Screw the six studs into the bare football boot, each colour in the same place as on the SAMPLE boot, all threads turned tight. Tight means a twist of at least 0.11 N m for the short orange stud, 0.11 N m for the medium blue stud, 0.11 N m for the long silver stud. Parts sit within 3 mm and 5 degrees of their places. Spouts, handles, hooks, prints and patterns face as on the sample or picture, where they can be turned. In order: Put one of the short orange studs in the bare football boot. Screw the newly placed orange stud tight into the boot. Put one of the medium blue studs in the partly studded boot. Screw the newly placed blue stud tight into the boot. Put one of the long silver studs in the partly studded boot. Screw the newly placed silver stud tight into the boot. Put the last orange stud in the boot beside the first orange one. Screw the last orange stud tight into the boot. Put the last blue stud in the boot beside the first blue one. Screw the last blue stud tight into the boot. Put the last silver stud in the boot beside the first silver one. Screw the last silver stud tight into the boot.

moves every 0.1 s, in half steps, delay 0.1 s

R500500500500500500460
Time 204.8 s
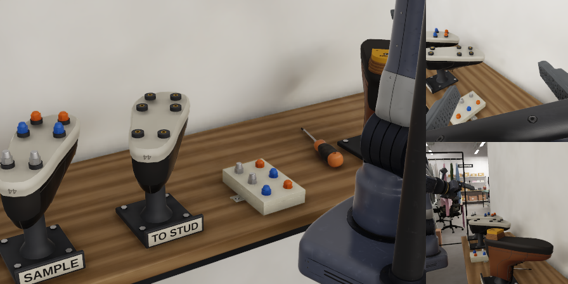C526 R595599621408524532520459589110e590556548

R492508502497498496460
R478518506496492491460
R455540514494482478460
R432566519493470464460
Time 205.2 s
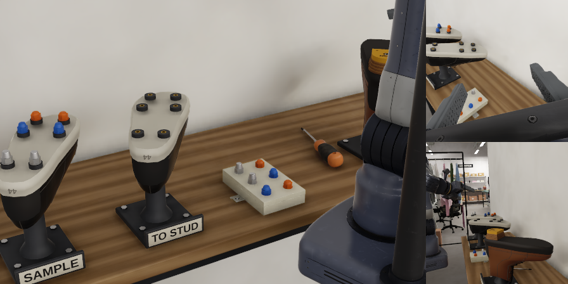C526 R592602621409530527514460591085e590556549

R421580518497462457460
R421584513500460454460
R429584508504458456500
R434586507507456458500
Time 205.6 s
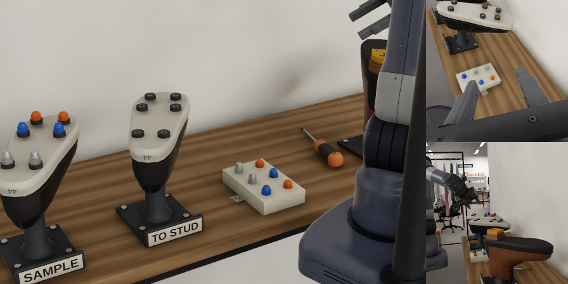C526 R573622625421561499471464589044e589556553

R439582507512454463500
R442580506513454464500
R445580504517452466500
R447580505518450469500
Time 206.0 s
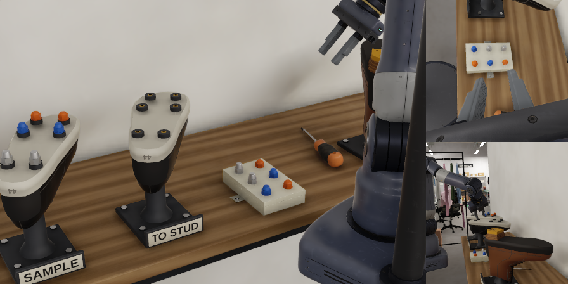C526 R561640626445581481433470568032e586557560

R450578504518450471500
R451576505521450475500
R451576505522450478500
R450576507521448479500
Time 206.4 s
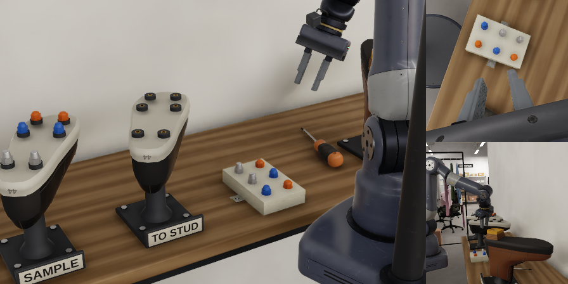C526 R551655627467592478410477537032e582559567

R449574508522448480500
R449572508523448483500
R449572506521446487500
R446574506523444488500
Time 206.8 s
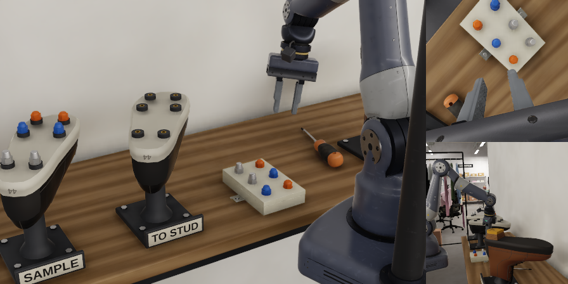C526 R539673629490598485401489490032e571563577

R449570506522448489500
R454562504518454492500
R467546502514464496500
R478528502508478498500
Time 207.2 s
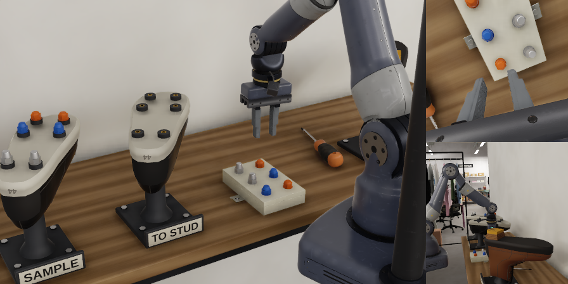C526 R529686630500600496409498458032e562567581

R488512500505488498500
R496504500
hold
hold
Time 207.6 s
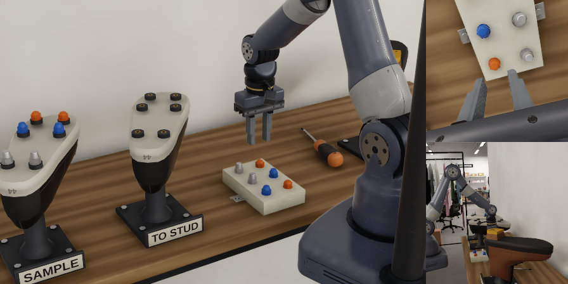C526 R527689630501600500413501451031e559569582

hold
hold
R503498499
R504498500
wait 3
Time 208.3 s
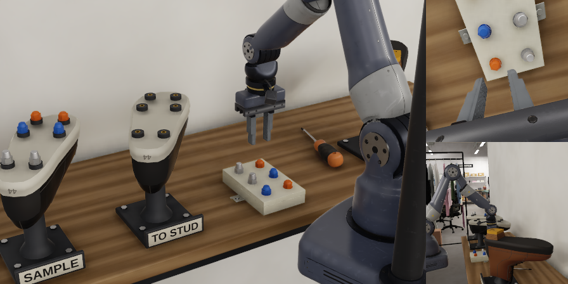C526 R527689630501600500413500451031e559568582

R503508499
R503518499
R503530502
R503540502
R503544502
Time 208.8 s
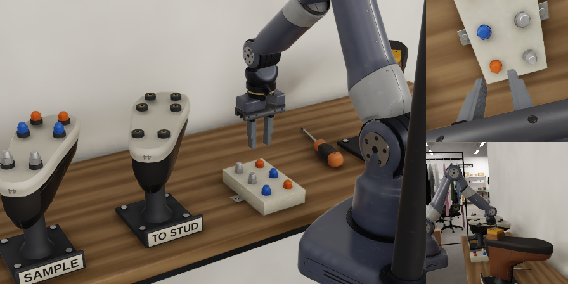C526 R528694631501600500413500451031e557571586

R503542499
R503536499
R503528499
R502518501
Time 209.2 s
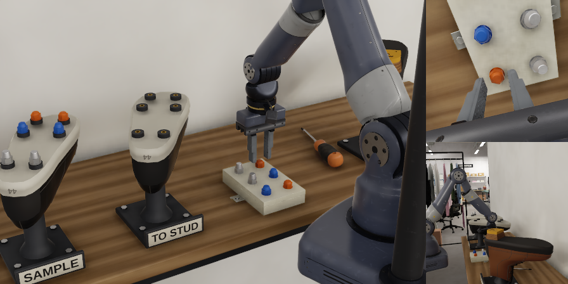C526 R528702631501600499413500451031e555574590

R500510500
hold
hold
R503498499500500500483
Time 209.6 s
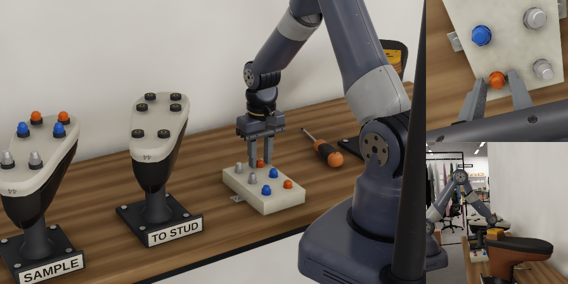C526 R528705631501600500413500451031e554576592

hold
hold
hold
hold
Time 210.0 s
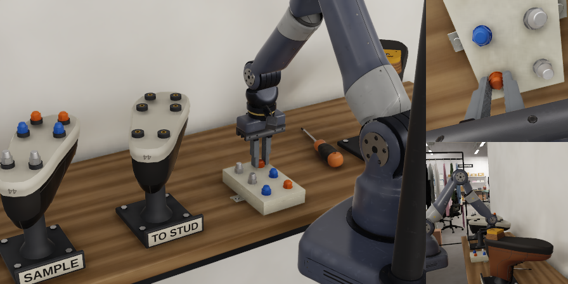C526 R528705631501600500413500451018e554576592

hold
R500486500
R498468499500496500500
R494442499500480500500
R485420498500458500500
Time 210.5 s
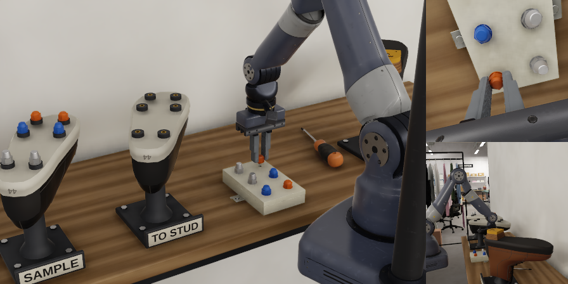C526 R527698631501600500416500446018e556572588

R469416499500430500500
R453420499500410500500
R444422498499402497500
R442426497501400498500
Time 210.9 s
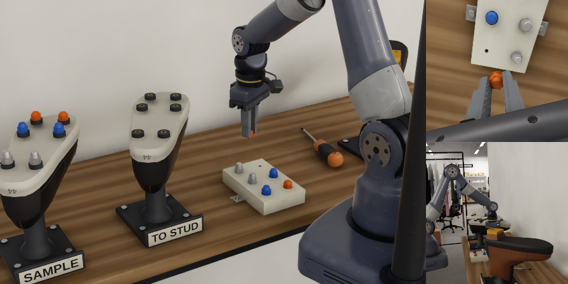C526 R518680631501600500463500407018e558568579

R441428499500400500500
R441428499500400500500
R441428499500400500500
R439432498500402500500
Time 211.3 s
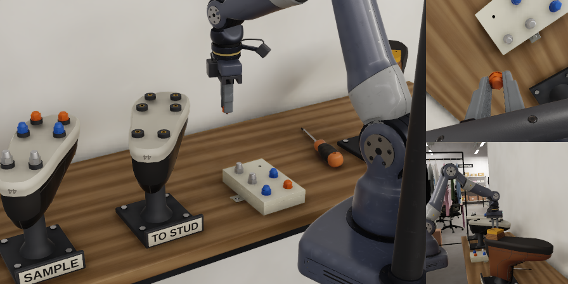C526 R505664630501600501537500407018e556567575

R436432501500400500500
R432434499500398500500
R428440498500398500500
R423450498502400501500
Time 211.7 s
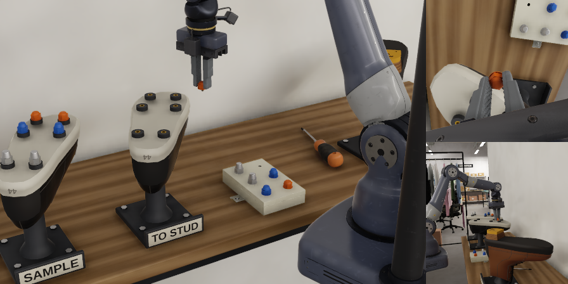C526 R492651630501600501586500450018e552568575

R419466498500402500500
R414480498500400500500
R418492500500400500500
R430498498500404500500
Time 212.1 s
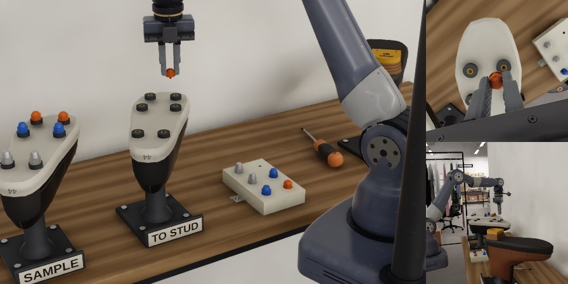C526 R473645630501600501597499522018e541575578

R453502499498422499500
R473504499498442499500
R489502499500468500500
hold
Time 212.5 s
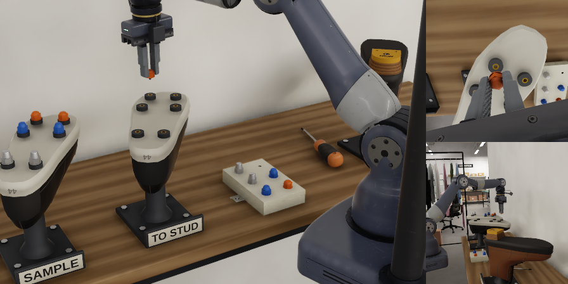C526 R464646630501600500572499569018e532583581

hold
hold
hold
R503510499
R503522499
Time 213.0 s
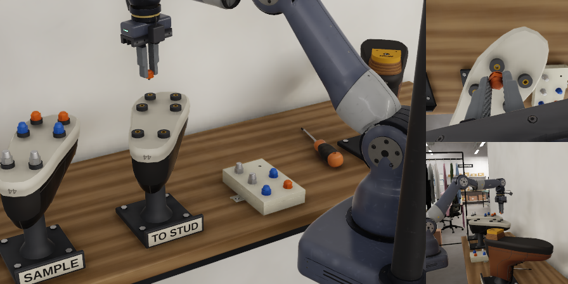C526 R463646630501600500572499569018e532583581

R503528499
R503530499499500502500
R504526500
R503520502
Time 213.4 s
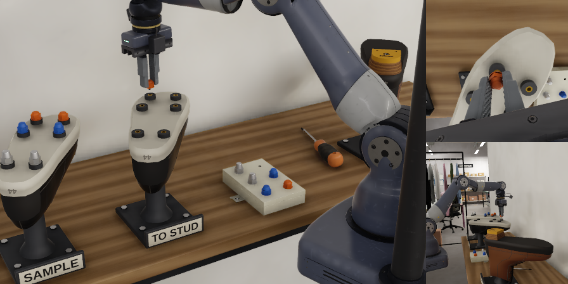C526 R464653630501600500572500569018e532583581

R503514499
R501508498
R503504499
R502506501
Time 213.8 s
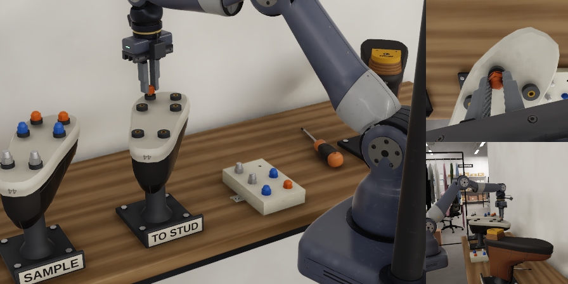C526 R464656630501600499572500569018e531584582

hold
R502504501502504501500
R502504501502522501500
R502504501502546501500
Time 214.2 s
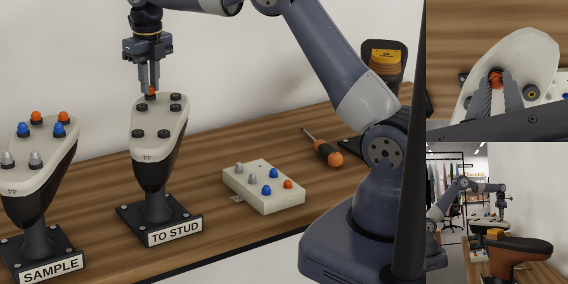C526 R464656630501600499574500567018e531584582

R502504501500576500500
R502504501500598500500
R502504501502606501500
R502504501500610500500
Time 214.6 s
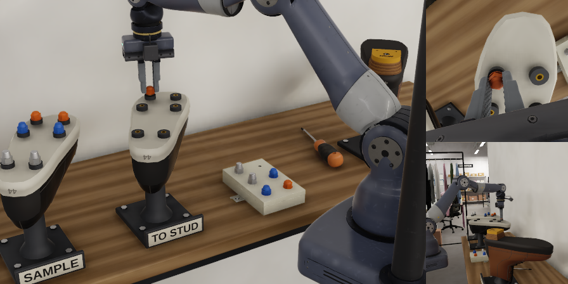C526 R464656630500600499600500504018e532584582

R502504501500610500500
R502504501500612500500
R503504502500612500500
R503504502500610500500
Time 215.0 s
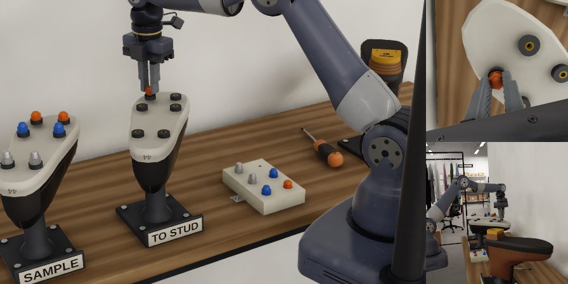C526 R464656630500600500571499430018e532584582

R503504502500610500500
R503504499500610500500
R503504499498610499500
R503504499498610499500
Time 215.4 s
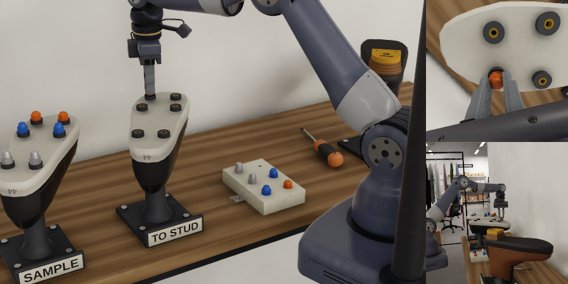C526 R464656630501600500508500400018e532583582

R503504499500610500500
R503504499500610500500
R503504499498608499500
R503504499500610500500
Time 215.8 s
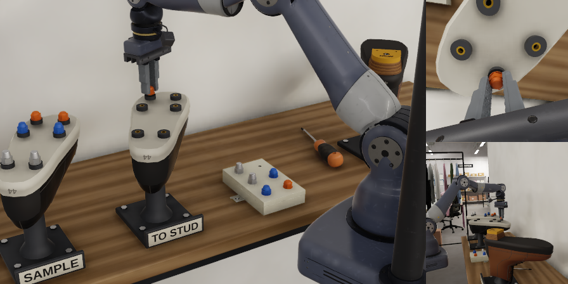C526 R464656630501600500427501432018e531584582

R503504499499612502500
R503504499499610502500
R503504499500610500500
R503504499499610502500
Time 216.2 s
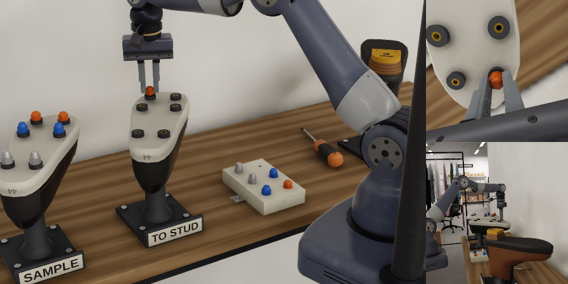C526 R464656630501600500400501508018e531584582

R503504499499608502500
R502502501500610500500
R502502501499610502500
R502502501499612502500
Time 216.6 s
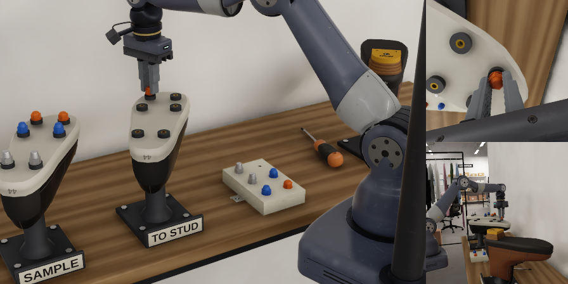C526 R464656630501600500437501578018e531584582

R502502501500610500500
R502502501500610500500
R502502501499610502500
R502502501500602500500
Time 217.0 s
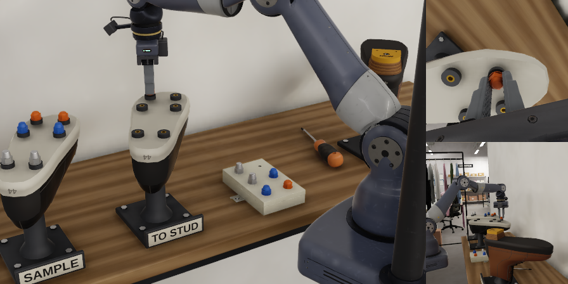C526 R464656630501600500504500600018e531584582

R502502501500564500500
hold
hold
hold
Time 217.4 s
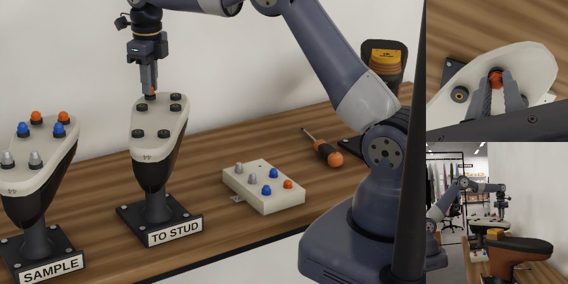C526 R464656630501600500540500592018e531584582

R502498501
hold
hold
hold
R503498499
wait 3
R502500501500470500510
R502502501500436500500
R502502501500412500500
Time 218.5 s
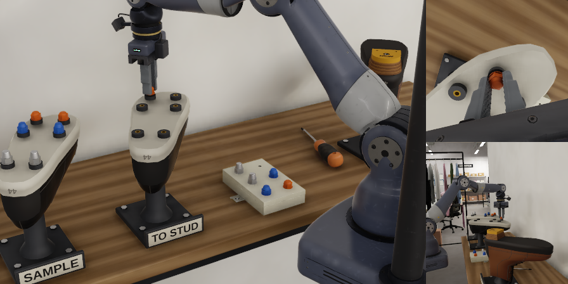C526 R464656630501600500518500598028e531584582

R503500499499396502500
R503498499499390502500
R503498499500388500500
R503498499500390500500
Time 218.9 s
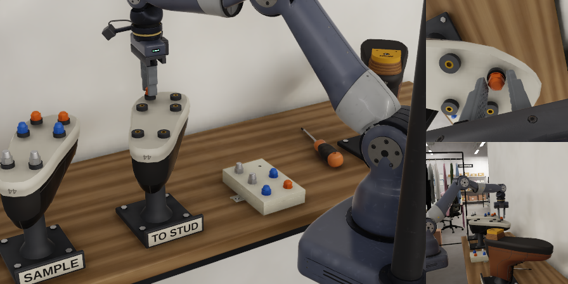C526 R464656630501600499442501581028e531584582

R503498499500390500500
R503498499500388500500
R503498499500388500500
R503498499500386500500
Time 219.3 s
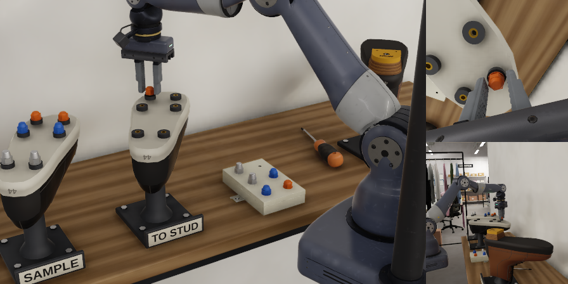C526 R464656630501600499402501522028e531584582

R503498499500390500500
R503498499499390502500
R503498499499390502500
R503496499500388500500
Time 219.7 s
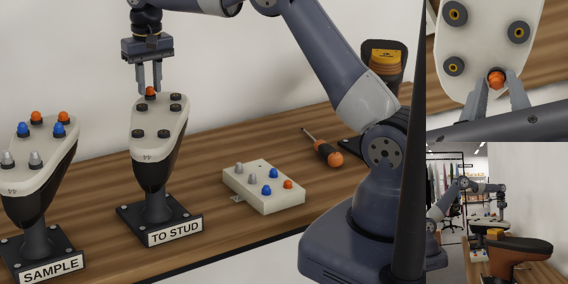C526 R464656630501600499418500442028e531584582

R503496499500388500500
R503498499500390500500
R503498499502390501500
R503498499502388501500
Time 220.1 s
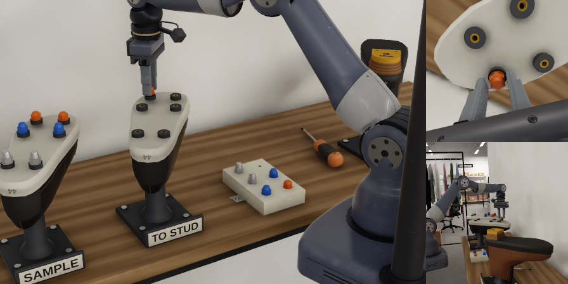C526 R464656630501600499488499401028e531584582

R503498499500388500500
R503498499500390500500
R503498499500388500500
R503498499500388500500
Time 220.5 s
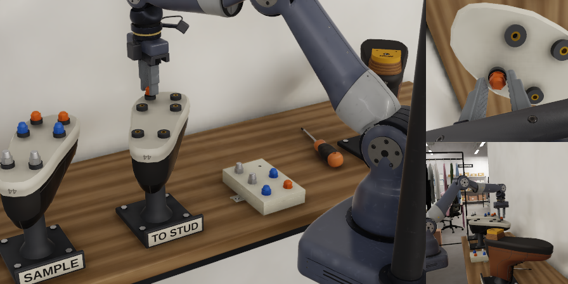C526 R464656630501600500573499431028e531584582

R503498499500386500500
R503498499500388500500
R503498499502402501486
R503498499502468501500
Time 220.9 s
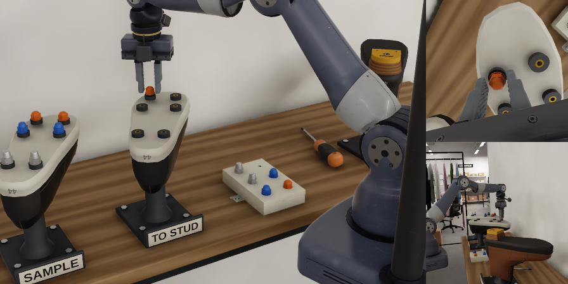C526 R464656630501600499600499498027e531584582

R503498499500542500500
R503498499500586500500
R503498499500606500500
R503498499500612500495
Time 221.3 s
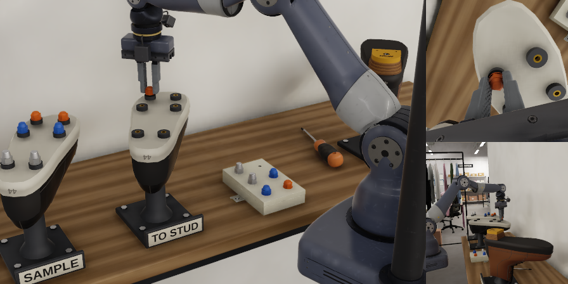C526 R464656630501600500589499455018e531584582

R501498498499610502500
R501498498499610502500
R500498500500612500500
R500498500500612500500
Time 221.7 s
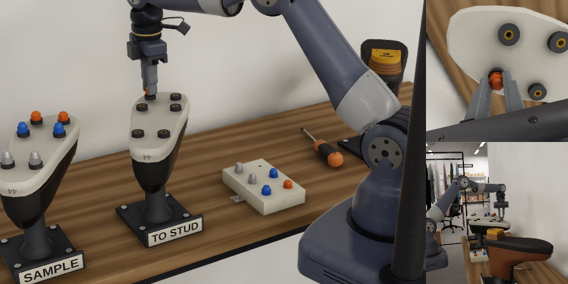C526 R464656630501600500527499404018e531584582

R500498500500614500500
R502498501501610503500
R502498501502610501500
R502498501500612500500
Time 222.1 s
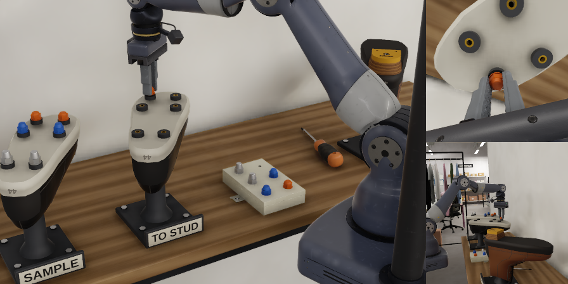C526 R464656630501600500447500415018e531584582

R502498501500612500500
R502498501500612500500
R502498501500606500500
R502498501502580501500
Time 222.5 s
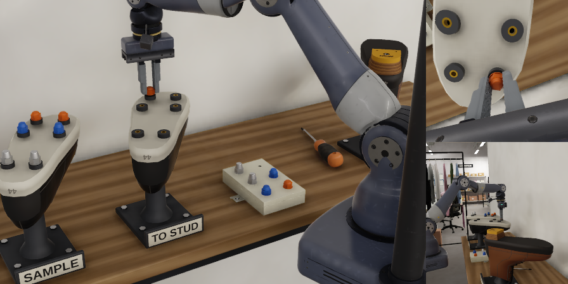C526 R464656630501600499402501482018e531584582

R502498501502552501500
R502498501500538500500
R502498501500536500500
R502498501500536500500
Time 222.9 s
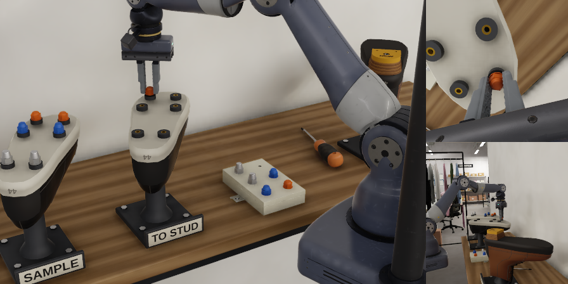C526 R464656630501600499401501513018e531584582

R502498501500542500500
R502498501500568500500
R502498501500594500500
R502498501500610500500
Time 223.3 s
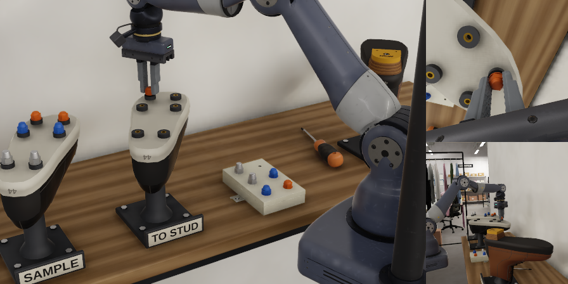C526 R464656630501600499415501553018e531584582

R502498501500614500500
R502498501500612500500
R502496501500612500500
R503496499500612500500
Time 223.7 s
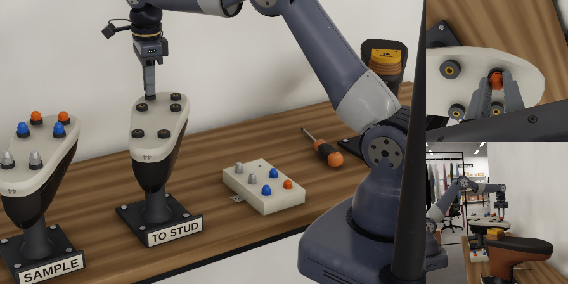C526 R463656630501600500494501600018e531584582

R503498499500604500500
R503496499500566500500
R503496499500524500500
hold
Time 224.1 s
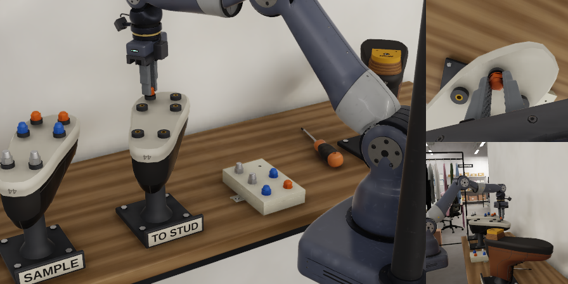C526 R464656630501600499542500591018e531584582

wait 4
R503494499
hold
hold
R504494497500462500510
R504494497499422502509
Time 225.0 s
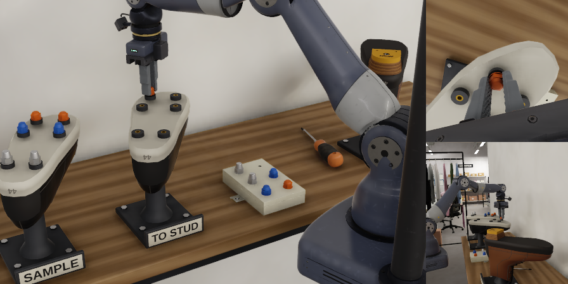C526 R464656630501600500532500595021e531584582

R504496500500402500500
R503500502500394500500
R503500499500386500500
R503500499500386500500
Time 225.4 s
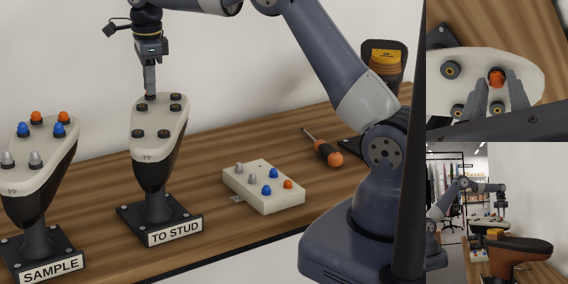C526 R464656630501600500456501590027e531584582

R503498499500388500500
R503498499500388500500
R503498499500390500500
R503498499500394500500
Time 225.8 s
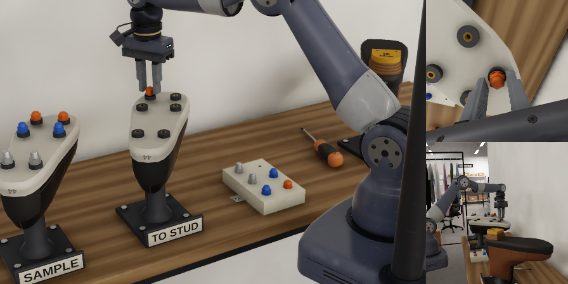C526 R464656630501600500404501528027e531584582

R503498499500418500500
R503498499500446500500
R503498499500460500500
R503500499500462500500
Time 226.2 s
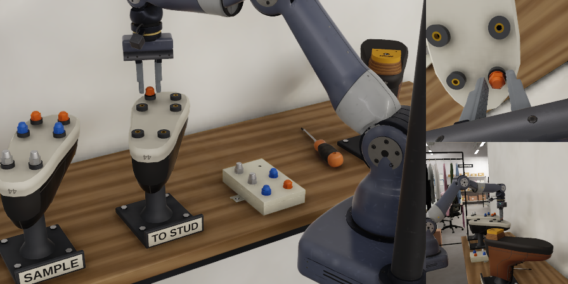C526 R464656630501600500402501480027e531584582

R503500499500464500500
R503498499500460500500
R503498499500432500500
R503498499500404500500
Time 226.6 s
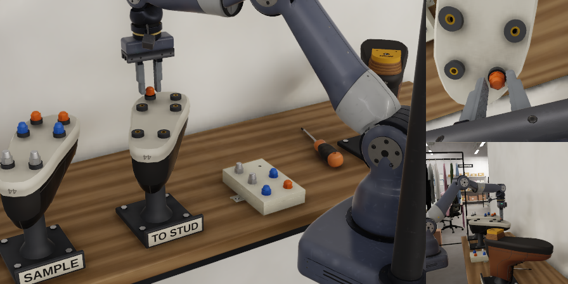C526 R464656630501600500412501453027e531584582

R503498499500392500500
R503498499500390500500
R503498499500388500500
R503498499500388500500
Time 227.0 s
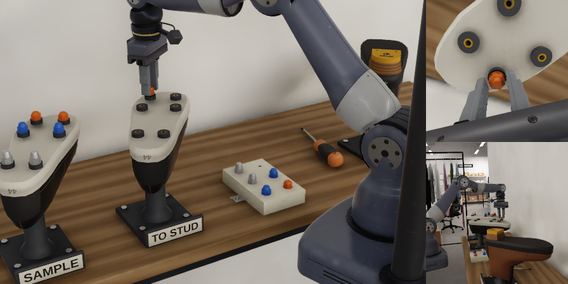C526 R464656630501600500483500401027e531584582

R503498499500388500500
R503498499500390500500
R503498499500390500500
R503498499500388500500
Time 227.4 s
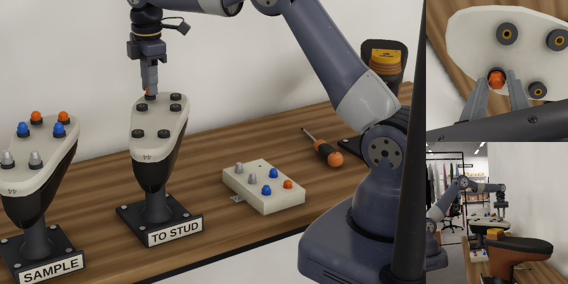C526 R464656630501600500553499415027e532584582

R503498499500390500500
R503498499500388500500
R503498499500390500500
R503498499500404500487
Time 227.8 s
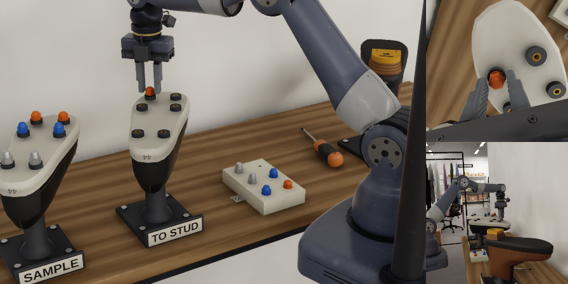C526 R464656630501600500598499482027e531584582

R503498499500470500500
R503498499500548500500
R503498499500594500500
R503498499500608500500
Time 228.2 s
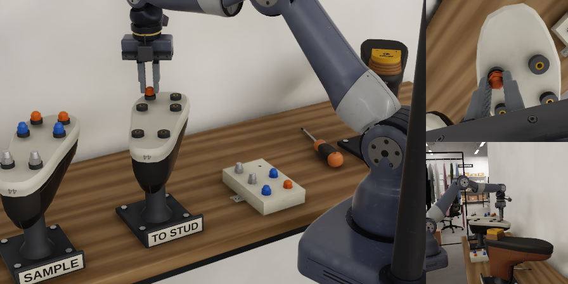C526 R464656630501600500599499486018e531584582

R503498499500612500495
R504498500500610500500
R504498500500612500500
R504498500500612500500
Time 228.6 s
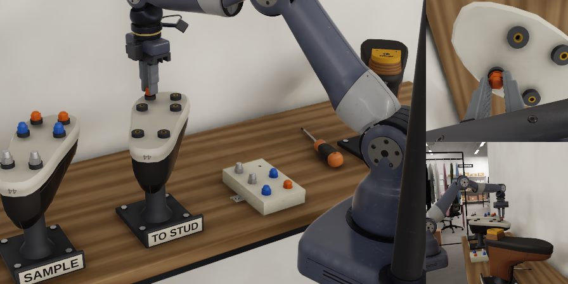C526 R464656630501600499557499418018e531584582

R504498500500614500500
R504498500500612500500
R504498500500610500500
R504498500500612500500
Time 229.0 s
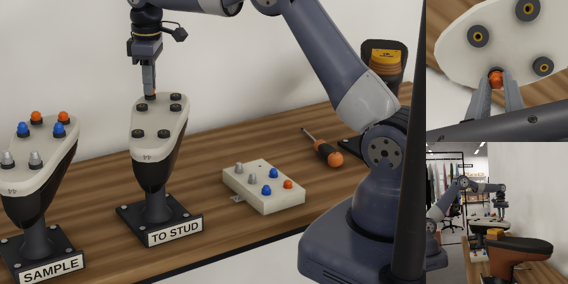C526 R464656630501600499466500406018e532584582

R503498499500612500500
R504498497500610500500
R504498497500612500500
R504498497500606500500
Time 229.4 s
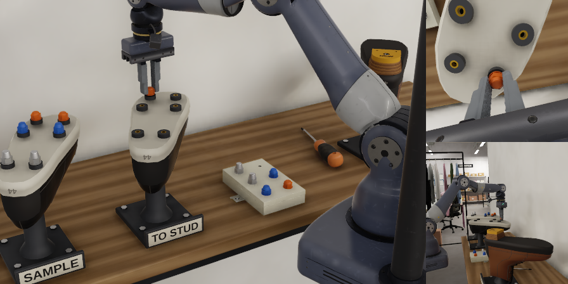C526 R464656630501600500412500453018e532583582

R504498497500582500500
R504498497498552499500
R504498497498540499500
R503498499500538500500
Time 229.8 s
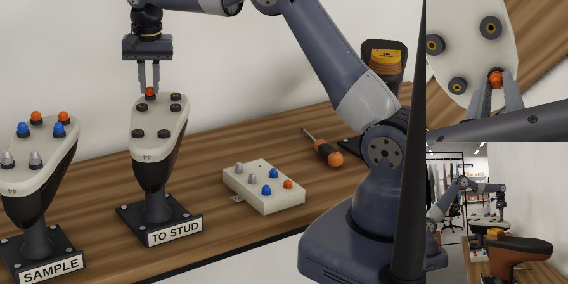C526 R464656630501600500400501505018e532583582

R504498497500536500500
R504498497500536500500
R504498497498538499500
R504498497500536500500
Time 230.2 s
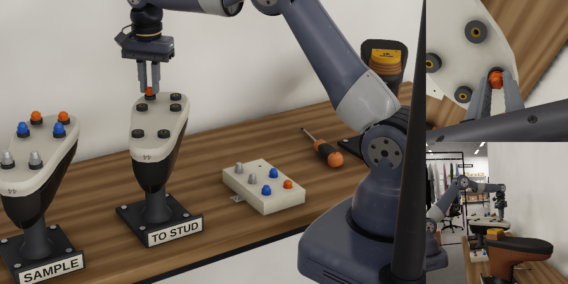C526 R464656630501600500406501533018e532583582

R504498497500536500500
R503498499498536499500
R503498499500536500500
R503498499500542500500
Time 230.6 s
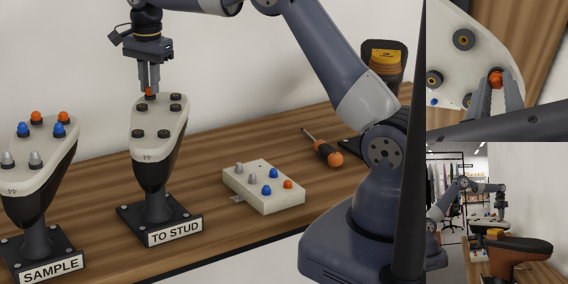C526 R464656630501600500418501558018e531584582

R504498497499568502500
R504498497499596502500
R503498499500610500500
R503498499500610500500
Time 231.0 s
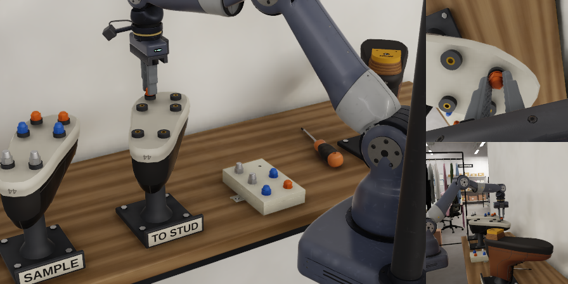C526 R464656630501600500463500593018e532583582

R503498499500610500500
R503498499500602500500
R503498499500564500500
R503498499500526500500
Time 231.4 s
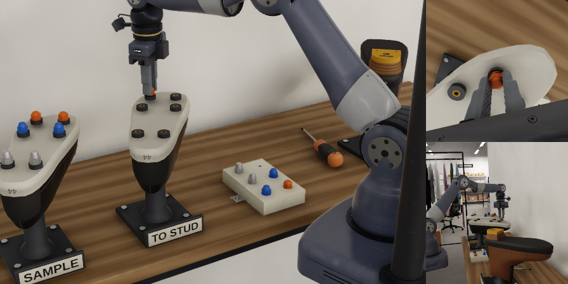C526 R464656630501600500540500592018e532583582

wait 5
R503500499
hold
hold
R503500499500462500510
R503500499500422500509
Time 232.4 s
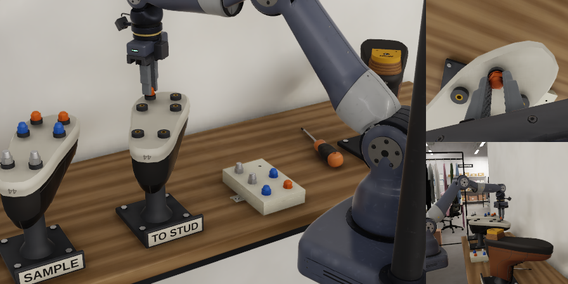C526 R464656630501600500538500592018e532584582

R503500499500400500500
R503498499500392500500
R503498499500390500500
R503498499500388500500
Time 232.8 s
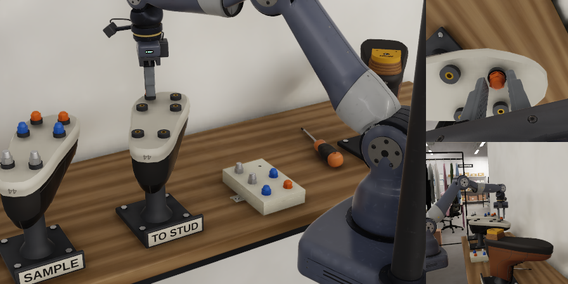C526 R464657630501600500465501594027e532584582

R502498501500386500500
R503498499500388500500
R503498499500388500500
R503498499500388500500
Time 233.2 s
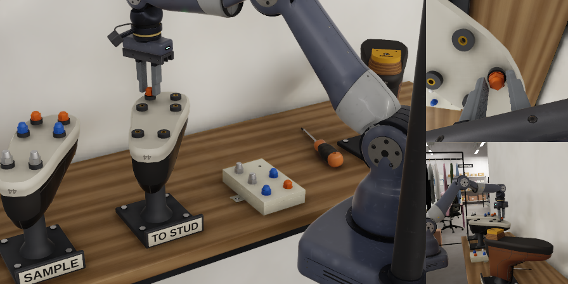C526 R464657630501600500407501536027e531584582

R503498499500388500500
R503498499500394500500
R503498499500420500500
R503498499500446500500
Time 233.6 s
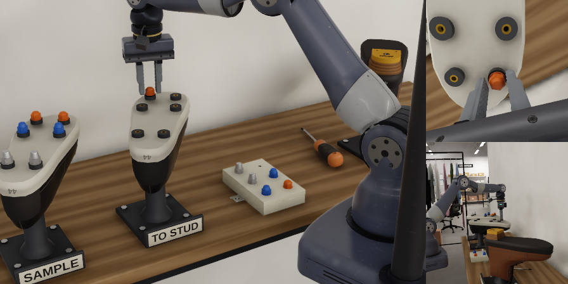C526 R464657630501600500406501466027e532584582

R503498499500462500500
R503498499500464500500
R503498499500464500500
R503498499500460500500
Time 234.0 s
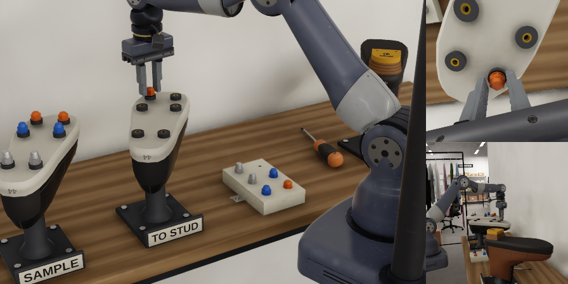C526 R464657630501600500426501433027e531584582

R503498499500432500500
R503498499500404500500
R503498499500392500500
R503498499500388500500
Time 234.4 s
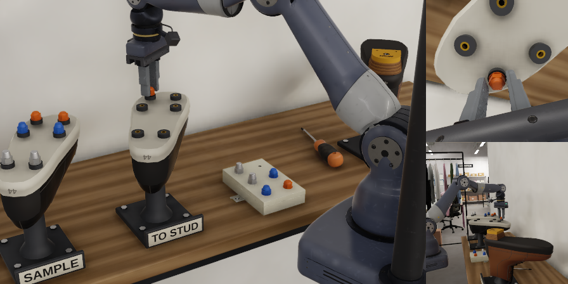C526 R464656630501600500473500404027e531584582

R503498499500388500500
R503498499500388500500
R503498499500390500500
R503498499500388500500
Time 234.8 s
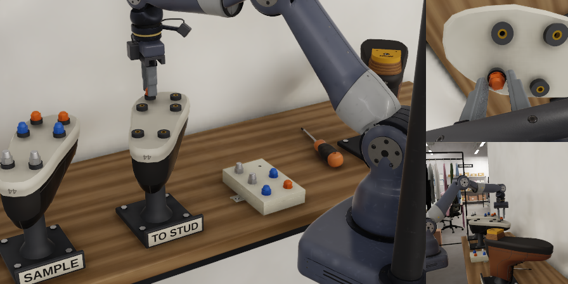C526 R464656630501600500545499411027e531584582

R503498499500388500500
R503498499500388500500
R503498499500388500500
R503498499500402500487
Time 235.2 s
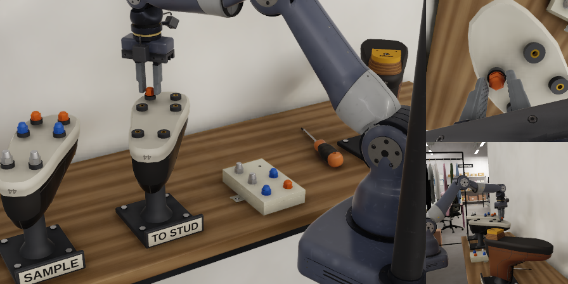C526 R464656630501600500599499483027e531584582

R503500499500472500500
R503500499499550502500
R504498500499594502500
R504498500500608500500
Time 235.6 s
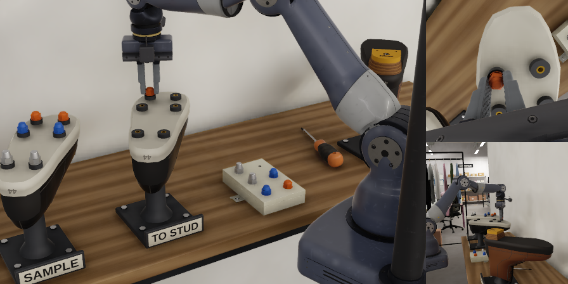C526 R464656630501600499599499486019e531584582

R504498500500614500494
R504498500500612500500
R504498500500612500500
R504498500500614500500
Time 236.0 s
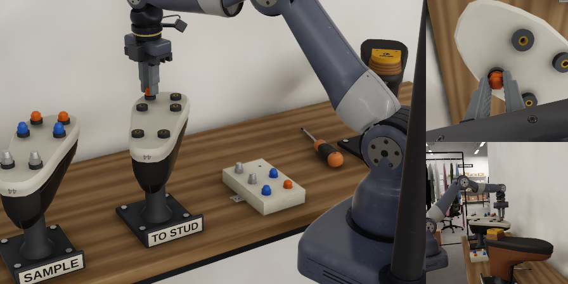C526 R464657630501600499557499418019e532584582

R504498500501614498500
R504498500501610498500
R504498500500612500500
R504498500500612500500
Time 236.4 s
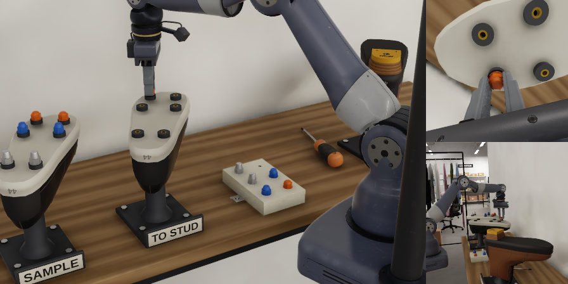C526 R464657630501600499487500401019e532584582

R504498500500610500500
R504498500500606500500
R504498500500582500500
R504498500500554500500
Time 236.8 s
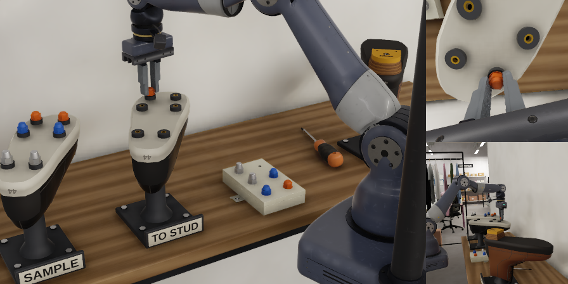C526 R464657630500600500414500449019e532583582

R503498499500540500500
R503498499500538500500
R503498499500536500500
R503498499500536500500
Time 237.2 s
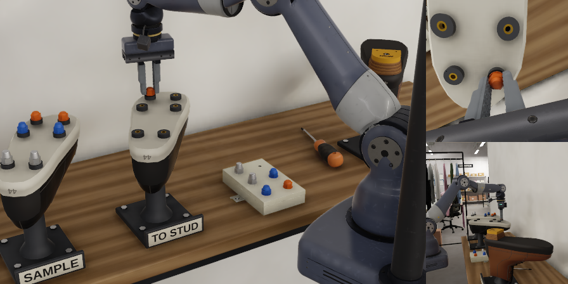C526 R464657630501600500403501475019e532584582

R503498499500536500500
R503498499500536500500
R503498499500536500500
R503498499500536500500
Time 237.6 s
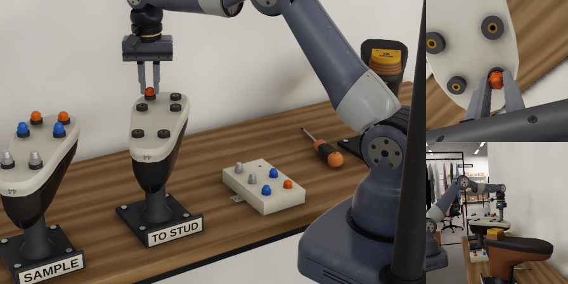C526 R464657630501600500400501505019e531584582

R503498499500538500500
R503498499500536500500
R503498499500536500500
R503498499500538500500
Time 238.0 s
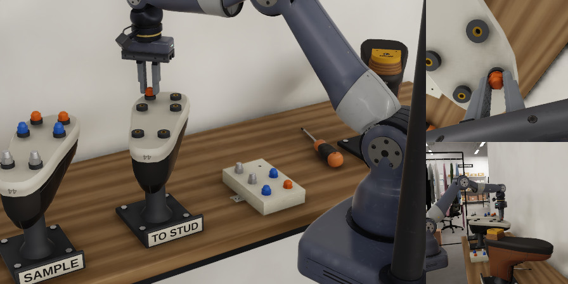C526 R464657630501600500405501533019e531584582

R503498499500538500500
R503498499500536500500
R503498499499536502500
R503498499499542502500
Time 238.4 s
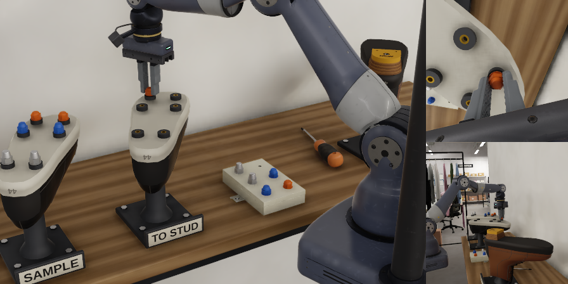C526 R464657630501600500416501554019e531584582

R503498499500568500500
R503498499500590500500
R503498499500578500500
R503498499500552500500
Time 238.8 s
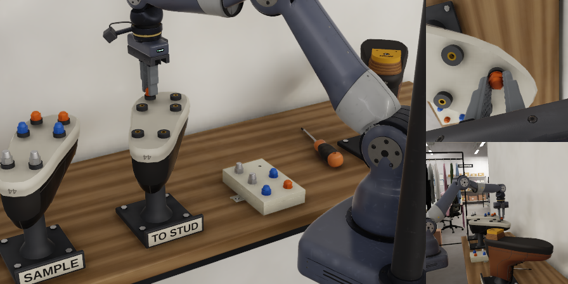C526 R464657630501600500452501588019e531584582

R503498499500538500500
R503498499500538500500
R503498499500536500500
R503498499500542500500
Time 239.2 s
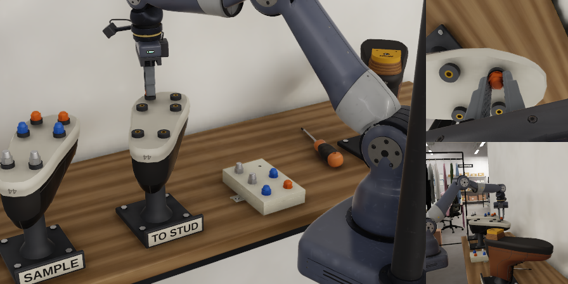C526 R464657630501600500485500599019e531584582

R503498499500568500500
R503498499500586500500
R503498499500560500500
R503498499500522500500
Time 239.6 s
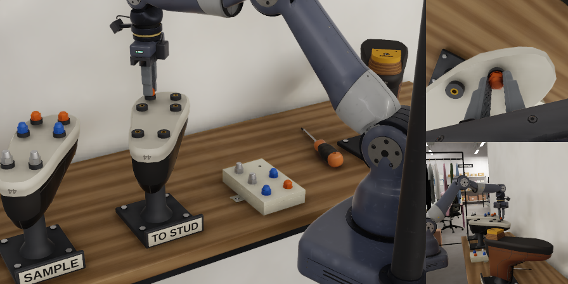C526 R464657630501600500537500593019e531584582

hold
hold
R503498499500478500510
R503498499500452500508
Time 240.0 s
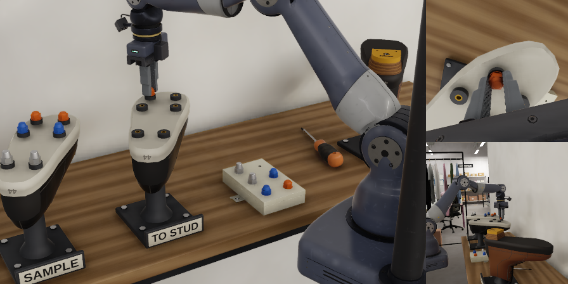C526 R464657630501600500539500592020e531584582

R503498499500424500500
R503498499500404500500
R503498499499394502500
R503498499499394502500
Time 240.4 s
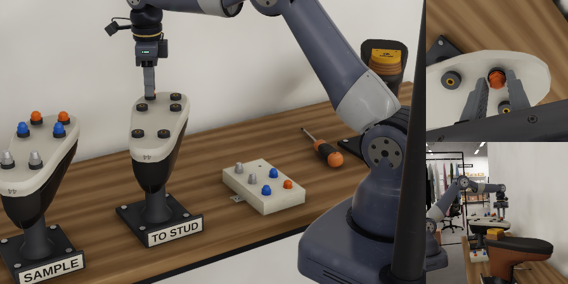C526 R464657630501600500489500599027e531584582

R503498502500394500500
R503498499500392500500
R503498499500392500500
R503498499500390500500
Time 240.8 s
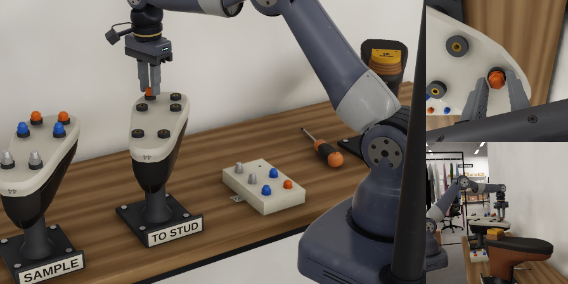C526 R464657630501600499415501553027e531584582

R503498499500392500500
R503500499500392500500
R503498499500392500500
R503498499500394500500
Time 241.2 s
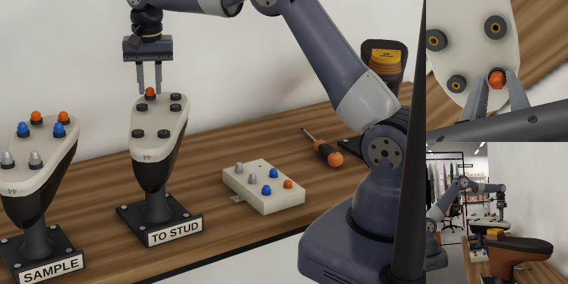C526 R464657630501600500401501485027e531584582

R503498499500390500500
R503498499500392500500
R503498499500394500500
R503498499500392500500
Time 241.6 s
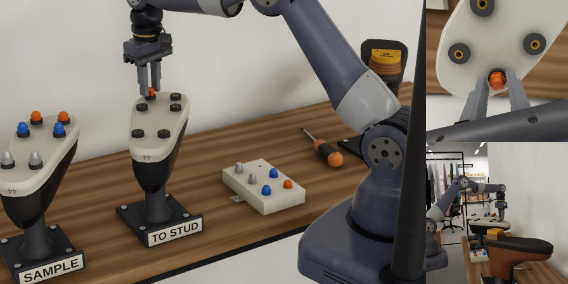C526 R464657630501600500451500413027e531584582

R503498499500390500500
R503498499500392500500
R503498499500392500500
R503498499499394502500
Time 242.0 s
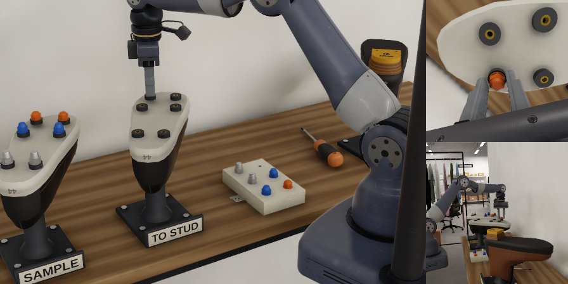C526 R464657630501600500521499402027e531584582

R503498499499394502500
R503498499500392500500
R503498499502392501500
R503498499502392501500
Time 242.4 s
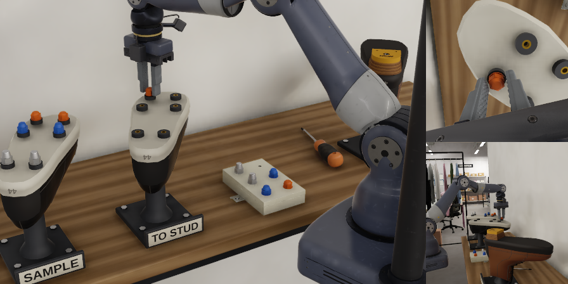C526 R464657630501600499584499446027e531584582

R503498499500392500500
R501498498500404500487
R503498499500460500500
R503498499500522500500
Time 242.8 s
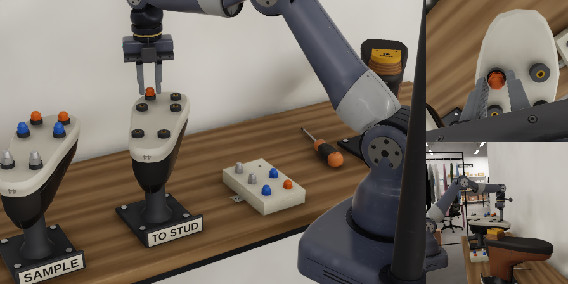C526 R464657630501600499598499521027e531584582

R504498500500572500500
R504498500500598500500
R504498500500606500500
R504498500500608500500
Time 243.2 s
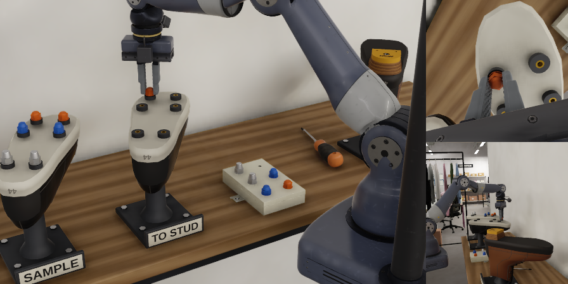C526 R464657630501600499598499480018e531584582

R504498500500608500500
R504498500500608500500
R504498500500606500500
R504498500500608500500
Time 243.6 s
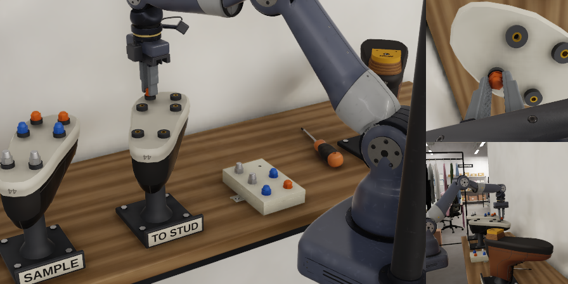C526 R464657630501600500545499410018e531584582

R504498500500610500500
R504498500500608500500
R504498500500610500500
R505498498500610500500
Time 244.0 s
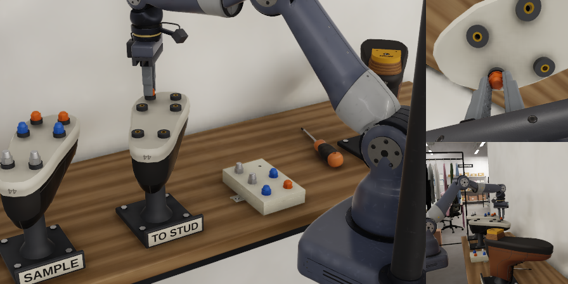C526 R464657630501600500476500403018e531584582

R505498498500606500500
R505498498500610500500
R505498498500610500500
R504498497500608500500
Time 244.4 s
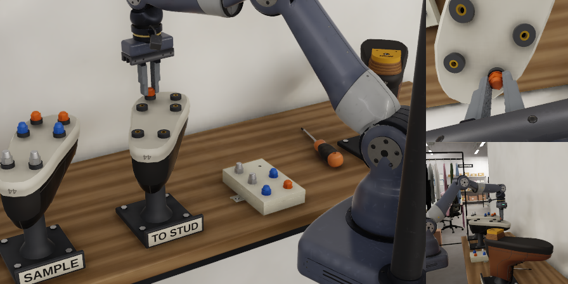C526 R464657630501600500413501452018e532584582

R504498497500608500500
R504498497500608500500
R504498497500608500500
R504498497500602500500
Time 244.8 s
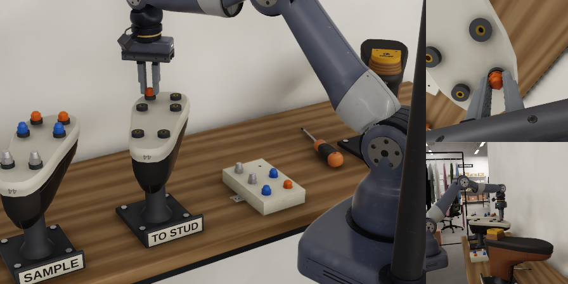C526 R464657630501600500405501530018e531584582

R503498499500578500500
R503498499500554500500
R503498499500540500500
R503498499500536500500
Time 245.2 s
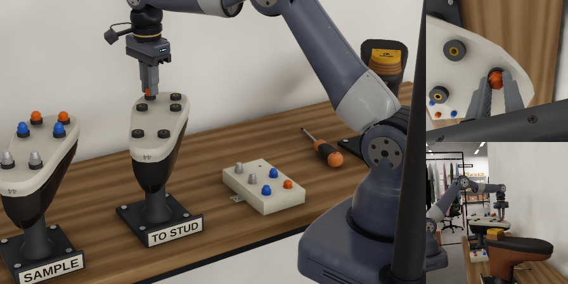C526 R464657630501600500438501578018e531584582

R503498499500536500500
R503498499500540500500
R503498499500564500500
R503498499500592500500
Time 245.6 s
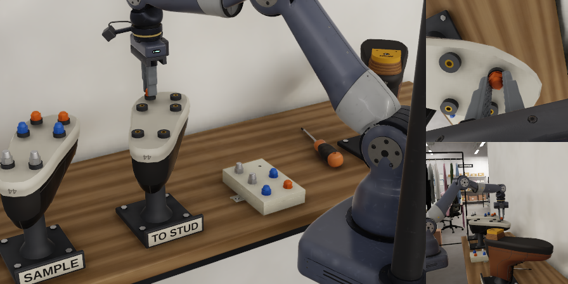C526 R464657630501600500468501595018e531584582

R503498499500606500500
R503498499500602500500
R503498499500562500500
R503498499500522500500
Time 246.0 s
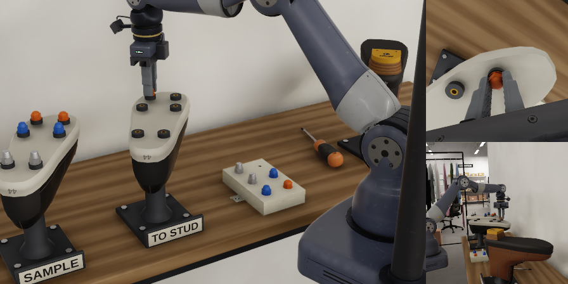C526 R464657630501600499533500594018e531584582

hold
hold
R503498499500468500510
R503498499500432500500
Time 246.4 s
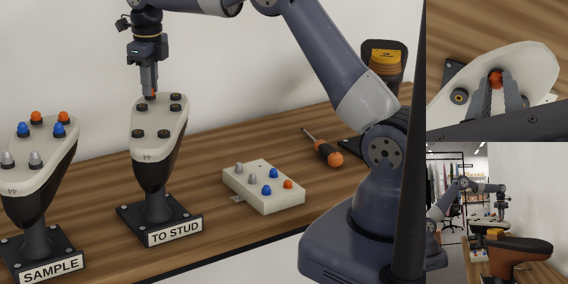C526 R464657630501600499542500591018e531584582

R503498499500408500500
R503498499500394500500
R503498499499390502500
R503498499499388502500
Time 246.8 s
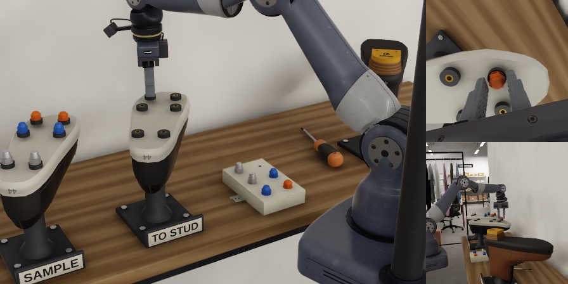C526 R464657630501600500480501598028e531584582

R503498499500388500500
R503498499502388501500
R503498499500388500500
R503498499500388500500
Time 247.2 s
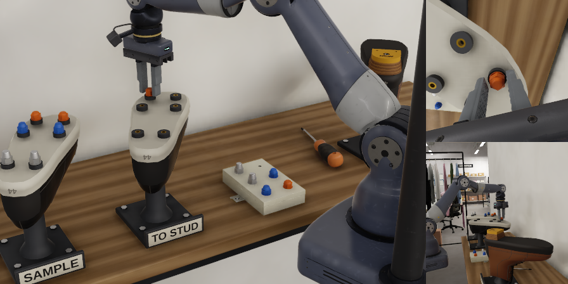C526 R464657630501600500414501551028e531584582

R502498501500390500500
R503498499500388500500
R503498499500390500500
R503498499500392500500
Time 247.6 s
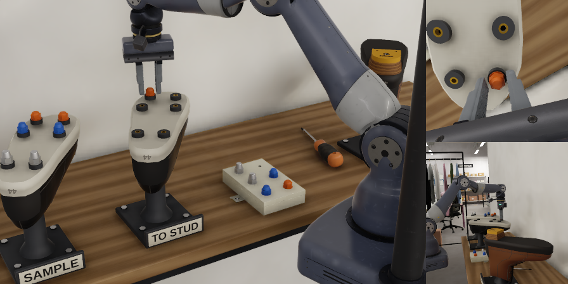C526 R464657630501600500408501461028e531584582

R503498499500418500500
R503498499500448500500
R503498499500462500500
R503498499500464500500
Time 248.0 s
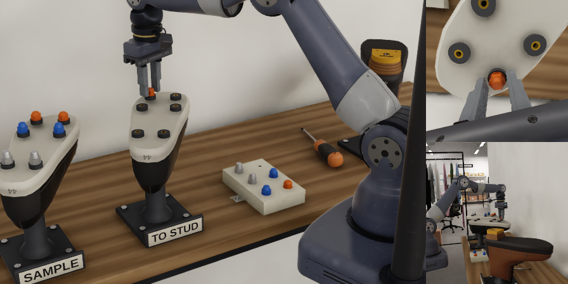C526 R464657630501600500439500420028e531584582

R503498499500464500500
R503498499500458500500
R503498499500432500500
R503498499500406500500
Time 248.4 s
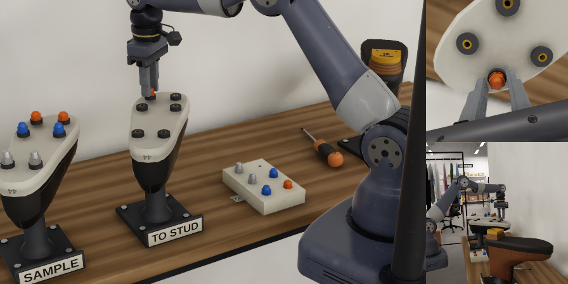C526 R464657630501600500465500406028e531584582

R503498499500392500500
R503498499500390500500
R503498499500388500500
R503498499500388500500
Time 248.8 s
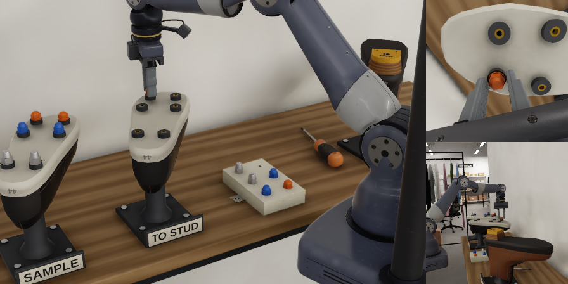C526 R464657630501600500539499408028e531584582

R503498499499386502500
R503498499499386502500
R503498499500390500500
R503498499502402501486
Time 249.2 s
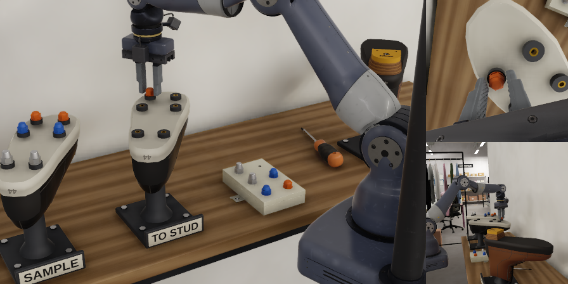C526 R464657630501600499598499478028e531584582

R503498499502468501500
R503498499500540500500
R503498499500586500500
R504498500500604500500
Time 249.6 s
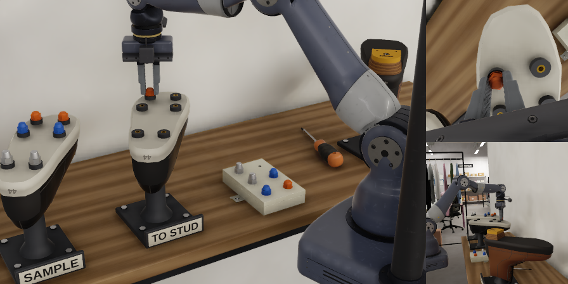C526 R464657630501600500599499484018e532583582

R504498500500610500495
R504498500500612500500
R504498500498612499500
R504498500500612500500
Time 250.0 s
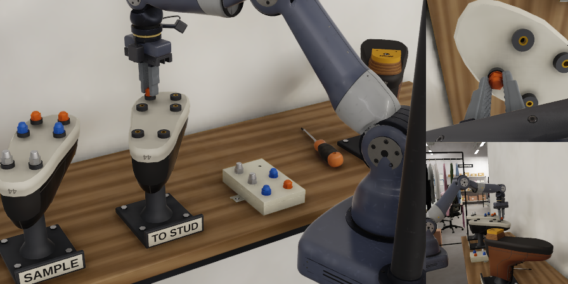C526 R464657630501600500556499417018e531584582

R504498500500612500500
R504498500500612500500
R504498500500614500500
R505498498500612500500
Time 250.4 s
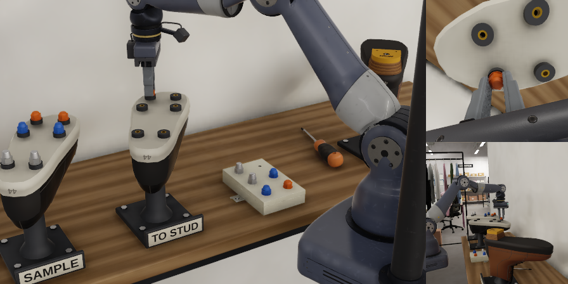C526 R464657630501600500486500401018e531584582

R505498498500610500500
R505498498500612500500
R504498497500612500500
R504498497500606500500
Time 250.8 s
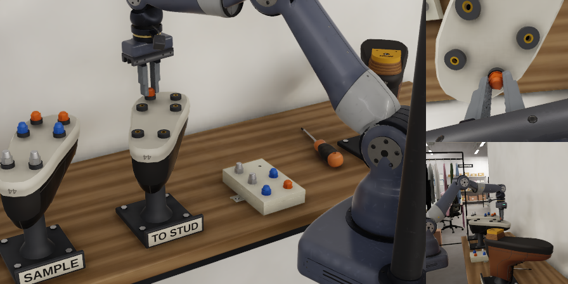C526 R464657630501600500417501444018e532584582

R504498497499580502500
R503498499500556500500
R502498501500482500500
hold
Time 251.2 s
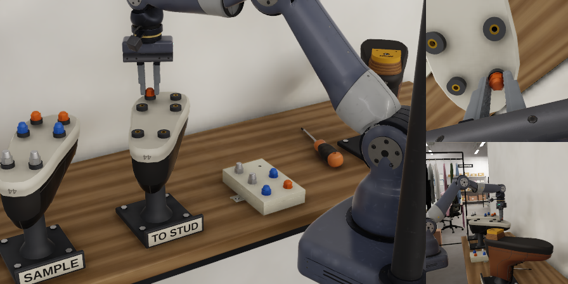C526 R464657630501600500400501499020e532584582

R502498501500484500500
hold
hold
R502498501500510500500
R502498501500524500500
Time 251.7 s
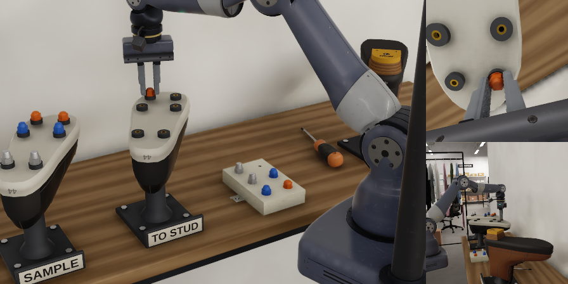C526 R464657630501600500401501484020e531584582

R502498501500538500500
R502498501500548500500
R503498502500542500500
R503498499500532500500
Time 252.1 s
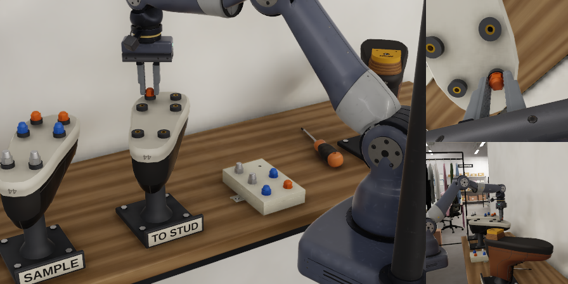C526 R464657630501600500401501511020e531584582

R503498499500494500500
hold
R503498499500492500504
R503498499500498500500
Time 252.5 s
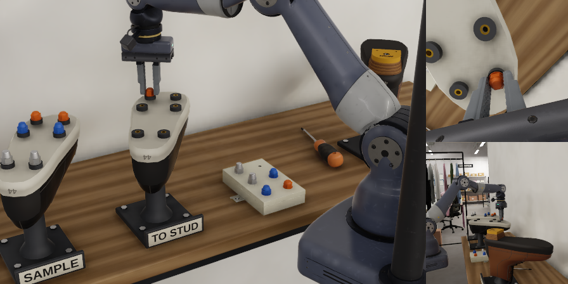C526 R464657630501600500401501512020e531584582

hold
R503498499500502500500
R503498499500508500500
R503498499500514500500
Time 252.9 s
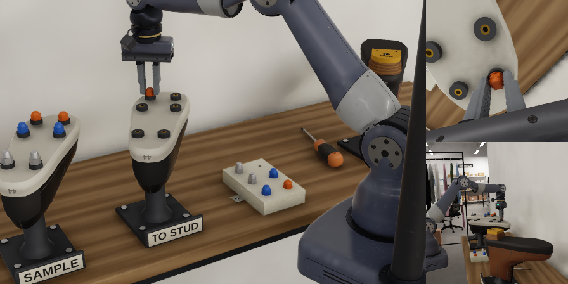C526 R464657630501600500401501512020e531584582

hold
hold
R503498499500502500500
R503498499500508500500
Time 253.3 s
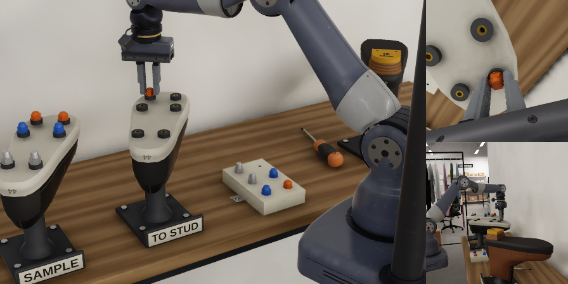C526 R464657630501600500402501518020e531584582

R503498499500514500500
R503498499500514500500
hold
hold
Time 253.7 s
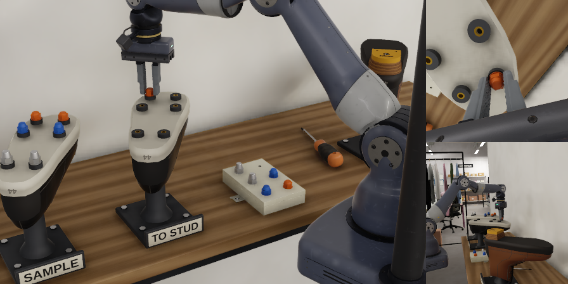C526 R464657630501600500403501524020e531584582

R503498499500504500511
hold
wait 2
R503498499500502500500
hold
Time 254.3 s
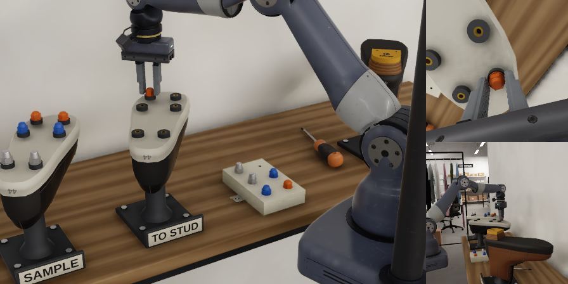C526 R464657630501600500403501524028e531584582

hold
hold
R503482499500484500500
R505462498500464500500
R522438489500444500500
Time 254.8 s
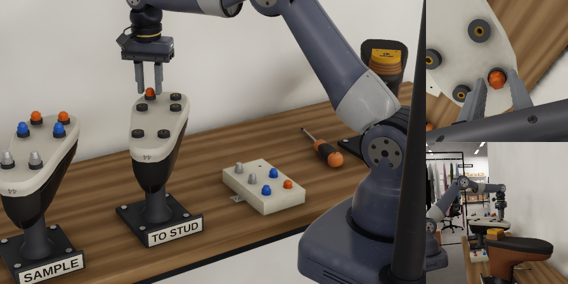C526 R464656630501600500402501520031e531584582

R543428481502430501500
R574454466502422501500
R594494454500422500500
R601524451501422498500
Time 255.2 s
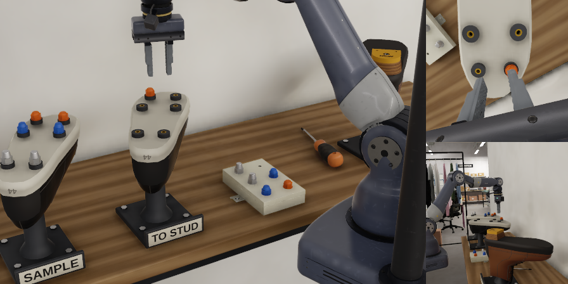C526 R475644624500600501406501465031e545571573

R600540453501420498500
R595554457501420498500
R591564457501420498500
R584570460499420497500
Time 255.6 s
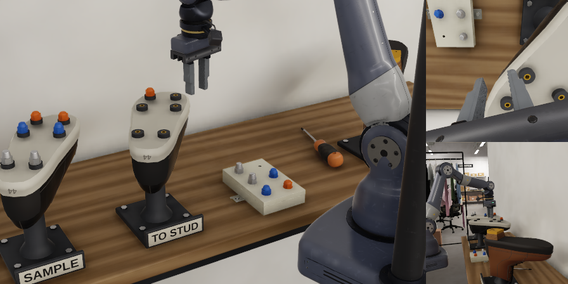C526 R496654614500600502443501418031e559562565

R582576461499420497500
R578578463500422500500
R576580462500420500500
R578582463501420498500
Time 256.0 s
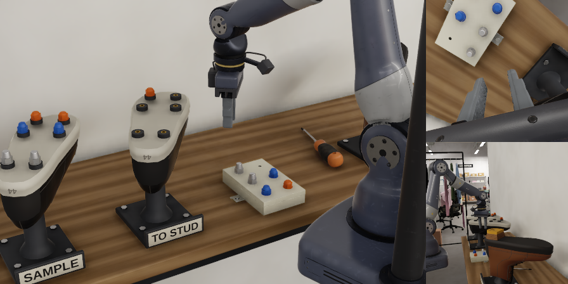C526 R513671606499600501498501400031e564560562

R574582466499420497500
R562574471499420497500
R549568477499424497500
R528552486499436497500
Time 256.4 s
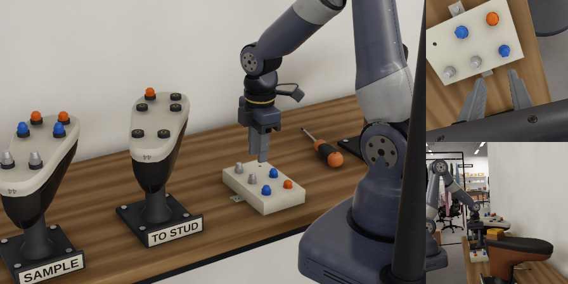C526 R526686600500600500549500413031e564561564

R512534495501454498500
R504516497500476500500
R503504499500492500500
hold
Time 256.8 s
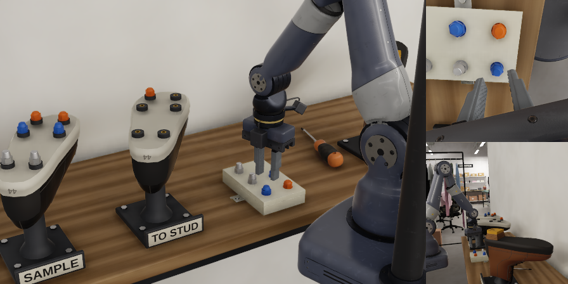C526 R530695598501600500576499436031e560563568

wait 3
R500500500
R499500502
hold
R500500500
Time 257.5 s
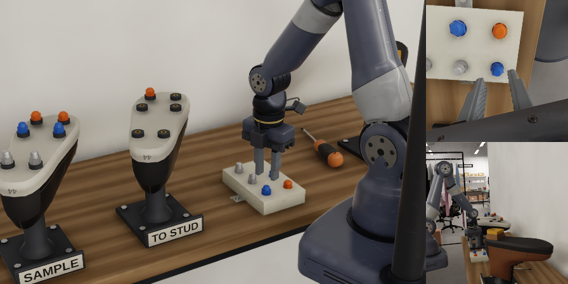C526 R530695598501600500577499436031e560563568

hold
hold
R503514499
R501530498
R501540498498498499500
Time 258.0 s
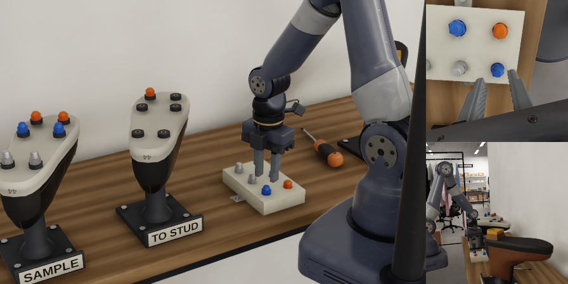C526 R530697598501600500577499436031e559563569

R500538500
R502528501499500502500
R503518499
hold
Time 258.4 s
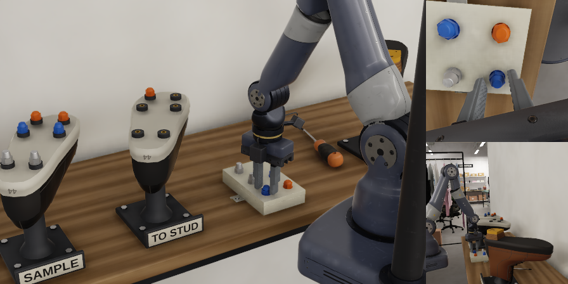C526 R530704598501600499577499436031e553568575

R500502500
hold
R500498500500500500484
hold
hold
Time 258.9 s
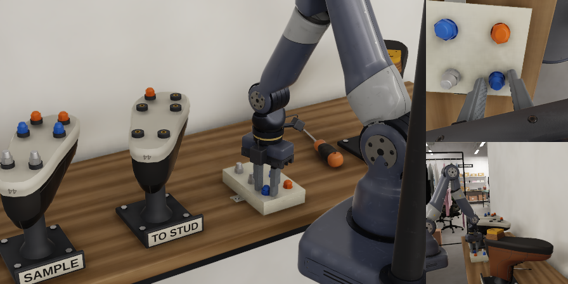C526 R530705598501600499577499436027e553568576

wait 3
R502500501500500500497
hold
hold
R501482498
R498458499500498500500
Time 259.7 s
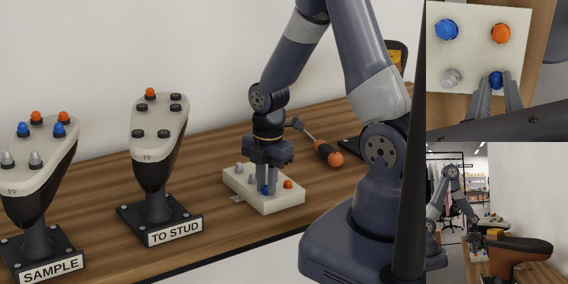C526 R530703598501600499577499436018e554567575

R485424503500488500500
R465398510500474500500
R442394513500458500500
R424398517500446500500
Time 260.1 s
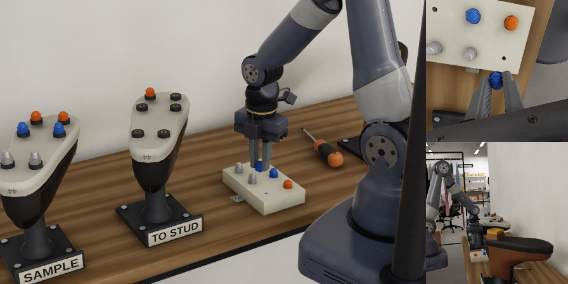C526 R524687599501600499585499447018e561562566

R419406519500442500500
R415406521500440500500
R415408521500440500500
R410412521500442500500
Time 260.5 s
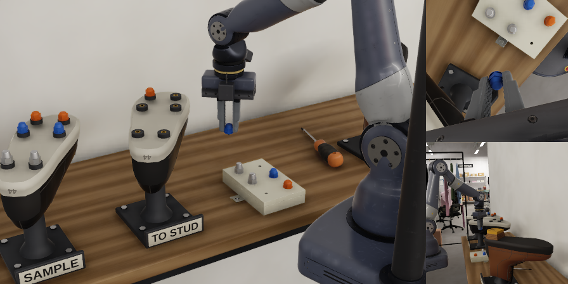C526 R504663604501600500600499494018e562561561

R408420522500442500500
R402426523500440500500
R393442527500440500500
R389462527500442500500
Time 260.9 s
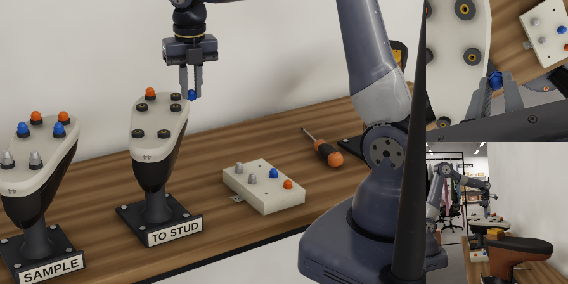C526 R482647609501600500593499538018e551566566

R394486526500442500500
R407504523499442502500
R434512516499454502500
R463512509499468502500
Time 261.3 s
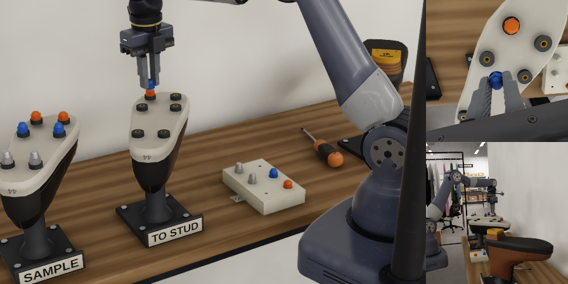C526 R464646613502600500573499569018e537574571

R486506504499482502500
R499502502
hold
hold
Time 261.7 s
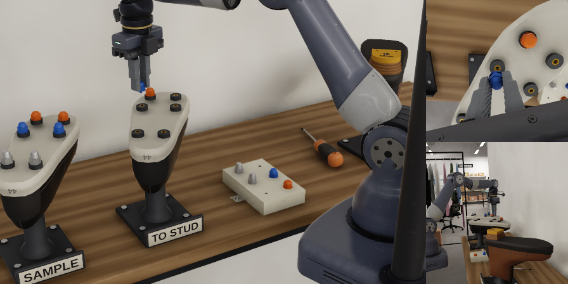C526 R460648614501600499565500576018e533578573

hold
hold
R505498498
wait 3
R503506499
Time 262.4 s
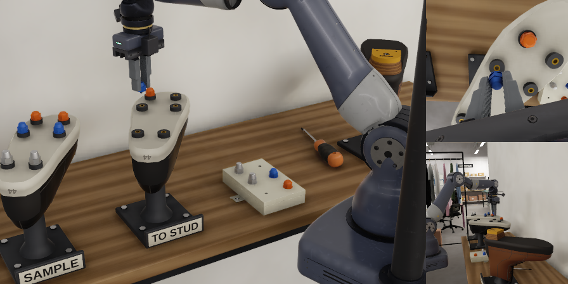C526 R460648614501600499565500576018e533578573

R503516499
R503522499
R503522499
R504520500
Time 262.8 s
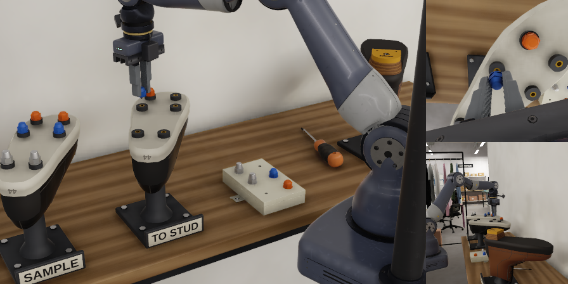C526 R460651614501600499565500576018e533578573

R504516500
R502512501
R502508501
R503506499
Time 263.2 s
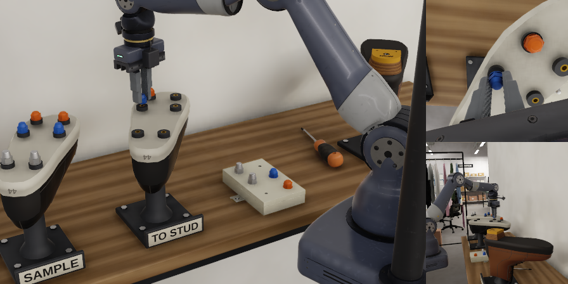C526 R461655614501600499565500576018e532579574

R503504499
hold
R503502499502504501500
R503502499502522501500
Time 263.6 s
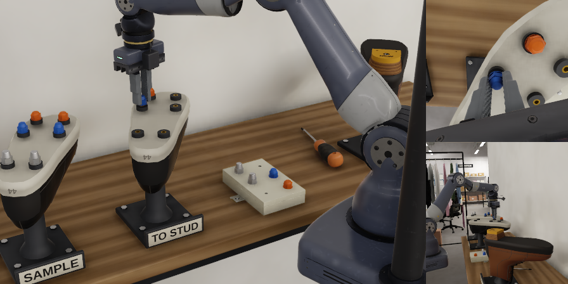C526 R460656614501600500565500576018e532579574

R503502499500546500500
R503502499500576500500
R503502499500598500500
R503502499500606500500
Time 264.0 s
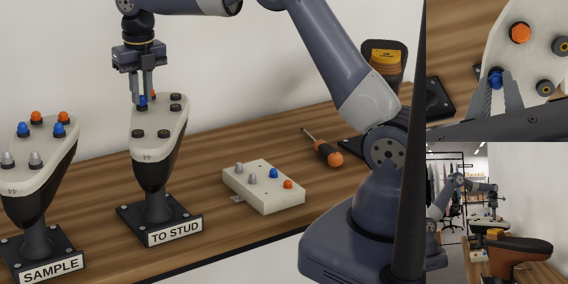C526 R460656614501600500594499534018e532579574

R503502499500610500500
R503502499500610500500
R504502500500610500500
R504502500500610500500
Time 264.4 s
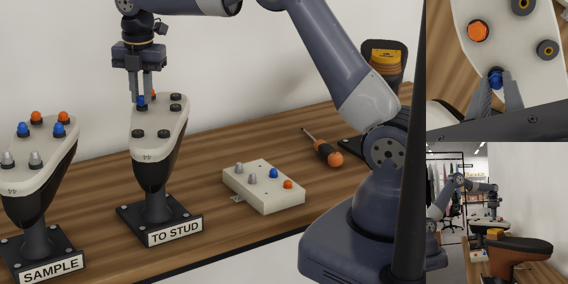C526 R460656614501600500589499454018e532579574

R504502500500610500500
R504502500500612500500
R504502500499610502500
R504502500499610502500
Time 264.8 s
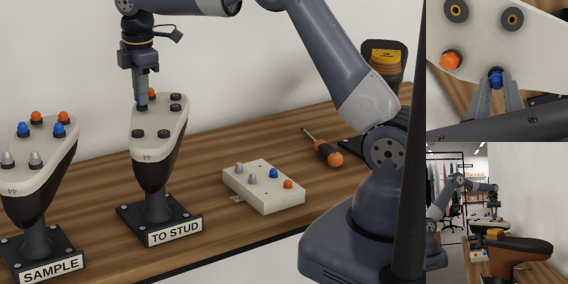C526 R460656614501600500538499407018e532579574

R504502500500610500500
R504502500500610500500
R504502500500610500500
R504502500500612500500
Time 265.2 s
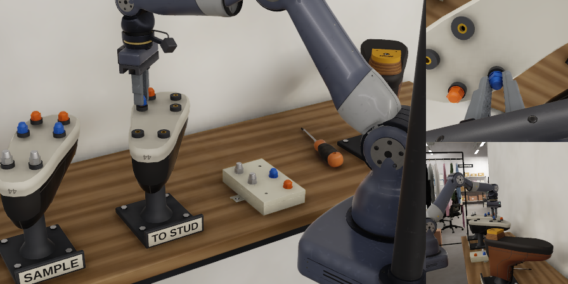C526 R460656614501600500459500409018e532579574

R504502500500612500500
R504502500500610500500
R504502500500610500500
R504502500499608502500
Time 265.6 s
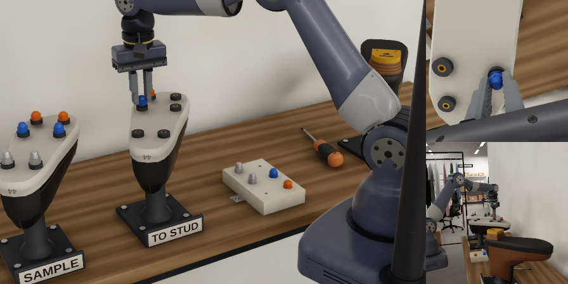C526 R460656614501600500403501477018e532579574

R503502499499610502500
R503502499500608500500
R503502499500612500500
R503502499500612500500
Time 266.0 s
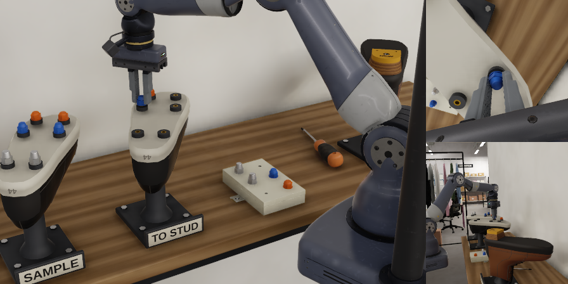C526 R460656614501600500411501546018e532579574

R503500499500610500500
R503500499499608502500
R503500499499610502500
R503500499500608500500
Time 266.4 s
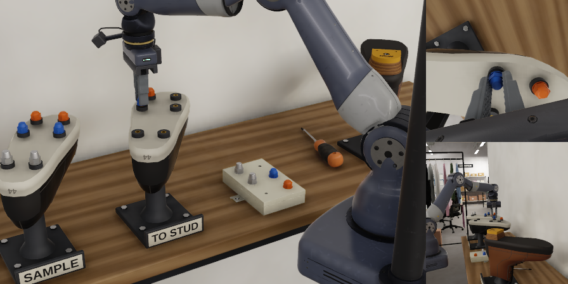C526 R460656614501600500483500599018e532579574

R503500499500602500500
R503500499500564500500
R503500499500522500500
hold
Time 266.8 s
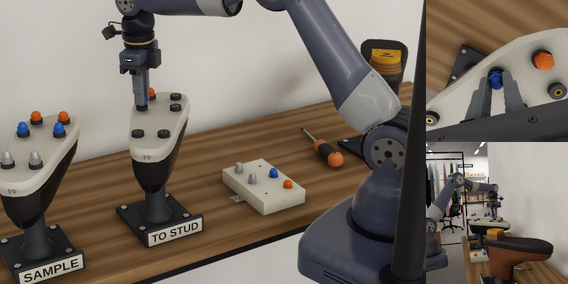C526 R460656614501600500532500595018e532579574

hold
R503500499500468500509
R503500499500434500500
R503500499500410500500
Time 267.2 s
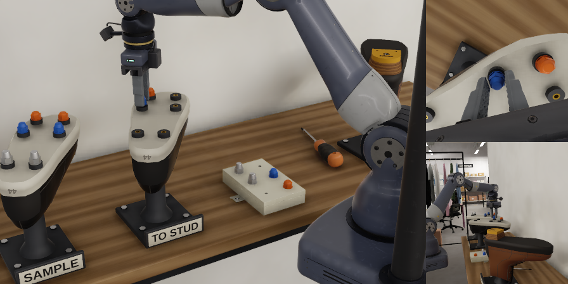C526 R461656614501600500508500600027e532579574

R503498499500396500500
R502498501500390500500
R502496501500390500500
R503498499500388500500
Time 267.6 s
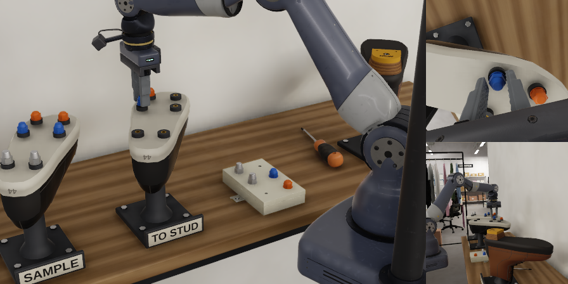C526 R460656614501600500434501575027e532579574

R503498499500388500500
R503498499500388500500
R503498499500388500500
R503498499500388500500
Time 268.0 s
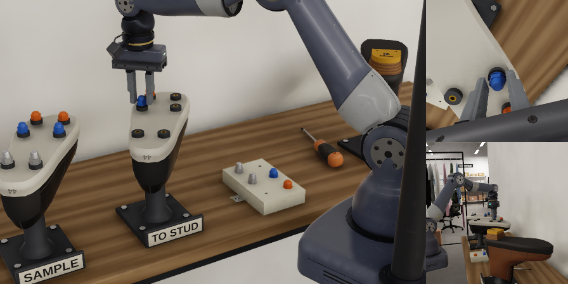C526 R460656614501600500401501512027e532579574

R503498499500388500500
R503498502500390500500
R503498502500390500500
R503498499500390500500
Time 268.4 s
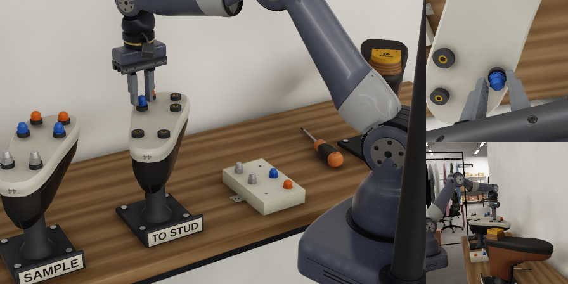C526 R461656614501600500425501434027e532579574

R503498499500388500500
R503498499500390500500
R503498499500390500500
R503498499500390500500
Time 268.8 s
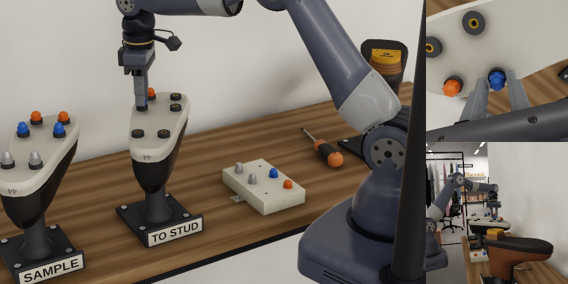C526 R461656614501600500499500400027e532579574

R503498499500388500500
R503498499500388500500
R503498499500390500500
R503498499500388500500
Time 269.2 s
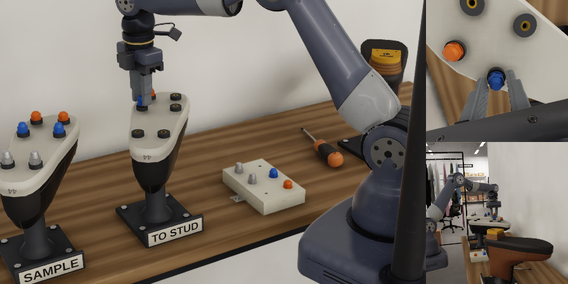C526 R461656614501600499573499431027e532579574

R502498501502386501500
R502498501502386501500
R503498499500402500487
R503498499500468500500
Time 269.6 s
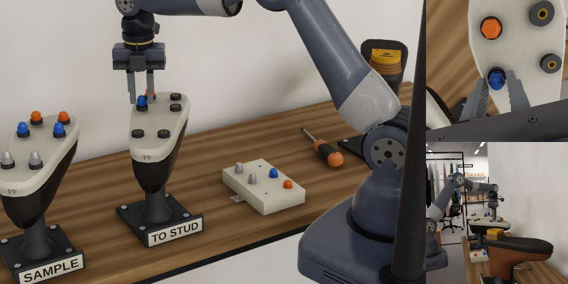C526 R460656614501600500599499515022e532579574

R503498499500538500500
R504498500500584500500
R504498500500606500500
R504498500500612500495
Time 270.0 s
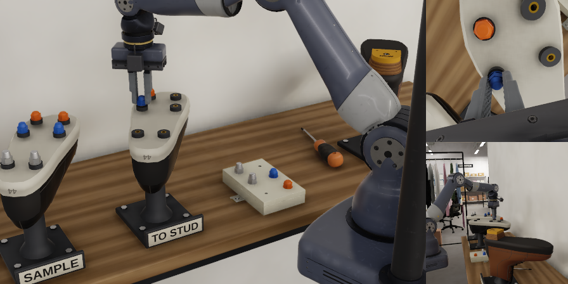C526 R460656614501600500597499477018e532579574

R504498500500614500500
R504498500500610500500
R504498500500610500500
R504498500500612500500
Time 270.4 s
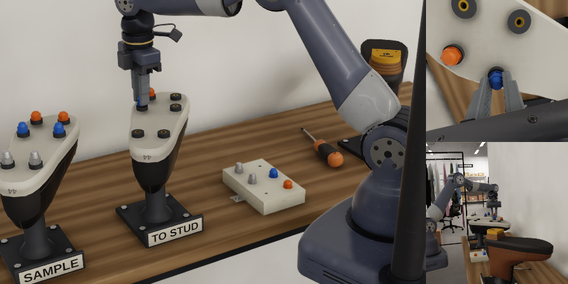C526 R460656614501600499538499408018e532579574

R504498500500612500500
R504498500500614500500
R504498500500612500500
R505498498500612500500
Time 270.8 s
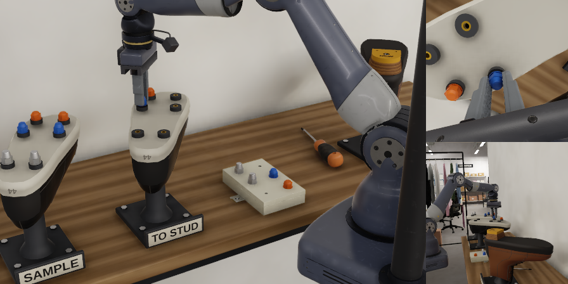C526 R460656614501600500466500406018e532579574

R505498498500612500500
R505498498500614500500
R504498497500610500500
R504498497500610500500
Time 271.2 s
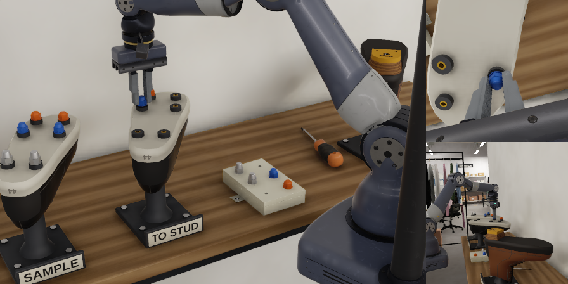C526 R460656614501600500407501462018e532579574

R504498497499612502500
R504498497499612502500
R503498499499604502500
R503498499500580500500
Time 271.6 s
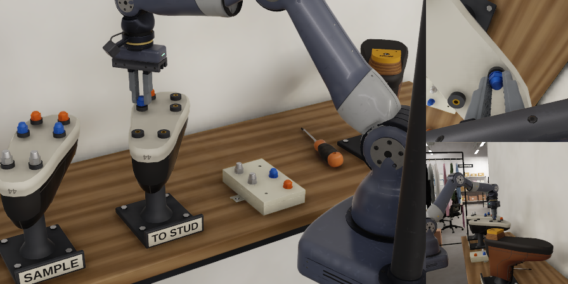C526 R460656614501600500414501551018e532579574

R503498499500554500500
R503498499500540500500
R503498499500538500500
R503498499500538500500
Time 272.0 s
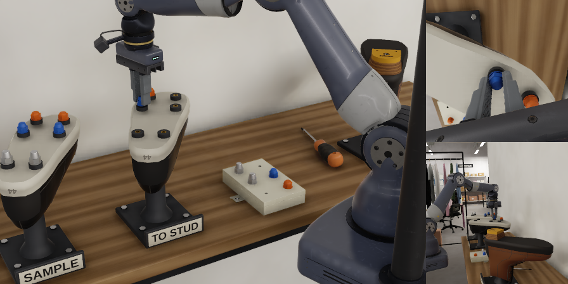C526 R460656614501600500434501575018e532579574

R503498499500542500500
R503498499500566500500
R503498499502594501500
R503498499502610501500
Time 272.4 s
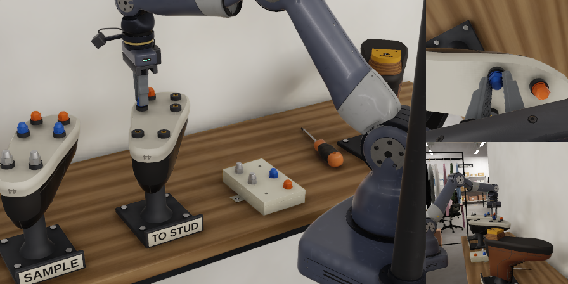C526 R460656614501600500482500598018e532579574

R503498499500604500500
R503498499500566500500
R503498499500524500500
hold
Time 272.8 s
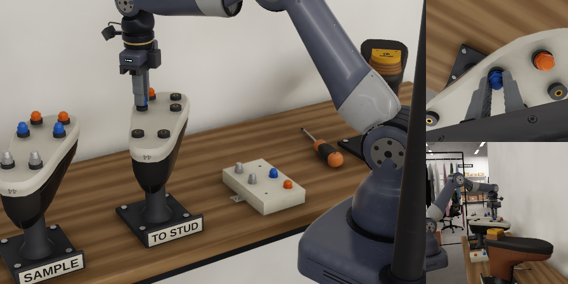C526 R460656614501600500531500595018e532579574

hold
R503498499500466500510
R503498499500428500500
R503498499500406500500
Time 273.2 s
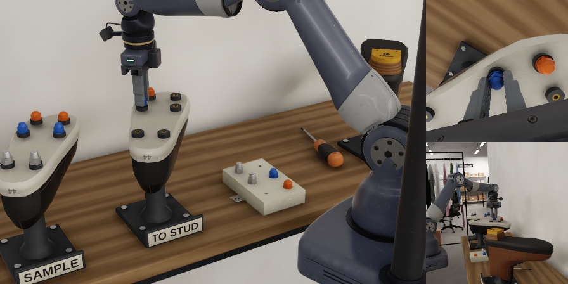C526 R460656614501600500506500600028e532579574

R503498499500396500500
R503498499500388500500
R503498499499386502500
R502498501499388502500
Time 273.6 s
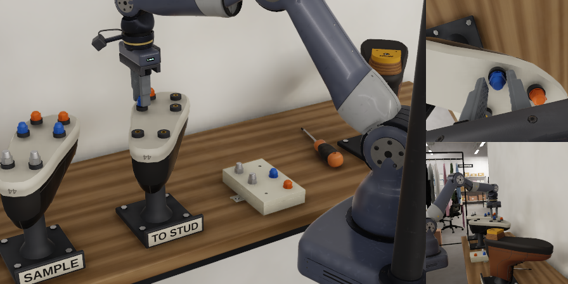C526 R460656614501600500431501573028e532579574

R503498502500390500500
R503500499500388500500
R503500499500390500500
R503498499500386500500
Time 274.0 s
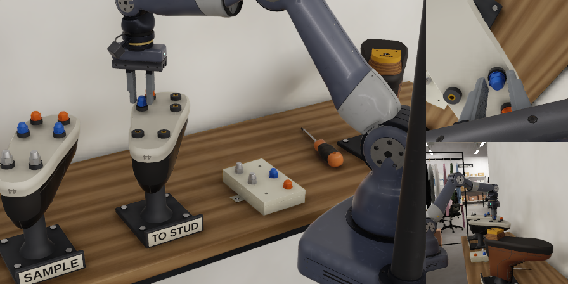C526 R460656614501600500400501509028e532579574

R503498499500390500500
R503498499500390500500
R503498499500388500500
R503498499500388500500
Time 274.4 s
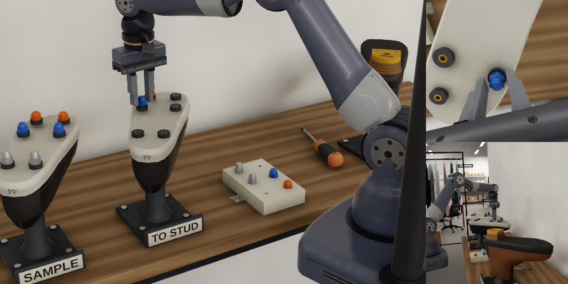C526 R460656614501600500427501432028e532579574

R503498499500390500500
R503498499500388500500
R502498501500386500500
R502498501500390500500
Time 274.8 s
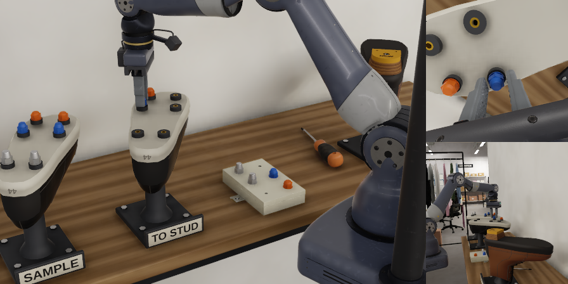C526 R460656614501600500512499401028e532579574

R504500500500388500500
R504498500500388500500
R503498499500388500500
R503498499499388502500
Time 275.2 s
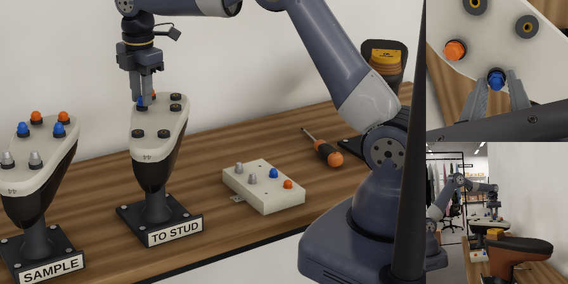C526 R460656614501600500582499443028e532579574

R503498499499390502500
R502498501500388500500
R503498499502402501486
R503498499502468501500
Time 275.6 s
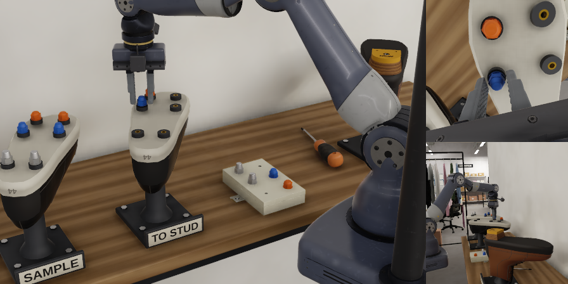C526 R460656614501600500598499518025e532579574

R503498499500544500500
R504498500500590500500
R504498500500606500500
R504498500500612500495
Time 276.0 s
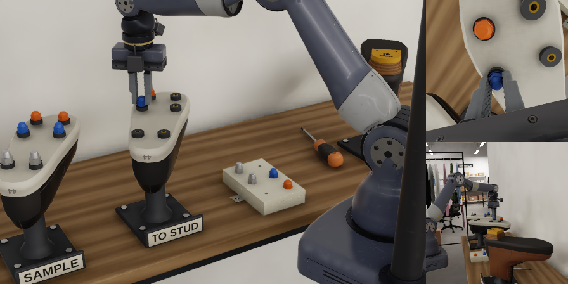C526 R460656614501600500597499475018e532579574

R504498500500612500500
R504498500500612500500
R504498500500610500500
R504498500500612500500
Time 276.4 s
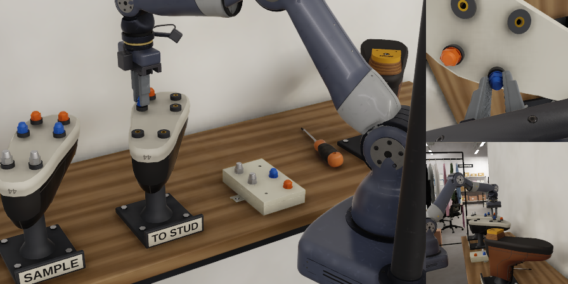C526 R460656614501600500547499412018e532579574

R504498500500614500500
R504498500499612502500
R504498500499612502500
R505498498500614500500
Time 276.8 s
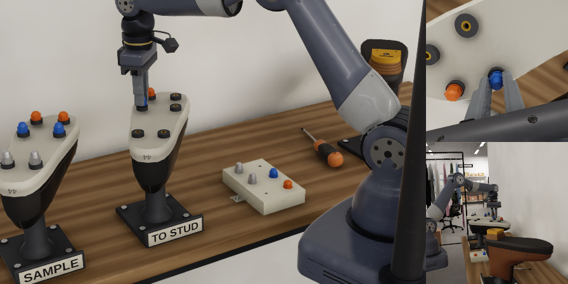C526 R460656614501600500466500406018e532579574

R504498497498612499500
R504498497497610501500
R504498497499610502500
R503498499500612500500
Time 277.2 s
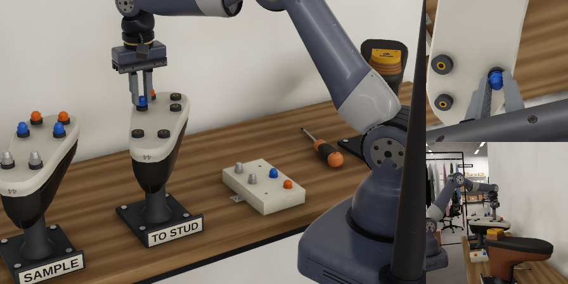C526 R460656614501600500407501463018e532579574

R503498499500606500500
R503498499499580502500
R503498499500552500500
R503498499500540500500
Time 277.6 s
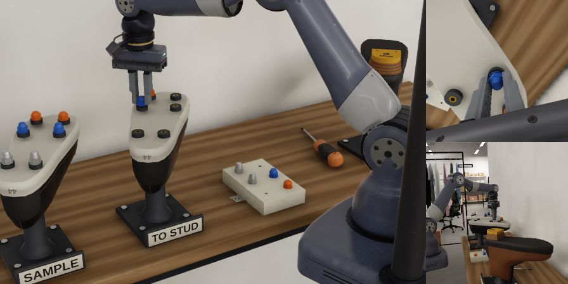C526 R460656614501600500404501529018e532579574

R503498499500538500500
R503498499500536500500
R503498499500540500500
R503498499499568502500
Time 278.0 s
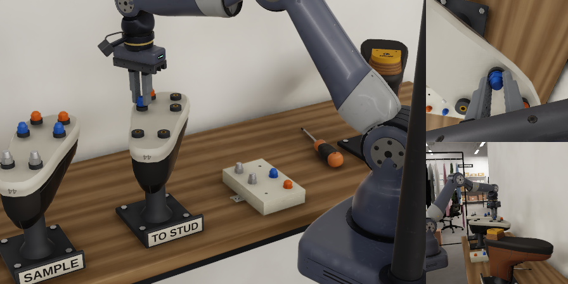C526 R460656614501600500419501559018e532579574

R503498499499596502500
R503498499500608500500
R503498499500610500500
R503498499500612500500
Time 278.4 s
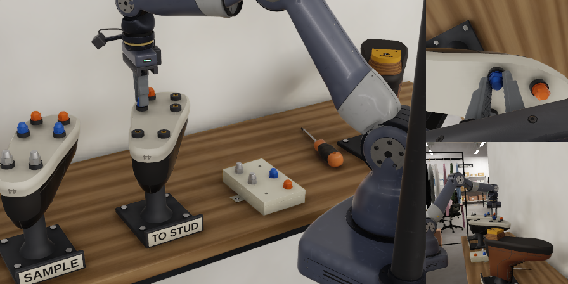C526 R460656614501600500472500596018e532579574

R503498499500604500500
R503498499500566500500
R503498499500524500500
hold
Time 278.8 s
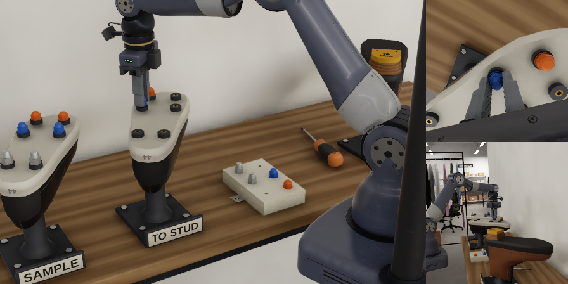C526 R460656614501600500532500595018e532579574

hold
R503498499500462500510
R503498499500422500509
R503498499500400500500
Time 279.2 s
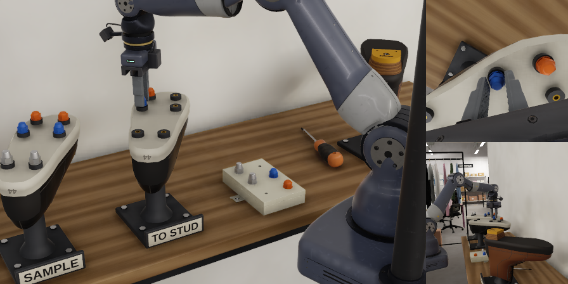C526 R460656614501600500513500599028e532579574

R503498499500392500500
R503498499500388500500
R503498499500388500500
R502498501500388500500
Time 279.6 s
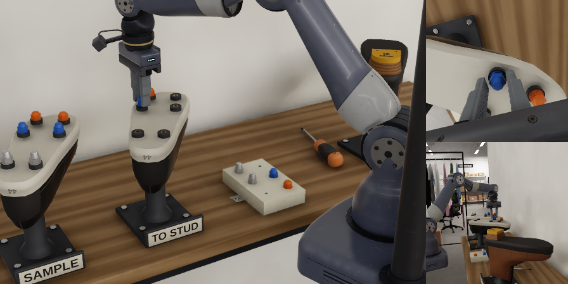C526 R460656614501600500437501578027e532579574

R502498501500390500500
R504500500500390500500
R504500500500388500500
R503498499500388500500
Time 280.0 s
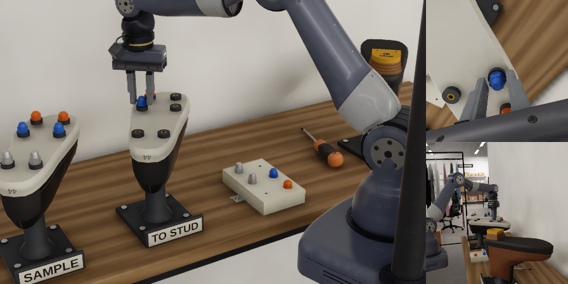C526 R461656614501600500400501496027e532579574

R503498499500388500500
R503498499500388500500
R502498501500388500500
R502498501500390500500
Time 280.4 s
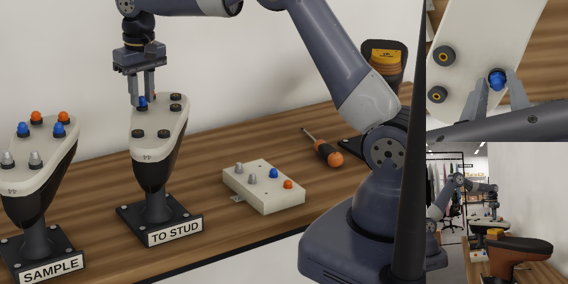C526 R460656614501600500437500423027e532579574

R503498499500390500500
R503498499500390500500
R503498499500386500500
R503498499500388500500
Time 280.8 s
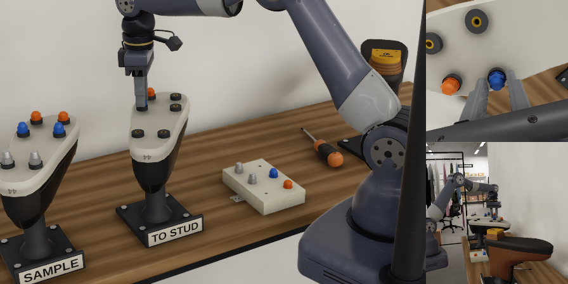C526 R460656614501600500504500400027e532579574

R503498499500388500500
R503498499500388500500
R503498499500388500500
R503498499502388501500
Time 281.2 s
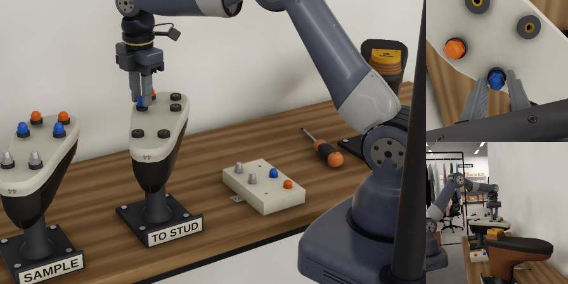C526 R460656614501600499583499445027e532579574

R503498499502388501500
R503498499500388500500
R502498501500402500487
R502500501500472500500
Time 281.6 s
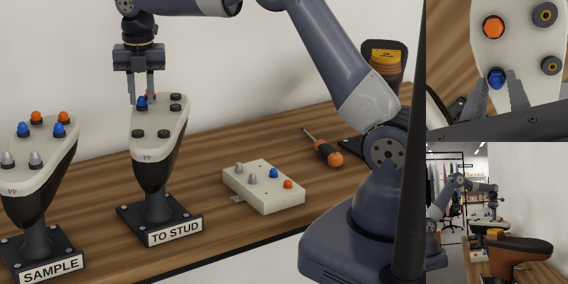C526 R460656614501600500598499521025e532579574

R504498500500550500500
R503498499500594500500
R503498499500610500500
R503498499500610500495
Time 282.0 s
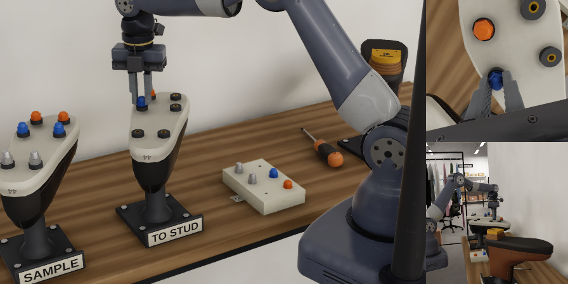C526 R460656614501600500597499475018e532579574

R503498499500610500500
R503498499500612500500
R503498499500612500500
R503498499500612500500
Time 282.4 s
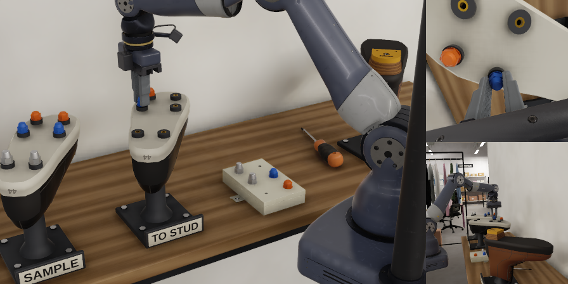C526 R460656614501600500537499407018e532579574

R503498499500610500500
R503498499500614500500
R503498499500612500500
R503498499500612500500
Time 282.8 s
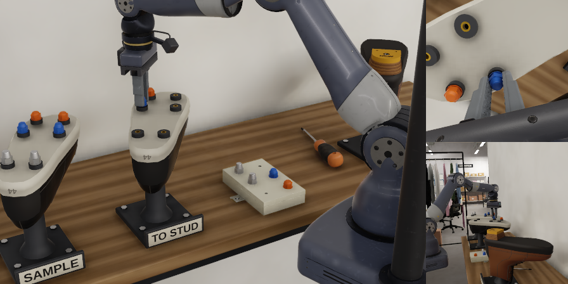C526 R460656614501600499456500410018e532579574

R503498499500612500500
R503498499500610500500
R503498499500610500500
R503498499500610500500
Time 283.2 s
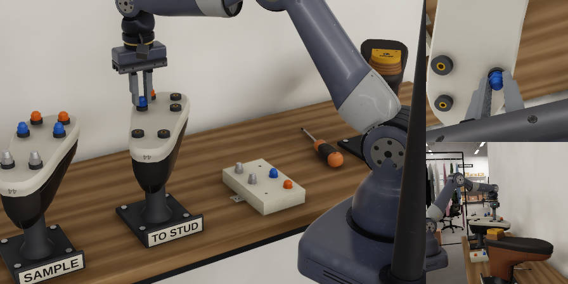C526 R460656614501600500407501462018e532579574

R503498499500608500500
R503498499500580500500
R503498499500554500500
R503498499500540500500
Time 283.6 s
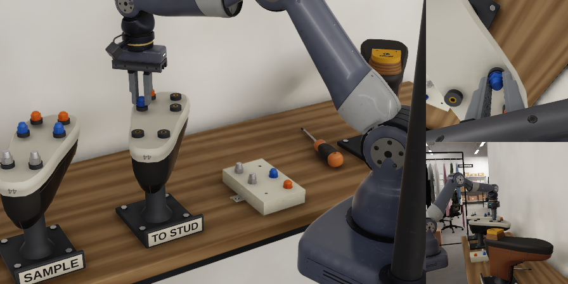C526 R460656614501600500404501529018e532579574

R503498499500536500500
R503498499500536500500
R503498499500542500500
R503498499500568500500
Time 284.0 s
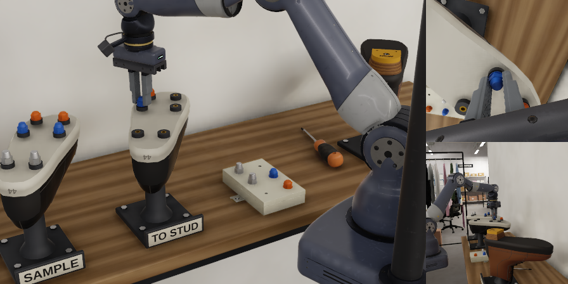C526 R460656614501600500417501555018e532579574

R503498499499594502500
R503498499499608502500
R503498499500612500500
R503498499500612500500
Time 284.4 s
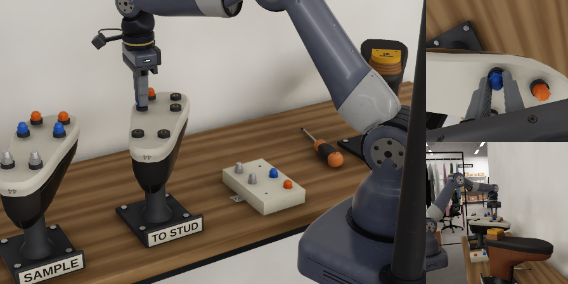C526 R460657614501600500482501598018e532579574

R503498499500606500500
R503498499500564500500
R503498499500524500500
hold
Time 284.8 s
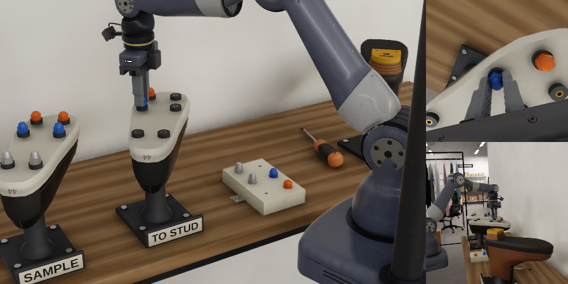C526 R460657614501600500531500595018e532579574

hold
R503498499500462500510
R503498499502424501500
R503498499502404501500
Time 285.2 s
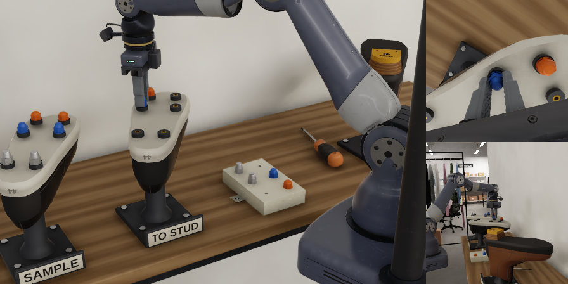C526 R460657614501600500514500599023e532579574

R503498499500394500500
R503498499500388500500
R503498499500388500500
R503498499500388500500
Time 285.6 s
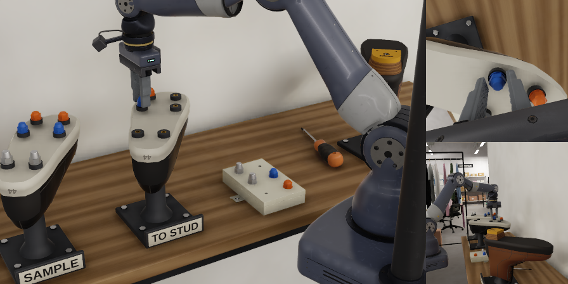C526 R460656614501600500431501572028e532579573

R502498501500388500500
R502498501500388500500
R504498500500390500500
R504500500500388500500
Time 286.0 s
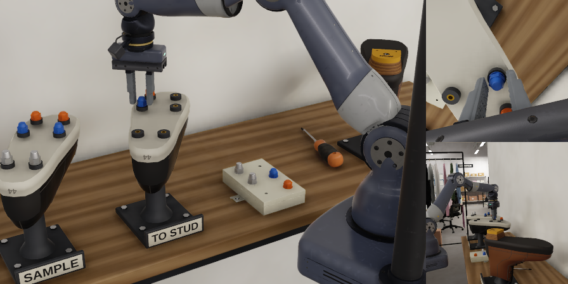C526 R460656614501600500400501497028e532579574

R503498499500388500500
R503498499500388500500
R503498499500388500500
R503498499500388500500
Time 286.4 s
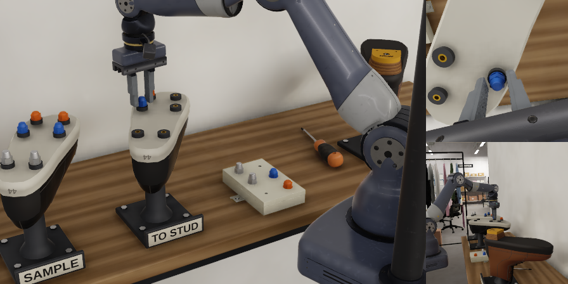C526 R460657614501600500435500424028e532579574

R503498499500388500500
R503498499500388500500
R502498501500386500500
R502498501500388500500
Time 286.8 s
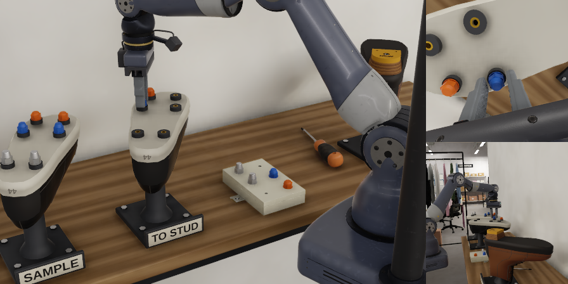C526 R460656614501600499503499400028e532579574

R503500499500390500500
R503498499502390501500
R503498499502386501500
R503498499500390500500
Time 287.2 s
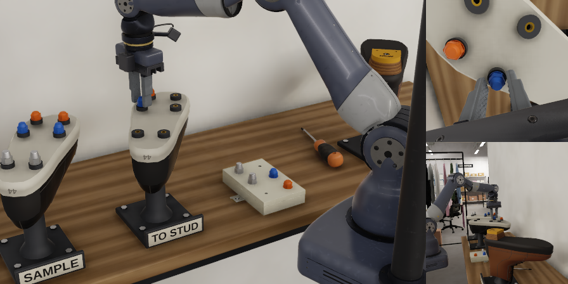C526 R460656614501600500576499435028e532579574

R503498499500388500500
R504498500500388500500
R504498500500402500486
R503498499500472500500
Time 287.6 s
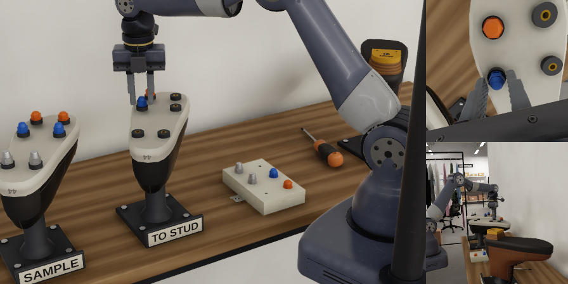C526 R461657614501600500599499512028e532579574

R503498499500548500500
R503498499500592500500
R503498499500606500500
R503498499500612500495
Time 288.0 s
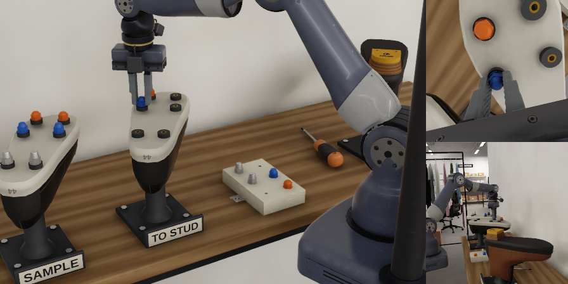C526 R460657614501600500594499466019e532579574

R503498499500612500500
R504498500500612500500
R504498500500614500500
R504498500500614500500
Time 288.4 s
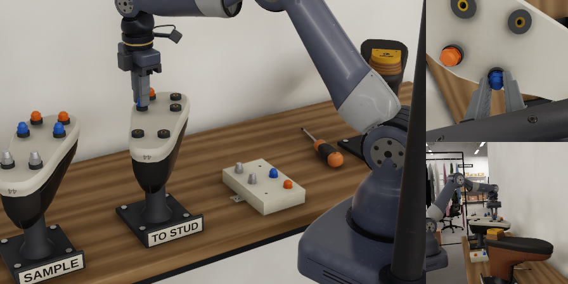C526 R460657614501600500538499407019e532579574

R503498499500612500500
R503498499500610500500
R503498499500614500500
R503498499500612500500
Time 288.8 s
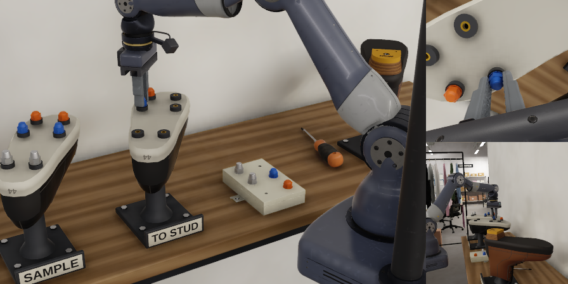C526 R460657614501600500466500406019e532579574

R503498499500610500500
R503498499500610500500
R504498497500606500500
R504498497500580500500
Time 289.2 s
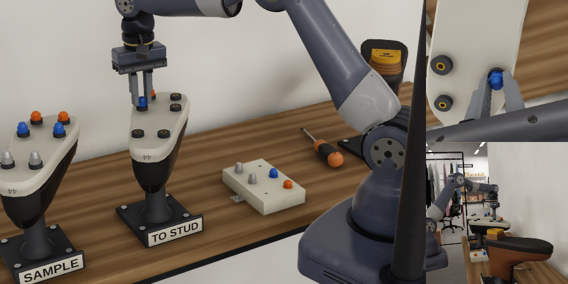C526 R460657614501600500407501463019e532579574

R504498497500552500500
R503498499500540500500
R503498499500536500500
R503498499500536500500
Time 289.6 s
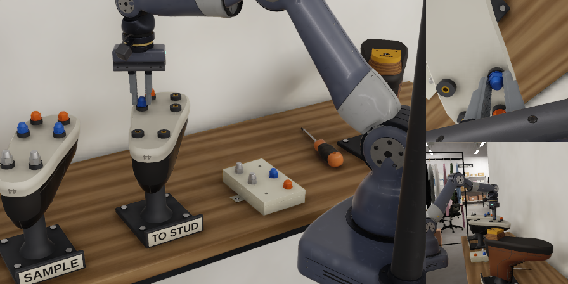C526 R460657614501600500400501503019e532579574

R503498499500542500500
R503498499500568500500
R503498499500594500500
R503498499500608500500
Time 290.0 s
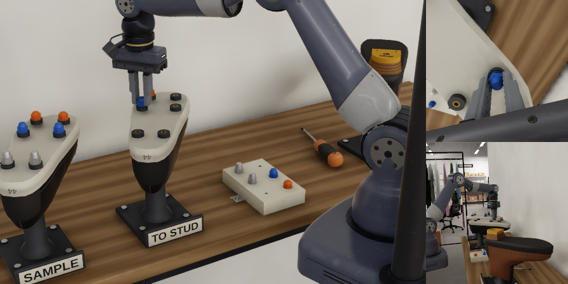C526 R460657614501600500415501553019e532579574

R503498499500612500500
R503498499500612500500
R503498499500612500500
R503498499500612500500
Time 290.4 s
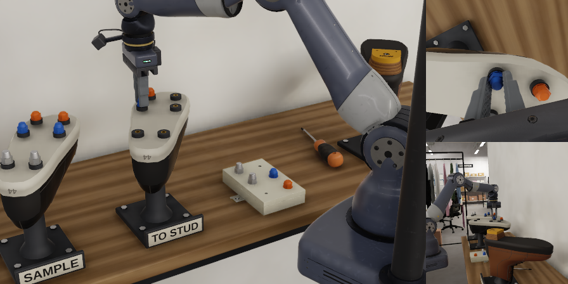C526 R460657614501600500483500599019e532579574

R503498499500602500500
R503498499500566500500
R503498499500524500500
hold
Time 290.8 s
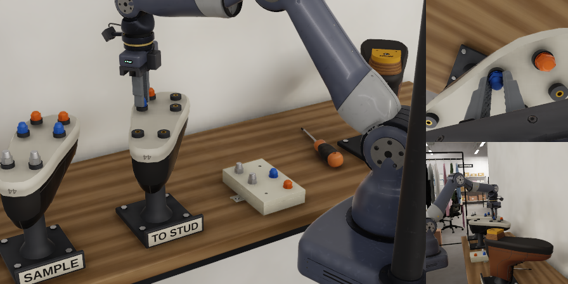C526 R460657614501600500532500595019e532579574

hold
R503498499500478500510
R503498499500452500509
R503498499500426500500
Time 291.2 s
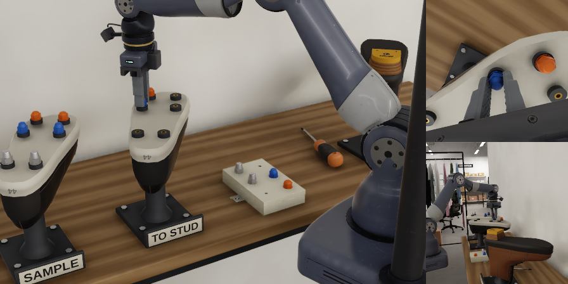C526 R460657614501600500516500599028e532579574

R503498499500406500500
R503498499500396500500
R503498499500394500500
R502498501500396500500
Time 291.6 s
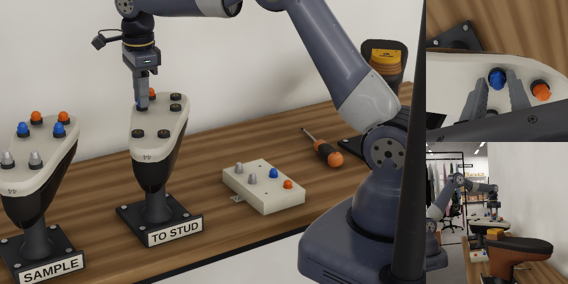C526 R460657614501600500445500584028e532579574

R502498501500396500500
R503498499500394500500
R503498499500394500500
R503498499500394500500
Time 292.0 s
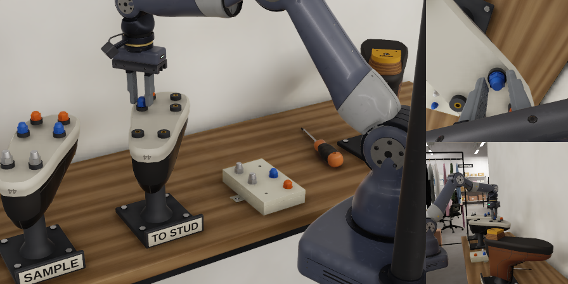C526 R460657614501600500404501529028e532579574

R503500499500396500500
R503500499500396500500
R502498501500394500500
R503498502500394500500
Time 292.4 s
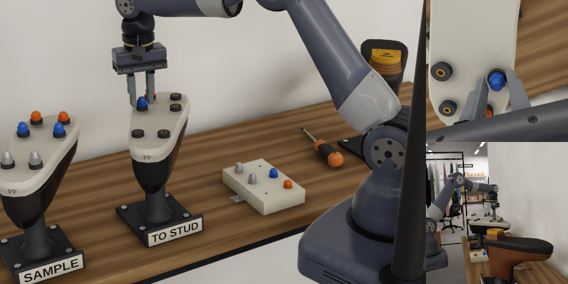C526 R460657614501600500416501445028e532579574

R504498500500394500500
R503498499500394500500
R503498499500406500486
R503498499500460500500
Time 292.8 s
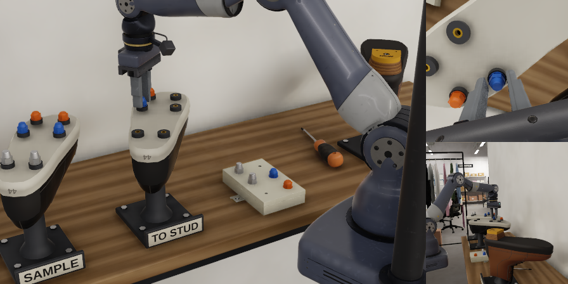C526 R460657614501600500470500405028e532579574

R503498499500520500500
R503498499500568500500
R503498499500592500500
R503498499500602500500
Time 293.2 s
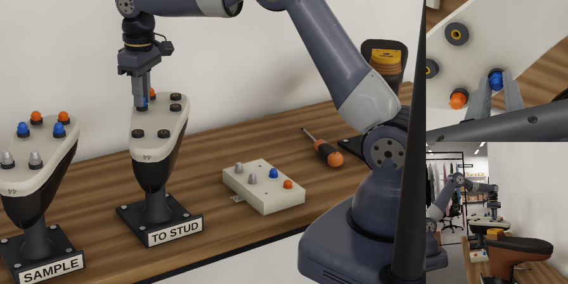C526 R460657614501600500449500414018e532579574

R503498499500602500500
R503498499500604500500
R503498499500604500500
R503498499500604500500
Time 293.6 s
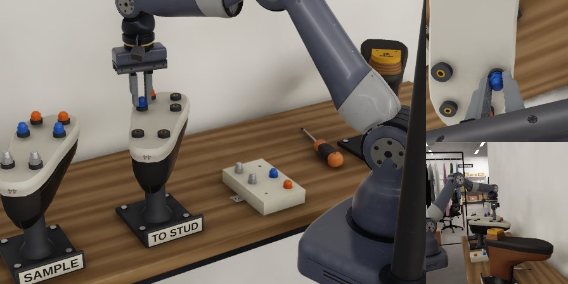C526 R460657614501600500402501483018e532579574

R503498499500604500500
R503498499499604502500
R503498499499602502500
R504498500500604500500
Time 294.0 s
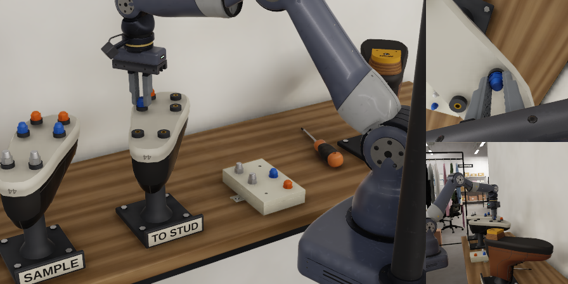C526 R460657614501600500413501549018e532579574

R504498500500602500500
R504498500499602502500
R504498500499600502500
R504498500500582500500
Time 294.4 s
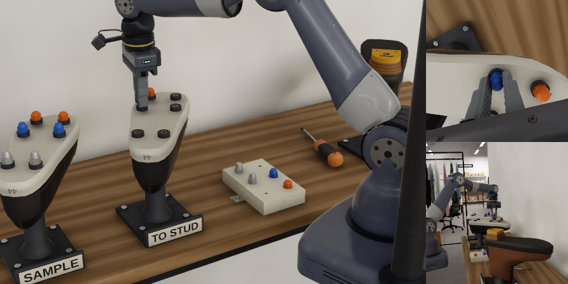C526 R460657614501600500471500596018e532579574

R504498500500564500500
R504498500500544500500
R504498500500530500500
R504498500500516500500
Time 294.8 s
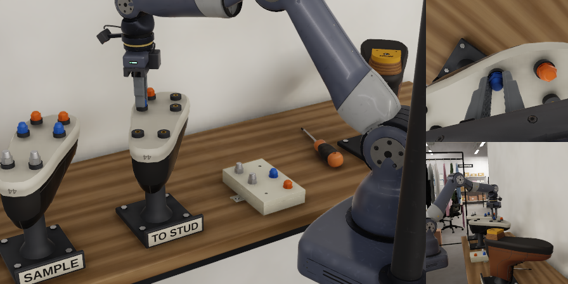C526 R460657614501600500513500599018e532579574

hold
hold
R503498499500502500513
hold
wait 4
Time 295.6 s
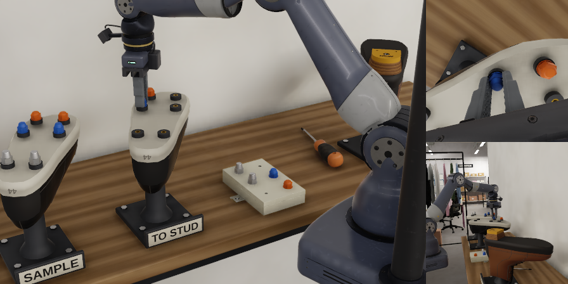C526 R460657614501600500517500599021e532579574

hold
hold
hold
hold
R504480500500482500500
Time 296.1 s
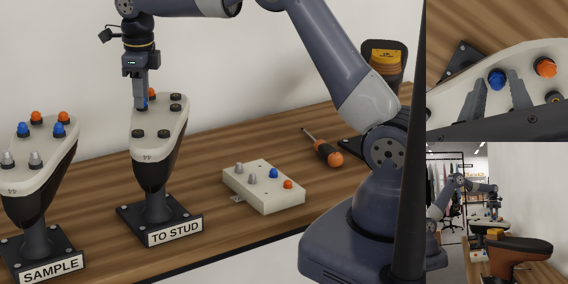C526 R460657614501600500517499598031e532579574

R507460499500460500500
R529438498500438500500
R558432496500420500500
R592454496500412500500
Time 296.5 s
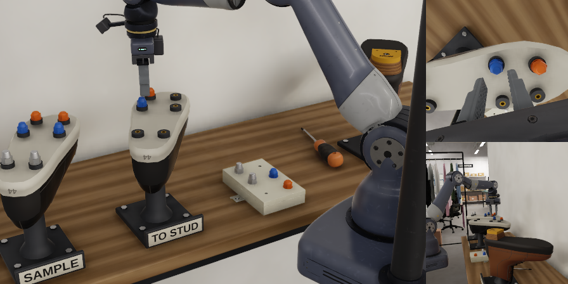C526 R466646614501600500474500597031e538574571

R615494495500410500500
R620524494500410500500
R617544492501410498500
R606564495501410498500
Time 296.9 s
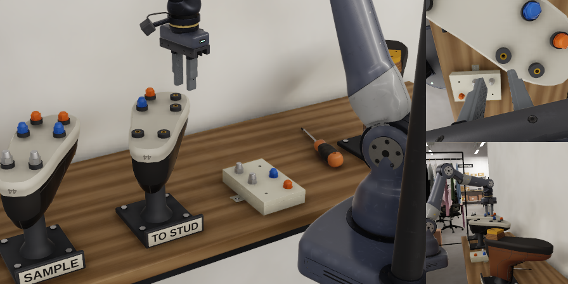C526 R491649612500600501420500560031e556563565

R596580496501410498500
R584590497501410498500
R576598495501410498500
R572604494501408498500
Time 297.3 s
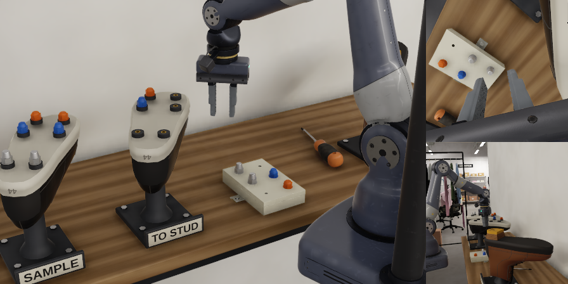C526 R507666612500600501400500505031e561562564

R566602496501408498500
R557594497501410498500
R547584499499414497500
R528560500499428497500
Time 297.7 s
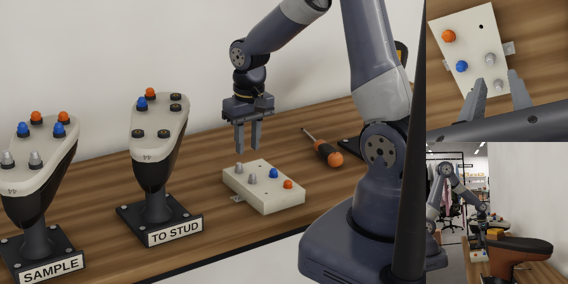C526 R522690611500600500424500435031e558565572

R510536499501448498500
R503516499501472498500
hold
hold
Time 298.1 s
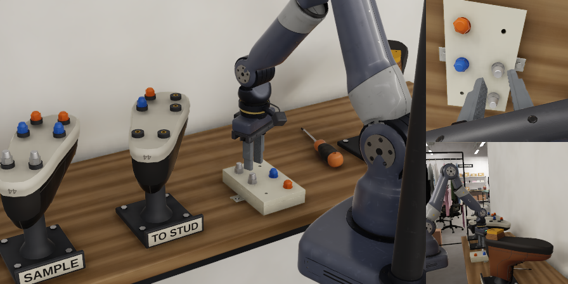C526 R523694611501600500442501419031e556567575

R501500498
hold
R500502500
R502514501
R502528501499500502500
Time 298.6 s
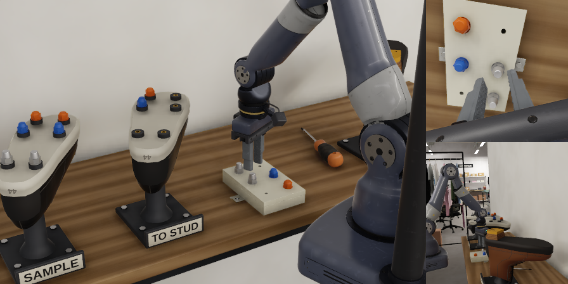C526 R523695611501600500442501419031e555567575

R501538498
R500538500
R500530500
R500518500
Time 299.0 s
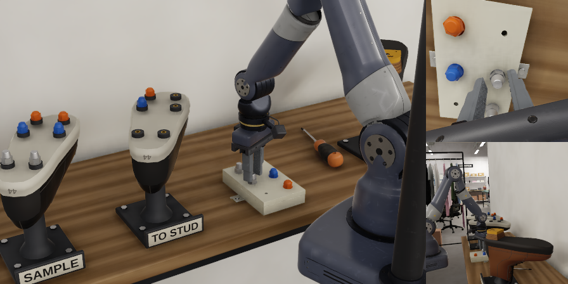C526 R523704611501600500442500419031e550571581

hold
hold
R503498499500500500484
hold
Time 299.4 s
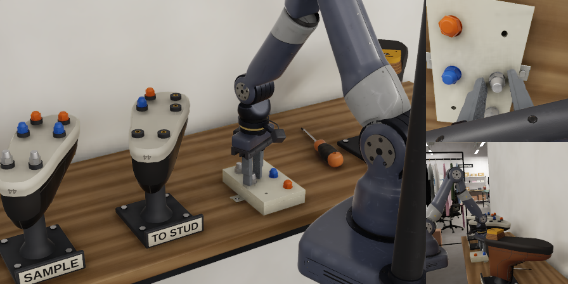C526 R523705611501600500442500419031e550572581

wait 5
R500500500
hold
hold
R500484500
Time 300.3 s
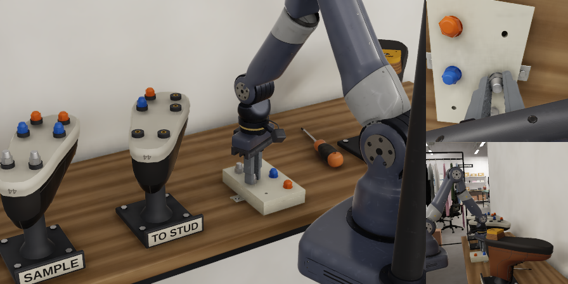C526 R523705611501600500442500419018e550572581

R498464499500496500500
R491430495500478500500
R481404489500454500500
R467398481500424500500
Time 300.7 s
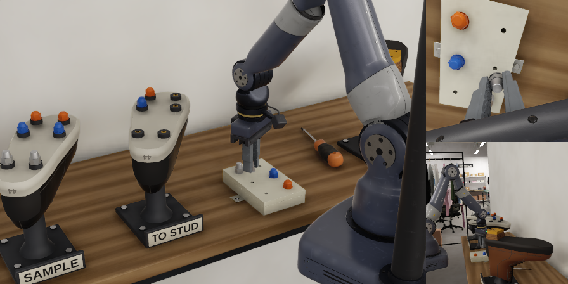C526 R520691610501600500457500410018e556565573

R455402475500402500500
R447404472500392500500
R445406471501392498500
R443408470501392498500
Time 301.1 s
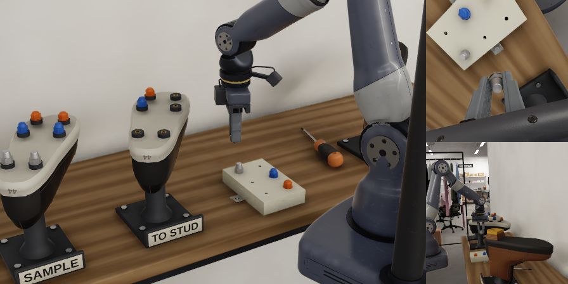C526 R511672605501600501523500403018e561561564

R440412469500392500500
R433418465500390500500
R426426463500392500500
R418440459500390500500
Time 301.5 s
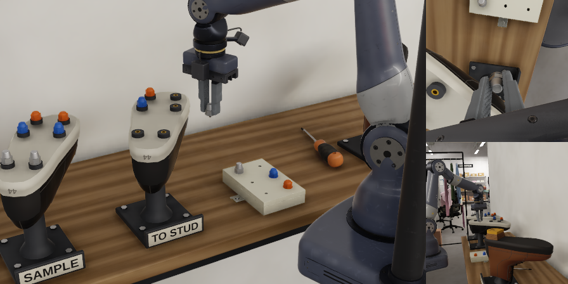C526 R497653597501600501587500450018e563560558

R411454455500390500500
R406474452500392500500
R402490450500390500500
R410502452499388497500
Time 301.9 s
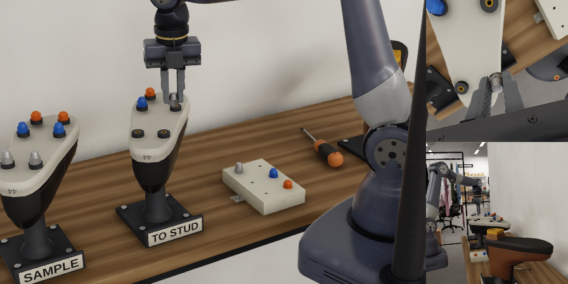C526 R477645587500600501596500529018e554562557

R427508462499394497500
R448512473500412500500
R472510484499438502500
R490506494499468502500
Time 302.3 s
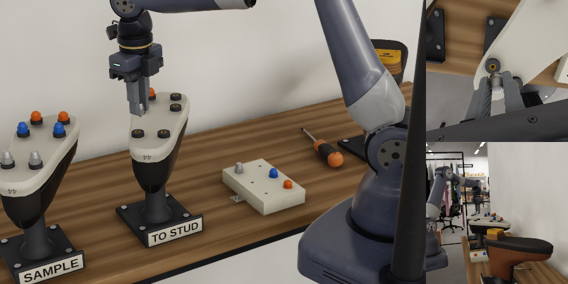C526 R462647580501600501553498585018e541568557

hold
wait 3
R504498500500500500500
hold
R503496502
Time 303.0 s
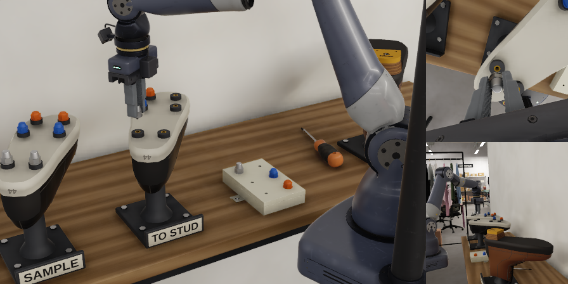C526 R461648579501600501545499589018e540569557

hold
hold
hold
R503508499
R502516501
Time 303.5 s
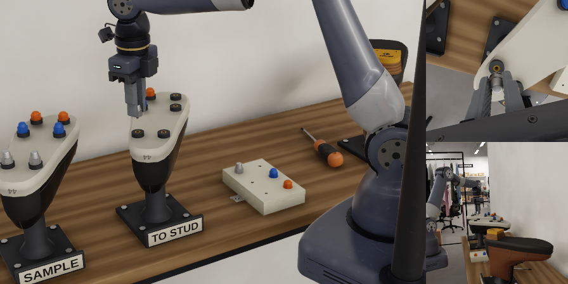C526 R461648580501600501545499589018e540569557

R502522501498500499500
R502522501
R502520501
R502516501
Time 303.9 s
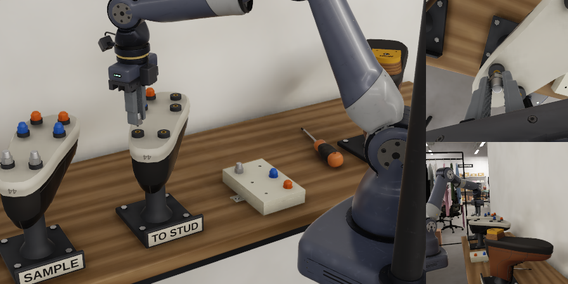C526 R461652580501600500545499589018e539570557

R504512500
R503508499
R502506501
R502504501
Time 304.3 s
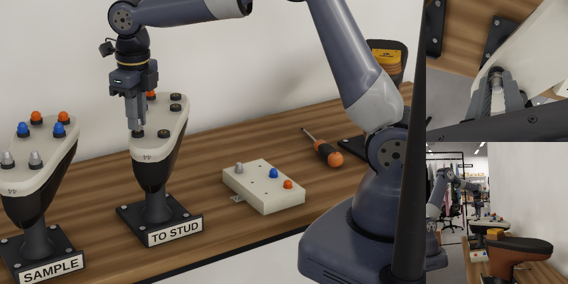C526 R461655580501600500545499589018e538570558

hold
R503502502500504500500
R503502502500522500500
R503502502500546500500
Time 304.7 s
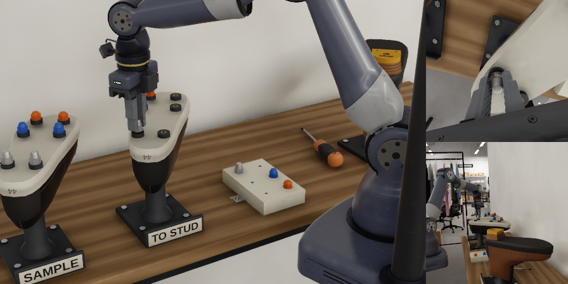C526 R461656580501600500551500586018e538570558

R503502502500576500500
R503502502500598500500
R503502502500608500500
R503502502500610500500
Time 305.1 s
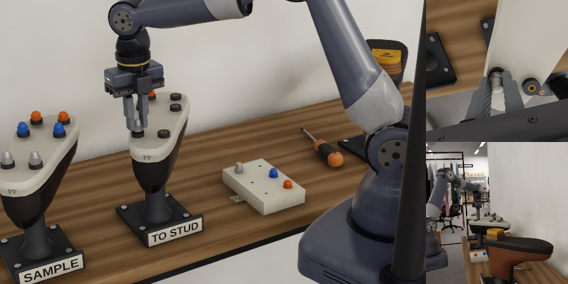C526 R461656580501600499593499536018e538570558

R503502502500608500500
R504502500500610500500
R504502500500610500500
R504500500500610500500
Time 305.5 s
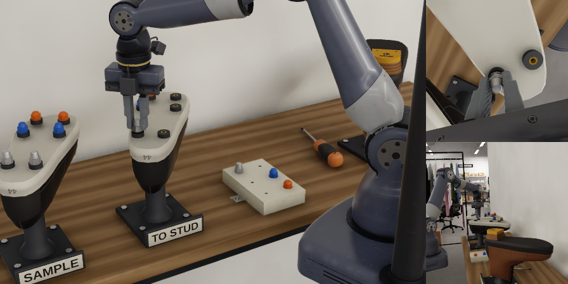C526 R461656580501600500594499467018e538570558

R504500500500610500500
R504500500500608500500
R504500500500610500500
R504500500500608500500
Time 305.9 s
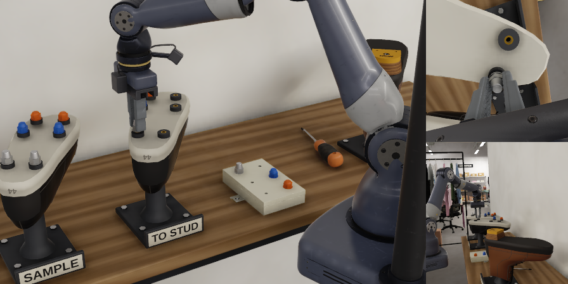C526 R461656580501600500540500409018e538570558

R504500500500608500500
R504500500500610500500
R504500500500610500500
R503500499500610500500
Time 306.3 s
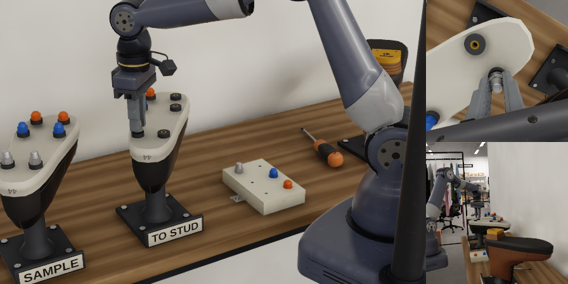C526 R461656579501600500462500408018e538570557

R503500499500610500500
R503500499500606500500
R503500499500606500500
R503500499500608500500
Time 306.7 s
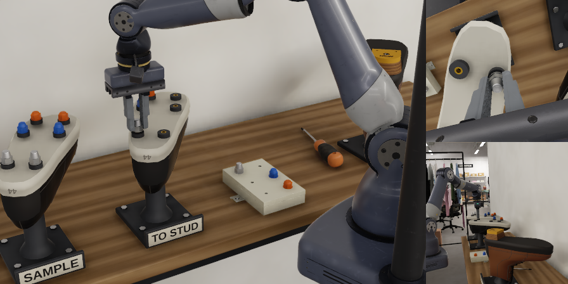C526 R461656579501600500406501465018e538570557

R503500499500608500500
R502500501500610500500
R502500501500608500500
R502500501499608502500
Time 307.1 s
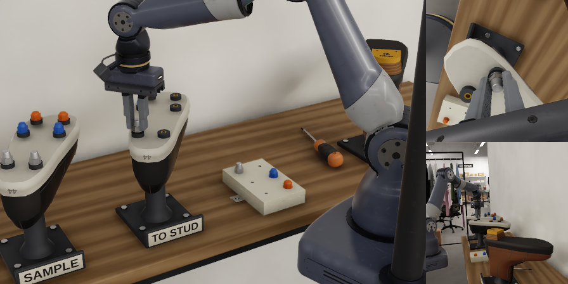C526 R461656579501600500410501544018e538570557

R502500501499608502500
R502500501500608500500
R503500502500610500500
R503500502500602500500
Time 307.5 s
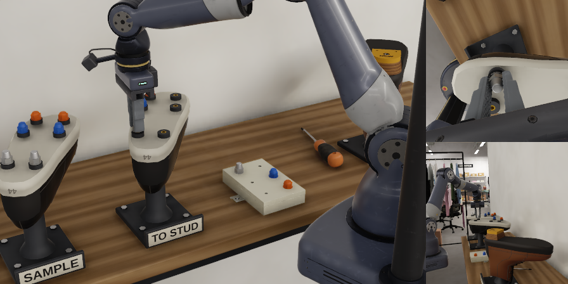C526 R461656579501600500470500595018e538570557

R503500502500564500500
R502500501500522500500
hold
hold
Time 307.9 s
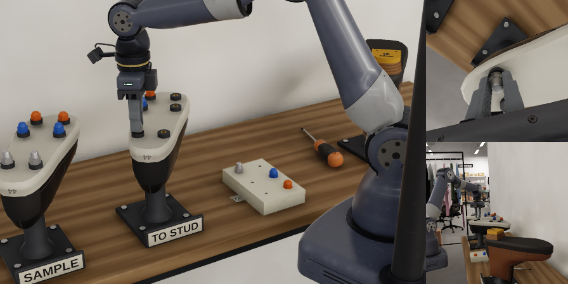C526 R461656580501600500508500600018e538570558

R502500501500468500509
R502500501500434500500
R502500501500410500500
R504498500500396500500
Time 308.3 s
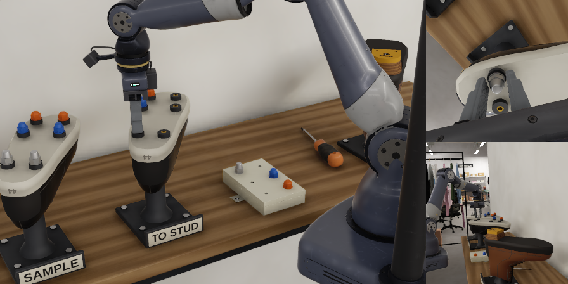C526 R461656580501600500467500594027e537571558

R504498500500390500500
R503498499499390502500
R502498501499388502500
R502498501500388500500
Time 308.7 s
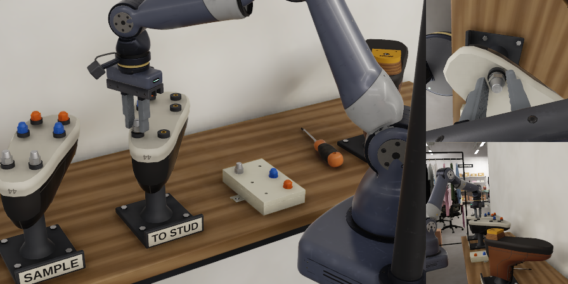C526 R461656580501600500408501539027e538570558

R502498501500390500500
R503498499500388500500
R504498500500386500500
R503498499500388500500
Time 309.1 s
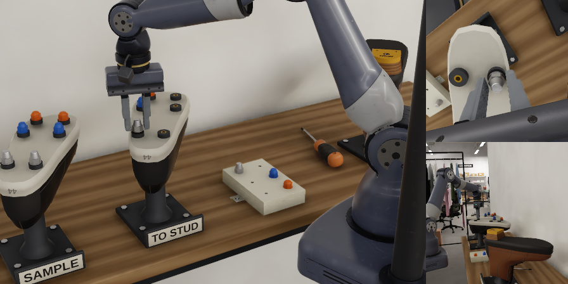C526 R461656580501600500409501458027e538570558

R502498501500388500500
R502498501500390500500
R502500501500388500500
R502500501500388500500
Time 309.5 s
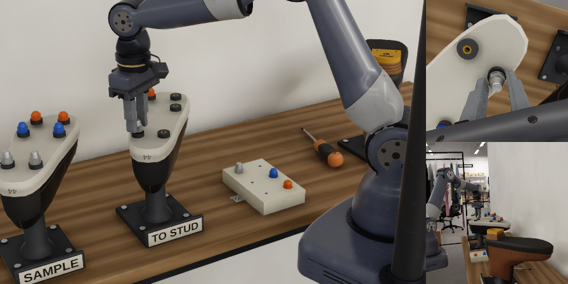C526 R461656580501600500460500408027e538570558

R504498500500388500500
R504498500500388500500
R503498499500386500500
R502498501500386500500
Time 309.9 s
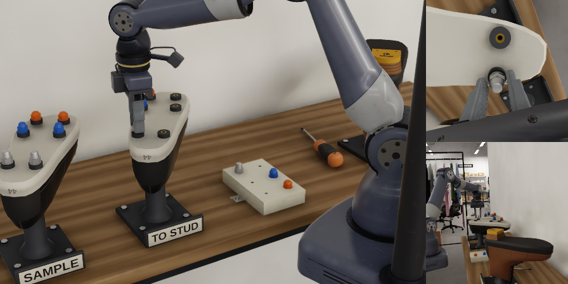C526 R461656580501600500542499409027e538570558

R502498501500390500500
R502498501500388500500
R503500499500390500500
R504500500500386500500
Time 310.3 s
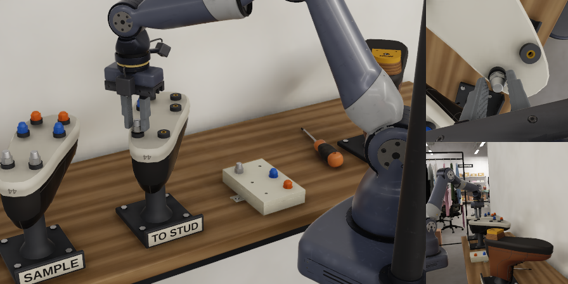C526 R461656580501600500595499470027e538570558

R504498500499388502500
R502498501499400502487
R502498501500468500500
R502498501500540500500
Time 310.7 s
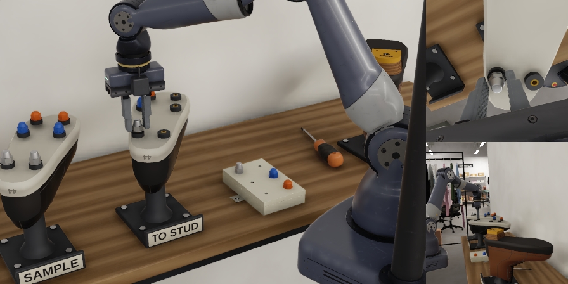C526 R461656580501600500592499539019e538570558

R503498499500586500500
R503498499500604500500
R503498499500610500495
R503498499500612500500
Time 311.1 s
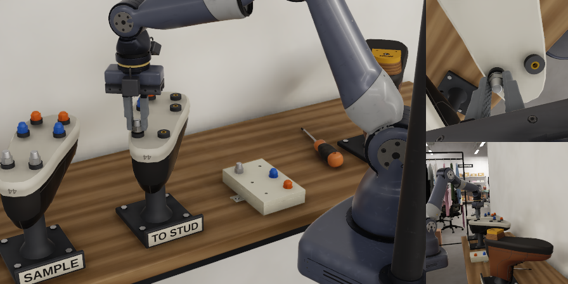C526 R461656580501600500597499478018e538570558

R502498501500610500500
R502498501500612500500
R502498501500614500500
R502498501500612500500
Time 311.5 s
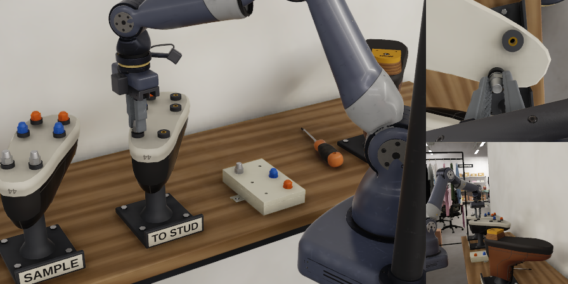C526 R461656580501600500540499408018e538570558

R502498501500612500500
R502498501500612500500
R502498501500612500500
R502498501500612500500
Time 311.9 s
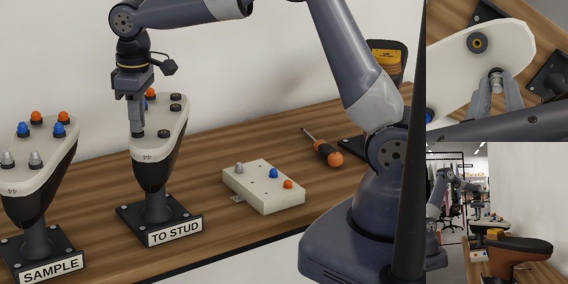C526 R461656579501600500458500409018e538570558

R502498501500612500500
R502498501500610500500
R502498501500612500500
R502498501500612500500
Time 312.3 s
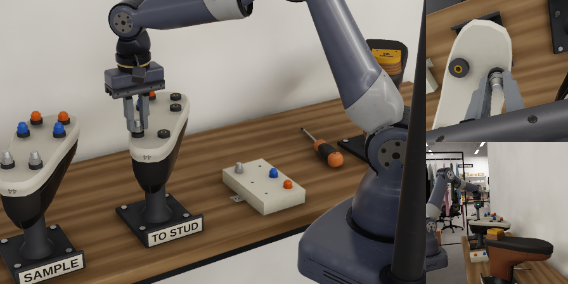C526 R461656579501600500408501460018e538570558

R502498501500612500500
R502498501500608500500
R503498502500582500500
R503498502500552500500
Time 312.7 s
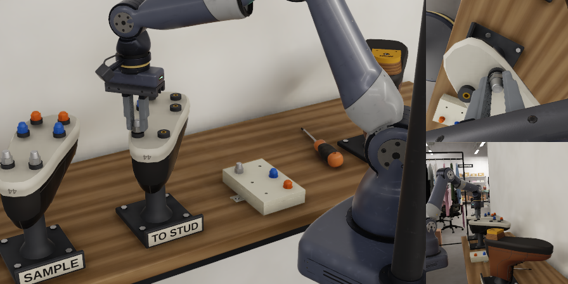C526 R461656579501600500407501538018e538570558

R503498502500540500500
R503498502500538500500
R503498502500536500500
R503498502500542500500
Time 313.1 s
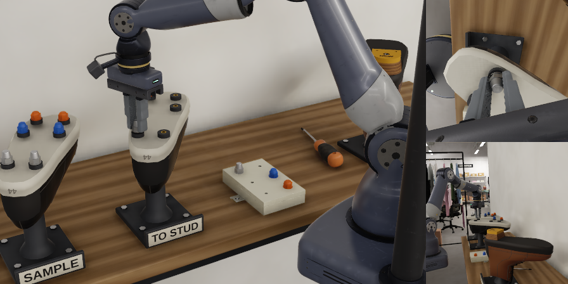C526 R461656579501600500426501567018e538570558

R503498502500568500500
R503498502500594500500
R503498502498608499500
R503498502498604499500
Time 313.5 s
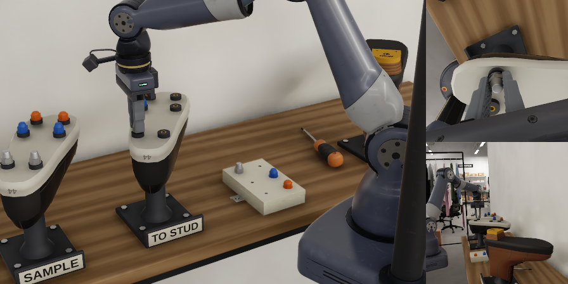C526 R461656580501600500480500598018e538570558

R503498502500566500500
hold
hold
R503498499500500500500
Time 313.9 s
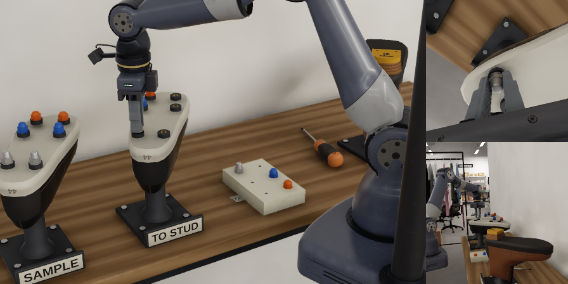C526 R461656580501600500509500600018e538570558

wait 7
R503498499500462500510
R503498499500422500509
R503498499500400500500
R503498499500392500500
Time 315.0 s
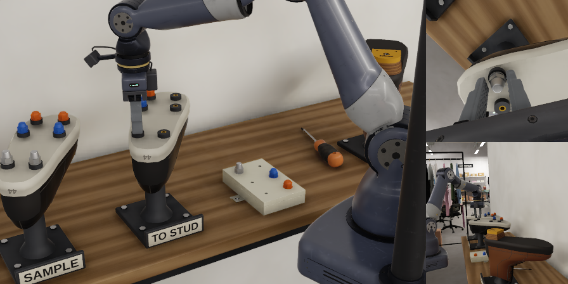C526 R461656579501600500481500598027e538570558

R502498501500390500500
R503498502500388500500
R503498502500388500500
R503498499500388500500
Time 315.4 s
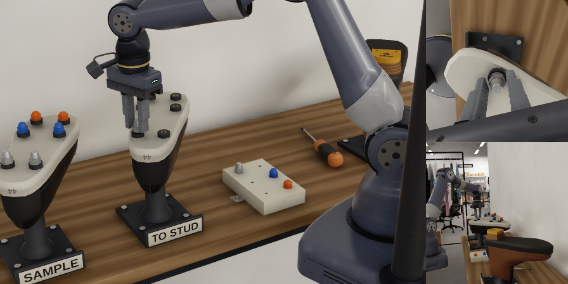C526 R461656579501600500410501544027e538570557

R503498499500388500500
R503498499500390500500
R503498502500390500500
R502500501500388500500
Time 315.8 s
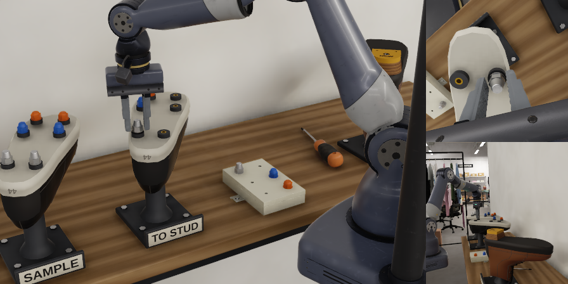C526 R461656579501600500404501473027e538570557

R502500501500388500500
R503498499500390500500
R504498500500388500500
R502498501500388500500
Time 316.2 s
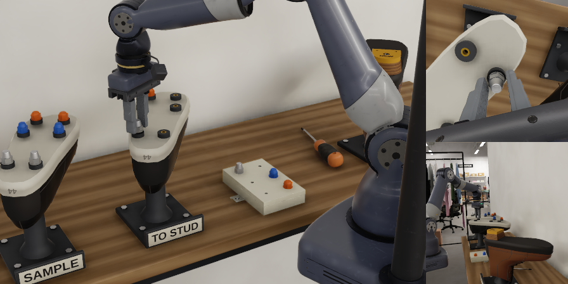C526 R461656579501600500456501410027e538570557

R502498501500388500500
R502500501500388500500
R503498499500388500500
R503498499500386500500
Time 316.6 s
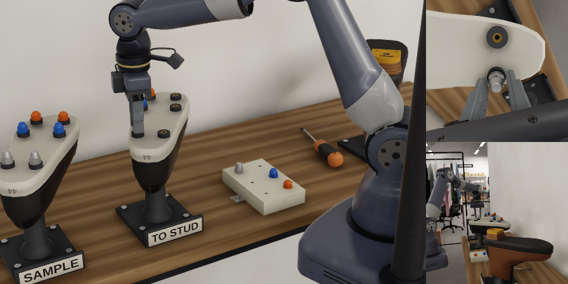C526 R461656579501600500536500407027e538570557

R503498499500388500500
R503498502500388500500
R503498502500390500500
R502498501500388500500
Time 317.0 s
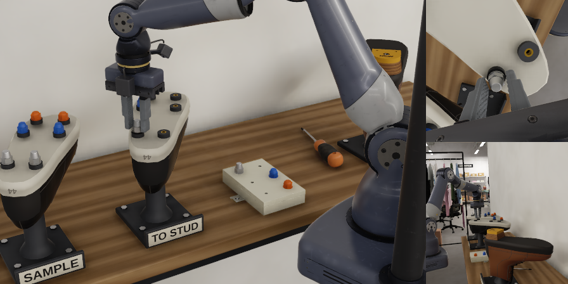C526 R461656579501600500594499465027e538570558

R503500499500388500500
R503500499500402500487
R503498499500472500500
R502498501500550500500
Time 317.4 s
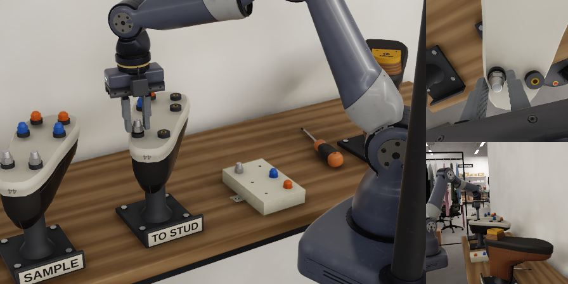C526 R461656579501600500589499545027e538570558

R502498501502594501500
R503498502502606501500
R503498499499610502500
R503498499499612502500
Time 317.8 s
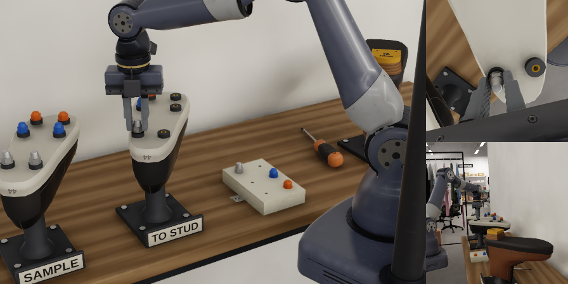C526 R461656579501600500598499479020e538570558

R503498499500614500493
R503498499500610500504
R503498499500612500500
R503498499500612500500
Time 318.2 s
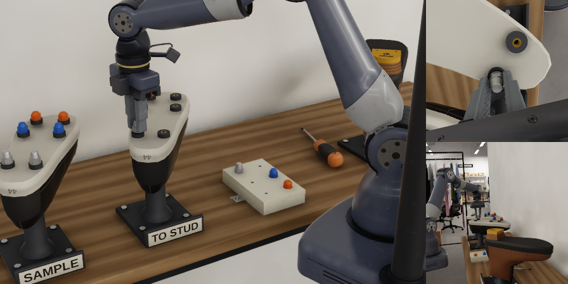C526 R461656579501600500549499413020e538570558

R503498499500612500500
R503498499500612500500
R503498499500610500500
R503498499500612500500
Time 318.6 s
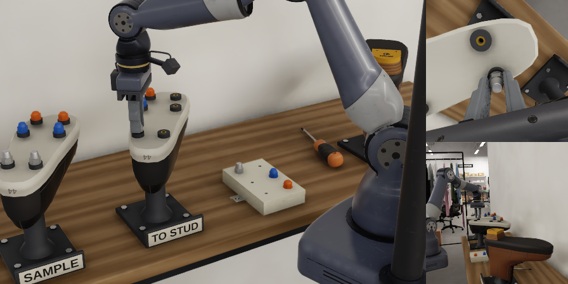C526 R461656580501600500478500402020e538570558

R503498499500612500500
R503498499500610500500
R504498497500614500500
R504498497500606500500
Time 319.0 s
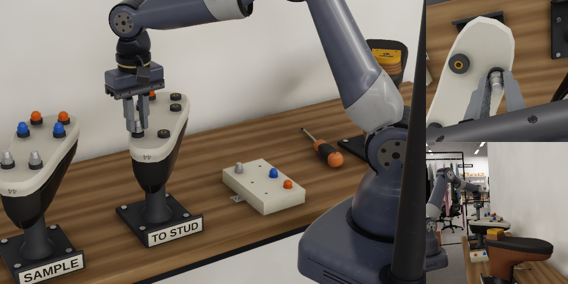C526 R461656580501600500408501460020e538570557

R504498497500582500500
R504498497500554500500
R503498499500538500500
R503498499500536500500
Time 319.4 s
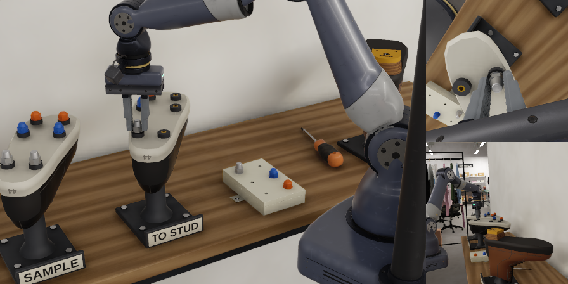C526 R461656580501600500401501511020e538570557

R503498499500536500500
R504498497500542500500
R504498497500568500500
R503498499498596499500
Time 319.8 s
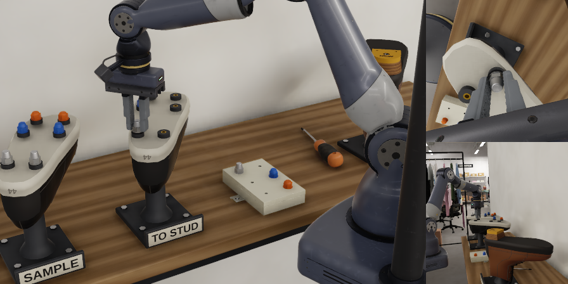C526 R461656580501600500408501539020e538570557

R503498499498608499500
R501498498500612500500
R501498498500610500500
R501498498500602500500
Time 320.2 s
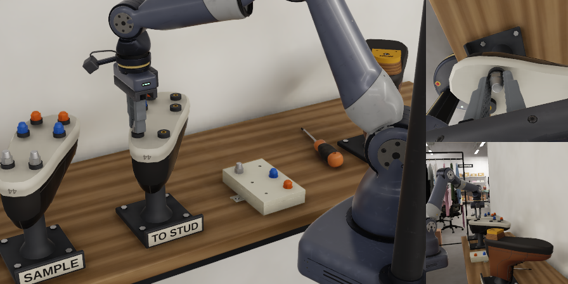C526 R461656580501600500461500592020e538570557

R501498498500566500500
hold
hold
hold
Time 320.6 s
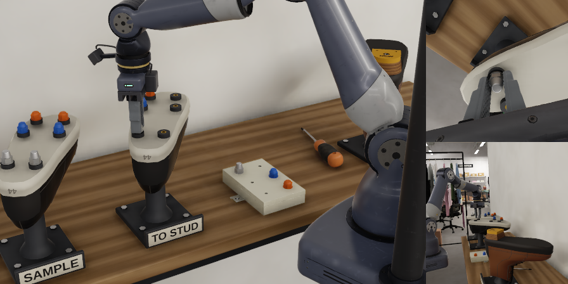C526 R461656580501600500509500600020e538570557

R503498499499476502510
R503498499499450502507
R503498499500422500500
R502498501500398500500
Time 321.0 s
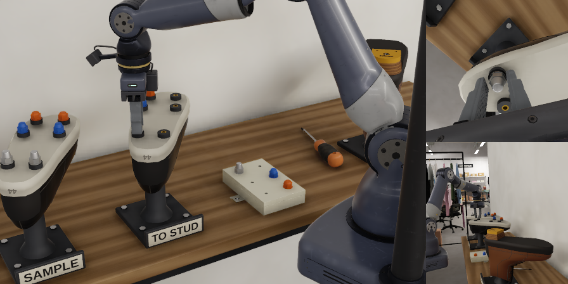C526 R461656579501600500484500599027e538570557

R502498501500390500500
R503498502500388500500
R503498499500388500500
R503498499500390500500
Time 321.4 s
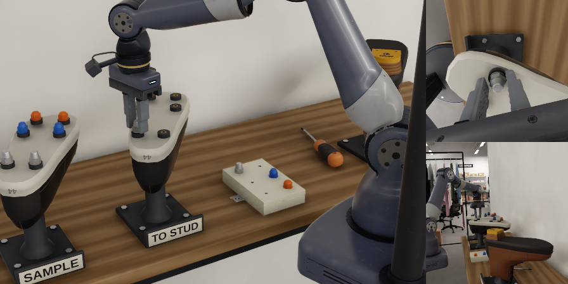C526 R461656579501600500423501564027e538570557

R502498501500388500500
R502500501500390500500
R503500502500388500500
R504498500500388500500
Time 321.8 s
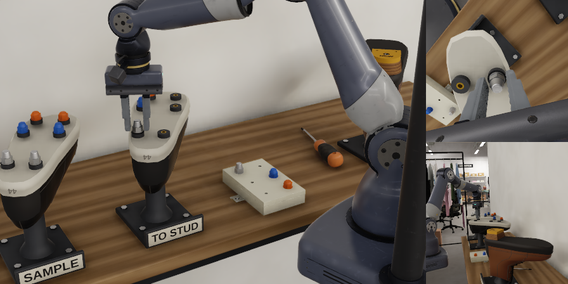C526 R461656579501600500401501486027e538570557

R503498499500390500500
R503498499500390500500
R502498501500390500500
R502498501500388500500
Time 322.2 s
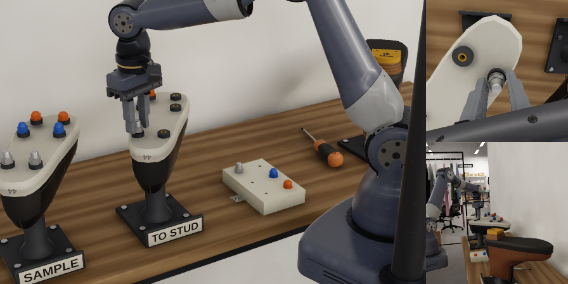C526 R461656579501600500453501412027e538570557

R502500501500390500500
R502498501500390500500
R504498500500390500500
R504498500500388500500
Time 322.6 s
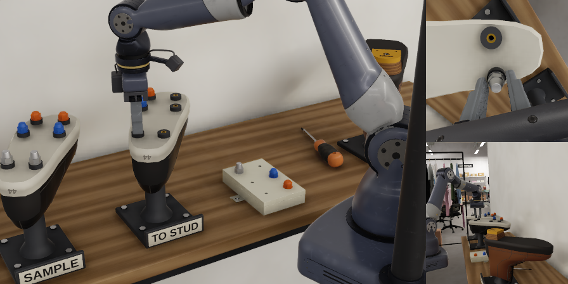C526 R461656579501600500524500403027e538570557

R502498501500388500500
R502498501500390500500
R503500499500388500500
R503498499500388500500
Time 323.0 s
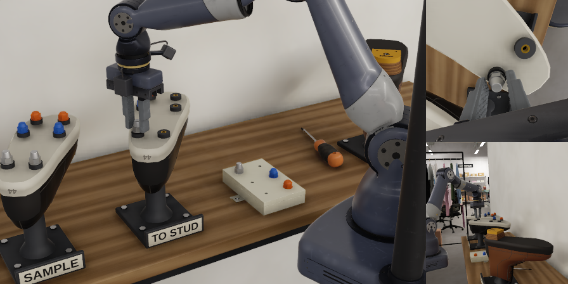C526 R461656579501600500592499462027e538570557

R502498501500388500500
R502498501500390500500
R503498499500390500500
R503498499499402502487
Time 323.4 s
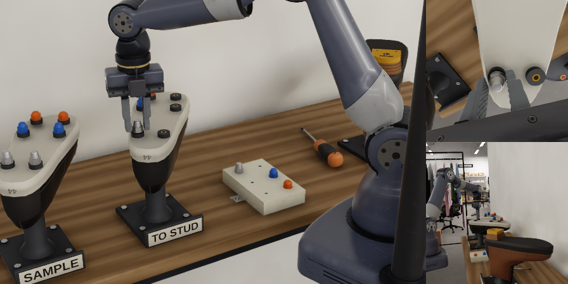C526 R461656579501600500590499543027e538570557

R503498502499458502500
R503500502500524500500
R502500501500574500500
R502500501500600500500
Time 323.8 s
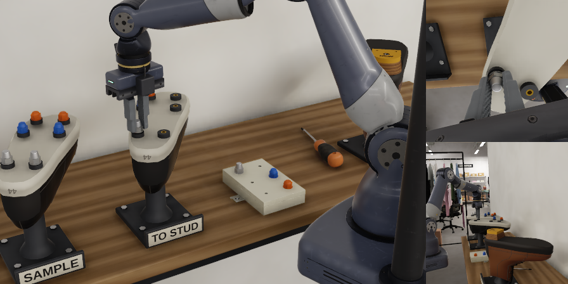C526 R461656579501600500579499562018e538570558

R502500501500608500495
R503500499500612500500
R503500499500614500500
R503500499500612500500
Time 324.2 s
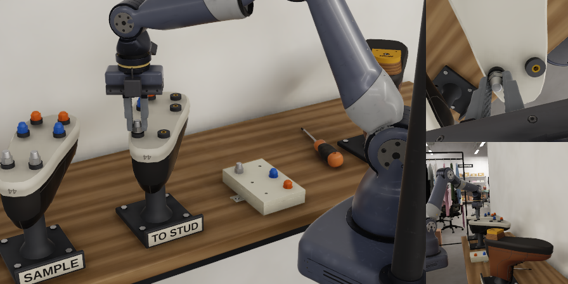C526 R461656579501600500599499489018e538570557

R504500500500612500500
R504500500500610500500
R504500500500612500500
R504500500500612500500
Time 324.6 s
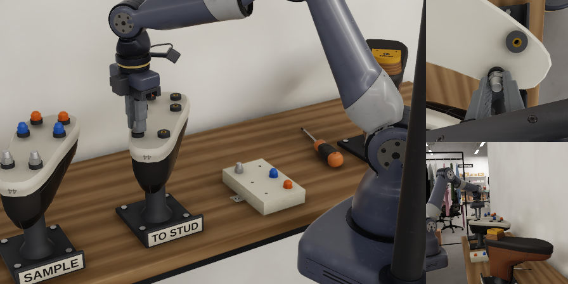C526 R461656579501600500558500419018e538570557

R504500500500612500500
R504498500500612500500
R505498498500610500500
R505500498500610500500
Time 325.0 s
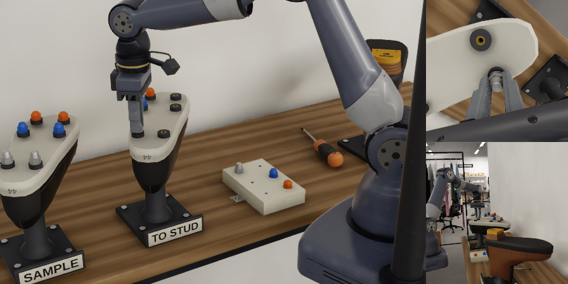C526 R461656580501600500478501403018e538570557

R504498497500612500500
R504498497500610500500
R504498497499614502500
R504498497499612502500
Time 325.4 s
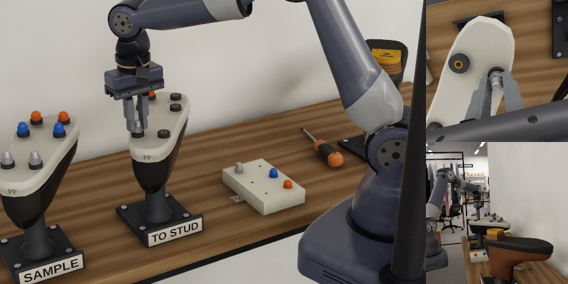C526 R461656580501600501413501451018e538570557

R504498497499612502500
R504498497499610502500
R504498497499610502500
R502498497500610500500
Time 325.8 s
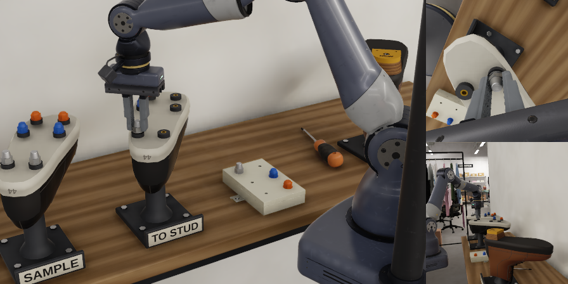C526 R461656580501600500409501542018e538570558

R502498497500612500500
R502498497499610502500
R501498498500614500500
R501498498500606500500
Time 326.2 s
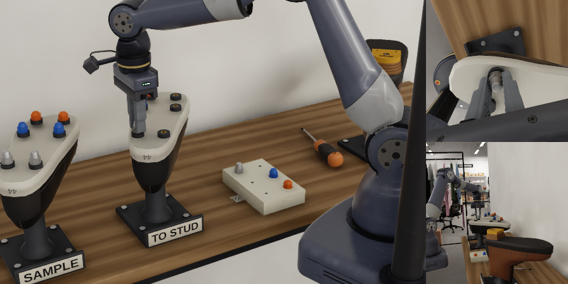C526 R461656580501600500470501595018e538570558

R501498498502564501500
hold
hold
R501498498500500500500
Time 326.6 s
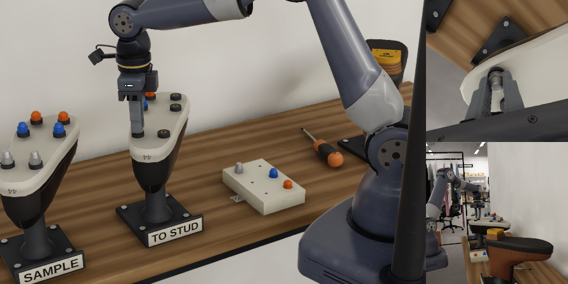C526 R461656580501600500509500600018e538570558

hold
R501498498500494500510
R501498498500464500500
R501498498500432500500
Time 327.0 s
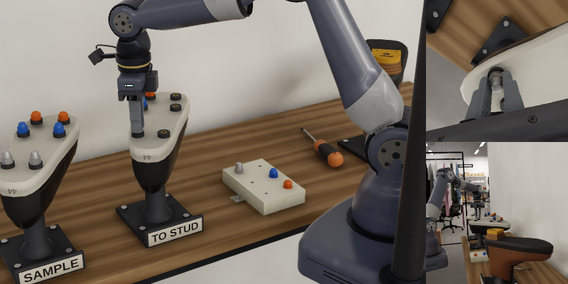C526 R461656579502600499505500600023e538570558

R502498501500410500500
R503498502499396502500
R503498502499388502500
R503498499500390500500
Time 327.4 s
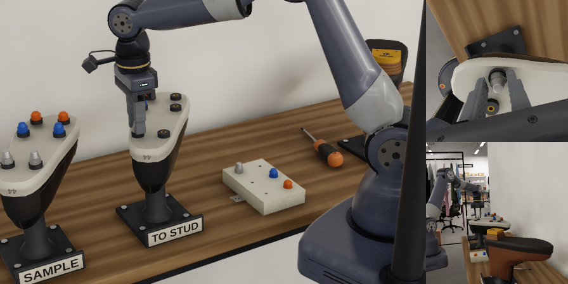C526 R461657579501600500447501585028e538570558

R503498499500388500500
R502500501500386500500
R503498502500388500500
R502498501500390500500
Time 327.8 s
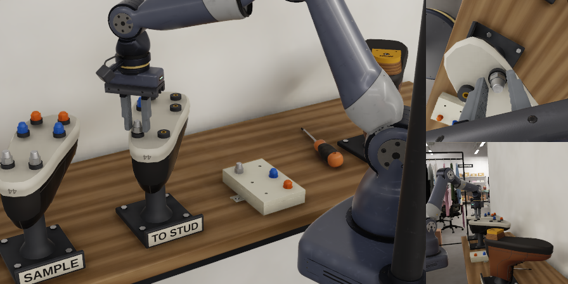C526 R461657579502600500402502517028e538570557

R503498499499388502500
R503500499499388502500
R502498501500388500500
R502498501500390500500
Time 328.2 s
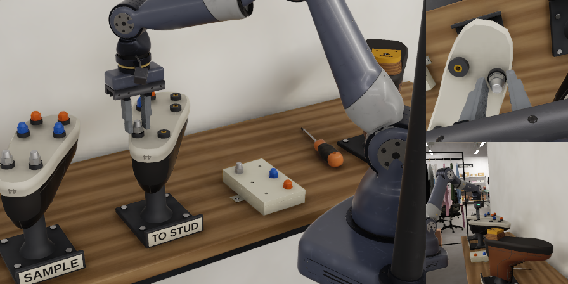C526 R461657579501600500427500431028e538570557

R503498499500388500500
R504498500500388500500
R503500502500388500500
R502500501500390500500
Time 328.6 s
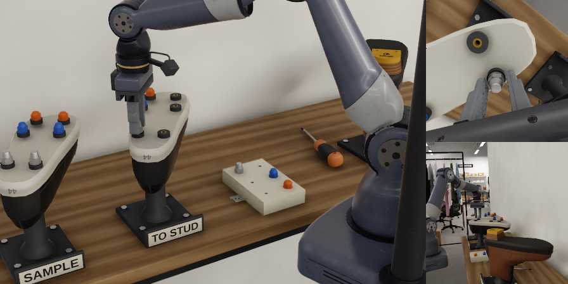C526 R461656579501600500492500400028e538570557

R502498501500390500500
R503498499500388500500
R503498499500388500500
R503498499500388500500
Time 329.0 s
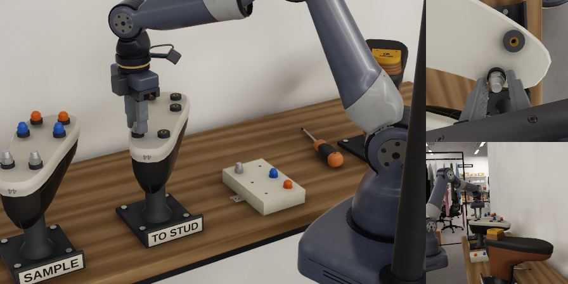C526 R461657579501600500569499427028e538570558

R502498501499388502500
R502498501499390502500
R503498502500388500500
R504498500502402501486
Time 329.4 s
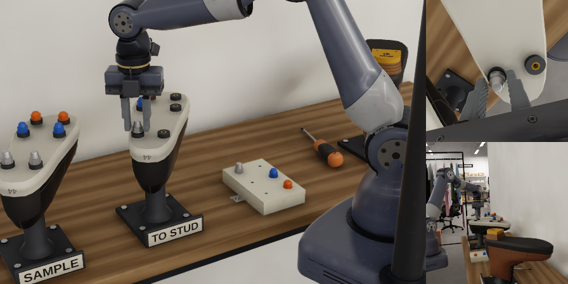C526 R461657579501600499600499502028e538570558

R503500499500468500500
R502498501500542500500
R502500501500588500500
R502500501500608500500
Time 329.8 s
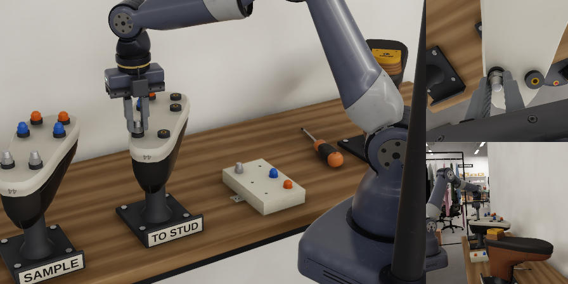C526 R461656579501600500596499528018e538570558

R503500502500610500495
R503500502500612500500
R503500502500612500500
R504500500500614500500
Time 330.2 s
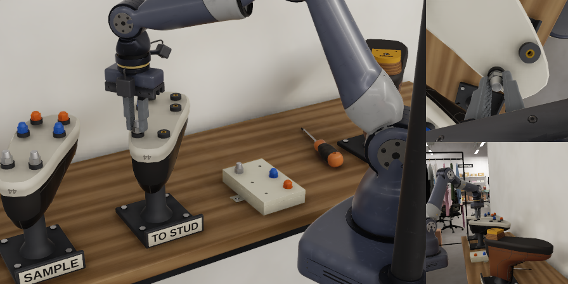C526 R461656579501600500586499450018e538570558

R504500500500614500500
R504500500500612500500
R504500500500612500500
R505500498500612500500
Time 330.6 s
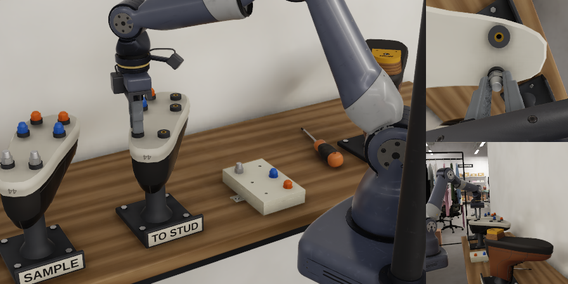C526 R461657580501600500509500400018e538570558

R505500498500610500500
R505500498500612500500
R505500498498610499500
R505500498498612499500
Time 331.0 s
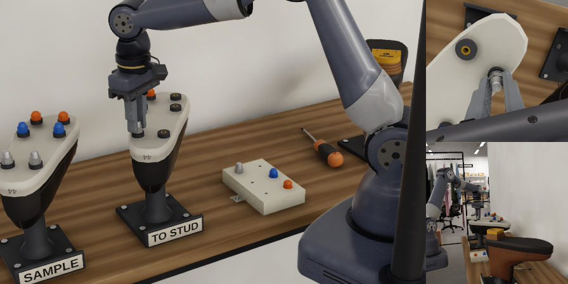C526 R461657580501600500432501427018e538570558

R504500497500612500500
R504500497500612500500
R504500497498610499500
R504500497499606502500
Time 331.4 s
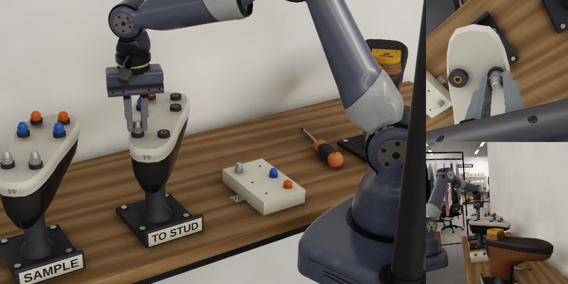C526 R461657580501600501400501491018e538570558

R502500497499580502500
R502500497498552499500
R502498497500540500500
R502498497499536502500
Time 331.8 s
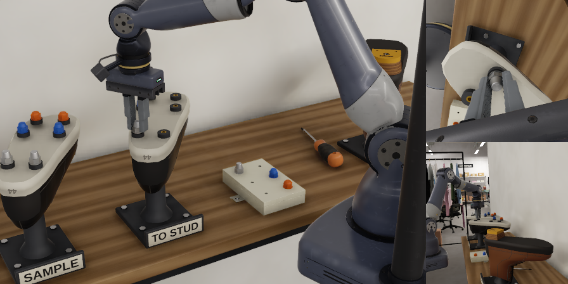C526 R461657580501600500415501553018e538570558

R502498497499538502500
R502498497500542500500
R502498497500568500500
R502500497499594502500
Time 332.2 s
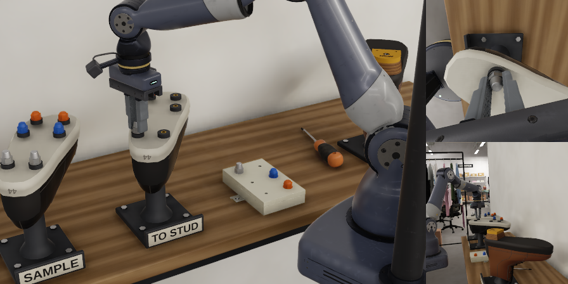C526 R461657580501600500432501573018e538570558

R501500498499608502500
R501498498500602500500
R501498498500566500500
R501498498499526502500
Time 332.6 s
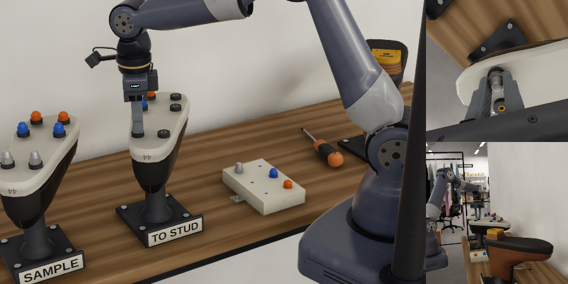C526 R462657580501600500504500600018e538570558

hold
hold
R501498498500464500510
R501498498500426500500
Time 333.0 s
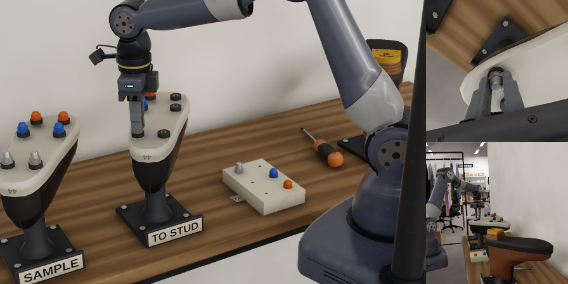C526 R462657580501600500507500600018e538570557

R501498498499402502500
R501500498499390502500
R501500498500386500500
R501500498500388500500
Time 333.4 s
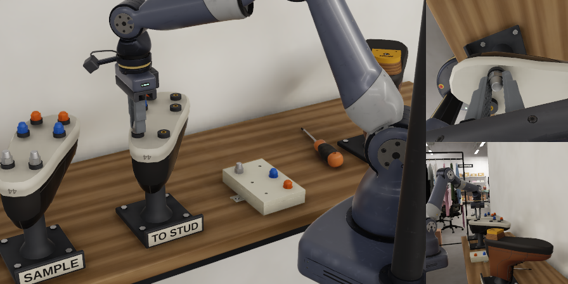C526 R461657580501600500447500585018e538570558

R501498498498388499500
R502498501498386499500
R503498502499388502500
R504498500499390502500
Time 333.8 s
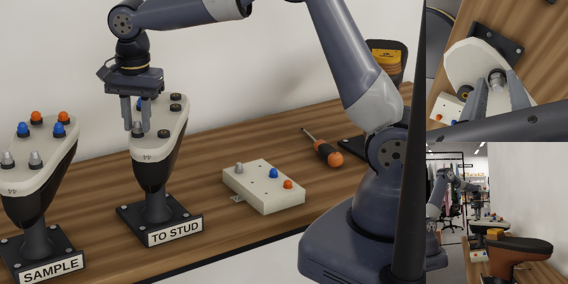C526 R461657579502600500401502516028e537571557

R503498499500386500500
R502500501500390500500
R502498501500390500500
R503498499500390500500
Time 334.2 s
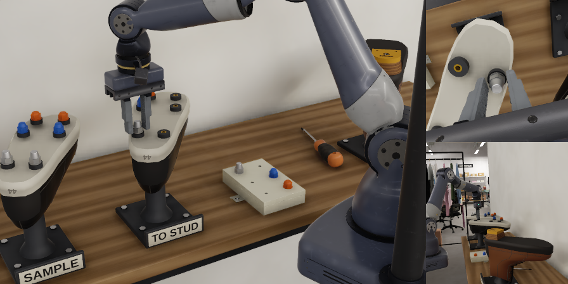C526 R461657579501600500422501438028e538570558

R503498499500388500500
R502498501500402500486
R503498502500468500500
R503500502500540500500
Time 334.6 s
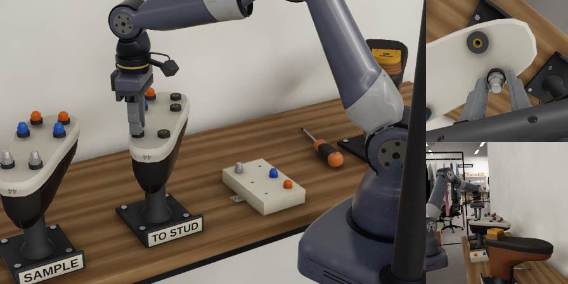C526 R461657579501600500493500400021e538570558

R503500499500586500500
R503500499500606500500
R503500499500610500494
R503500499500614500500
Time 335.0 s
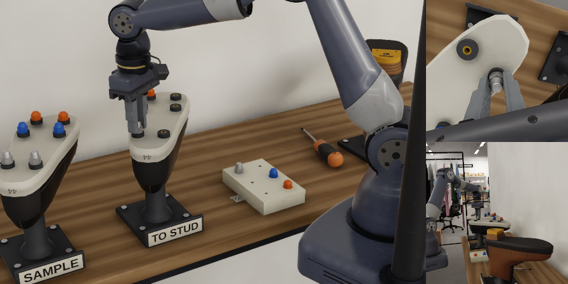C526 R461657580501600500443501418020e538570558

R503500499500612500500
R503500499500612500500
R503500499500612500500
R503500499500612500500
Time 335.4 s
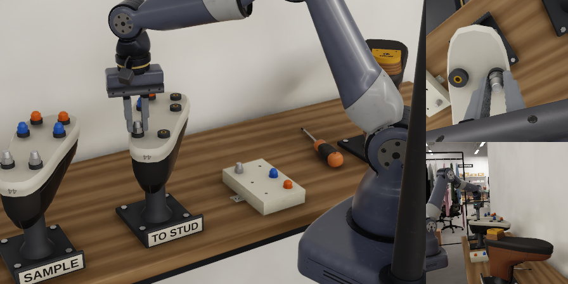C526 R461657580501600500401501488019e538571558

R503500499500612500500
R503500499500612500500
R503500499500612500500
R503500499500606500500
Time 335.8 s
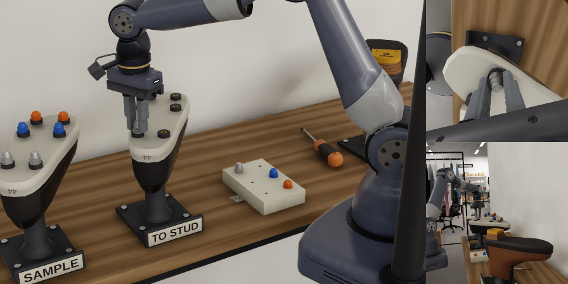C526 R461657580501600500432501574019e538570558

R503498499500588500500
R503498499500566500500
R503498499500544500500
R503498499500530500500
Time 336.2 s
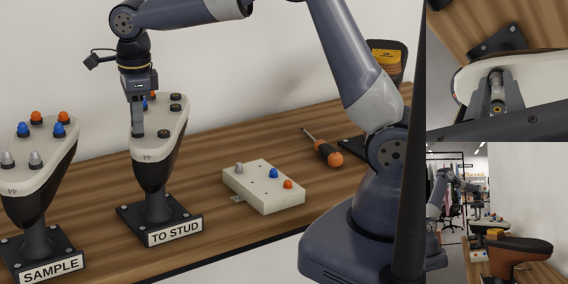C526 R461657580501600500481500598019e538570558

R503498499500514500500
R503498499500504500500
hold
hold
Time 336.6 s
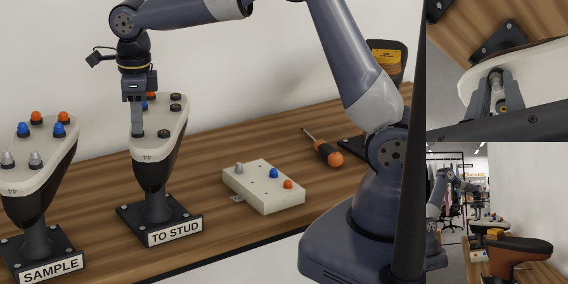C526 R461657580501600500495500600019e538570558

R503498499500506500500
R503498499500512500500
R503498499500510500500
hold
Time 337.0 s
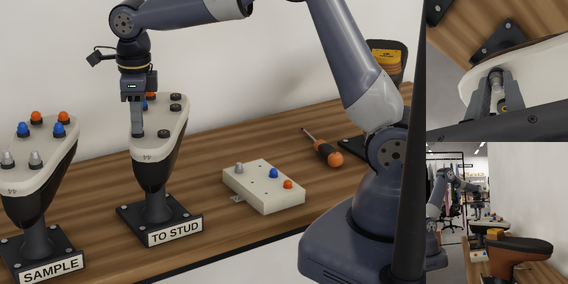C526 R461657580501600500501500600019e538570558

hold
R503498499500480500510
R503498499500458500508
R503498499500434500500
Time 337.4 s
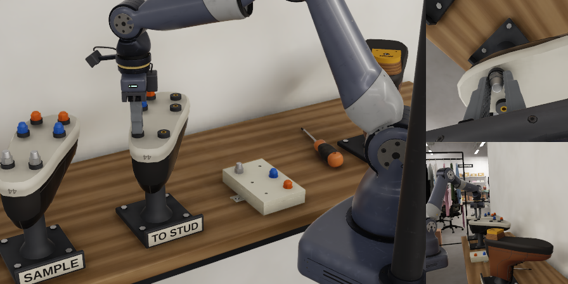C526 R461657579501600500486500599028e538570558

R503500499500418500500
R502500501500412500500
R503498502500418500486
R503498502500464500500
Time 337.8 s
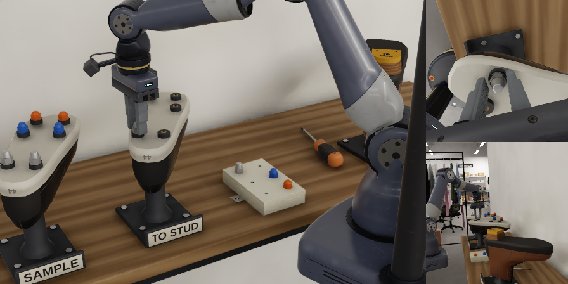C526 R461657579501600500436501577023e538570557

R503498499500514500500
R503498499500528500500
R503498499500520500500
hold
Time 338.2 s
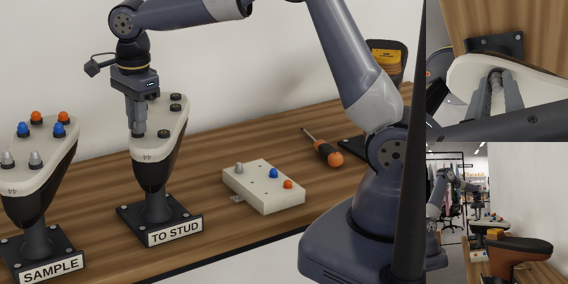C526 R461657579501600500438501579018e538571558

hold
R503498499500514500500
R503498499500526500500
R504498500500520500500
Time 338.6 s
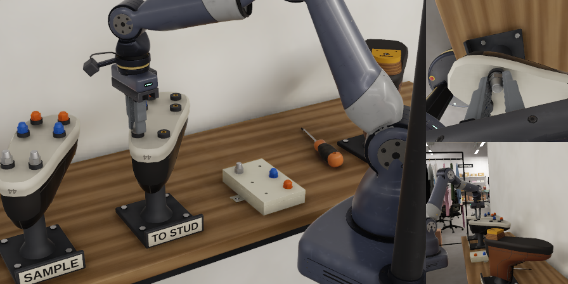C526 R461657580501600500448501585018e537571558

hold
hold
R503498499500514500500
R503498499500524500500
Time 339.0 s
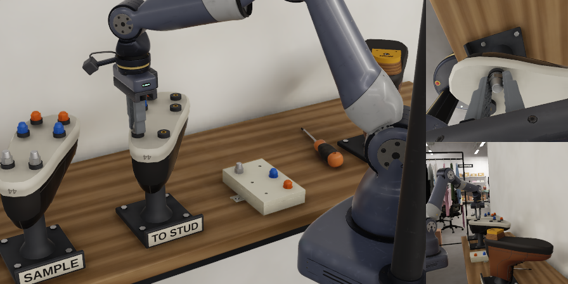C526 R461657580501600500454501589018e537571558

R503498499500518500500
hold
hold
R503498499500514500500
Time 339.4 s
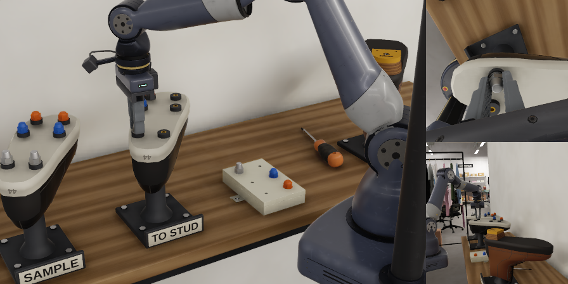C526 R461657580501600500461501592018e537571558

R503498499500526500500
R503498499500520500500
hold
hold
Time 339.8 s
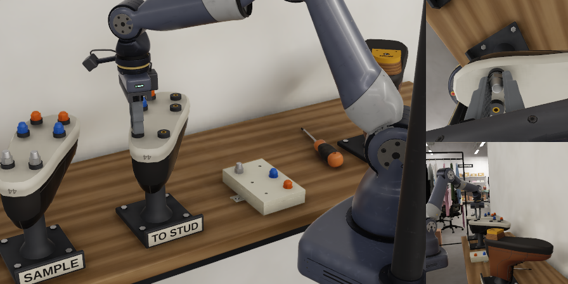C526 R461657580501600500473501596018e537571558

R503498499500462500510
R503498499500422500509
R503498499500400500500
R504498500500392500500
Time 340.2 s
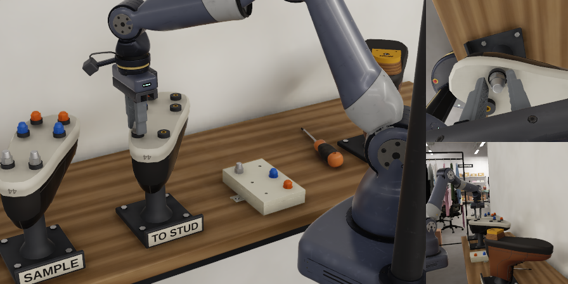C526 R461657579502600500432501573027e537571557

R504498500499388502500
R502498501499386502500
R502498501500390500500
R502500501500388500500
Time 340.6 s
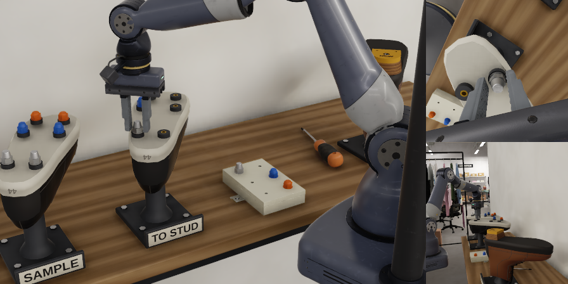C526 R461657579501600500400501509027e538570557

R504500500500388500500
R504498500500388500500
R502498501500388500500
R502498501500386500500
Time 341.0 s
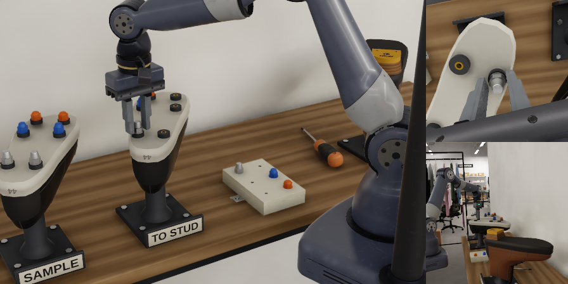C526 R461657579501600500427501432027e538570557

R502498501500390500500
R503498499500388500500
R503500499500390500500
R503498499500388500500
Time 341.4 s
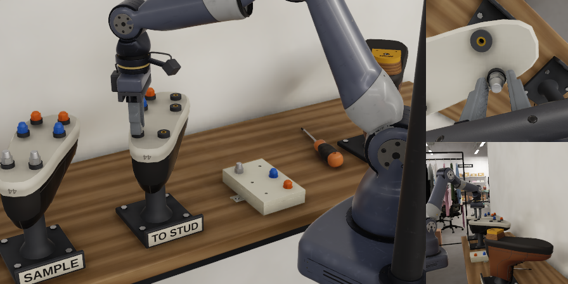C526 R461657579501600500511500401027e538570557

R502498501500386500500
R502498501500388500500
R503498502500390500500
R504498500499388502500
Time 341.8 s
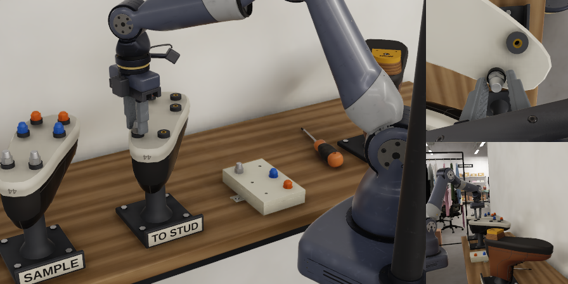C526 R461657579501600500575499434027e538570558

R503498499499388502500
R502498501500388500500
R502500501500386500500
R502500501500388500500
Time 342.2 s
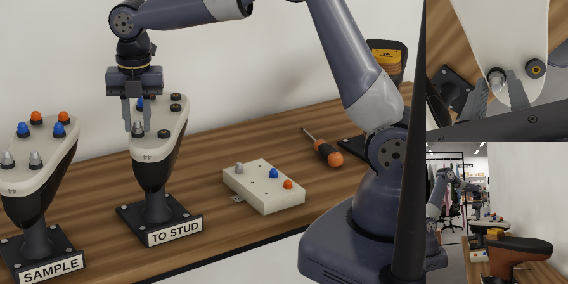C526 R461657579501600500599499512027e538570558

R503498499502388501500
R503498499502402501487
R504498500499474502500
R502498501499552502500
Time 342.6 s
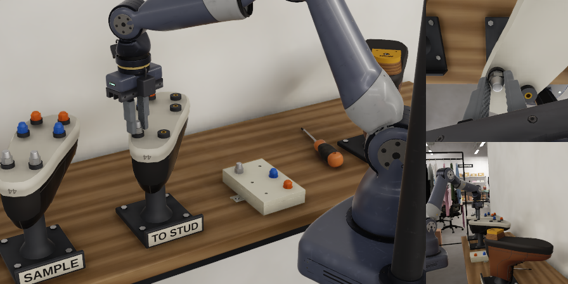C526 R461657579501600500570499572019e538570557

R502498501500594500500
R502498501500606500500
R502498501500614500500
R503498499500486500500
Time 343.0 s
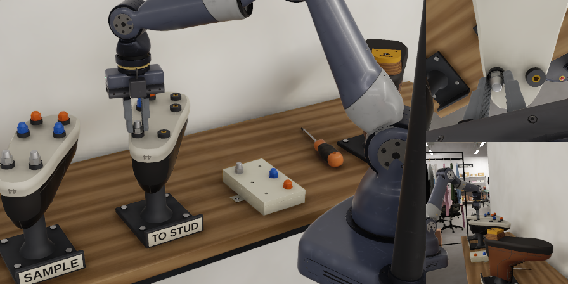C526 R461657579501600500599499517021e538570557

hold
R503498499500468500493
R503498499500498500504
hold
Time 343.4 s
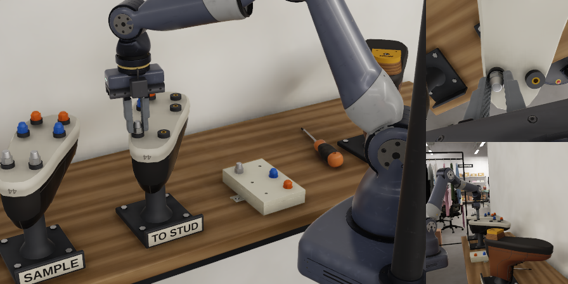C526 R461657579501600500595499532020e538570557

hold
R502498501500510500500
R502498501500522500500
R502498501500536500500
R503498499500548500500
R503498499500544500500
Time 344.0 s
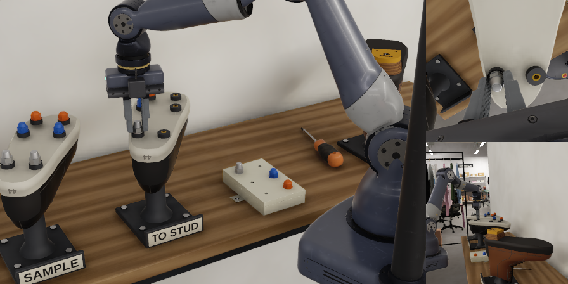C526 R461657579501600500599499513020e538570557

R503498499500530500500
R504498500500518500500
R503498502
hold
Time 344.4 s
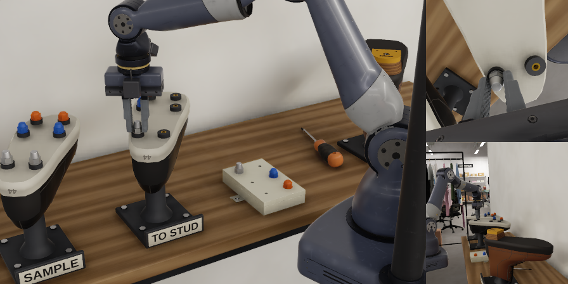C526 R461657579501600500600499494020e538570557

hold
R503498502500508500500
R503498502500516500500
hold
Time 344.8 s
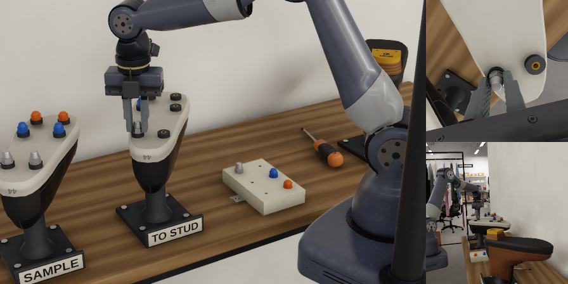C526 R461657579501600500599499488020e538570557

hold
R504498500500502500500
hold
R504498500500504500500
R504498500500510500500
R503498502500514500500
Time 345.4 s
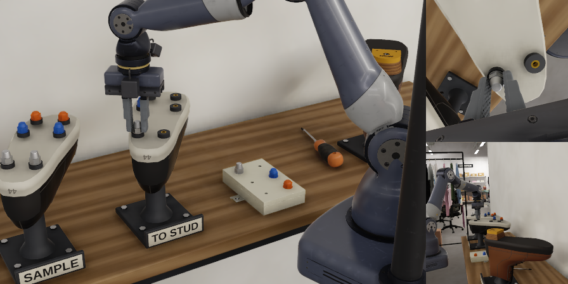C526 R461657579501600500599499485020e538570558

R503498502500510500500
hold
R504498500500502500504
hold
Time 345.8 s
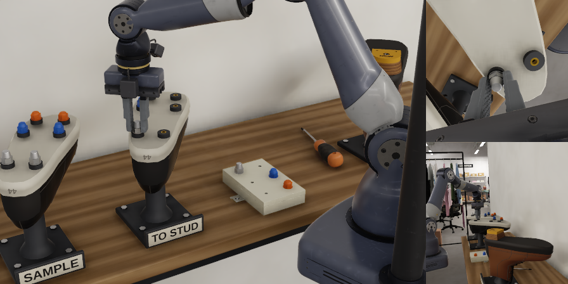C526 R461657579501600500598499480019e538570558

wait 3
R504498500500508500500
R504498500500516500500
hold
hold
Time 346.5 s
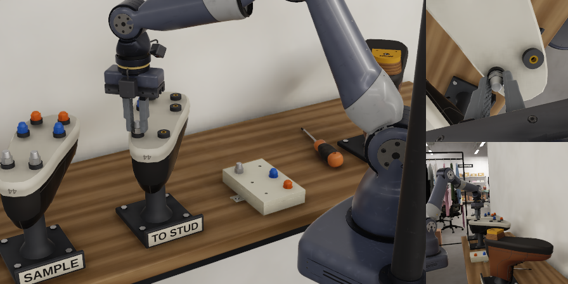C526 R461657579501600500596499473019e538570558

R503498502500502500500
hold
R503498502500502500500
R504498500500508500500
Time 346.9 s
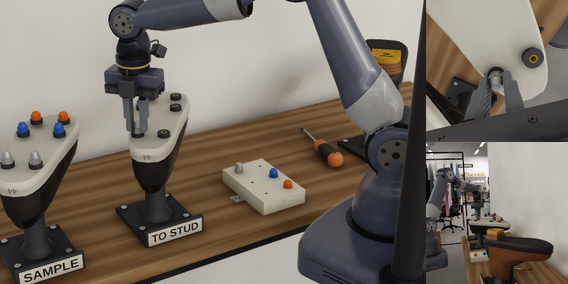C526 R461657579501600499596499473019e538570558

R504498500500514500500
R504498500501510498500
hold
hold
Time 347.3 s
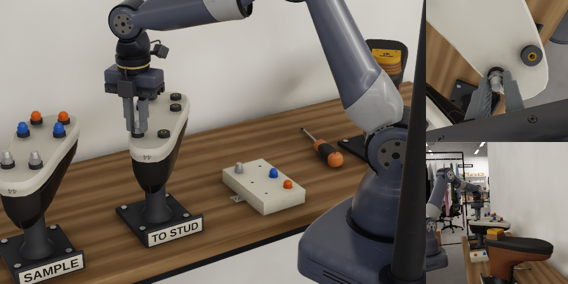C526 R461657579501600500594499466018e538570558

R504498500500532500500
R504498500500564500500
R504498500500590500500
R504498500500474500500
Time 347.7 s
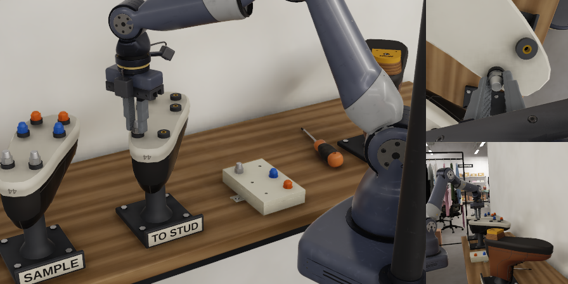C526 R461657579501600500575499434020e538570557

hold
hold
hold
hold
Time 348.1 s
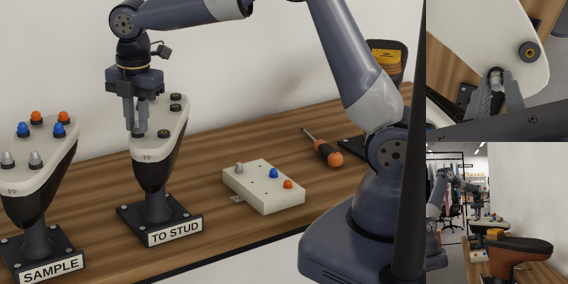C526 R461657579501600500590499457020e538570557

R504498500500510500500
R504498500500522500500
R504498500500538500500
R504498500500548500500
R504498500500544500500
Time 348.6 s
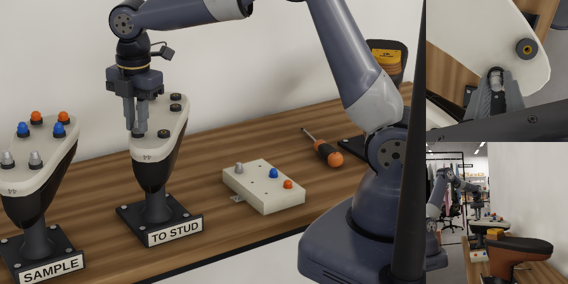C526 R461657579500600500583500444020e538570557

R504498500500530500500
R504498500500516500500
hold
hold
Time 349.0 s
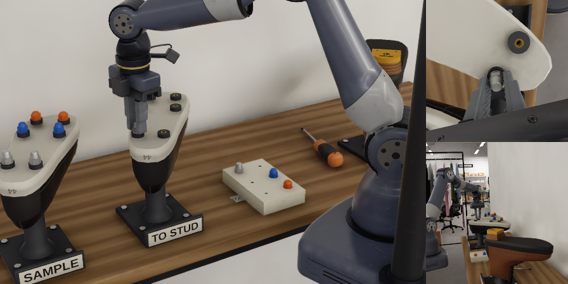C526 R461657579500600500570500428020e538570557

R504498500500506500511
hold
hold
hold
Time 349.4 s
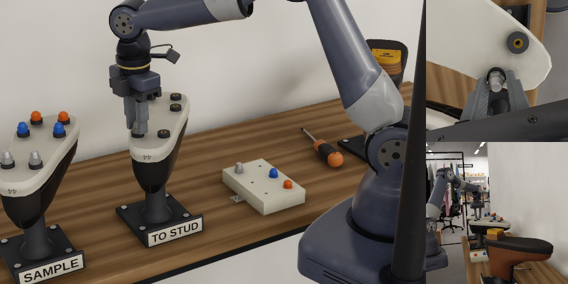C526 R461657579501600500568500427031e538570557

hold
hold
R503480499500496500500
R506460501500492500500
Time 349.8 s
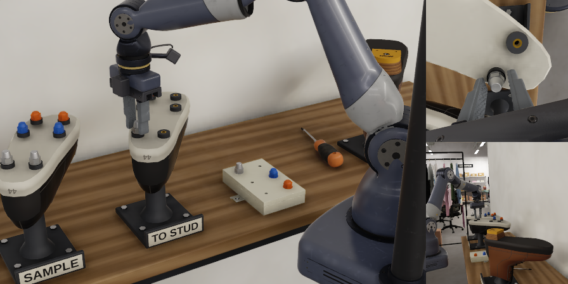C526 R461656579501600500568500427031e538570557

R529440509500488500500
R558432519500484500500
R592456528500482500500
R613494536500482500500
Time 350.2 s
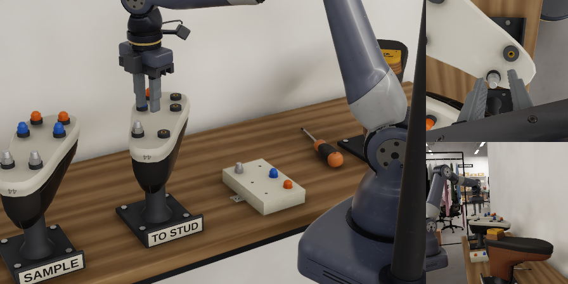C526 R469644582500600500575500434031e545566557

R621522538500484500500
R617538536500484500500
R611552535501482498500
R607562535501482498500
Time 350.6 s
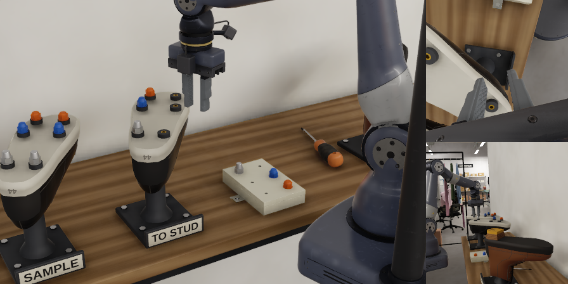C526 R495650590500600500583500444031e563559555

R601570532501484498500
R600576531501484498500
R595578530501482498500
R593578531500482500500
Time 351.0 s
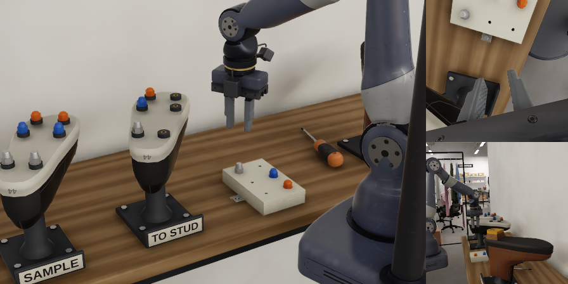C526 R519668597501600500590499457031e571558556

R595582530500482500500
R592582528501484498500
R579578523501484498500
R563570519501482498500
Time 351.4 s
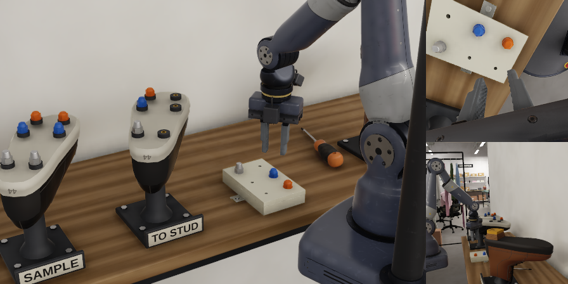C526 R538686603501600499595499469031e569560564

R536552513500486500500
R515536506500490500500
R504518500
R503506499
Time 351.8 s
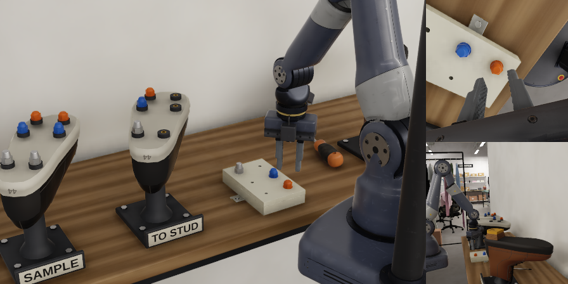C526 R543694605501600499597499477031e567562571

hold
hold
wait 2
R497500501
hold
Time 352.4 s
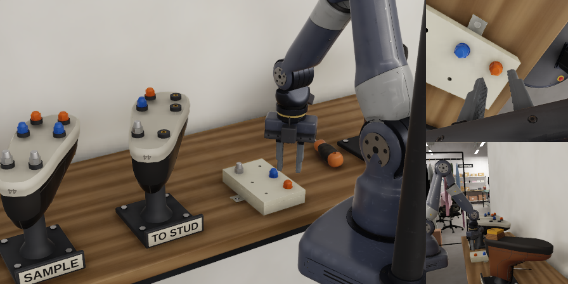C526 R543695605501600499597499476031e566562571

hold
hold
R500514500
R502530501
R502538501
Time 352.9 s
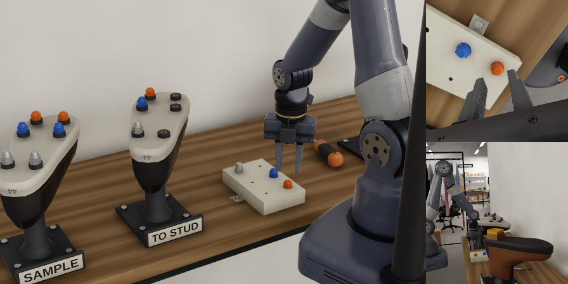C526 R542696605501600499597499476031e565563573

R502538501
R500530500
R501518498
R501508498
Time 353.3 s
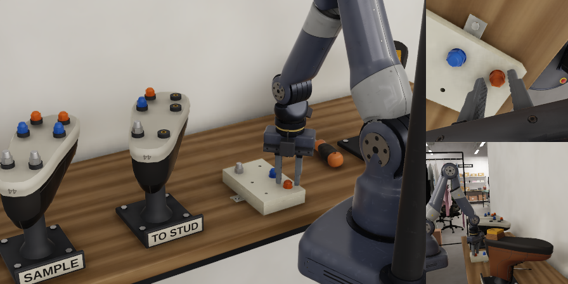C526 R542704605501600499597499476031e560567580

hold
hold
R502498501500500500484
hold
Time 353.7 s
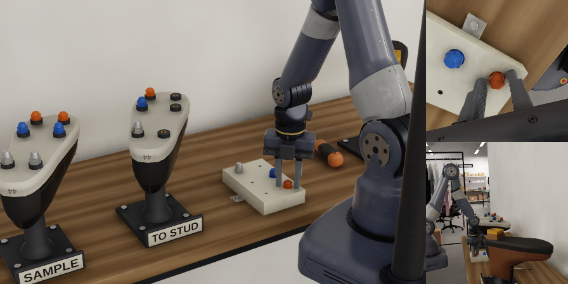C526 R543705605501600499597499476031e560567580

hold
hold
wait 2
R500482500
R497460501500498500500
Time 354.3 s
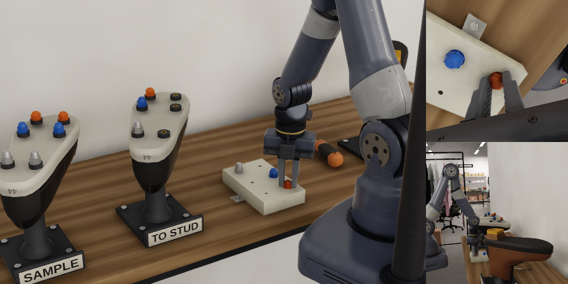C526 R543704605501600499597499476018e561567579

R485424506500492500500
R468400512500484500500
R448396519500476500500
R431400525500468500500
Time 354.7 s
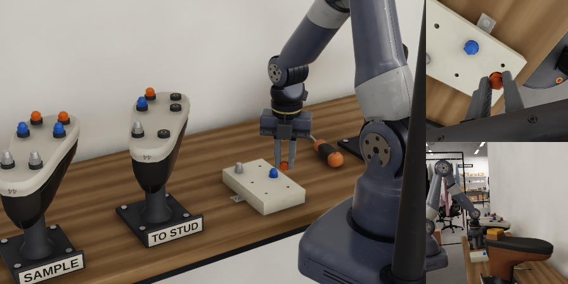C526 R538687607501600499599499485018e568560566

R424406529500464500500
R422404529500462500500
R422408529500464500500
R418412532500464500500
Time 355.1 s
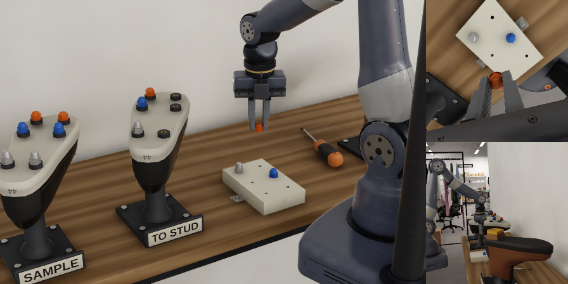C526 R521666613501600500599499511018e568559562

R412416534500464500500
R410426534499464502500
R399440537499464502500
R398462539500466500500
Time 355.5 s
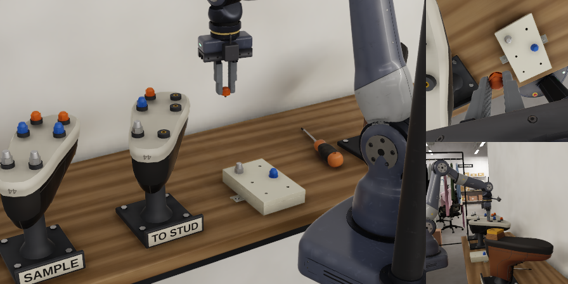C526 R502649620501600500593499537018e559563568

R400484540500464500500
R412504534499466502500
R439512523499472502500
R465512513500480500500
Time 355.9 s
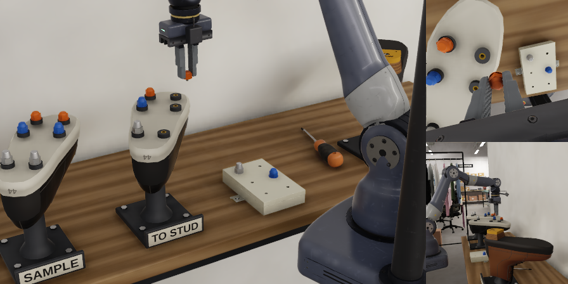C526 R483646627501600499582499557018e547570575

R487506507502490501500
hold
R503498499
hold
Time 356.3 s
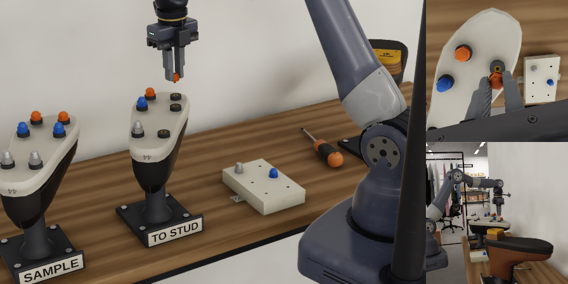C526 R478648629501600500576499565018e543574578

hold
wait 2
R505498498
hold
hold
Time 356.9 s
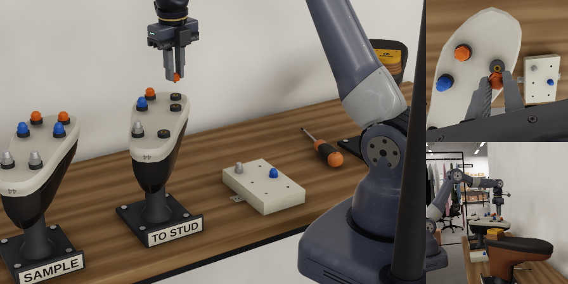C526 R479647629501600500576499565018e543573577

hold
R502508501
R502518501
R503522499
R503522499
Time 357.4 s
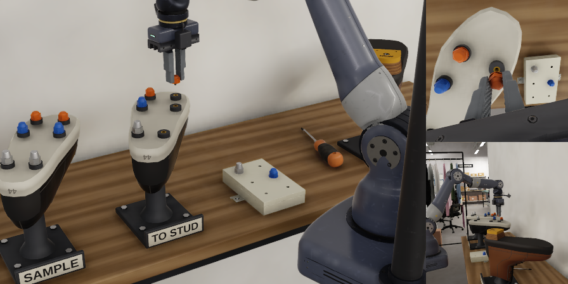C526 R478650629501600500576499565018e543574578

R503520499
R502516501
R502512501
R503508499
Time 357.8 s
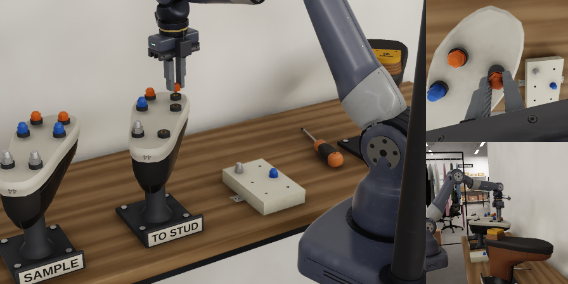C526 R478655629501600500576499565018e542574578

R503506499
R503504499
R503502499
R503502499500502500500
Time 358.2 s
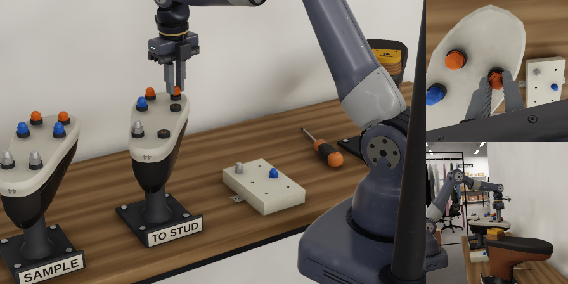C526 R478656629501600500576499565018e542575579

R503502499500522500500
R503502499500546500500
R503502499500576500500
R503502499500598500500
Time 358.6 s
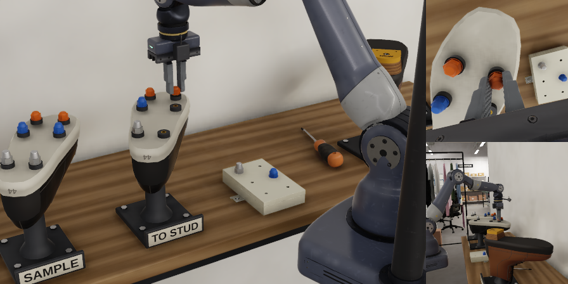C526 R478656629501600499593499537018e542575579

R503502499500608500500
R504502500500608500500
R504502500500610500500
R504502500500608500500
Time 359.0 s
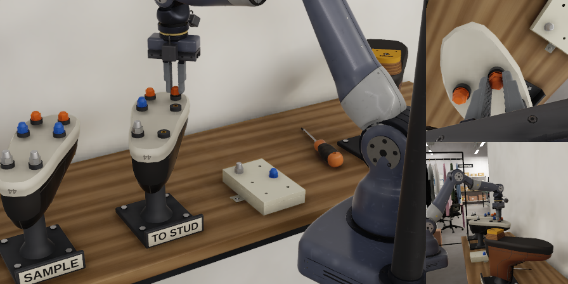C526 R478656629501600499595499469018e542575579

R503502499500610500500
R503502499500612500500
R503502499500612500500
R504502500500608500500
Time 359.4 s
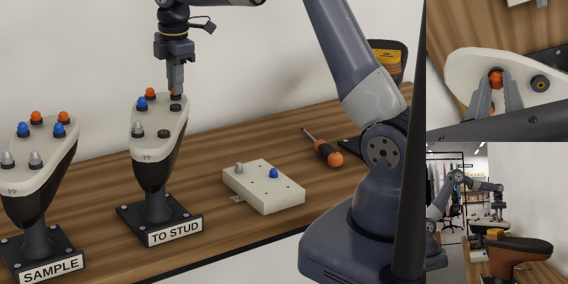C526 R478656629501600499533499406018e542575579

R503502499500610500500
R503502499500610500500
R503502499500610500500
R503502499500610500500
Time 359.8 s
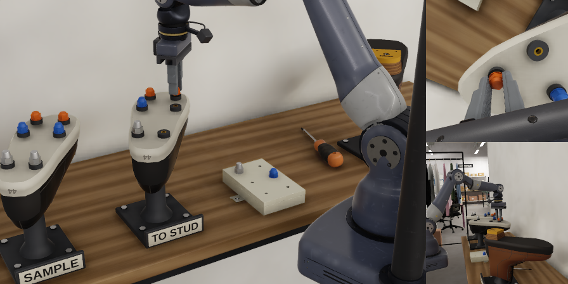C526 R478656629501600499463500407018e542574578

R503502499500610500500
R503502499500608500500
R503502499500608500500
R503502499500608500500
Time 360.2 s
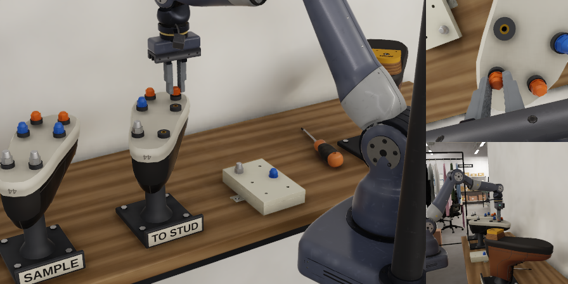C526 R478656629501600500407500463018e542574578

R503502499500610500500
R503502499500612500500
R503502499500608500500
R503502499500610500500
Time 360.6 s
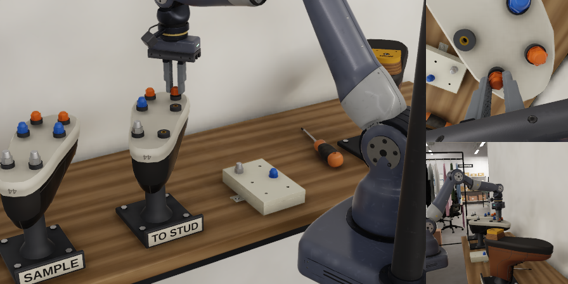C526 R478656629501600500414501551018e542574578

R503502499500612500500
R503500499500610500500
R503500499500608500500
R503500499500610500500
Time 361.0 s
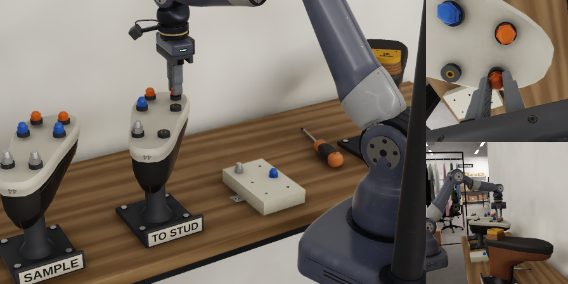C526 R478656629501600500478500598018e542575578

R503500499500610500500
R503500499500602500500
R503500499500564500500
hold
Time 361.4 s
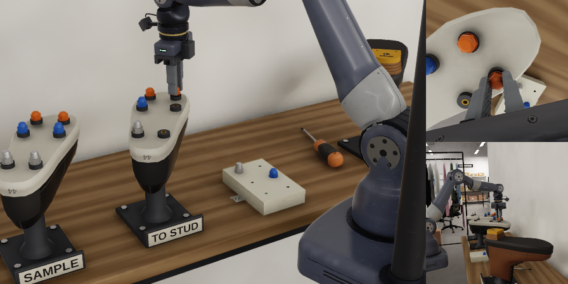C526 R478656629501600500545500589018e542575578

hold
hold
R503500499500470500509
R503500499500436500500
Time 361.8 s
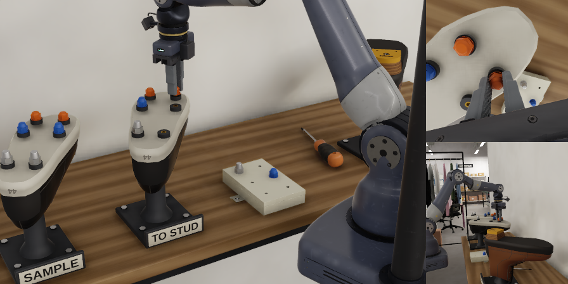C526 R478656629501600500538500592019e542575578

R503500499500410500500
R502498501500396500500
R502498501500388500500
R503498499500390500500
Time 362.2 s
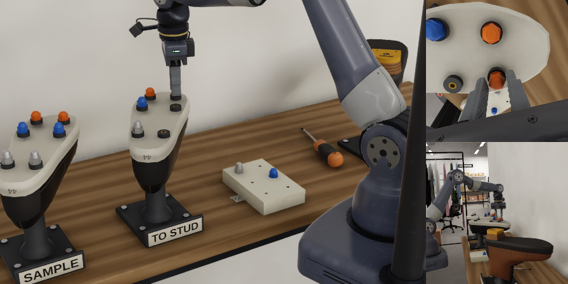C526 R478656629501600500465501594027e542575579

R503498499500390500500
R503498499499388502500
R503498499499388502500
R503498499500388500500
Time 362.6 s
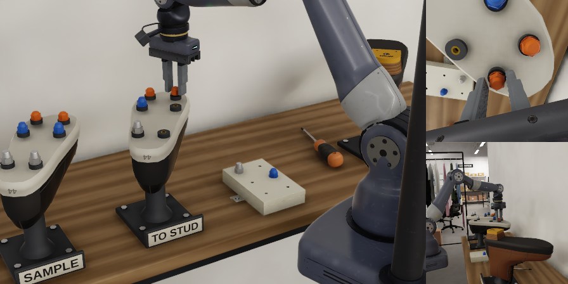C526 R479656629501600500412501547027e542575578

R501498498500388500500
R500498500500388500500
R502498501500390500500
R503500499500388500500
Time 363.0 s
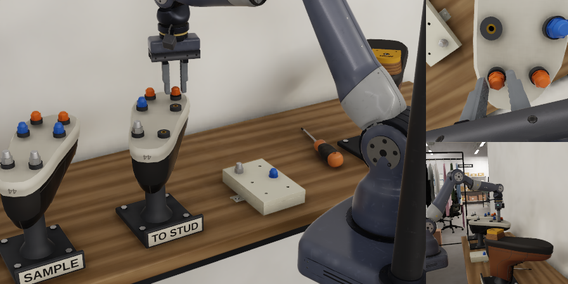C526 R478656629501600500410500457027e542575579

R503500499500386500500
R503498499500388500500
R503498499500388500500
R503498499500388500500
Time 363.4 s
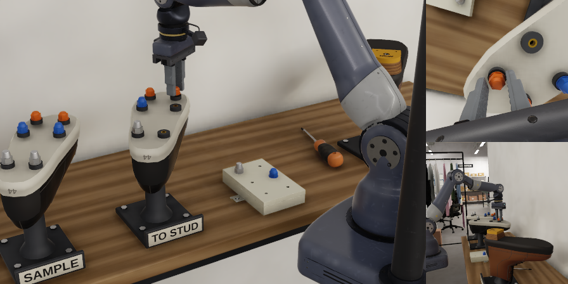C526 R478656629501600499472500404027e542575579

R503498499500388500500
R503498499500388500500
R503498499500386500500
R503498499500388500500
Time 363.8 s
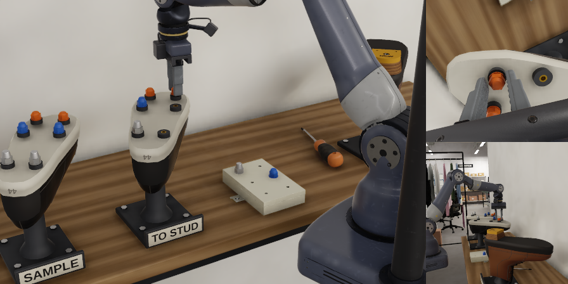C526 R479656629501600499543499410027e542575579

R503500499500388500500
R503500499499388502500
R503498499499386502500
R502498501502400501487
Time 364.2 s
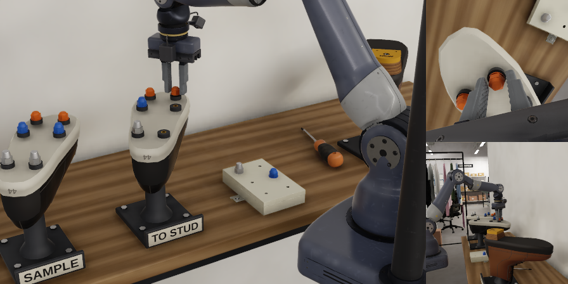C526 R479656629501600499599499483027e542575579

R500498500502468501500
R501498498500540500500
R504498497500586500500
R503498499500604500500
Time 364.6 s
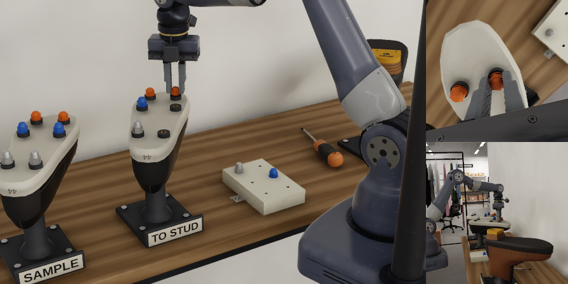C526 R478656629501600499598499479018e542575579

R503498499500610500495
R503498499500612500500
R501498498500610500500
R501498498500610500500
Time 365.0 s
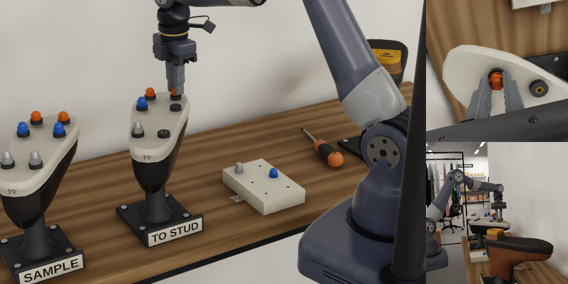C526 R479656629501600500542499409018e542575579

R501498498499610502500
R500498500499614502500
R500498500500612500500
R502498501500612500500
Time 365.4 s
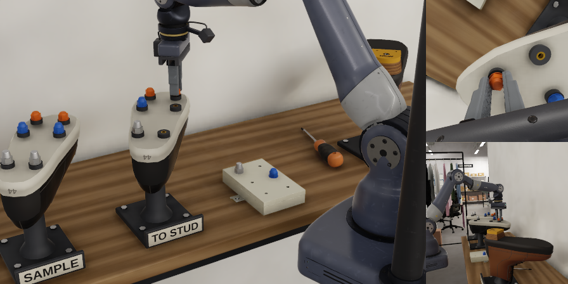C526 R479656629501600499470500405018e542575579

R502498501502610501500
R502498501502614501500
R502498501500612500500
R502498501500612500500
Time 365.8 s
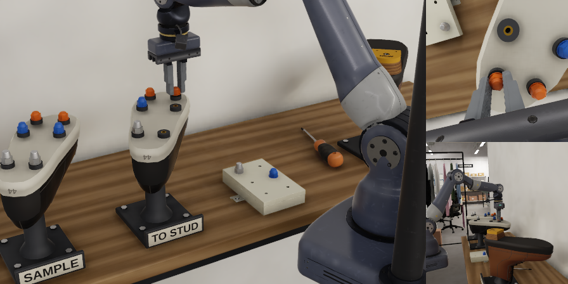C526 R479656629501600500409501458018e542575578

R502498501502612501500
R502498501500612500500
R503498502500612500500
R503498502502612501500
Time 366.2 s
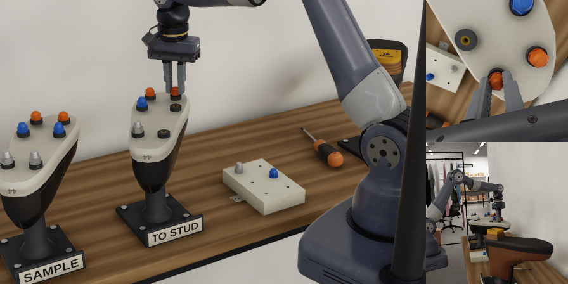C526 R478656629501600499412501548018e542575579

R503498502500614500500
R504498500500608500500
R504498500500580500500
R504498500500552500500
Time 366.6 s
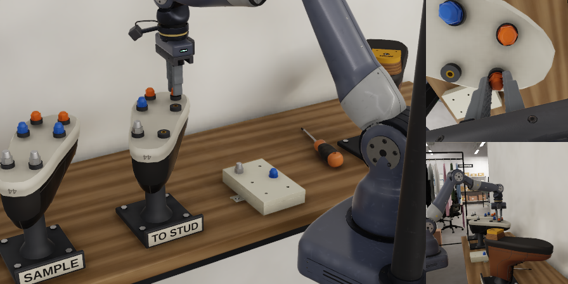C526 R478656629501600499469501595018e542575579

R504498500500540500500
R504498500500538500500
R504498500501538498500
R504498500501542498500
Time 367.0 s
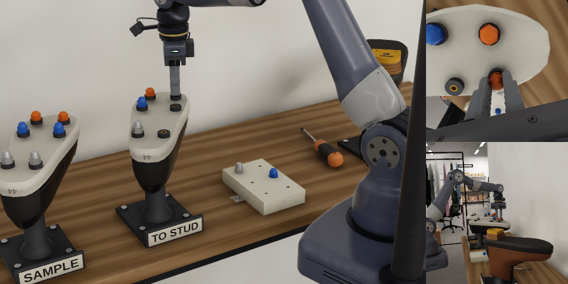C526 R478656629501600499498501600018e542575579

R504498500500566500500
R504498500500588500500
R504498500501562498500
R504498500500524500500
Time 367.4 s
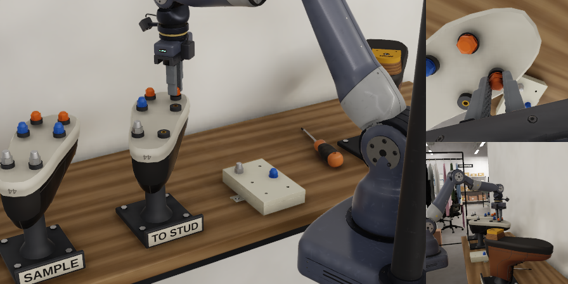C526 R478656629501600499543500590018e542575579

hold
hold
R505498498500460500510
R505498498501420498509
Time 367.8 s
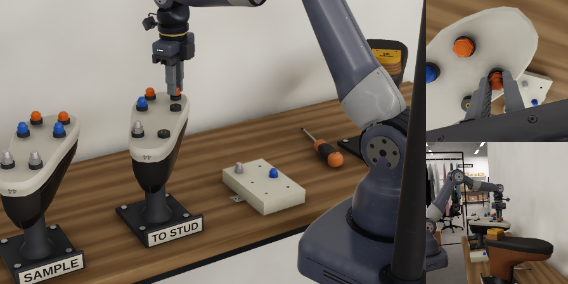C526 R478656629501600499538501593021e542575579

R503498499500398500500
R500498500500390500500
R503498499500388500500
R503498499500388500500
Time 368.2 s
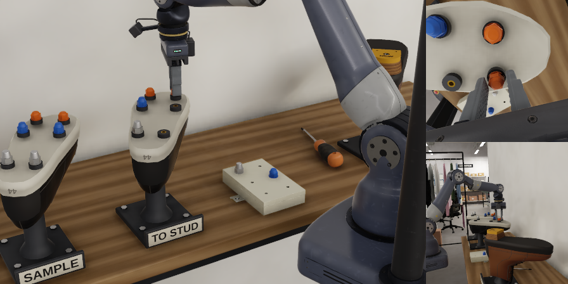C526 R479656629501600500470501595027e542575579

R503498499499388502500
R503500499499388502500
R503500499500388500500
R501498498500388500500
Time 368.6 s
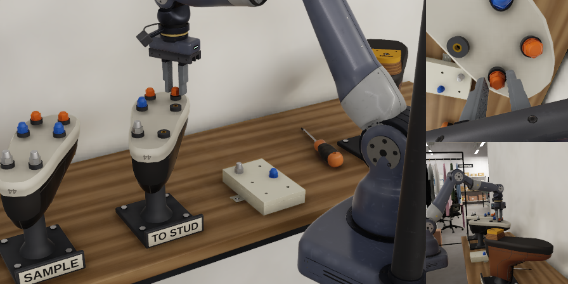C526 R479656629501600499409501541027e542575579

R501498498500390500500
R502498501500388500500
R502498501500390500500
R503498499500388500500
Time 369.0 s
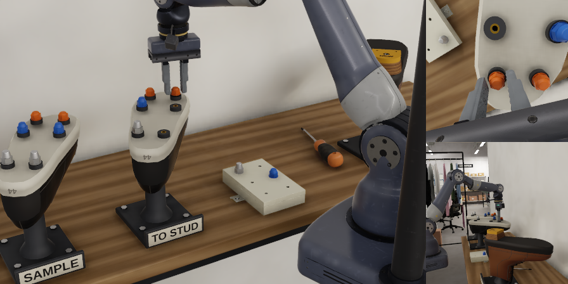C526 R478656629501600500413501451027e542575579

R503498499500388500500
R503498499500388500500
R503500499500388500500
R503500499500390500500
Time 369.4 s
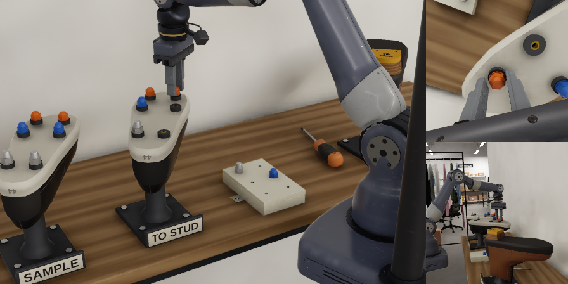C526 R479656629501600500478500402027e542575579

R503498499500390500500
R503498499500390500500
R503498499499390502500
R503498499499388502500
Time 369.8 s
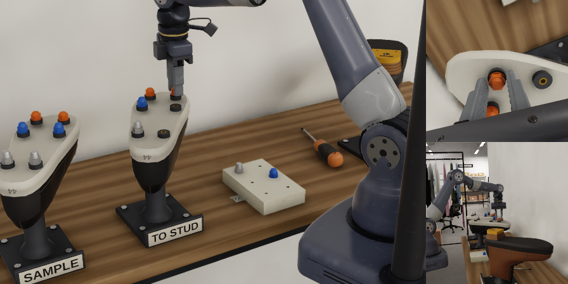C526 R479656629501600499558499418027e542575579

R503498499500388500500
R501498498500388500500
R500498500500388500500
R502498501502404501487
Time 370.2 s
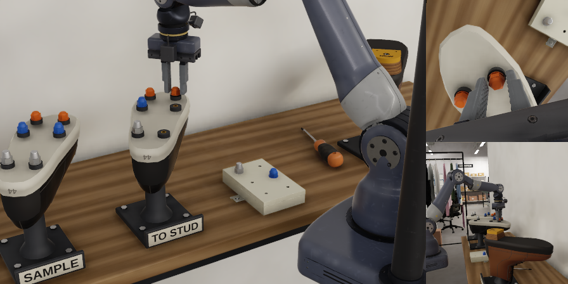C526 R478656629501600499597499478027e542575579

R503500499502472501500
R504500497500550500500
R503498499500594500500
R503498499500610500500
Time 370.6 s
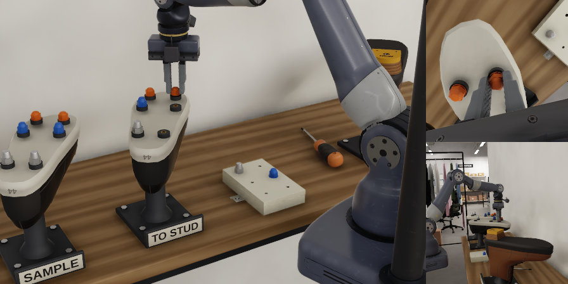C526 R478656629501600500595499470019e542575578

R503498499500610500495
R503498499500610500500
R503498499500610500500
R503498499500612500500
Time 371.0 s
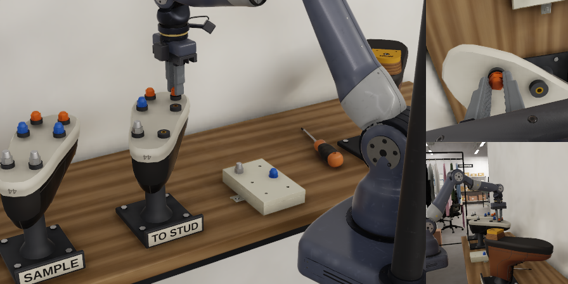C526 R479656629501600500542499409018e542575578

R503498499500612500500
R503498499500612500500
R503498499500612500500
R503498499500612500500
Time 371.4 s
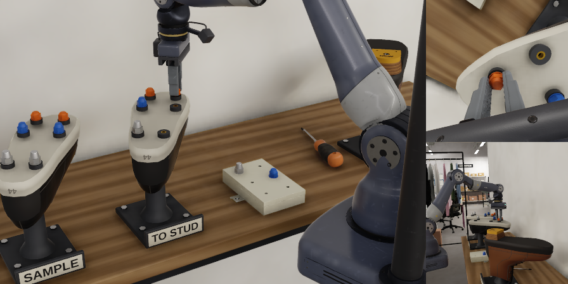C526 R479656629501600500461500408018e542575579

R503498499500612500500
R503498499500612500500
R502498501500612500500
R502498501500606500500
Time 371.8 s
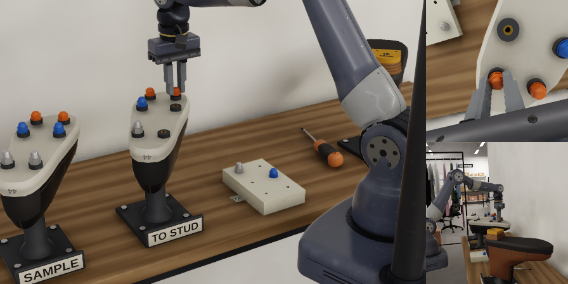C526 R479656629501600499409501458018e542575578

R502498501502582501500
R502498501502554501500
R503498499500538500500
R503498499500536500500
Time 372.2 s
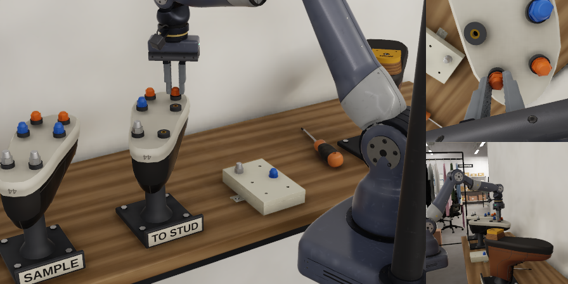C526 R478656629501600500401501515018e542575578

R503498499500536500500
R503498499500542500500
R503498499500568500500
R504498500500590500500
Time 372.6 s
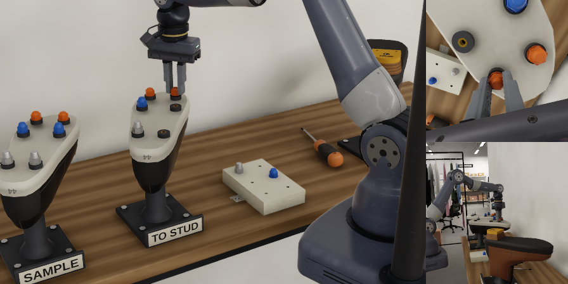C526 R478656629501600500413501550018e542575578

R504498500500578500500
R504498500500552500500
R504498500500540500500
R504498500500536500500
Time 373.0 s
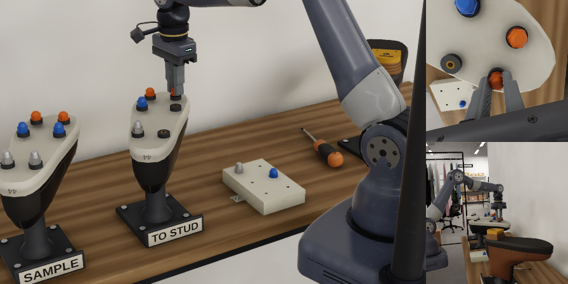C526 R478656629501600499442501581018e542575579

R504498500500536500500
R504498500500542500500
R504498500500568500500
R504498500501596498500
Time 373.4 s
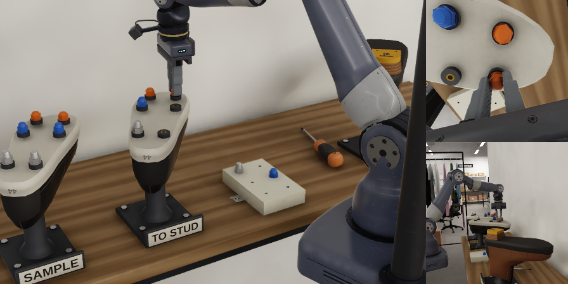C526 R478656629501600499471501596018e542575579

R504498500501608498500
R504498500500602500500
R504498500500564500500
R504498500501524498500
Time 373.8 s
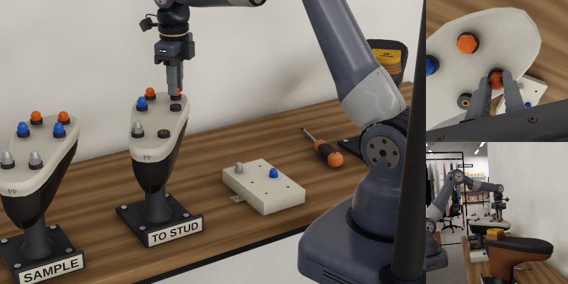C526 R478656629501600499543501590018e542575579

hold
hold
R504498500500460500510
R504498500500420500509
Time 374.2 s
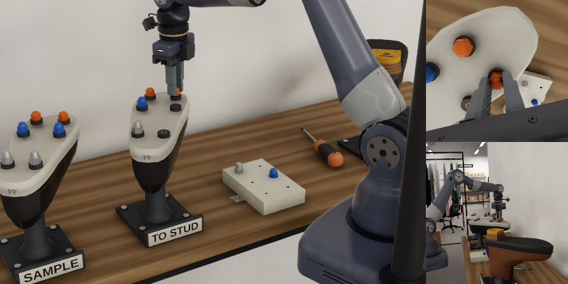C526 R478656629501600499545500590018e542575579

R503498499500398500500
R501498498500392500500
R501500498502390501500
R503500499502388501500
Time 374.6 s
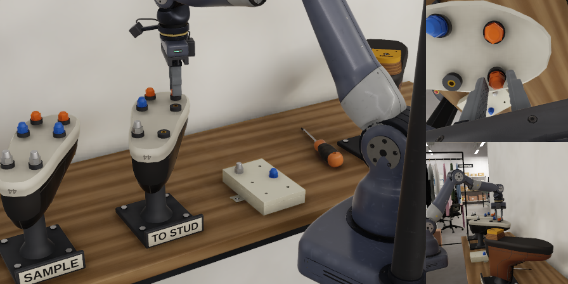C526 R479657629501600499460501592027e542575579

R503498499500388500500
R503498499500388500500
R503498499500388500500
R503498499500388500500
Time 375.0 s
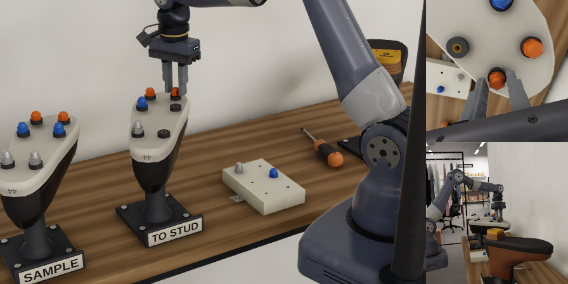C526 R479657629501600500409501542027e542575578

R502498501500388500500
R502498501500390500500
R503498499500388500500
R503498499500388500500
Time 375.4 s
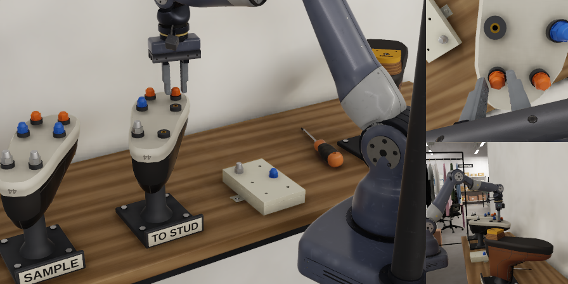C526 R479656629501600500413501450027e542575579

R501498498500390500500
R501500498500388500500
R503500499500386500500
R503498499500388500500
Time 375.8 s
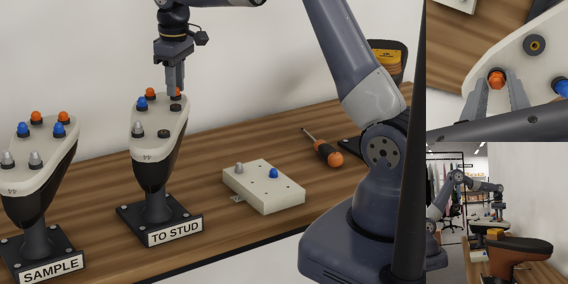C526 R478657629501600499468500405027e542575579

R503498499500388500500
R503498499500390500500
R503498499500388500500
R502498501500388500500
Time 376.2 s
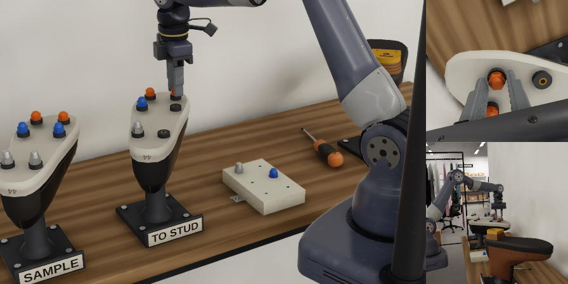C526 R479656629501600499558499418027e542575579

R503500499500388500500
R503500499500390500500
R503498499499390502500
R503498499499402502486
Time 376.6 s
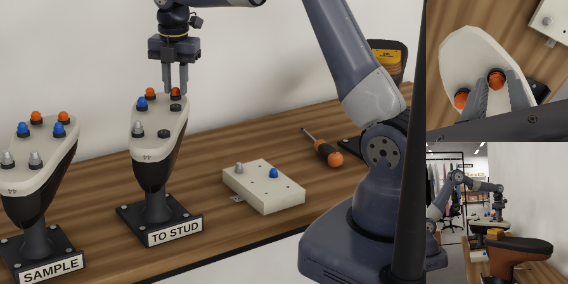C526 R479657629501600499597499477027e542575579

R503498499502472501500
R501498498502552501500
R503498499500592500500
R503498499500608500500
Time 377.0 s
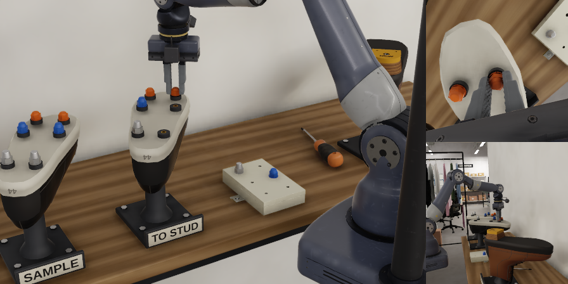C526 R478657629501600499596499471018e542575579

R503498499500612500500
R503498499500614500500
R503498499500610500500
R503498499500612500500
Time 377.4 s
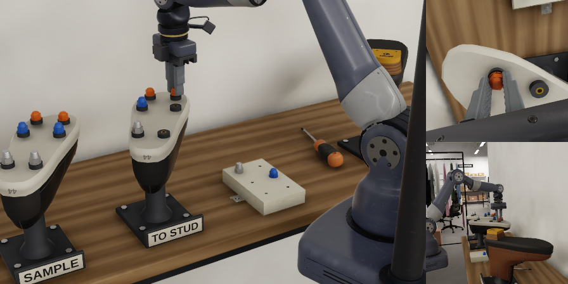C526 R478657629501600500551499414018e542575579

R503498499500612500500
R503498499500612500500
R503498499500614500500
R503498499500612500500
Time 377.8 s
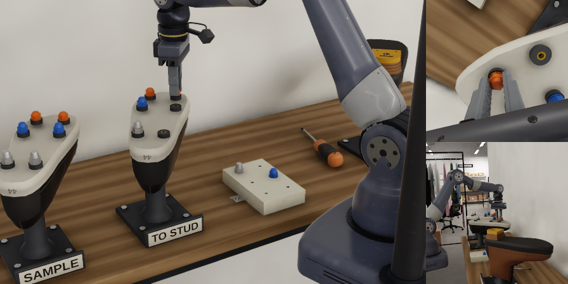C526 R479657629501600500460500408018e542575579

R503498499500610500500
R503498499500612500500
R503498499500612500500
R503498499500610500500
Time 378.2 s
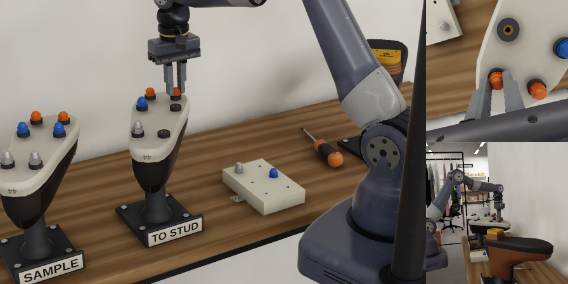C526 R478657629501600499409501458018e542575579

R503498499500610500500
R503498499500614500500
R503498499500612500500
R503498499500610500500
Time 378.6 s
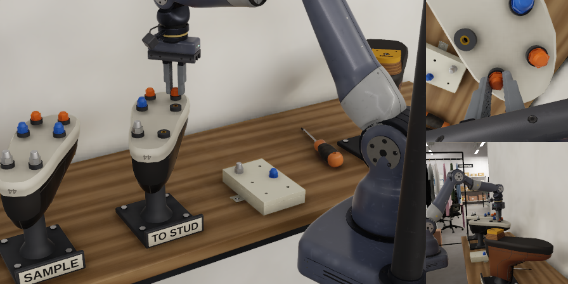C526 R478657629501600499408501540018e542575579

R503498499500610500500
R503498499500612500500
R503498499500612500500
R504498500500612500500
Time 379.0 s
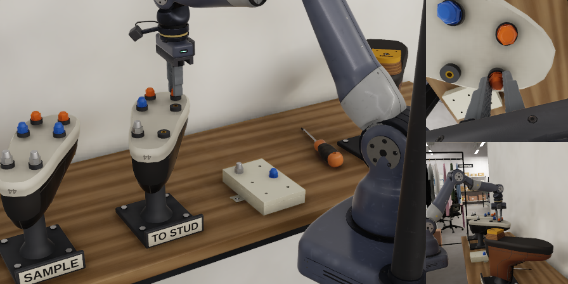C526 R478657629501600499477501597018e542575579

R504498500500612500500
R503498499500602500500
R503498499500566500500
R503498499500526500500
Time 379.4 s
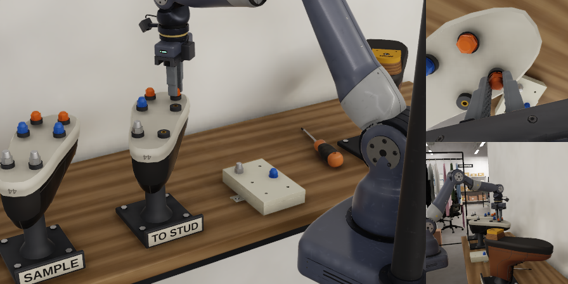C526 R478657629501600499545500589018e542575579

hold
hold
R503498499500460500510
R503498499500420500509
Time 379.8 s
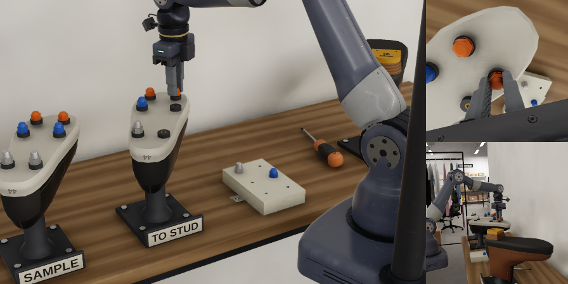C526 R478657629501600500537500593019e542575579

R503498499500400500500
R503498499500394500500
R503498499500390500500
R503498499500388500500
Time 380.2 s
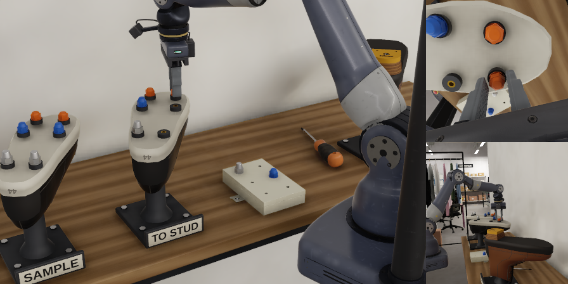C526 R479657629501600500460501592027e542575579

R503498499500388500500
R503498499500390500500
R502498501500388500500
R502498501500388500500
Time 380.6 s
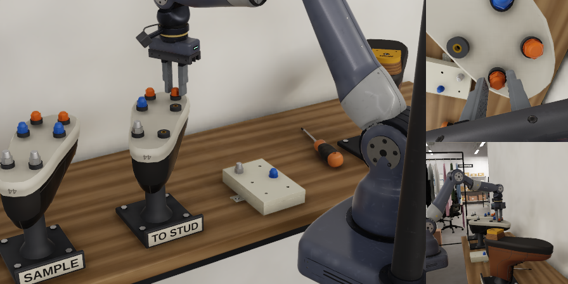C526 R479657629501600500405501531027e542575578

R503500499500390500500
R503500499500390500500
R503498499500390500500
R503498499500388500500
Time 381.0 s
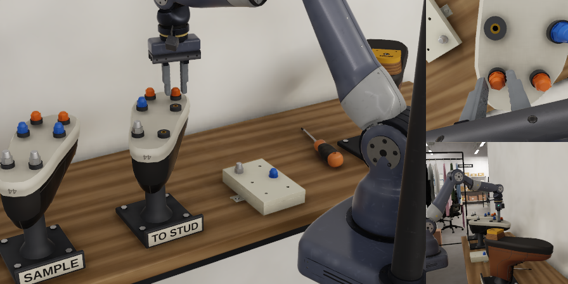C526 R479657629501600500408501460027e542575578

R503498499500388500500
R503498499500390500500
R501498498500390500500
R501498498500386500500
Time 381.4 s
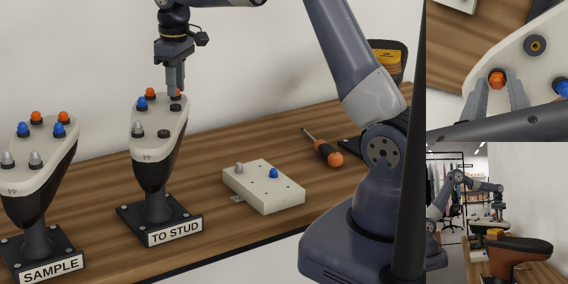C526 R479657629501600500477500403027e542574578

R503498499500386500500
R503498499500390500500
R503500499500388500500
R502500501500386500500
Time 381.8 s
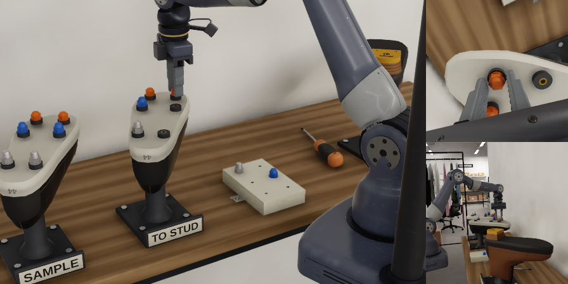C526 R479657629501600499558499419027e542575579

R502498501500388500500
R503498499500388500500
R503498499500390500500
R503498499500402500487
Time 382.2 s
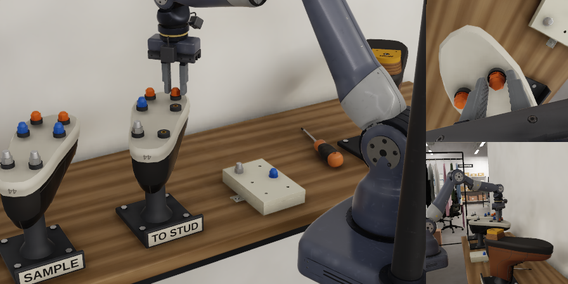C526 R479657629501600499599499488027e542575579

R503500499500472500500
R503500499500552500500
R503500499500596500500
R503500499500608500500
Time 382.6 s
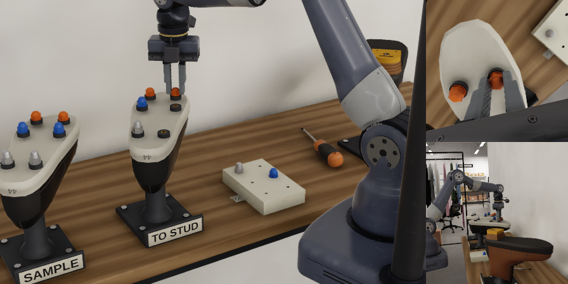C526 R478657629501600499598499480019e542575579

R503500499500612500494
R503500499500612500500
R503500499500610500500
R503500499500614500500
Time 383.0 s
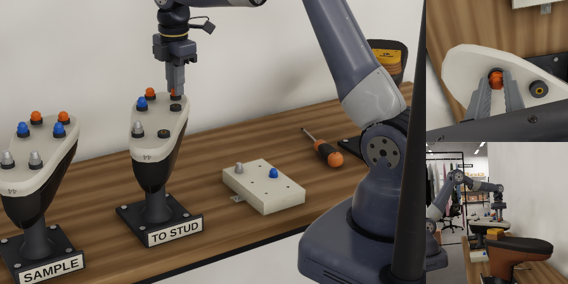C526 R478657629501600499543499410019e542575579

R503500499500614500500
R503500499500612500500
R503500499500610500500
R503500499500610500500
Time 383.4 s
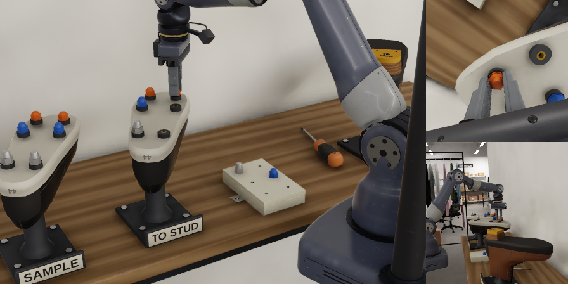C526 R478657629500600499461500408019e542575579

R503500499500612500500
R503500499500612500500
R503500499500612500500
R503500499500606500500
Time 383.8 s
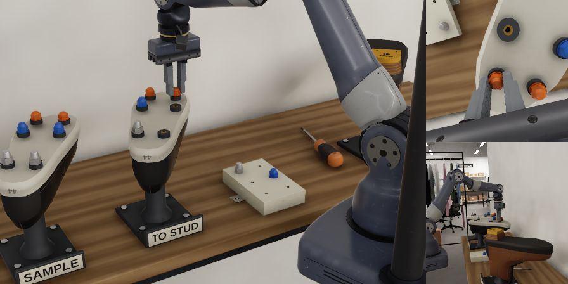C526 R478657629501600500405500468019e542574578

R503500499500578500500
R503500499500552500500
R503500499500540500500
R503500499500538500500
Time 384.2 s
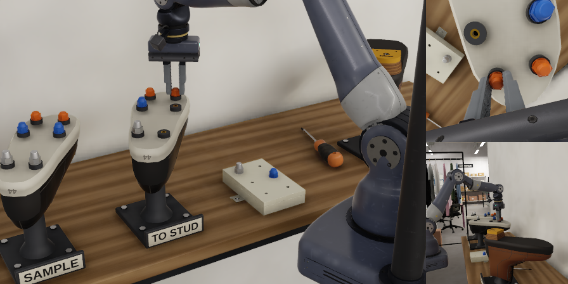C526 R478657629501600500401501511019e542575578

R503500499500536500500
R503500499500536500500
R503500499500536500500
R503500499500536500500
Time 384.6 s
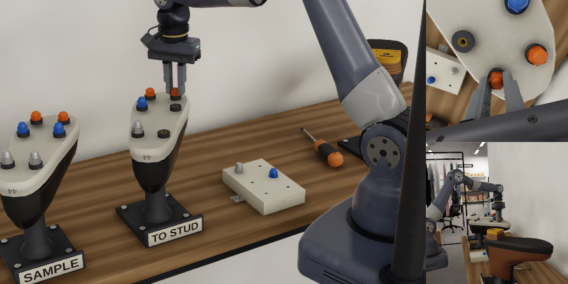C526 R478657629501600500407501538019e542575578

R503500499500536500500
R503498499500536500500
R503498499500536500500
R503498499500542500500
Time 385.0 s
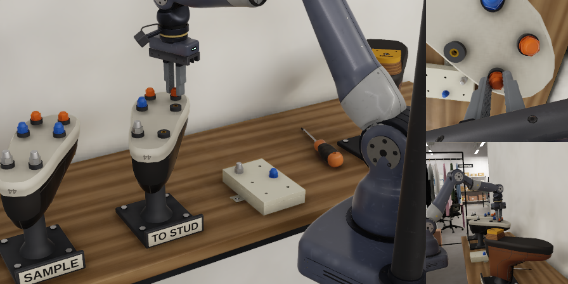C526 R478657629501600500423501564019e542575578

R503500499500568500500
R503500499500596500500
R503500499500608500500
R503500499500612500500
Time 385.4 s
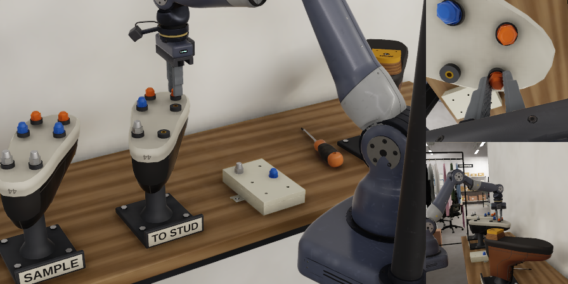C526 R478657629501600500467501594019e542575578

R503500499500612500500
R503500499500604500500
R503500499500566500500
R503498499500522500500
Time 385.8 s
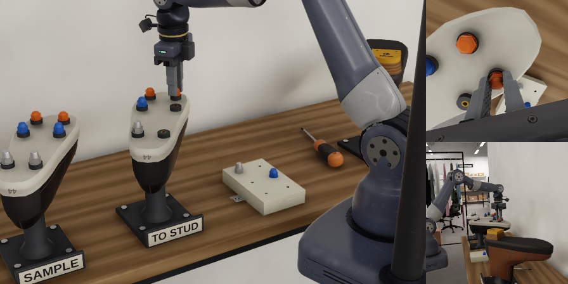C526 R478657629501600500543500590019e541575579

hold
hold
R503498499500478500510
R503498499500452500508
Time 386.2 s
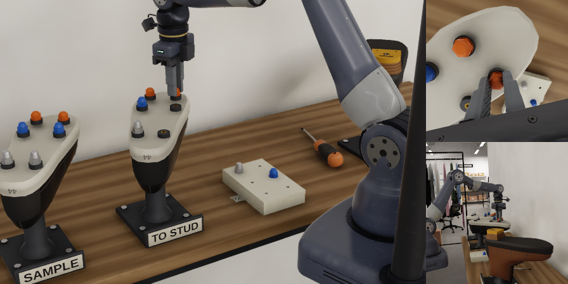C526 R478657629501600500541500591019e541575579

R503498499500426500500
R503498499499406502500
R503500499499398502500
R503500499500394500500
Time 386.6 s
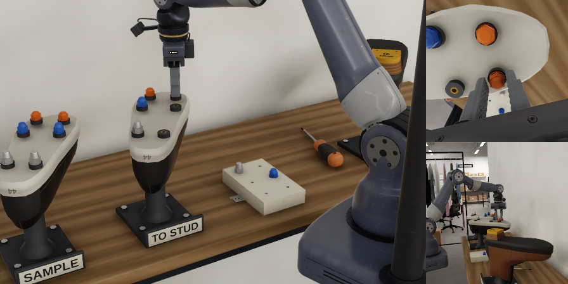C526 R479657629501600499486501599027e542575579

R503498499500396500500
R503498499500394500500
R502498501500392500500
R502498501500394500500
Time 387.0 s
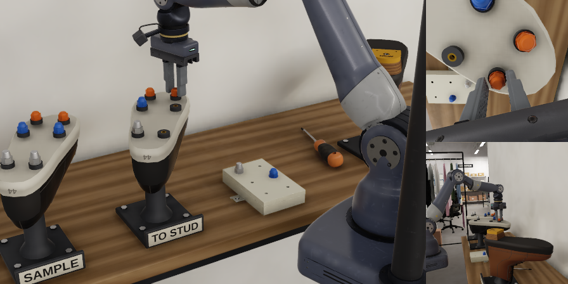C526 R479657629501600500414501552027e542575579

R503498499500394500500
R503498499500392500500
R501498498500392500500
R501500498500396500500
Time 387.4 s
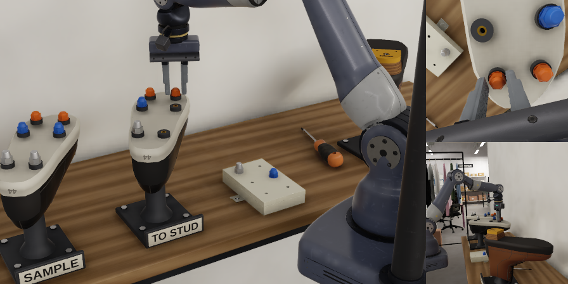C526 R478657629501600500403501475027e542575578

R503500499500394500500
R503498499500394500500
R503498499500394500500
R503498499500404500487
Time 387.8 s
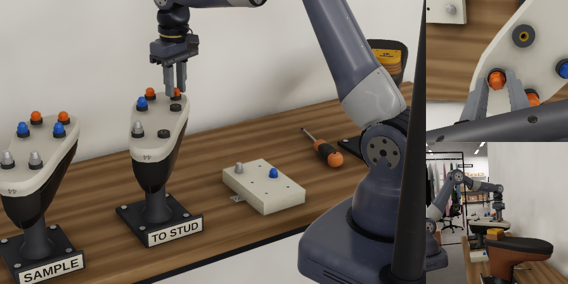C526 R478657629501600500442500419027e542575578

R502498501500462500500
R502498501500524500500
R503498499500568500500
R503498499500594500500
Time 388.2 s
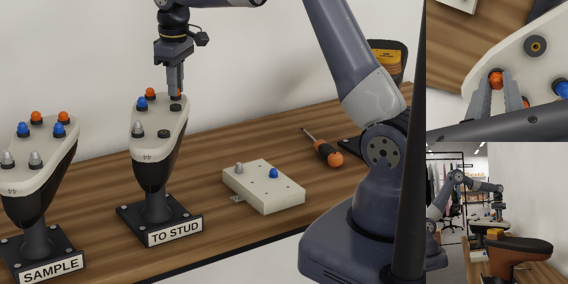C526 R479657629501600500453500412018e542575579

R503498499500604500495
R503498499500604500500
R503498499500604500500
R503498499500606500500
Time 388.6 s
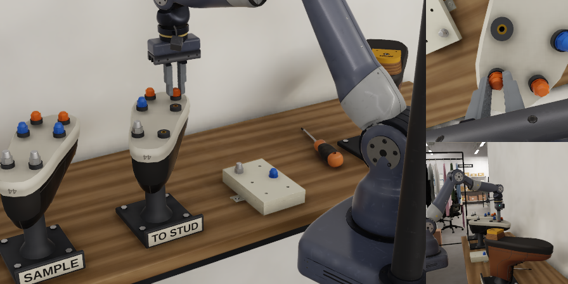C526 R478657629501600500405501468018e542575579

R503498499500604500500
R503498499500606500500
R503498499500604500500
R503498499500604500500
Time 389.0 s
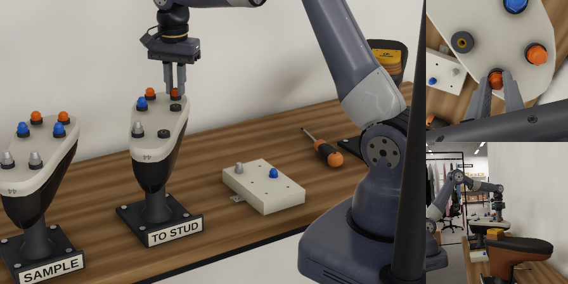C526 R478657629501600499411501545018e541575579

R503498499500604500500
R503498499500604500500
R503498499500604500500
R503498499500600500500
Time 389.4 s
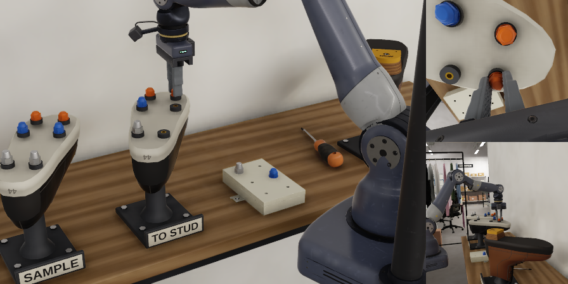C526 R478657629501600499468501595018e541575579

R503498499500584500500
R503498499500566500500
R503498499500544500500
R503498499500530500500
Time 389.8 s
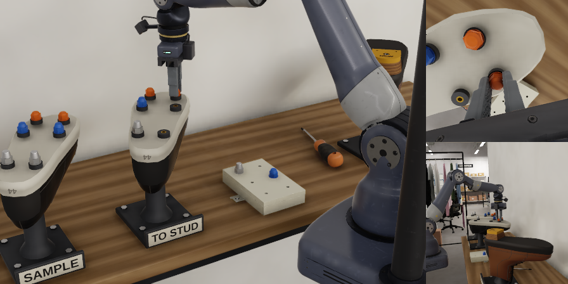C526 R478657629501600499525501597018e542575579

hold
hold
R503498499500502500500
hold
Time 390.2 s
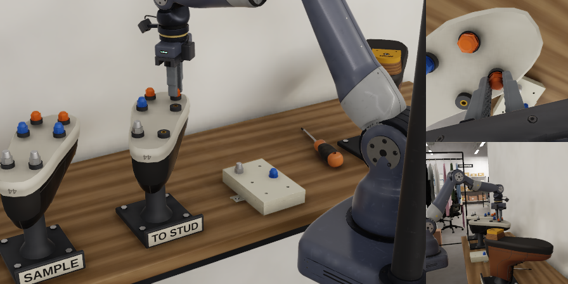C526 R478657629501600499533500594018e542575579

hold
R503498499500508500500
R503498499500512500500
R503498499500512500500
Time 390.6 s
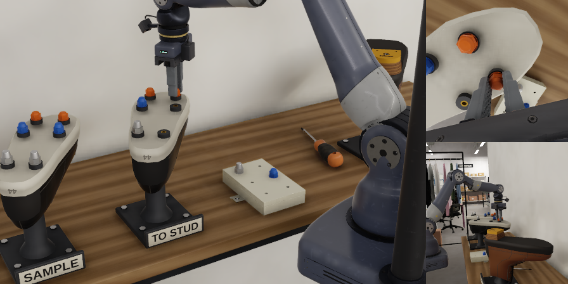C526 R478657629501600499536500593018e542575579

hold
hold
R503498499500504500513
hold
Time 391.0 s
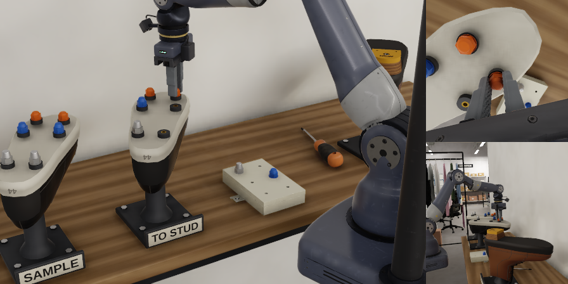C526 R478657629501600500538500592018e542575579

hold
hold
hold
hold
R503482499500480500500
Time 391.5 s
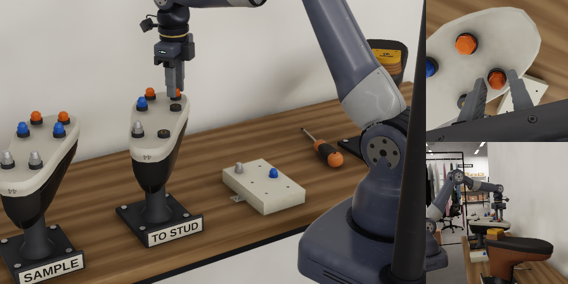C526 R478657629501600500539500592031e542575579

R507462499500454500500
R525440496500428500500
R549432491501408498500
R580460483503398499500
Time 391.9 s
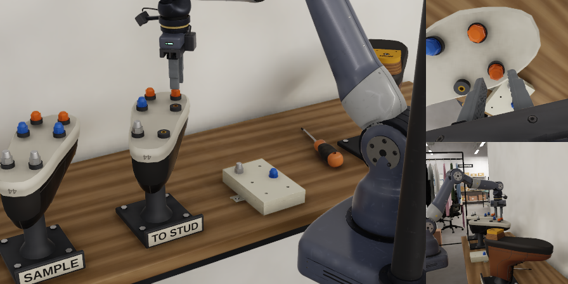C526 R480650629501600500509500600031e544573577

R600506480500398500500
R605540481500396500500
R596562480501398498500
R588574483501398498500
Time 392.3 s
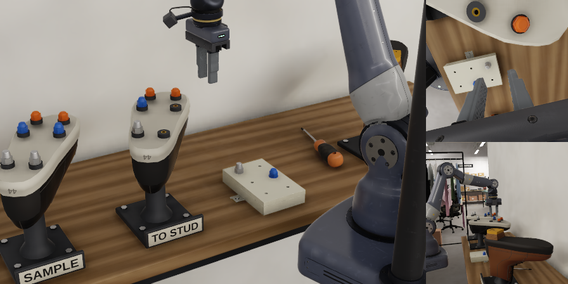C526 R502651625500600501430500571031e560563568

R582580484501398498500
R579588485501396498500
R572588485501398498500
R571590487501398498500
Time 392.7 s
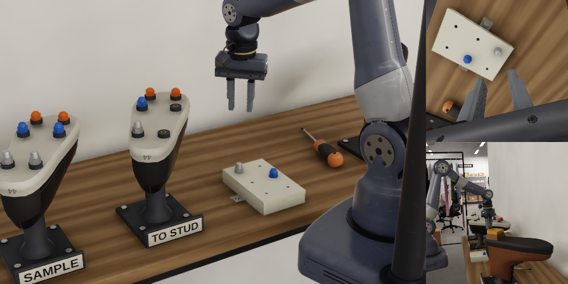C526 R518667621500600501401500512031e564562568

R570588486499398497500
R560582488499398497500
R547576490499400497500
R528556495501418498500
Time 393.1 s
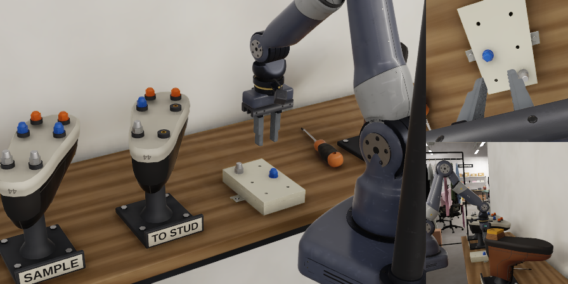C526 R532686619500600500420500440031e564563573

R513534498501440498500
R503516499501468498500
hold
R500498500500498500500
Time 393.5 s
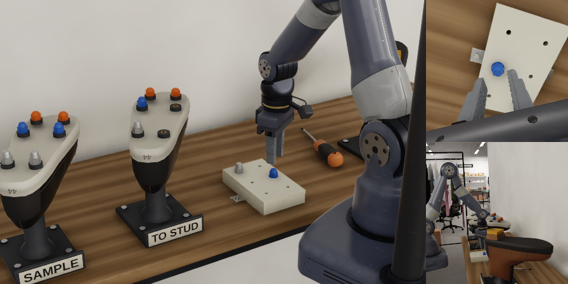C526 R536695618501600500454501411031e562566578

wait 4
R500500500
hold
hold
hold
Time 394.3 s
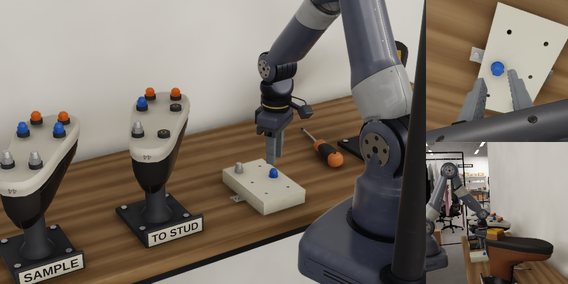C526 R535695618501600500455501411031e562566579

R501514498
R501530498
R500538500497500501500
R500540500
R502530501
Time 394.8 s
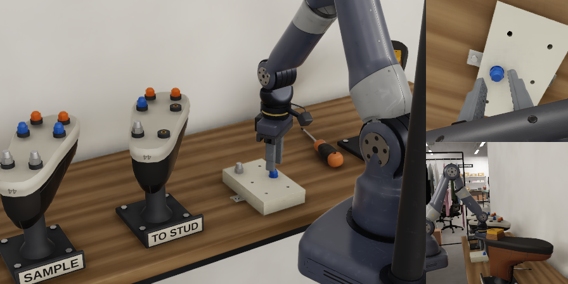C526 R535700618501600499455500411031e559569582

R503518499
R501506498
hold
hold
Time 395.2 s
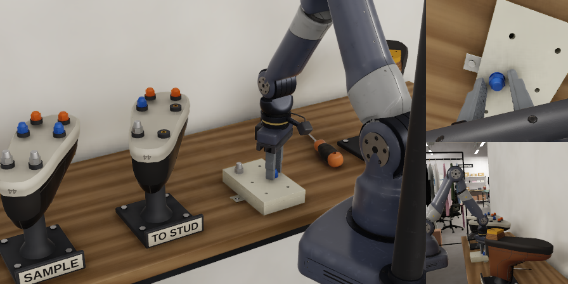C526 R535705618501600499455499411031e557571586

R502500501500500500484
hold
hold
hold
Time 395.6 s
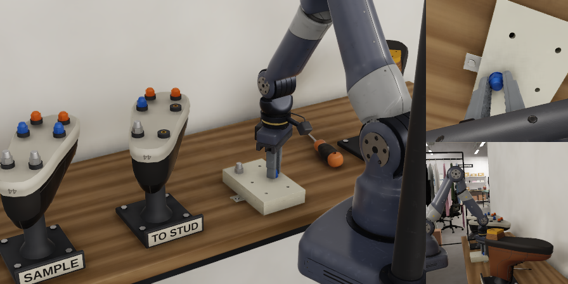C526 R535705618501600499455499411018e557571586

R501498498
R501498498500500500497
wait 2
R500484500
R498462499500496500500
R489430499500478500500
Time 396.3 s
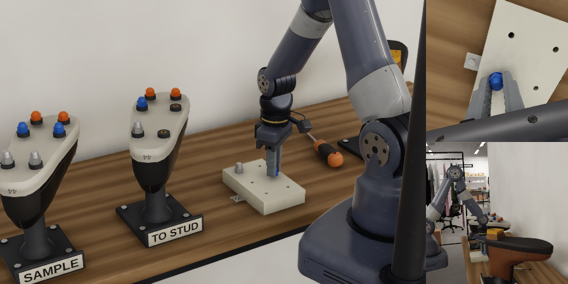C526 R535702618501600499455499410018e557570585

R478406499500454500500
R459398495500424500500
R444402494500402500500
R437406494501394498500
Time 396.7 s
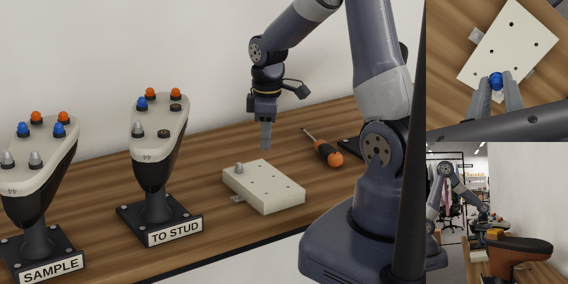C526 R528683617501600499497499400018e563563573

R434408495500392500500
R432410494500392500500
R432414494500394500500
R428414494500392500500
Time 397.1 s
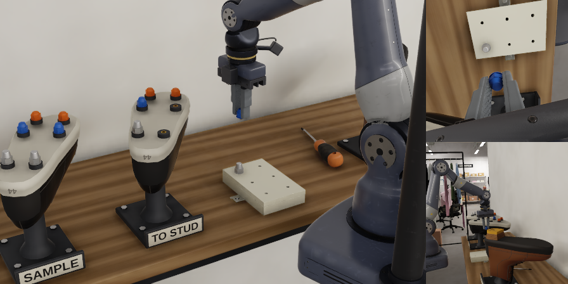C526 R512660616501600500577499436018e564561564

R422420493500392500500
R413436492500394500500
R404452492500392500500
R408480492500394500500
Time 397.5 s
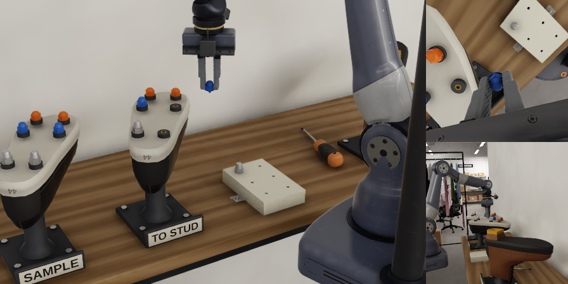C526 R493646614501600501599499512018e557563565

R419500494500396500500
R444510494498416499500
R470512497498440499500
R487508499500466500500
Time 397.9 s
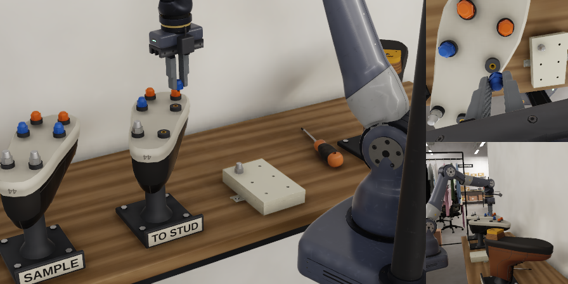C526 R480647613502600500576499565018e549567568

hold
hold
R504498500
hold
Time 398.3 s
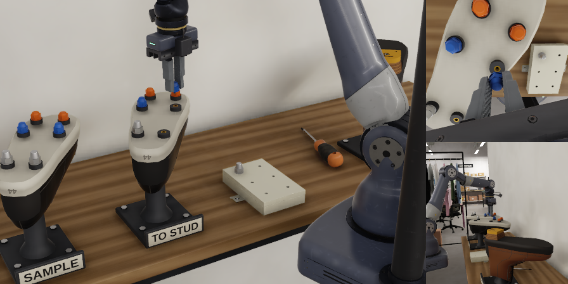C526 R479648613502600500570498572018e547568569

hold
R504498500
hold
hold
R503498499
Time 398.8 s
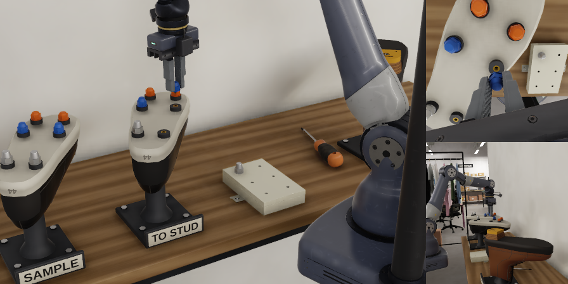C526 R479648613502600500570499572018e547568568

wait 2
R503508499
R503518499499500502500
R502524501
R502522501
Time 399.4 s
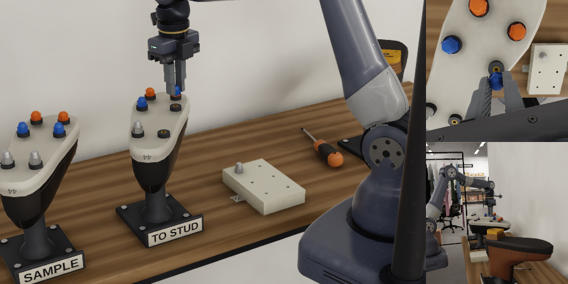C526 R479651613501600500570499572018e547568569

R503520499
R503516499
R502512501
R502508501
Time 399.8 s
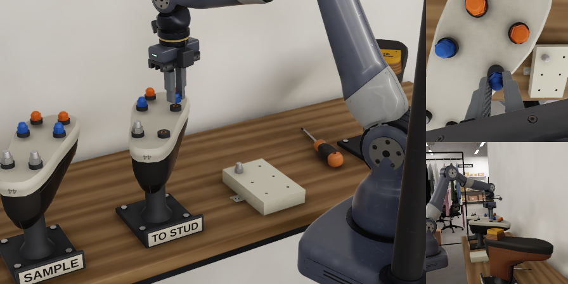C526 R479655613501600500570499572018e546569569

R503506499
R503504499
R503506499
R503506499500504500500
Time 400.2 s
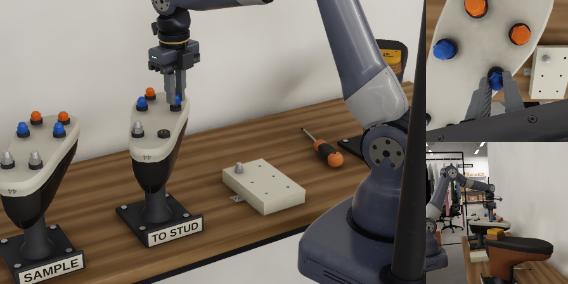C526 R479656613501600500570499572018e546569570

R504502500500522500500
R504502500500546500500
R504502500500574500500
R504502500500598500500
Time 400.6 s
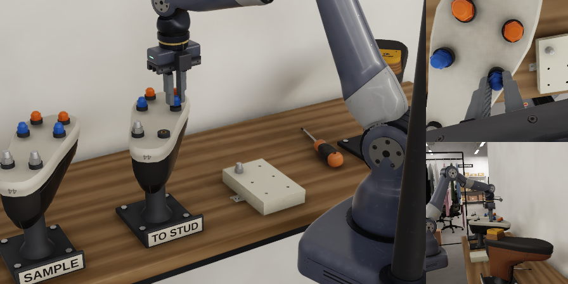C526 R479656613501600500585499553018e546569570

R504502500500606500500
R504502500500608500500
R504502500500612500500
R504502500500612500500
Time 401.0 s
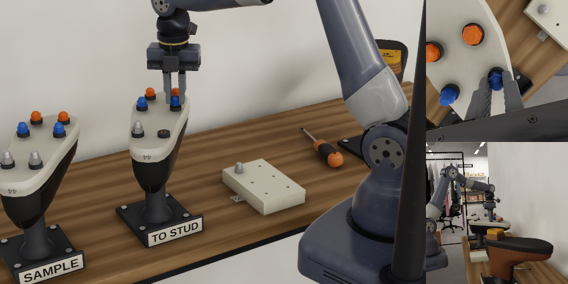C526 R479656613501600500595499468018e546569570

R506502501499612502500
R506502501500608500500
R506502501500610500500
R505502498500612500500
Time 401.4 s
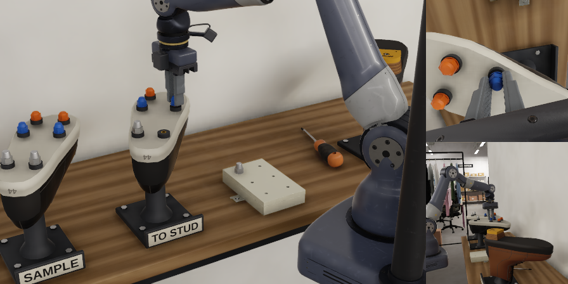C526 R479656613501600500550499414018e546569570

R505502498500608500500
R505502498500610500500
R505502498500610500500
R505500498500610500500
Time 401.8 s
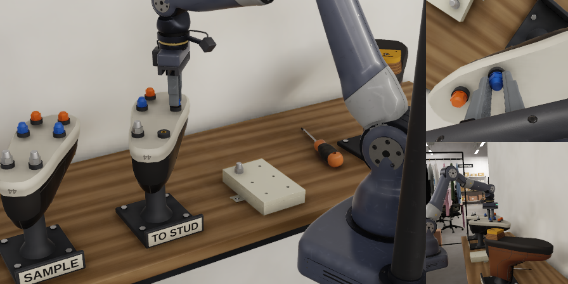C526 R479656613501600500462500408018e546569570

R505500498500608500500
R505500498500608500500
R505500498500610500500
R505500498499608502500
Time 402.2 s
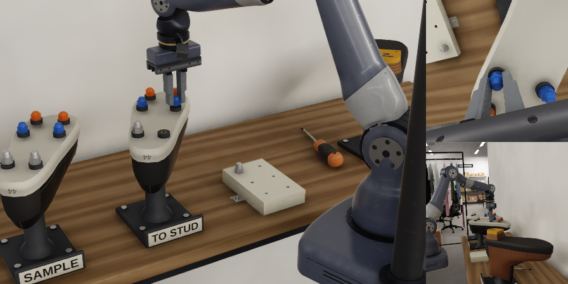C526 R479656613501600500411501454018e546569570

R505500498499612502500
R505500498500612500500
R504500497500608500500
R503500499500610500500
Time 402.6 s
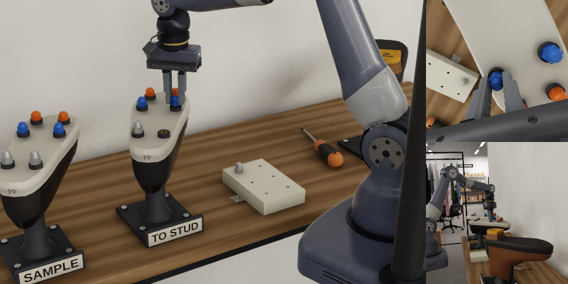C526 R479656613501600500410501543018e546569570

R503500499500610500500
R504500500499608502500
R504500500499608502500
R504500500500608500500
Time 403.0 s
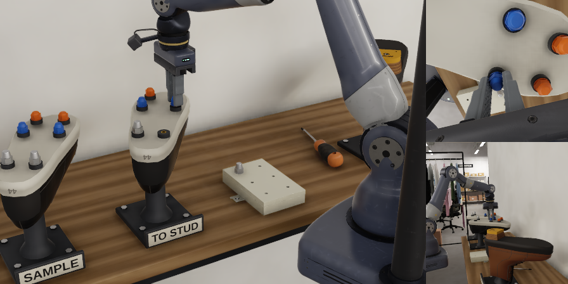C526 R479656613500600500460500592018e546569570

R504500500500608500500
R504500500500600500500
R504500500500562500500
hold
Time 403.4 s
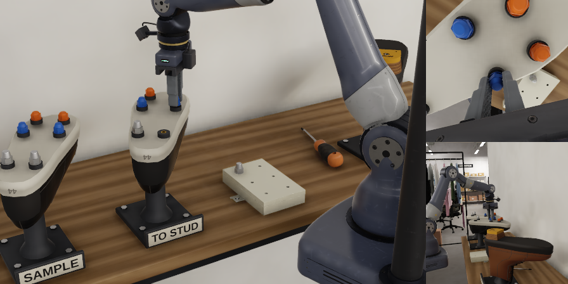C526 R479656613501600500533500594018e546569570

hold
hold
R504500500500468500509
R504500500500434500500
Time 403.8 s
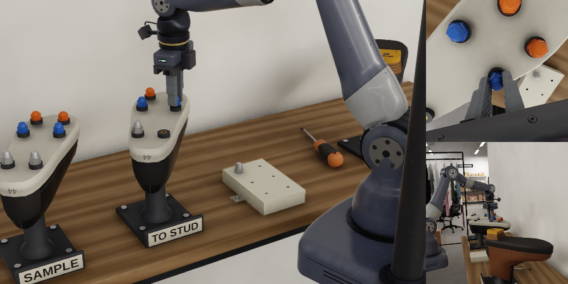C526 R479656613501600500535500594019e546569570

R503498499500408500500
R501498498500396500500
R500498500500392500500
R502498501500390500500
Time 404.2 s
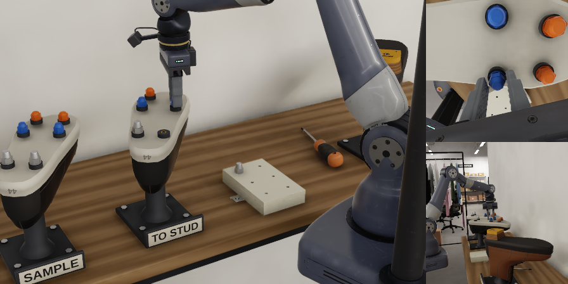C526 R479656613501600500456501590027e546569570

R503498499500390500500
R503498499500388500500
R503498499500388500500
R502498501500390500500
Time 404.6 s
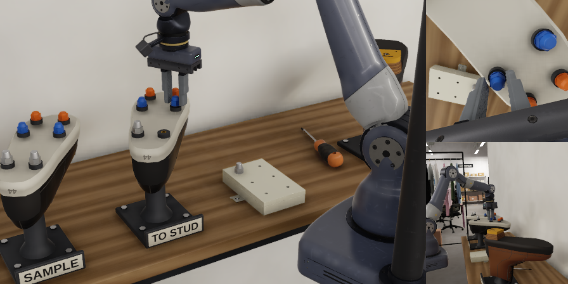C526 R479656613501600500404501528027e546569570

R503498499500390500500
R503500499500390500500
R503500499500386500500
R502500501500386500500
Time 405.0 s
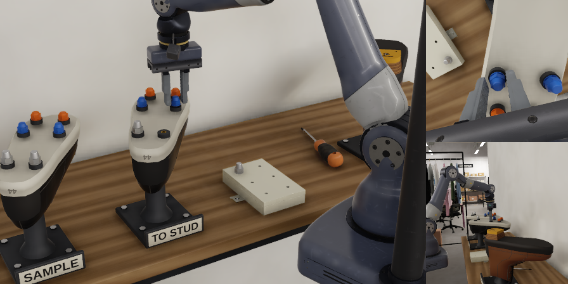C526 R479656613501600500410501457027e546569570

R502498501500388500500
R503498499500388500500
R503498499500386500500
R503498499500390500500
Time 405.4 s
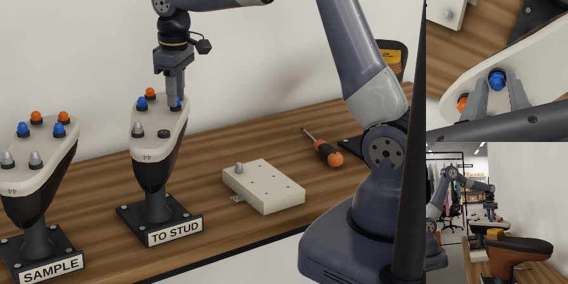C526 R479656613501600500482500402027e546569570

R502498501500388500500
R503498499500390500500
R503498499500390500500
R503498499502390501500
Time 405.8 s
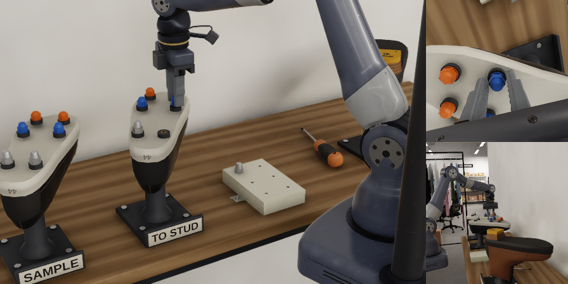C526 R479656613501600499552499415027e546569570

R502500501502386501500
R503500499500388500500
R502498501500388500500
R502498501500400500487
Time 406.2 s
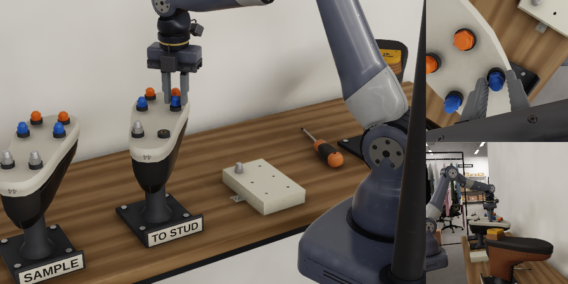C526 R479656613501600500600499493027e546569570

R503498499500468500500
R501500498500542500500
R504498497500586500500
R504498497500604500500
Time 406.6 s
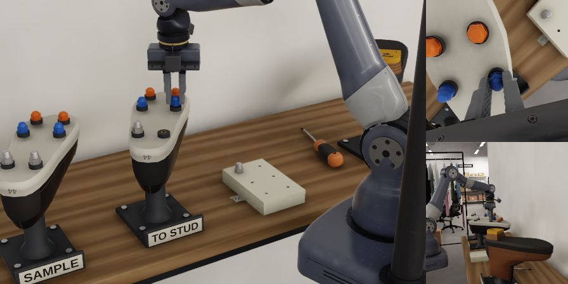C526 R479656613501600500598499480018e546569570

R504498497500612500496
R503498499500614500500
R503498499500612500500
R503498499500610500500
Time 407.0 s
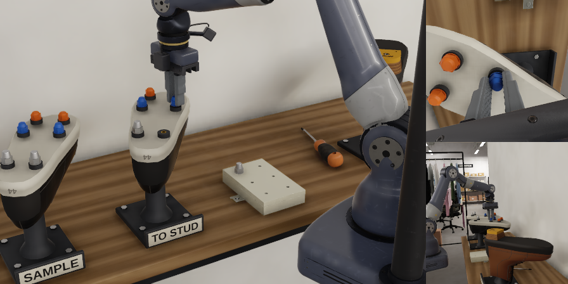C526 R479656613501600500559499419018e546569570

R503498499500612500500
R503498499500610500500
R503498499500612500500
R503498499500614500500
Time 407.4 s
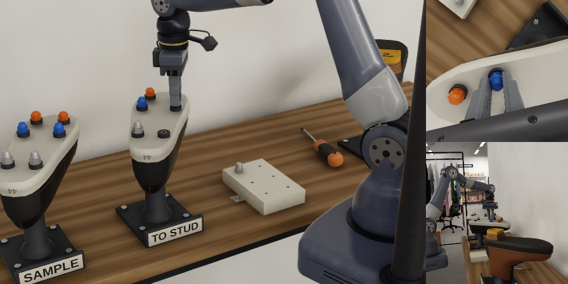C526 R479656613501600500470500405018e546569570

R503498499500612500500
R502498501500612500500
R502498501500612500500
R502498501500610500500
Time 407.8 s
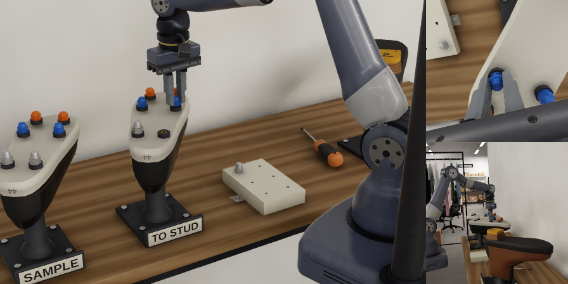C526 R479656613501600500414501450018e545569570

R503498502500612500500
R503498502502608501500
R503498502502582501500
R504498500500554500500
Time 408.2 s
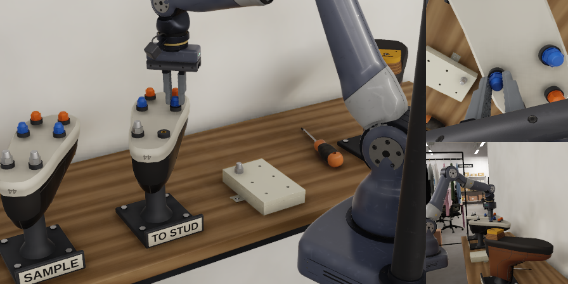C526 R479656613501600499404501526018e546569570

R504498500500540500500
R504498500500536500500
R504498500500536500500
R504498500500542500500
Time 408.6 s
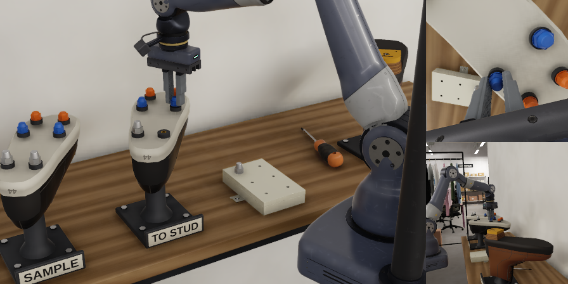C526 R479656613501600499416501554018e545569570

R504498500500568500500
R504498500500594500500
R504498500500606500500
R504498500500610500500
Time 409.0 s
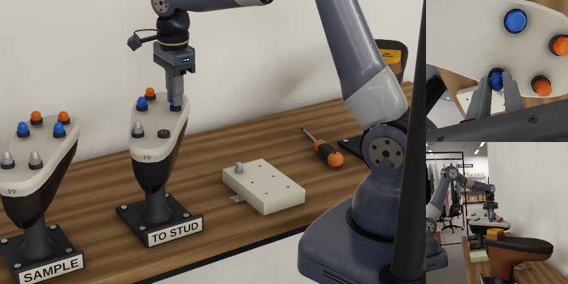C526 R479656613501600499468501595018e546569570

R504498500500614500500
R504498500500606500500
R504498500500566500500
hold
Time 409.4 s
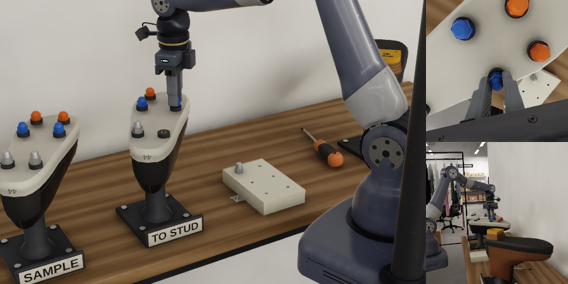C526 R479656613501600499534500594018e546569570

hold
hold
R505498498500466500510
R505498498500432500500
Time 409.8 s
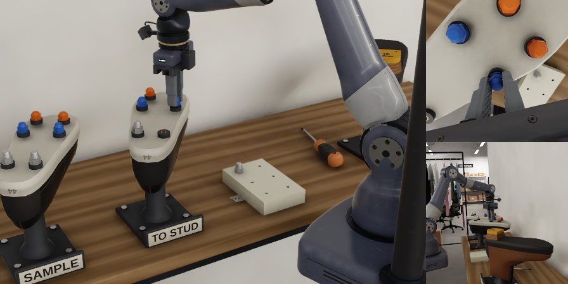C526 R479656613501600499529500596021e546569570

R504498500500408500500
R503500499500394500500
R503500499500388500500
R503498499500388500500
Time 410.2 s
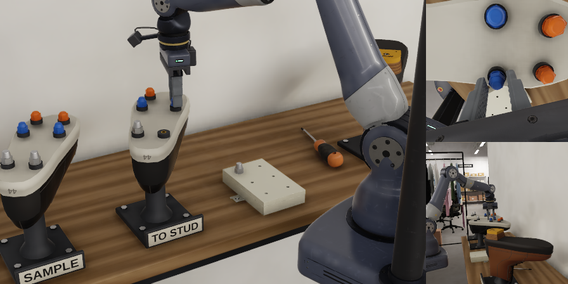C526 R479656613501600499466501594028e546569570

R502498501500388500500
R500498500500388500500
R501498498500388500500
R503498499500388500500
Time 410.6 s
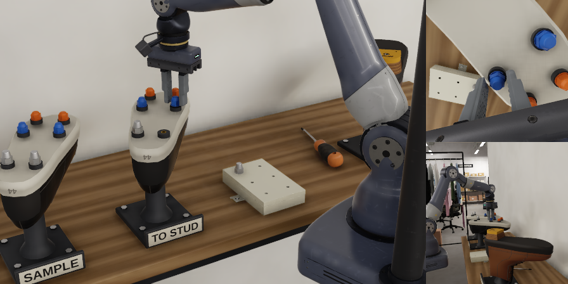C526 R479656613501600500407501537028e545569570

R503500499500390500500
R502500501500390500500
R502498501500388500500
R503498499500388500500
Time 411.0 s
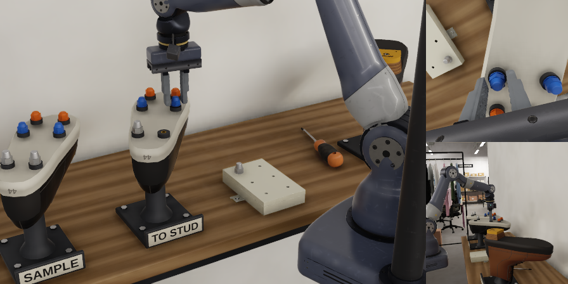C526 R479656613501600500415501447028e545569570

R503498499500390500500
R503498499500388500500
R502498501500388500500
R503498499500390500500
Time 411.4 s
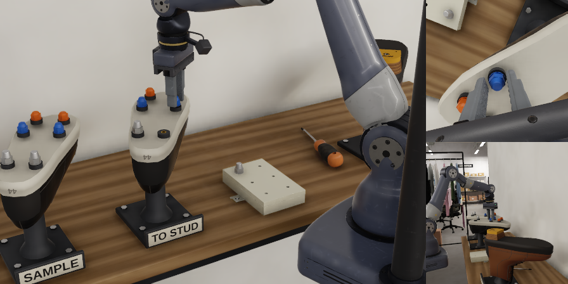C526 R479656613501600500482500402028e546569570

R503500499500386500500
R503500499500388500500
R502498501500390500500
R502498501500388500500
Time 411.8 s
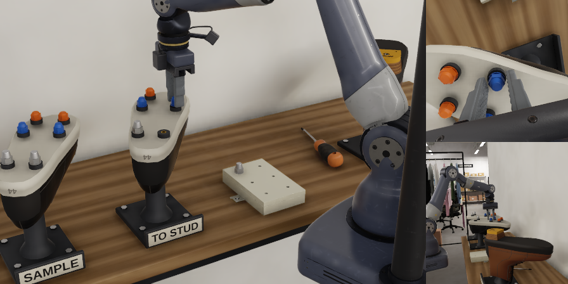C526 R479656613501600500553499415028e546569570

R503498499500388500500
R503500499500390500500
R503498499500390500500
R503498499500404500486
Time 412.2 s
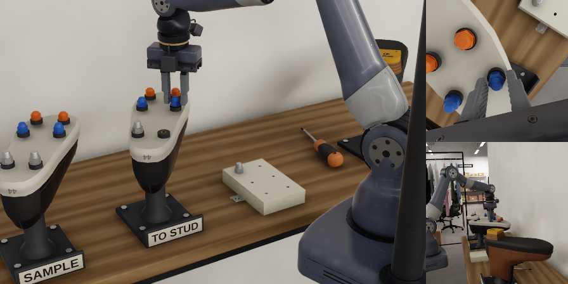C526 R479656613501600499598499482028e546569570

R502498501502466501500
R502500501502540501500
R504500500500588500500
R504500500500606500500
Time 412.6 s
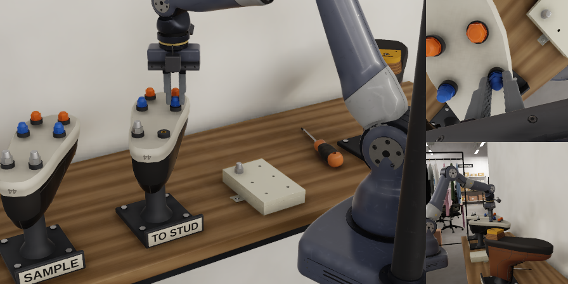C526 R479656613501600500599499488018e546569570

R503500499500610500495
R503500499500612500500
R503500499500610500500
R504500500500610500500
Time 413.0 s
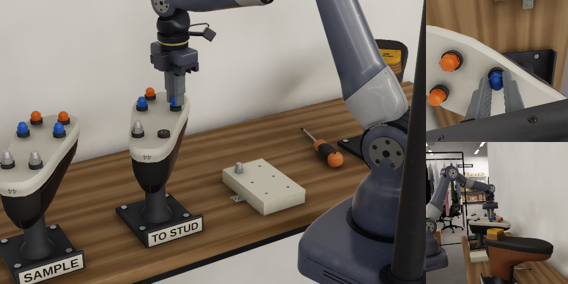C526 R479656613501600500558499419018e546569570

R504500500500610500500
R504500500500614500500
R504500500500614500500
R504500500500612500500
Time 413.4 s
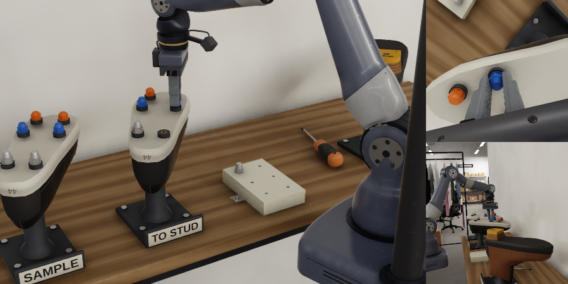C526 R479656613501600500479500402018e546569570

R504500500500610500500
R504498500500612500500
R504500500499610502500
R504500500499612502500
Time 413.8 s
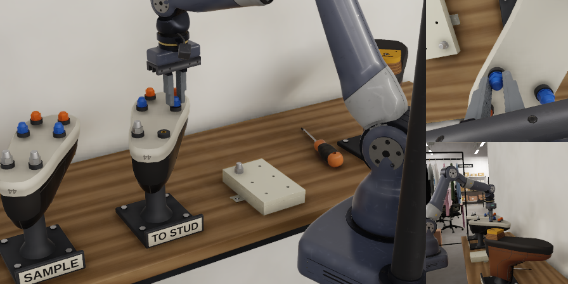C526 R479656613501600500409501459018e546569570

R504498500500610500500
R504498500500612500500
R504498500500612500500
R504498500500612500500
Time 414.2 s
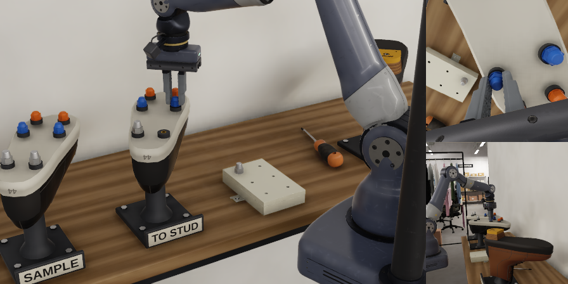C526 R479656613501600499405501531018e546569570

R504498500500612500500
R504498500500612500500
R504498500500612500500
R504498500500610500500
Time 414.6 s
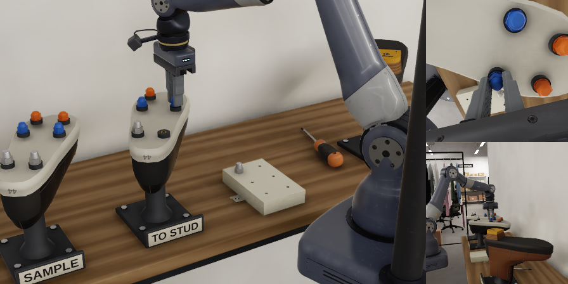C526 R479656613501600499459501591018e546569570

R504498500500612500500
R504498500500604500500
R504498500500566500500
hold
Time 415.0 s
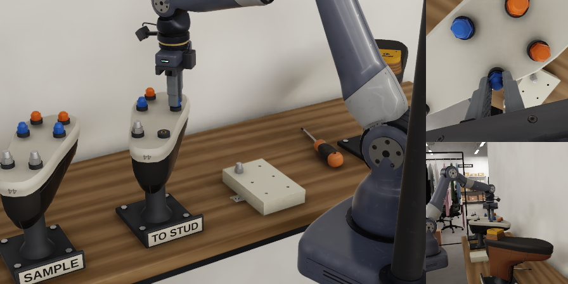C526 R479656613501600500534500594018e546569570

hold
hold
R504498500500464500510
R504498500500428500500
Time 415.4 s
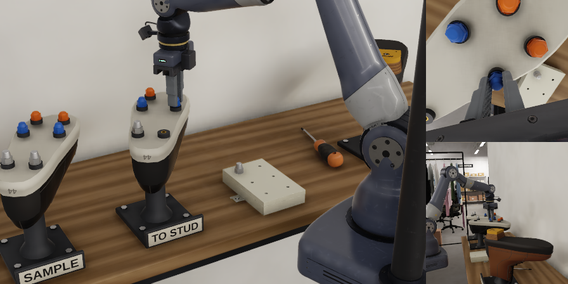C526 R479656613501600500536500593019e546569570

R503498499500404500500
R501498498500392500500
R500498500500388500500
R502500501500388500500
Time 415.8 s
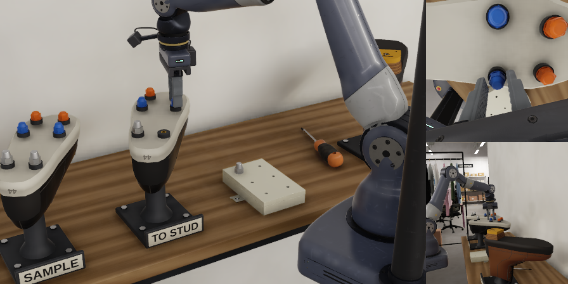C526 R479656613501600500454501589028e546569570

R503500499500390500500
R503498499500390500500
R503498499500386500500
R502498501500386500500
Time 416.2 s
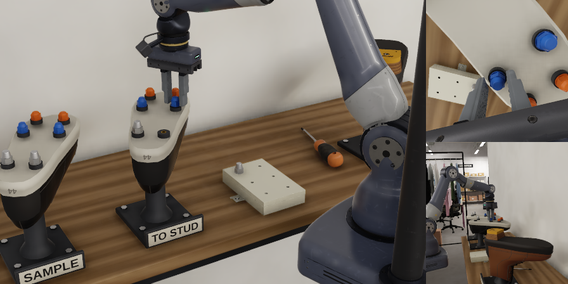C526 R479656613501600500404501526028e546569570

R502498501500388500500
R503498499500394500500
R503500499500420500500
R503500499500448500500
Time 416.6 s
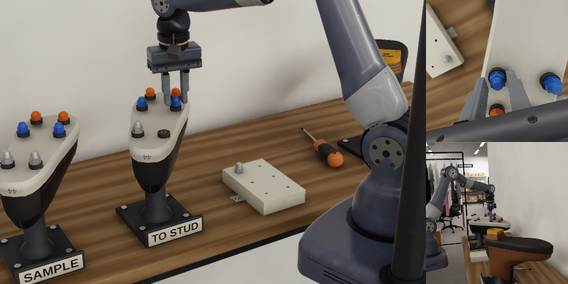C526 R479656613501600500411501454028e546569570

R503498499500460500500
R503498499500462500500
R502498501500464500500
R502500501500460500500
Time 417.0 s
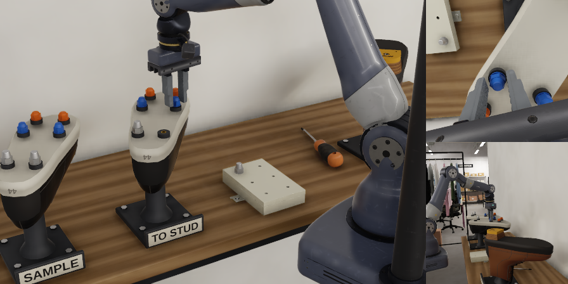C526 R479656613501600500426501432028e546569570

R503498499500434500500
R503498499500404500500
R503498499500390500500
R502500501500388500500
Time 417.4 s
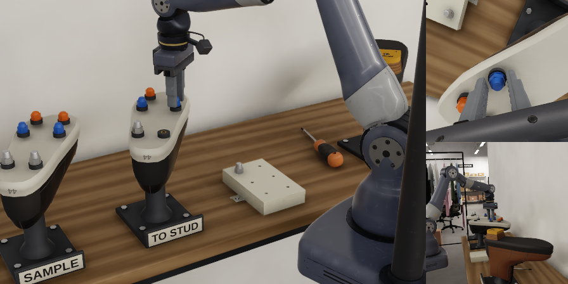C526 R479656613501600500474500403028e546569570

R502498501500388500500
R503498499500388500500
R503498499500390500500
R503500499500388500500
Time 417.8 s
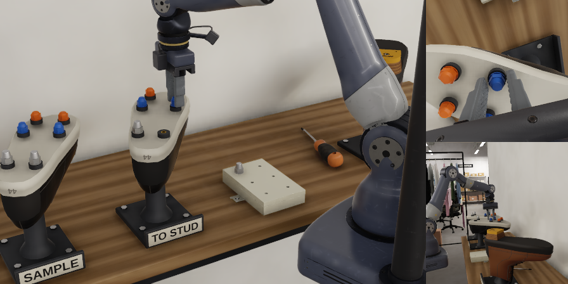C526 R479656613501600500554499416028e546569570

R503500499500388500500
R503498499500388500500
R500498500500388500500
R500498500500402500486
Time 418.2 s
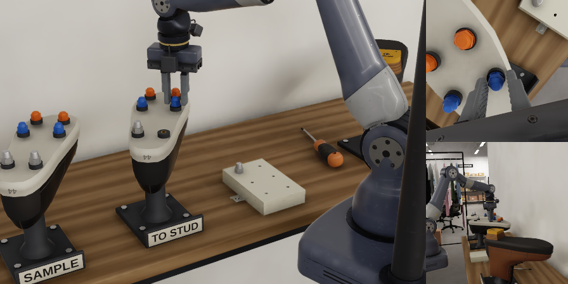C526 R479656613501600500599499484028e546569570

R503500499500468500500
R503498499502546501500
R504498500500590500500
R504498500500606500500
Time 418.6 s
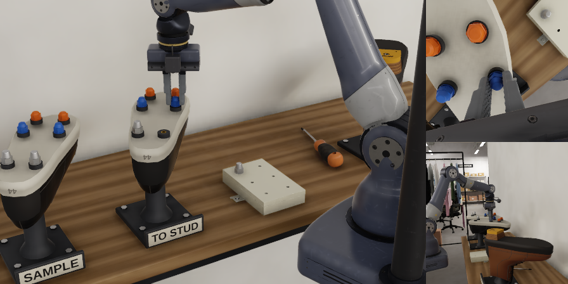C526 R479656613501600500599499489018e546569570

R504498500500610500495
R504498500500612500500
R504498500500612500500
R504498500500612500500
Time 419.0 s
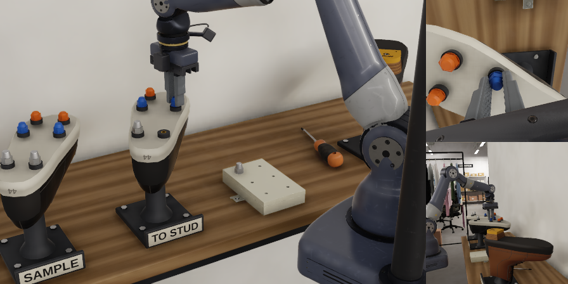C526 R479656613501600500550499414018e546569570

R504498500500612500500
R504498500500612500500
R504498500500614500500
R504498500500614500500
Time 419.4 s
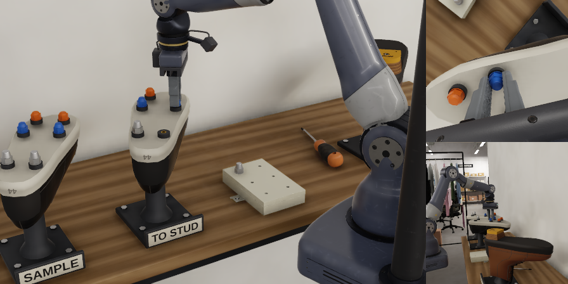C526 R479656613501600500479500402018e546569570

R504498500500610500500
R504498500500610500500
R504498500500612500500
R504498500500612500500
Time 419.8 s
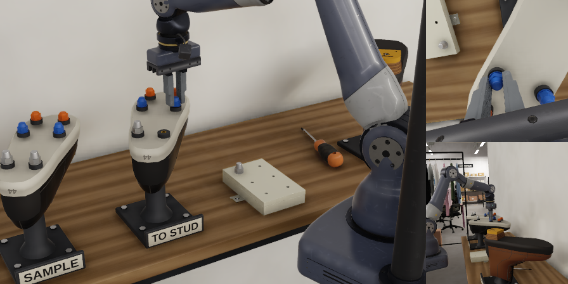C526 R479656613501600500414501450018e545569570

R504498500500612500500
R503498499500612500500
R503498499500612500500
R503498499500610500500
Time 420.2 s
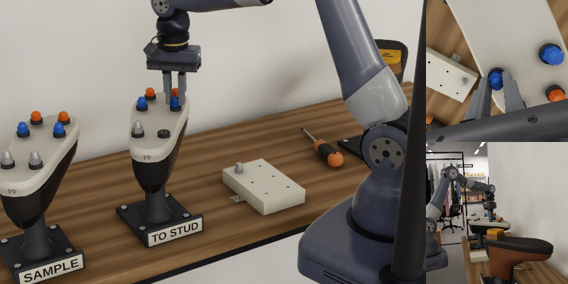C526 R479656613501600499405501531018e545569570

R503498499502612501500
R503498499502614501500
R503498499500612500500
R503498499500606500500
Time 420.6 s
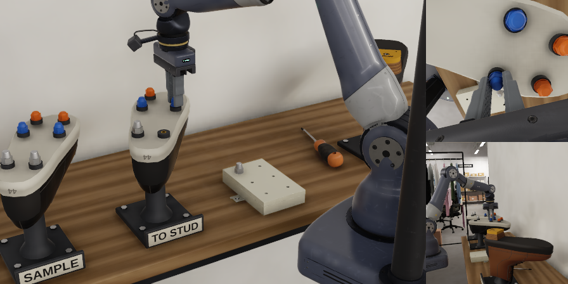C526 R479657613501600499459501591018e545569570

R503498499502582501500
R503498499502554501500
R503498499500538500500
R503498499500536500500
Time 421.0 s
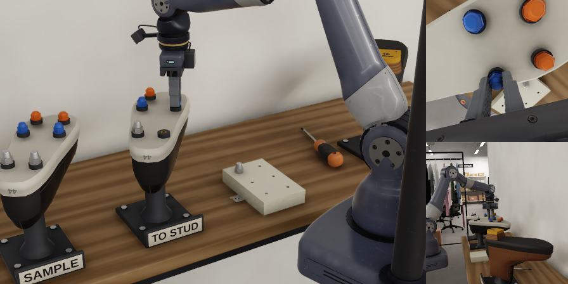C526 R479657613501600499516500599018e546569570

R503498499500536500500
R503498499500534500500
R503498499500522500500
hold
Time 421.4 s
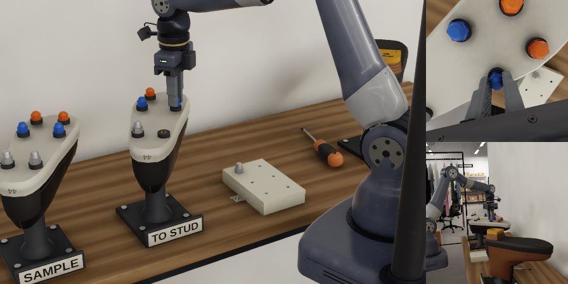C526 R479657613501600499537500593018e546569570

hold
R503498499500464500510
R503498499500426500500
R503498499500404500500
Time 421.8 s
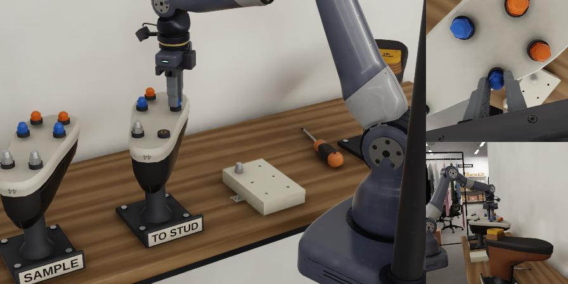C526 R479657613501600499513500599028e546569570

R503498499500392500500
R503498499500388500500
R502498501500388500500
R502500501500388500500
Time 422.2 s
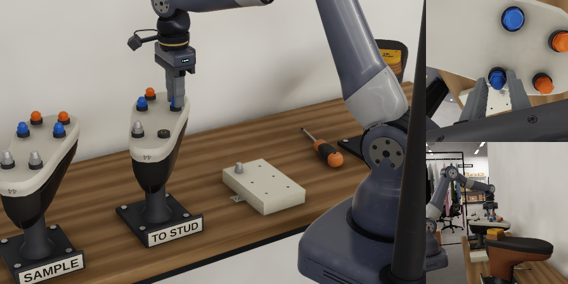C526 R479656613501600500437501577028e545569570

R503500499500388500500
R503498499500390500500
R503498499500388500500
R502500501500390500500
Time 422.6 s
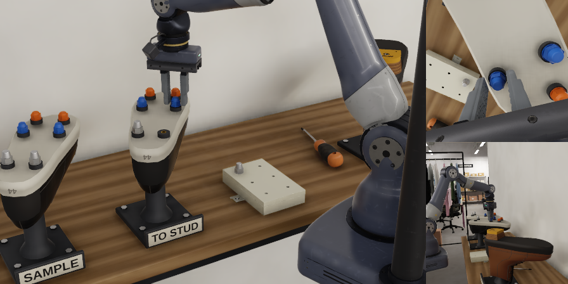C526 R479656613501600500401501514028e546569570

R502498501500390500500
R503498499500388500500
R503498499500386500500
R503500499500386500500
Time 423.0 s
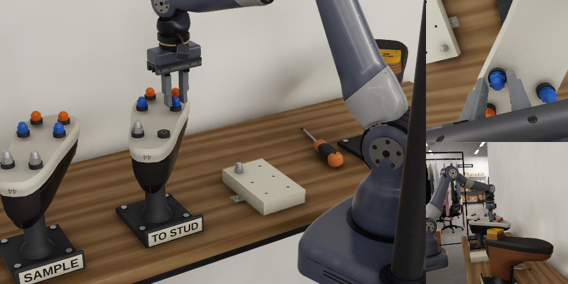C526 R479656613501600500429501429028e546569570

R502498501500388500500
R502498501500390500500
R503498499500386500500
R503500499500390500500
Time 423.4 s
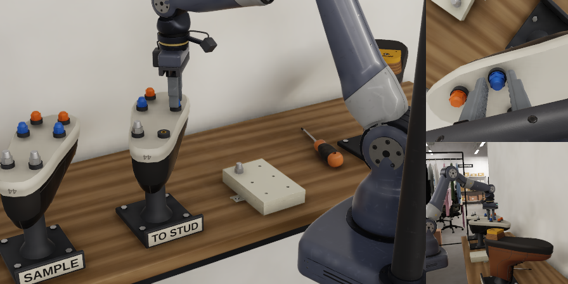C526 R479656613501600500495500400028e546569570

R503498499500388500500
R502498501500386500500
R502498501500386500500
R503500499500390500500
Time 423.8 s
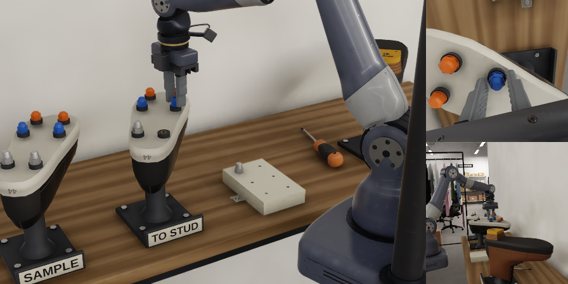C526 R479656613501600500578499438028e546569570

R503500499500390500500
R503498499500388500500
R503498499502402501486
R503498499502470501500
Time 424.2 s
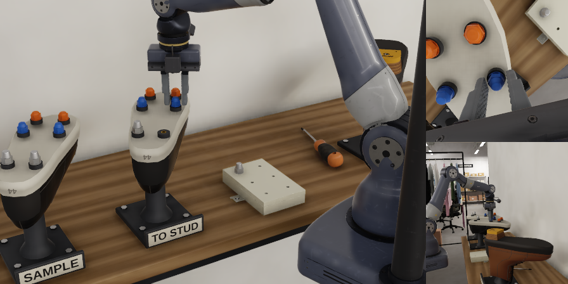C526 R479656613501600499600499505026e545569570

R503498499500548500500
R504498500500590500500
R504498500500608500500
R504498500500614500495
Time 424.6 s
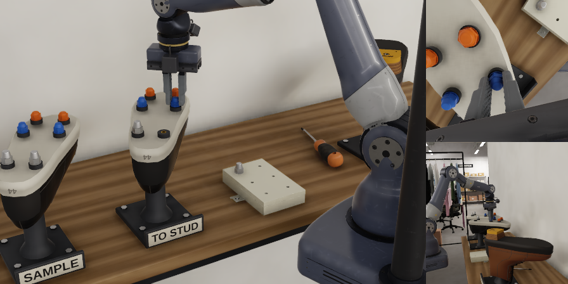C526 R479657613501600500596499471018e546569570

R504498500500614500500
R504498500500612500500
R504498500500612500500
R504498500500614500500
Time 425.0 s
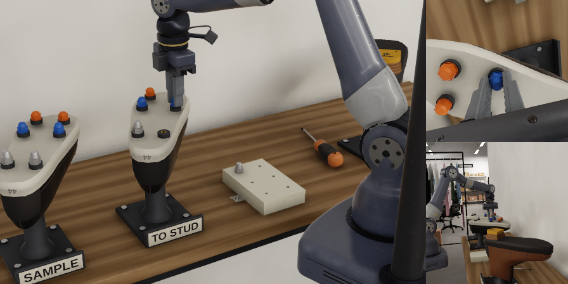C526 R479657613501600500532499405018e545569570

R504498500500614500500
R504498500500612500500
R504498500500612500500
R504498500500610500500
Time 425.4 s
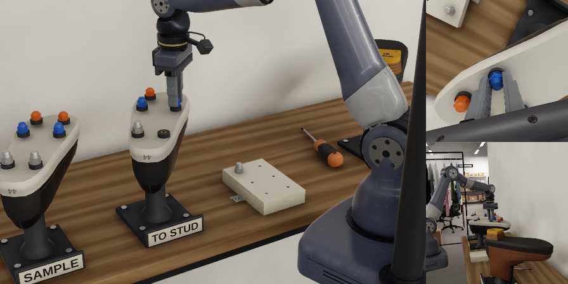C526 R479657613501600500460500408018e545569570

R504498500500614500500
R504498500500614500500
R504498500500612500500
R504498500500614500500
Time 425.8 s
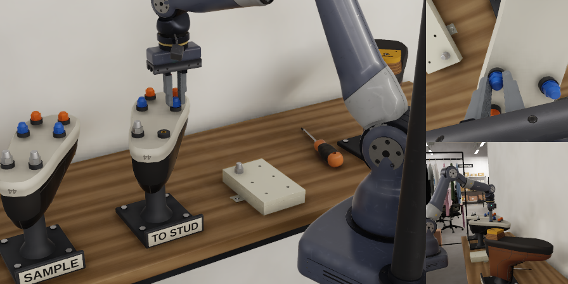C526 R479657613501600499402501478018e545569570

R504498500500608500500
R504498500500580500500
R504498500500554500500
R504498500500542500500
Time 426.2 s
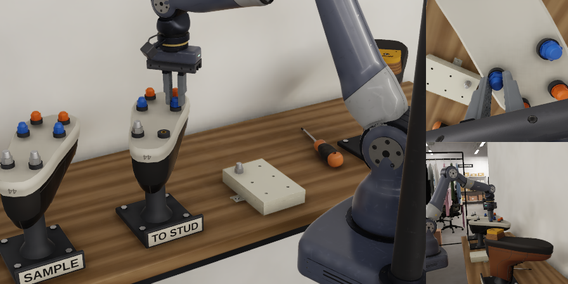C526 R479657613501600499406501535018e545569570

R504498500500538500500
R504498500500536500500
R504498500500542500500
R504498500500568500500
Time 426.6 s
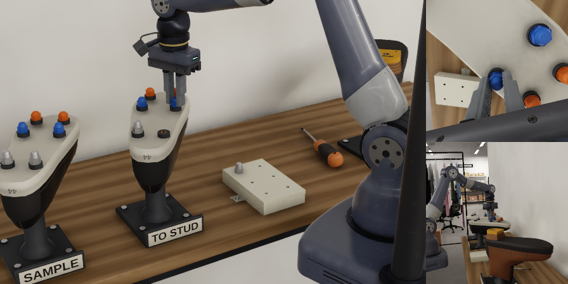C526 R479657613501600499420501560018e545569570

R504498500500596500500
R504498500500610500500
R504498500500612500500
R504498500500610500500
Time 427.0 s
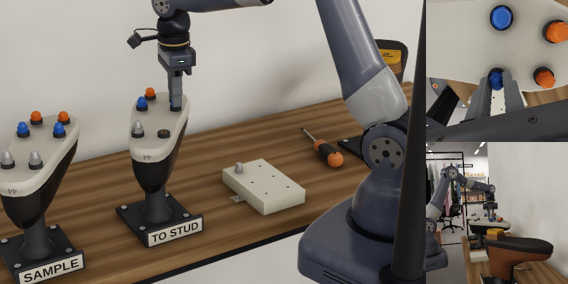C526 R479657613501600499489501599018e546569570

R504498500500604500500
R504498500500568500500
hold
R504498500500504500500
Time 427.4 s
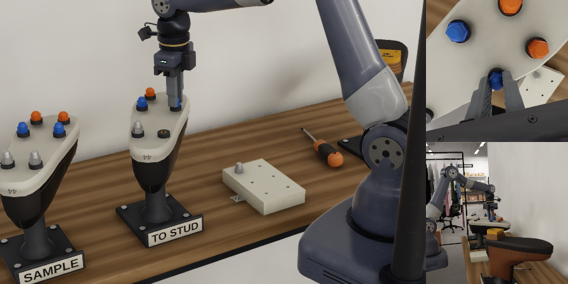C526 R479657613501600500538500593018e546569570

hold
hold
R504498500500478500510
R504498500500452500509
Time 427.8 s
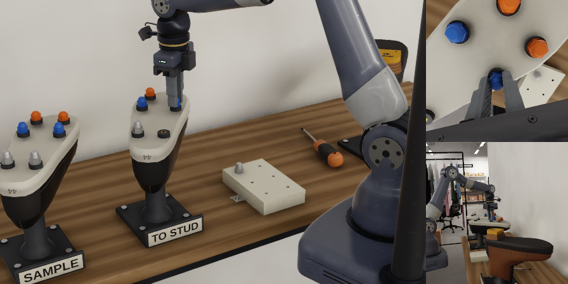C526 R479657613501600500536500593018e546569570

R503498499500428500500
R503498499500408500500
R503498499500400500500
R503500499500396500500
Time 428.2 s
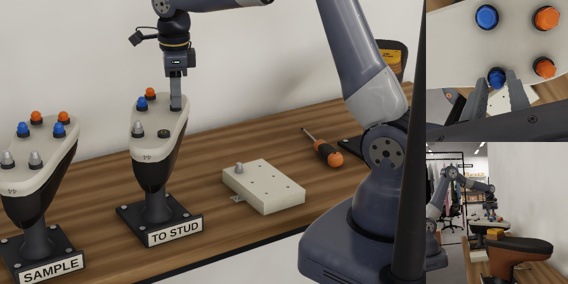C526 R479657613501600500479500598027e546569570

R502500501500398500500
R502498501500396500500
R503498499500396500500
R503498499500396500500
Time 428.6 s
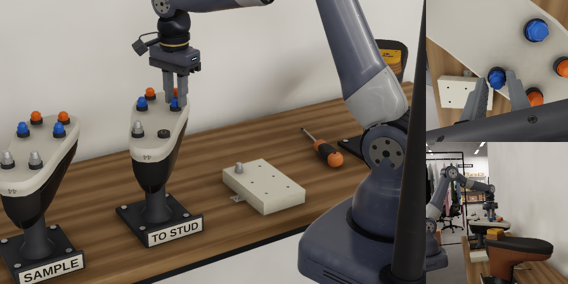C526 R479657613501600500417501556027e546569570

R501498498500396500500
R500498500500396500500
R503500499500396500500
R504500500500396500500
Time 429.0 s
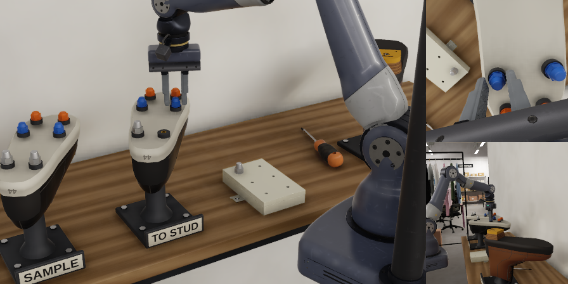C526 R479657613501600500404501472027e546569570

R503498499500398500500
R502498501500398500500
R502498501500396500500
R503500499500410500487
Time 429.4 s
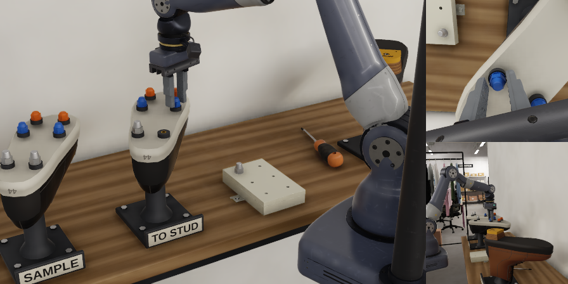C526 R479657613501600500442500418027e546569570

R503500499500476500500
R503498499500550500500
R502498501500592500500
R502498501500608500500
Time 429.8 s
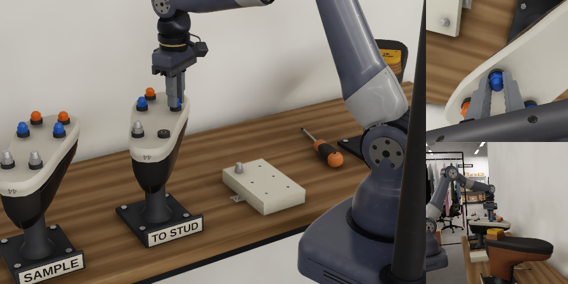C526 R479657613501600499435500424018e546569570

R502498501500612500495
R502498501500612500500
R503498502500612500500
R503498502500612500500
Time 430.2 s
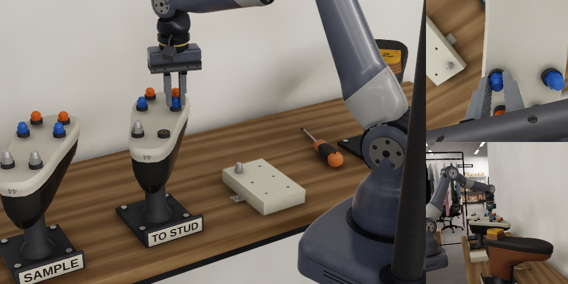C526 R479657613501600499401501487018e546569570

R503498502500612500500
R503498502500614500500
R505498503500610500500
R506498501500610500500
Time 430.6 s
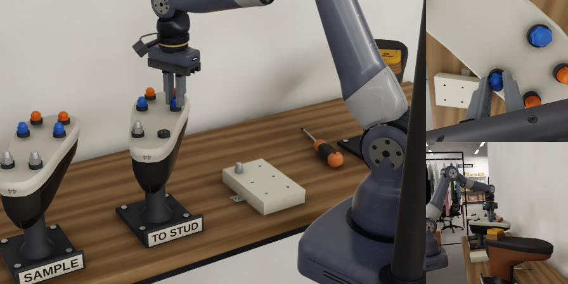C526 R479657613501600500431501572018e545569570

R506498501500612500500
R506498501500608500500
R506498501500590500500
R507498499498566499500
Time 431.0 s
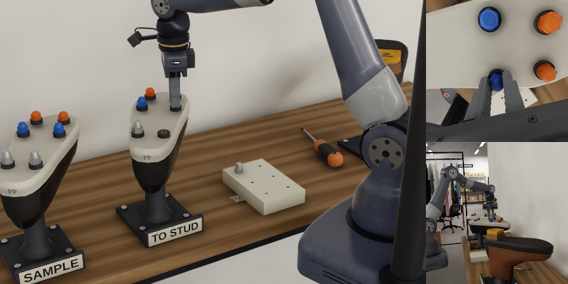C526 R479657613500600500501500600018e545569570

R507498499498544499500
R507498499500528500500
R507498499500514500500
hold
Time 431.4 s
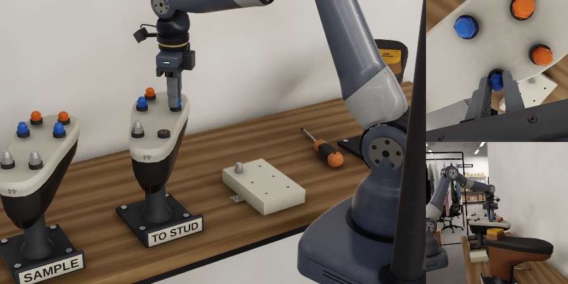C526 R479657613500600500524500597018e546569570

R507498499498502499500
hold
hold
R507498499498506499500
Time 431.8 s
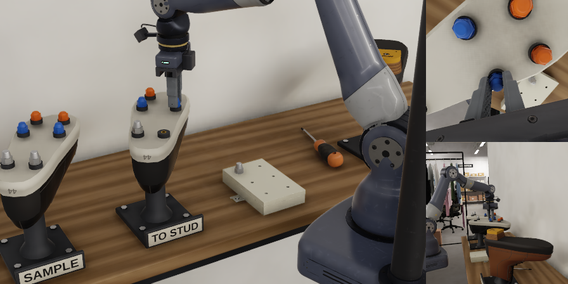C526 R479657613501600500525500597018e545569570

R507498499498512499500
hold
hold
R503498499500500500500
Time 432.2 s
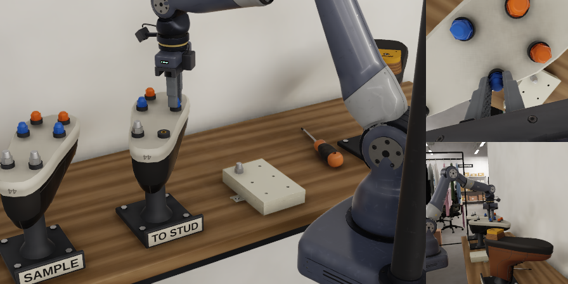C526 R479657613501600500529500596018e545569570

hold
hold
hold
R504498500500500500513
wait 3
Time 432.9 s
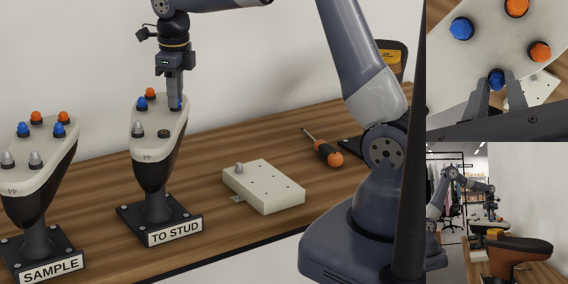C526 R479657613501600500529500596028e545569570

hold
hold
R503482499500484500500
R507464499500460500500
R525442505500434500500
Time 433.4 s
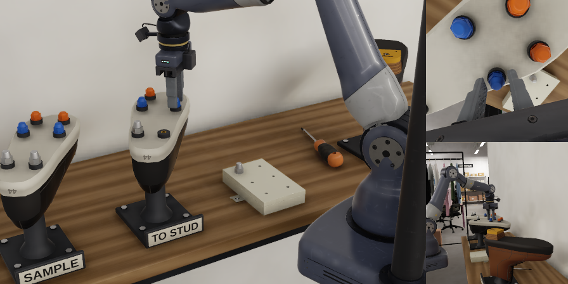C526 R479654613501600500520500598031e547568569

R546436512500416500500
R567476519502406501500
R583532524503402499500
R579572523501404498500
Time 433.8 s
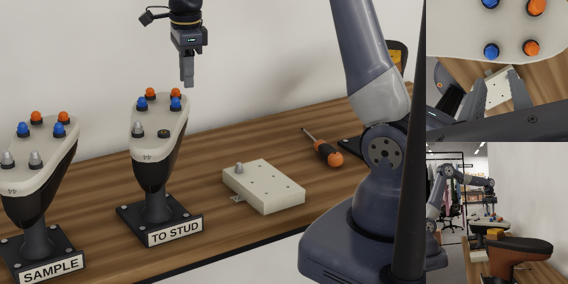C526 R488646616500600500467500594031e553565567

R569588520501404498500
R557596516501404498500
R554598514500404500500
R551598515500404500500
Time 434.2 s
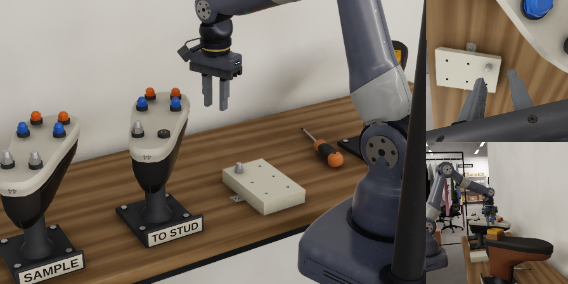C526 R504667620501600501409500541031e557565571

R551600515501402498500
R542592512501402498500
R532580509501406498500
R519554504501426498500
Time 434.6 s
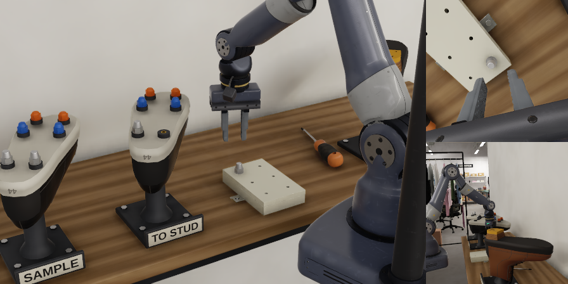C526 R514688623500600500405500470031e553570580

R509534500498446499500
R504516500498470499500
hold
hold
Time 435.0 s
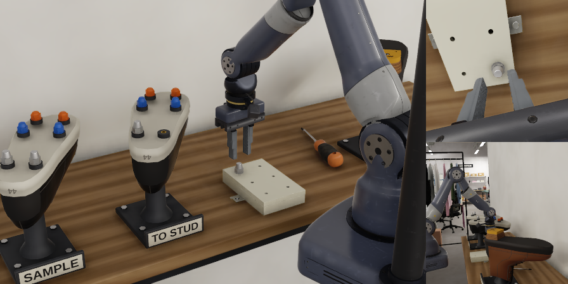C526 R516695624501600499420500440031e551572583

hold
hold
R499498497
hold
hold
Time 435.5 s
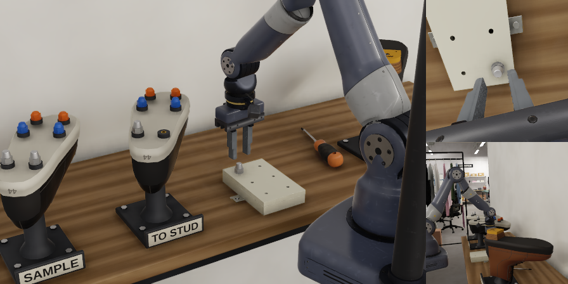C526 R515695623501600500420501440031e551572582

hold
R500514500
R500530500500498500500
R500540500
R503538499
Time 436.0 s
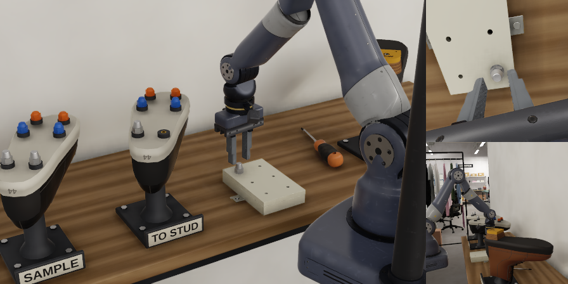C526 R515700624501600499420501440031e549574585

R503528499
R502516501
R500506500
R501502498
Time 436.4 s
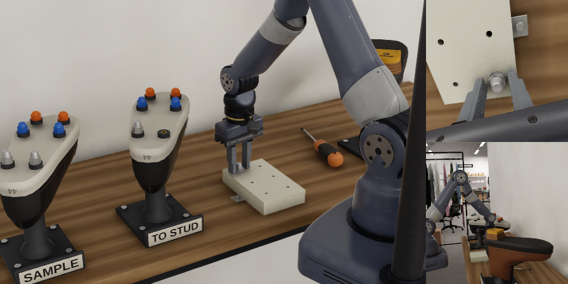C526 R515704624501600499420501440031e547576587

R501500498499500502500
R503498499499500502484
R502498501
hold
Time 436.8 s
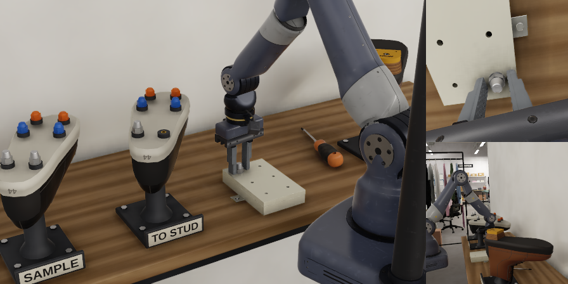C526 R515705623501600499420500440025e547577588

hold
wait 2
R501486498500500500497
R501470498500496500500
R497444494502478501500
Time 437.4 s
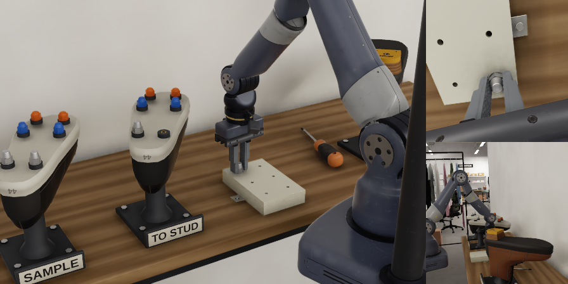C526 R515703623501600499421500439018e548575586

R491420488502456501500
R481414476500428500500
R472420468501406498500
R468424464501398498500
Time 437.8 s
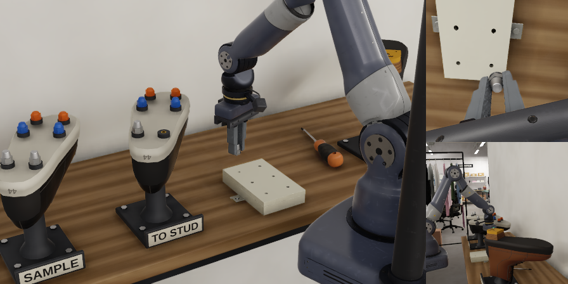C526 R513689621500600500444500417018e553569578

R463424459500394500500
R464428457500394500500
R463428456501394498500
R462428458501394498500
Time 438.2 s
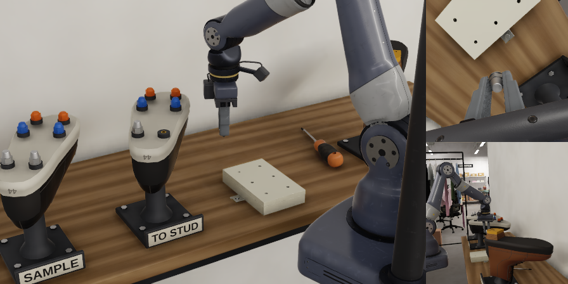C526 R505673612501600500519500402018e557564568

R462430458500396500500
R461432455500394500500
R458436452500396500500
R454440447500394500500
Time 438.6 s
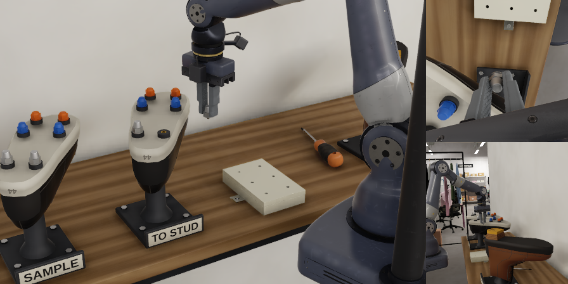C526 R495655601500600501588500453018e560561559

R452448446500396500500
R446462440500394500500
R445478439499394497500
R448494441499394497500
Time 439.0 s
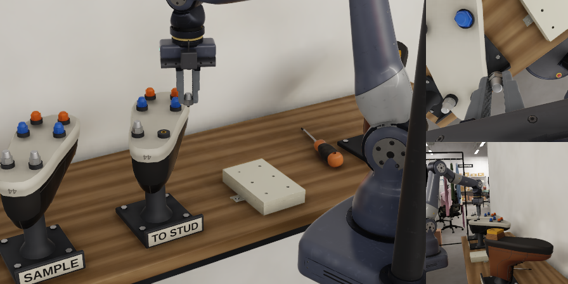C526 R485646591500600501598500520018e558561556

R456506448500400500500
R469510465500418500500
R484510480498440499500
R493506492498466499500
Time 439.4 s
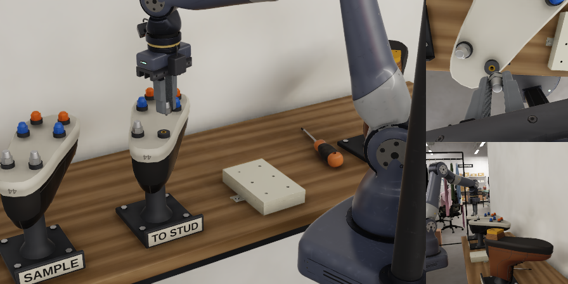C526 R476647580501600501560498580018e552563555

hold
hold
hold
hold
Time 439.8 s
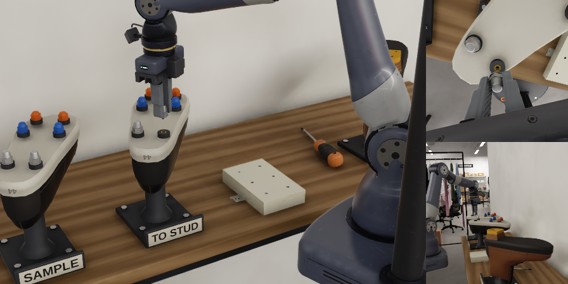C526 R475647579501600501548499588018e551563555

hold
R503500502
hold
R503498502
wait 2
R502508501
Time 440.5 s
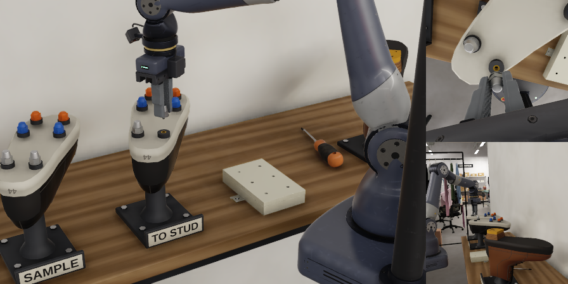C526 R475648579501600500548499588018e551563555

R502516501
R502522501
R503522499499500502500
R503520499
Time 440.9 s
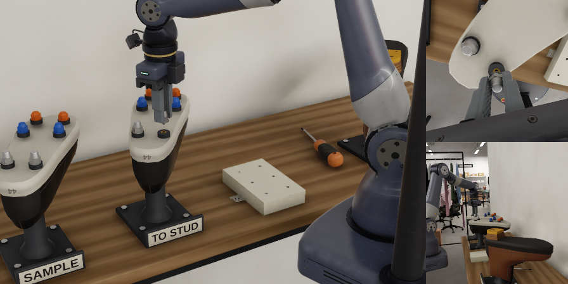C526 R475652579501600500548499588018e550564555

R502516501
R502512501
R502508501
R503506499
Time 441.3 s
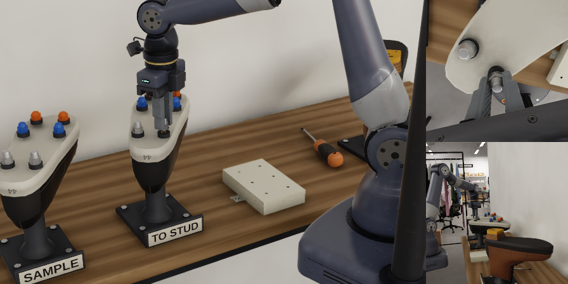C526 R475655579501600500548500588018e549564555

R503504499
R503502502
R503502502500504500500
R503502502500522500500
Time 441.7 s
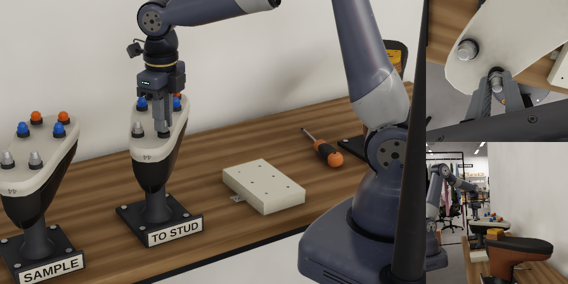C526 R475656579501600500549500587018e549564556

R503502502500546500500
R503502502500576500500
R503502502500598500500
R503502502500608500500
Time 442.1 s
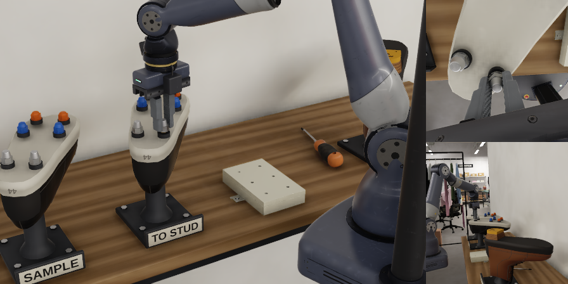C526 R475656579501600500580499560018e549564556

R503502502500610500500
R503502502500610500500
R503502502500610500500
R504502500500610500500
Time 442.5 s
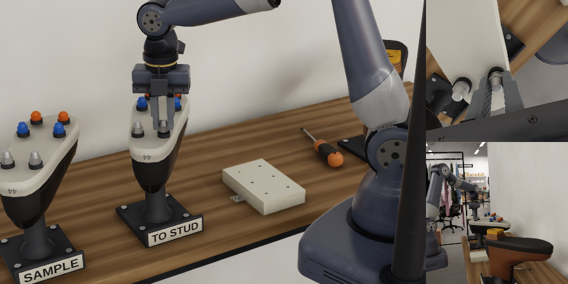C526 R475656579501600500597499474018e549564556

R504502500500610500500
R504502500500610500500
R504502500500610500500
R504502500500610500500
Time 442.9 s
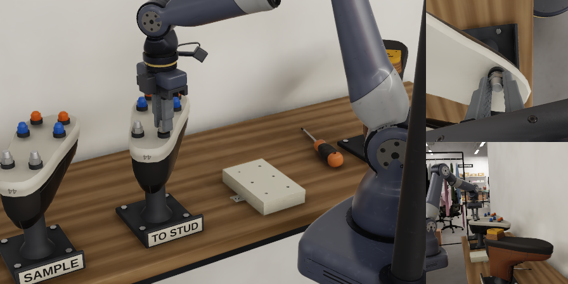C526 R475656579501600500556499417018e549564556

R504502500500610500500
R504502500500610500500
R504502500500610500500
R504502500500612500500
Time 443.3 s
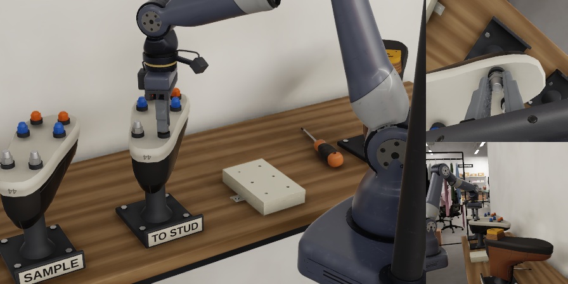C526 R475656579501600500478500402018e549564556

R504502500500610500500
R504502500500608500500
R504502500500612500500
R504502500500612500500
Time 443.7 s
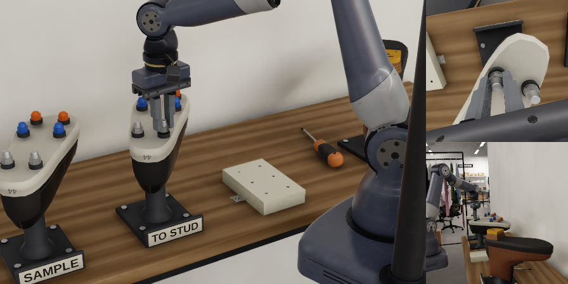C526 R475656579501600500414501449018e549564556

R504502500500608500500
R504502500500608500500
R504502500500610500500
R503502499500610500500
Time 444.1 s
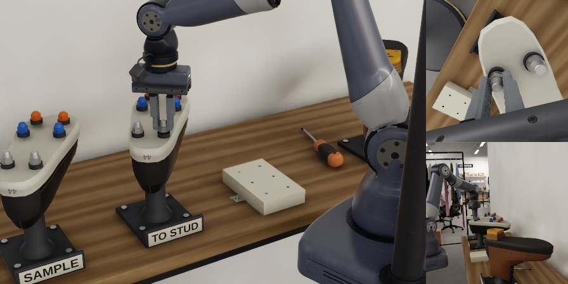C526 R475656579501600500407501536018e549564556

R504502500500610500500
R503502502500608500500
R503502502500610500500
R503502502500612500500
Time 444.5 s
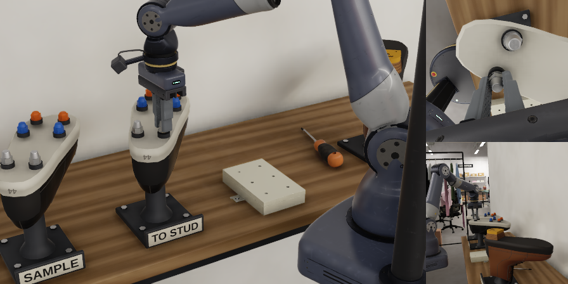C526 R475656579501600500462501593018e549564556

R503502502500604500500
R503500502500564500500
hold
hold
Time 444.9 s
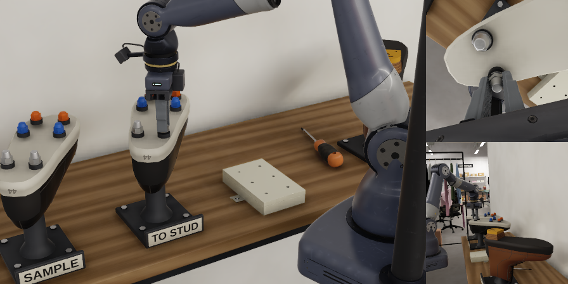C526 R475656579501600500510500599018e549564556

hold
R504500500500470500509
R504500500500434500500
R503500502500410500500
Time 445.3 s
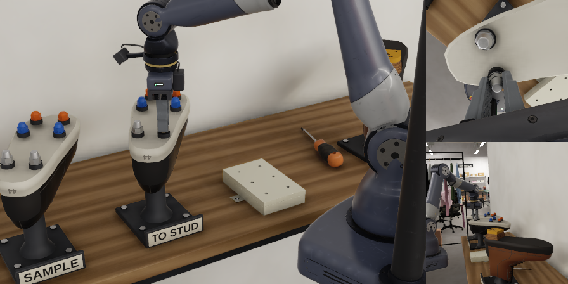C526 R475656579501600500495500600022e549564556

R502500501500394500500
R500500500500388500500
R501498498500388500500
R503498499500390500500
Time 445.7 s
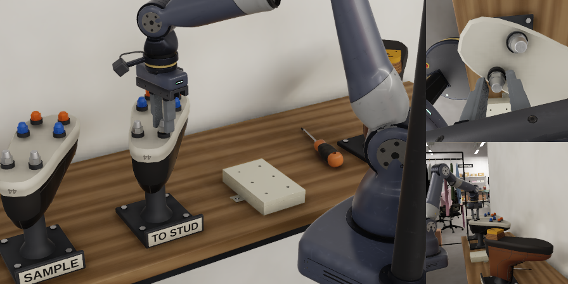C526 R475656579501600500426501568027e548564556

R503498502500388500500
R502500501500388500500
R502498501500388500500
R503498499500388500500
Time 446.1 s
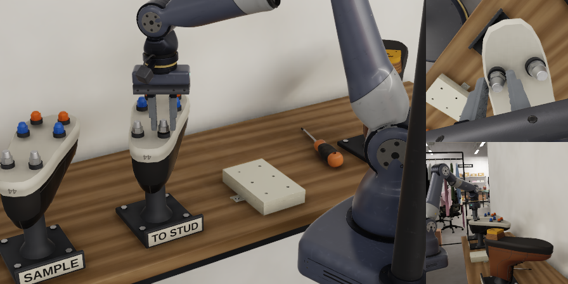C526 R475656579501600500402501480027e548564556

R502498501500390500500
R502500501500390500500
R502500501500388500500
R503498499500388500500
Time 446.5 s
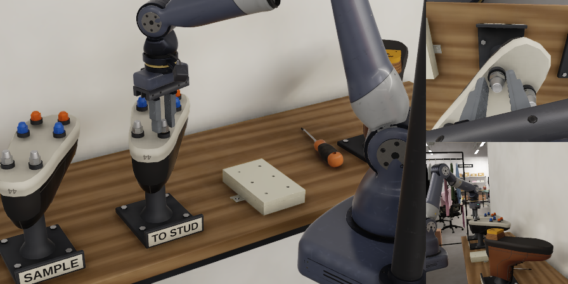C526 R475656579501600500440501420027e548564556

R503498499500388500500
R503498499500388500500
R502500501500388500500
R502500501500390500500
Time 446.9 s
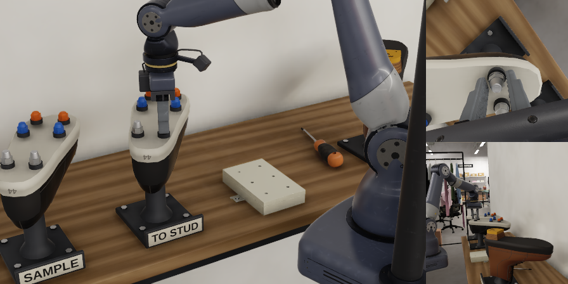C526 R475656579501600500520500402027e549564555

R503498502500388500500
R503498502500388500500
R503498499500388500500
R503500499500386500500
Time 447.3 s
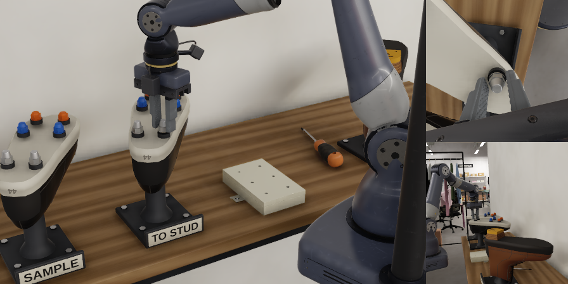C526 R475656579501600500591499458027e549564556

R502498501500386500500
R502498501500388500500
R502498501500402500487
R503500499500468500500
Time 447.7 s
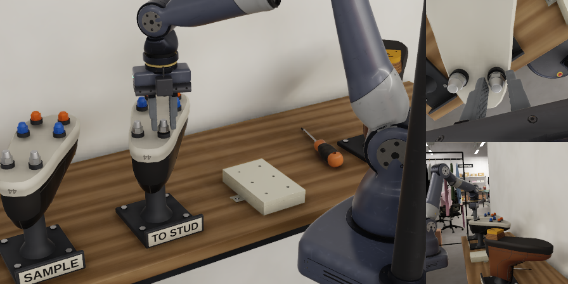C526 R475656579501600500593499537023e549564556

R502500501500544500500
R504500500500588500500
R503500499500606500500
R503500499500612500495
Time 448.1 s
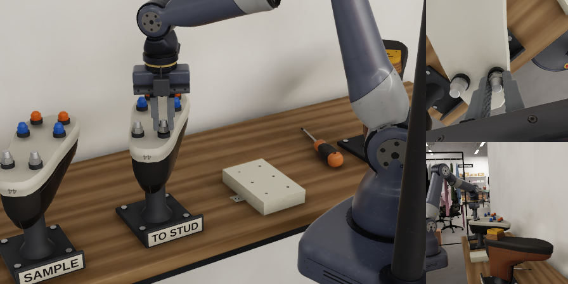C526 R475656579501600500600499496018e549564556

R503500499500612500500
R502500501500612500500
R502500501500612500500
R502500501500612500500
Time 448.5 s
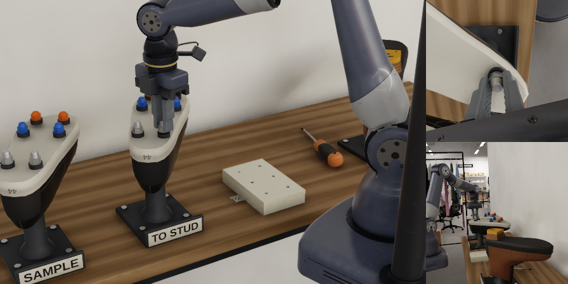C526 R475656579501600500563499423018e549564556

R502500501500612500500
R502500501500612500500
R502500501500610500500
R503500502500610500500
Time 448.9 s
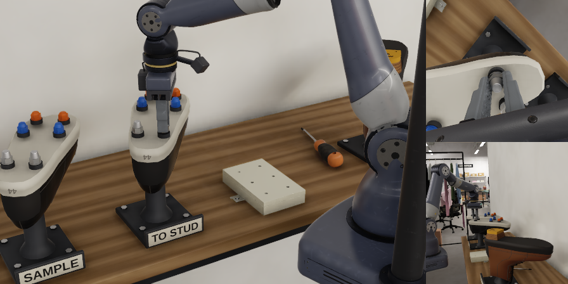C526 R475656579501600500484500401018e548564556

R503500502500610500500
R503500502500612500500
R503500502500612500500
R503500502500614500500
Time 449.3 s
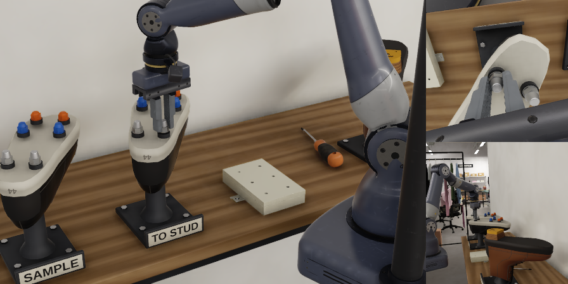C526 R475656579501600500416501445018e549564556

R503500502500610500500
R503500502500612500500
R503500502500612500500
R503500502500612500500
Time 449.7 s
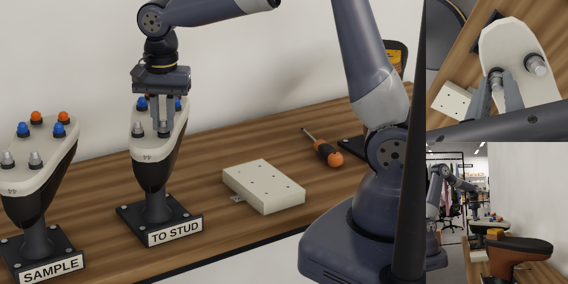C526 R475656579501600500403501525018e549564556

R503500502500614500500
R503500502500612500500
R504500500500610500500
R504500500500614500500
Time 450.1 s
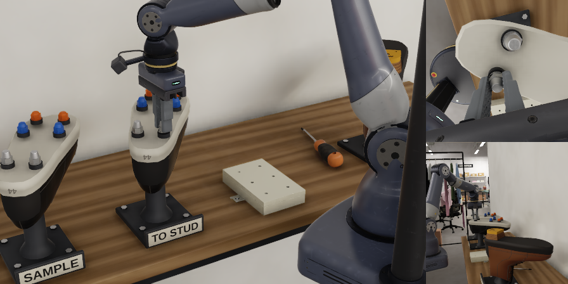C526 R475656579501600500464500593018e549564556

R504500500500604500500
R504500500500566500500
hold
hold
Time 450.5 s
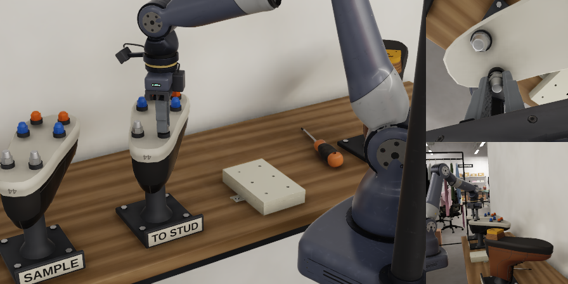C526 R475656579500600500513500599018e549564556

hold
R504500500500462500510
R504500500501422498509
R502498501500398500500
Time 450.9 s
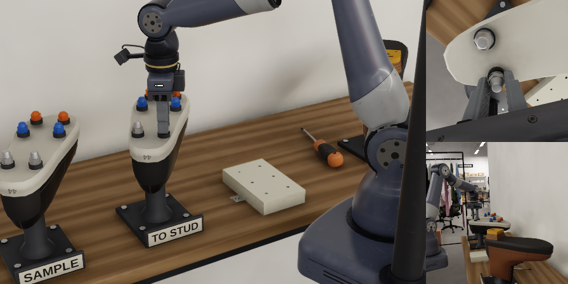C526 R475656579501600500494500600027e549564556

R502498501500392500500
R502498501500388500500
R503498499500388500500
R503498499500388500500
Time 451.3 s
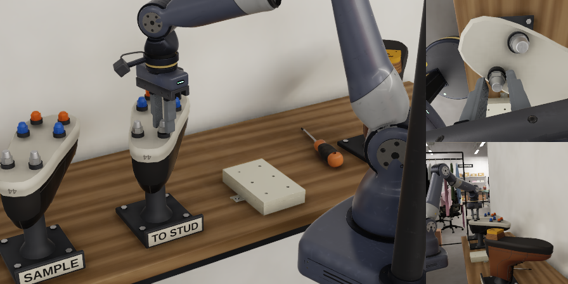C526 R475656579501600500417501556027e549564556

R502498501500388500500
R502498501500388500500
R502500501500388500500
R503500499500390500500
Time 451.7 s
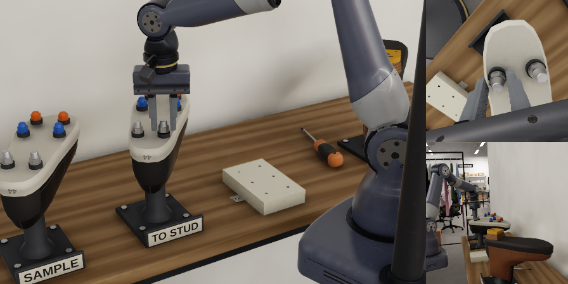C526 R475656579501600500401501486027e549564556

R503500499500388500500
R502498501500388500500
R502498501500390500500
R502498501500388500500
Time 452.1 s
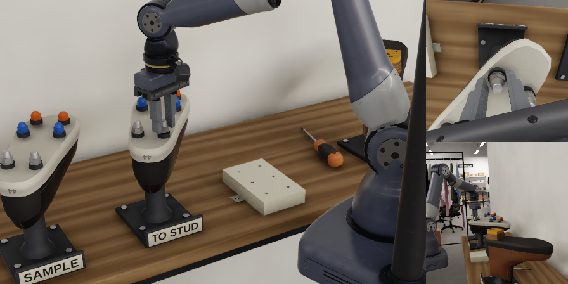C526 R475656579501600500444500417027e549564556

R503500499500390500500
R502500501500388500500
R502498501500388500500
R502498501500388500500
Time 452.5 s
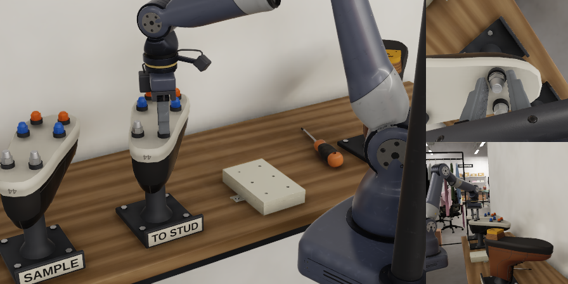C526 R475656579501600500534499406027e548564556

R503500499500390500500
R503500499500388500500
R503498502500388500500
R503498502500390500500
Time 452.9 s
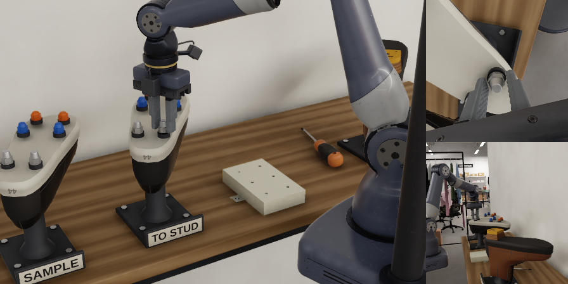C526 R475656579501600500593499463027e548564556

R502498501499390502500
R503500499499388502500
R503500499502402501487
R502498501502470501500
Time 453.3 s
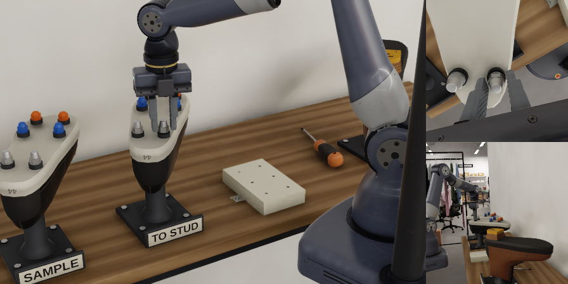C526 R475656579501600500592499539025e549564556

R502498501500548500500
R503498502500592500500
R503498502500608500500
R503498502500612500495
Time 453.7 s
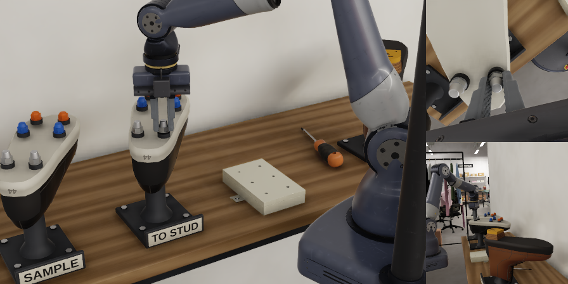C526 R475656579501600500600499497018e549564556

R503498502500612500500
R503498502500612500500
R503498502500614500500
R504498500500614500500
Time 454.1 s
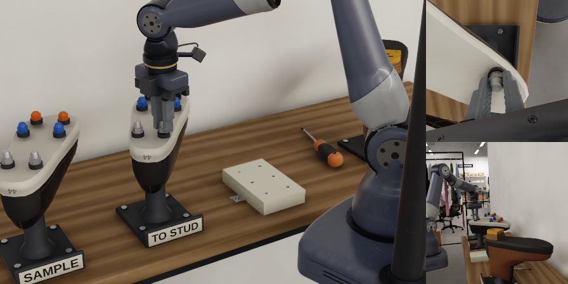C526 R475656579501600500565500424018e549564556

R504498500500614500500
R504498500498612499500
R504498500498612499500
R504498500500612500500
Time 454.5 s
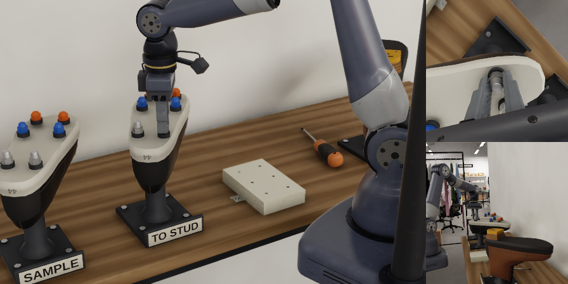C526 R474656579501600500476500403018e548565556

R504498500500614500500
R504498500500614500500
R504498500500612500500
R504498500499612502500
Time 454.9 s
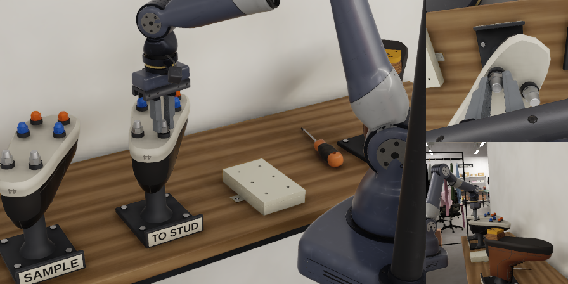C526 R475656579501600500412501453018e548565556

R504498500499612502500
R504498500500612500500
R503498499500612500500
R503498499500612500500
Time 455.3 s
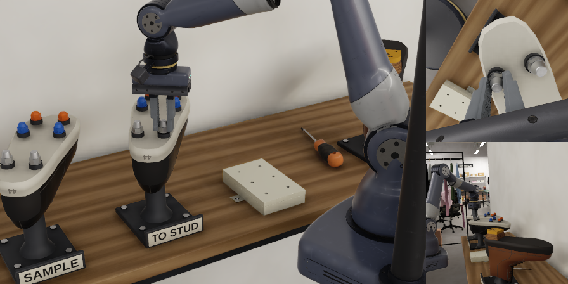C526 R475656579501600500406501535018e548564556

R503498499500610500500
R503498499500612500500
R503498499500610500500
R503498499500610500500
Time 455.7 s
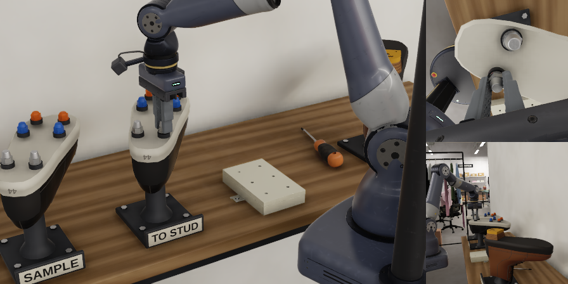C526 R475656579501600500454501589018e549564556

R503498499500604500500
R502498501500566500500
hold
hold
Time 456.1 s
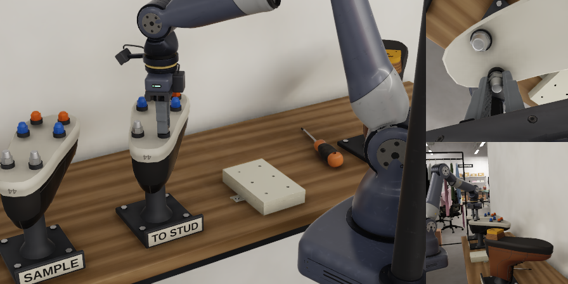C526 R475657579501600500512500599018e548564556

hold
R502498501500462500510
R502498501500422500509
R503498499500400500500
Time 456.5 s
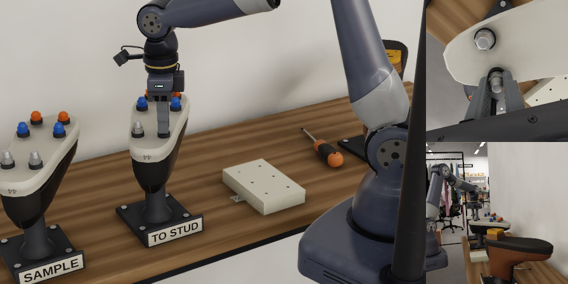C526 R475656579501600500493500600023e548564556

R503498499500392500500
R502498501500388500500
R502498501500390500500
R504500500500390500500
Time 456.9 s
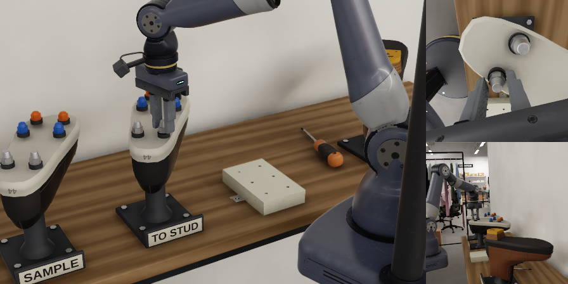C526 R475656579501600500423501563027e548564556

R504500500500390500500
R502498501500388500500
R502498501498388499500
R502498501498390499500
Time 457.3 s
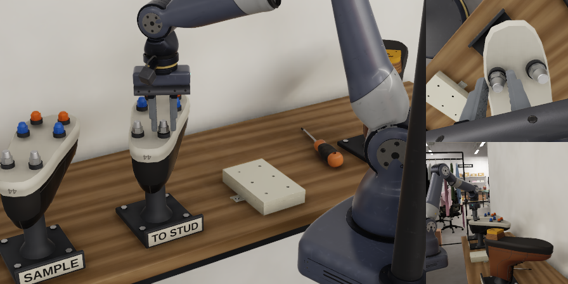C526 R475656579501600500403501475027e548564556

R502500501500390500500
R503500499500390500500
R503498499500386500500
R502498501500386500500
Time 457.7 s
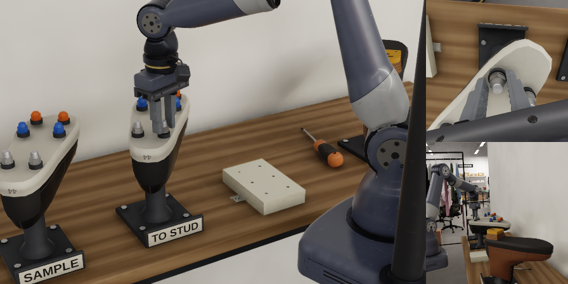C526 R475656579501600500444501417027e548564556

R502498501500388500500
R502500501500388500500
R503500499500390500500
R503498499500390500500
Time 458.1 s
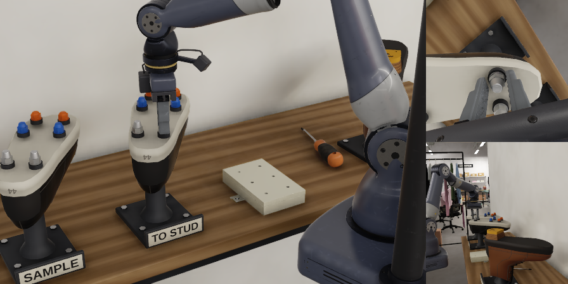C526 R475657579501600500535500406027e548564556

R502498501500388500500
R502498501500388500500
R502500501500390500500
R503498499500386500500
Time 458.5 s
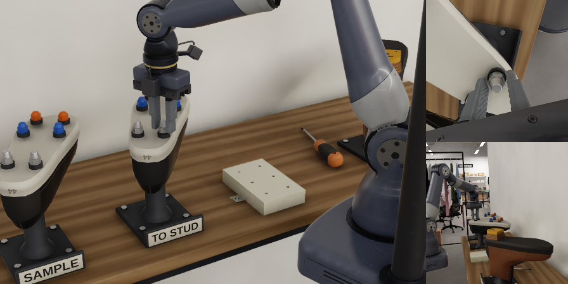C526 R475656579501600500588499453027e548564556

R504498500500386500500
R502498501500390500500
R502500501500402500487
R502500501500472500500
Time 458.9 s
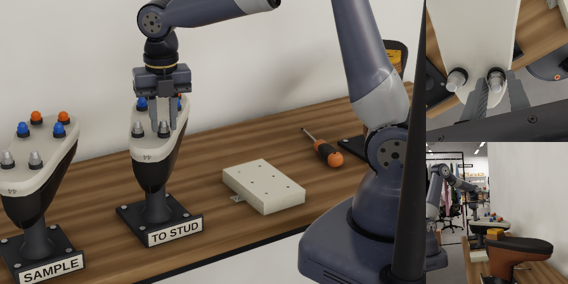C526 R475656579501600500591499541025e548564556

R503498499499550502500
R503498502500594500500
R503498502500610500500
R503498502500614500495
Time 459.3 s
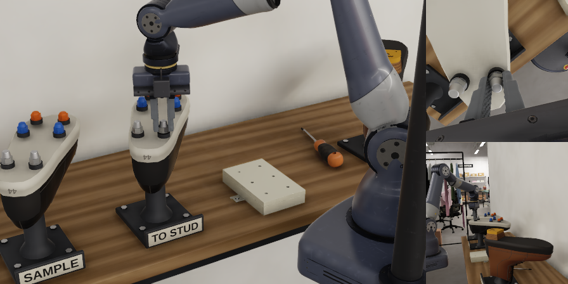C526 R475657579501600500599499486018e548564556

R503498502500614500500
R504498500500610500500
R504498500500612500500
R504498500500614500500
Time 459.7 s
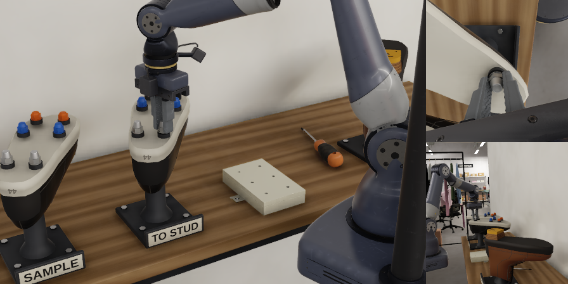C526 R475657579501600500564499423018e548564556

R504498500500612500500
R504498500500614500500
R504498500500612500500
R504498500500612500500
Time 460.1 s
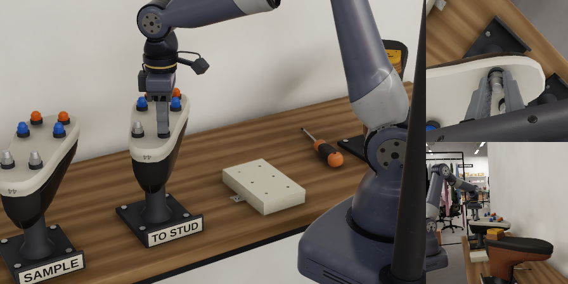C526 R475657579501600500486500401018e548564556

R504498500500614500500
R504498500500614500500
R504498500500612500500
R504498500500614500500
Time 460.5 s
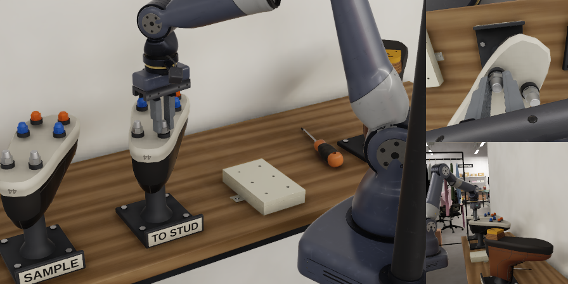C526 R475657579501600500411501454018e548564556

R504498500500610500500
R504498500500612500500
R503498499500610500500
R503498499499614502500
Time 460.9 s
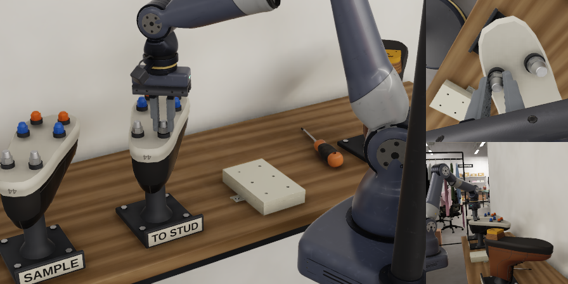C526 R475657579501600500403501524018e548564556

R503498499499612502500
R503498499500612500500
R503498499500610500500
R503498499500614500500
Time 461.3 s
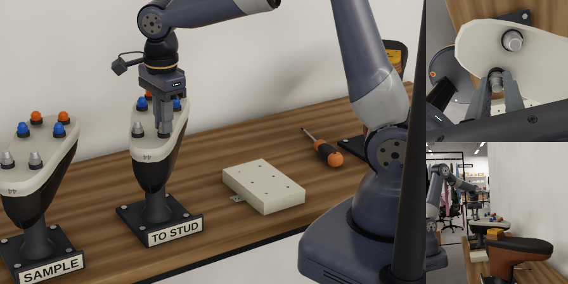C526 R475657579501600500452500588018e548564556

R503498499500606500500
R503498499500566500500
R503498499500524500500
hold
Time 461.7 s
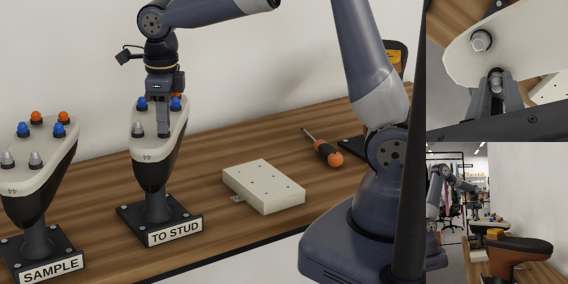C526 R475657579501600500512500599018e548564556

hold
R503498499500462500510
R503498499500422500509
R503498499500398500500
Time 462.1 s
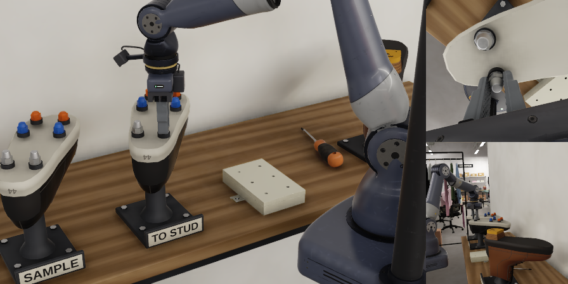C526 R475657579501600500484500599027e548564556

R503498502500392500500
R503498502500390500500
R502498501500388500500
R502500501500390500500
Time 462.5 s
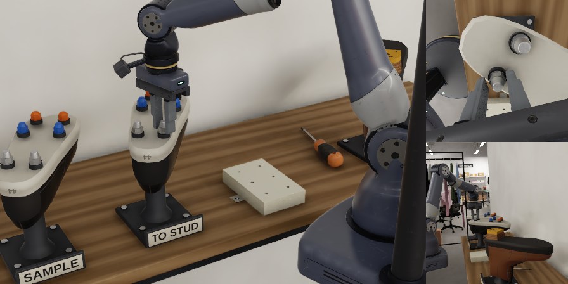C526 R475656579501600500423501564027e549564556

R502500501500388500500
R502498501500390500500
R502498501500388500500
R503498499500388500500
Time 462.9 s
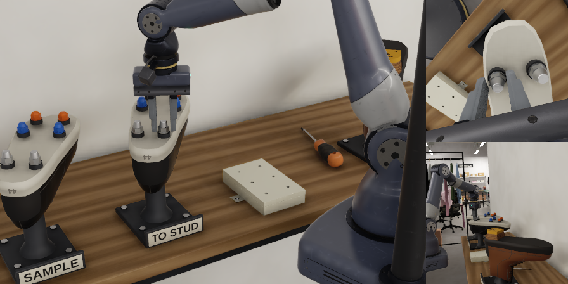C526 R475656579501600500403501475027e549564556

R503498499500388500500
R502498501500388500500
R502500501500388500500
R502500501500388500500
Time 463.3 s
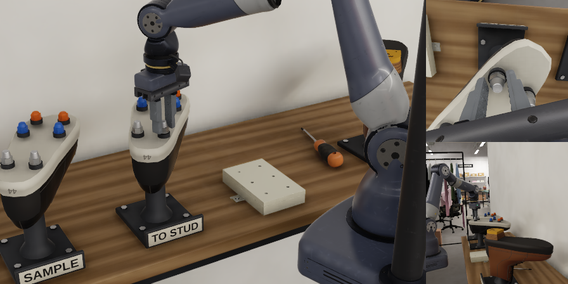C526 R475656579501600500453500412027e549564556

R503500499500386500500
R503498499500388500500
R502498501500388500500
R502498501500388500500
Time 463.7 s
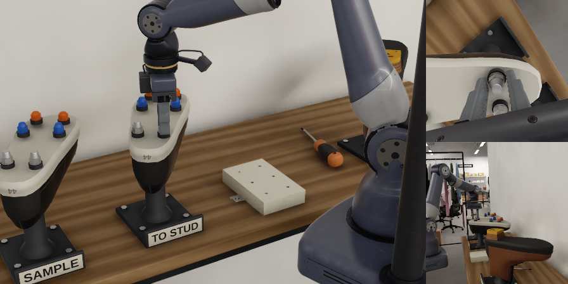C526 R475656579501600500535499406027e549564556

R502500501500388500500
R503500499500388500500
R503498499502390501500
R502498501502390501500
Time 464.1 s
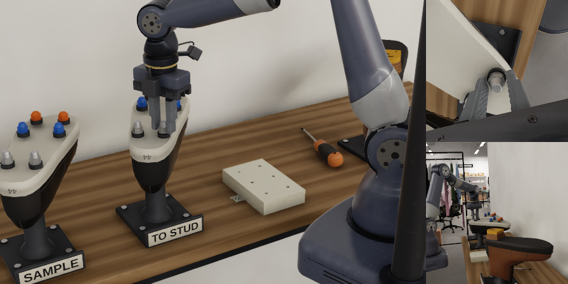C526 R475657579501600500589499454027e548565556

R502498501500388500500
R502500501500390500500
R503500502500402500487
R504498500500472500500
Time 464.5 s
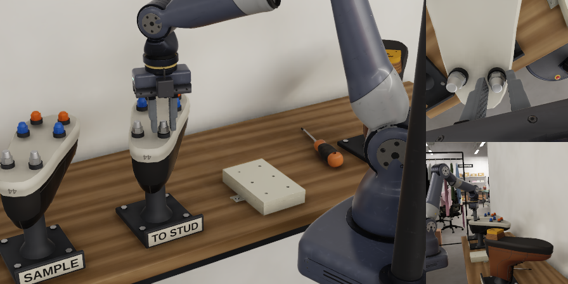C526 R475657579501600500594499533027e548564556

R503498499500550500500
R504498500500594500500
R504498500500610500500
R504498500500612500495
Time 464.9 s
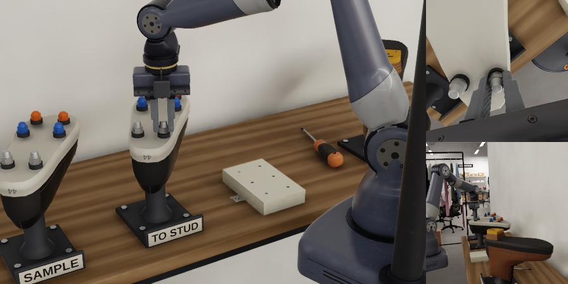C526 R475657579501600500600499497019e548564556

R504498500500612500500
R504498500500614500500
R504498500500612500500
R504498500500612500500
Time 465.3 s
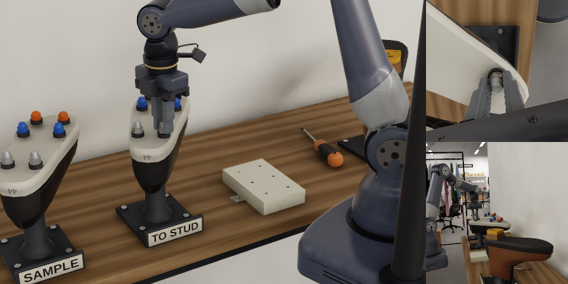C526 R475657579501600500564499423019e548564556

R504498500500612500500
R504498500500612500500
R504498500500612500500
R504498500500612500500
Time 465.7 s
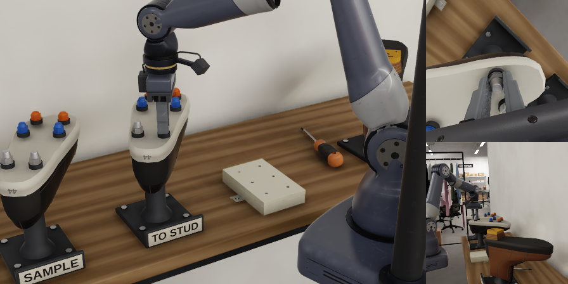C526 R475657579501600500475500403019e548564556

R504498500500610500500
R504498500500614500500
R504498500500612500500
R504498500500612500500
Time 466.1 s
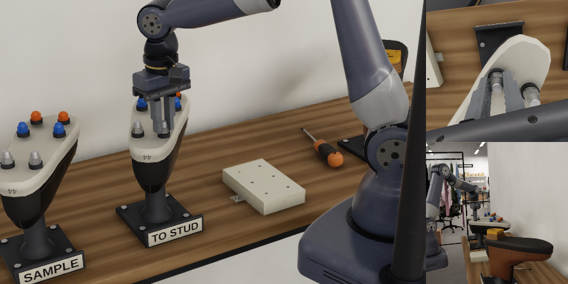C526 R475657579501600500417501444019e548564556

R504498500500612500500
R504498500500614500500
R504498500500614500500
R504498500500612500500
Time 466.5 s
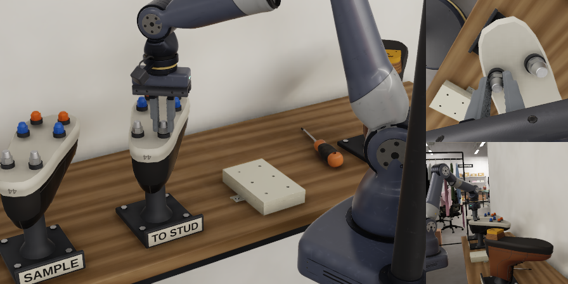C526 R475657579501600500403501523019e548564556

R504498500500614500500
R504498500500612500500
R504498500500608500500
R504498500500584500500
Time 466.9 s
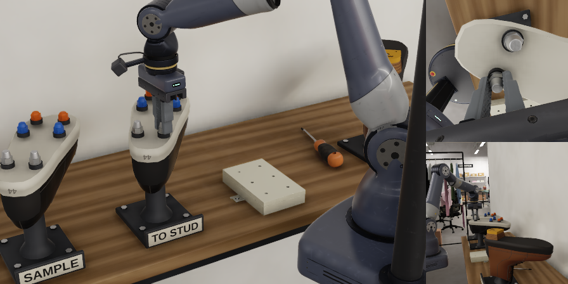C526 R475657579501600500452500588019e548564556

R504498500500554500500
R504498500500540500500
R504498500500538500500
R504498500500536500500
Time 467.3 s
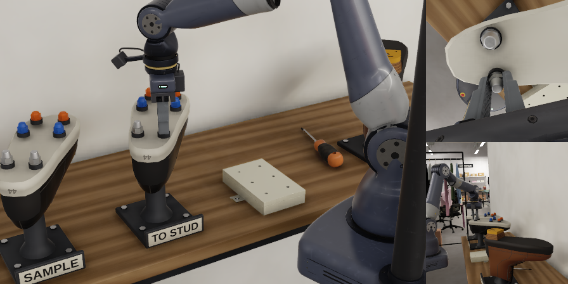C526 R475657579501600500491500600019e548564556

R504498500500534500500
R504498500500522500500
hold
R504498500500502500500
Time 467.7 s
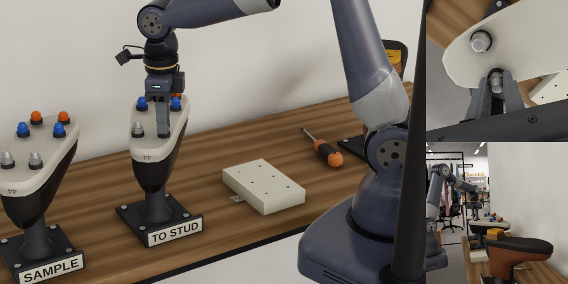C526 R475657579501600500511500599018e548564556

hold
R504498500500496500510
R504498500500478500509
R503498499500454500500
R502498501500428500500
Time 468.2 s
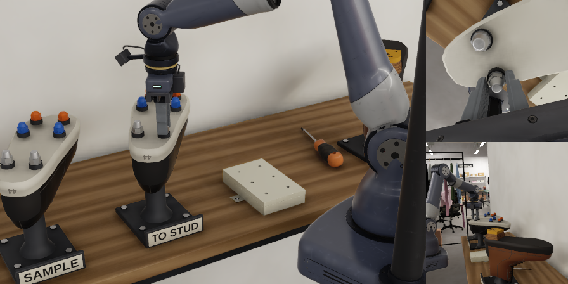C526 R475657579501600500501500600027e548564556

R502498501500406500500
R502498501500398500500
R503498499500394500500
R503500499500394500500
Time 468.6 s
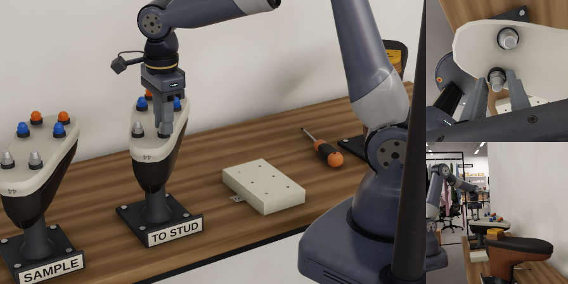C526 R475657579501600500437501577027e548564556

R502500501500394500500
R502498501500398500500
R502498501500396500500
R503498499500394500500
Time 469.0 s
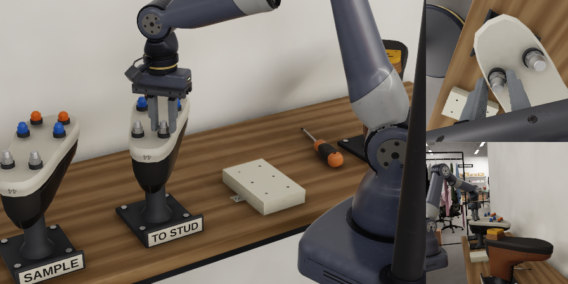C526 R475657579501600500402501520027e548564556

R502500501500396500500
R502498501500394500500
R502498501500396500500
R503498499500396500500
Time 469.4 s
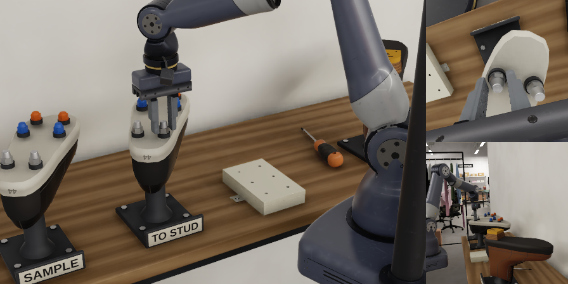C526 R475657579501600500417501444027e548564556

R503500499500396500500
R502500501500396500500
R503498502500406500486
R503498502500460500500
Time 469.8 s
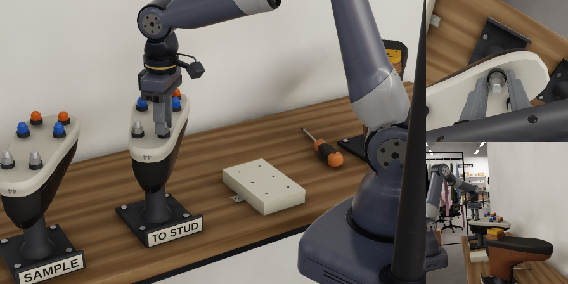C526 R475657579501600500481500402027e548564556

R503498499500522500500
R502500501500568500500
R502500501500594500500
R502500501500602500500
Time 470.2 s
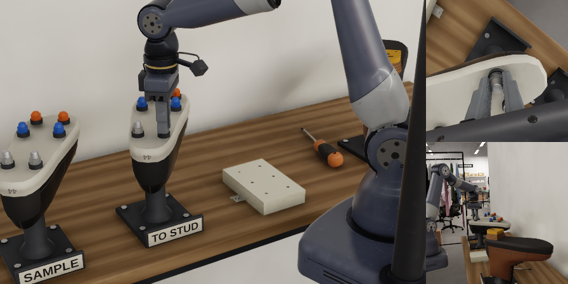C526 R475657579501600500476500403018e549564556

R502500501500602500500
R502500501500602500500
R502500501500602500500
R503500502500602500500
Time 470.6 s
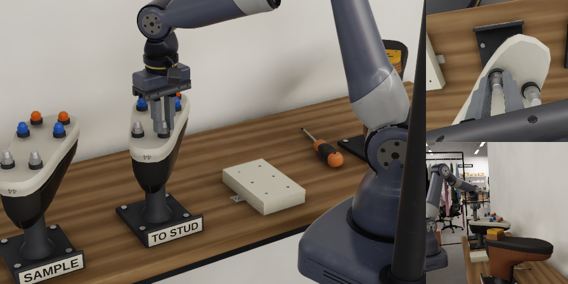C526 R475657579501600500416501446018e548564556

R503500502500602500500
R503500502500604500500
R503500502500602500500
R503500502500602500500
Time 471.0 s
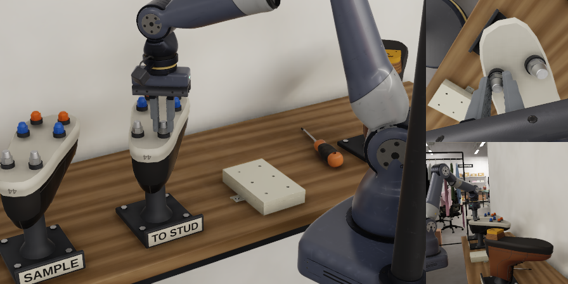C526 R475657579501600500405501530018e548565556

R503500502500604500500
R503500502500604500500
R506500501500600500500
R506500501500584500500
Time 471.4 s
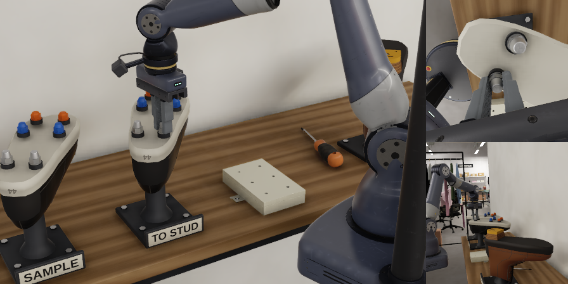C526 R474657579501600500444501583018e548565556

R506500501500564500500
R506500501500544500500
R506500501500530500500
R506500501500516500500
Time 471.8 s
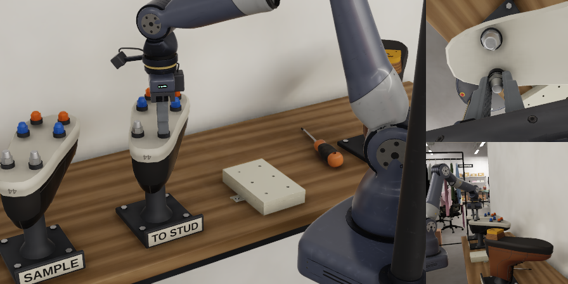C526 R474657579501600500490500600018e548565556

hold
hold
R502498501500500500500
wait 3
R503498502500500500513
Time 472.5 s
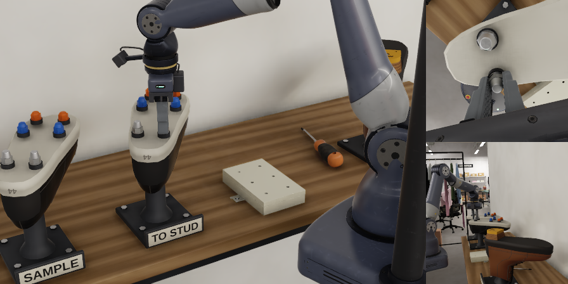C526 R474657579501600500496500600018e548565556

hold
hold
hold
hold
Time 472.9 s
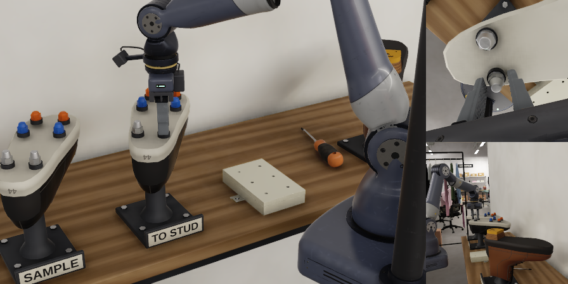C526 R475657579501600500496500600031e548565556

hold
R503484499500502500500
R503466499501502503500
R500444500503502511500
R500430500505500519529
R504424500510500531500
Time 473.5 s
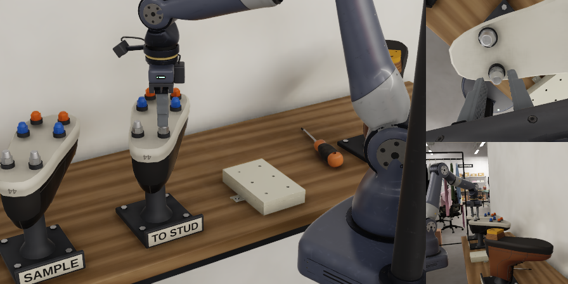C526 R474650579498600501497499600031e552563555

R510426499513500542500
R524430493515500547500
R538442489515500547500
R541452488515500547500
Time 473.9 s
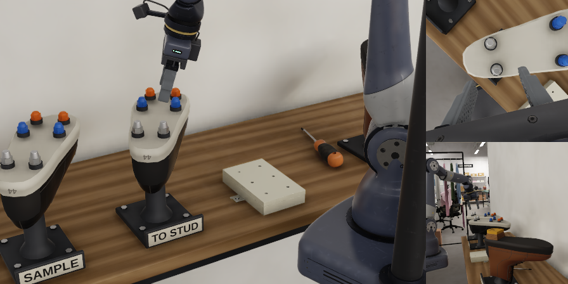C526 R478633578465593511499488599060e580556546

R535460490514500545500
R526470494510500535500
R515480497507500524500
R505492498504500514500
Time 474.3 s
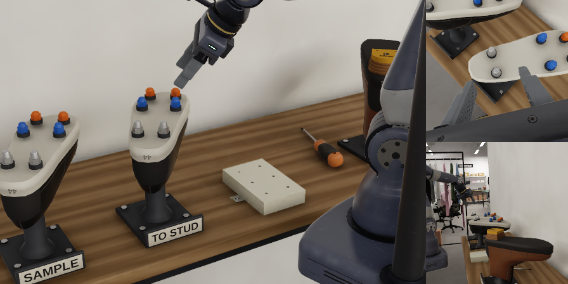C526 R484626576441579518504480598060e596557541

R502498501
hold
hold
R500500500
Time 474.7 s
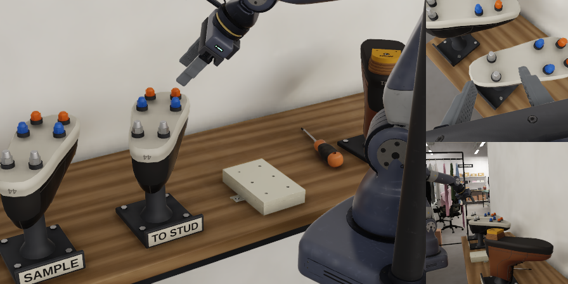C526 R485625576437575520505479598060e599557540

hold
hold
hold
hold
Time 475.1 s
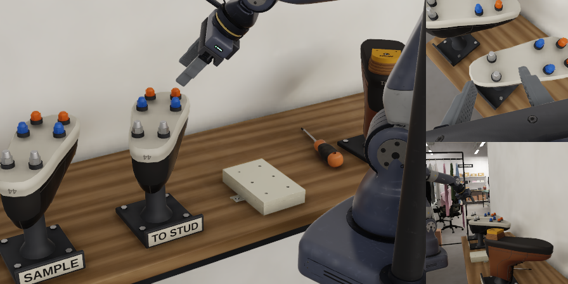C526 R484625576437575520505479598060e599557540

hold
hold
hold
hold
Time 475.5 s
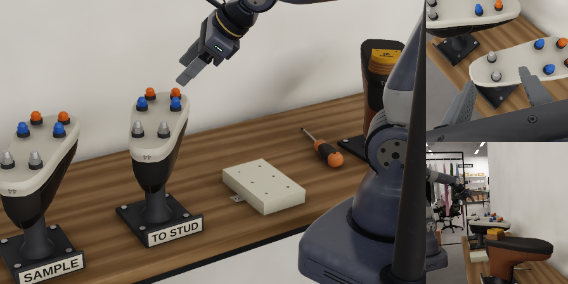C526 R484625576437575520505479598060e599557540

done
